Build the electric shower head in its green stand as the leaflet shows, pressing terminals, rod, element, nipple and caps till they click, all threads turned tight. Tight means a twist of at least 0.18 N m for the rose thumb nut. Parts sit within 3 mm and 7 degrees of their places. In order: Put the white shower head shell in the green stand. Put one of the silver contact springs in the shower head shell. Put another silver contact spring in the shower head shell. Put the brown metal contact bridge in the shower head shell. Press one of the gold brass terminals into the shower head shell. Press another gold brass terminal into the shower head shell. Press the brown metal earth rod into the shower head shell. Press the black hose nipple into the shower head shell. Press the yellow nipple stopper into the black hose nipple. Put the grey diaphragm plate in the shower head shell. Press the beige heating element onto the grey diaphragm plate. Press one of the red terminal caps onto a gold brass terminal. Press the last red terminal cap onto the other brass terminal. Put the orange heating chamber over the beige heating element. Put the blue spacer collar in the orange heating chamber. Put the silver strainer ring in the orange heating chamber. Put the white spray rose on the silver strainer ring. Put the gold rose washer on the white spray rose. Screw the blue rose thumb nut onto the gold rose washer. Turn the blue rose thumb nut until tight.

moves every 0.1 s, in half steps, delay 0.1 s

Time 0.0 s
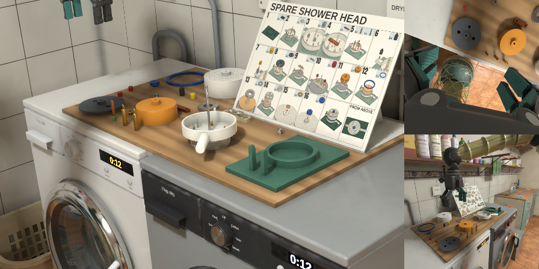C522 R420590674500600501573501431112e426501557

hold
R509502490500502500500
R526504479500506500500
R552508458500510500500
R576512441500516500460e528514442
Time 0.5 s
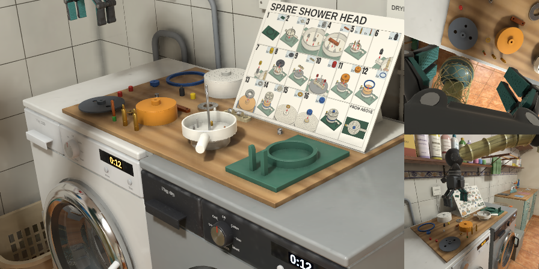C522 R427591669500600501570501428112e428501553

R591514429500520500460e531518430
R600516421500520500460e529520425
R600516421498520499460e526520427
R600514421498520499460e525522430
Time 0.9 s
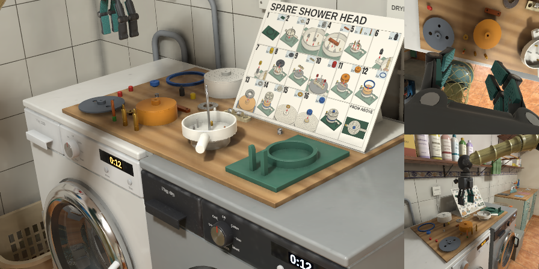C522 R448595653499600501558501419053e435506536

R602514422498520499471e520522433
R602516420498522499500e519524437
R602516422499522497500e518526439
R602516422499522497500e517526442
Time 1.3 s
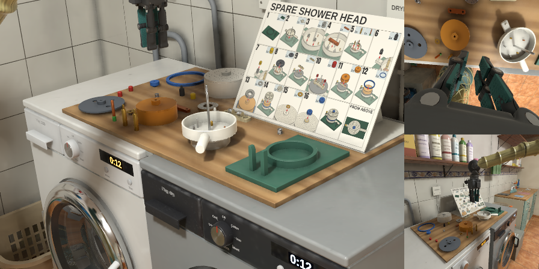C522 R470598635499600501544501410024e440512522

R600516421498520499500e515528448
R599516423498520499500e514528452
R593522430499520497500e515528461
R582532437499518497500e516526470
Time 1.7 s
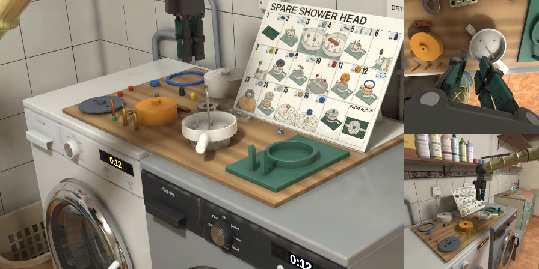C522 R491603618499600501530501405024e444519510

R557538456499512497500e514522482
R528540480e512516496
R508528496e507508504
R499510502498500499500
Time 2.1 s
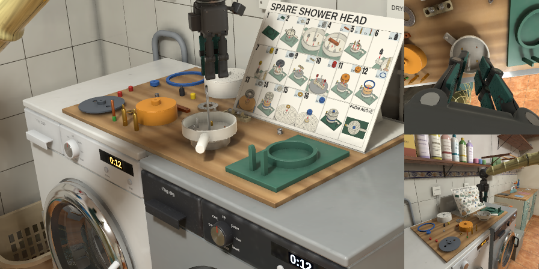C522 R500611612500600500525501403024e446523508

hold
R498498499
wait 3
R497498501
hold
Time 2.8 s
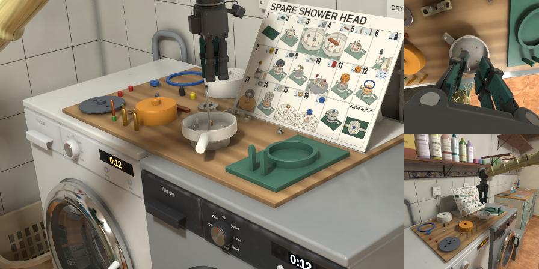C522 R499611612500600500525500403024e446523508

R497498501
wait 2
R497512501500504500500
R497526501500506500500
R496534499500506500500
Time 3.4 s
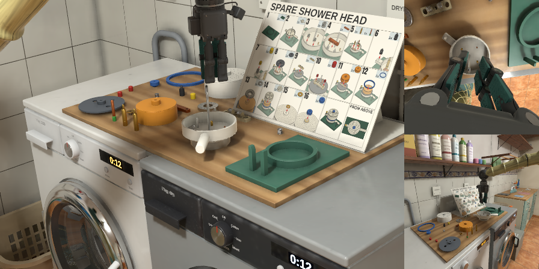C522 R499614612500600500523500403024e447523509

R496536499501506498500e508508501
R496532499501506498500
R496526501500506500500
R496514501
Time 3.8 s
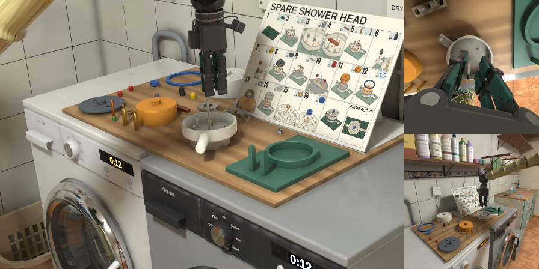C522 R498621612500600500518500402024e448524510

hold
hold
R500498500500500500476
hold
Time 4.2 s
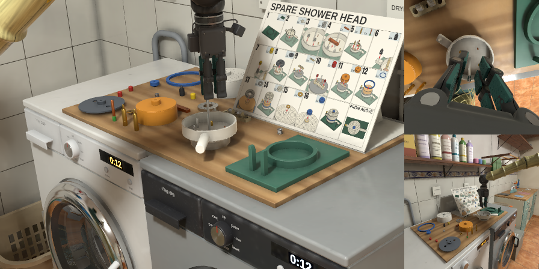C522 R498621612500600500518500402019e448524510

hold
hold
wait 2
R503482497500502500500
R512464489500506500500
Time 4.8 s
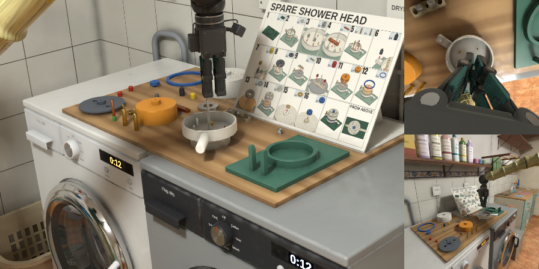C522 R498621612500600500518500402005e448524509

R533454471501516498500e490498478
R554456452500526500500e492502472
R573464438500532500500e494504473
R584472431500538500500e497506476
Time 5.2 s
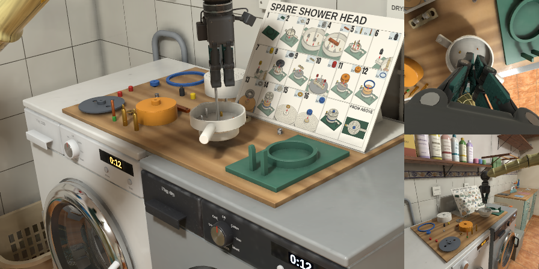C522 R508612604500600500503500400005e446524504

R585476427500540500500e500508481
R586476425498540499500e500508487
R585480427499540497500e503508492
R582484430499538497500e507508498
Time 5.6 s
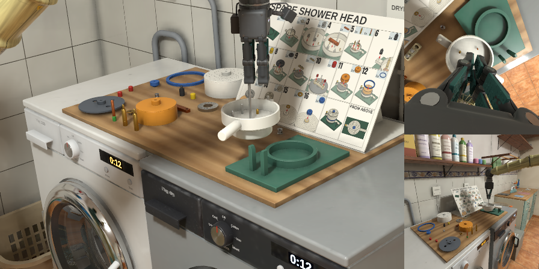C522 R527607588499600501473501404005e446526500

R570498441498532499500e510510501
R553512454498526499500e513514504
R532524475499514497500
R512526489499506497500
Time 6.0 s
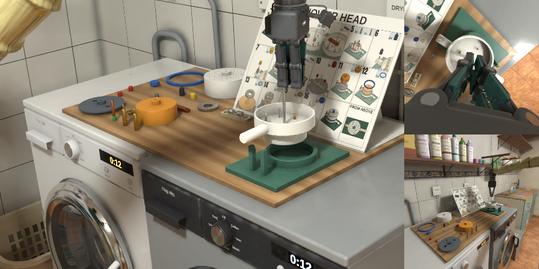C522 R541609576500600500453500412005e449529500

R501514498
R497502503500500500500
hold
hold
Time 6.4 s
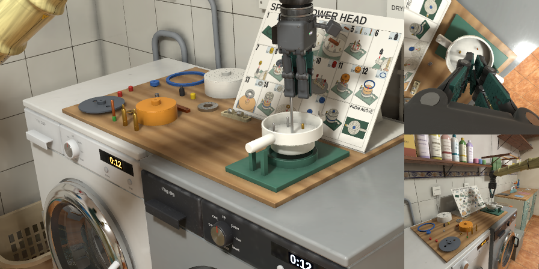C522 R542612575501600500452500412005e449529501

hold
R496498501500502500500
R493500502
R493502502500502500500
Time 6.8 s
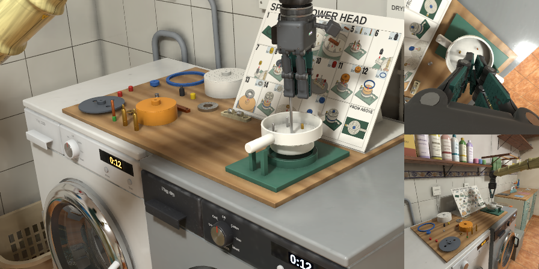C522 R541612575501600500451500413005e449529500

R497506503
R497508501
R497508501
R498506499
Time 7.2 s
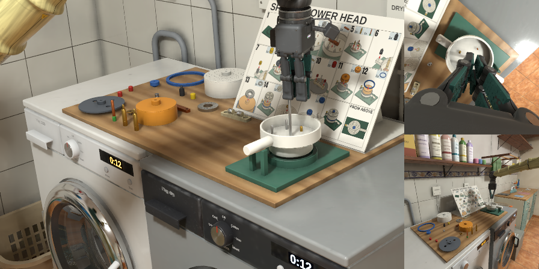C522 R541614575501600500450500413005e449530501

R498506499
R499506502
R499506502
R497506501
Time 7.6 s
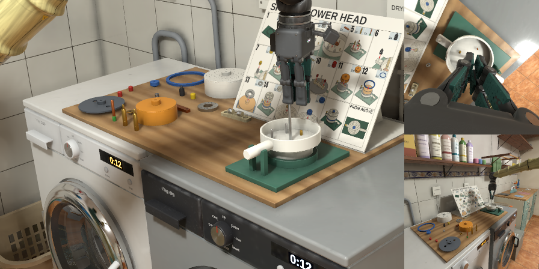C522 R541616575501600500450500413005e450530501

R497506501
R498506499
R498506499
hold
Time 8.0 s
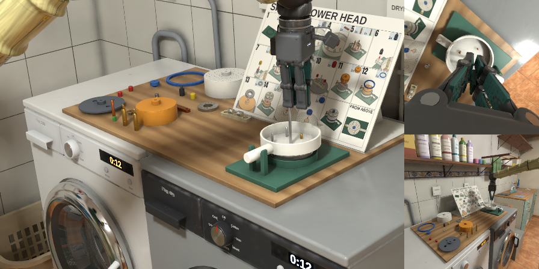C522 R541618575501600500450500413005e450530501

hold
hold
R499500502500500500512
hold
R498498499
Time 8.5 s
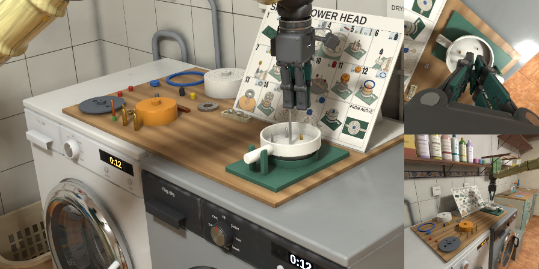C522 R541618575500600500450500413016e450531501

R498496499
R497494501e501504496
R499478502e499500496
R497460501
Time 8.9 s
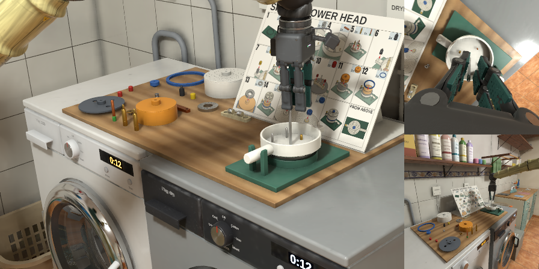C522 R541618575500600500450500413018e450531500

R494450504
R489454515500498500500
R474472540499494497500e492482516
R458492562497492497507e491478527
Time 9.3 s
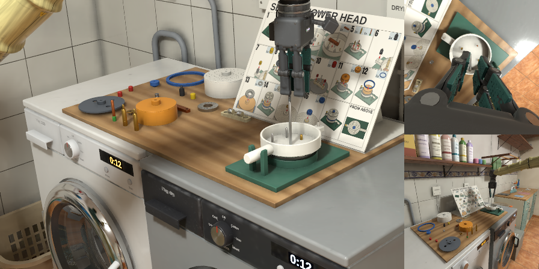C522 R540608577501600500451501413018e448527502

R443510582496490494500e493474540
R434516598496488494500e492472550
R431518606498488493500e491472558
R432518604498488493500e493474561
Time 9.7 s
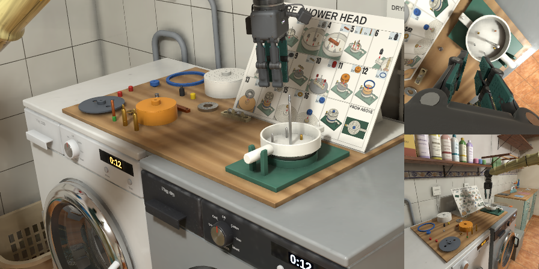C522 R527611596505600497459500409025e446521513

R430518603497488495500e493474565
R430518603499488496500e492476569
R432518604500488494500e489478572
R432518604500486494500e488480576
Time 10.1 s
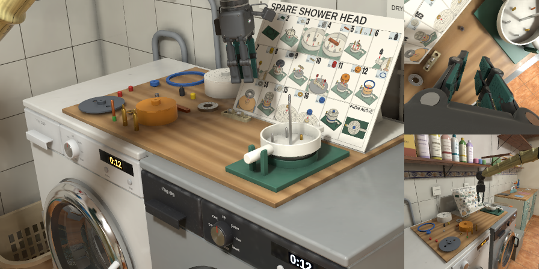C522 R512615619510599496467500406025e444515529

R429518605500486494500e488482582
R432518604498488493500e485486584
R432520604500488494500e484488587
R432520604500488494500e479490588
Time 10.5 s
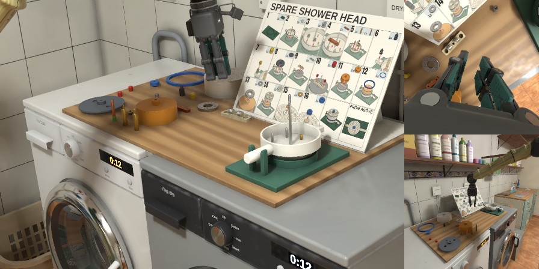C522 R498619642516599496476499403025e440511548

R432518604500486494500e477492589
R432518604500486494500e477498589
R431518606501488492500e474500591
R432520604501488492500e470502591
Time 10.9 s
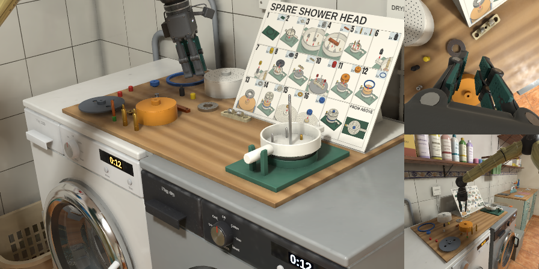C522 R483623665521598497486499401025e435510569

R432518604500486494500e467506592
R433518602500488494500e466510590
R436522599502488494500e465514585
R443526591502488494500e467516580
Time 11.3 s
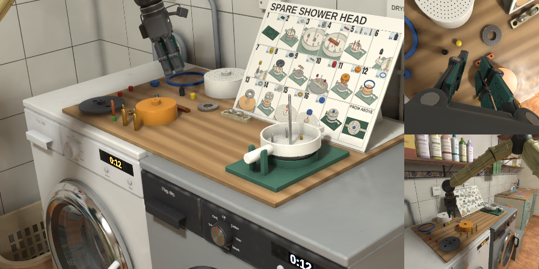C522 R468628687526596498495499400025e427513589

R460540563501492496500e479520563
R479550533501496496500e492522544
R492550510
R499540502
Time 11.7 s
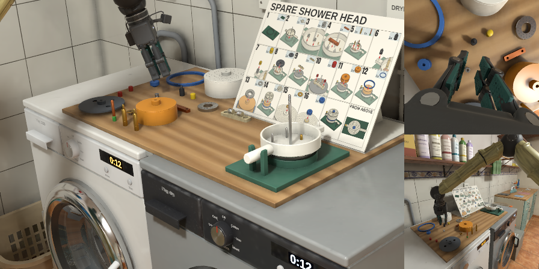C522 R460637699529596499500499400025e424517600

R500522500
hold
hold
hold
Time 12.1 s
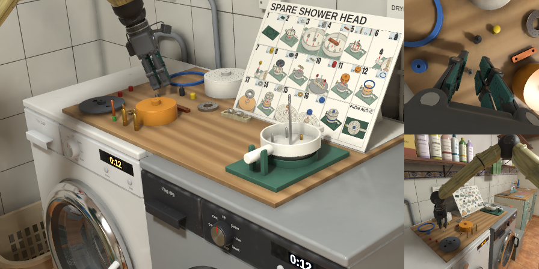C522 R460642699529596500500500400025e425518602

hold
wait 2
R501500498
hold
hold
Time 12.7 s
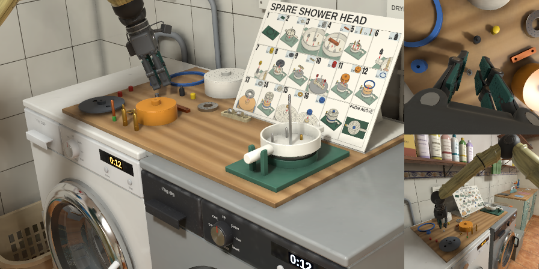C522 R460642699529596500500500400025e425518601

hold
R500512500
R499526497
R499530497
R499524497
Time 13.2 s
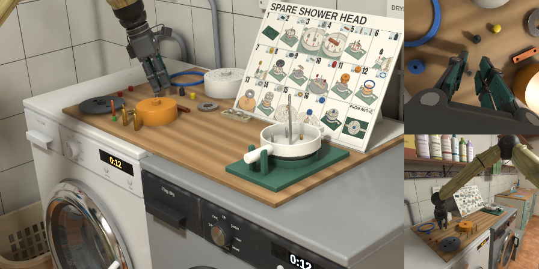C522 R460645699529596500500500400025e425519603

R497514497
hold
hold
R500498500502500501475
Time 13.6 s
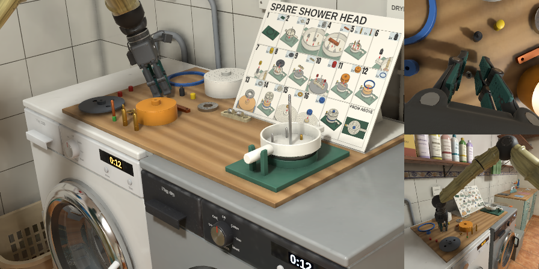C522 R460648698529596500500500400025e425520604

hold
hold
hold
hold
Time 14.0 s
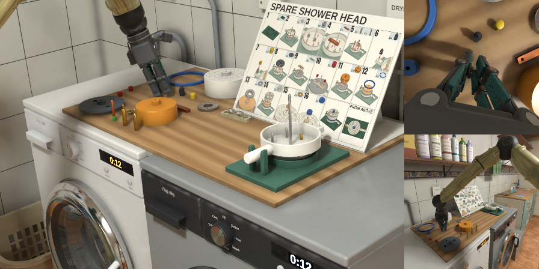C522 R460648698529596501500501400011e425520603

hold
R500482500e506496489
R503462492
R516452470500502500500
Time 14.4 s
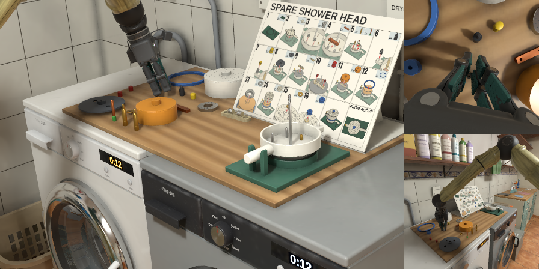C522 R461644698529596501500501400011e425518601

R531456443498504499500
R547466421499504502500e522474427
R557476405499506502500e530478415
R562482396500508500500e529480413
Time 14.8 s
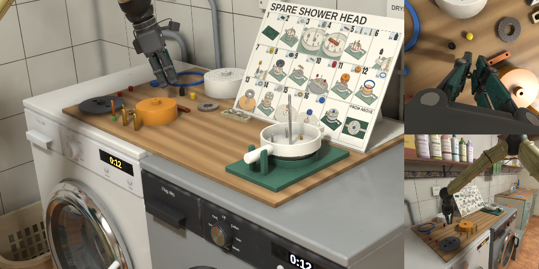C522 R470636682529596500497501400011e429512585

R562484394498508499500e522482415
R560484395498506499500e519486416
R560486394498506499500e517488415
R562486394498508499500e516490415
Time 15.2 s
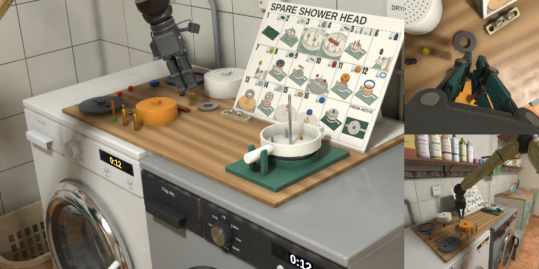C522 R483633659529596498492501400011e434509566

R562484396498508499500e516494415
R562484396498506499500e514496414
R560484395498506499500e511500415
R560484395498508499500e509502416
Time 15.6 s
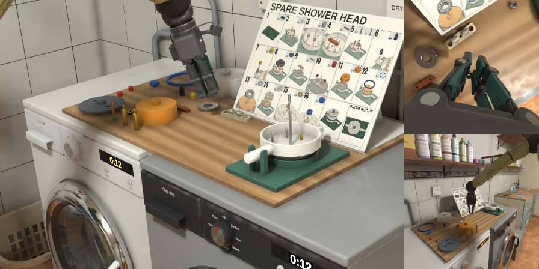C522 R497630635529596497487500401011e437508546

R562484396498508499500e506504418
R562486396498508499500e506508418
R562486396498506499500e504510419
R562484396498506499500e500510422
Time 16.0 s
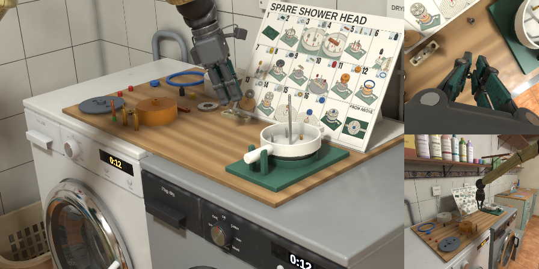C522 R511627612528596495482500402011e439510527

R562484396498508499500e500512424
R560486395498508499500e499516428
R559490399498508499500e499518434
R552502414e502518448
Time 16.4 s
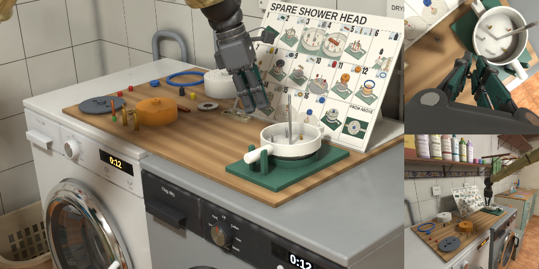C522 R524624589528596493477500403011e439514510

R542514432498504499500e506518464
R524526459
R509526484
R503516499
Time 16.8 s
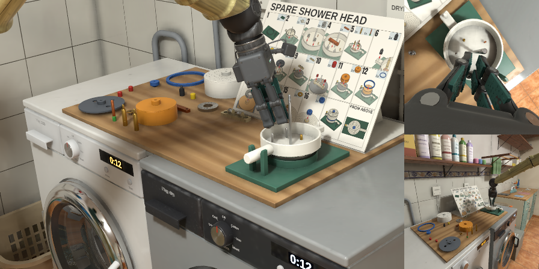C522 R530629579527596492475499403011e441518506

hold
hold
hold
hold
R497498501
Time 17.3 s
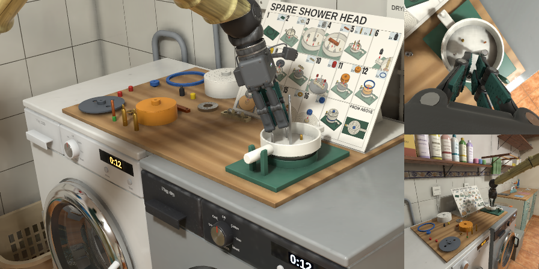C522 R530630579528596492475499403011e441518506

hold
R497498501
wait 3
R502500501
R506500500
R508500501
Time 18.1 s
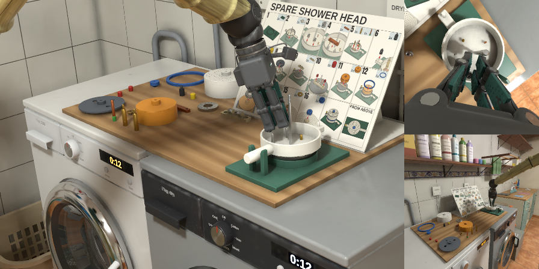C522 R531630579528596492475499403011e441518506

hold
R500500500
R500502500
R499504502
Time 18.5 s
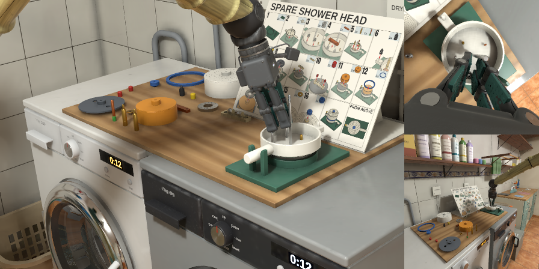C522 R531630579528596492475499403011e442518507

R499506502
R497506501
R498504499
R498504499
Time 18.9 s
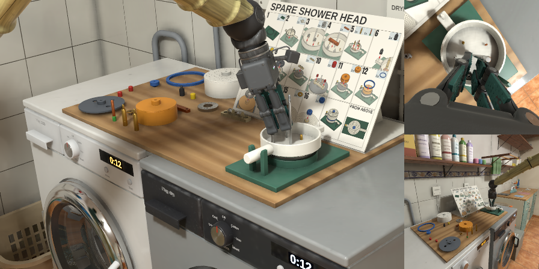C522 R531632579528596492475499403011e442518507

R500506500
R499508502e505506497
R499510502
R498510499
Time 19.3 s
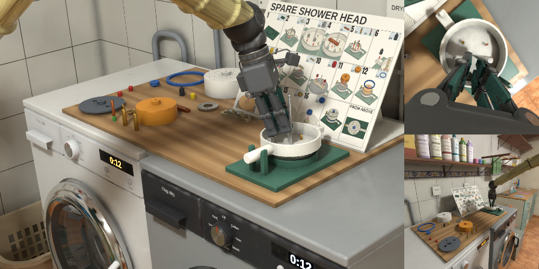C522 R531634579528596492475499403011e443519507

R498508499
R497508501
R499508502
R499510502
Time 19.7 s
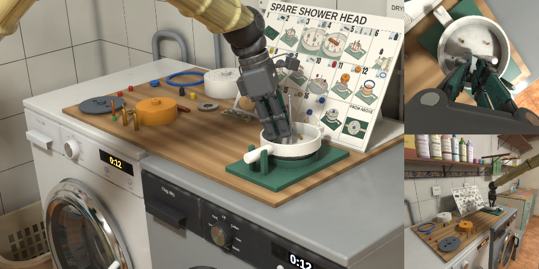C522 R531636579528596492475499403011e444520508

R498508499
R498506499
hold
hold
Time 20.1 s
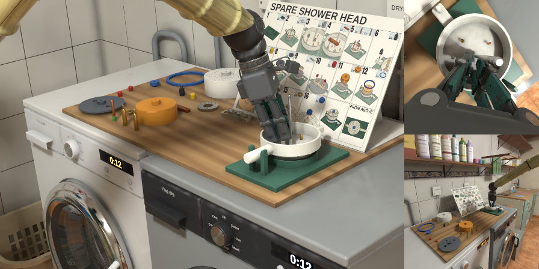C522 R531637579528596492475499403011e444520508

R499502502
R499500502500502500510
R499500502500502500507
hold
hold
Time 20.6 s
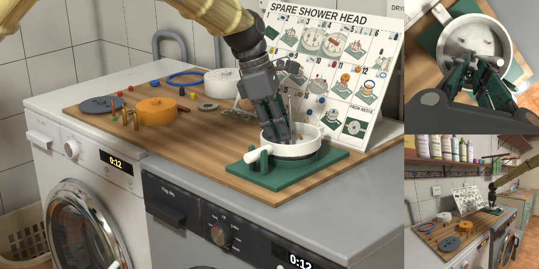C522 R531637579528596492474499403019e444520509

R498494499
R497476501e494496487
R497452501e487490483
R498426499e477482482
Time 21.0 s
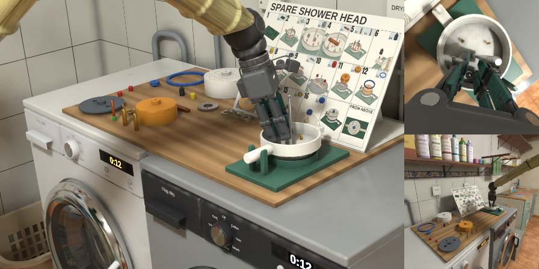C522 R531634579528596492474499403018e442519507

R497408501e470476482
R499398504e470476484
R500400506500502500500e471476492
R504418520500508500500e482476517
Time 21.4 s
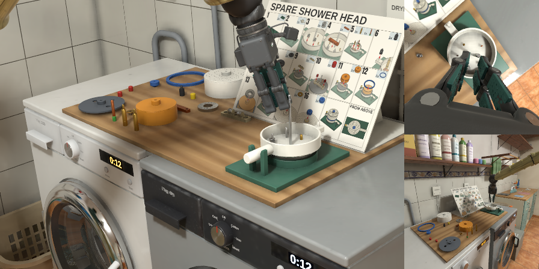C522 R531614580528596492474500403018e436514503

R508444539500516500500e493478546
R513490563498524499500e512486584
R515528583498532499503e526496612
R517558594500538500503e535508630
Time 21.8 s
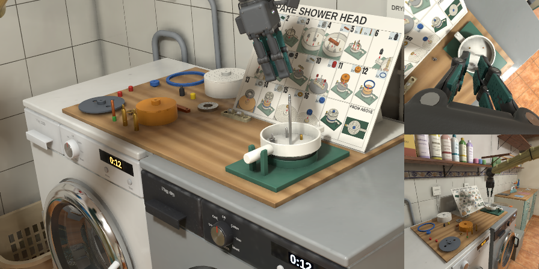C522 R533606590527596488461500408018e438511520

R519574597501540498500e538520635
R515584587501536498500e537532624
R512588573501530498500e535538604
R508592551501522498500e531540580
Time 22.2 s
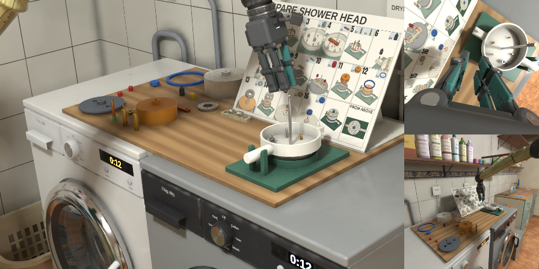C522 R537622609522596481436499423021e446517547

R506588534503514499500e526538555
R501570515503506499500e519530532
R501546504e513518513
R498522499
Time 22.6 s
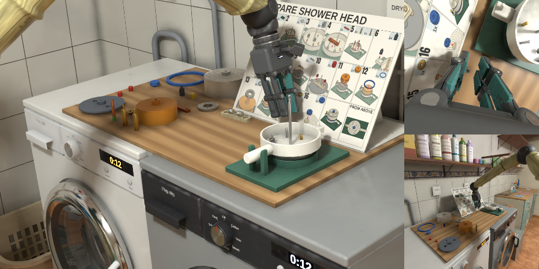C522 R538640616521596479430500429021e451524556

R498506499
hold
hold
hold
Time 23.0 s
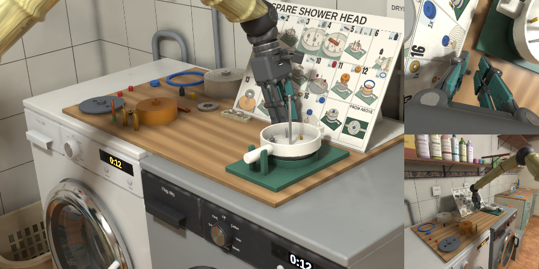C522 R538642616521596480430500429021e451524556

hold
hold
R498498499
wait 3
R500512500
R500524500
R497528501
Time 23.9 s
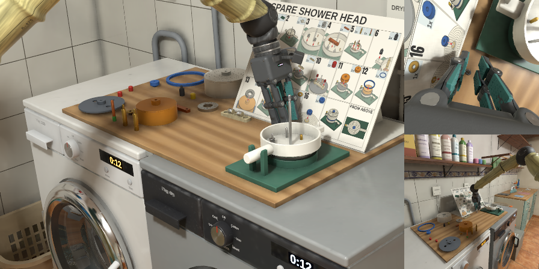C522 R538643616521596480430500429021e452525557

R497524501
R497512501
hold
hold
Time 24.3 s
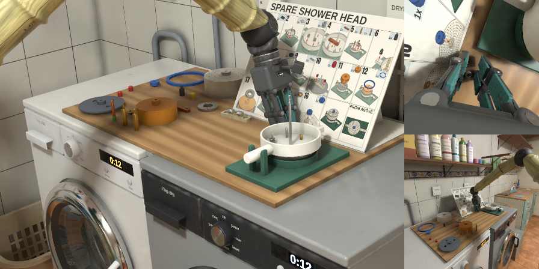C522 R538648616521596480430500429021e452526558

R500500500500500500479
R500500500
hold
hold
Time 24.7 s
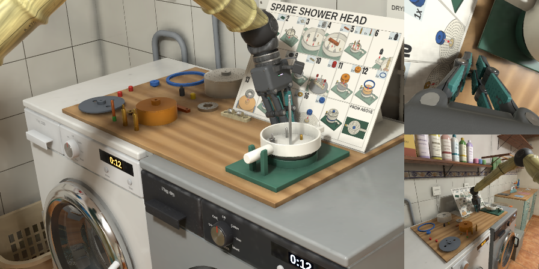C522 R538648616521596480430500429012e452526558

hold
hold
R498482499500502500500e497494491
R497460495500504500500e490486484
R498442474500518500500e483474480
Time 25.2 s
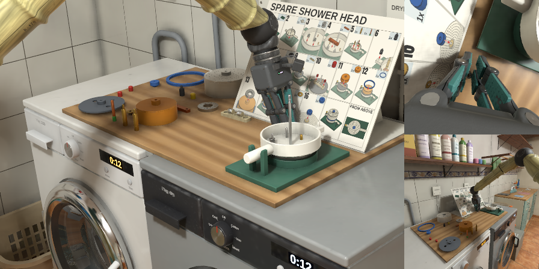C522 R538644615521596479429500430012e451525556

R495436450500532500500e479468474
R497442440500538500500e479470474
R497456440498538499500e482478479
R499470453497532501500
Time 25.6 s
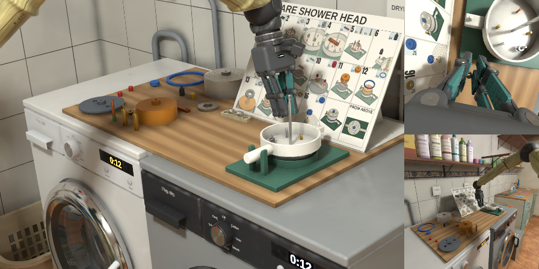C522 R538632603515596475413501450012e447518550

R497478463497526501500
R496478454498530499500
R496474442500536500500
R496482442500538500500e495492477
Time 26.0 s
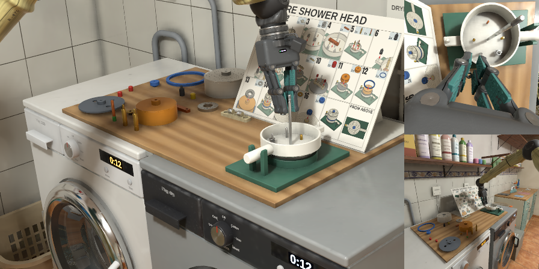C522 R537627593509596472404500472012e444515547

R498498449498534499500
R497516470497520501500
R497522489499508502500
R499514497
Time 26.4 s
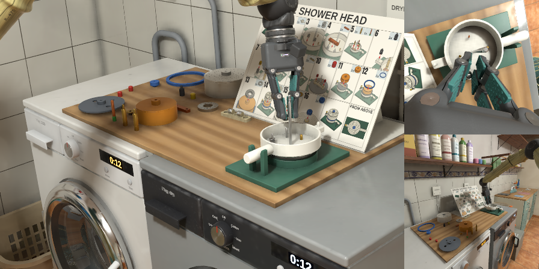C522 R537629586503596471401500489012e445516546

hold
hold
hold
R499500497
R498500493
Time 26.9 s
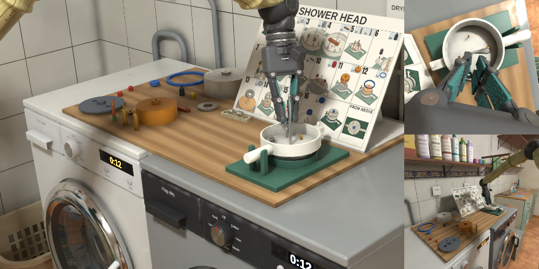C522 R537630585503596471401500489012e445516546

R499500491
R500500494
R499500497
R498502499
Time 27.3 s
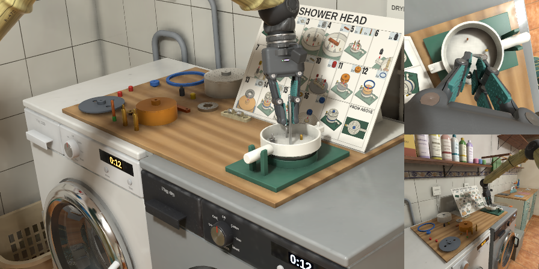C522 R537630584503596471401500489012e445516545

R498502499
R500504500
R500504500
R499504502
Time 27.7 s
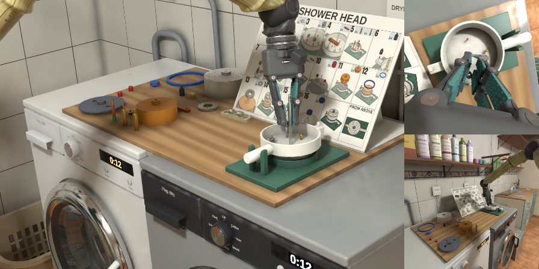C522 R537631584503596471401500489012e446516545

R497504501
hold
R498504499
R500506500
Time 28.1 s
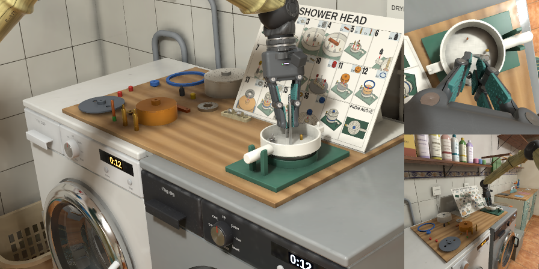C522 R537632584503596471401500489012e446517545

R499508502
R499510502e505504497
R498510499e505504497
R498508499e503504499
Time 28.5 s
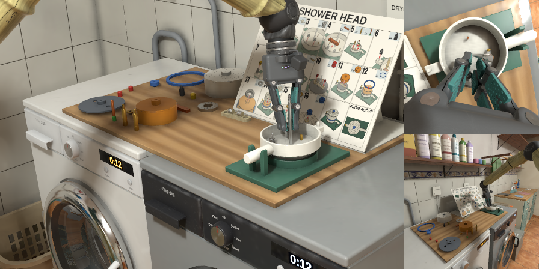C522 R537634584503596471401500489012e447517545

R500508500e502504501
R499508502e504504501
R498510499e504504501
R498510499e502504501
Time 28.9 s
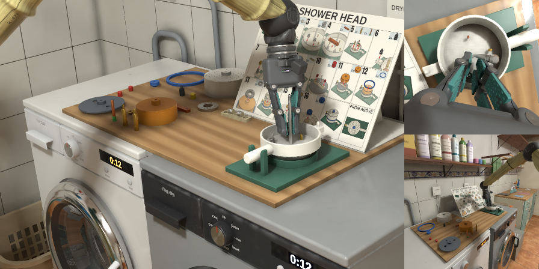C522 R537637584503596471401500489012e448518546

R498506499e502502501
R499502502e502500501
Re502502501
hold
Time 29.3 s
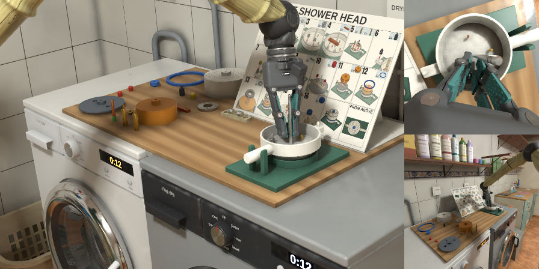C522 R537637584503596471401500489012e448519546

hold
R498500499
R498500499500500500510
R498498499500500500507
hold
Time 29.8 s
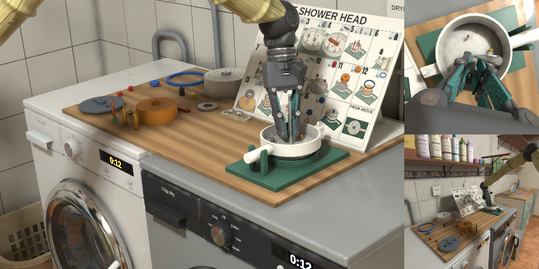C522 R537637584503596471401500489021e448519545

hold
R499496502
R499478502
R499458504
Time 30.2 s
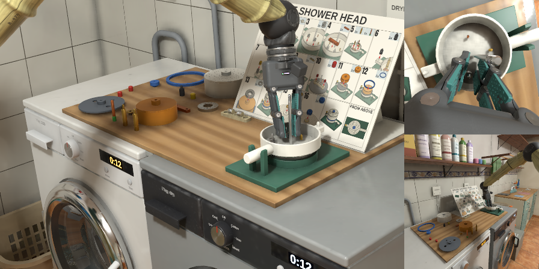C522 R537634584503596471401500489019e447518545

R494448519501498498500e484484497
R492452537503496499500
R493470553504494501500
R493488559504492501500
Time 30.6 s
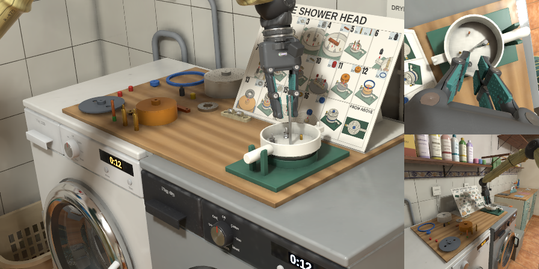C522 R536626591504596473401500486019e444515546

R490498556504492501500
R486500554504492499500e501502517
R471502568506488500500e498498518
R454504588508484501500e492494525
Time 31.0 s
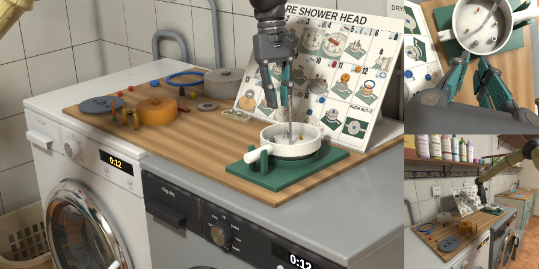C522 R532627604505597477402500479019e444515551

R438502599508482503500e487490525
R424502601509480503500e484488522
R417504597511480504500e481486519
R412504593511480504500e481486519
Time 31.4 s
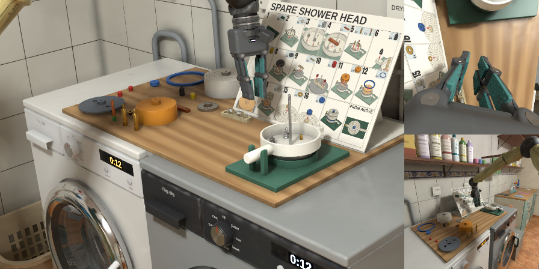C522 R517628626507598484406501465019e441513558

R412504593511480506500e485490520
R410504593511480506500e486492523
R412504593511480506500e489496526
R413504591511480506500e491500528
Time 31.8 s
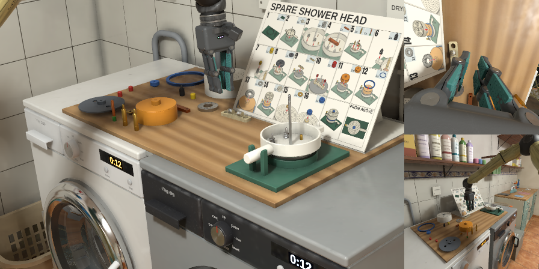C522 R498629646505600492413501451019e437511564

R413506591508480507500e492502531
R416508588508482507500e495506534
R426518579508484507500e499510535
R438530566507486504500e504516533
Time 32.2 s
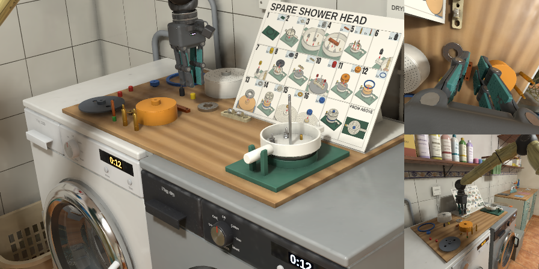C522 R478632667502600498421500438019e435512572

R463536541505492504500e509516524
R484534516e510514514
R495520503
R498508499502500501500
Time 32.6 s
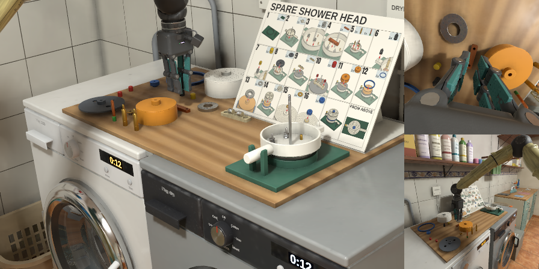C522 R475638670500600500423500436019e437515576

R500500500
hold
R500500500
R500504500
R500508500500498500500
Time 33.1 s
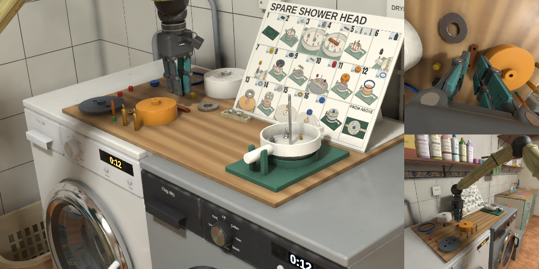C522 R475638671500600500423500436019e437515576

R500512500
R500512500
R498510499
R498510499
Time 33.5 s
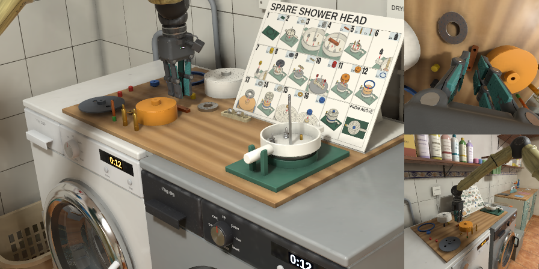C522 R475640671500600500423500436019e438516577

R500510500
R500510500500498500500
R500510500
R500510500
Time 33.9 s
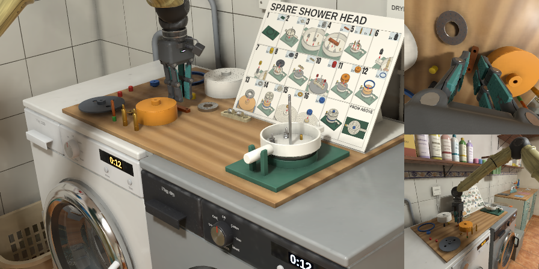C522 R475643670500600500424500435019e438517578

R499512502
R500512500
R500510500
R500510500500498500500
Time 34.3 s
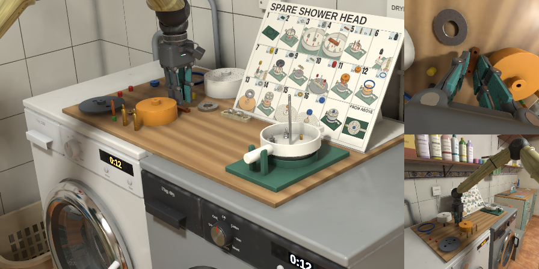C522 R475645671500600500424500435019e439518579

R500510500
R500510500
R500510500
R500510500
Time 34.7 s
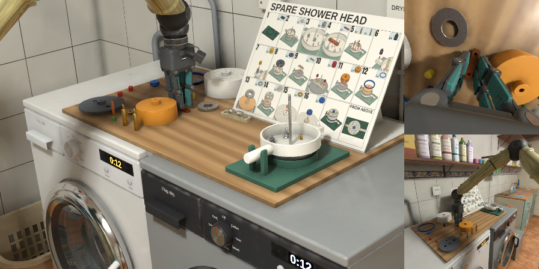C522 R475648670500600500425500434019e439519580

R500508500e507508498
hold
hold
R497498501500500500488
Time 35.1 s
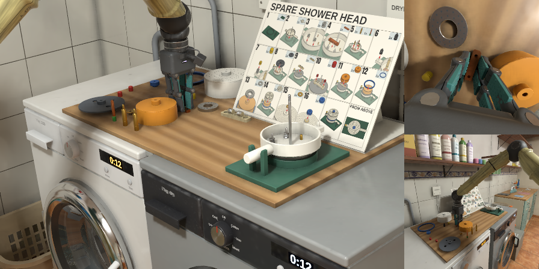C522 R476649670500600500425500434019e440520580

R497500501
hold
hold
hold
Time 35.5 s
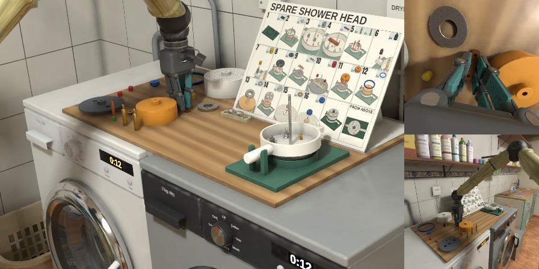C522 R475649671500600500425500434014e440520580

hold
R500478500
R501454498500498500500
R505432491500494500500
R511426478500490500500e499478451
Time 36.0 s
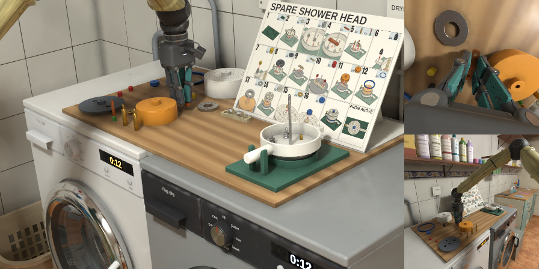C522 R476641670500600500426500433014e438516576

R530442453500474500500e518490426
R551466422499458502500e535504406
R564480403499450502500e545518390
R568486396500444500500e544526386
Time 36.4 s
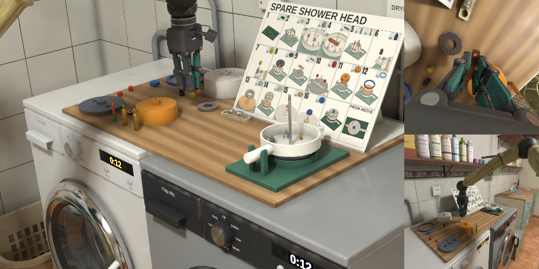C522 R486631654500600501447500415014e444516556

R569486394500442500500e538530384
R569486392498442499500e535534387
R569486392498442499500e530540390
R569488392498442499500e524544394
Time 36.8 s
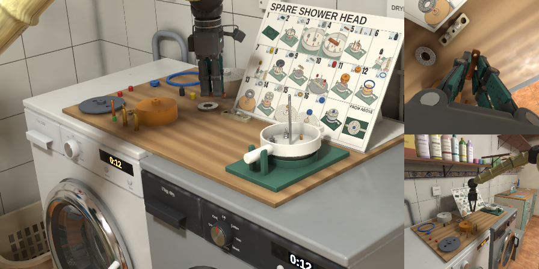C522 R501628631500600501489501401014e452524530

R569488392498442499500e519546397
R569486392498442499500e517548403
R571486393498442499500e512550407
R571488393498442499500e509550416
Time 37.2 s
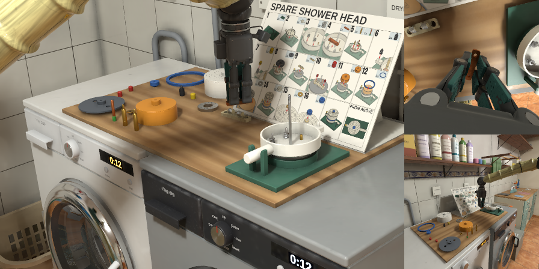C522 R516626607500600501532501405014e456535508

R568488396498444499500e506550424
R563490405498448499500e503546434
R547504429498462499500e504536457
R530518455498476499500e504528474
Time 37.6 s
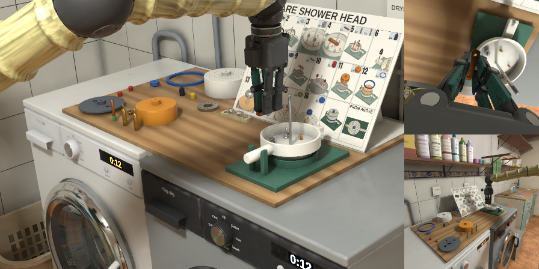C522 R529625587499600501564501423014e457546493

R515528480498488499500
R501530496
R497520503
hold
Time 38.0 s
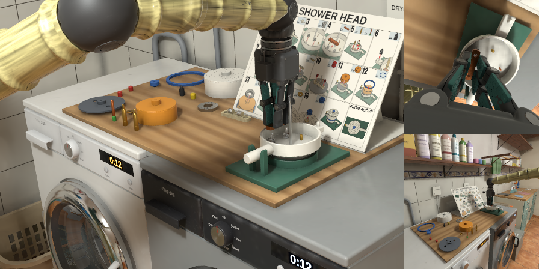C522 R531631584499600500568500427014e458548492

hold
hold
hold
R501498496500502500500
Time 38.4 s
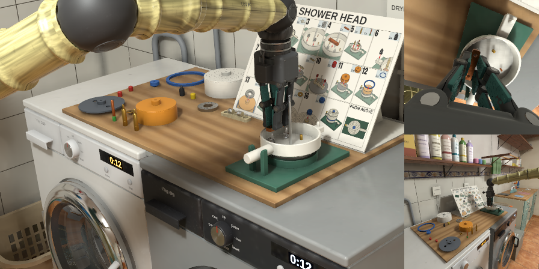C522 R532631584499600500568500427014e458548492

R502496494500504500500
R501498496500504500500
R503502499
R500504500
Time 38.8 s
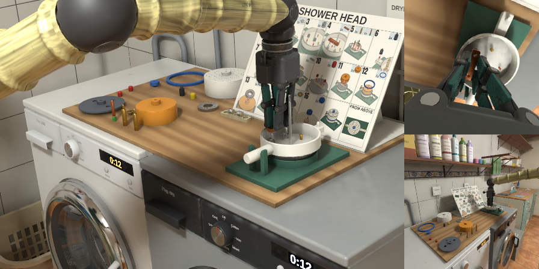C522 R532631583499600500566500425014e458549492

R497504501
R497502501
R499502502
R500504500
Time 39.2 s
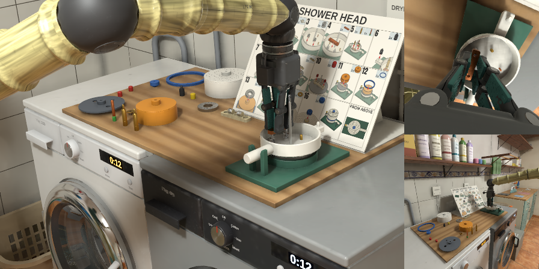C522 R532633583499600500566500425014e458549492

R498504499
R497506501
R497506501
R499506502
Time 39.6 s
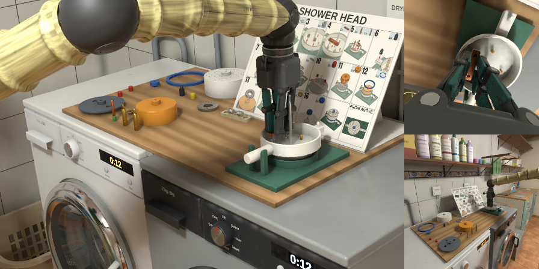C522 R532634583499600500566500425014e458549492

R500506500
R498506499
R497504501
R497502501
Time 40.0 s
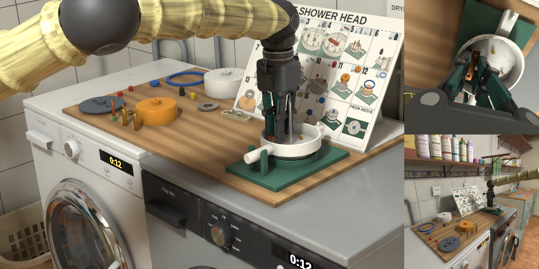C522 R532635583500600500566500425014e458549492

hold
R498502499500500500500
hold
R499498502
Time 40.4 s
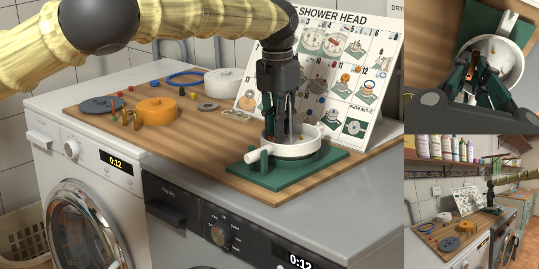C522 R532635583500600500566500425014e458550492

R499498502
hold
hold
R498500499500500500510
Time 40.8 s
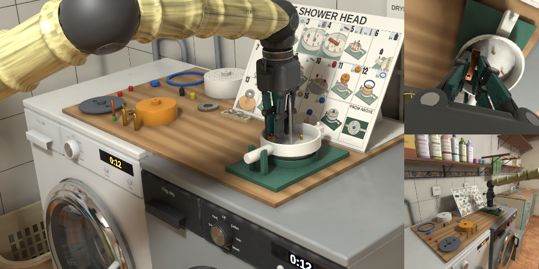C522 R532635583500600500566500425014e458549492

R498500499500500500505
hold
hold
R499496502
R499484502
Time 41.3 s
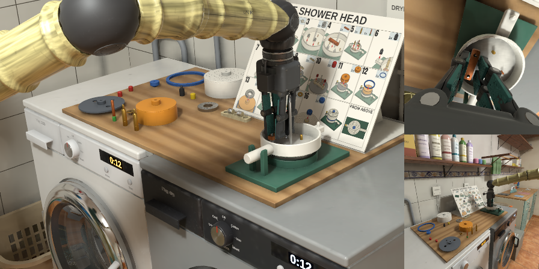C522 R532636583500600500566500425019e458549492

R497466501
R495454503500498500500
R490452505500494500500
R474464515500478500500e494494494
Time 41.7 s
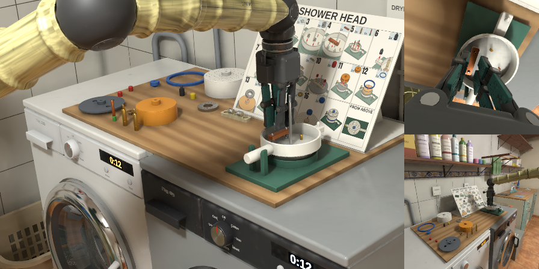C522 R532628583500600500567500426019e457546492

R455478527500460500505e496500492
R437490538500444500500e498502493
R424496546500432500500e501502498
R419498549500426500500e502502501
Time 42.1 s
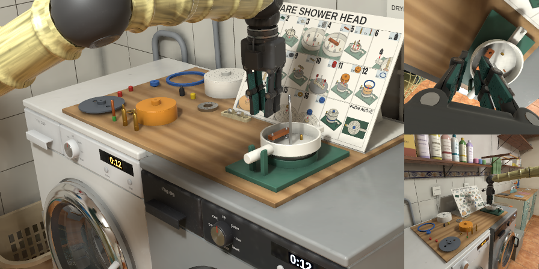C522 R521624590500600500588500453024e456546490

R419498549500426500500e503502505
R419498549499426502500e505500510
R420498551499426502500e506500513
R420498551502426501500
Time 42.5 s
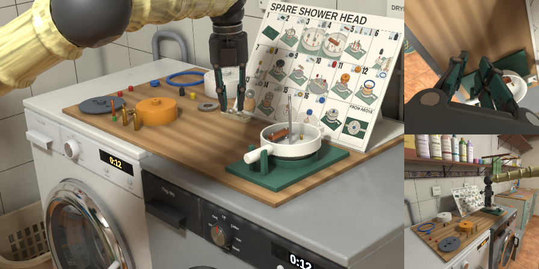C522 R504624601500600499600500507024e457546492

R418500551502428501500
R419498549501428503500
R418498551499426502500e510496528
R418498551499426502500e511498531
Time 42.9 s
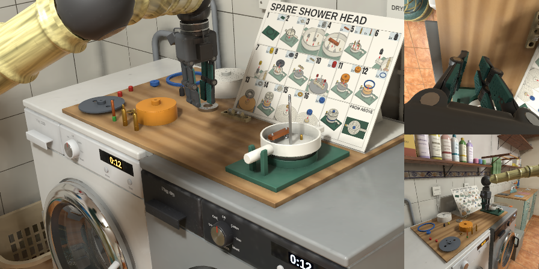C522 R486624612500600500581500559024e458544498

R419500549501426503500
R419500549501426503500
R420498551501426503500
R420498551501428503500e508492547
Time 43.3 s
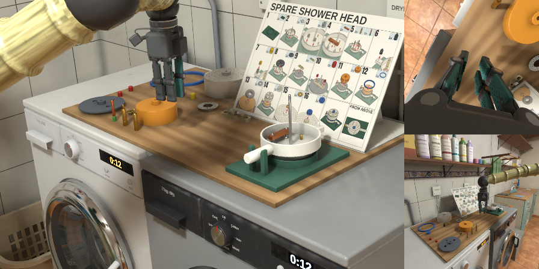C522 R468624623500600500536500593024e459541507

R420500550501428503500e510494547
R424502546501430503500e509494549
R429502544502436501500e506492551
R444512534502452501500e506498540
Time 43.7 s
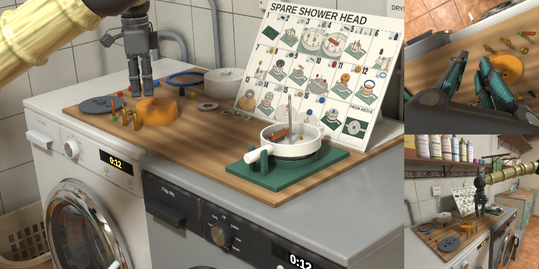C522 R451624633500600500483500599024e461539518

R465524522499468502500e509506530
R484532511499484502500
R494534504
R499522502502500501500
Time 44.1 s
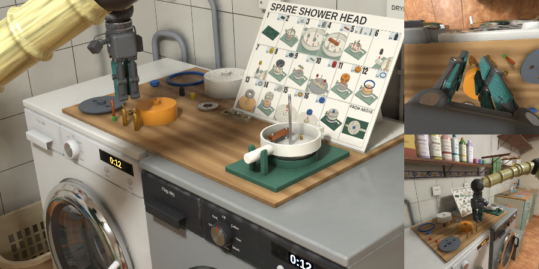C522 R445629637500600499463501593024e462540523

hold
hold
hold
R498512499
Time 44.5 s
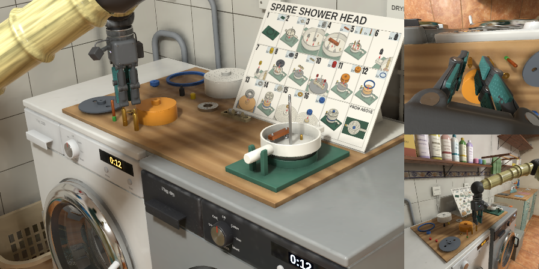C522 R445631638500600500463500593024e463541523

R496526499
R496538499
R497540501
R497534501
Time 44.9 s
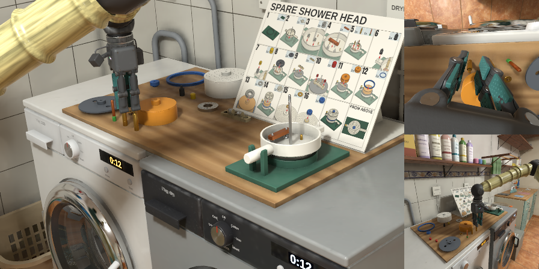C522 R444638637500600500463500593024e464542525

R498526499
hold
R498502499
hold
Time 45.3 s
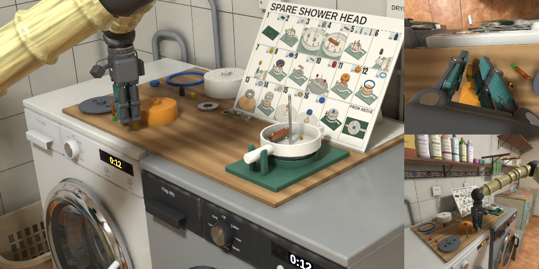C522 R444642637500600500463500593024e464543526

R499500502500500500476
Re503506499
hold
hold
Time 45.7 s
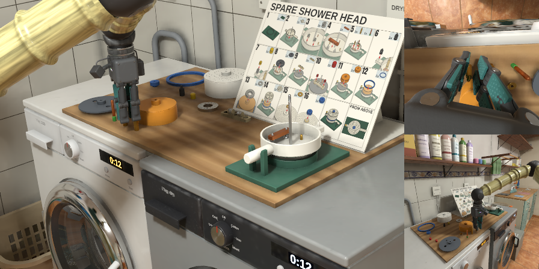C522 R444642637500600500463500593011e465544526

hold
hold
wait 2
R498480499
R503462497
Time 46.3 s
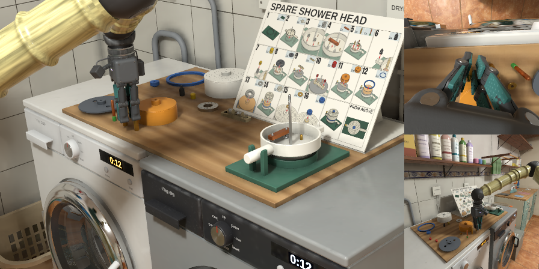C522 R444641637500600500463500593010e464543525

R520454483500502500500
R540456467500506500500e497508444
R566464448500508500500e499524426
R583476435498510499500e498532417
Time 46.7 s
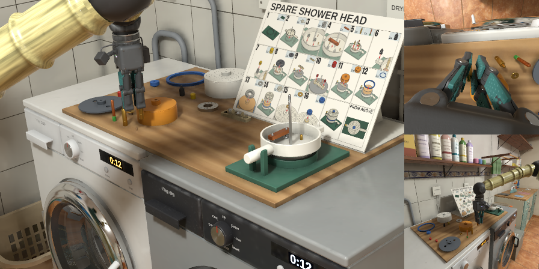C522 R453632630500600501467499594010e463545513

R590482431498512499500e496538417
R591484429499512497500e495540420
R591484429499512497500e493542424
R593484428499512497500e493542432
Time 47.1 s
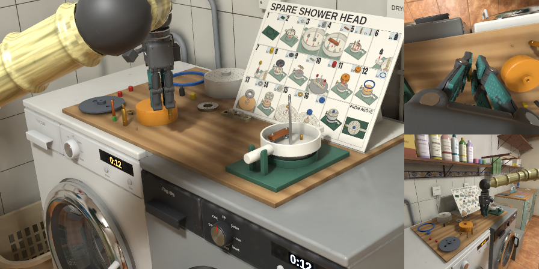C522 R473628614500600501475499597010e462555495

R593486428498512499500e492540441
R593486430498510499500e492538447
R591486429499510497500e492540453
R591484429499512497500
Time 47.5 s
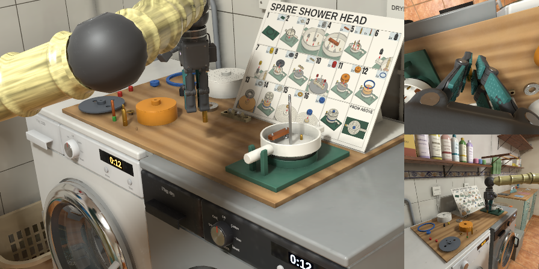C522 R493625598499600501483499599010e460564482

R593486428498512499500
R593484430498512499500
R590488431497512497500
R588490432497512497500e497524482
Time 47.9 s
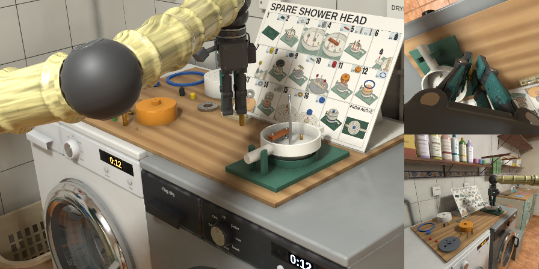C522 R514622582499600501493499600010e459570475

R576502441499510497500
R559518454499508497500
R536526474
R513526492
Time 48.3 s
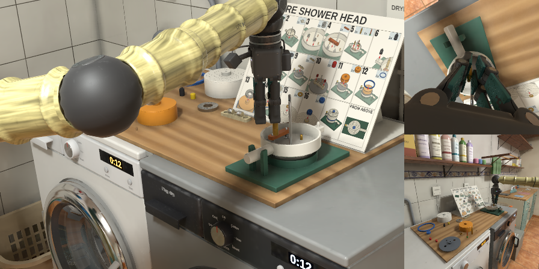C522 R527626572500600500498500600010e459575473

R500516500
hold
hold
hold
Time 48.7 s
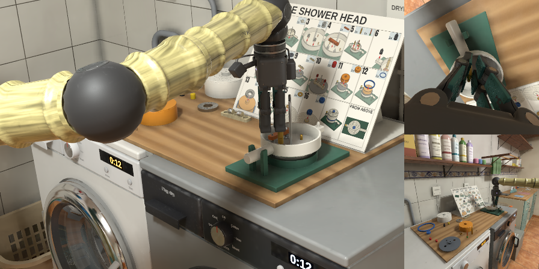C522 R527628571500600500498500600010e459575473

hold
R497498503
R497498503
R499500504
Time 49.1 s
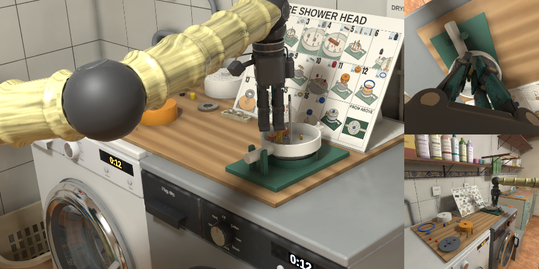C522 R527627572501600500498500600010e459575473

hold
hold
hold
hold
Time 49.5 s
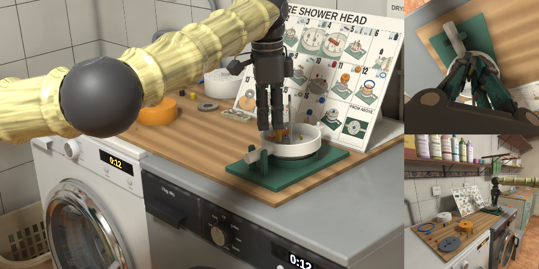C522 R527628572501600500498500600010e459575473

hold
R497498501
hold
hold
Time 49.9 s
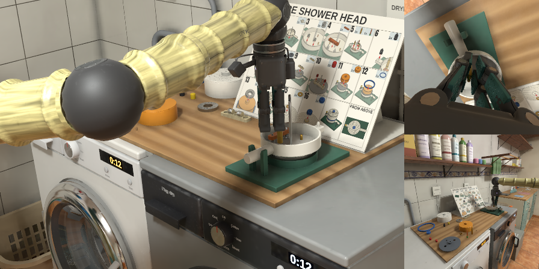C522 R527628572500600500498500600010e459575473

hold
hold
R496500501
R496504501
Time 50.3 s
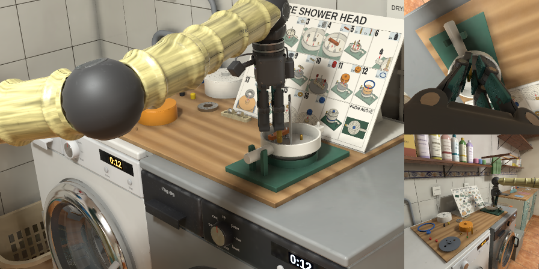C522 R527628572501600500498500600010e459575473

R498506499
hold
R501504498
R500506500
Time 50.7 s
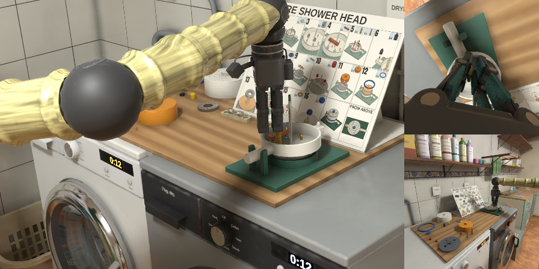C522 R527629572501600500498500600010e459576473

R498506499
R498508499
hold
hold
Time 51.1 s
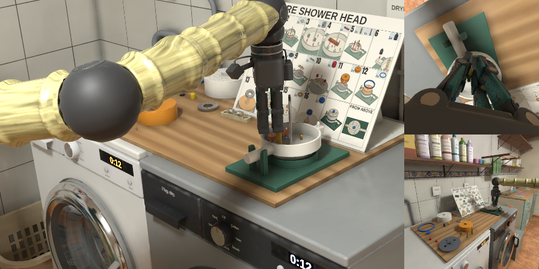C522 R527629572501600500498500600010e459576472

hold
R499508502
R499502504
hold
R497500501
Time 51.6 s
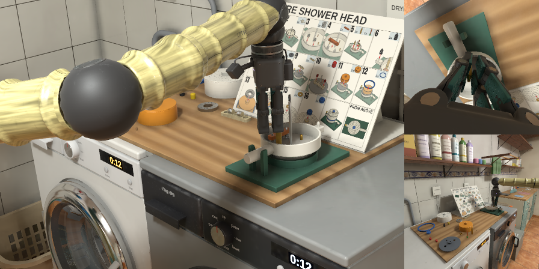C522 R527629572501600499498501600010e459575473

R496502499
hold
R497502497
R499502497
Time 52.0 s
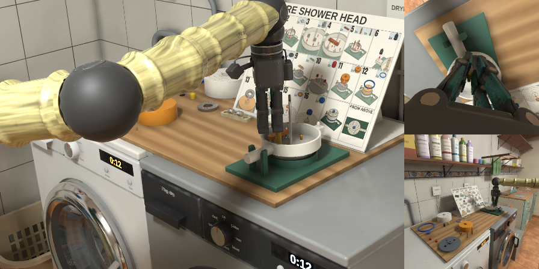C522 R526629572501600500498500600010e458576472

R501502498
R503502499
R504502501
R501498504
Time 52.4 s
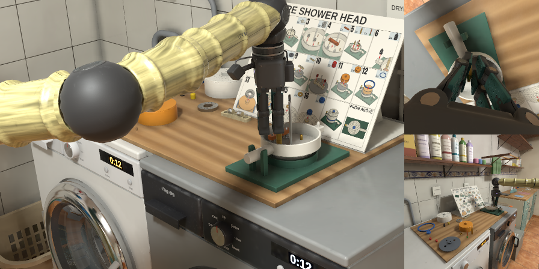C522 R527630572500600500498500600010e459576473

R496496505
R494496506
R494498504
R495502503
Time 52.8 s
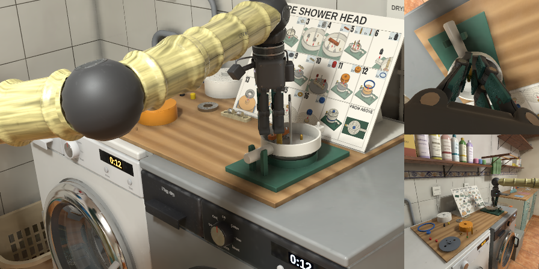C522 R527630572501600499498501600010e459575473

R497504501
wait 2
R497498501
hold
R497502501
R498508499
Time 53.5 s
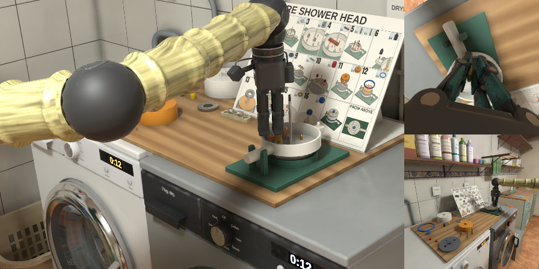C522 R527630572501600499498501600010e459576473

R498514499502500501500
R498516499
R498516499
R500520500
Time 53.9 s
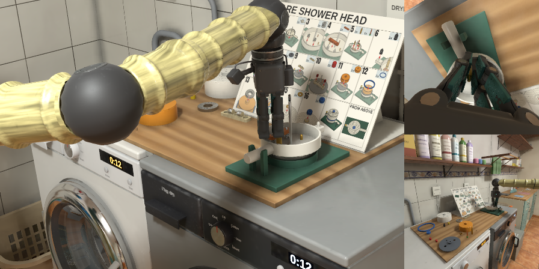C522 R526632572502600500498500600010e458577472

R500522500
hold
R499516502
R499506502
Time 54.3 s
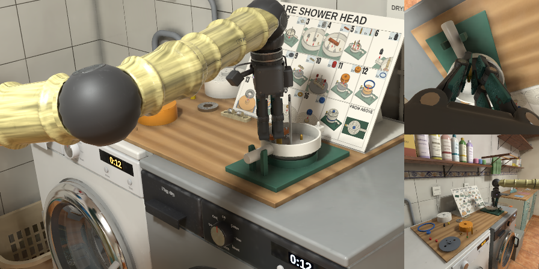C522 R527632572502600500498500600010e458577472

R499502502
R497500501
hold
hold
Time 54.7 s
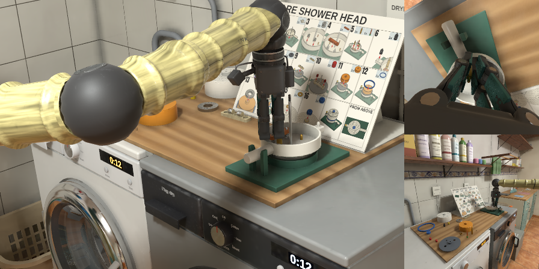C522 R527632571501600500498500600010e458577472

R497500503499500502513
hold
hold
hold
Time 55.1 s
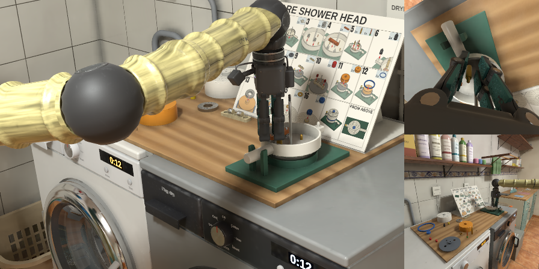C522 R527632572500600500498500600023e459576472

R498490499
R500472500
R497456501
R495446503e499488504
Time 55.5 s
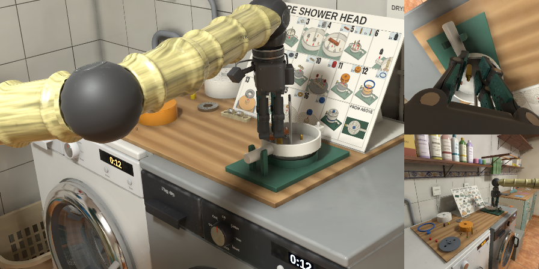C522 R527628572500600500498500600023e458575473

R483454513500504500500e500488506
R464470532500510500500e501482511
R440486554498516499500e501474515
R420496570498522499500e503470522
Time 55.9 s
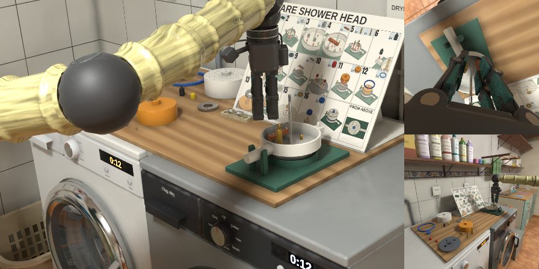C522 R521620576500600500504500600023e458571475

R409500579500526500500e505466529
R405502584500526500500e505460535
R405502584500526500500e506456540
R403504582501526503500e506454546
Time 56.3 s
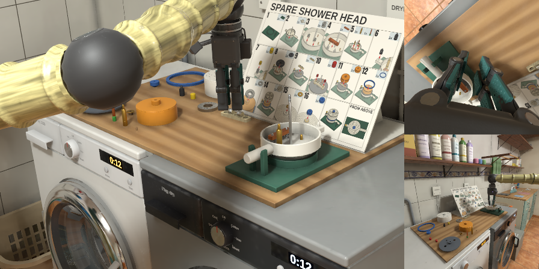C522 R502621594501600499522500597023e460562483

R406504581501526503500e505452550
R409504579502526501500e503450560
R407504583502526501500e501446566
R405502584502526501500e499444573
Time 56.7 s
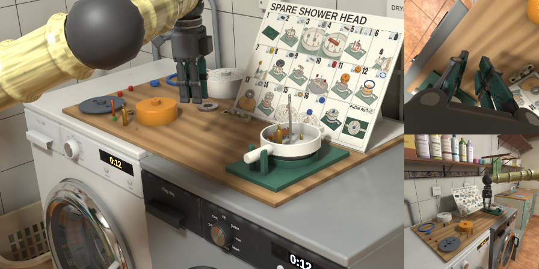C522 R482622611501600499541500591023e460550496

R405502583501526503500e497444579
R406504581502526501500e496448583
R407504583502526501500e492446588
R405504583502526501500e486448592
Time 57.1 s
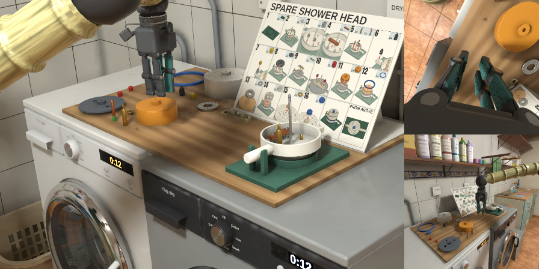C522 R461623629501600499558500581023e459537515

R408502581502526501500e483450596
R414504577501524503500e480456592
R426510566501520503500e481466582
R449522546502514501500e491484560
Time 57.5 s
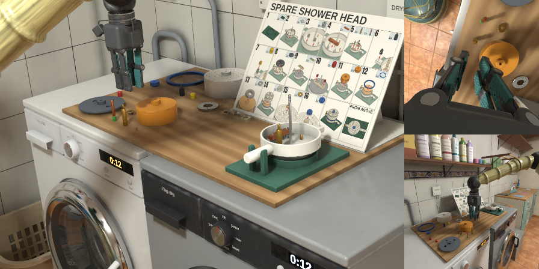C522 R442623646500600499572500569023e455527535

R470530526502508501500
R488536511
R497530501
R500514500
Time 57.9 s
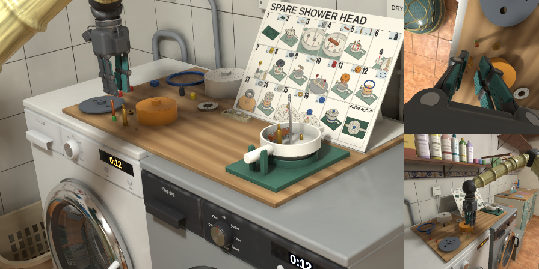C522 R437630651500600500576500566023e455527542

hold
hold
hold
hold
R503500499
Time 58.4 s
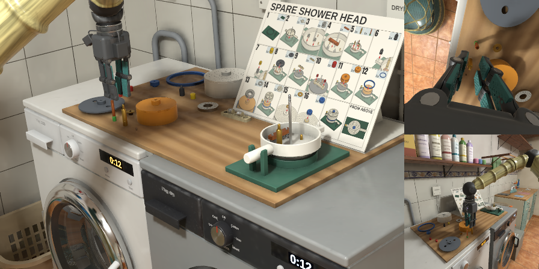C522 R437631651500600500575500566023e455527542

hold
hold
R500500500
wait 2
R500510500
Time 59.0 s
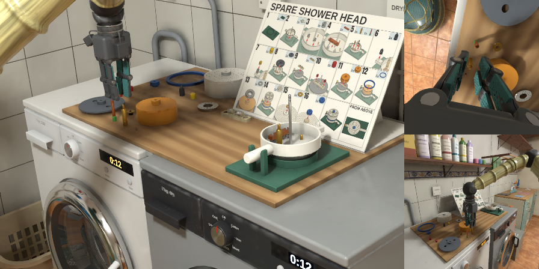C522 R437631651500600500575500566023e455528541

R500524500
R499536502
R499538502e510514514
R497534501e509514511
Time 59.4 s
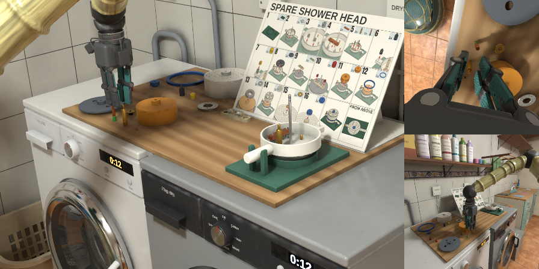C522 R437638651500600500575500566023e457530544

R497528501e507510511
R498518499
R500506500
hold
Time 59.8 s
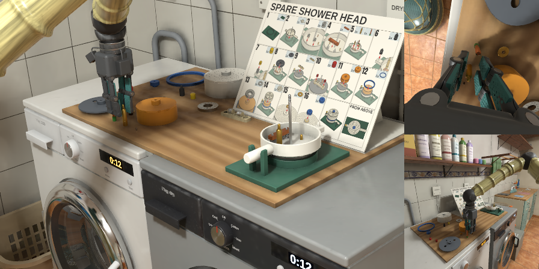C522 R437642651500600500575500566023e457531545

R500498500500500500476
hold
hold
hold
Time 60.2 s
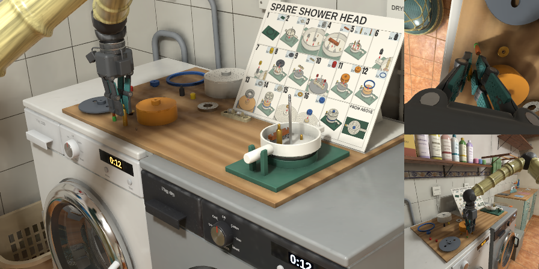C522 R437642651500600500575500566011e457531545

hold
hold
R500480500
R505462497500502500500
R525454483500508500500
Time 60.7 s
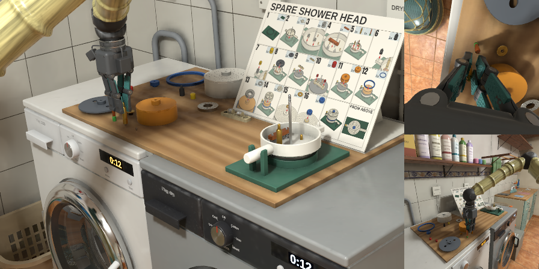C522 R438638651500600500576500565010e457530543

R551456468500516500500e500500441
R578466454500522500500e505512428
R596478445500526500500e506518424
R602482439498528499500e506520424
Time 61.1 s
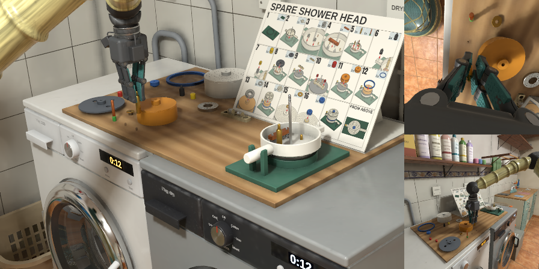C522 R454631642499600501585500553010e457532528

R605484438499530497500e504520430
R607488436499530497500e502522435
R607488436499530497500e502522442
R607486438499530497500e500522448
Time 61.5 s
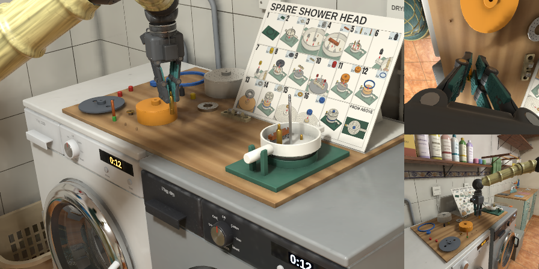C522 R477628628499600501595500533010e458537513

R605486438498530499500e501520454
R605488438498530499500e501520460
R607488436499530497500e501518466
R607488436499530497500e501518473
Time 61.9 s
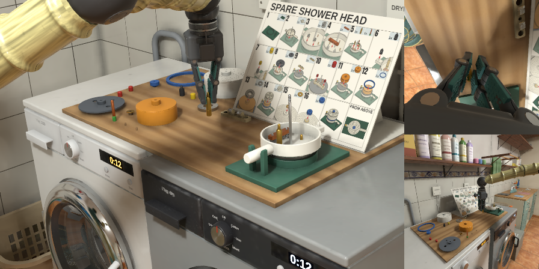C522 R503625612499600501600501508010e459542503

R607484438499530497500e501514479
R607486438499530497500e502514486
R607486438499530497500e504512493
R605490438498530499500e506512500
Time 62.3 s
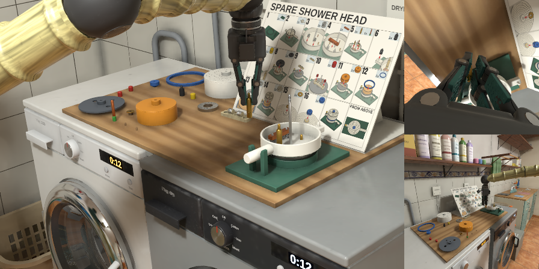C522 R524623599499600501599501488010e459546499

R601492443498530499500e508512507
R588504449499526497500e511512510
R573516459497520497500e511514510
R544526475499512497500e510514508
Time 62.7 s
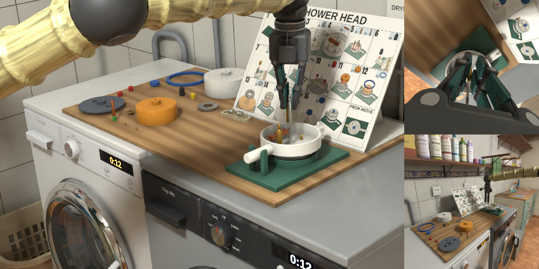C522 R543624588499600500595501469010e462549501

R518528491499506497500e505510504
R503518499
hold
hold
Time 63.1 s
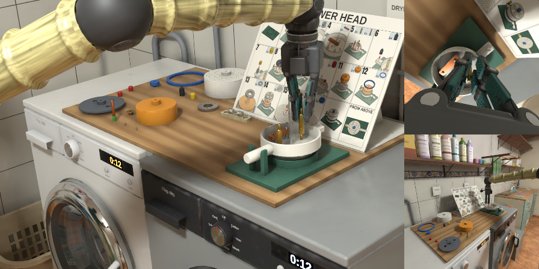C522 R545628586500600500594500467010e462551501

hold
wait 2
R497496501
hold
hold
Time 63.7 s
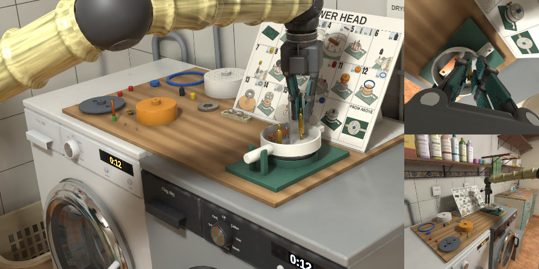C522 R545628586500600500594500467010e462551501

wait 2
R499500502
R499502502
R499504502
R497506501
R498506499
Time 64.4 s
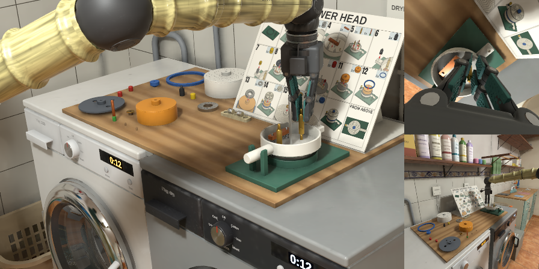C522 R545629587500600500594500467010e463551501

R498504499
R497504501
R497504501
hold
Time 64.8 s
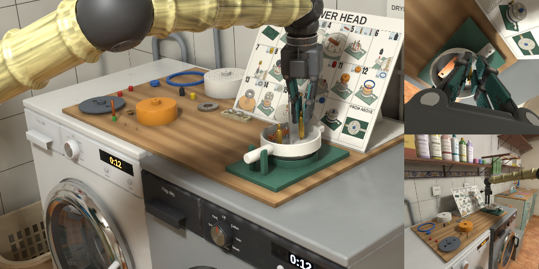C522 R545630586500600500594500467010e463551501

hold
hold
R499504502
R499512502
R498516499
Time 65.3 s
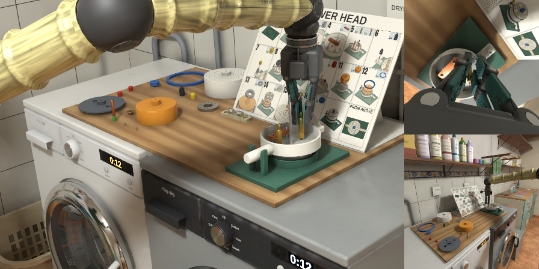C522 R545631587500600500594500467010e463551502

R498516499
R498520499
R500522500
R500522500
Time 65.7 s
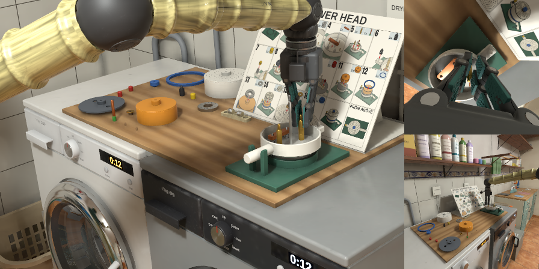C522 R545632587501600499594499467010e463551502

R500520500
R500510500
R500502500
hold
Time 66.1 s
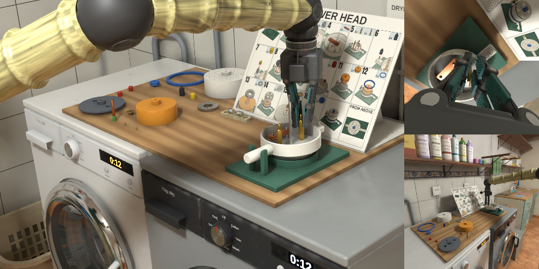C522 R545632587500600499594500467010e463551502

R498500499
hold
hold
R499500502500500500513
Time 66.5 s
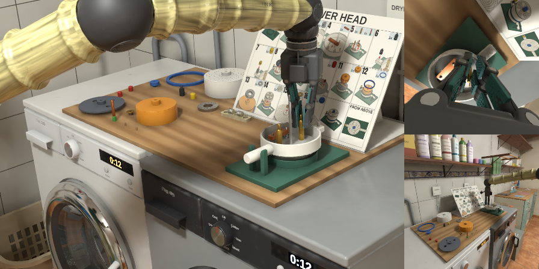C522 R545632586500600499594500467010e463551502

hold
hold
R498500499
R498488499
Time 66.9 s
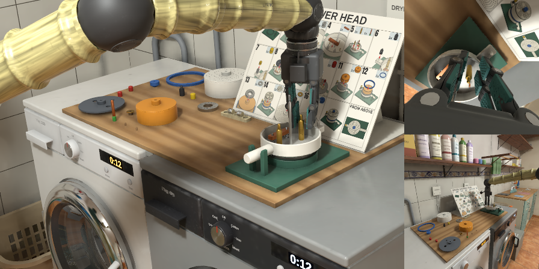C522 R545633587500600499594500467024e463551502

R498468499e496496494
R497452503e494492494
R495446503
R481454513500502500500
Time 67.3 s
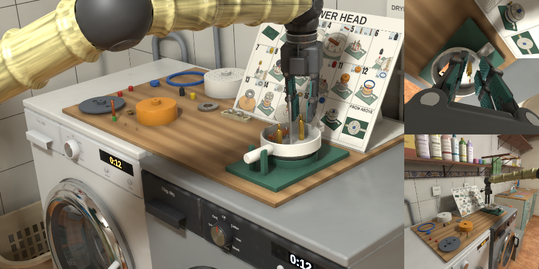C522 R545626586500600500594500467024e462549501

R455470529500506500500
R430486546500510500500
R411496559500512500500e487474502
R400500566500514500500e487474506
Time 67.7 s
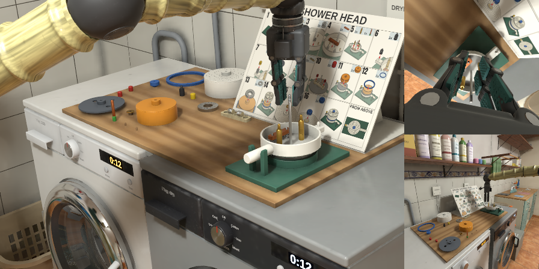C522 R534620594501600500592499461024e459544501

R395502569500514500500e487470515
R393502568499514502500e487468521
R395502569501514503500e489466528
R395502569502514501500e487464534
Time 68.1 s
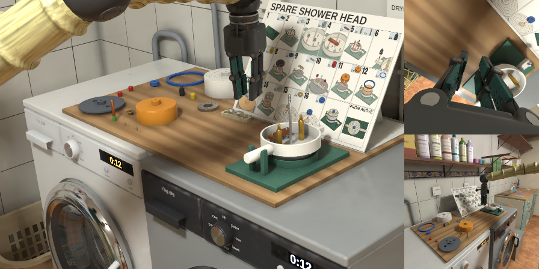C522 R512621609501600499588499452024e456536506

R395502569502514501500e487464540
R395502569501514503500e487464546
R395504569499514502500e484462554
R396504571500514500500e482462560
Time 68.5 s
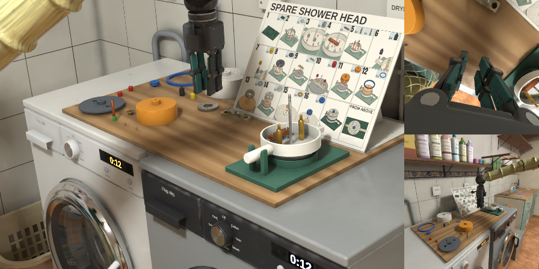C522 R489621624501600500582499443024e452527516

R396502571502514501500e480462561
R395502569501514503500e479460565
R395502569501514503500e475462570
R397504569502514501500e474464573
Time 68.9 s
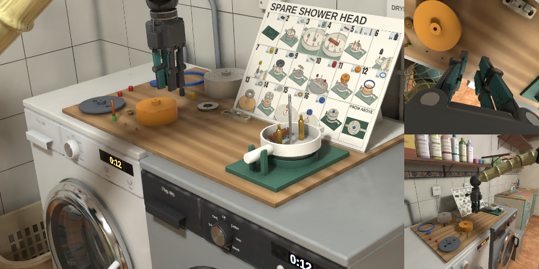C522 R467622639501600499575499434024e447518531

R396504571502514501500e471466577
R398504567501512503500e468466578
R403504565502512501500e466472577
R419510553502510501500
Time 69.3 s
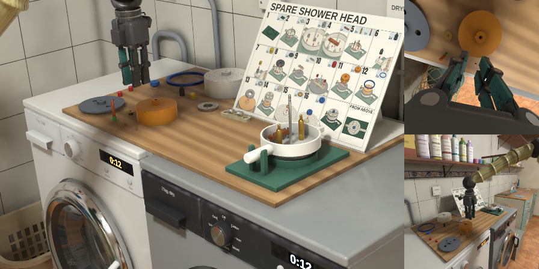C522 R445623653501600500569499427024e440511548

R446522537501508503500
R472530522501504503500
R491536510
R497528501
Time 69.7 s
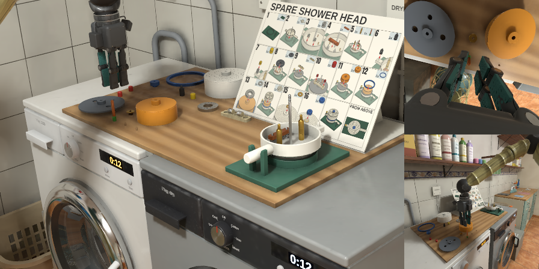C522 R434629660500600500565500424024e437510557

hold
hold
hold
hold
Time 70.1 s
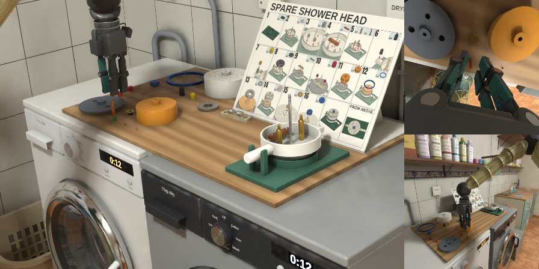C522 R434631660500600500565500424024e437510558

hold
hold
R500502500
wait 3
R500520500e508510507
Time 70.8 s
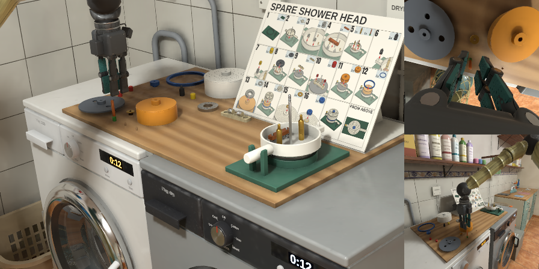C522 R434631660500600500565500424024e438510558

R502542501e513516517
R502550501e511516523
R502540501e508512521
R499524497e504506512
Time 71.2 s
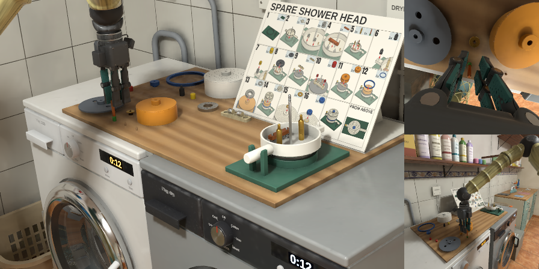C522 R435641660500600500565500424024e440513562

Re501502503
R500500500
R499498502500500500476
hold
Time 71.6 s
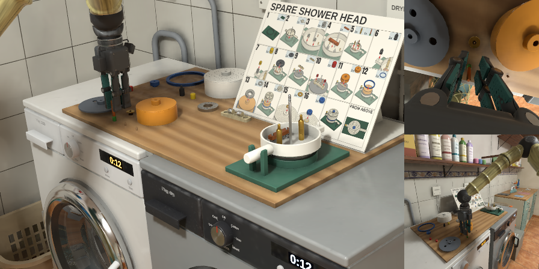C522 R435642660500600500565500424019e440514562

hold
hold
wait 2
R500480500
R506460496500502500500
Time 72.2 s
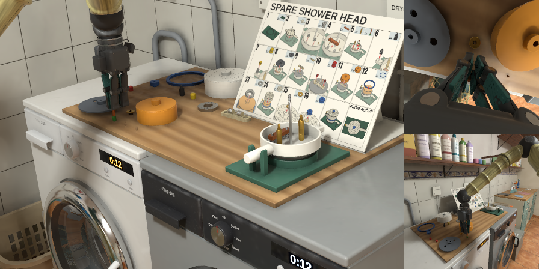C522 R435641660500600500565500424006e440513562

R523448480500506500500e498488455
R544446464500510500500e502492435
R566450446500514500500e507496420
R581458434498518499500e509500416
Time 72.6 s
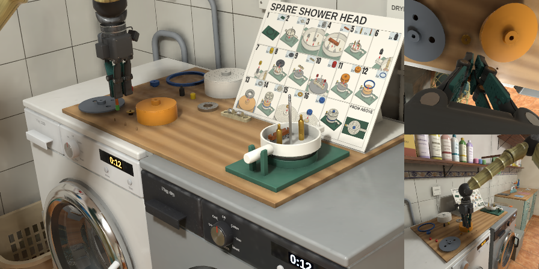C522 R442630655500600501561501421006e440511548

R588464430498520499500e508504418
R591466429498520499500e505508420
R591466427498520499500e504508423
R592468427499520497500e502508429
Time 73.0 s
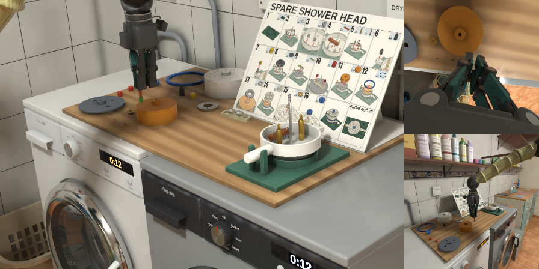C522 R461622639499600501548501412006e442513529

R591466429499520497500e501510433
R591466429498520499500e499512439
R592466427498522499500e497512444
R592468427498522499500e497512451
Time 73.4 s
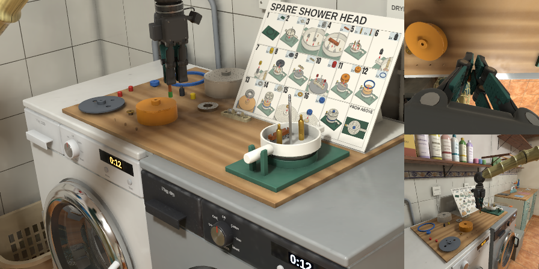C522 R481615623499600501534501406006e442516515

R592466427499520497500e498512455
R591466429499520497500e501512460
R591466429498520499500e501512466
R593466428498520499500e502514473
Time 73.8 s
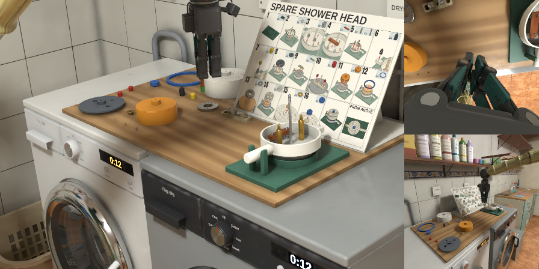C522 R501608607500600501519501402006e443520505

R593466428497520497500e502512480
R591466427497522497500e503512484
R591464429498522499500e506512489
R591466429498520499500e509512497
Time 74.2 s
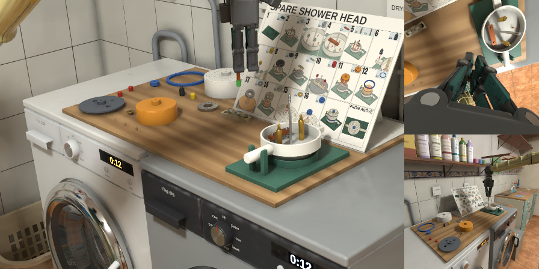C522 R521600591500600500504500400006e444523500

R591472429499520497500e512512502
R588482430499520497500e515516505
R576506441499516497500e520522504
R559538456498514499500e522526503
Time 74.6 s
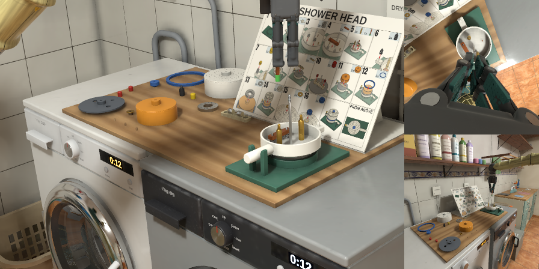C522 R540596575500600501489501401006e447528500

R536574474e523530499
R517598487499504497500e523532495
R506606496e521532494
R499596502e518530496
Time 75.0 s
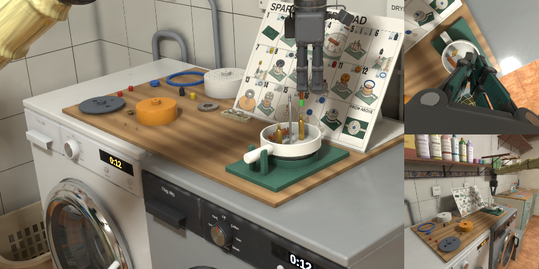C522 R547613570500600500484500401006e452534500

R497572501e516524497
R497544501
R497518501
hold
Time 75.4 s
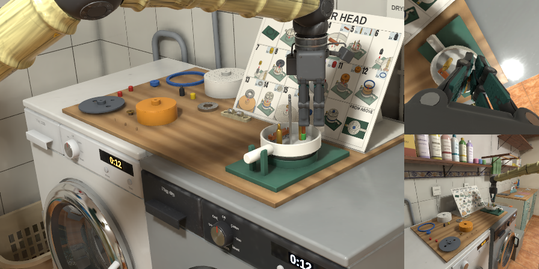C522 R548627570500600500484500401006e455538499

hold
hold
hold
hold
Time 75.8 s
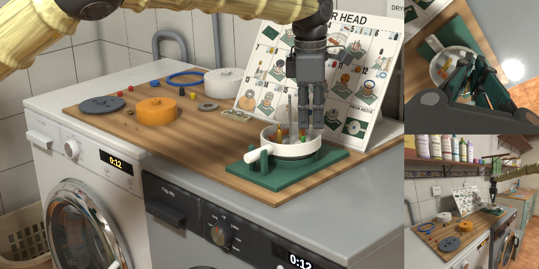C522 R547627570500600500484500401006e455538499

R498500499
R498502499
R497502501
R497504501
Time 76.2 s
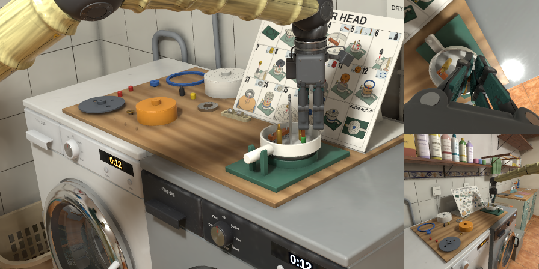C522 R547628570500600500484500401006e455538499

R497504501
R498504499
R500504500
R499504502
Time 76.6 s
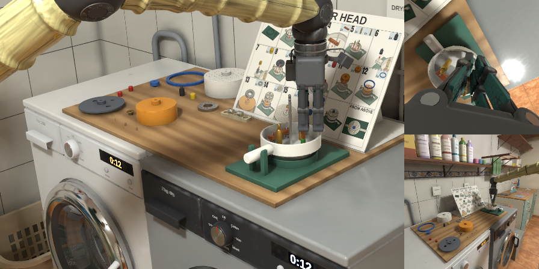C522 R547629570500600500484500401006e455538499

R497502501
hold
hold
hold
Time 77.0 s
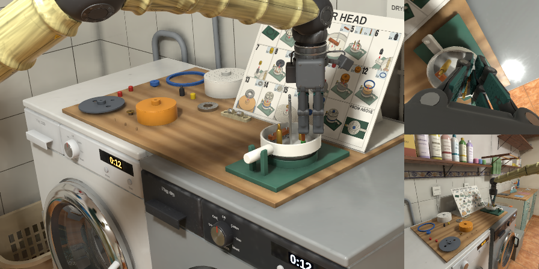C522 R547630570500600500484500401006e455539499

hold
R499506502
R499512502
R499516502
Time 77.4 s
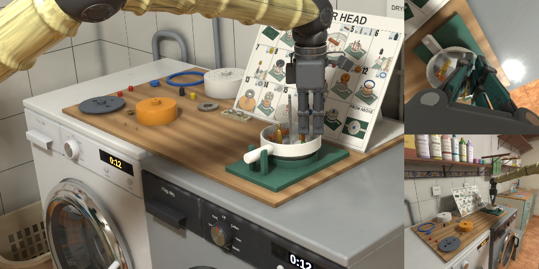C522 R547631570500600500484500401006e455539500

R498518499
R498520499
R500524500
hold
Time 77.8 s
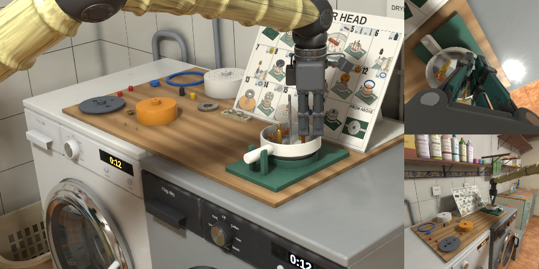C522 R547632570500600500484500401007e456539500

R500520500
R500510500
R500504500e500504494
R500502500
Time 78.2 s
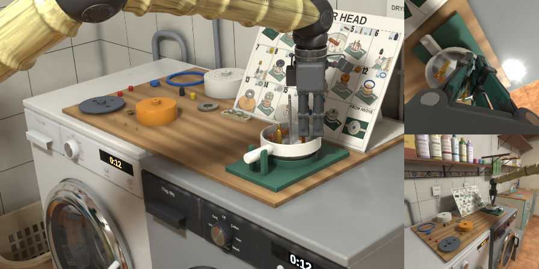C522 R547632570500600500484500401006e456539500

hold
hold
R497502501500500500514
hold
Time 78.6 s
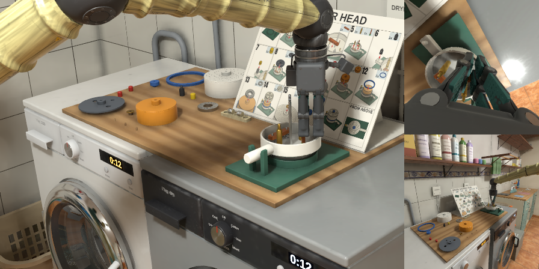C522 R547632570500600500484500401010e456540499

hold
hold
R500486500
R500466500
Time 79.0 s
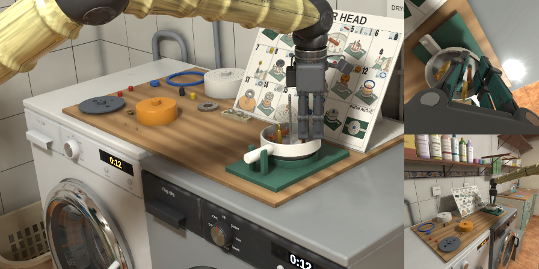C522 R547631570500600500484500401021e456539499

R497442501
R497418501e484476499
R496406507498498499500e482474503
R491408516498496499500e482470509
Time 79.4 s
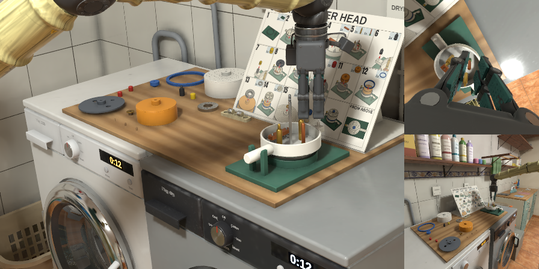C522 R547615570500600500484500401021e452534499

R480434534500488500500
R469466557500480500500
R457496579500472500506e501488530
R446512598500464500500e507494536
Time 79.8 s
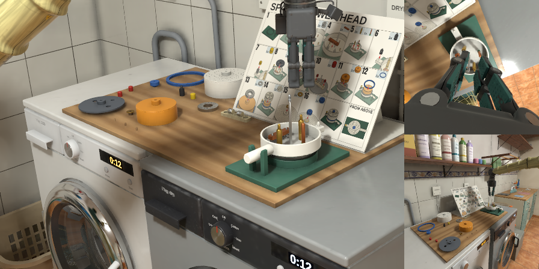C522 R541607582500600500499500400024e450530504

R440520606500460500500e509494543
R438520610500458500500e511492550
R438520610500458500500e512496554
R438520610502458501500e511498556
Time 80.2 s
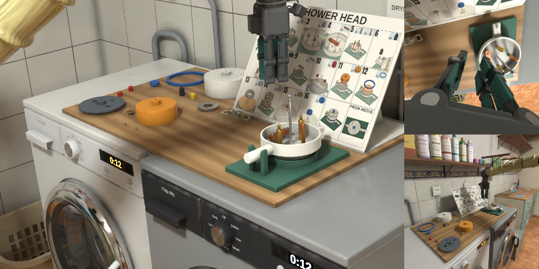C522 R528611605501600499529499404027e452528515

R439522608502458501500e512500561
R441520609502460501500e510500564
R440522611502460501500e511502569
R438522610502458501500e510504573
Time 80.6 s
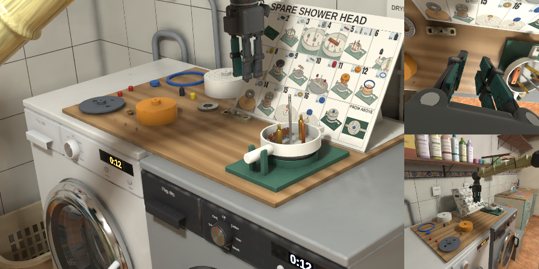C522 R515616629501600499557499418027e455527530

R439520608502458501500e507506574
R439520608502460501500e506508578
R440522611502460501500e505510582
R440522611502458501500e504514583
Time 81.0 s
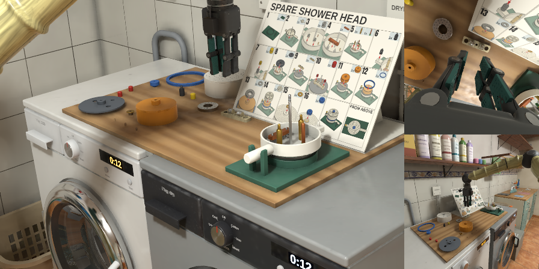C522 R502621653500600499580499440027e456529548

R440520611502458501500e502516585
R441520609502460501500e499518586
R441520609502460501500e494522589
R440522611502458501500e491526590
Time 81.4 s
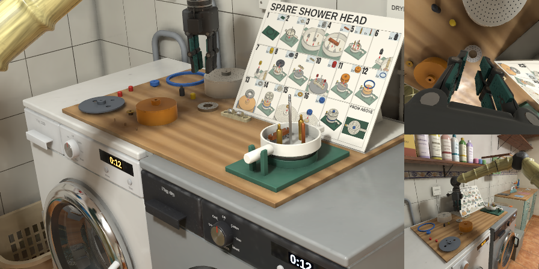C522 R489625677500600499594500467027e455533567

R441522609503460499500e490528589
R444522606503462499500e488528589
R452524587502466501500e489530577
R467532563502476501500e493528554
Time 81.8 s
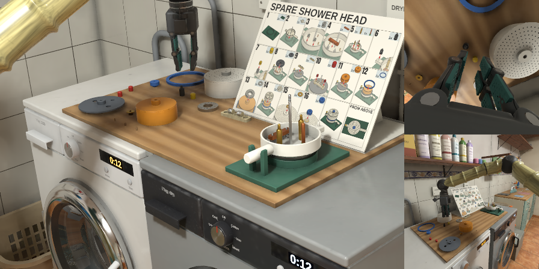C522 R477630699500600500600500495027e452539586

R482538534502488501500e499524534
R494536511e504516514
R499528502e505510504
R500512500501500498500e504506499
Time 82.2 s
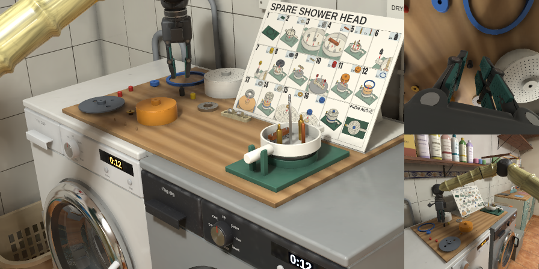C522 R475638704499600500600501501027e453543591

R500502500e501502498
Re501500498
hold
R500506500
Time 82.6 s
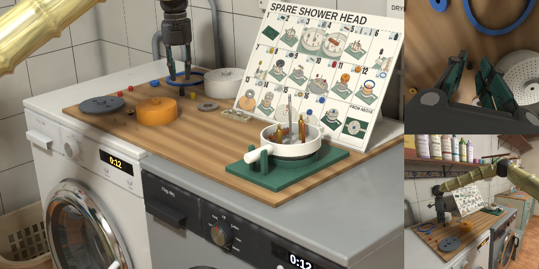C522 R475638704500600500600500501027e453543591

R500520500
R500530500
R500538500
R500536500
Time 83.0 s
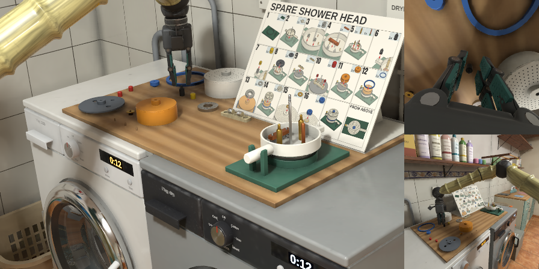C522 R475644704500600500600500501027e454545592

R498530499
R497520501
hold
hold
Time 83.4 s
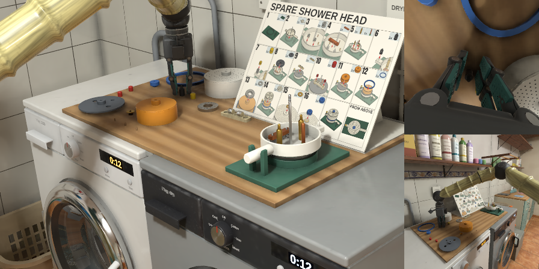C522 R475649704500600500600500501027e454547594

R500498500500500500480
hold
hold
R498500499
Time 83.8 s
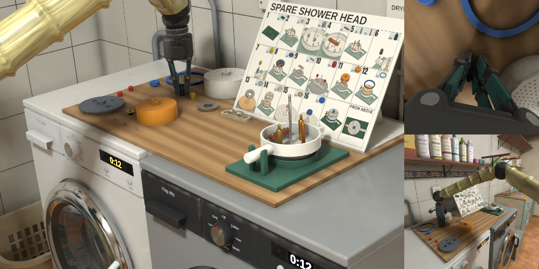C522 R475649704500600500600500501014e454547594

hold
hold
hold
R501480496
R508460490500498500500
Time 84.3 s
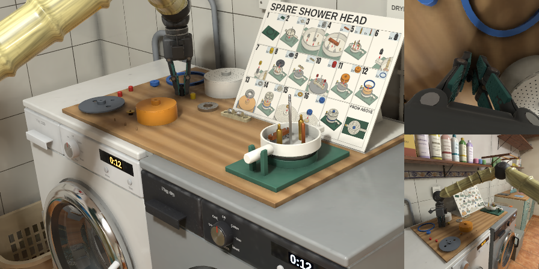C522 R475649704500600500600500501014e454546593

R524452466500492500500e513486456
R543456439499488502500
R562468413499484502500
R571476401500482500500e531494405
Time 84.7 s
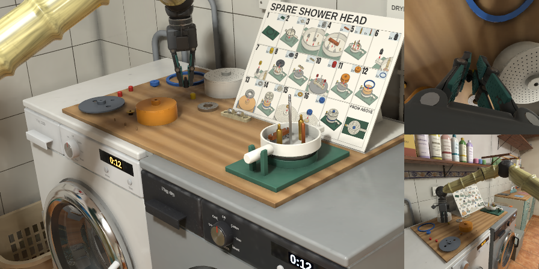C522 R482639694500600500600500507014e458543580

R572482397500482500500e533504401
R574482396499482502500e528506404
R574484396497480501500e524508407
R572484397498480499500e521510410
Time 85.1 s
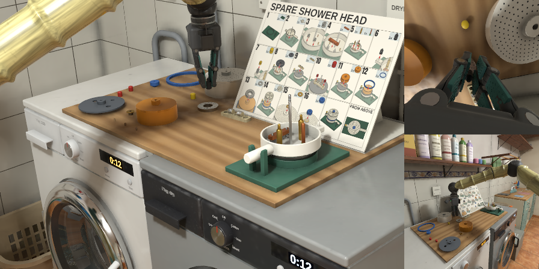C522 R498635671499600501598500522014e464544558

R572484397498480499500e517512411
R574484398500482500500e514514414
R574482396500482500500e511516417
R574482396498480499500e509518423
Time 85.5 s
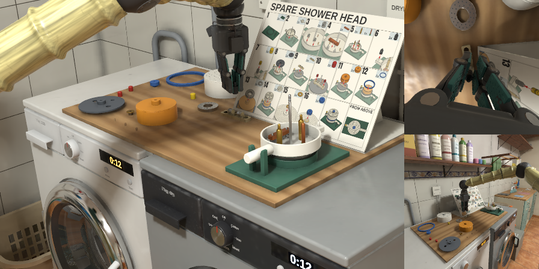C522 R514632648499600501593500536014e467547538

R572484397498480499500e507522427
R573484400498480499500e504520432
R574484398498482499500e502522435
R574482398498482499500e501522439
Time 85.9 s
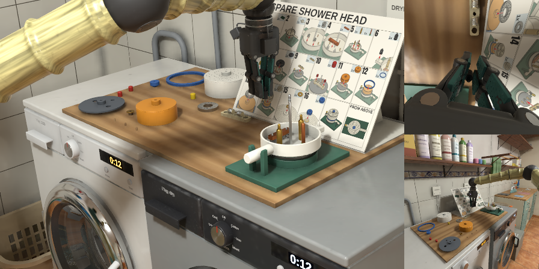C522 R531629625499600500587500550014e468552522

R571484399500480500500e499520445
R571488401498480499500e499522451
R563500411498484499500e502524463
R551512428498488499500e501522471
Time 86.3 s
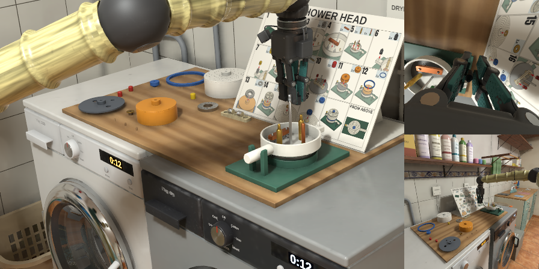C522 R546626603499600500579501561014e469558511

R531524458499492497500
R511528485
R501518498
R497504503500500500500
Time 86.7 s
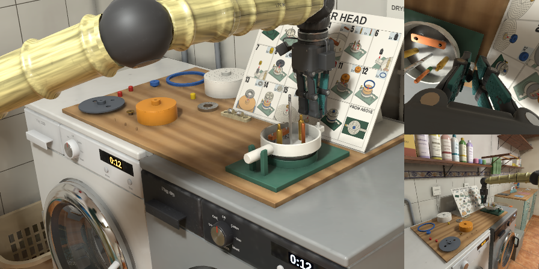C522 R552631595500600500576500565014e469560509

hold
R497498501
hold
R498502499
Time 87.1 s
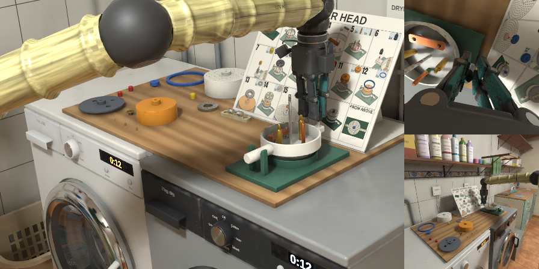C522 R552632595500600500576500565014e469561509

R497502503
R497502503
R497504501
R498504499
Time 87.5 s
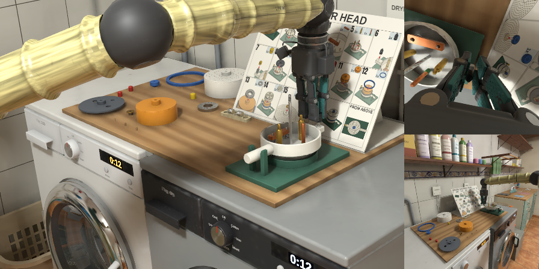C522 R552632595499600500576500565014e469561509

R498504499
R497504501
R497504501
R499504502
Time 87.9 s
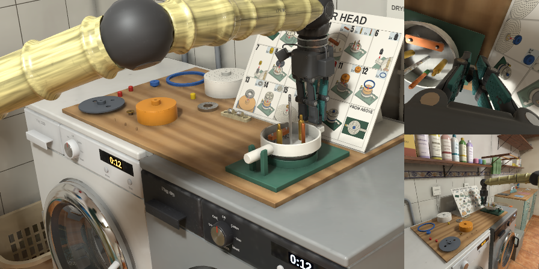C522 R552634595499600500576500565014e469561509

R500504500
hold
R497500501
hold
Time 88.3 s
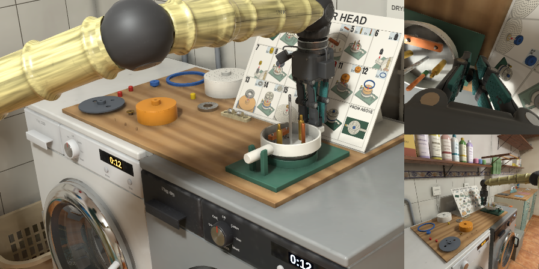C522 R552635595499600500576500565014e469561509

hold
R496500499
R495502496
R495506496
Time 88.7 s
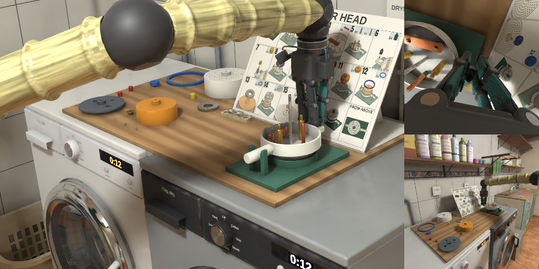C522 R552635595500600500576500565014e469561508

R497512497
R495516496
R495520496
R494522494
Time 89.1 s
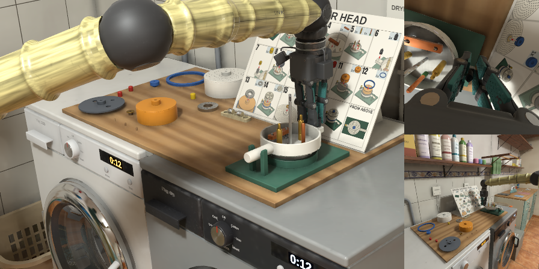C522 R551635595501600500575499566014e469561508

R494524494
hold
hold
R496518494
R497510495
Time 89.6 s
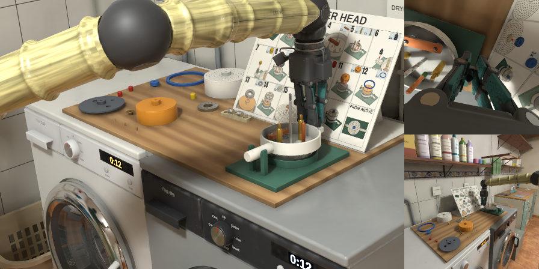C522 R551635595502600500575498566014e469561508

R499506497
R500502500
hold
hold
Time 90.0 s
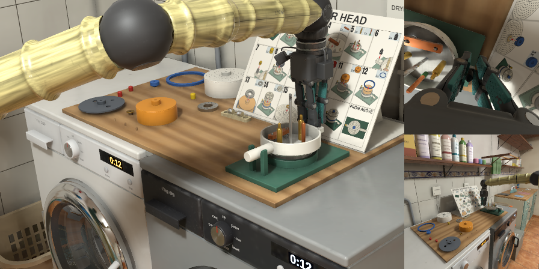C522 R551635595500600500576500565014e469561508

R499500497
hold
R497506497
R495514496
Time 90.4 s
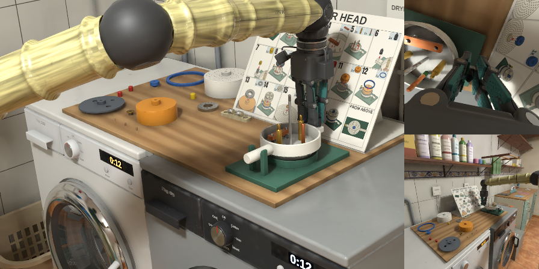C522 R551635595500600500576500565014e469561508

R495518496e503514492
R493524496
R494526494
R492528493
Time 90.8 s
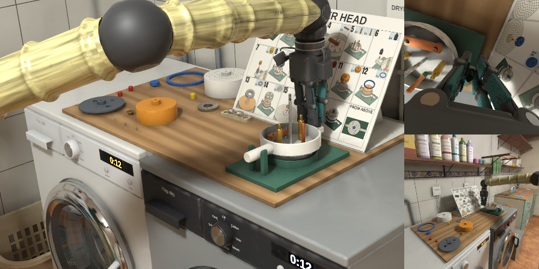C522 R551635595502600500575499566014e469562507

R492528493
hold
R494518494
R496510494
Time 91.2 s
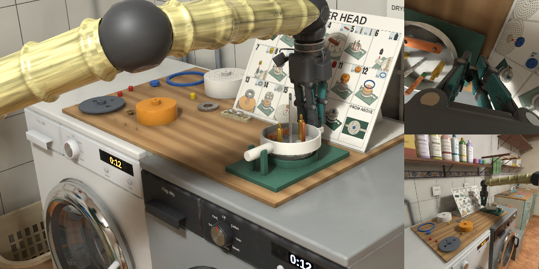C522 R551636595502600500575498566014e469562507

R499504497
R501498498
hold
hold
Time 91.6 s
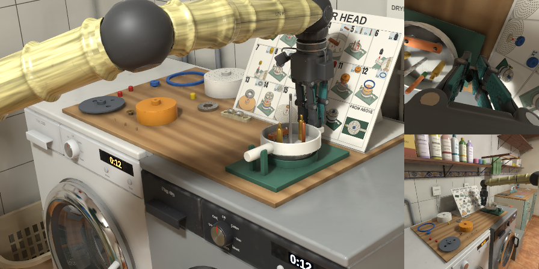C522 R552635595500600500576500565014e469562508

hold
R499500502500500500510
R499500502500500500506
hold
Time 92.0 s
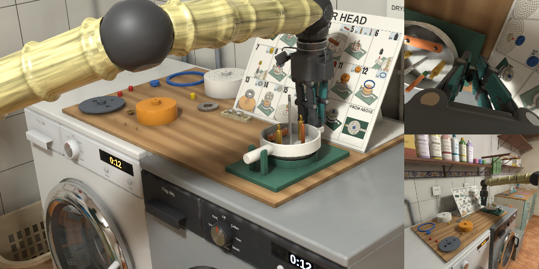C522 R552635595500600500576500565024e469562508

R498498499
R498488499
R498468499
R497452503
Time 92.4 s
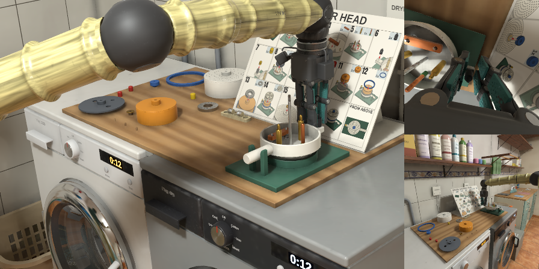C522 R552634595500600500576500565020e469561508

R494448506
R482460522500496500500e497486508
R467478544500492500500e499488515
R448496567497490501507e501486528
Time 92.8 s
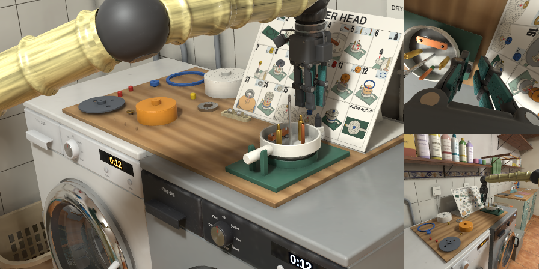C522 R549624598500600500574500567020e468557510

R433504587498488499500e502484539
R426508598500484500500e502482545
R425508599502484501500e502484551
R424508601502484501500e501482555
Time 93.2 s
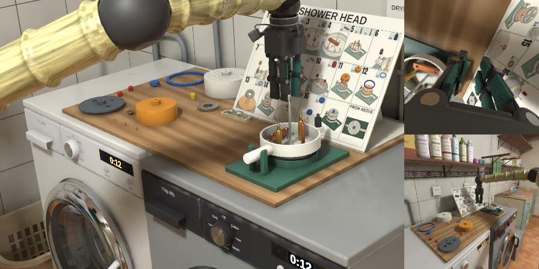C522 R535625617500600499567500574027e468553520

R425512600500486500500e501484559
R425510600500486500500e500486563
R425510600502484501500e499488567
R425510600502484501500e496488570
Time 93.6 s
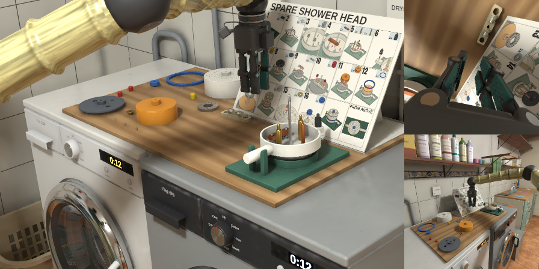C522 R519628639500600499558501581027e468550534

R425510600502484501500e495488574
R423512599500484500500e493492578
R425510600500486500500e493494580
R425510600502486501500e489496583
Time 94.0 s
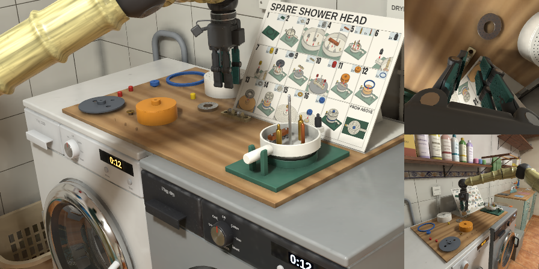C522 R503631661500600499548501588027e467548551

R425510600502484501500e485496584
R426512596502484501500e484502585
R431510595502486501500e481502582
R443516578500488500500e485508571
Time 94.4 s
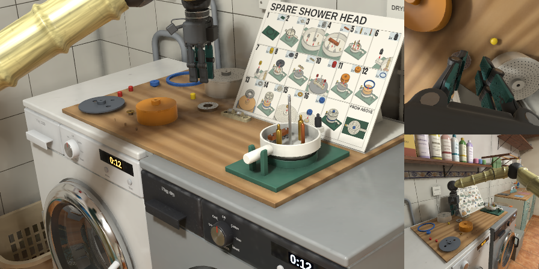C522 R487633683500600499538501593027e463547570

R460524552500492500500
R479534527502496501500
R493536508
R499528502
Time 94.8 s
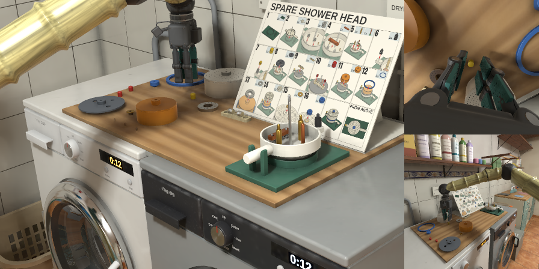C522 R479639693500600499533501594027e462550578

R500514500
hold
hold
hold
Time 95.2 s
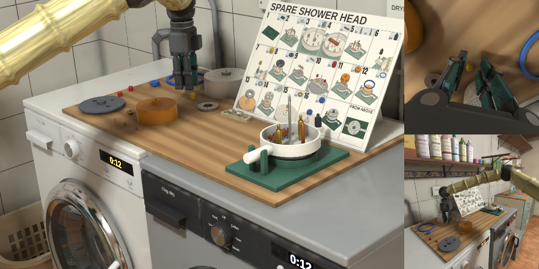C522 R479642693500600500533500594027e462551578

hold
R498514499
R498528499
R499534502
R499528502501500498500
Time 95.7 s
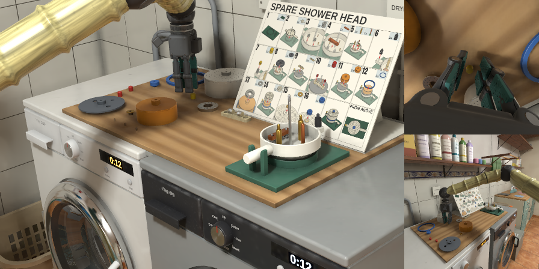C522 R479646693500600500533500594027e463552579

R498516499e504510499
hold
hold
R500500500500500500480
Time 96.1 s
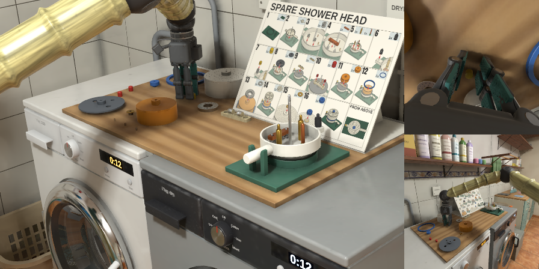C522 R479649693500600500533500594027e463554579

hold
hold
hold
hold
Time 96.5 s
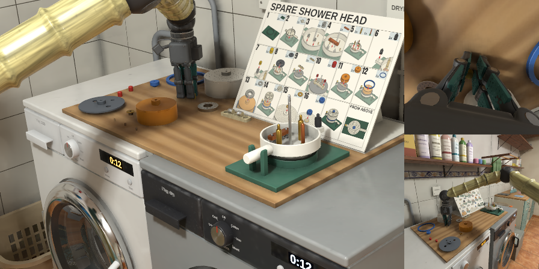C522 R479649693500600500533500594014e463554579

hold
R504480495
R512460483500502500500
R531452456500506500500
R552456426500508500500e515486429
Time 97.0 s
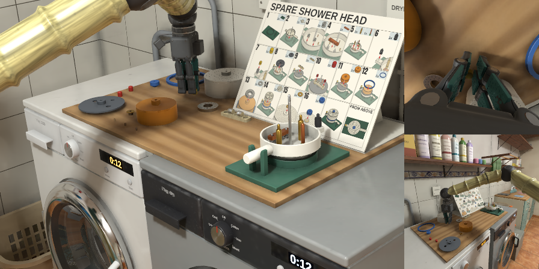C522 R482642688501600500535500594014e463550574

R566464408499508502500e521496410
R575472400499510502500e518498407
R576476399498510499500e513498410
R574474398498510499500e510500413
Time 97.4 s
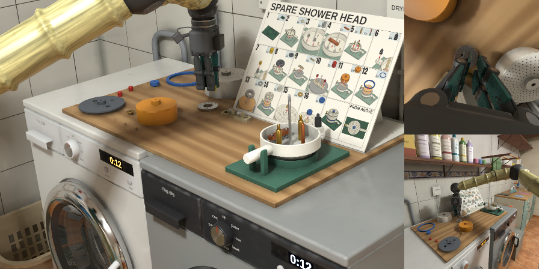C522 R498636667500600500541500591014e467549554

R576474399498510499500e507502414
R576474399500510500500e506504418
R576476399500512500500e505508422
R574476398498512499500e501508427
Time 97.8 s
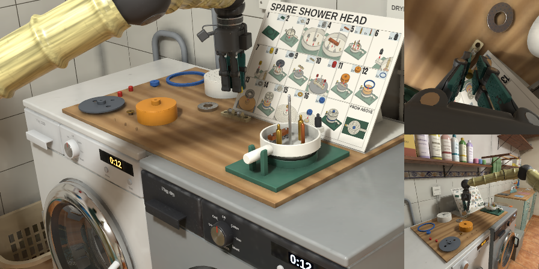C522 R515630644500600501549499587014e469551534

R575474400498510499500e500512430
R575474400498510499500e500514437
R576474399498510499500e497514438
R574476398498510499500e497512446
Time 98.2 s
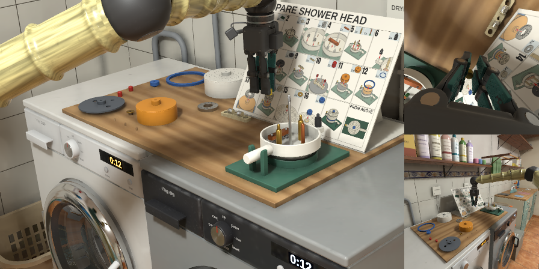C522 R531625622500600501555500583014e469554519

R575476400498510499500e495514450
R572478404498510499500e497516457
R564492414498510499500
R553506429498508499500
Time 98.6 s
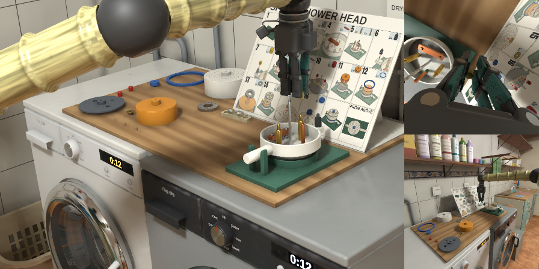C522 R547622600499600500562500579014e468557510

R533522458
R513528485
R503518499
R497504501501502498500
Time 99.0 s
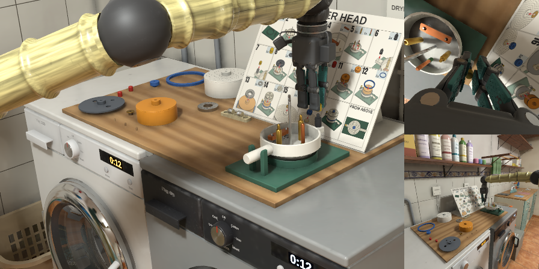C522 R552627594499600499563501578014e469560508

hold
hold
hold
R498500499
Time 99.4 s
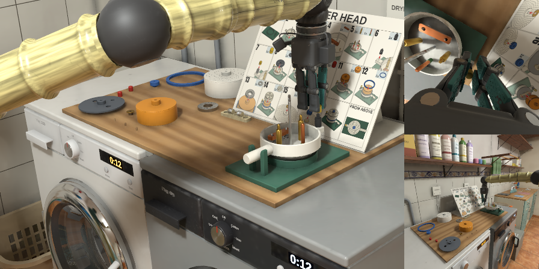C522 R552627594500600500564500577014e468560507

R497502497
hold
R498504499
R497504501
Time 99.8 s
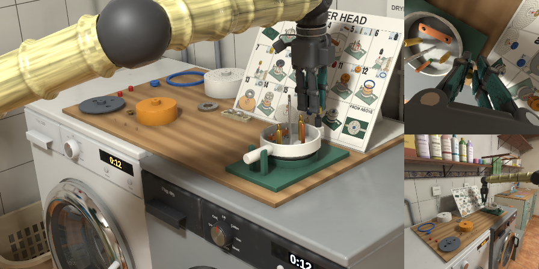C522 R551628594500600500564500577014e468560507

R497504501
R499504502
R500504500
R498506499
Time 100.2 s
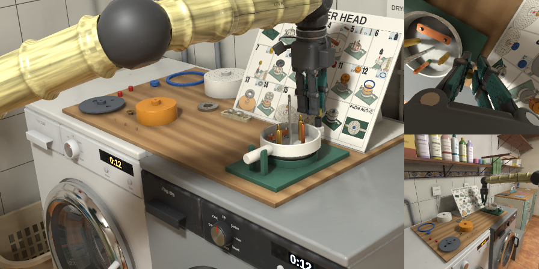C522 R551629594500600500564500577014e469560507

R497506501
hold
hold
hold
R498500499
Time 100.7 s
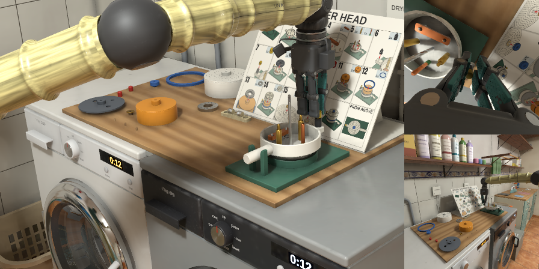C522 R551630594500600500564500577014e469561507

R496502499
R496506499
R497510497
R495514496
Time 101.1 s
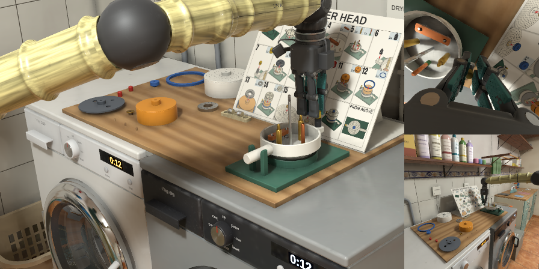C522 R551630594501600500563499577014e469561506

R495518496
R495522496
R494524494
hold
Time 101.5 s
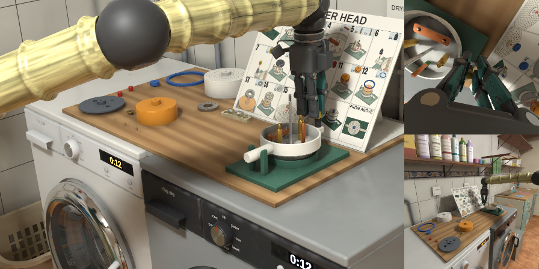C522 R551630594502600500563498578014e468561506

R494522494
R495516496
R497508497e505510504
R498504499
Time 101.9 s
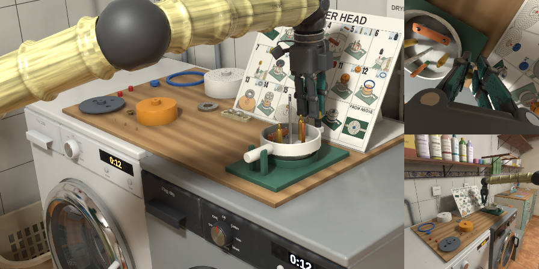C522 R551630594501600500563499578014e469561506

R500500500
hold
hold
R498500499500500500514
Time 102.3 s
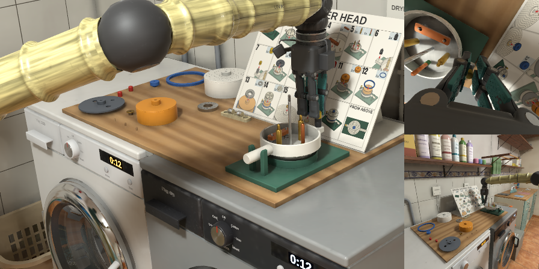C522 R551630594500600500564500577014e469561507

hold
hold
hold
R499496502
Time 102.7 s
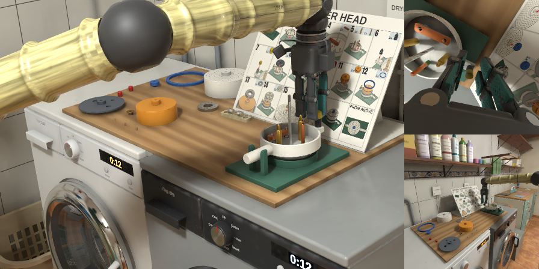C522 R551630594500600500564500577028e469561506

R497480503
R489464507
R463460524
R436470542500502500508
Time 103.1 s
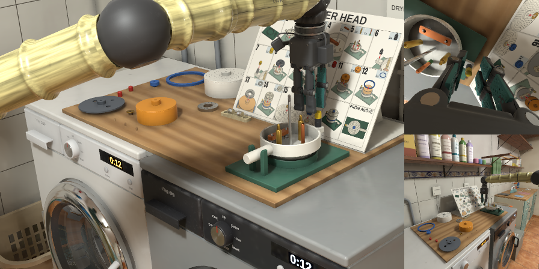C522 R548625596500600500564500577028e468559506

R415486560500504500500e492482499
R402498569500504500500e494484504
R394506572499504502500e496484511
R394506572499504502500e496480520
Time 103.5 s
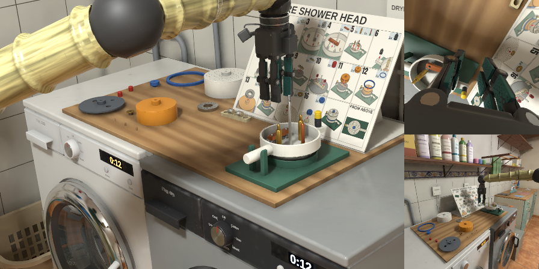C522 R528624610500600500566500575036e466554507

R394508572500504500500e496476526
R393506574500504500500e496474532
R393506574e498474539
R391508574501504503500e496472545
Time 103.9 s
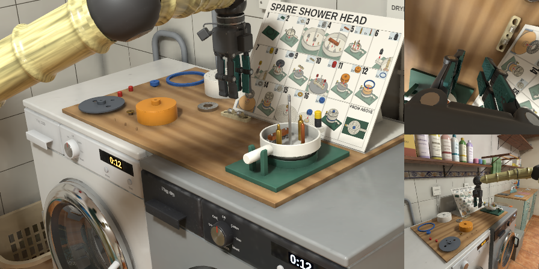C522 R505625626501600500568500574036e465549514

R393510574501504503500e496472551
R394508572499504502500e494472557
R393508574500504500500e492470563
R393508574502504501500e491470566
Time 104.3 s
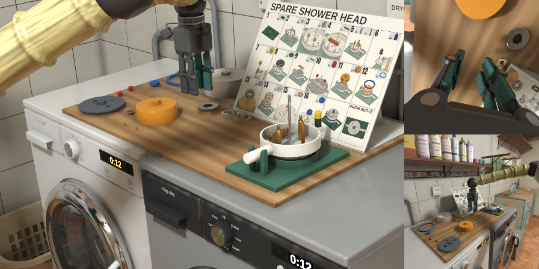C522 R482627642501600499570500571036e464542527

R393508574501504503500e489470572
R393508574501504503500e485472577
R393510574502504501500e481474582
R393508574502504501500e478474585
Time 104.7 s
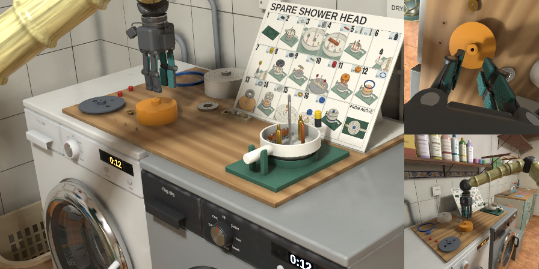C522 R459629658501600500572500569036e460535544

R393508574499504502500e475476589
R393508574499504502500e472478592
R395510575502504501500e470482591
R398512572502504501500e468484591
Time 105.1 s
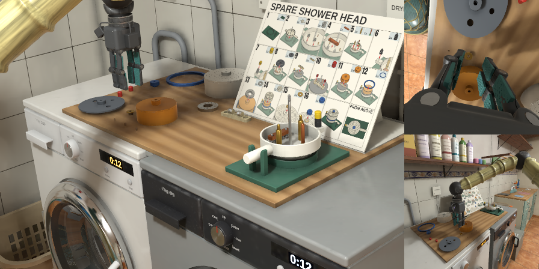C522 R436631674500600499574500567036e454530564

R410522563e470492585
R426532553502502501500e474500573
R455536534e486508550
R480534515e498512527
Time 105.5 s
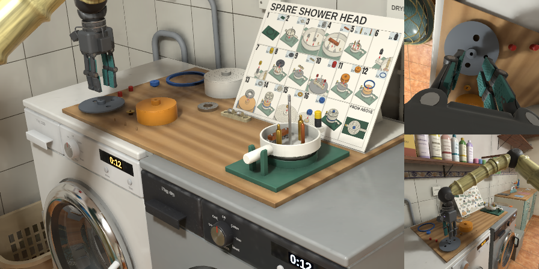C522 R420637685501600499575500566036e448529580

R496522505
hold
hold
R498498499
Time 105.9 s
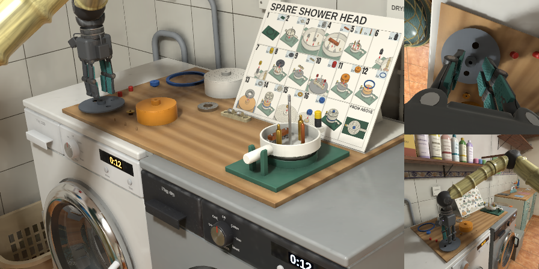C522 R420640686500600500575500566036e448530581

R500502500
R500512500500502500500
R498522499
R498526499
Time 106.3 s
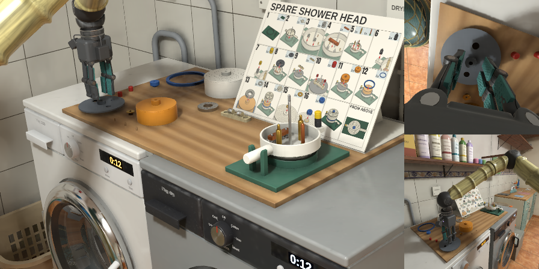C522 R420643686500600500576500565036e448531582

R498524499
R498514499500502500500
R498504499
hold
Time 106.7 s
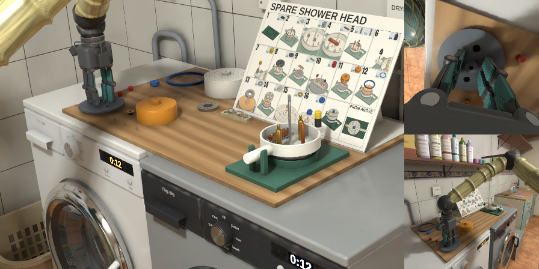C522 R419646686500600500576500564036e448531583

R500500500500500500473
R500500500
hold
hold
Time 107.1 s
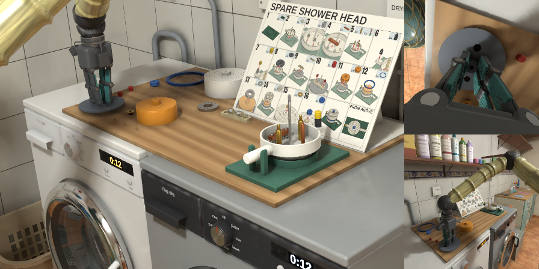C522 R419646686500600500576500564019e448531583

hold
hold
R504480495500502500500
R515460486500506500500e506488468
R539450464500514500500e513486441
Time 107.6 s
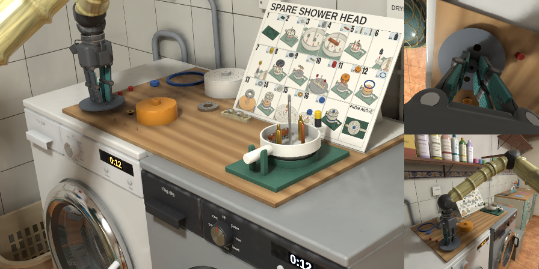C522 R421642684500600500578500563019e449530580

R566452442500524500500e517482417
R583458426500530500500e517484403
R589464422500534500500e516490400
R592470419498536499500e514494401
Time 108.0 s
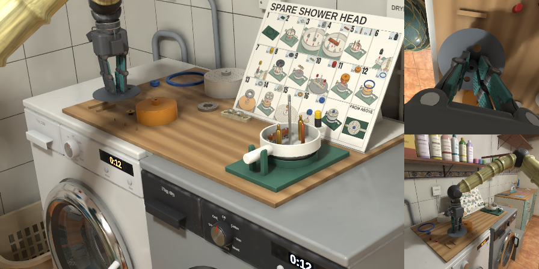C522 R438633669500600501589500545019e453527559

R595470417498536499500e511496403
R595468418498534499500e509500404
R594468419498534499500e505502409
R594470419498536499500e502504412
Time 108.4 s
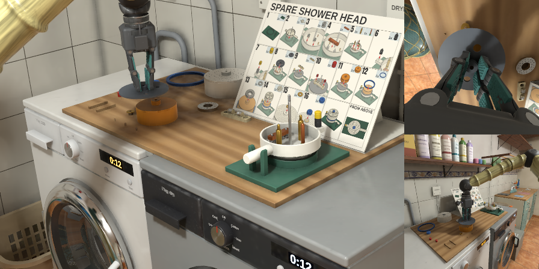C522 R458626651499600501598500520019e455527538

R592470419498536499500e500506416
R595468418498536499500e497508419
R595468418498534499500e495510425
R594470419498536499500e495512431
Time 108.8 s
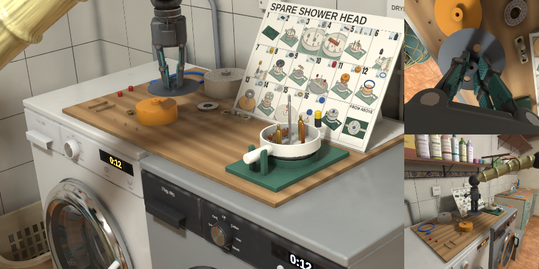C522 R479620633499600501600501493019e455530519

R594468419499536497500e493512437
R595468418499536497500e494512443
R595468418498536499500e494512449
R595468418498534499500e495512456
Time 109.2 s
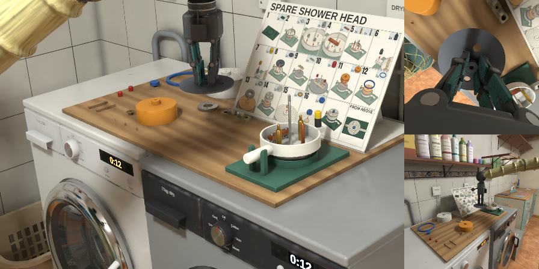C522 R500613615499600501594501467019e454533505

R594468419496534499500e495512463
R596468420497536497500e495510469
R596468420499536497500e496508475
R595470418498536499500e497508482
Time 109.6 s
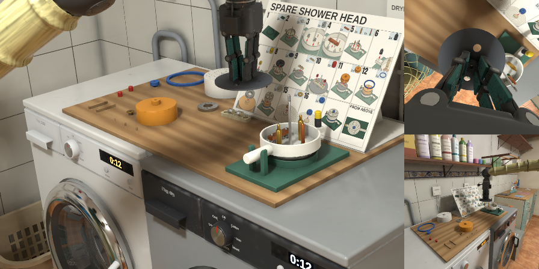C522 R520607597499600501582501443019e453536497

R591472421498534499500e499508489
R581486432499530497500e504508495
R565502444499524497500e505508497
R541518465499516497500e507512498
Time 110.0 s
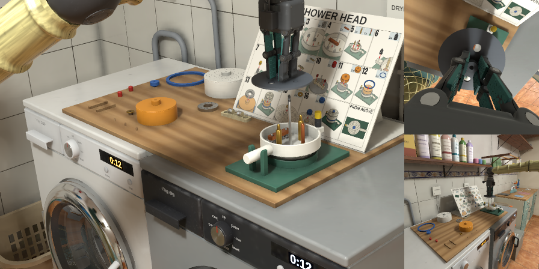C522 R538605581499600501568502426019e454539495

R517526487e507512498
R503518497498502499500e504506501
Re501500503
hold
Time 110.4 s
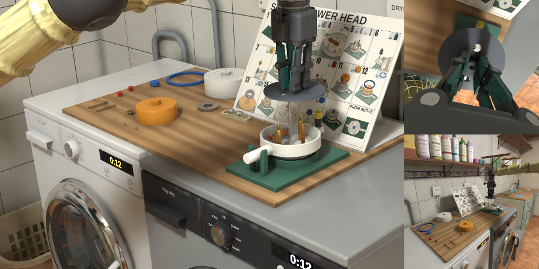C522 R540609579499600501565501424019e455541495

hold
R499498502
hold
hold
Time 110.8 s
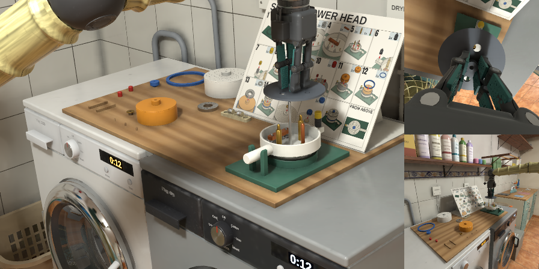C522 R540608579499600500565501424019e455540495

R497498503
hold
R499498502
hold
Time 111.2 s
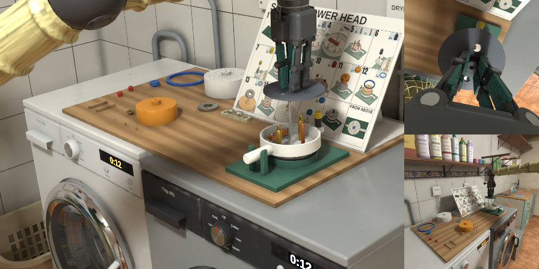C522 R540608580499600500565501424019e455540495

hold
R496498499
R493498496
R490498492
R490496492500502500500
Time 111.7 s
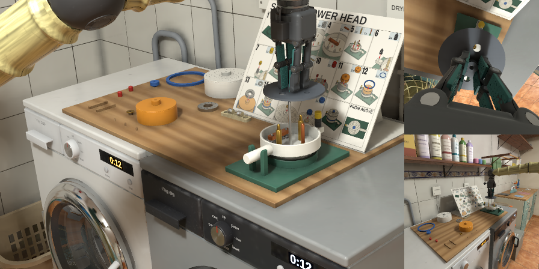C522 R540609579499600500565501424019e454541494

R490496492
R489498494
R493500496
R497502497
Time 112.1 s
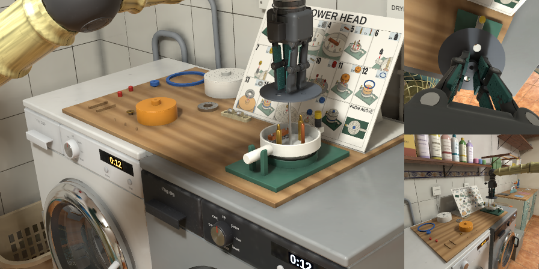C522 R538608577499600501565501424019e453541492

R498502499
R497504501
R497504501
R498504499
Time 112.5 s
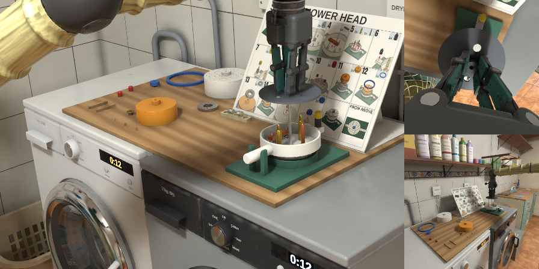C522 R538609577499600500564501424019e453541492

R498504499
R499504502
R499506502
R497506501
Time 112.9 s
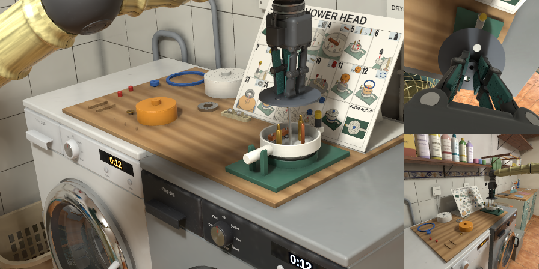C522 R538611577499600500564501424019e453541492

hold
hold
hold
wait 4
R496518501e504512493
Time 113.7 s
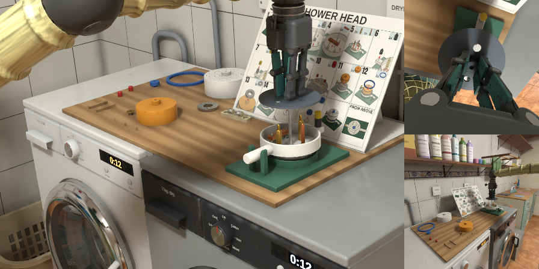C522 R538612577499600500564501424019e453541491

R496538501e509518492
R500552500e510520495
R500554500e509518497
R497554501e509518499
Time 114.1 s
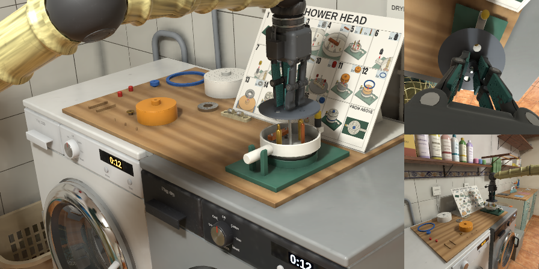C522 R538620577499600500565501424019e456545490

R497546501501502498500e507516498
R498536499e505514497
R498526499e505510497
R498512499
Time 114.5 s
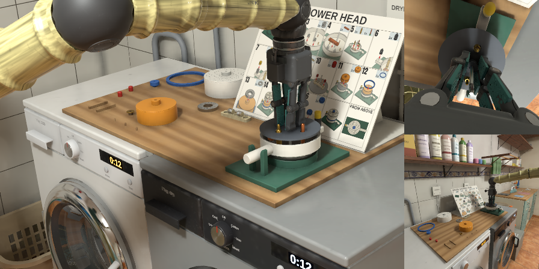C522 R537630577500600500564501423019e457548490

hold
hold
R499498502500500500510
R499498502500500500507
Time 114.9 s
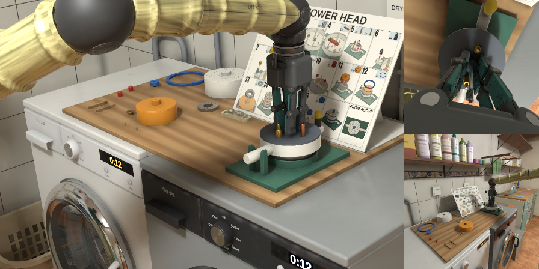C522 R537631577500600501564501423025e457549490

hold
hold
R497496501
R497478501
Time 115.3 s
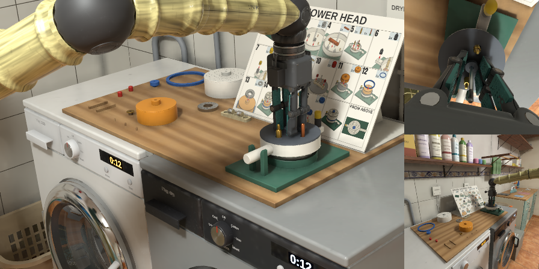C522 R537631577500600501564501423026e457548490

R498454499
R498426499e487478500
R497410501e487474502
R496408505498498499500e485472506
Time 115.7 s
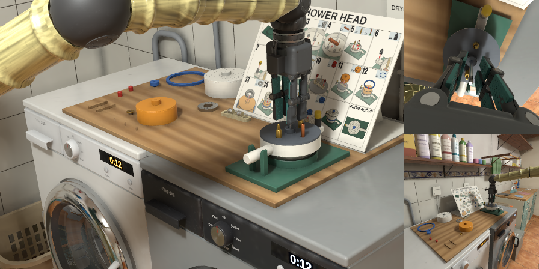C522 R537620577500600501564501423026e454544490

R495422509498494499500
R489454528500482500500
R481486553500466500500
R472518579499450502500
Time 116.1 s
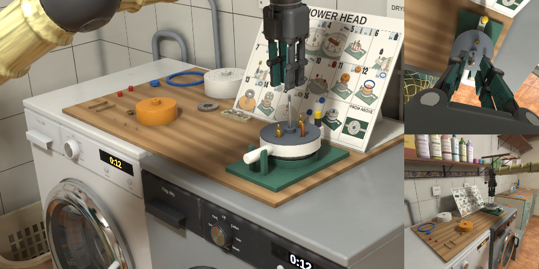C522 R536606581500600501571500430026e453539494

R463536599500436500500e524504554
R459544611500428500500e527510559
R459544613500426500500e527508566
R456546614502426501500e525508570
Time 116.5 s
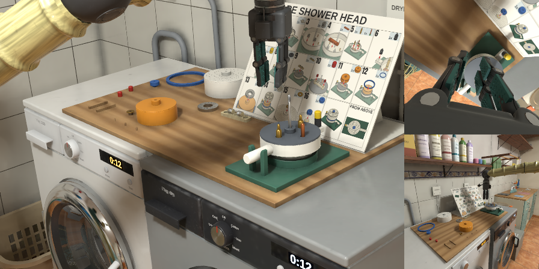C522 R528614603500600499596500472026e459540508

R456546614502426501500e524512573
R457546612503426499500e523514577
R459546613503426499500e520514580
R459544613502428501500e519520582
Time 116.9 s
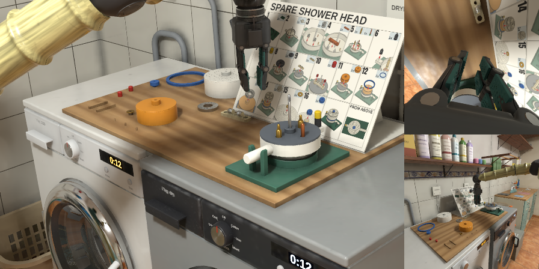C522 R519624627500600499596500527026e464542526

R460544607502432501500e518524580
R469546582502446501500
R480548554503464499500
R489544526503482499500
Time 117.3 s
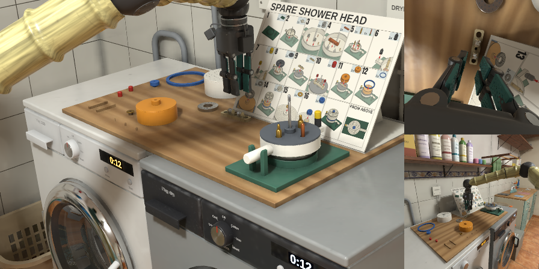C522 R512634647500600499575501566026e467547541

R497536508
R500522500
R500506500502500501500
hold
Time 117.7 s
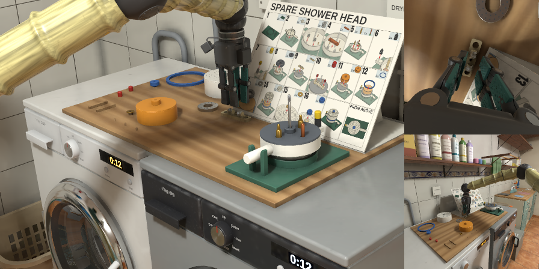C522 R511641650500600500571500570026e468549542

hold
hold
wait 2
R501500498
hold
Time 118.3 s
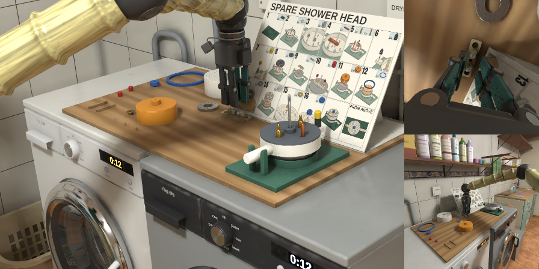C522 R511641649500600500571500570026e468549542

hold
R497498501
hold
R497500501
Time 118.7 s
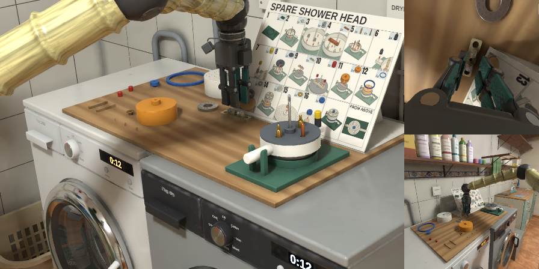C522 R511641649500600500571500570026e468549542

R496506501
R495510503
R494510504
R494508504
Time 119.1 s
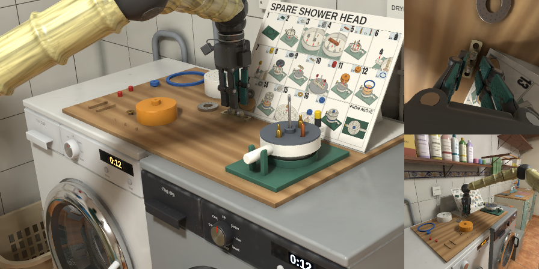C522 R511642650500600500571500570026e468549543

R492508504
R493510502
R495510503
R495510503
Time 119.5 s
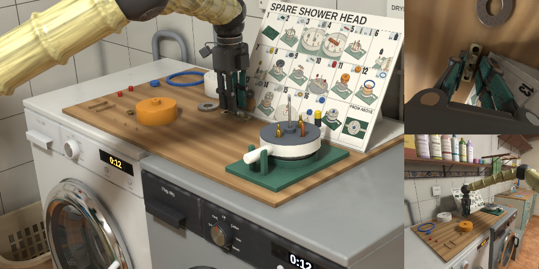C522 R509644650500600500571500570026e468550543

R497510503e504508501
R497510501e504510499
R500510500
R500510500
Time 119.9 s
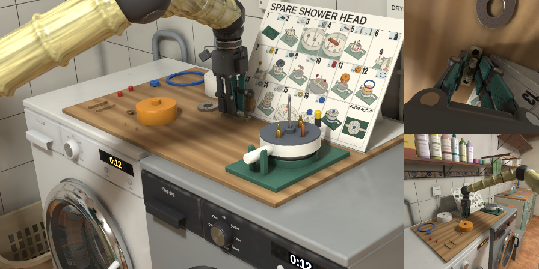C522 R509647651500600500571500570026e469551544

R500510500
R498510499
R498506499
hold
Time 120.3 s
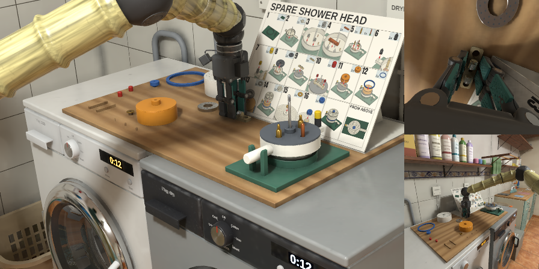C522 R509649650500600500571500570026e469552544

R499500502500500500485
hold
hold
hold
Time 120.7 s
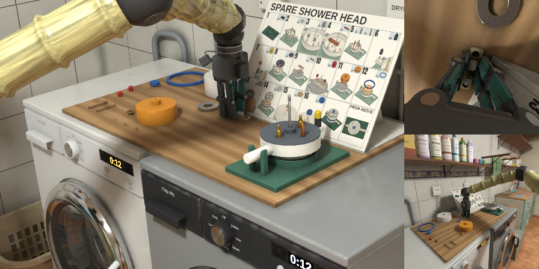C522 R509649651500600500571500570021e469552544

hold
hold
R502480494500502500500
R505458485500508500500
R513440462501526498500
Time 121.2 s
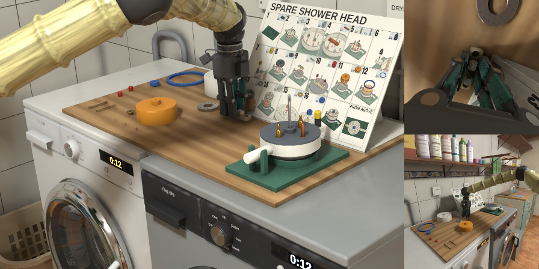C522 R510644648500600500575500566021e468550542

R523436436498542499500e488474441
R534434416500554500500e488480427
R542440404500562500500e483478423
R541442400497566501500e481480424
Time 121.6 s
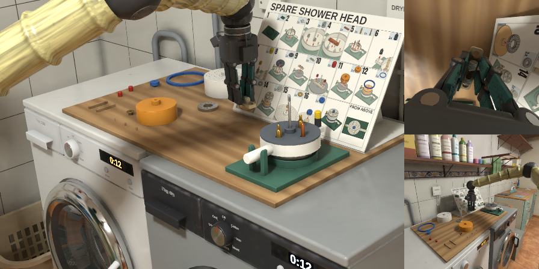C522 R517632632501600501593499536021e465545527

R540440397497568501500e480482428
R540442397498568499500e476482431
R542442398498566499500e475484435
R541440400497566501500e477486442
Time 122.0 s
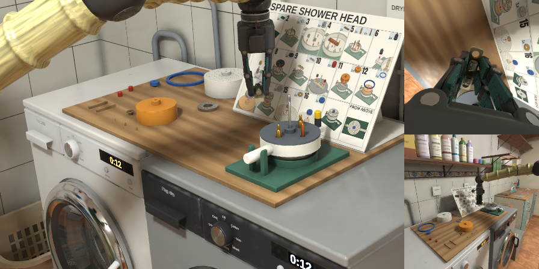C522 R526619610500600501599500486021e460541510

R541440400497568501500e478488444
R541444400496566501500e476490450
R541450402496564499500e477492455
R534468416498556499500
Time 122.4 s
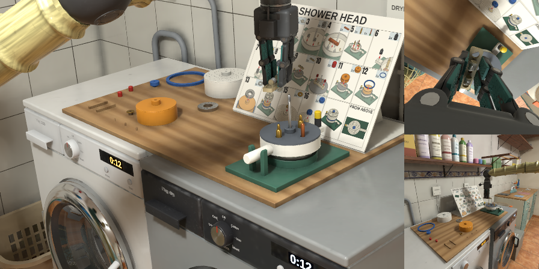C522 R535608588500600500580500440021e455540498

R526486435498544499500
R517510461497526501500
R507522485498510499500
R501518498
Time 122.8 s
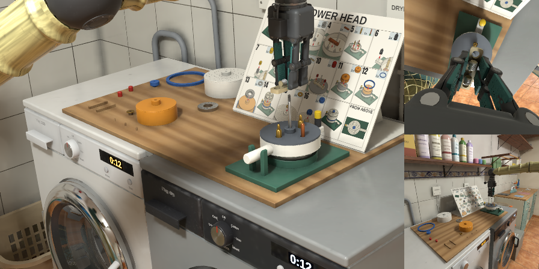C522 R539609578499600500566500424021e454540494

hold
R497496501500500500500
hold
hold
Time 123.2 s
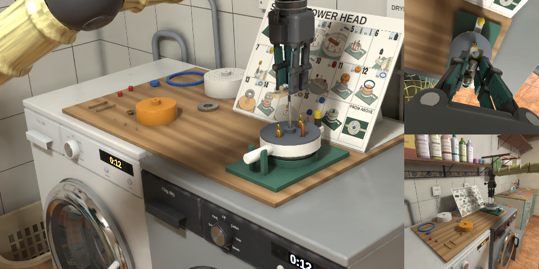C522 R539609578500600500565500424021e454540494

R498502499500502500500
R498502499
R497502501
R497504501
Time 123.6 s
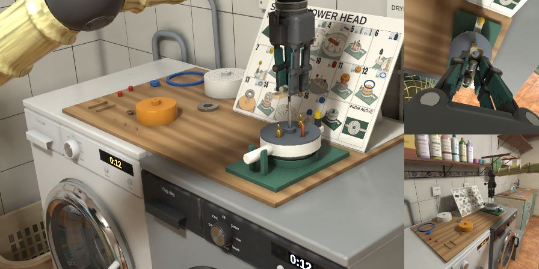C522 R539610578500600500565500424021e454540494

R497504501
R500504500
R500504500
R497504501
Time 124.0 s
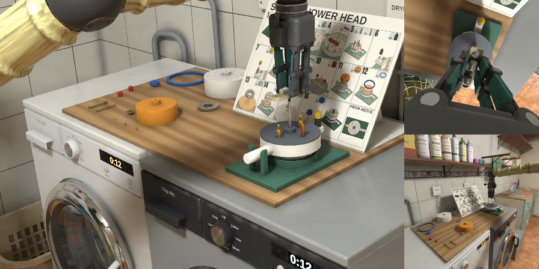C522 R539611578500600500565500424021e454541494

R497506501
R497506501
R498504499
hold
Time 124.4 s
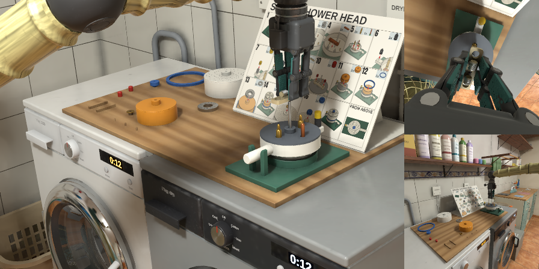C522 R539613578500600500565500424021e454541494

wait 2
R499498502
hold
R499498504
hold
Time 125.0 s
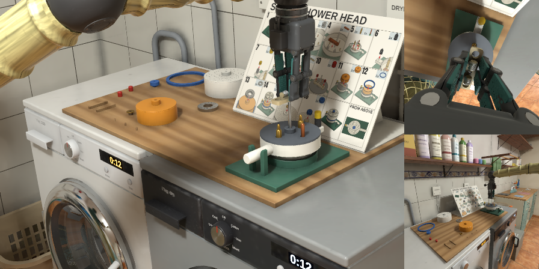C522 R539613578500600500565500424021e454541494

hold
hold
R498516499e506512496
R497534501e508518494
R498548499e509518497
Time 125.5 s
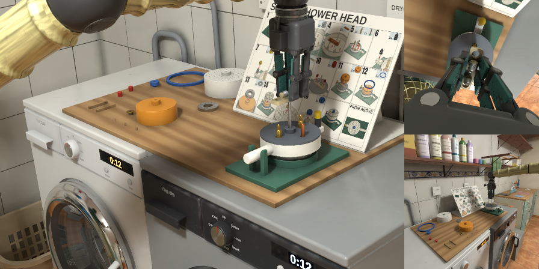C522 R539615579500600500565500424021e455543494

R498550499e509516497
R497542501e508516496
R497532501
R498526499
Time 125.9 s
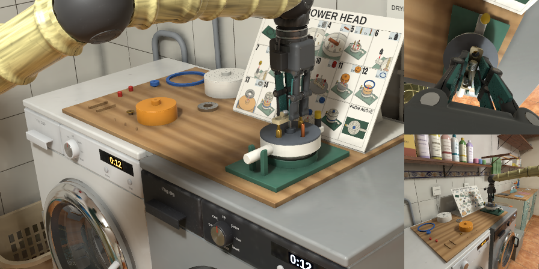C522 R539625579500600500565500424021e457546493

R499522502
R499520502
R497520501
R498522499
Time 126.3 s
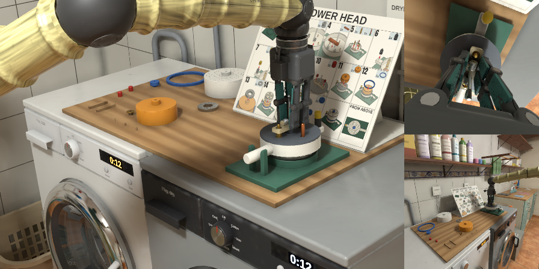C522 R539629579500600500565500424021e458547493

hold
R500514500
R500508500
R499502502
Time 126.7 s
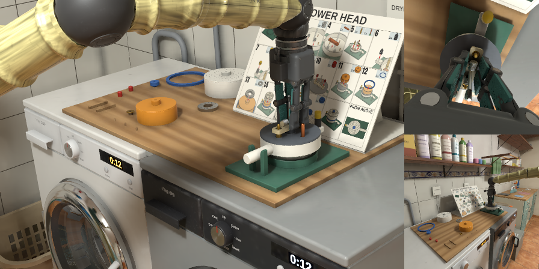C522 R539629578500600500565500424021e457547493

R499498502
hold
R497496501
hold
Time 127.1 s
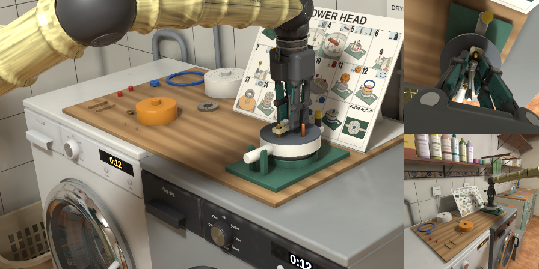C522 R539629579500600500565500424021e457546493

hold
R497498501500500500510
R497498501500500500507
hold
R500498500
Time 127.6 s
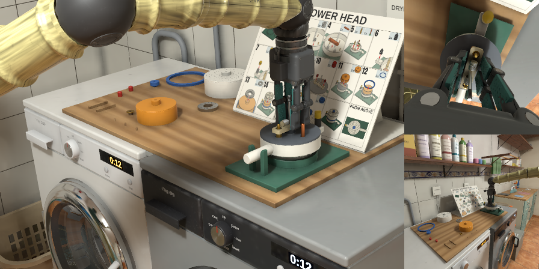C522 R539629579500600500565500424028e457546493

R500488500e500500500
R497466501e496494499
R497440501e492484499
R497416501e487474502
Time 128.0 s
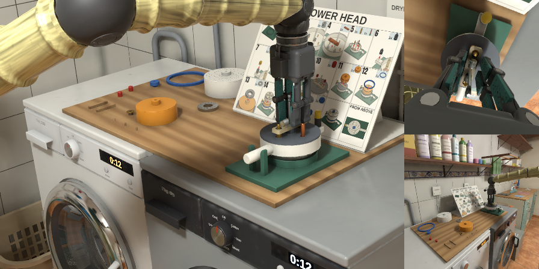C522 R539624578500600500565500424028e456545493

R495412503e485468508
R491424508e488472511
R481448525498506499500e491476516
R461478548498510499500
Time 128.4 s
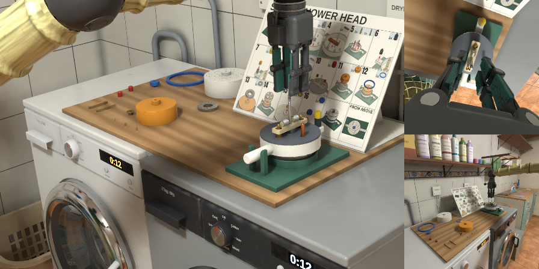C522 R538607580500600500564500423028e453539495

R441502571499514502497
R427514587500516500500e496470539
R418520595500518500500e496470545
R417522597500520500500e495468553
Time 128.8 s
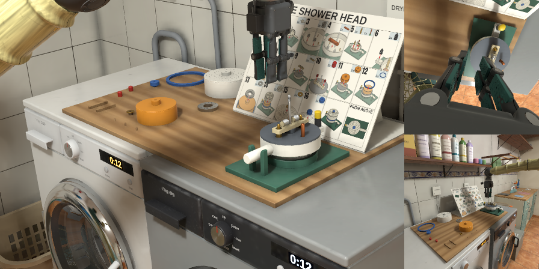C522 R525608596500600499556499417025e452532503

R419522598502520501500e493466559
R420522596502518501500e494468563
R419520598502518501500e493470567
R420520596502520501500e491470573
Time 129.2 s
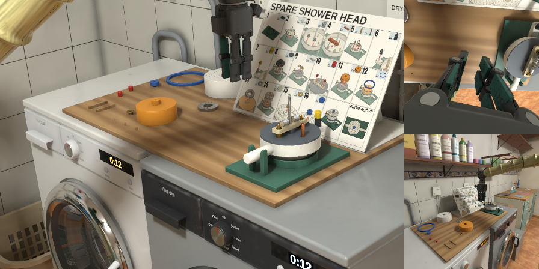C522 R507613617500600499543499410025e450524518

R420522596502520501500e489470578
R420522596500518500500e488474582
R419522598502518501500e484476585
R419522598502520501500e481478589
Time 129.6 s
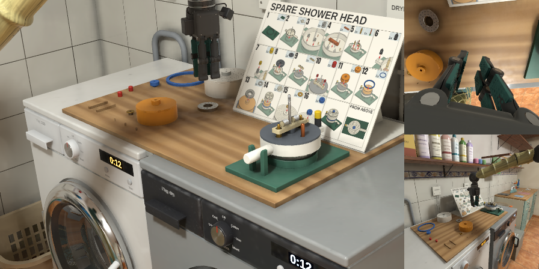C522 R490618638500600499530499404025e447518536

R419522598502520501500e478480592
R419522598502518501500e478484594
R419522598502518501500e473486594
R420522596502520501500e470490597
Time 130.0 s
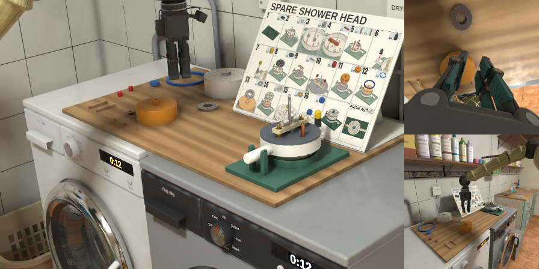C522 R473623660500600499515499401025e441514558

R419522598502520501500e466494596
R419522598502518501500e464498598
R421522598503518499500e460502596
R421520598503518499500e458506596
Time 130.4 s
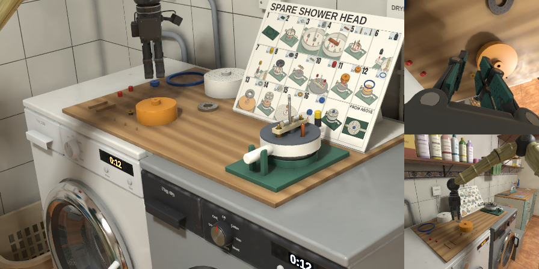C522 R455628681500600499501499400025e433513580

R422520596502518501500e456510595
R422522594502518501500e455514592
R436526580502516501500e461516580
R454532556502512501500e474518559
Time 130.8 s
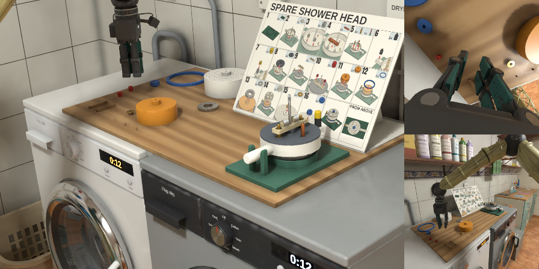C522 R438633701500600499487499401025e423516599

R475536532e489518539
R492538512e501518521
R501528503e505512510
Re503504503
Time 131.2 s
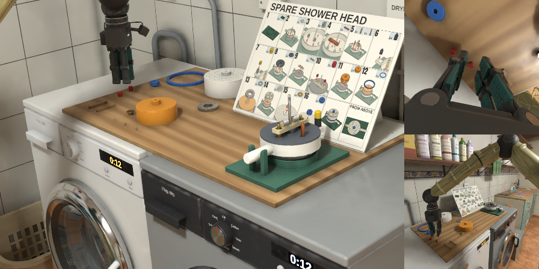C522 R434641707499600500484500401025e422519606

hold
hold
hold
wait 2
R500500500
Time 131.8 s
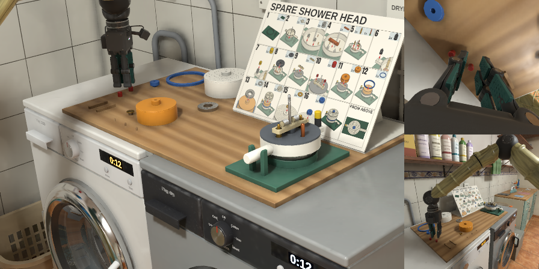C522 R434642707499600500484500401025e422519606

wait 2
R501516498
R501530496499502497500
R502534494e503512509
R501526496
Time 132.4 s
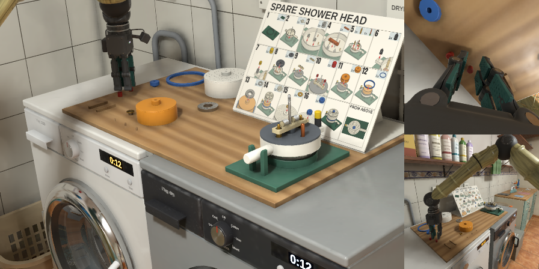C522 R434646706500600500483500401025e423521607

R501514496
hold
hold
R500500500500500500481
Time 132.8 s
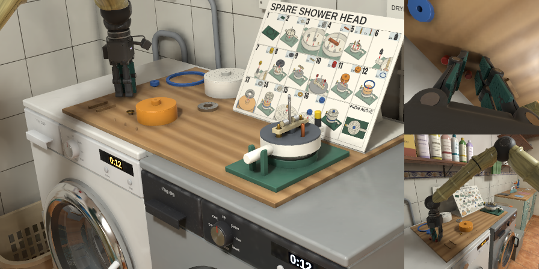C522 R434649706500600500483500401025e423522608

hold
hold
hold
hold
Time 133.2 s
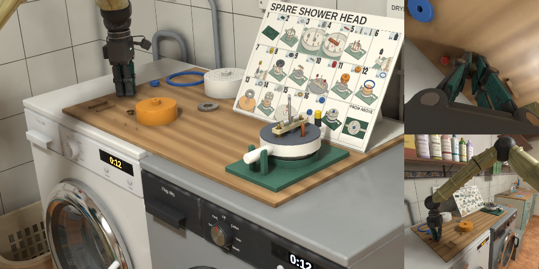C522 R434649706500600500483500401012e423522608

hold
R500482500
R501464496500498500500
R513458481500496500500
R530460459500492500500
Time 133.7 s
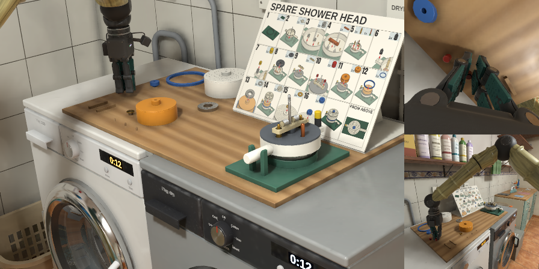C522 R435644705500600500484500401012e423519604

R551466435500488500500e536480428
R565468416500484500500e547482410
R571470406499482502500e546486404
R571468406499482502500e543488402
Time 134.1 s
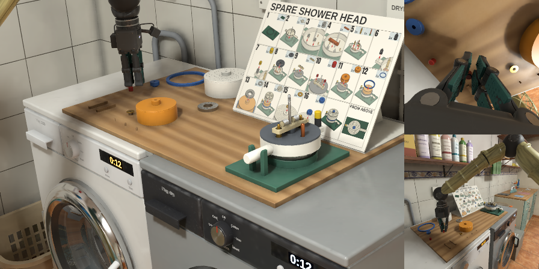C522 R447637690500600501494501400012e432514586

R571468406498482499500e539492401
R571470406498482499500e535496402
R571470406498480499500e533500401
R573468406498482499500e531504401
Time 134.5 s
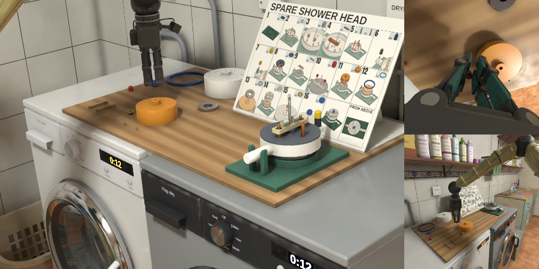C522 R462630669500600501508501400012e440513563

R573470406498482499500e526508401
R573470406498482499500e524512403
R573468406498482499500e519514403
R573468406498482499500e516516406
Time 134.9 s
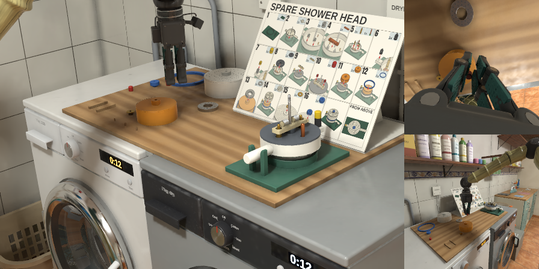C522 R478623648500600501522501402012e445516540

R573470406498482499500e514520408
R573468406498482499500e512522411
R573468406497482501500e509524415
R573468406498482499500e507526420
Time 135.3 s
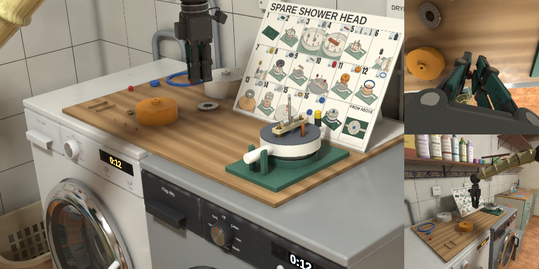C522 R494617627500600501535501406012e448521520

R573470406498482499500e504528423
R571468406498482499500e503530427
R573468406498482499500e501530433
R573468406498480499500e501530439
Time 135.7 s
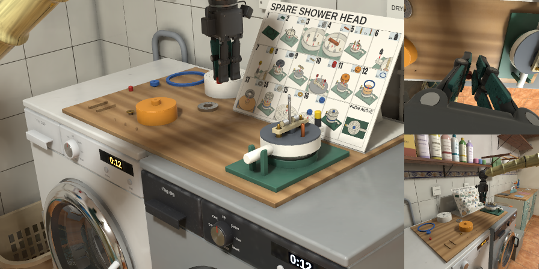C522 R510610606500600501548501412012e449529503

R573468406498482499500e501530446
R572468408498482499500e501528452
R568472415498484499500e502526463
R561484425498486499500e502524469
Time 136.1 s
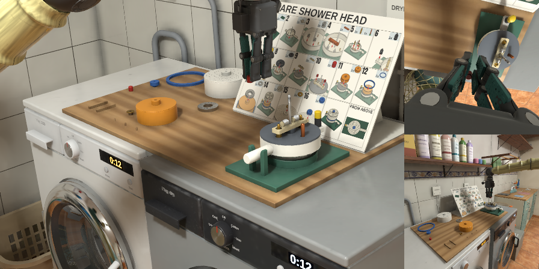C522 R526604586499600501560501420012e450536492

R544514443499488497500e506526477
R529544463499492497500e510528482
R514570484e514530490
R503580497e515528494
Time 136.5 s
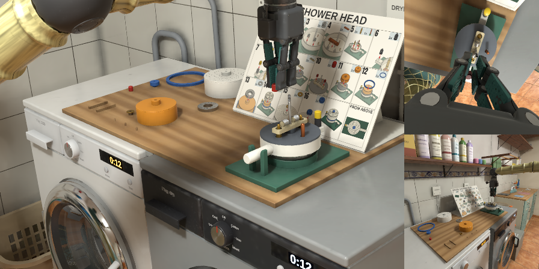C522 R534610575500600501565501424012e452542487

R500566500e511522497
R497542501e508516496
R497520501
hold
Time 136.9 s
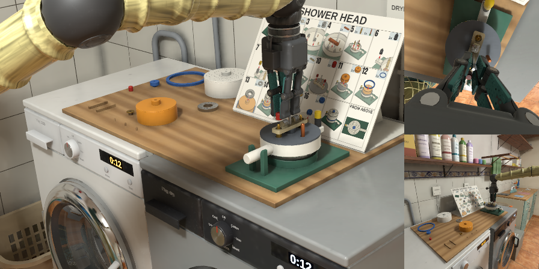C522 R535623574500600500565500424012e454546487

hold
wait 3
R497496501
hold
R497498501
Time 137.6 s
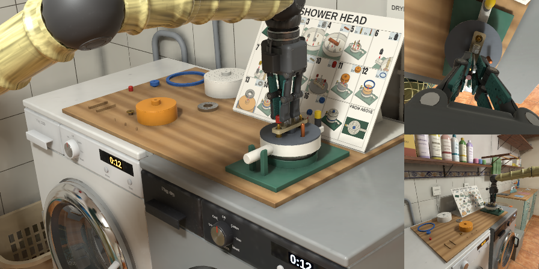C522 R535623575500600500565500424012e454546487

hold
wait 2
R497500501
R497502501
R497504501
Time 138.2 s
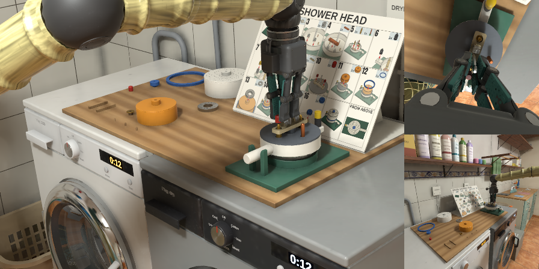C522 R534623575500600500565500424012e454546487

R500504500
R500504500
R497504501
R497504501
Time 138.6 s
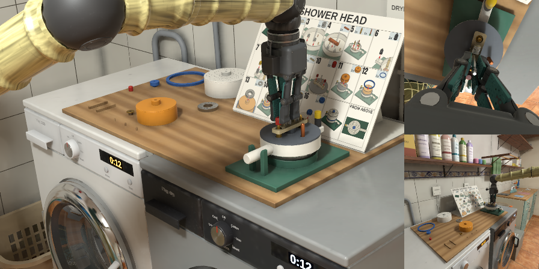C522 R535624575500600500565500424012e454546487

R497504501
hold
R500500500
hold
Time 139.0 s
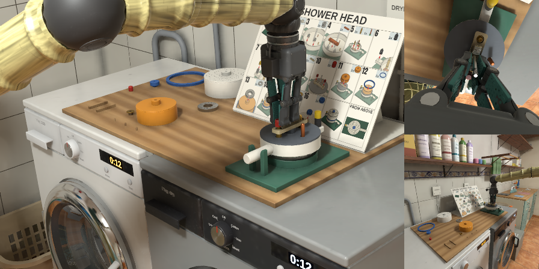C522 R535625575500600500565500424012e454546487

hold
hold
R497504501
R497510501
R497514501
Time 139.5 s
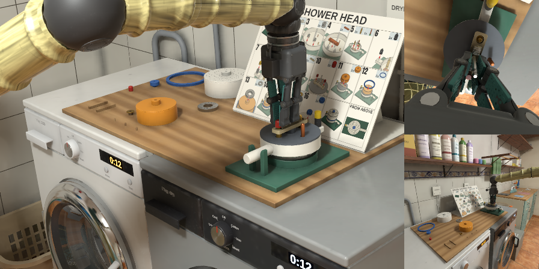C522 R535626575500600500565500424012e454546487

R499516502
R499518502
R499520502
R500522500
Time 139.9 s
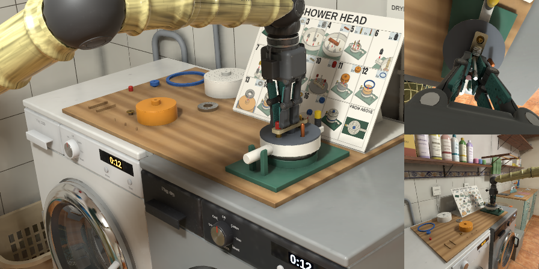C522 R534626575500600499565500424012e455546488

R500520500
R500512500
R500504500
hold
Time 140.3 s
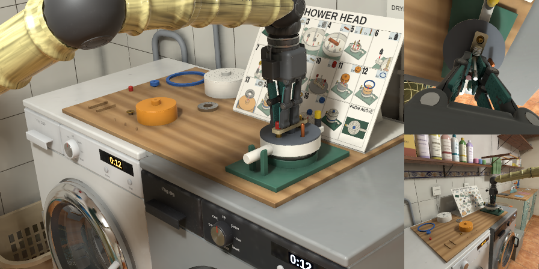C522 R535627575500600500565500424012e454546488

R499502502
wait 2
R497500501
R497498501500500500513
hold
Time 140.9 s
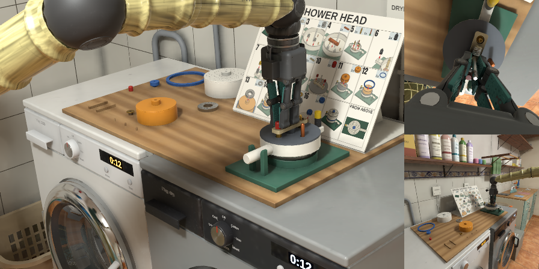C522 R534627575500600500565500424014e454546488

hold
hold
R499494502e502506494
R499478502
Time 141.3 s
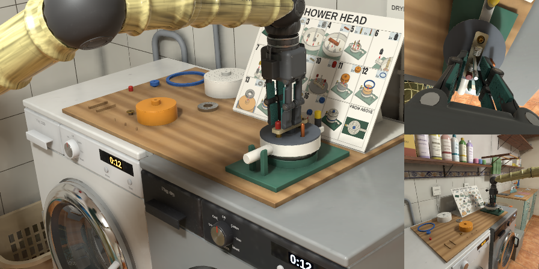C522 R534626575500600500565500424025e454546487

R498456499
R497426501
R494410506e484472505
R482418522e486472510
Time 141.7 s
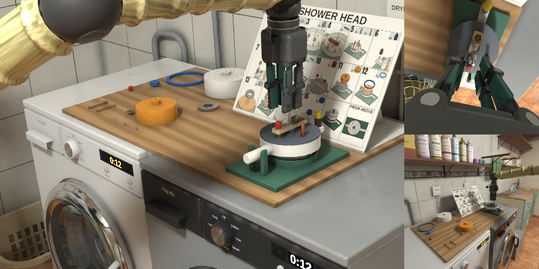C522 R534612575500600500565500424025e452541488

R472440539500502500500e491470520
R460474565e496470532
R445504585500502500500e500472544
R436520597500504500500e503472554
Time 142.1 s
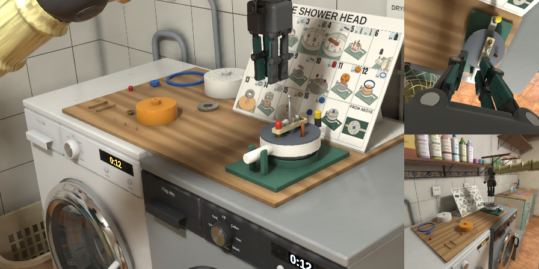C522 R526605588500600500564500423025e450535495

R433522602500504500500e503472560
R429522605500504500500e503472566
R429522607500504500500e504472571
R429522607502504501500e503474575
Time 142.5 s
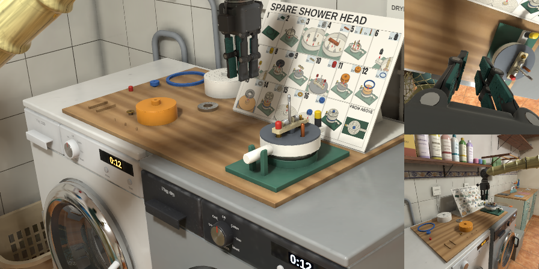C522 R511610611500600499562499421025e451528509

R429524607502504501500e500476578
R430524605502504501500e498478583
R429522607e497480585
R429522607502504501500e496484589
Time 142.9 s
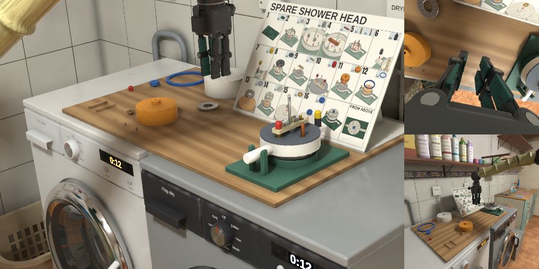C522 R496615634500600499560499420025e450522528

R431522606e493486592
R431524606502504501500e490490596
R431522608502504501500e489492597
R431522608502504501500e486496599
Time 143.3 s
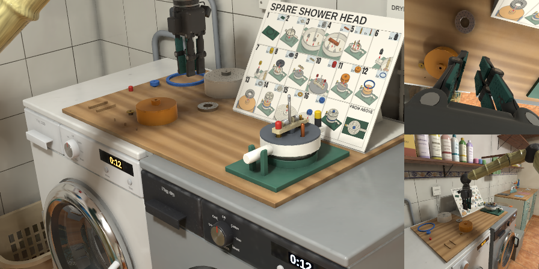C522 R481620657500600499557499418025e448520550

R431522608502504501500e482500599
R429524605e480504599
R431522606503504499500e476506599
R431522608503504499500e473510601
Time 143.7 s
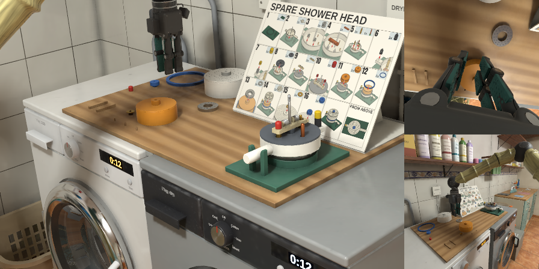C522 R466625680500600499555500417025e443520572

R431522608502504501500e471516600
R431524608502504501500e467520599
R431524606e465524598
R432522604502504501500e462526595
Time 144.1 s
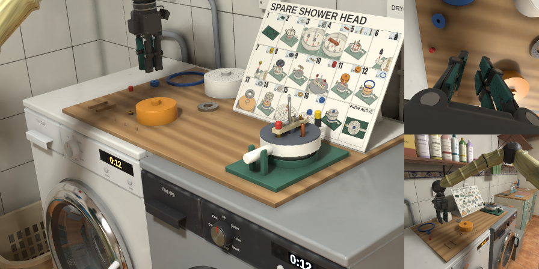C522 R451630704500600499553500415025e436524595

R436524597e464530589
R452530575501502498500e473530569
R470534547501502498500e484526549
R486538523
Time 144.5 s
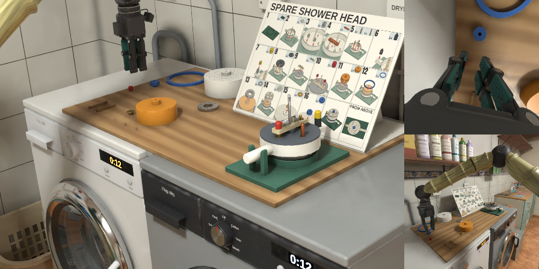C522 R440637720500600499551499414025e430531611

R497536508
R500522500
R500506500502500501500
hold
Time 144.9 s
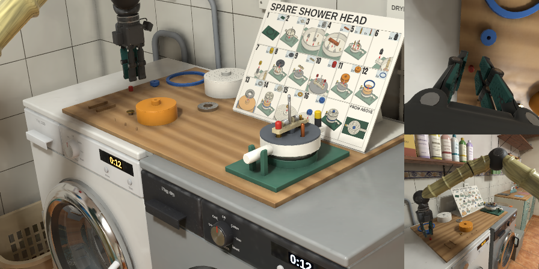C522 R440642721500600500551500414025e430533613

hold
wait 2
R501500498
hold
hold
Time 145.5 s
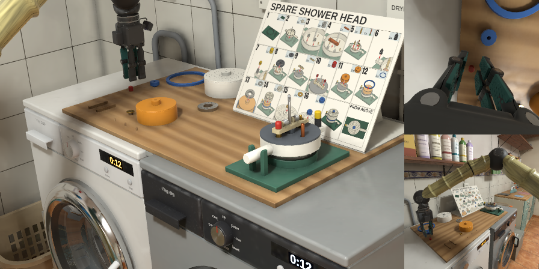C522 R440642721500600500551500414025e430533612

hold
R501514498
R501528496
R501534496
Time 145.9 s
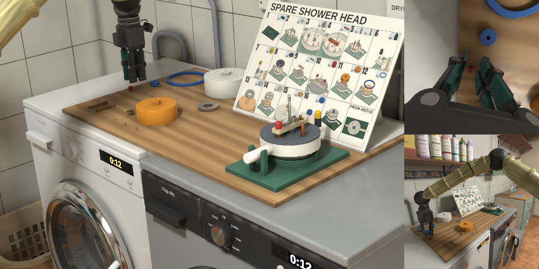C522 R440645721500600500551500414025e431534613

R501528496
R501516496
hold
hold
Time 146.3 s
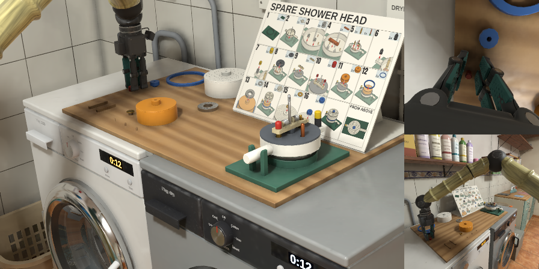C522 R441649720500600500551500414025e431535614

R497500501500500500481
hold
hold
hold
hold
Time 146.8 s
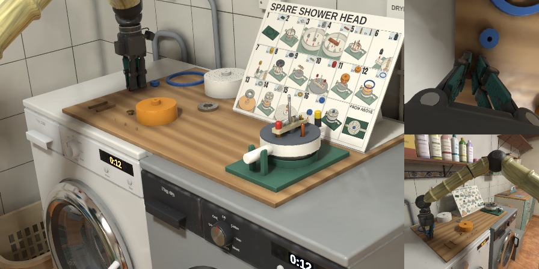C522 R440649720500600500551500414012e431535614

hold
R504482493
R512462483
R533454458500498500500e518474451
R554460433e534474429
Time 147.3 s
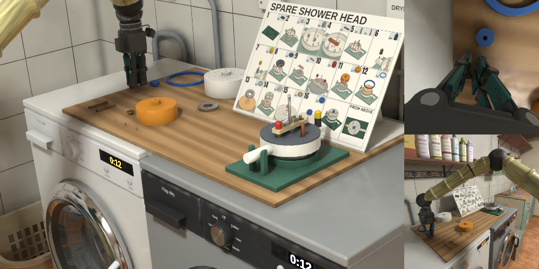C522 R442644717500600500551500414012e433531608

R568470415500496500500e540476416
R575476407e540478410
R576478403498496499500e540484410
R576478403e536486411
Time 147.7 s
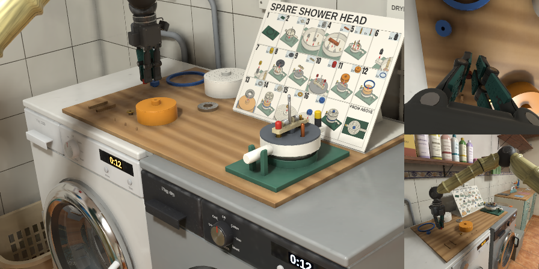C522 R458637699500600501553501415012e442526588

R576482403497496501500e533490412
R578480404e531494411
R578480406498496499500e529496411
R576480405e526500409
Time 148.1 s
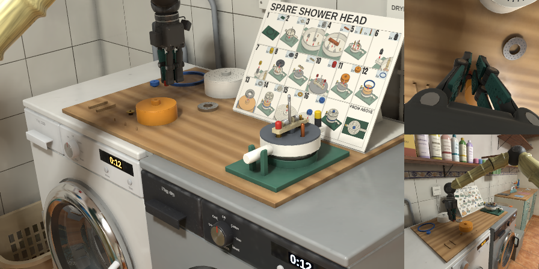C522 R475633677500600500556500417012e449525568

R576480403498496499500
R578480404500496500500
R578480404500496500500e518508413
R576480403e519514416
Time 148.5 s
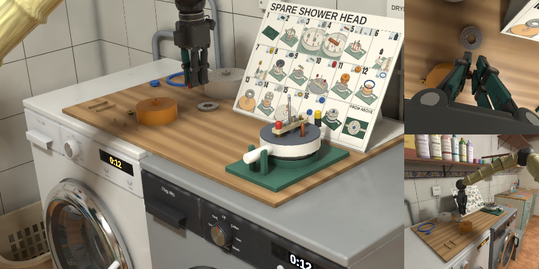C522 R493628653500600501559501419012e453526548

R578480406498496499500e514514420
R578480406e512516424
R578480406498496499500e510518425
R576480405e507518429
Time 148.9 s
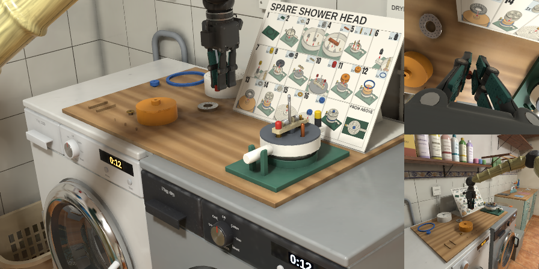C522 R508625635500600501560501420012e456530530

R578480404498496499500e505520432
R578480406e506522439
R578478406498496499500e504522442
R576480405e503524446
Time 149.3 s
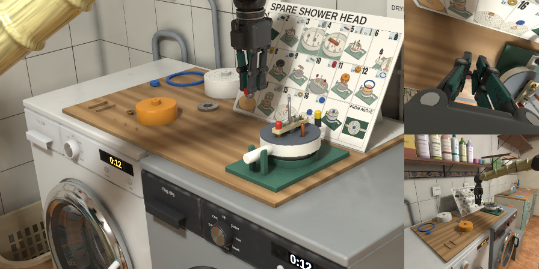C522 R525621613500600501562501422012e458535516

R575480407499496497500e503524453
R574484409
R566496421498498499500
R552512437500498500500
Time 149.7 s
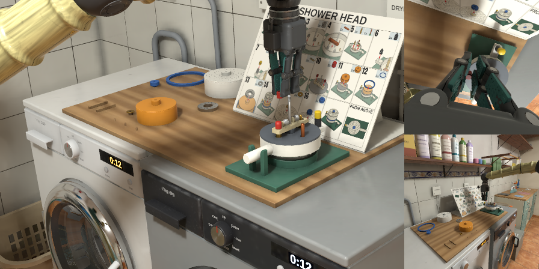C522 R542617593500600501564500424012e459540507

R532524462
R513526485e507518492
R501516498
R497504501
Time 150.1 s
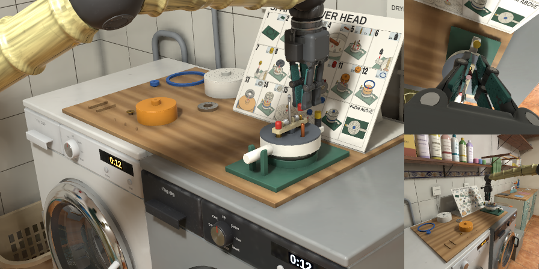C522 R548623585500600501565501424012e460544505

R497496503
hold
hold
hold
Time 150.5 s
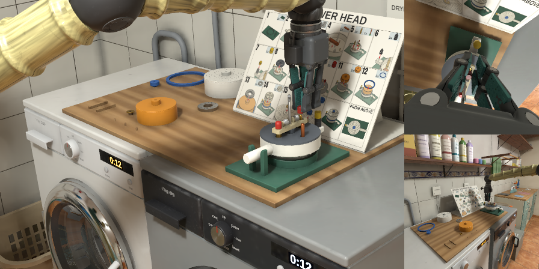C522 R547623586500600500565500424012e460544505

hold
R497500501
R499502502
R499504502
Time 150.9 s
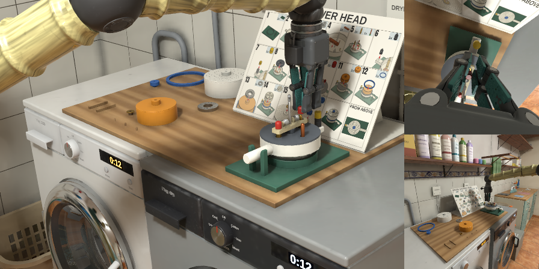C522 R548623586500600500565500424012e460544505

R499504502
R498504499
R498504499
R497506501
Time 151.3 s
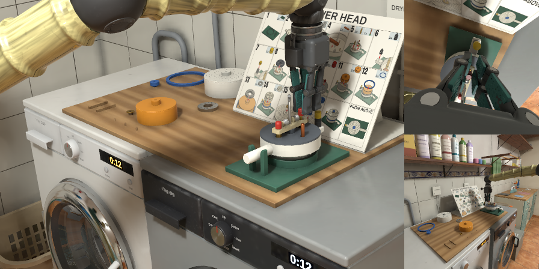C522 R548624586500600500565500424012e461545505

hold
R500502500
hold
hold
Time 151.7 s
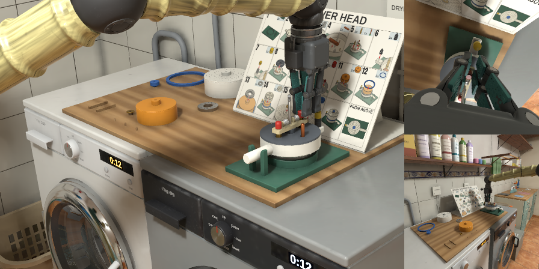C522 R548625586500600500565500424012e461545505

hold
R497504501
R497510501
R497514501
R497516501
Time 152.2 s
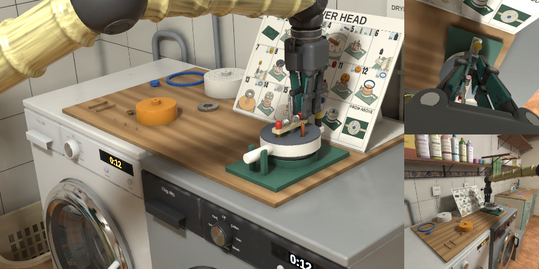C522 R548626586500600500565500424012e461545505

R499520502
R500522500500500500500
R500524500
R498522499
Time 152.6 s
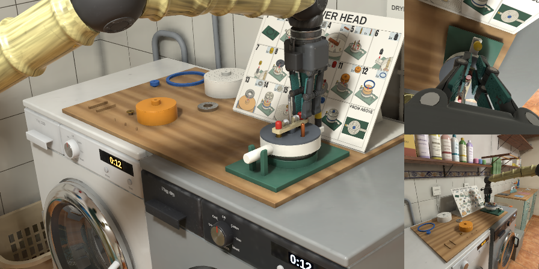C522 R547626586500600499565499424012e461545506

R498514499
R498506499
R500504500
hold
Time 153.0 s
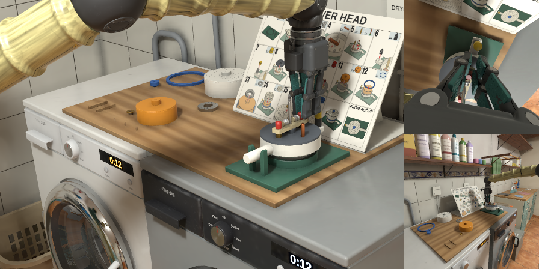C522 R547627586500600500565500424012e461545506

hold
R499502502
R500500500501500498513
hold
hold
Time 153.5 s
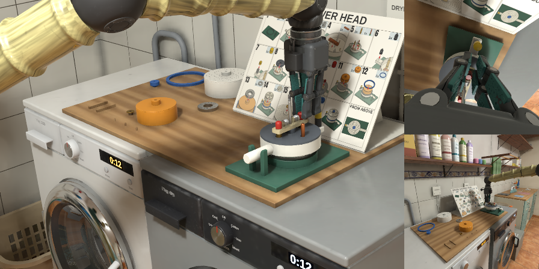C522 R548627586501600500565500424025e461545505

R497498501
R497494501
R497478501
R497464503e496494499
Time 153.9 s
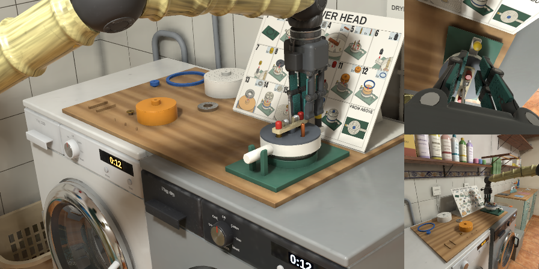C522 R548625586501600500565500424025e460544505

R486460510500498500500
R472468520500496500512
R448482542500492500500
R426496560499488502500e491480508
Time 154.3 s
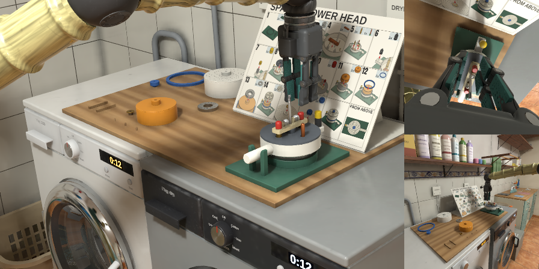C522 R542619591501600500568500426037e458540505

R411502572500484500500e492480510
R405506576500482500500e492478516
R403508577499484502500e492478523
R403508577499484502500e492478529
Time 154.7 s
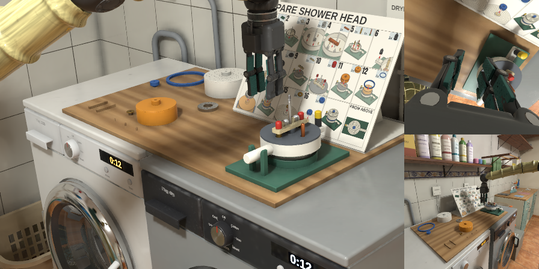C522 R522620607501600500576499435037e456535509

R403508577500484500500e493476534
R403506577502484501500e494478538
R403506577501484503500e494478544
R402508579499482502500e494478551
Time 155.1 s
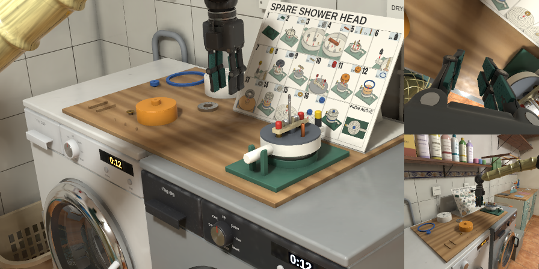C522 R501621624501600500583499445037e454530518

R402508579500482500500e493478554
R402508579502484501500e491478558
R403508577501484503500e490480562
R403508577501484503500e491480566
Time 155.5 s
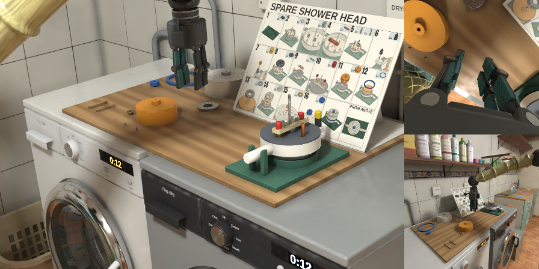C522 R477624643501600500591499458037e452524531

R408508575502484501500e491484566
R414510569502486501500e489488564
R437518551499490502500e495496553
R462530532499494502500
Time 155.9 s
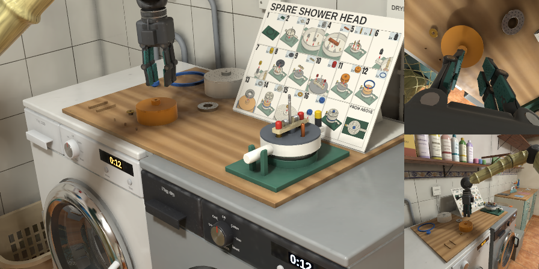C522 R462626655501600499594499465037e450521545

R482536515502496501500
R495534503
R498520499
hold
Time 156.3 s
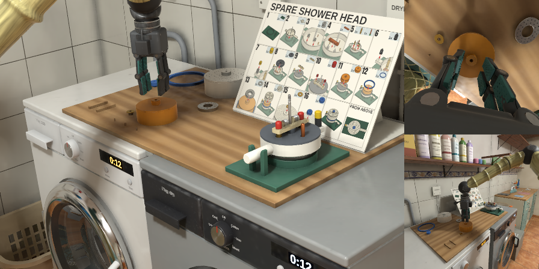C522 R460633657501600500594499467037e451523549

hold
hold
R499512502
R501526503499500502500
R499530504
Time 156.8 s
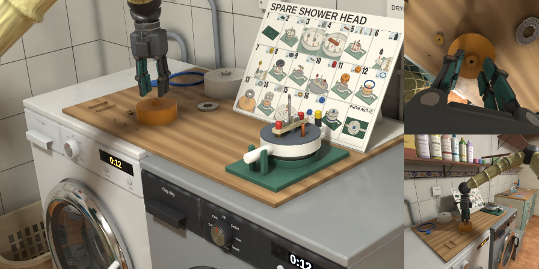C522 R460635657501600500594499467037e452524550

R499526504e511514506
R497516501e508512501
Re503504499
hold
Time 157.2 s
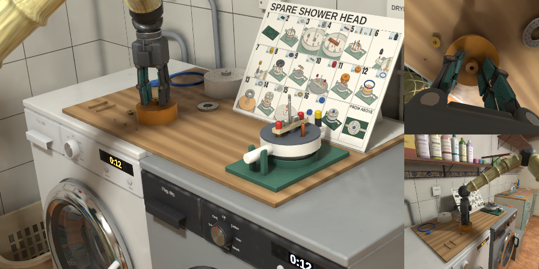C522 R460639657500600500594500467037e453526551

R500498500502500501472
hold
R500500500500500500500
hold
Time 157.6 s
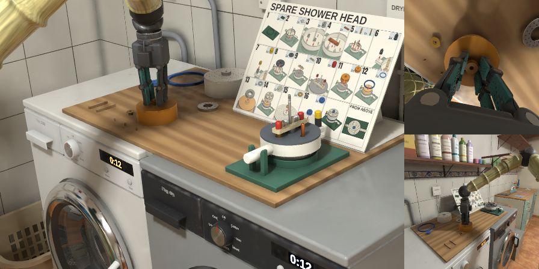C522 R460639657500600500594501467019e453526550

hold
hold
hold
R500480500
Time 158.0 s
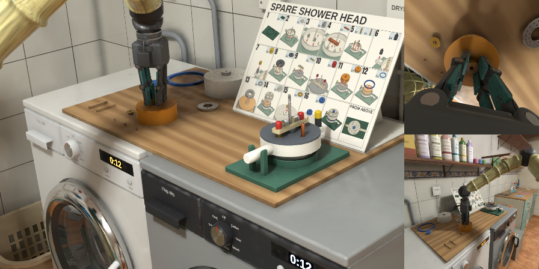C522 R460639657500600500594501467019e453526550

R501460498
R511448487500498500500
R526450471500494500500
R554456446500490500500e509508429
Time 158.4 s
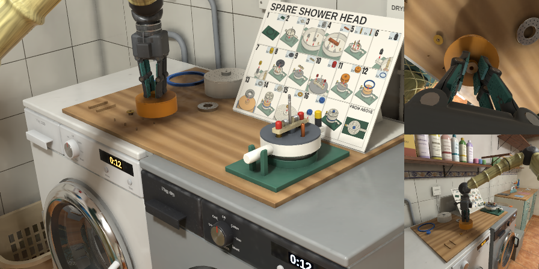C522 R462631655500600500595500468019e452523544

R573460427500486500500e517520411
R581458415500484500500e514524406
R583458414498484499500e509524410
R583458416498484499500e507526416
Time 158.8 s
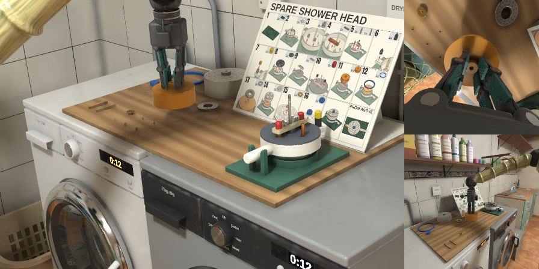C522 R478622639499600501598501478019e455528523

R583458414498484499500e505528422
R584460412498484499500e502528425
R583460414498484499500e502530431
R585458416498484499500e499528439
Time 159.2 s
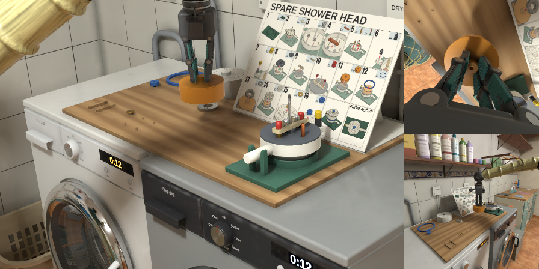C522 R496613620499600501600501490019e455535506

R585458416498482499500e499528447
R583458414499482497500e499526451
R583456414499484497500e497524457
R583456414498484499500e499522466
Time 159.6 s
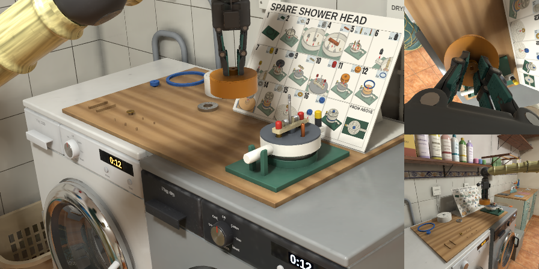C522 R514604601499600501600501503019e455542494

R583458416498484499500e500520475
R579464421497486497500e500514481
R567472430497488497500e502512488
R547490452498490499500
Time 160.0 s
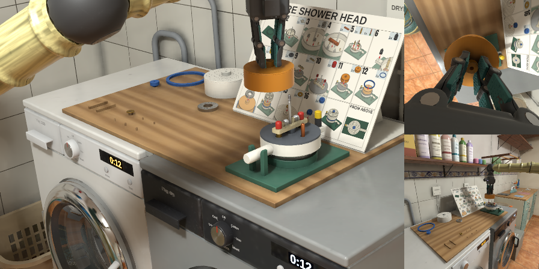C522 R532596583499600501599500514019e455546490

R528514473498494499500
R512540489
R503556499
R499554502
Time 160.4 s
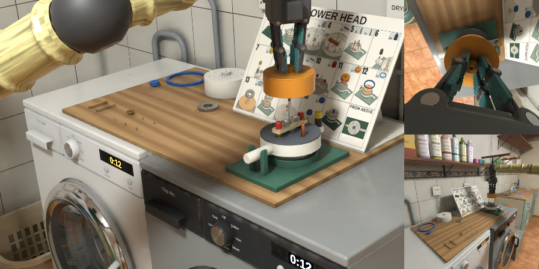C522 R537601577499600500598501518019e456549488

R498542499
R497522501
hold
hold
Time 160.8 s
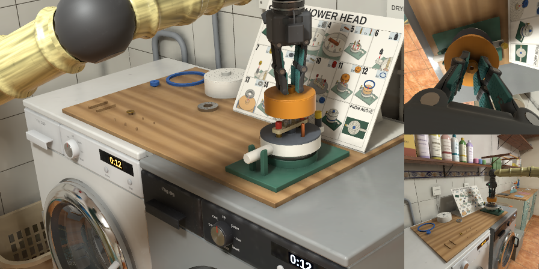C522 R538609577500600500598500518019e457551488

hold
hold
hold
R497498501
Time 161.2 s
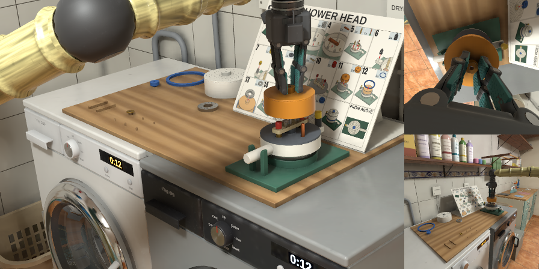C522 R537609577500600500598500518019e457551488

hold
hold
R497496501
hold
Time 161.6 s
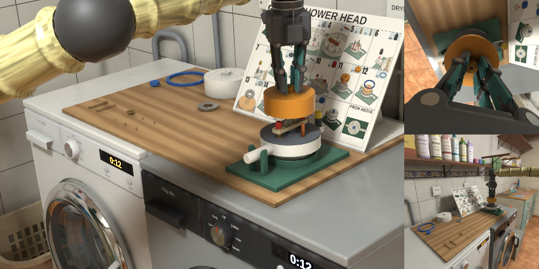C522 R537609577500600500598500518019e457551488

hold
R497500501e502510494
R497502501e502510494
R500506500
R500508500
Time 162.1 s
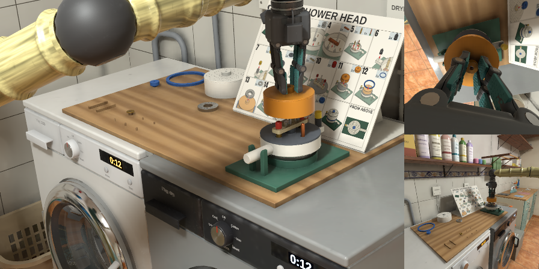C522 R537610577500600500598500518019e458552487

R497510501
R497510501
R497508501
R497508501
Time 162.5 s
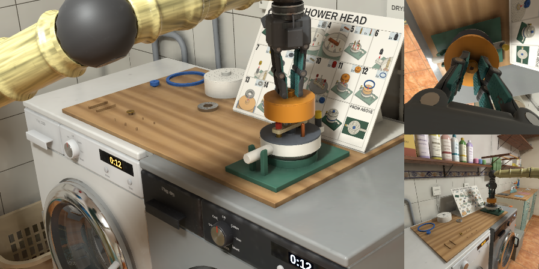C522 R537612577500600500598500518019e458553487

R497510501
R498510499
R500508500
R499508502
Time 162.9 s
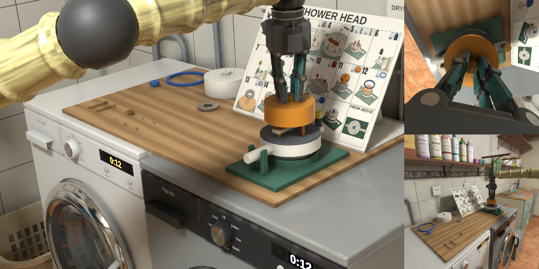C522 R537614577500600500598500518019e458554487

R497508501
R497508501
R498508499
R497508501
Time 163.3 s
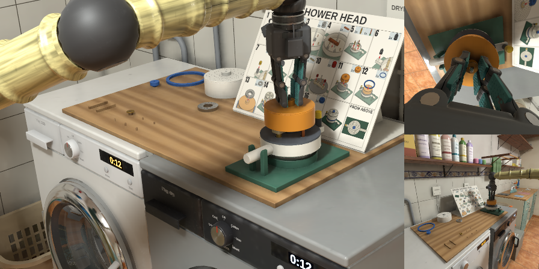C522 R537617577500600500598500518019e458554487

R499508502
R499508502
R498510499
R498510499
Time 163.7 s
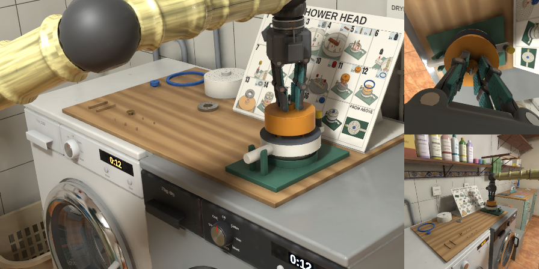C522 R537619577500600500598500518019e459555487

R497508501
R497508501
hold
hold
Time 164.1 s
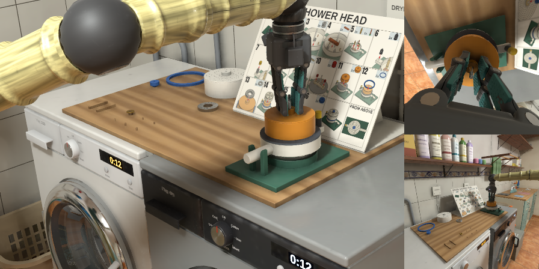C522 R537621577500600500598500518019e459556486

hold
hold
R499500502500500500511
hold
hold
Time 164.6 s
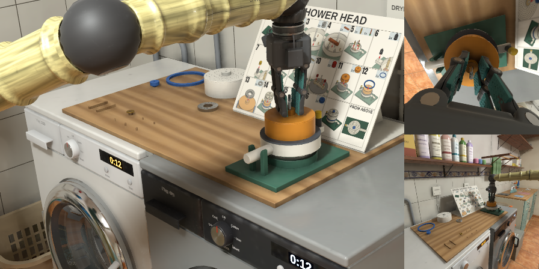C522 R537621577500600500598500518030e459556487

hold
R498486499
R498466499
R494446506e495486503
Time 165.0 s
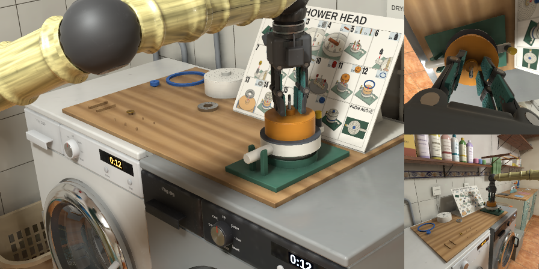C522 R537617577500600500598500518030e458554487

R490432518e494478511
R480440542500502500500
R465464575500504500500
R452490600500506500497
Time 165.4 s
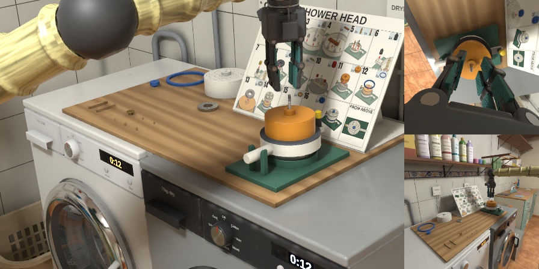C522 R534607586500600500599500517030e458548493

R447508611500506500500e507466568
R445518615500508500500e510476571
R447524615500508500500e510478577
R450524614500506500500e507476580
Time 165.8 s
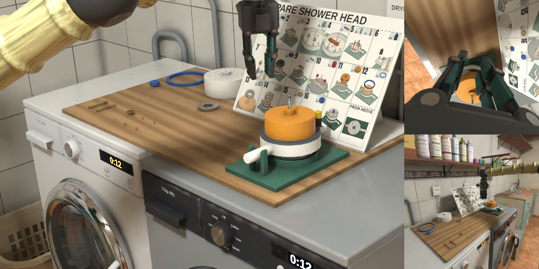C522 R522610611500600499599500511027e459540509

R450524614503506499500e506478584
R445522617503508499500e503480587
R443522616502508501500e501482593
R445522617502508501500e500486597
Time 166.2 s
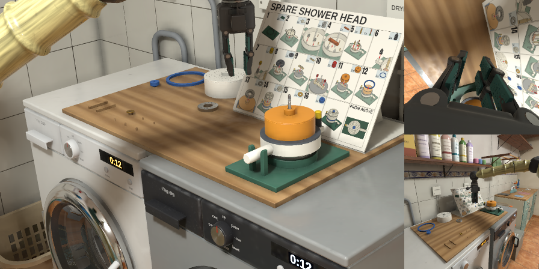C522 R511615636500600499600500506027e460535529

R449522616503508499500e497490598
R447522615503506499500e495494599
R447522617502506501500e491496602
R447522617502508501500e488500606
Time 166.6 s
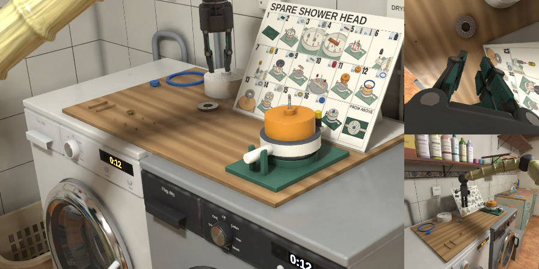C522 R499620661500600499600500501027e459534552

R447524615501508498500e484506604
R447522615501508498500
R447522615502508501500
R447522615502506501500e476518604
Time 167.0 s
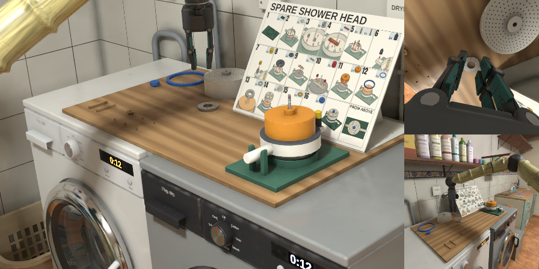C522 R488625686500600499600500495027e454535576

R447522615503506499500e474524603
R447522615503508499500e468528603
R447522617503508499500e463534606
R449524616503506499500e459538604
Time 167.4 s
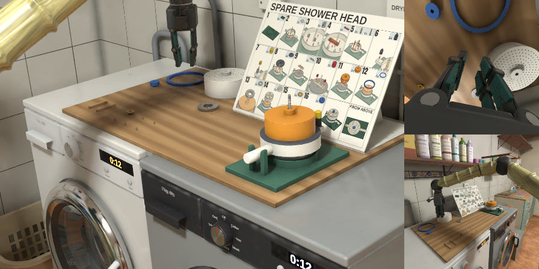C522 R476630712500600499599500489027e447542599

R450524614503506499500e455542603
R453530604503508499500e458550596
R459538592
R472542566501504498500
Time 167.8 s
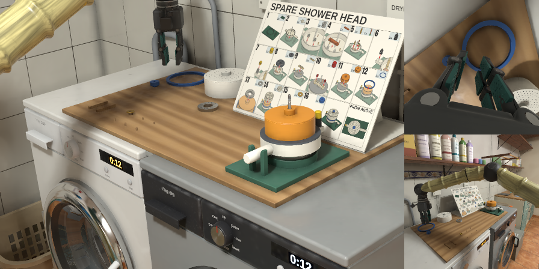C522 R466637734500600500599500485027e438552620

R487540534
R497530509
R502514501502500501500
hold
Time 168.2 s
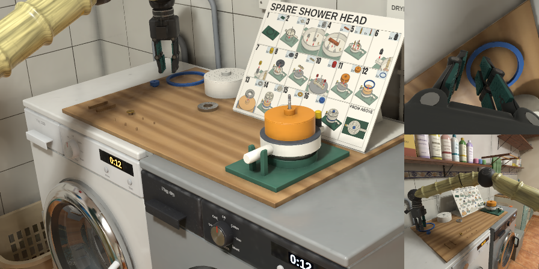C522 R464644739500600500599500484027e436557625

hold
hold
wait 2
R501500498
hold
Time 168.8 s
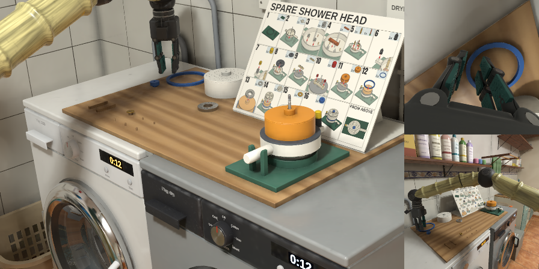C522 R464644739500600500599500484027e436557625

R503500499
hold
hold
R497510497
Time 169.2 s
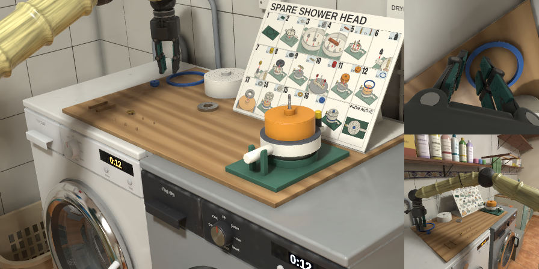C522 R465644739500600500599500484027e436557625

R496522492
R496526492
R497522495
R499512497
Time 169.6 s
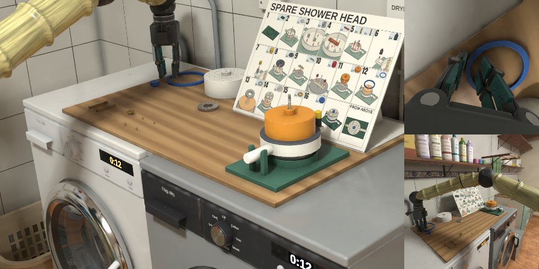C522 R464648737500600500599500484027e437558625

R499502497
hold
R500498500500500500479
hold
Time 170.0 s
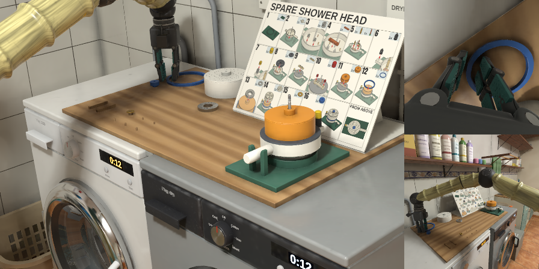C522 R464649737500600500599500484021e437558624

hold
hold
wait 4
R497500501
hold
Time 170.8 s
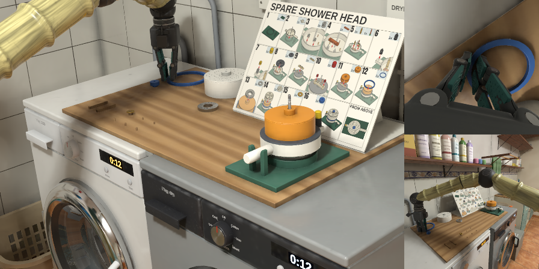C522 R464649737500600500599500484013e437558624

hold
hold
R501480498
R502458494
R508432477e508462469
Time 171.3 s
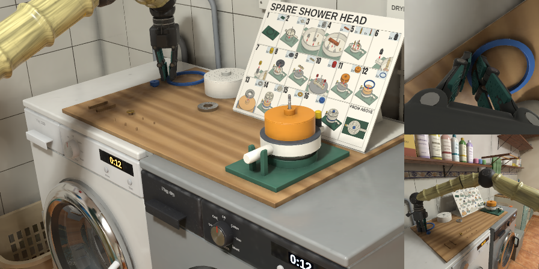C522 R464647737500600500599500484013e437556623

R514424456e517450449
R528432429e526442427
R535450406e536444411
R541464394e539450399
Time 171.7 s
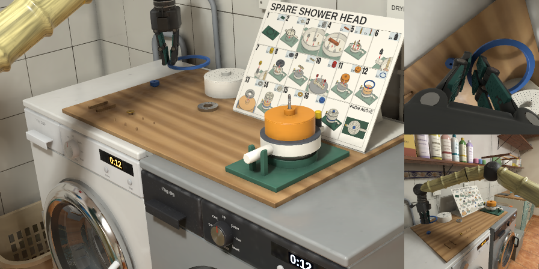C522 R468632725501600501599499484013e442543608

R543474388
R542478385
R542478385
R542478385e531474394
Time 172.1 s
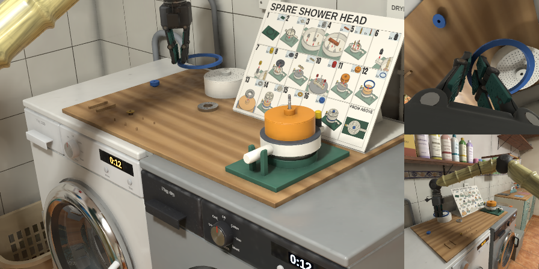C522 R477626701500600501599500484013e449534585

R544478386e529482392
R544480386
R544478386
R544478386e514490393
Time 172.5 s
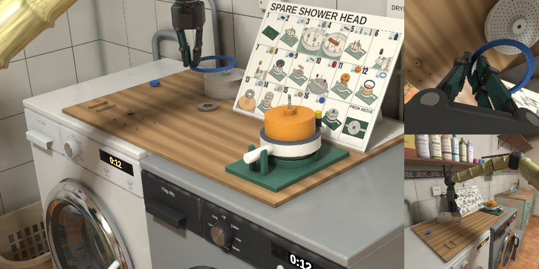C522 R487622676500600501599500484013e454530562

R542478385e514496393
R544480386e510500394
R543478388
R541478387
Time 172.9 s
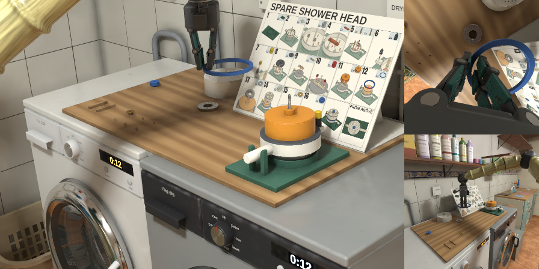C522 R496617651500600501599500484013e456529538

R542476385e500510397
R544478386e500518397
R546480385e497520402
R543478388e493522405
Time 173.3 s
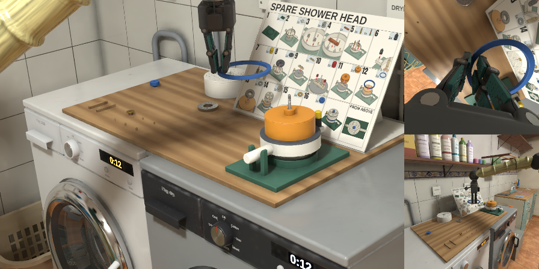C522 R506612626500600501599500484013e456533515

R541476387
R541476387
R543480388e488532416
R543484390e489538418
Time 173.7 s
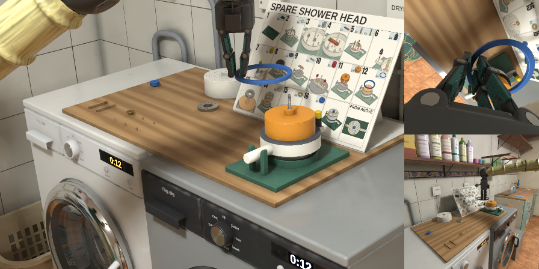C522 R515607602500600501599500484013e454539495

R541490396e490538429
R531506418
R521524442
R512544470498500499500
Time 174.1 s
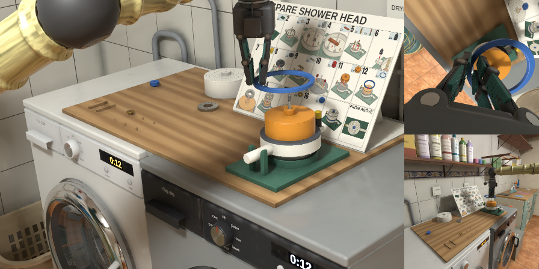C522 R522607582500600501599500484013e452547483

R503556491
R498554499
R499540502e508520494
R499518502
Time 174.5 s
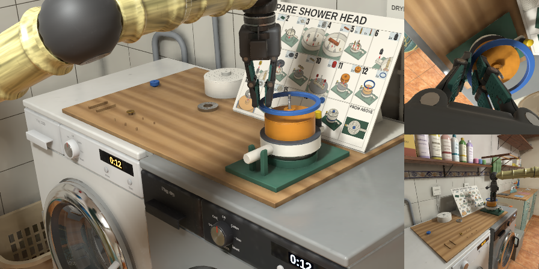C522 R524618579500600500599500484013e454551481

R498506499
hold
R497498501
hold
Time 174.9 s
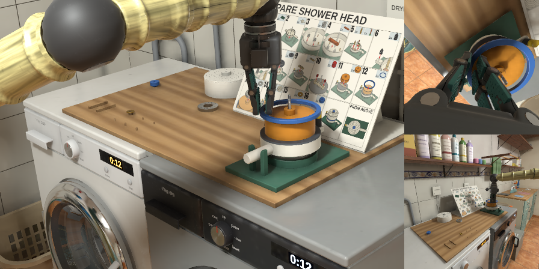C522 R524620579500600500599500484013e454552481

hold
hold
R499500504
R499504504
R499506502
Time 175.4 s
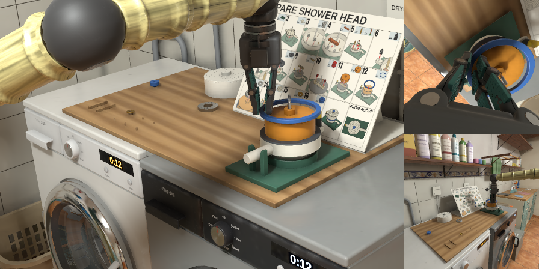C522 R524620579500600500599500484013e454552481

R498506499
R497504501
R499502502
hold
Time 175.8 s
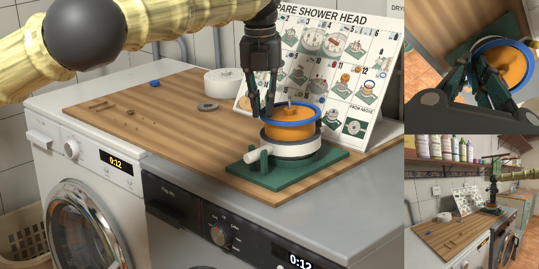C522 R524622579500600500599500484013e454552481

R498500499
hold
hold
R499500502500500500510
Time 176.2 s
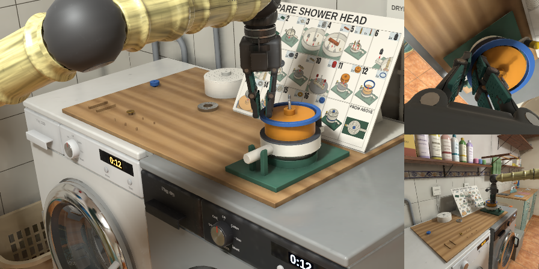C522 R524622579500600500599500484013e454552481

R499500502500500500508
hold
hold
R497492503
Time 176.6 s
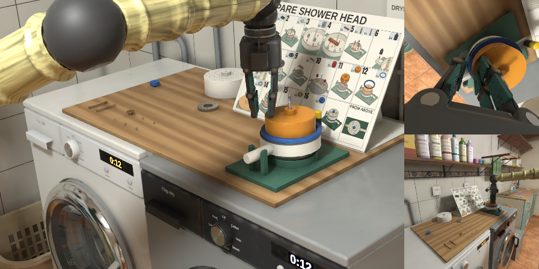C522 R524622579500600500599500484022e454552481

R495478509
R489472528
R479480558
R470496585500500500540e511464563
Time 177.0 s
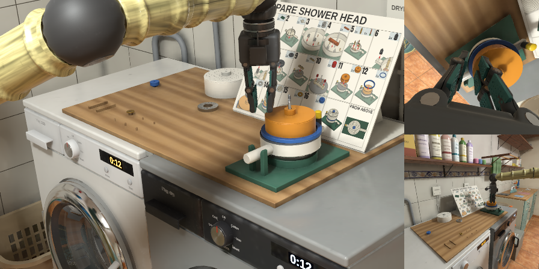C522 R522618584500600501599500484022e454547486

R462512601500500500540e517470575
R460522609500500500540e519472584
R460524609500500500525e517474590
R462526610e514476591
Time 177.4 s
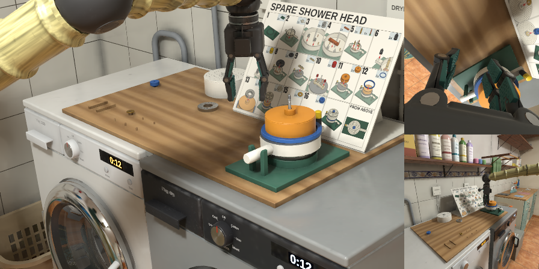C522 R514621606500600499599500484067e458540505

R462528610e514482593
R461526611e511484594
R461524611e508488597
R461524611e505492599
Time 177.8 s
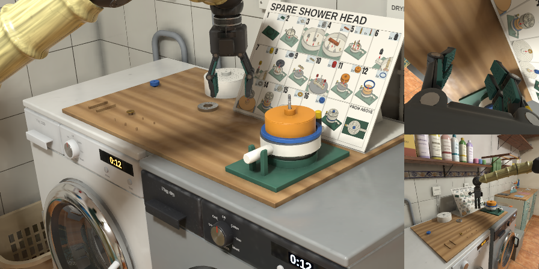C522 R505628633500600499599500484068e460536527

R462526610e503498600
R462528610e501500599
R462528608e499506599
R466532596e498510590
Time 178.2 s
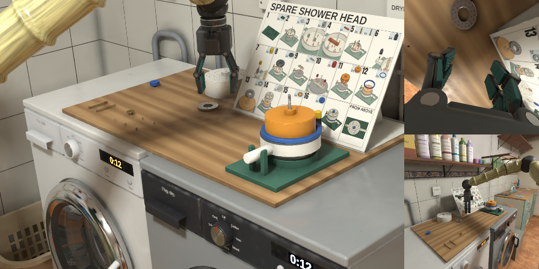C522 R498633654500600499599500484068e460536549

R471540581e500516578
R481544557
R491540528
R497526508
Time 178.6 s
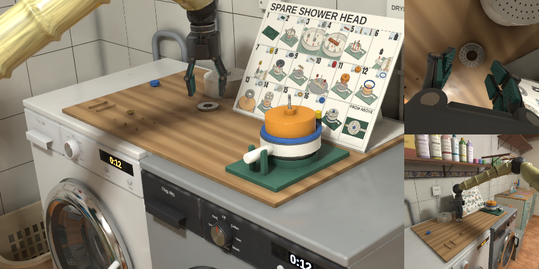C522 R493642669500600499599500484068e461539563

R500510500
R500500500
hold
hold
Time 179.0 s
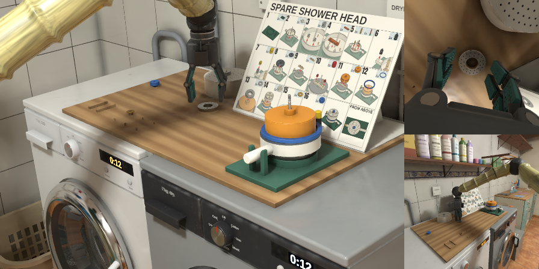C522 R493644670500600500599500484068e461540563

R500510500
R500522500
R500526500
R501520498
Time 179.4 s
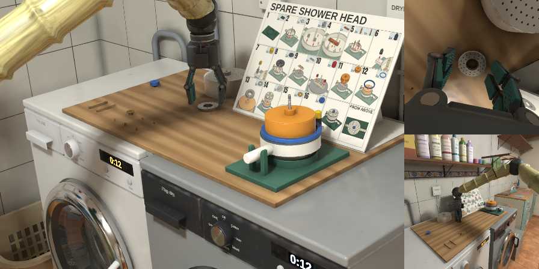C522 R493647670500600500599500484068e461541564

R501510498
hold
hold
R498500499500500500474
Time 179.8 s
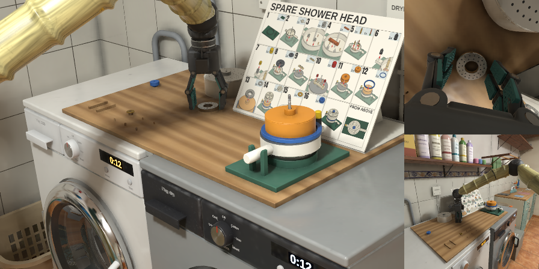C522 R493649669500600500599500484068e462542564

hold
hold
hold
hold
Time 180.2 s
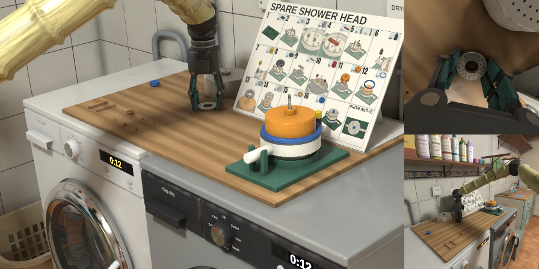C522 R493650669500600500599500484051e462542564

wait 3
R499480502
R501462496e496490486
R510452476e499488464
R523452449500498500500e502486444
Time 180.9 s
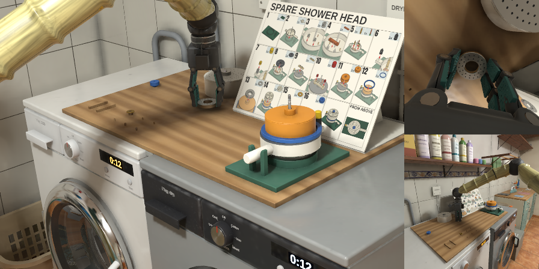C522 R493644668500600500599500484051e461540560

R538452424500496500500e505488422
R546454404499494502500
R552454395499494502500
R550454392498494499500e501500401
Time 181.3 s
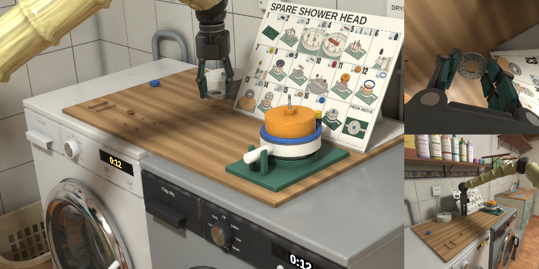C522 R502634650500600501599501487051e462538540

R550454394498494499500
R550454394498494499500
R552454393497494501500e493510411
R552454393497494501500e493516413
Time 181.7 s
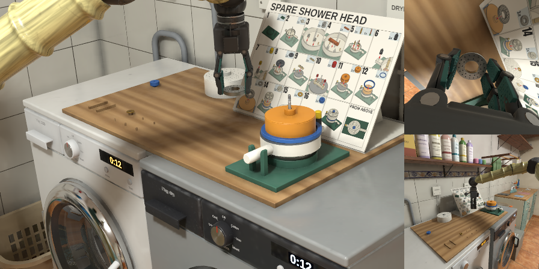C522 R513624627500600501600500492051e461539519

R552454393498496499500e491516419
R550454394498496499500e488516422
R550452394498494499500e488518429
R552454395498494499500e488518435
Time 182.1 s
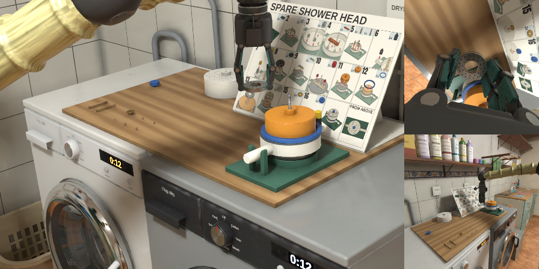C522 R525615604500600501600501496051e459543501

R550456399498494499500e490518442
R546460406498494499500e490518453
R535478425e494516466
R525498449496498499500e497514478
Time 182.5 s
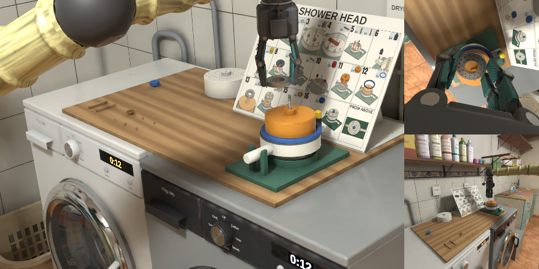C522 R535606582499600501600501500051e456548489

R512526477
R502548494
R499550502500500500500
R499540502
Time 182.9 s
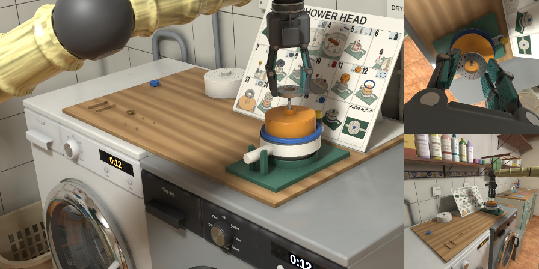C522 R537613577500600499600500501051e457551488

R498522499
hold
hold
hold
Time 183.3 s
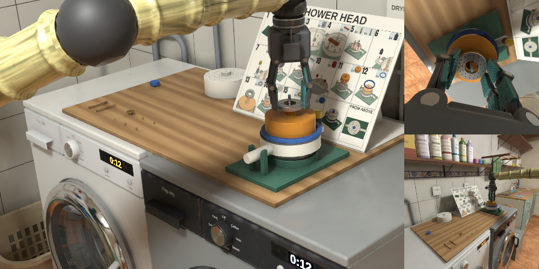C522 R537618577500600500600500501051e458552487

hold
hold
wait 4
R499500502
R499504502
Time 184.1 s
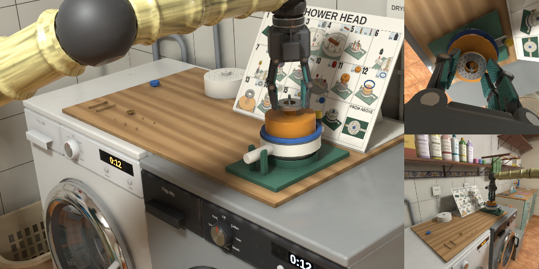C522 R538618577500600500600500501051e458552487

R497506501
R497508501
R497508501
R499510502
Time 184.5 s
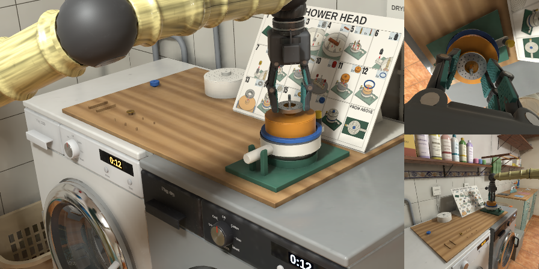C522 R537619577500600500600500501051e458553487

R500508500
R498508499e503510497
R497508501
R497506501
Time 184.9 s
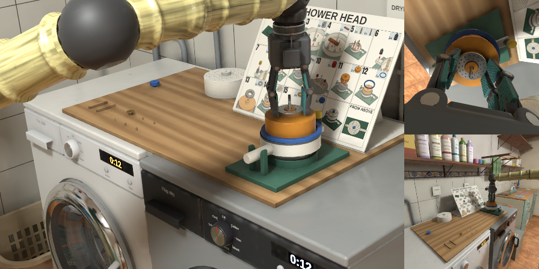C522 R538622577500600500600500501051e458554487

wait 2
R497500501
R497498501
R495498503
hold
R495498503
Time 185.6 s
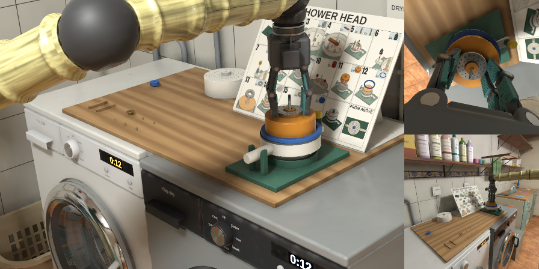C522 R537622577500600500600500501051e458554487

hold
R497498501
hold
R497498501500500500510
hold
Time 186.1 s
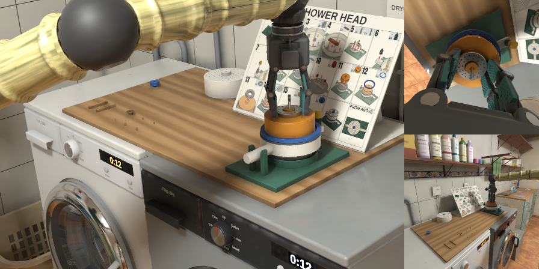C522 R537622578500600500600500501054e458554487

hold
hold
R497496501
R497480501
R497460501
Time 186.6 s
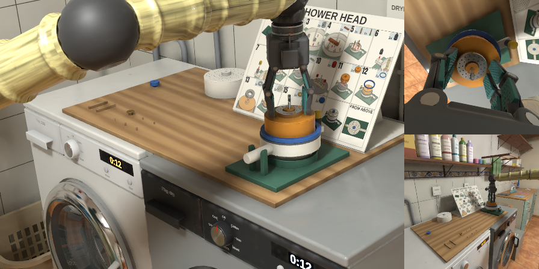C522 R537620578500600500600500501061e458553487

R497446509
R494444523500498500500e498476520
R486456554498496499500e504472539
R478472585498492499479
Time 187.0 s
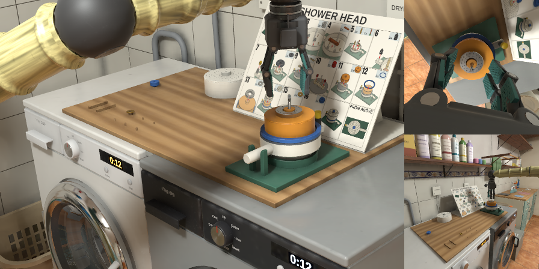C522 R536609583500600500600500502061e458548492

R473488607500490500500
R470494616500492500500
R470496616501492498500e512476586
R472498617503490499500e511482588
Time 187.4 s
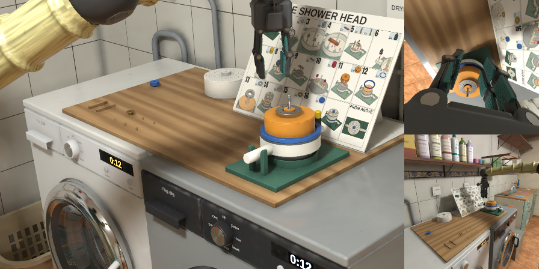C522 R530607608500600499600500509040e460540510

R472502617502490501500e508484591
R471500619500490500500e505484594
R469498620501490498500e504488596
R469498618503492499500e502492595
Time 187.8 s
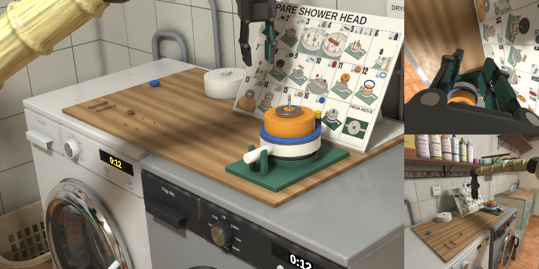C522 R524608634500600499599500517040e461537532

R472500617502492501500e497496598
R474500618502490501500e496500602
R471500619503490499500e493504603
R469498618503490499500e490508602
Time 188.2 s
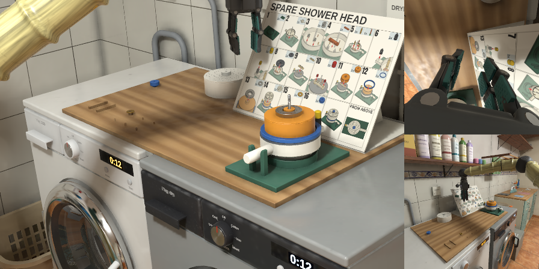C522 R517608663499600499597501524040e460536555

R470498616501490498500e486514605
R472500617501492498500e484518606
R472506617503492499500
R473512613503490499500
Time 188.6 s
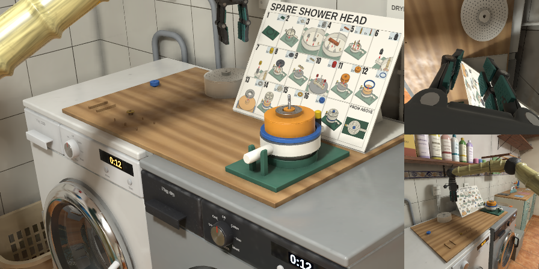C522 R511608685500600499595501530040e457540579

R477534596501492498500
R481560576501494498500
R491578546
R498582520e513538517
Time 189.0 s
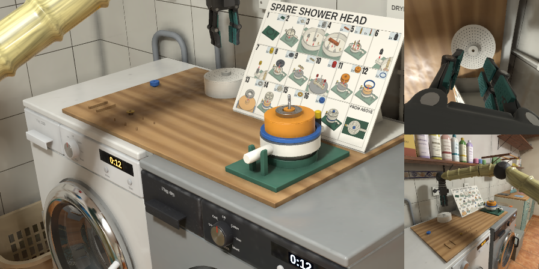C522 R507620702500600499594500535040e454549595

R501566504
R500544500502500501500
R498520499
hold
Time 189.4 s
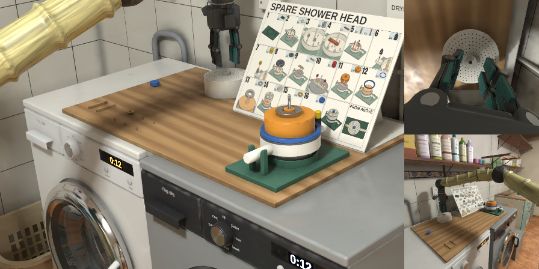C522 R507631703500600500594500535040e456553596

hold
hold
hold
hold
R500512500
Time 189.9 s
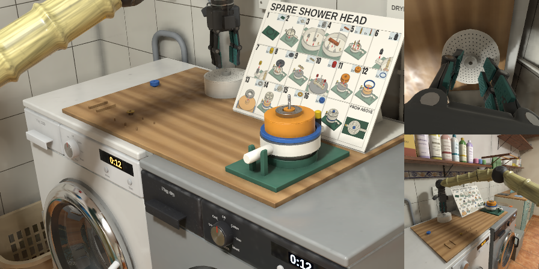C522 R507631703500600500594500535040e456553596

R498524499
R499528497
R499524497
R496514499
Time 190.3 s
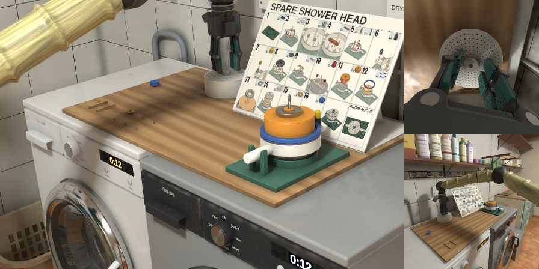C522 R507636702500600500594500535040e457555595

hold
hold
R500498500500500500473
hold
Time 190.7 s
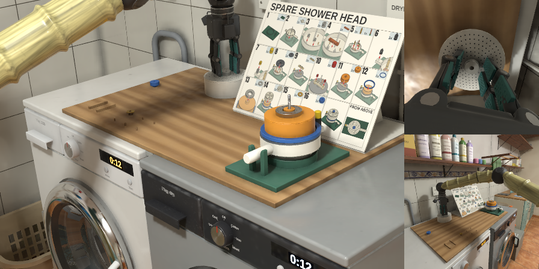C522 R507637702500600500594500535040e457555595

hold
hold
hold
hold
R499480497
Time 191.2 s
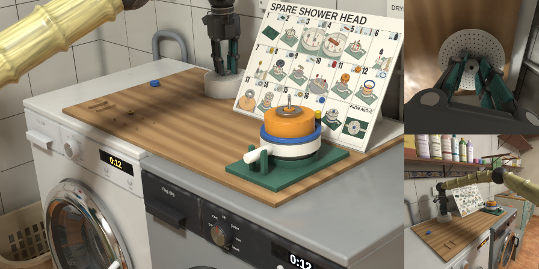C522 R507637702500600500594500535025e457555596

R494462492
R482448467500498500500e502462456
R468448443500496500500e507448429
R467458434500496500500e507450422
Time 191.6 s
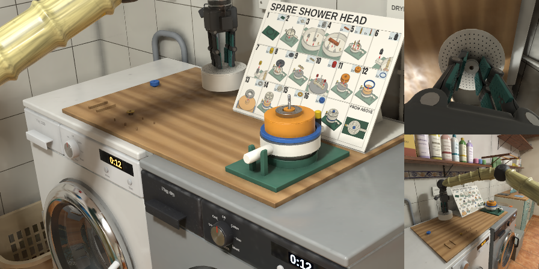C522 R504628696500600500593500536025e457547587

R469474439500496500500e506460430
R474486451497496501500e506474445
R481486456497496501500e502480454
R482482439499496502500e504476438
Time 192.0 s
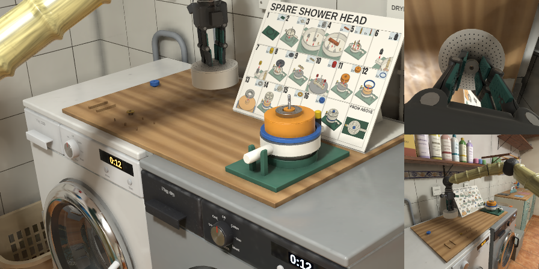C522 R498623685501600500592499539025e458540574

R483476418500494500500e505472413
R494468397500492500500
R510466387499492502500
R527464387499492502500
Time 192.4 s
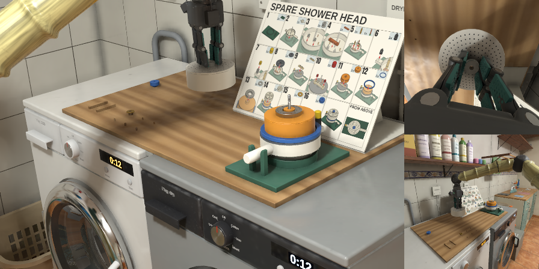C522 R497618664501600501590499544025e459534552

R541464389497490501500e509502398
R548464392497490501500e509512402
R552466393497492501500e505512409
R552466393498492499500e500514411
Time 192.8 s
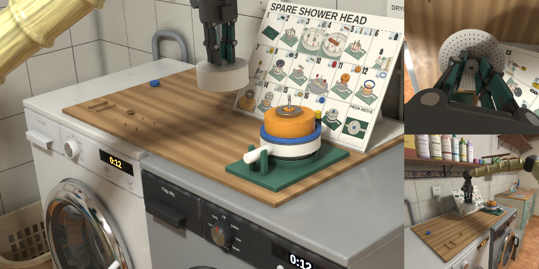C522 R507610640500600500587500550025e460536530

R550464394500490500500e497516413
R550464394500490500500e496518417
R552464393498490499500e496520423
R552464395498492499500e494522429
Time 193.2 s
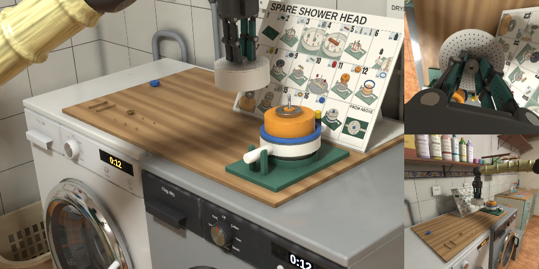C522 R519602614500600501582499557025e460540511

R553464395498492499500e493522432
R552464393498490499500e493522437
R552466395498490499500e492524441
R550472401498492499500e492524449
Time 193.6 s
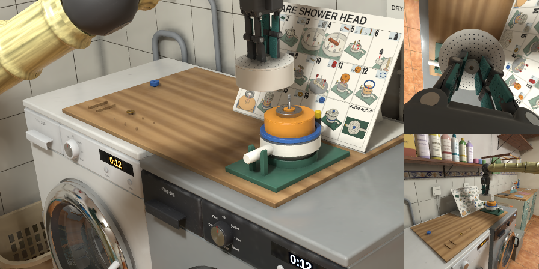C522 R529596594500600501579499562025e458545496

R545482408498492499500e494524456
R533502431e499524466
R521524456498496499500
R511546480
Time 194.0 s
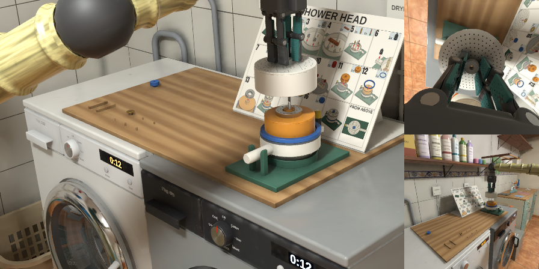C522 R537596578500600500576500565025e457551488

R502556494
R497550501
R495538503
R497518501
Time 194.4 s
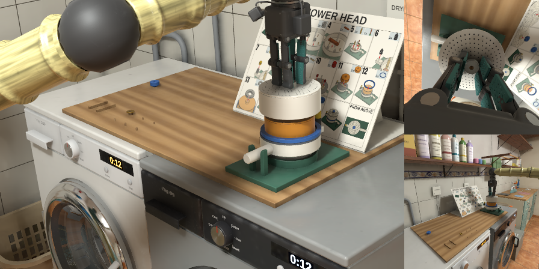C522 R537608577500600500576500565025e458555486

hold
hold
hold
hold
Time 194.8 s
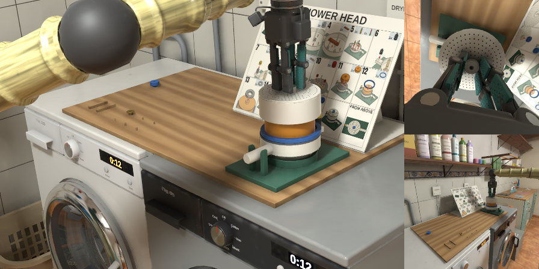C522 R537608577501600500576500565025e458555486

R499500502
R499504502
R499506502
R497506501
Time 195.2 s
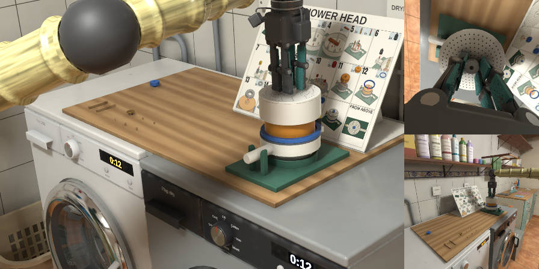C522 R537609578500600500576500565025e459555486

R497508501
R497510501
R500510500
R498508499
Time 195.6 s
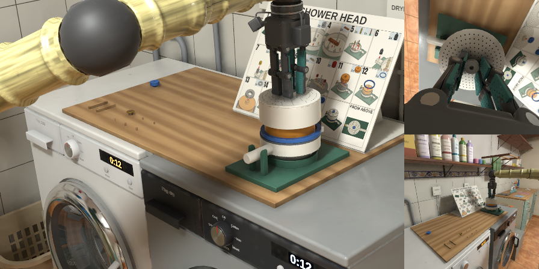C522 R537612577500600500576500565025e459556486

R497506501e503512497
R497506501
R499508502
R499508502
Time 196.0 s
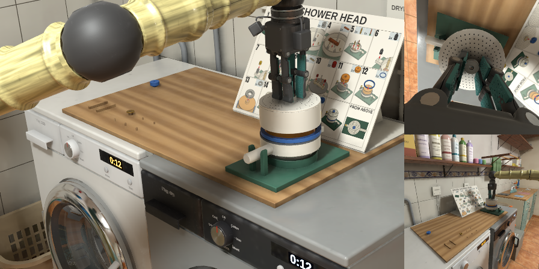C522 R537614577500600500576500565025e459558486

R497508501
R497508501
R497508501
R499508502
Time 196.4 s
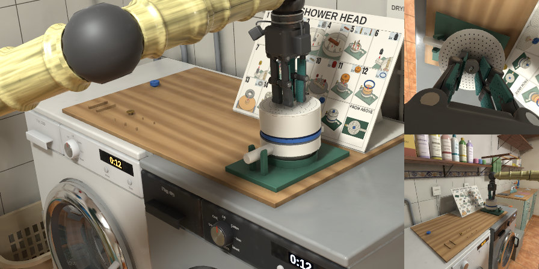C522 R537616577500600500576500565025e460559485

hold
hold
hold
R497498501500500500510
R497498501500500500508
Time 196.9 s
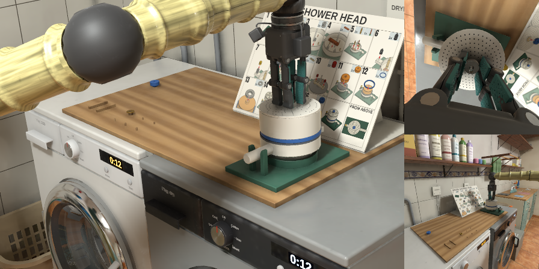C522 R537617577500600500576500565026e460559485

hold
hold
R500496500
R497480501
R494464504
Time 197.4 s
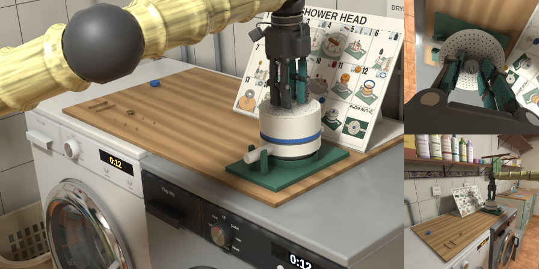C522 R537616577500600500576500565035e459558485

R477462520500502500500
R457472541
R436490561500502500500e498484512
R418508576500504500500e501486517
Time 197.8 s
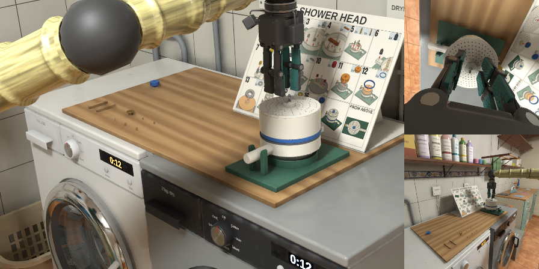C522 R531610583500600500576500564033e458553488

R412518582500504500500e502480526
R411522584500504500500e504476533
R411526584500506500500e505476537
R412528582502506501500e504474546
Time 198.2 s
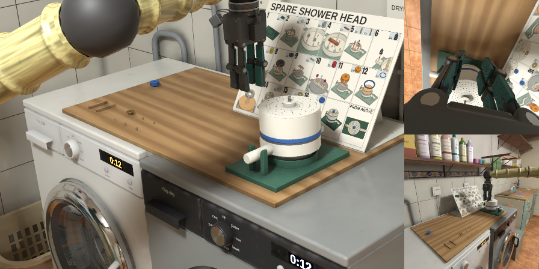C522 R512614602501600499579500562033e459548495

R412526582501504503500e502472551
R411524584501504503500e502470558
R409524586502504501500e503470562
R409524584502504501500e503470568
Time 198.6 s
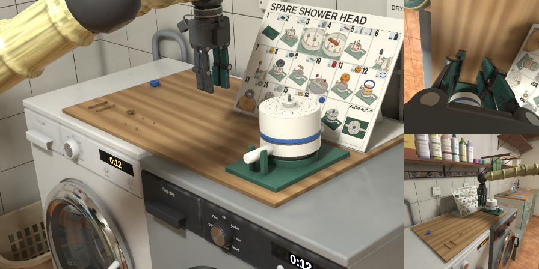C522 R493619620501600499581500559033e459541508

R411526584502504501500e501470574
R410526586502504501500e498472582
R410524586502506501500e495472585
R411524584e492474588
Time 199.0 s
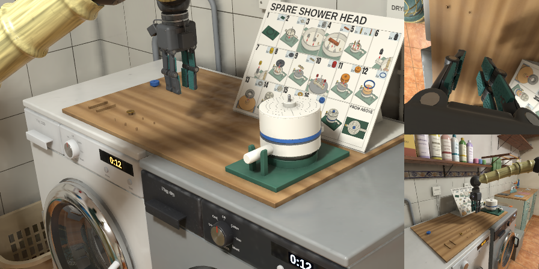C522 R474625638501600499583500556033e459534526

R411526584501504503500e491476592
R411526584501504503500e487480597
R413526585502504501500e485482596
R414528581502504501500e483488596
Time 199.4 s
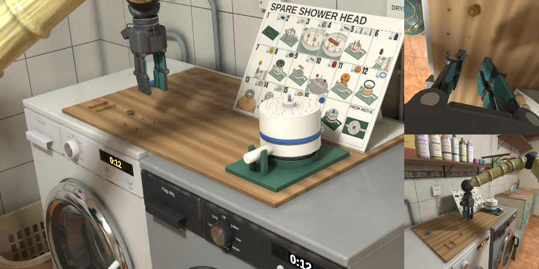C522 R455631656500600499584500554033e456529547

R426536570502504501500e485496590
R441544556502504501500e488504576
R465542535e496508551
R484536516e503512528
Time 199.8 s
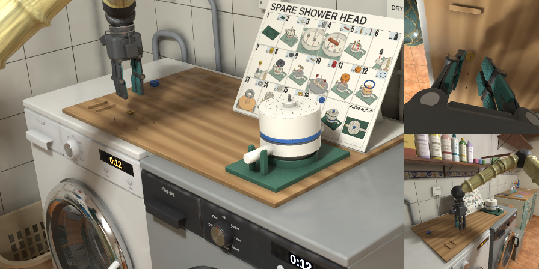C522 R440639670500600499586500551033e453528564

R496522505
hold
hold
hold
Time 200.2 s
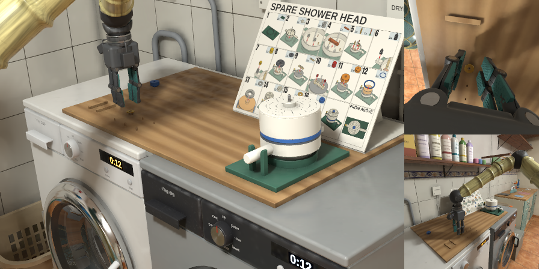C522 R439643671500600500586500551033e453530565

R500512500
R500524500
R498528499
R498522499
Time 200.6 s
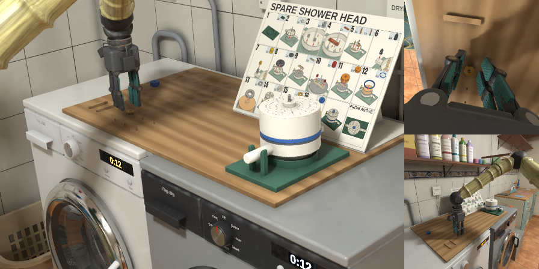C522 R439647671500600500586500551033e454531567

R501512498
hold
hold
R498498499500500500477
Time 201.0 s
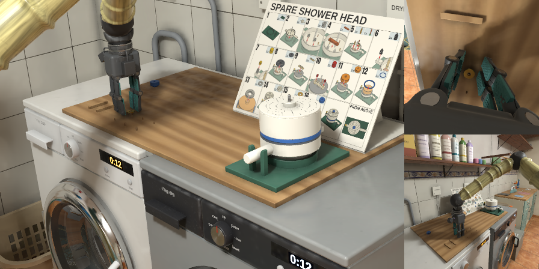C522 R439648671500600500586500551033e454531567

hold
hold
hold
R499500502
hold
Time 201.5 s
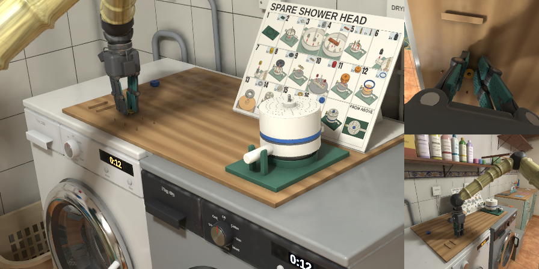C522 R439648671500600500586500551020e454531567

hold
hold
R504480495
R512460489e501492471
R533446469500498500500e509494442
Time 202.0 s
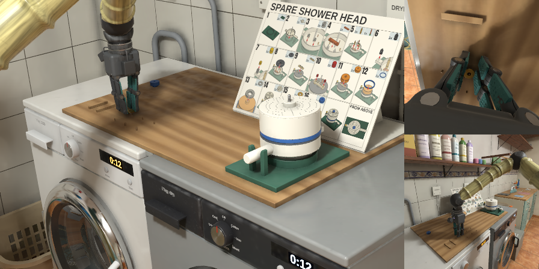C522 R440646671500600500586500551020e454530564

R556448445e512496420
R574452428500496500500e515502402
R583460420498496499500e517512398
R588464419498496499500e516516400
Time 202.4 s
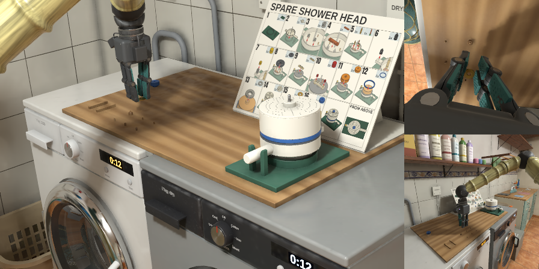C522 R453635658500600501585500553020e457531543

R588464419498494499500e511518403
R588464418498494499500e508520406
R588464418498496499500e505524409
R588464418498496499500e503524415
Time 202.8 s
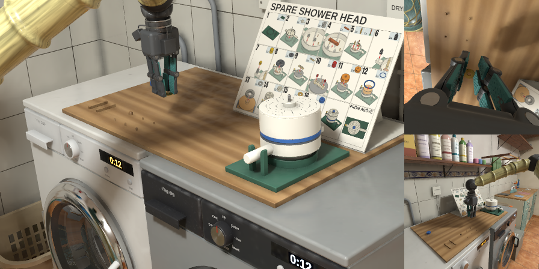C522 R472627640500600501583500556020e460536522

R588464418498494499500e500526422
R590462418e499528426
R588464418498496499500
R588464418498494499500
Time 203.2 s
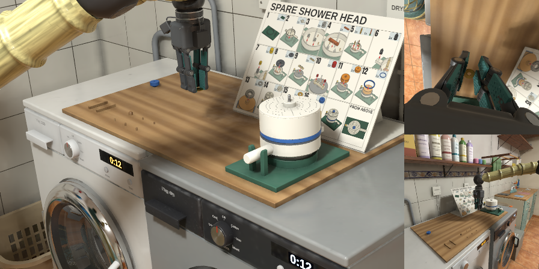C522 R492619621499600501581500559020e459543505

R588464418499494497500e495526446
R590464418499496497500e497528453
R590464418498496499500e497524459
R588464418498496499500e498520468
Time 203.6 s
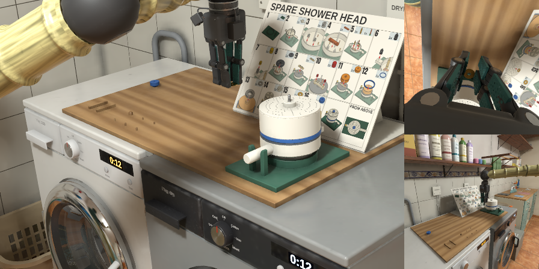C522 R511611603499600501578500562020e459549493

R585468421497496497500e498518474
R573484431497496497500
R560500446498496499500
R538516468
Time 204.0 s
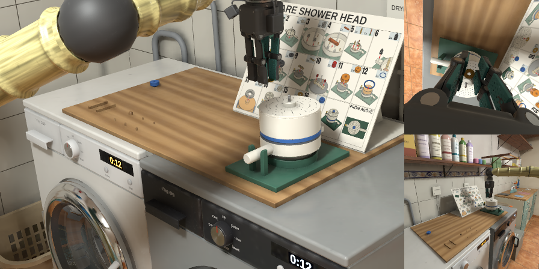C522 R528607587499600501576500564020e458553488

R517526487
R503518497
R497504501
hold
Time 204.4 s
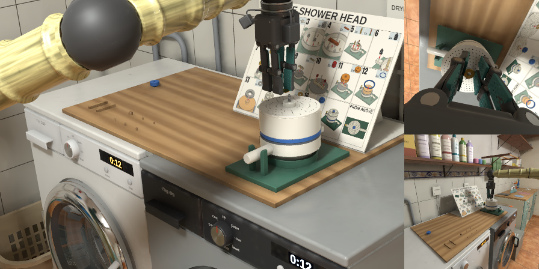C522 R532611583500600500576500565020e459554488

hold
hold
R503500497
R504498493
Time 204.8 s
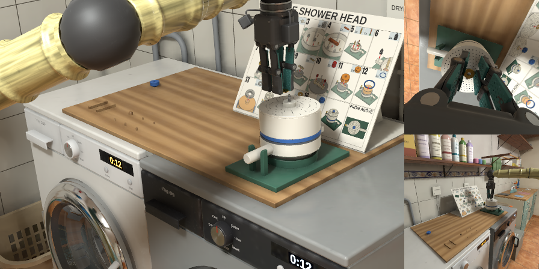C522 R532611583500600500576500565020e459554488

R505498491
R507498492
R506500494
R504500495
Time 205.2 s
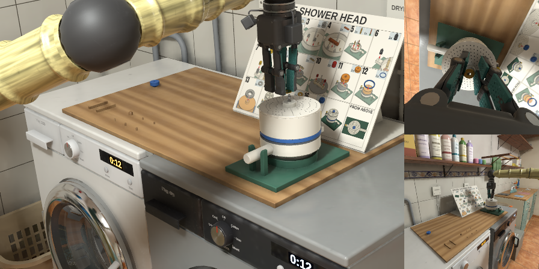C522 R534611581500600500576500565020e459555487

R502500494
R501500496
R500502500
R499504502
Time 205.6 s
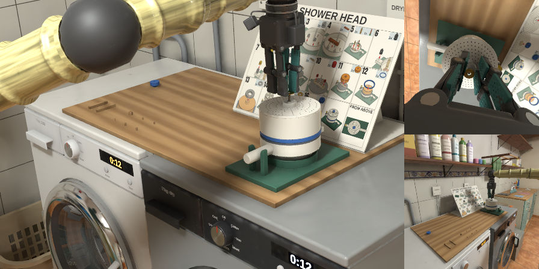C522 R535611580500600500576500565020e459555487

R497506501
R497506501
R497506501
R500506500
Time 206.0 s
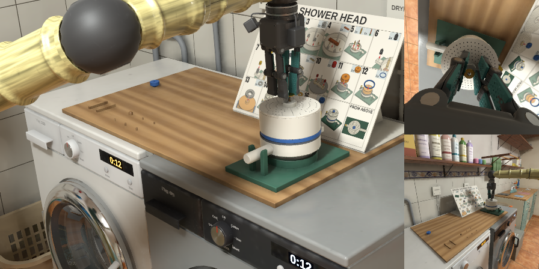C522 R535613580500600500576500565020e459555487

R500506500e503510497
R497506501
R497508501
R497506501
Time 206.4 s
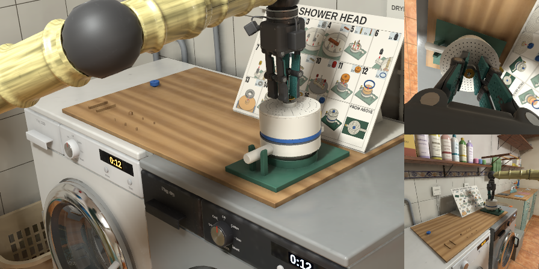C522 R535614580500600500576500565020e459557486

hold
hold
hold
R500500500500500500510
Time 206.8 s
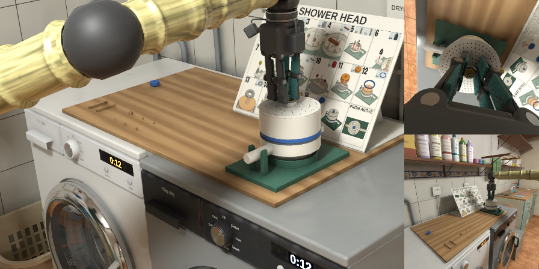C522 R535615580500600500576500565020e459557486

R500500500500500500507
hold
R499498502
R497492503
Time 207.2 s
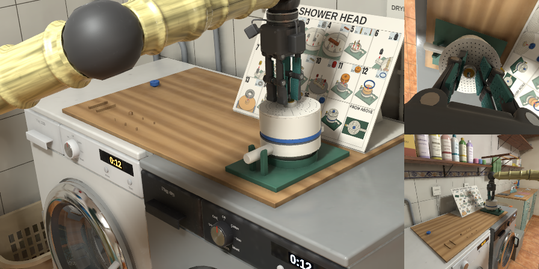C522 R535615580500600500576500565027e460557486

R496476505
R491466516500498500500
R474470540500494500500
R459482567498490499513
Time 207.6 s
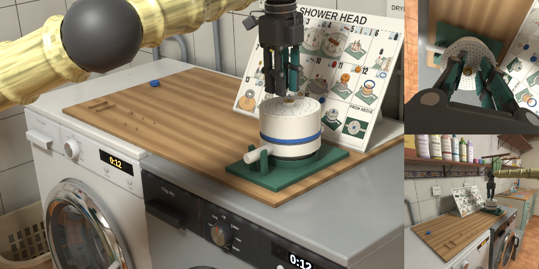C522 R533610584500600500575500566027e459554489

R449498591498488499500e507474549
R441510603500486500500e512478554
R438518606502486501500e510476560
R440518606502486501500e509474568
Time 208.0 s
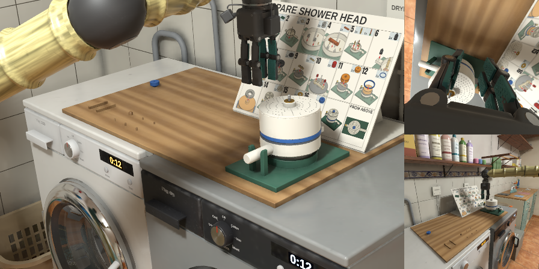C522 R521611606500600499568501574040e461547502

R440520606502484501500e510478573
R440520606501484498500e509480575
R438520606503486499500
R438520606502486501500
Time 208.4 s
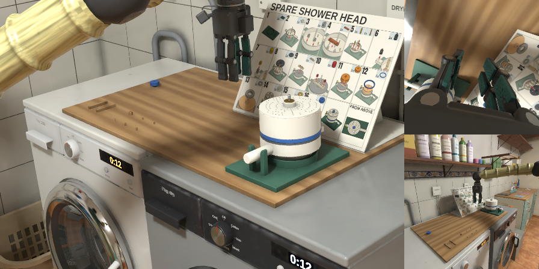C522 R508616629501600499559500581040e463542518

R440520606502486501500
R442520607502486501500e502490589
R440518606502484501500e502498589
R440518606502484501500e497498592
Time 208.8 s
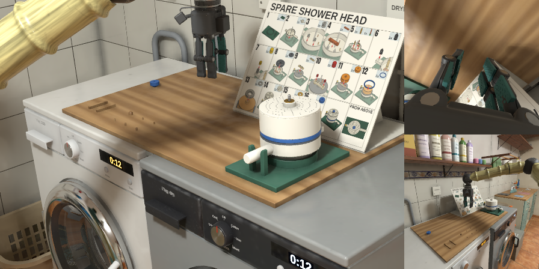C522 R495620652500600499549500587040e463539539

R440520606502486501500e494498595
R440518606502486501500e491500596
R440520606502486501500e488504599
R441520607503486499500e484508600
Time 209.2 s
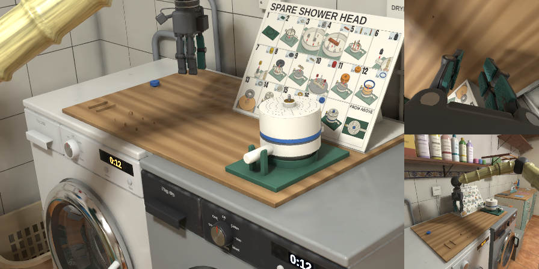C522 R482625675500600499540501592040e461539560

R441520607503484499500e482512599
R442518607502484501500e479514601
R440518606500486500500e475518601
R440520606501486498500e471522600
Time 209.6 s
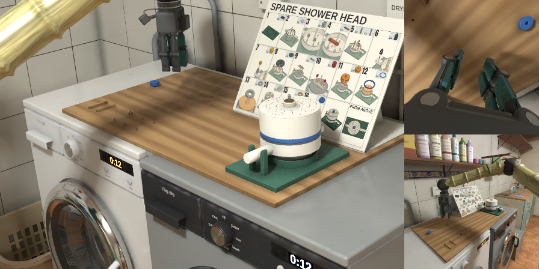C522 R469629698500600499529501596040e456542583

R441522607503486499500e468526597
R446524600502486501500e467530592
R452534587502488501500e469534580
R464540566503492499500e477532564
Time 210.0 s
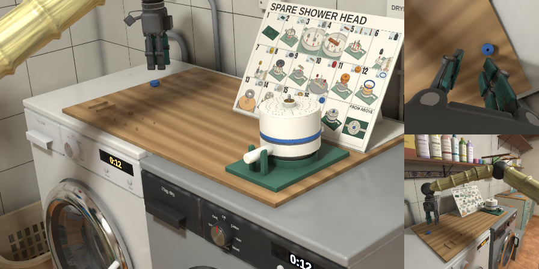C522 R455636722500600499518501598040e449548604

R481540538503494499500
R493532515
hold
R500504500
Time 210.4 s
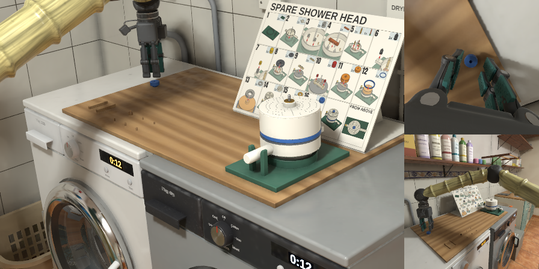C522 R454642725500600500516500599040e447552609

hold
hold
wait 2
R501500498
hold
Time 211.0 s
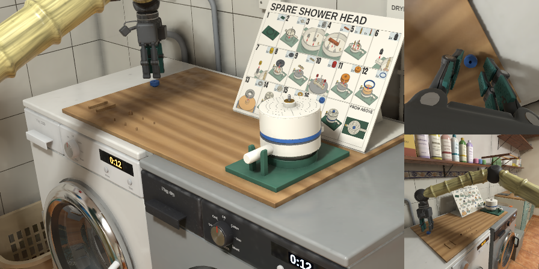C522 R454642725500600500516500599040e447552609

hold
hold
R501514498
R501528498
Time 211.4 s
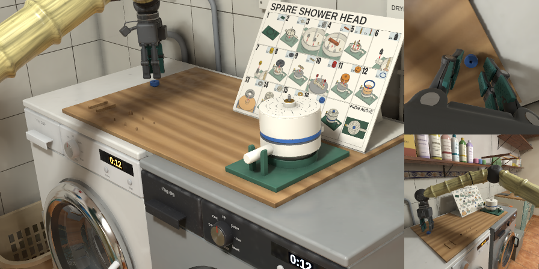C522 R454642725500600500516500599040e448553609

R499534497
R498526499
R498514499
hold
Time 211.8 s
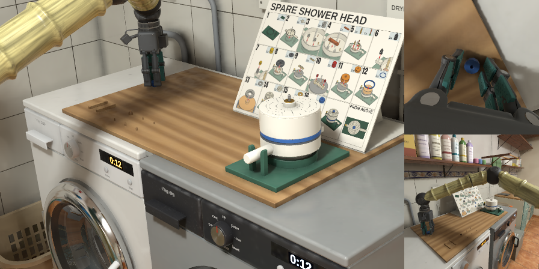C522 R454649724500600500516500599040e448555610

hold
R500498500500500500473
hold
hold
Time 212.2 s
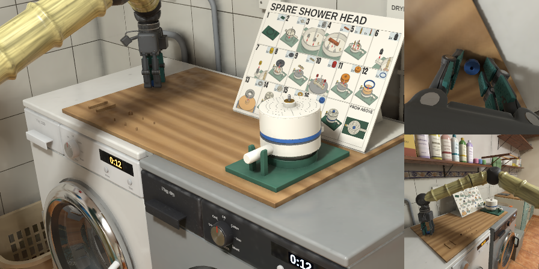C522 R454649724500600500516500599032e448555610

hold
hold
hold
R502482494
R508462482500498500500
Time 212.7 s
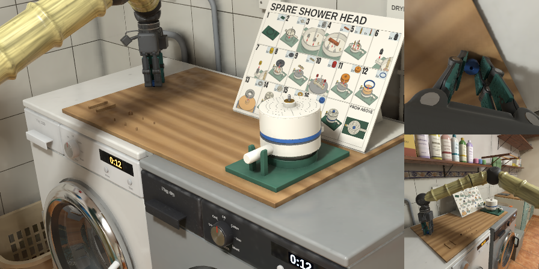C522 R454649724500600500516500599026e448554609

R524450453500492500500e521476448
R540452425499488502500e536476421
R552460406499486502500e541476406
R557466397499484502500e540478397
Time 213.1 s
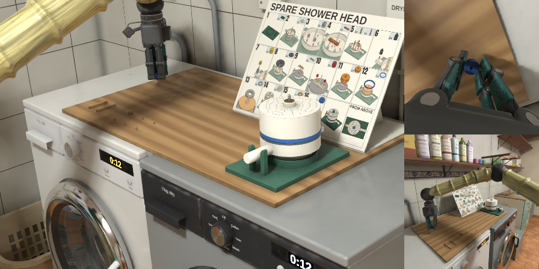C522 R461638712500600501510499600026e455548593

R557470392497482501500e537482394
R557470390498482499500e535488394
R559470391498482499500e531492392
R559470391497482501500e527496393
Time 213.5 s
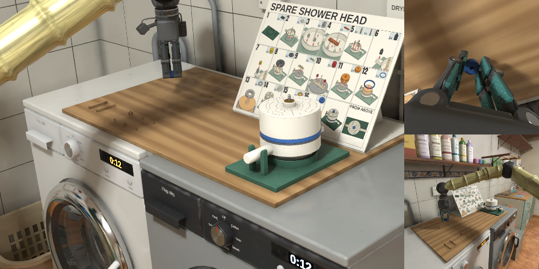C522 R473632689500600501497499600026e462545569

R559470393497482501500e522500394
R557470390497482501500e518504394
R557472390498482499500e514506395
R559470393498482499500e509510396
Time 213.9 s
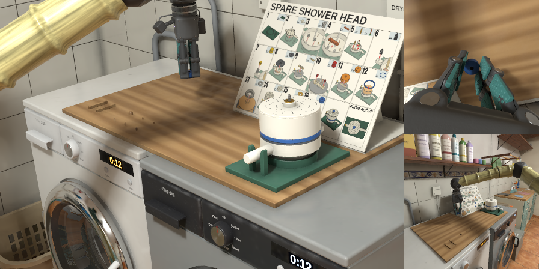C522 R486625665500600500483500599026e466546545

R559470393497484501500e506514399
R559472393497484501500e503516402
R559470391498482499500e500518403
R557470390498482499500e497522406
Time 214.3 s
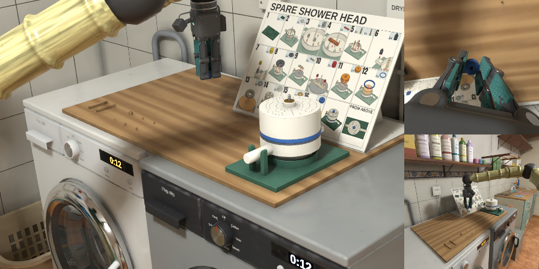C522 R499619642500600501471499596026e467549523

R557470392498482499500e495524412
R559470393498482499500e493526418
R559470391498482499500e490528421
R558470393497482501500e490530427
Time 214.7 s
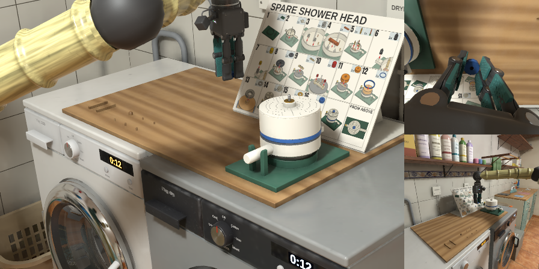C522 R511613618500600501458500591025e466556504

R559470393497484501500e489530431
R559470393498484499500e489530437
R558472393498482499500
R555476396498482499500
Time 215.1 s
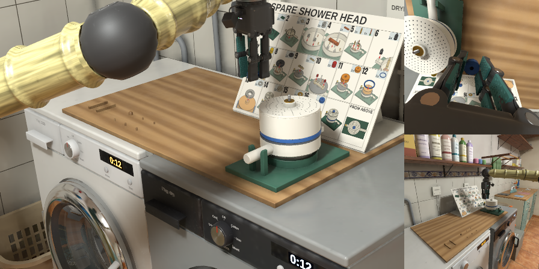C522 R524606594500600501447499585025e463563489

R549488409498486499500
R539504427498488499500
R525520456
R510526482
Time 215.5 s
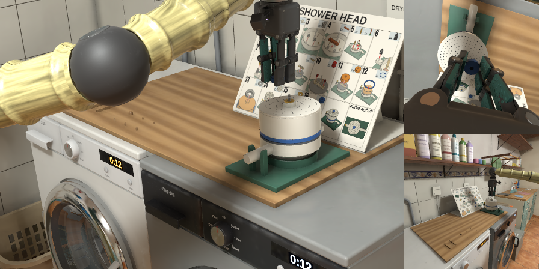C522 R534606576500600501438499579025e461568481

R501516498498498499500
hold
hold
hold
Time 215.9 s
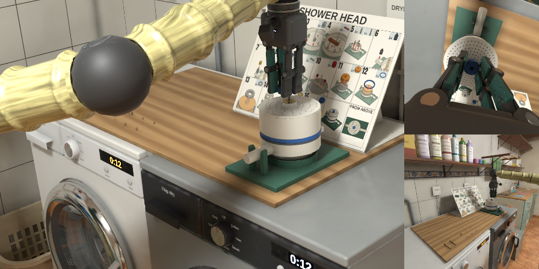C522 R535609574500600500437500578025e461569481

R497498503
hold
R497500503
R495500503
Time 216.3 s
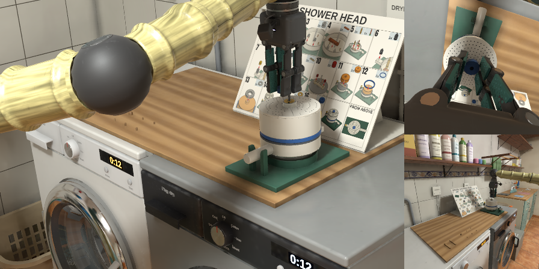C522 R534609575500600500437500578025e461568481

R497500501
hold
hold
hold
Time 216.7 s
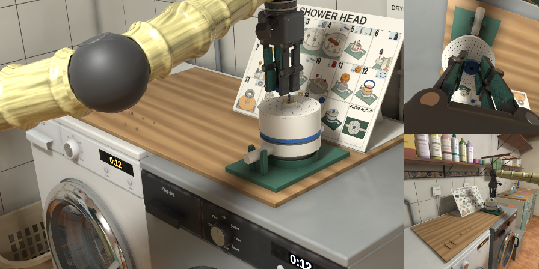C522 R534609575500600500437500578025e461569481

R499498502
R502498507
R505498510
R505498510
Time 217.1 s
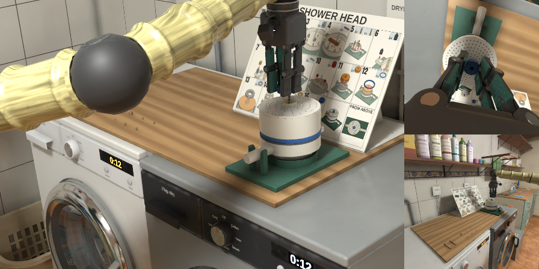C522 R535609575500600500437500578025e462568482

R506498508e504502508
R506498506e506504508
R506500506
R505500504
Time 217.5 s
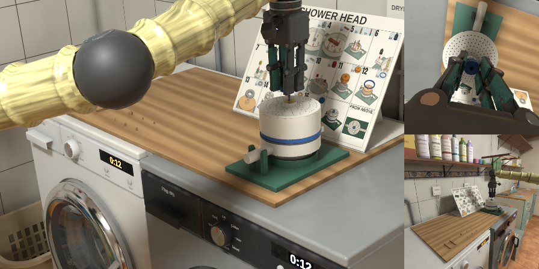C522 R537609577500600500437500578025e463568484

R502504501
R500504500
R500504500
R497502501
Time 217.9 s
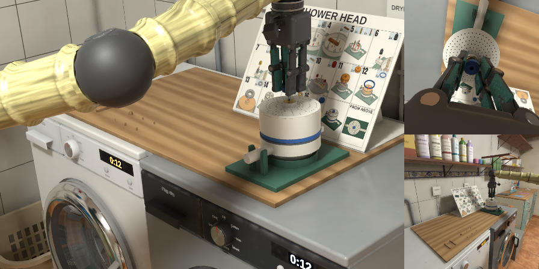C522 R538610577500600500437500578025e463568485

R497502501
R497504501
R497504501
R497504501
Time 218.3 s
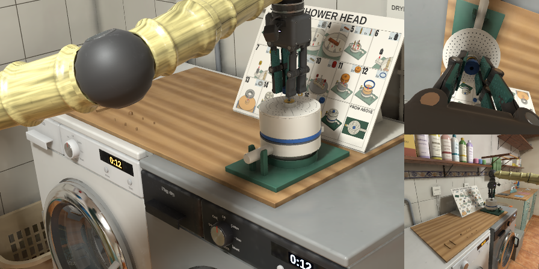C522 R537611577500600500438500578025e463568484

R498504499
R497506501
R499506502
R499504502
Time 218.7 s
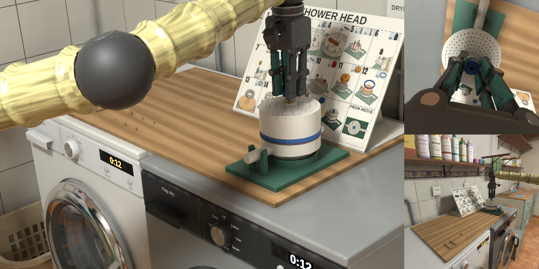C522 R537612577500600500437500578025e463568484

R497504501
hold
hold
R499502504500530500500
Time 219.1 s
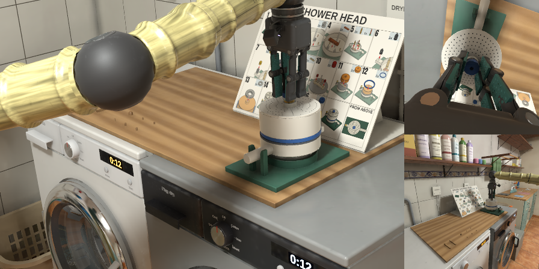C522 R537612577500600500437500578025e463569484

R501502504501560498500
R501502504501582498500e499496502
R501502503501594498500
R499502502500600500500
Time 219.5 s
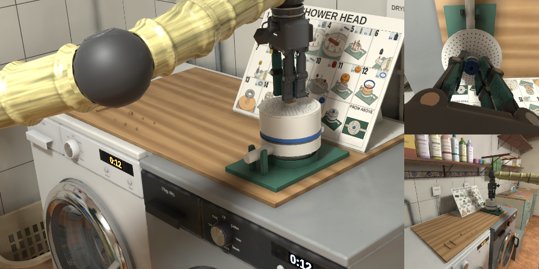C522 R537612577500600500480500598025e462567484

R499502502500602500500e499494502
R499502502499602497500
R499502502498600499500
R499502502500602500500e499494502
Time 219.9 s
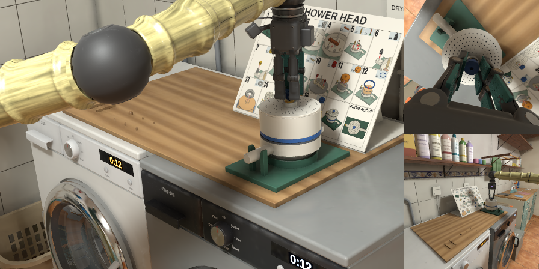C522 R537612577500600500553500585025e462565484

R499502502500602500500
R499502502500600500500
R499500502498600499500e499490504
R499500502498602499500
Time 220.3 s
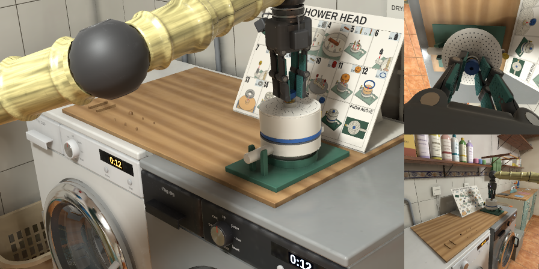C522 R537612577500600500597500525025e461563485

R499500502500602500500
R499500502500602500500e497490503
R499500502498600499500
R497500501498602499500e497488503
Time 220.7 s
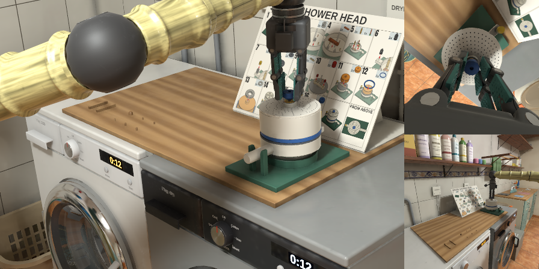C522 R537612577500600500587500451025e460561485

R497500501500604500500
R497500501500604500500
R497500501500606500500e496484505
R497500503500606500500
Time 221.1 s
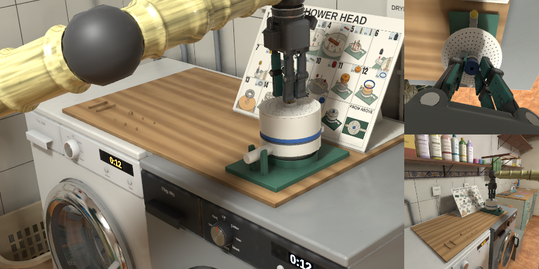C522 R537613577500600500527500404025e459558485

R497500503499604502500e496484507
R497500503499604502500
R499500504500604500500e496482507
R499500504498604499500
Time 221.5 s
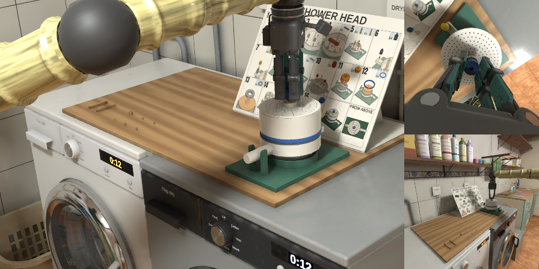C522 R537613577500600501450501413025e458554486

R499502504500604500500e494478511
R499502504500606500500e495480509
R499502504500606500500
R499502504500602500500e492474512
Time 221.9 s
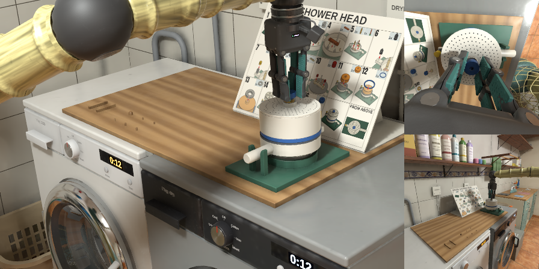C522 R537613577500600500403501475025e456548488

R499502504500588500500
R499502504500572500510e494482511
R499502504500542500500
hold
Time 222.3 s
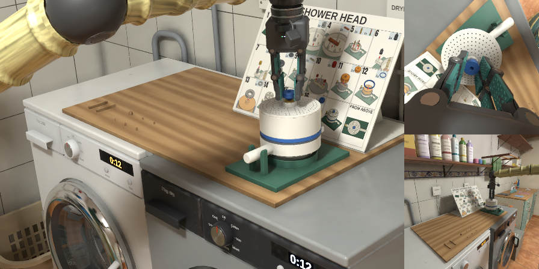C522 R537613578501600500406501535031e455544491

R499498502
hold
hold
hold
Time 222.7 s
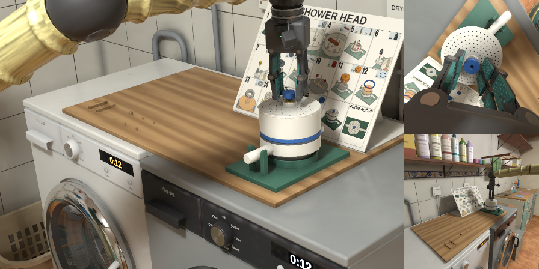C522 R538613578501600500407500536035e455544491

hold
hold
R498498499
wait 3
R498498499499472502500
R498496499499440502500e509520492
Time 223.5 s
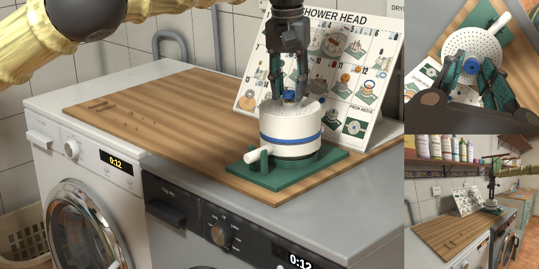C522 R537613578500600500404500528035e455544490

R498498499500416500500
R498500499500402500500e508528488
R497498501500398500500
R497498501500396500500e509528490
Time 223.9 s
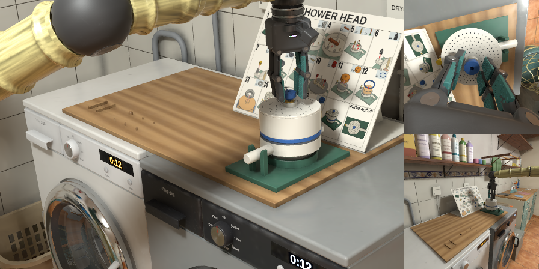C522 R537613577500600500408500460035e457550488

R497496501500394500500
R498500499500396500500e508524490
R498500499500396500500
R498500499499396502500e508522494
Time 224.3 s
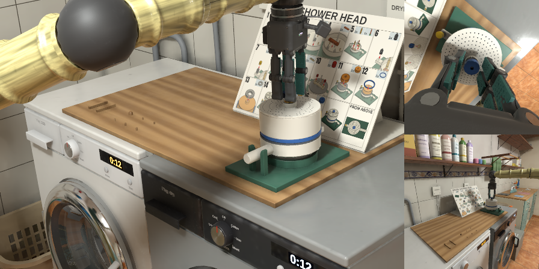C522 R537613577500600500464500407035e458555486

R498498499499396502500
R500498500500396500500
R499498502500396500500e504518495
R499498502500398500500
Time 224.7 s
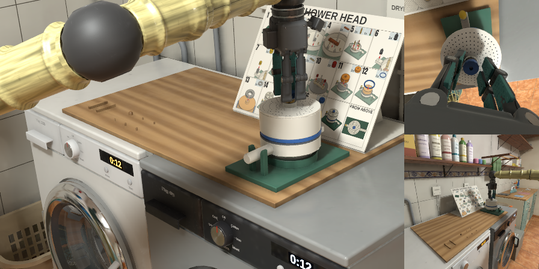C522 R537612577500600500541500409035e460559485

R500500500500398500500
R498498499502400501500e504516495
R497498501500400500500
R499498502500400500500
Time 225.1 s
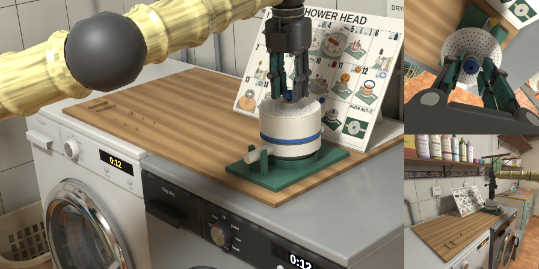C522 R538613577500600500593500463035e460562484

R499498502500400500500e505514497
R497498501500400500500
R499500502500400500500
R499498502500400500500e504512499
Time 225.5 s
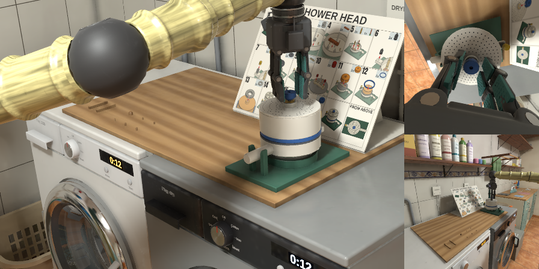C522 R538613577500600500593500537035e461564484

R497498501500402500500
R497500501500402500500
R499498502500400500500
R499498504500400500500e504512501
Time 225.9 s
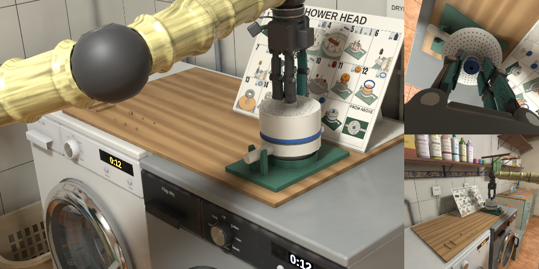C522 R538613577500600500542500591035e462566484

R497498503500400500500
R497500501500400500500
R497498501502402501500
R497498501499412502500e503510499
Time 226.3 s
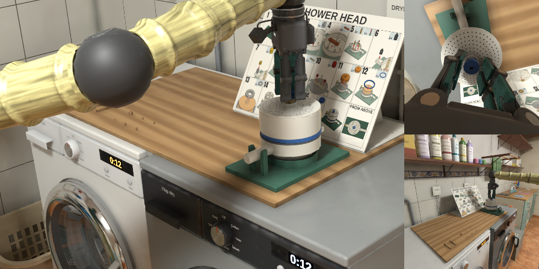C522 R538613577500600500469500595035e462568484

R497498501500428500500
R497500501500456500500
R498498499500484500500
hold
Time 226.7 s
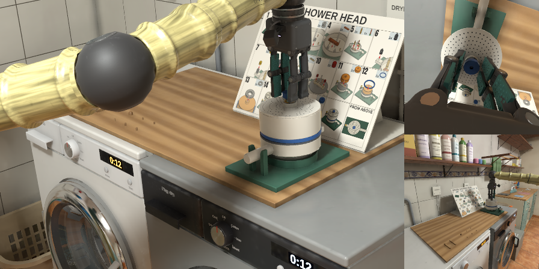C522 R538613577500600500438500578035e463569484

hold
R497498501500500500479
hold
hold
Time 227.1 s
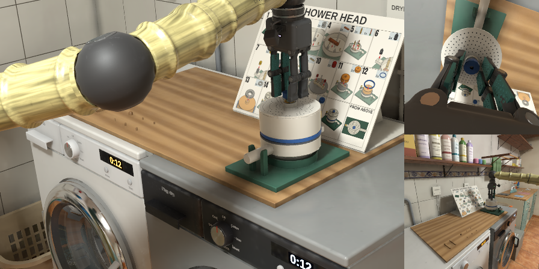C522 R538613577500600500437500578025e463569484

hold
R499500502500504500500
R499500502500526500500
R499500502500554500500
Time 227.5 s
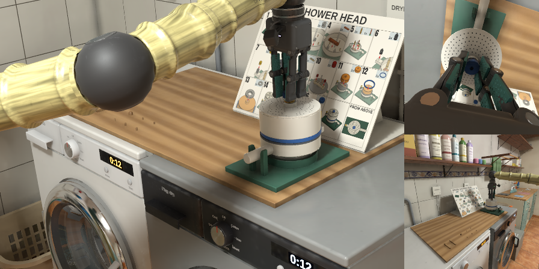C522 R538613577500600500444500583024e463569484

R499500502498578499500
R499500502498594499500e498498499
R499500502501600498500
R499500502501600498500
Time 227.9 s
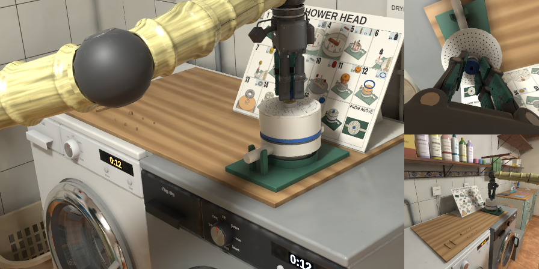C522 R538613577500600500507500600024e462568484

R499500502498600499500
R499500502498600499500e497492501
R499500502498600499500
R500500500500600500500
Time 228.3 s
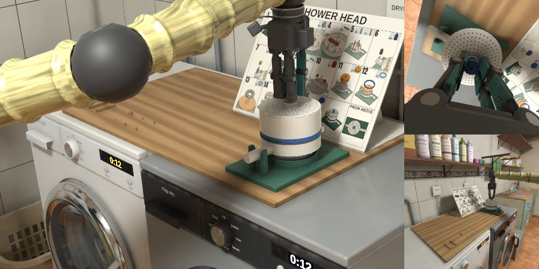C522 R538613577500600500574500567024e462565484

R500500500500600500500e497492501
R497500501498600499500
R497500501498600499500e497492501
R498500499500600500500
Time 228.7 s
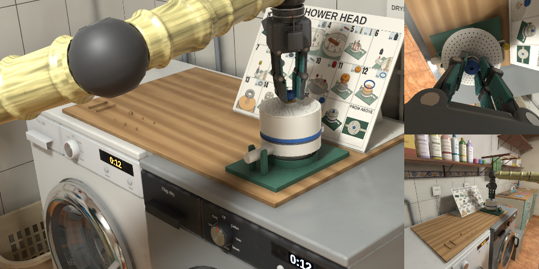C522 R537613577500600500600500498024e461563484

R500500500500600500500
R499500502498600499500e497488503
R499500502498600499500
R500500500500600500500
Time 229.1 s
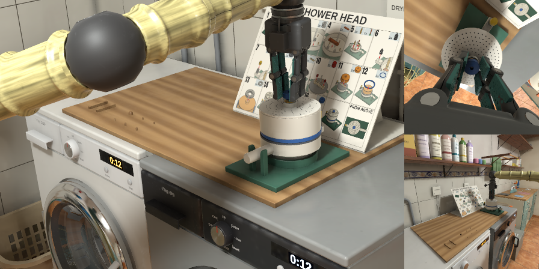C522 R537613577500600500571500430024e460561485

R497500501500602500500e495486503
R497500501500602500500
R497500501500604500500e497488503
R497500501498604499500
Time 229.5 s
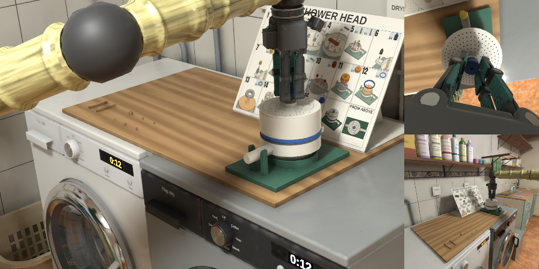C522 R537613577500600500501500400024e459557485

R497500501500604500500e496484505
R497500501500606500500
R499500502498604499500e495480509
R499500502498604499500
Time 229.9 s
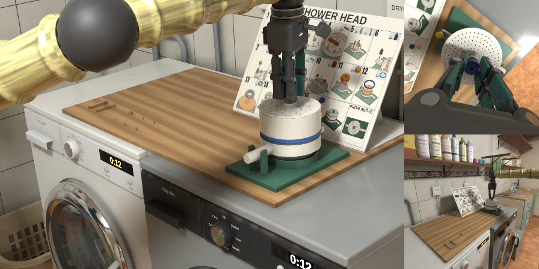C522 R537613577500600500430500429024e458553487

R497500501500606500500e492476510
R497500501500606500500e492476510
R499500502500604500500
R499500502500592500500e494476513
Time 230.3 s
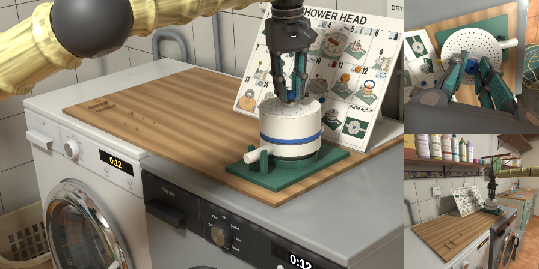C522 R537613577500600501400500509024e456547489

R499500502498576499511
R499500502498546499500
R497500501500518500500
hold
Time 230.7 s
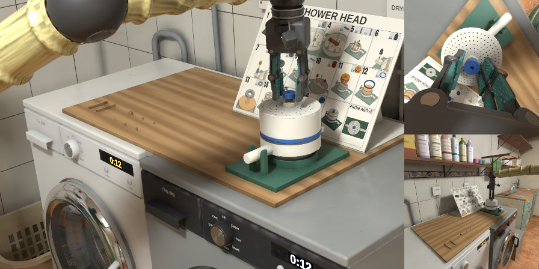C522 R537613578500600500407500537035e455544490

hold
R499498502
hold
hold
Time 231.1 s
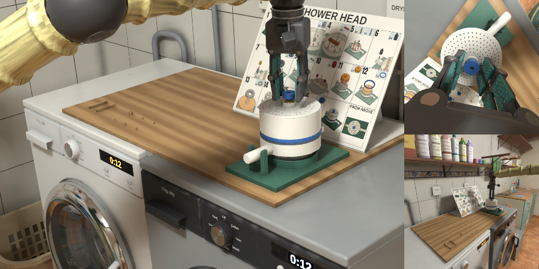C522 R537613578500600500407500537035e455544490

hold
R497498501500470500500e506514496
R497496501500438500500
R498498499500416500500e510526489
R497498501500404500500
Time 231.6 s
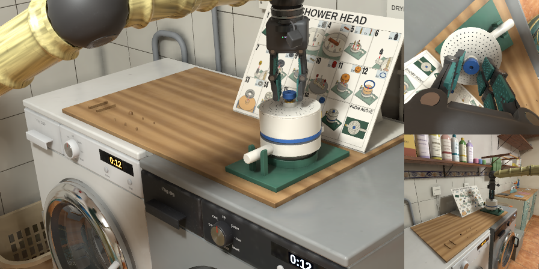C522 R537613577500600500400500507035e456548489

R497500501500398500500e511528491
R498498499500396500500
R501498498500396500500e509524492
R498498499500396500500
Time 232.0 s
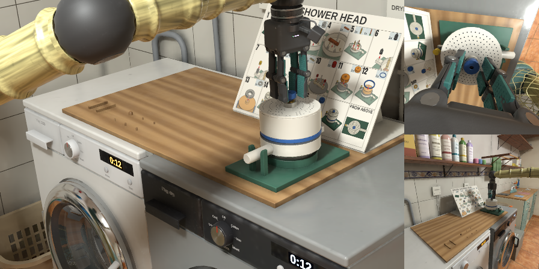C522 R537613577500600500424500435035e458553486

R497500501500394500500e508522494
R497500501500396500500
R500498500500396500500e506520496
R500496500500396500500
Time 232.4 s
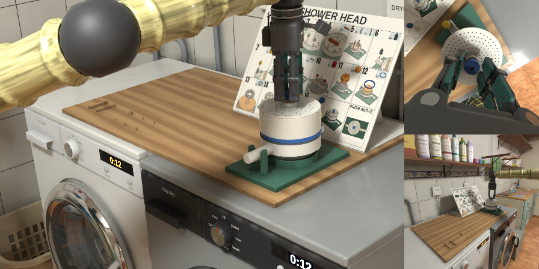C522 R537613577500600500493500400035e459558485

R498498499500396500500e507518498
R499498502500398500500
R500500500500398500500
R500500500500400500500e505514497
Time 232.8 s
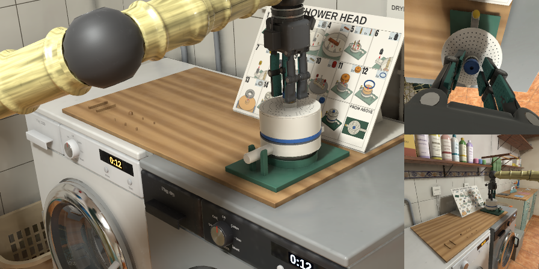C522 R538613577500600500565500424035e460560485

R498500499500400500500
R499498502500400500500e505516497
R499498502500400500500
R499500502500402500500
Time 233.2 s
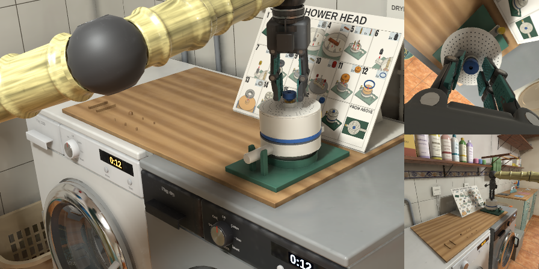C522 R538613577500600500600500490035e461564484

R497498501500400500500
R497498501500400500500e504512499
R497498501500400500500
R499500502500400500500
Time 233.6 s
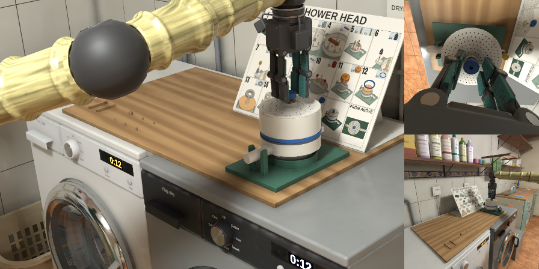C522 R538613577500600500573500568035e462566484

R499498504500400500500e504510501
R497498503500400500500
R497498503500400500500
R497498501500400500500
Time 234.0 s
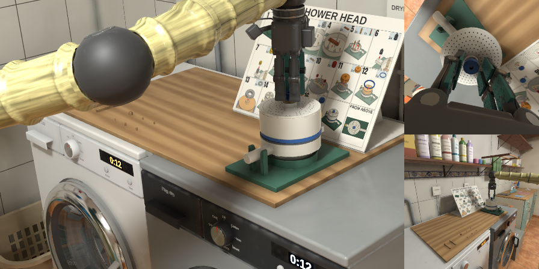C522 R538613577500600500515500599035e462567484

R497498501500402500500e503510499
R497498501500412500500
R497500501500428500500
R497500501500456500500
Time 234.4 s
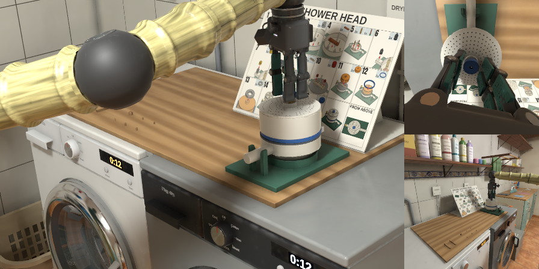C522 R538613577500600500443500582035e463568484

hold
hold
hold
R498498499500500500479
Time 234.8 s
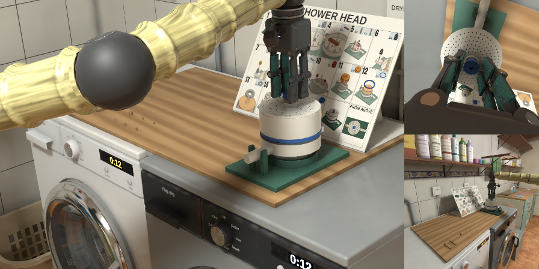C522 R537613578500600500438500578035e463568484

hold
hold
hold
R499498504500514500500
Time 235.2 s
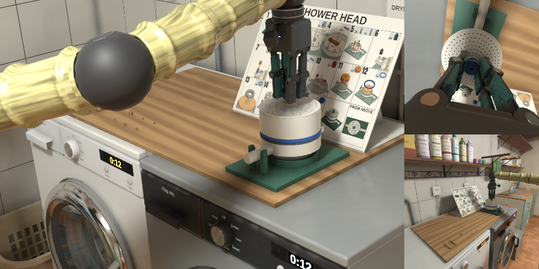C522 R538613577500600500438500578024e463569484

R499500504500542500500e502504501
R499500502500568500500
R499500502502586501500
R499500502500596500500
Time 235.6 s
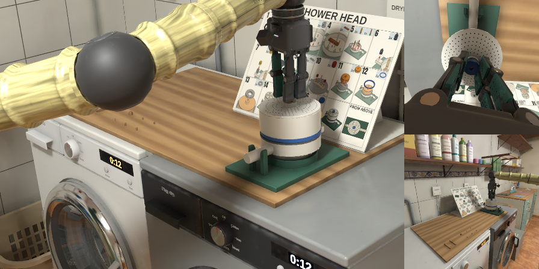C522 R538613577500600500470500595024e463568484

R499500502500600500500
R499500502500602500500e497498497
R499500502500602500500
R500500500500600500500
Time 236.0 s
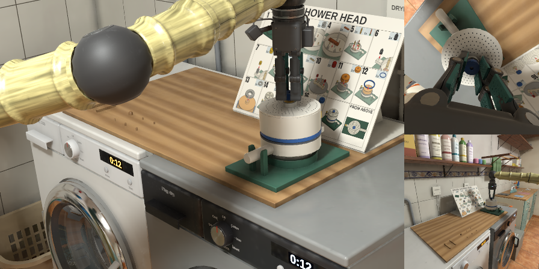C522 R538613577500600500543500590024e462566484

R499500502501600498500e498494499
R499500502499600497500
R500500500500602500500
R500500500500602500500e497492501
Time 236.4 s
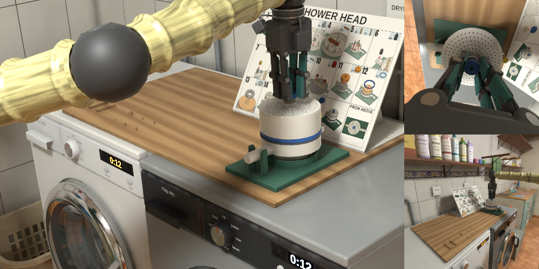C522 R538613577500600500593500536024e461564484

R498500499498600499500
R498500499498600499500
R498500499498600499500e499490504
R497500501498600499500
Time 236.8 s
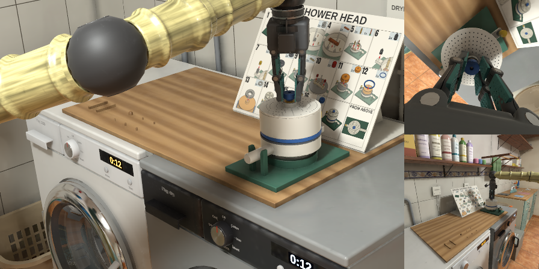C522 R538613577500600500592500462024e461562484

R497500501498600499500
R497500501498602499500e495486503
R497500501498604499500
R498500499498604499500e496486505
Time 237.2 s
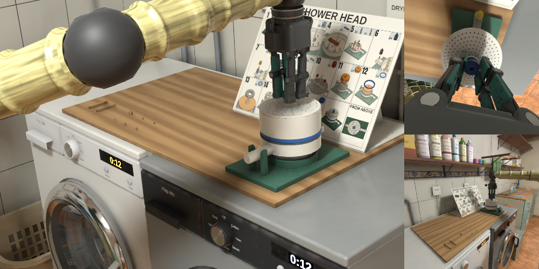C522 R537613577500600500540500408024e460559485

R497500501498604499500
R497500501498604499500e496482507
R497500501497604501500
R497500501497604501500e495478509
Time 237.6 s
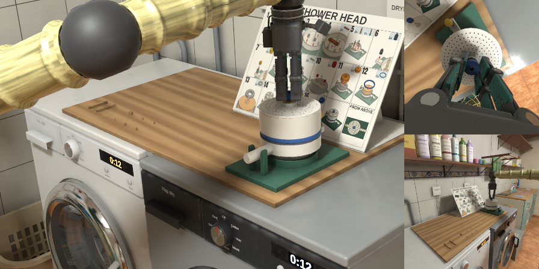C522 R537613577500600500463500407024e458555486

R497500503498604499500
R497500503498604499500e494478511
R497500501497606501500
R497500501499606502500e492476512
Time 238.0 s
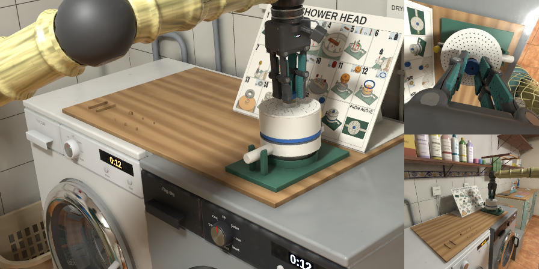C522 R537613577500600500408500461024e457550488

R497500501500598500500
R497500501499584502500e494478513
R499500504499564502511
R497500503500532500500
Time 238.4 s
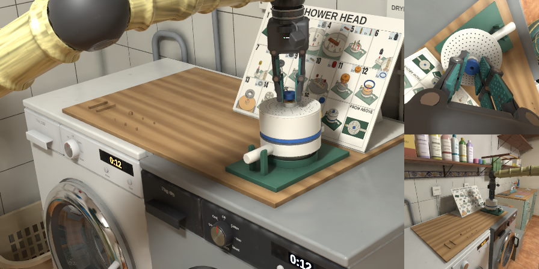C522 R538613577500600500404500529024e455545490

R497500501500508500500
R500498500
hold
hold
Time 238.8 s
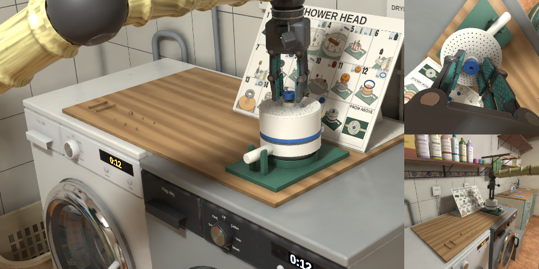C522 R538613577500600500407500537035e455545490

R497498501
hold
hold
R497498501500472500500e506512496
R497498501500440500500
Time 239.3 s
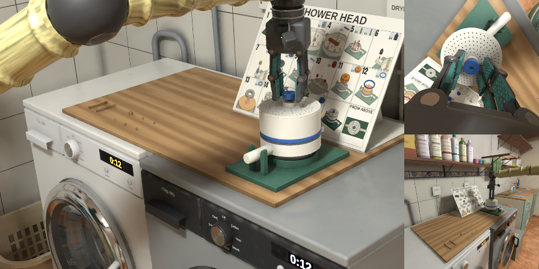C522 R537613578500600500406500534035e455546490

R498498499500416500500e509524490
R497496501500402500500
R497498501500396500500e510528489
R498498499500396500500
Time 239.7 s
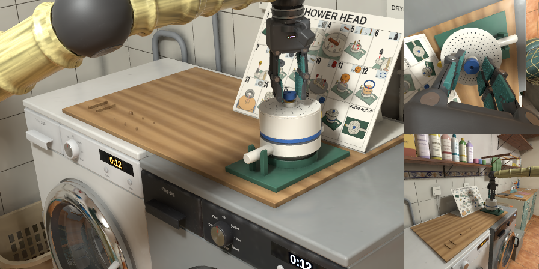C522 R537613578500600500405500469035e457551488

R501500498500396500500e508526490
R498500499500396500500
R497500501500396500500
R497496501502396501500e506520494
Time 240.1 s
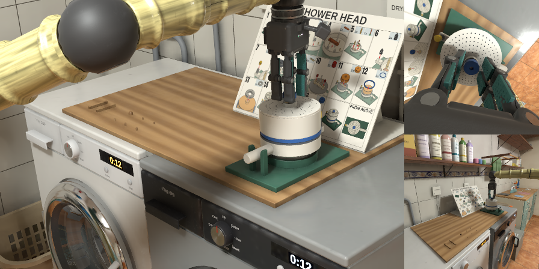C522 R537613577500600500455500411035e459555486

R498498499500396500500
R501500498500396500500e506520496
R499500502500396500500
R499498502500396500500e507518498
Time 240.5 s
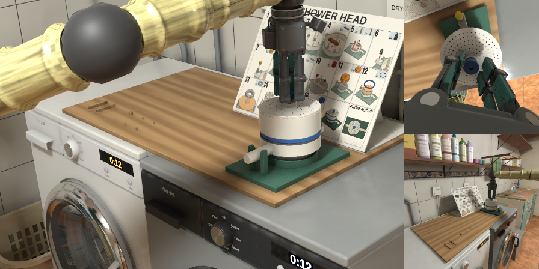C522 R537613577500600500532500405035e460560485

R497496501500398500500
R498500499500400500500
R499498502500400500500e504512499
R499498502500400500500
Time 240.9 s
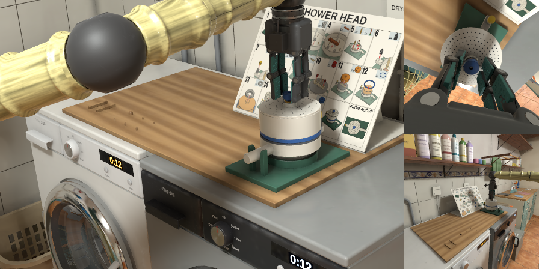C522 R538613577500600500589500454035e461563484

R499500502500400500500
R497500501500402500500e504512499
R497498501500402500500
R499498502500400500500
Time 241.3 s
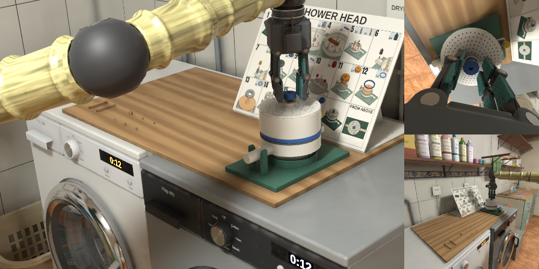C522 R538613577500600500596500527035e462565484

R499498502500400500500e504510501
R497498501500400500500
R497498501500400500500
R497498503500400500500
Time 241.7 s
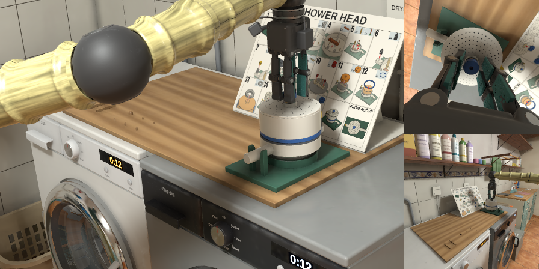C522 R538613577500600500551500586035e462566484

R499498502499400502500e504510501
R499498502499400502500
R497500501502402501500
R496500501502412501500
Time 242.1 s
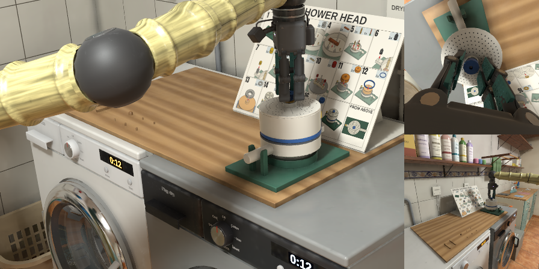C522 R538613577500600499477500597035e463568484

R497498501500428500500e503510499
R499498502500458500500
R497500501500484500500
hold
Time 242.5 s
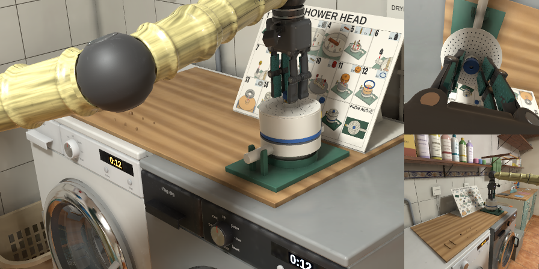C522 R538613577500600500438500578035e463569484

hold
R499498502500502500479
hold
hold
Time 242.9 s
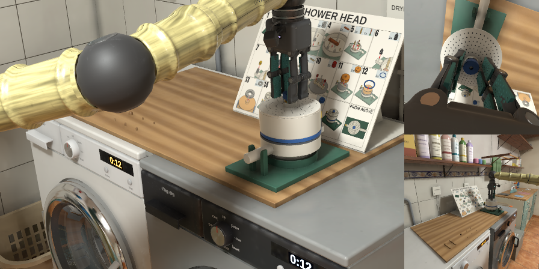C522 R538613577500600500438500578026e463569484

hold
R497498501500502500500
R497498501499526497500
R497498501499554497500
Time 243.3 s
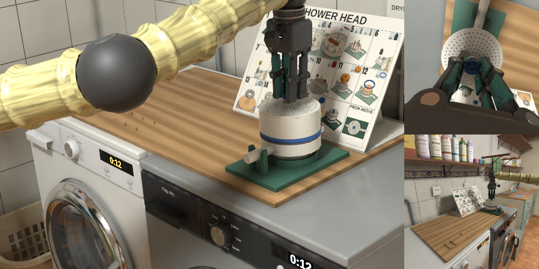C522 R538613577499600500440499580026e463569484

R497498501499578497500
R497498501498594499500
R497498501498598499500e499496502
R497498501498600499500
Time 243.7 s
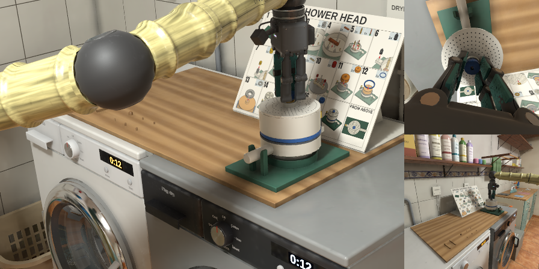C522 R538613577500600500498500600026e462568484

R497500501498600499500
R497500501498600499500e499494502
R499500502498600499500
R499500502499600502500
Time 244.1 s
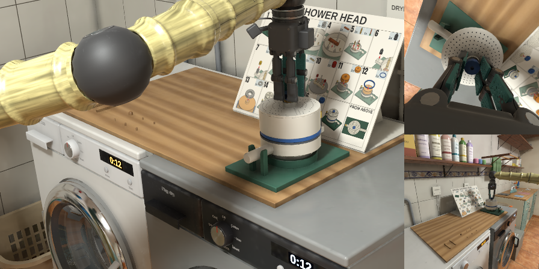C522 R538613577500600500574500568026e462566484

R498500499500600500500
R498500499500600500500e499494502
R500498500499600502500
R500498500499600502500e499490504
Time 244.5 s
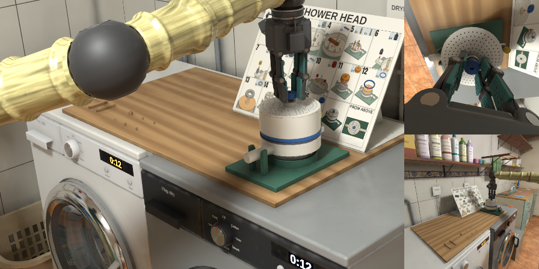C522 R538613577500600500600500508026e461564484

R497500501498600499500
R497500501498600499500e497490503
R497498501500600500500
R499498502500600500500
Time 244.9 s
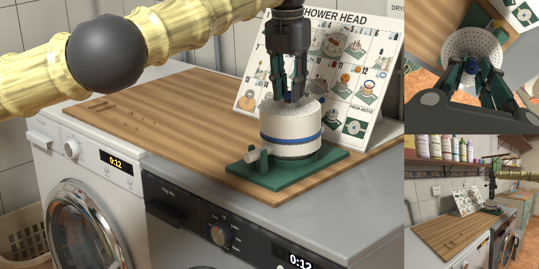C522 R537613577500600500578500437026e460562484

R499498502500600500500e497488503
R497498501500600500500
R497498501500602500500e496488501
R499498502500604500500
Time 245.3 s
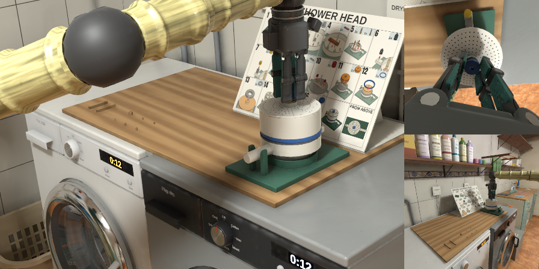C522 R537613577500600500513500401026e459558485

R499498502500604500500e494484504
R497498501500604500500
R497498501500604500500e494482504
R499498502500604500500
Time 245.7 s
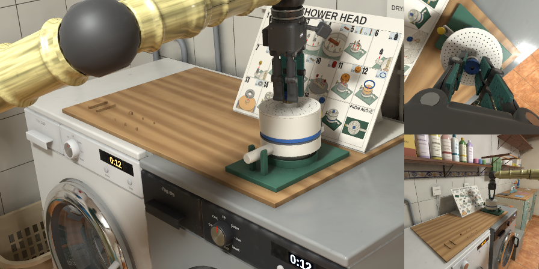C522 R537613577500600501439500421026e458554486

R497498501498604499500e493478508
R497498501498604499500
R498498499498604499500e492476510
R498498499498594499500
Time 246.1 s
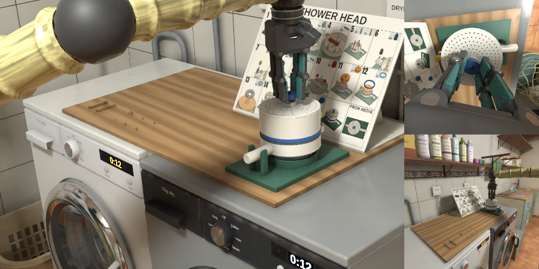C522 R538613577500600500401500488026e456549488

R497498501500580500510e493480508
R497498501500550500509
R497498501498520499500
hold
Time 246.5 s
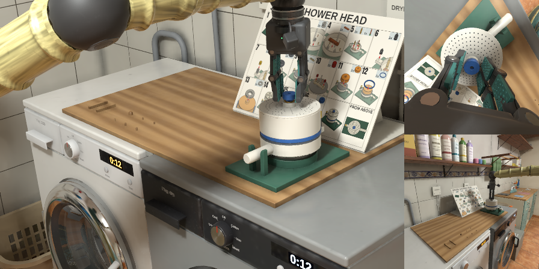C522 R537613577500600500407500537035e455546490

hold
hold
R498498499502472501500
R497498501502442501500e508520490
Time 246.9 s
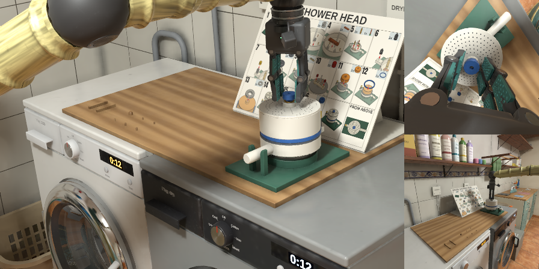C522 R537613578500600500406500535035e455546489

R498498499500420500500
R498500499500404500500e515538488
R497498501500398500500e515544486
R498500499500398500500
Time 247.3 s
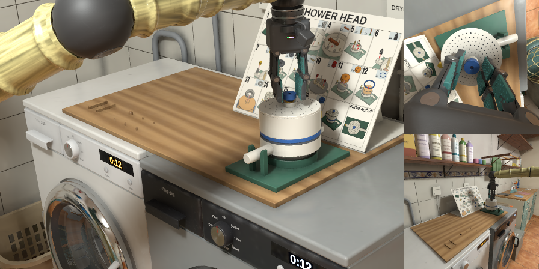C522 R537613577500600500404500471035e458554486

R498498499500398500500e508520496
R497498501500398500500
R497498501500398500500e508518496
R497496501500396500500
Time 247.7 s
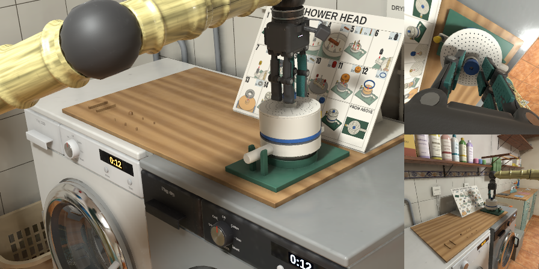C522 R537613577500600500452500413035e459558485

R498500499500396500500e507518498
R500500500500396500500
R501500498500398500500e505516497
R500498500500398500500
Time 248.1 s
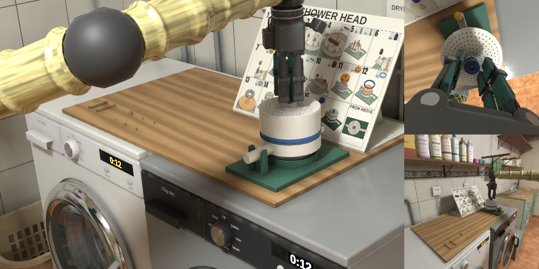C522 R537613577500600500528500404035e460561485

R497500501500398500500e506514500
R499498502500398500500
R499498502500396500500
R497498501500396500500e506514500
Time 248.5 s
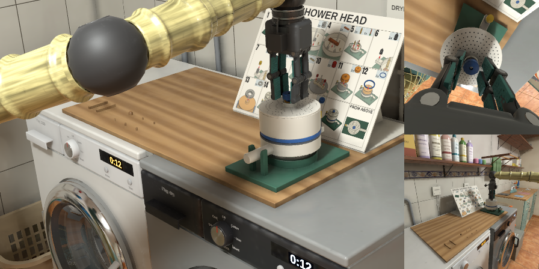C522 R538613577500600500587500451035e461563484

R497500501500398500500
R500500500500398500500
R499498502500400500500e504510501
R497496503500414500500
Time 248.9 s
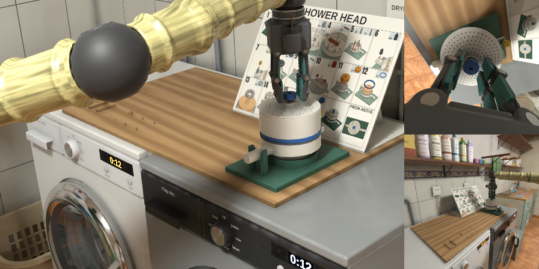C522 R538613577500600500596500526035e462566484

R497498503500434500500
R497496501500464500500
R497498501
hold
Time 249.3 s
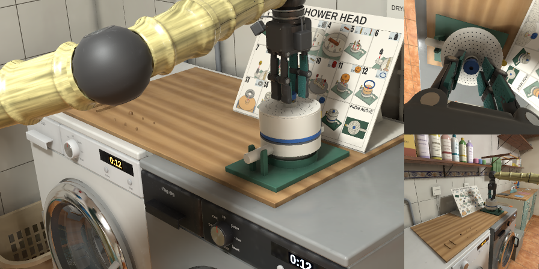C522 R538613577500600500578500562035e462566484

hold
R500500500500500500479
hold
hold
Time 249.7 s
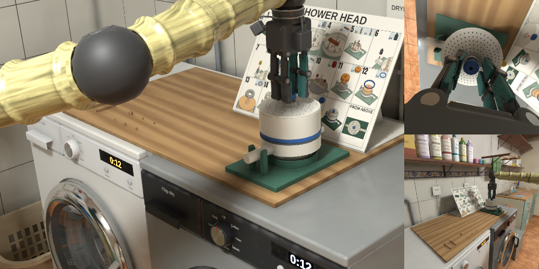C522 R538613577500600500578500562026e462566484

hold
R499498502500506500500
R499498502500530500500
R497498501500556500500e500498500
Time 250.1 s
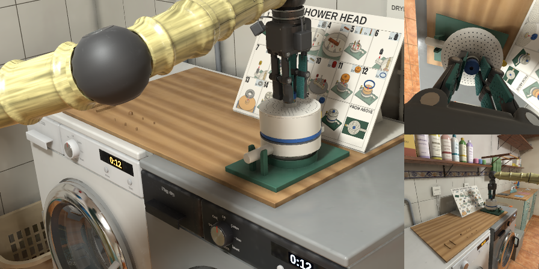C522 R538613577500600500581500558026e462566484

R497498501500578500500
R498498499500594500500
R497498501500600500500e497492501
R497498501498602499500
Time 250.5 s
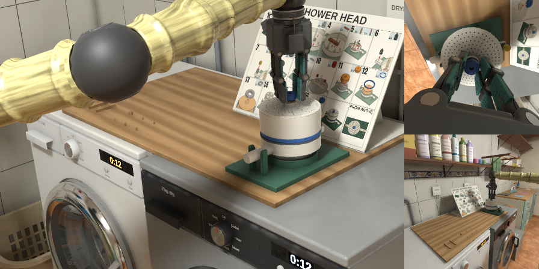C522 R538613577500600500600500500026e461565484

R497498501500600500500e497492501
R497498501500600500500
R497498501500600500500e497490501
R497498501500600500500
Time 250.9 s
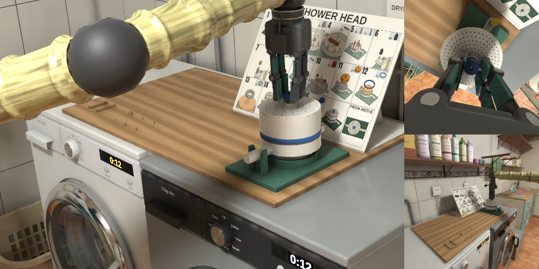C522 R537613577500600500573500431026e461563484

R499498502500590500500
R499498502500574500500e499492504
R497498501500566500500
R497498501500564500500
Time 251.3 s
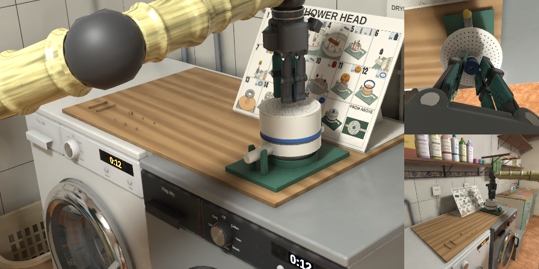C522 R537613577500600500518500402026e460560484

R497498501498564499500e499492504
R497498501498566499500
R497498501500566500500
R497498501500564500500
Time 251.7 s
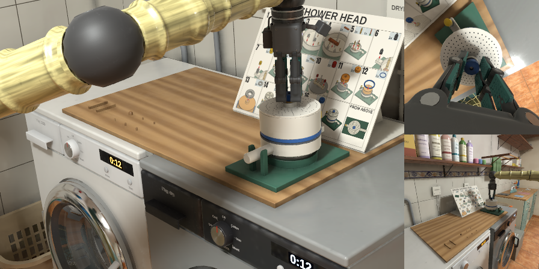C522 R537614577500600501469501405026e459558485

R497498501498552499500e499492504
R497498501498534499500
R497498501499526502500
R497498501499524502500
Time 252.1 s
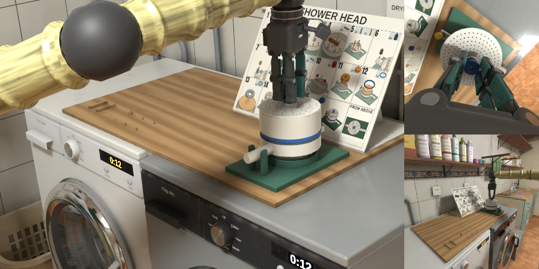C522 R537614577500600500440500420026e459557485

R497498501500522500500
R497498501500522500500
R497498501500496500500
hold
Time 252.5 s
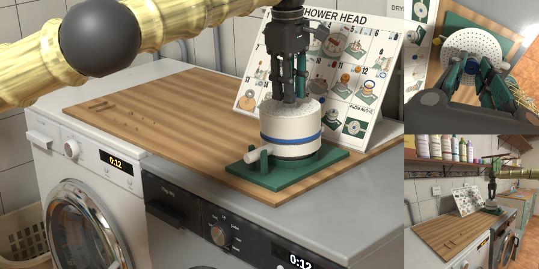C522 R537614577500600500430500429026e459556486

hold
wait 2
R498498499500502500500
R498498499500506500500
R499498502500508500500
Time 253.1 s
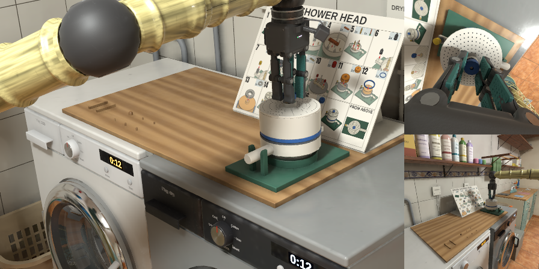C522 R537614577500600500432500427026e459556485

R499498502500508500500
R499498502500508500500
R497498501500508500500
hold
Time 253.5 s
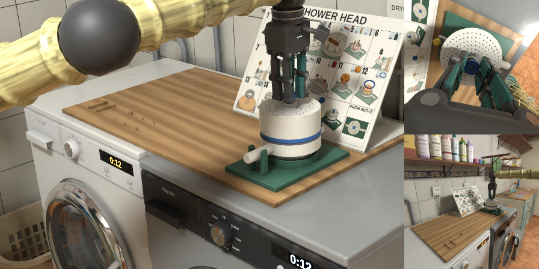C522 R537614577500600500429500430026e458555486

R497498501500504500500
hold
hold
R497498501500502500510
R497498501500502500509
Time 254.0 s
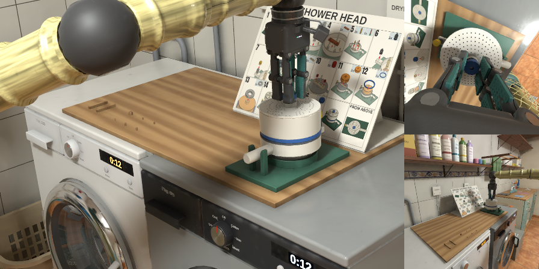C522 R537614577500600500428500430026e458555486

hold
hold
R499488502
R499470502e497494501
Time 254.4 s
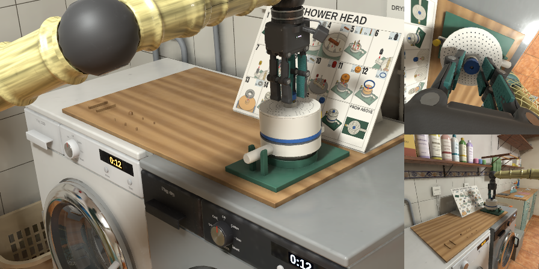C522 R537613577500600501428500431035e458555486

R496448499e495488503
R493428496e491478503
R488416492e487474500
R482416486e485476493
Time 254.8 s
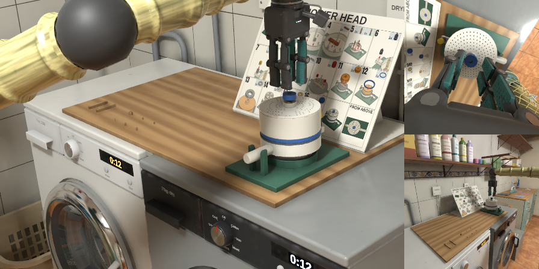C522 R537601576500600501427500431035e456551486

R480432483e485484489
R484450484e489490490
R490472491
R495488496
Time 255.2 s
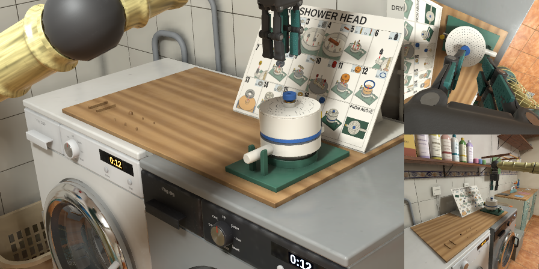C522 R533588573500600501428501431035e454549484

hold
R497500501
hold
hold
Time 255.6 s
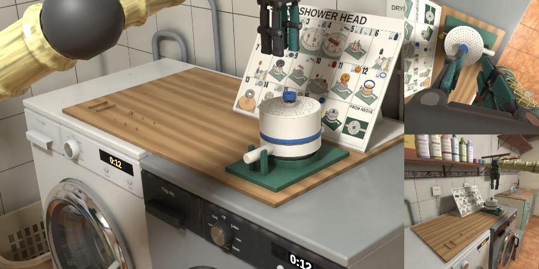C522 R533587573500600501428500431035e454549484

hold
hold
hold
hold
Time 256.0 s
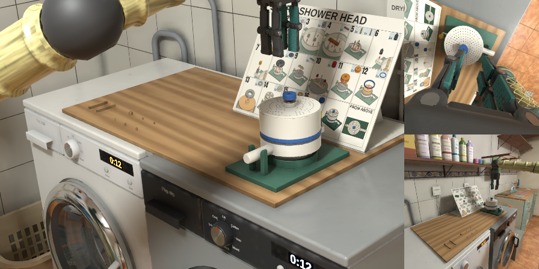C522 R533587573500600501428500431035e454549484

hold
hold
hold
hold
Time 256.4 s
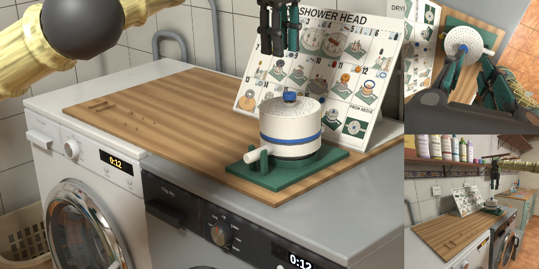C522 R533587573500600501428500431035e454549484

done
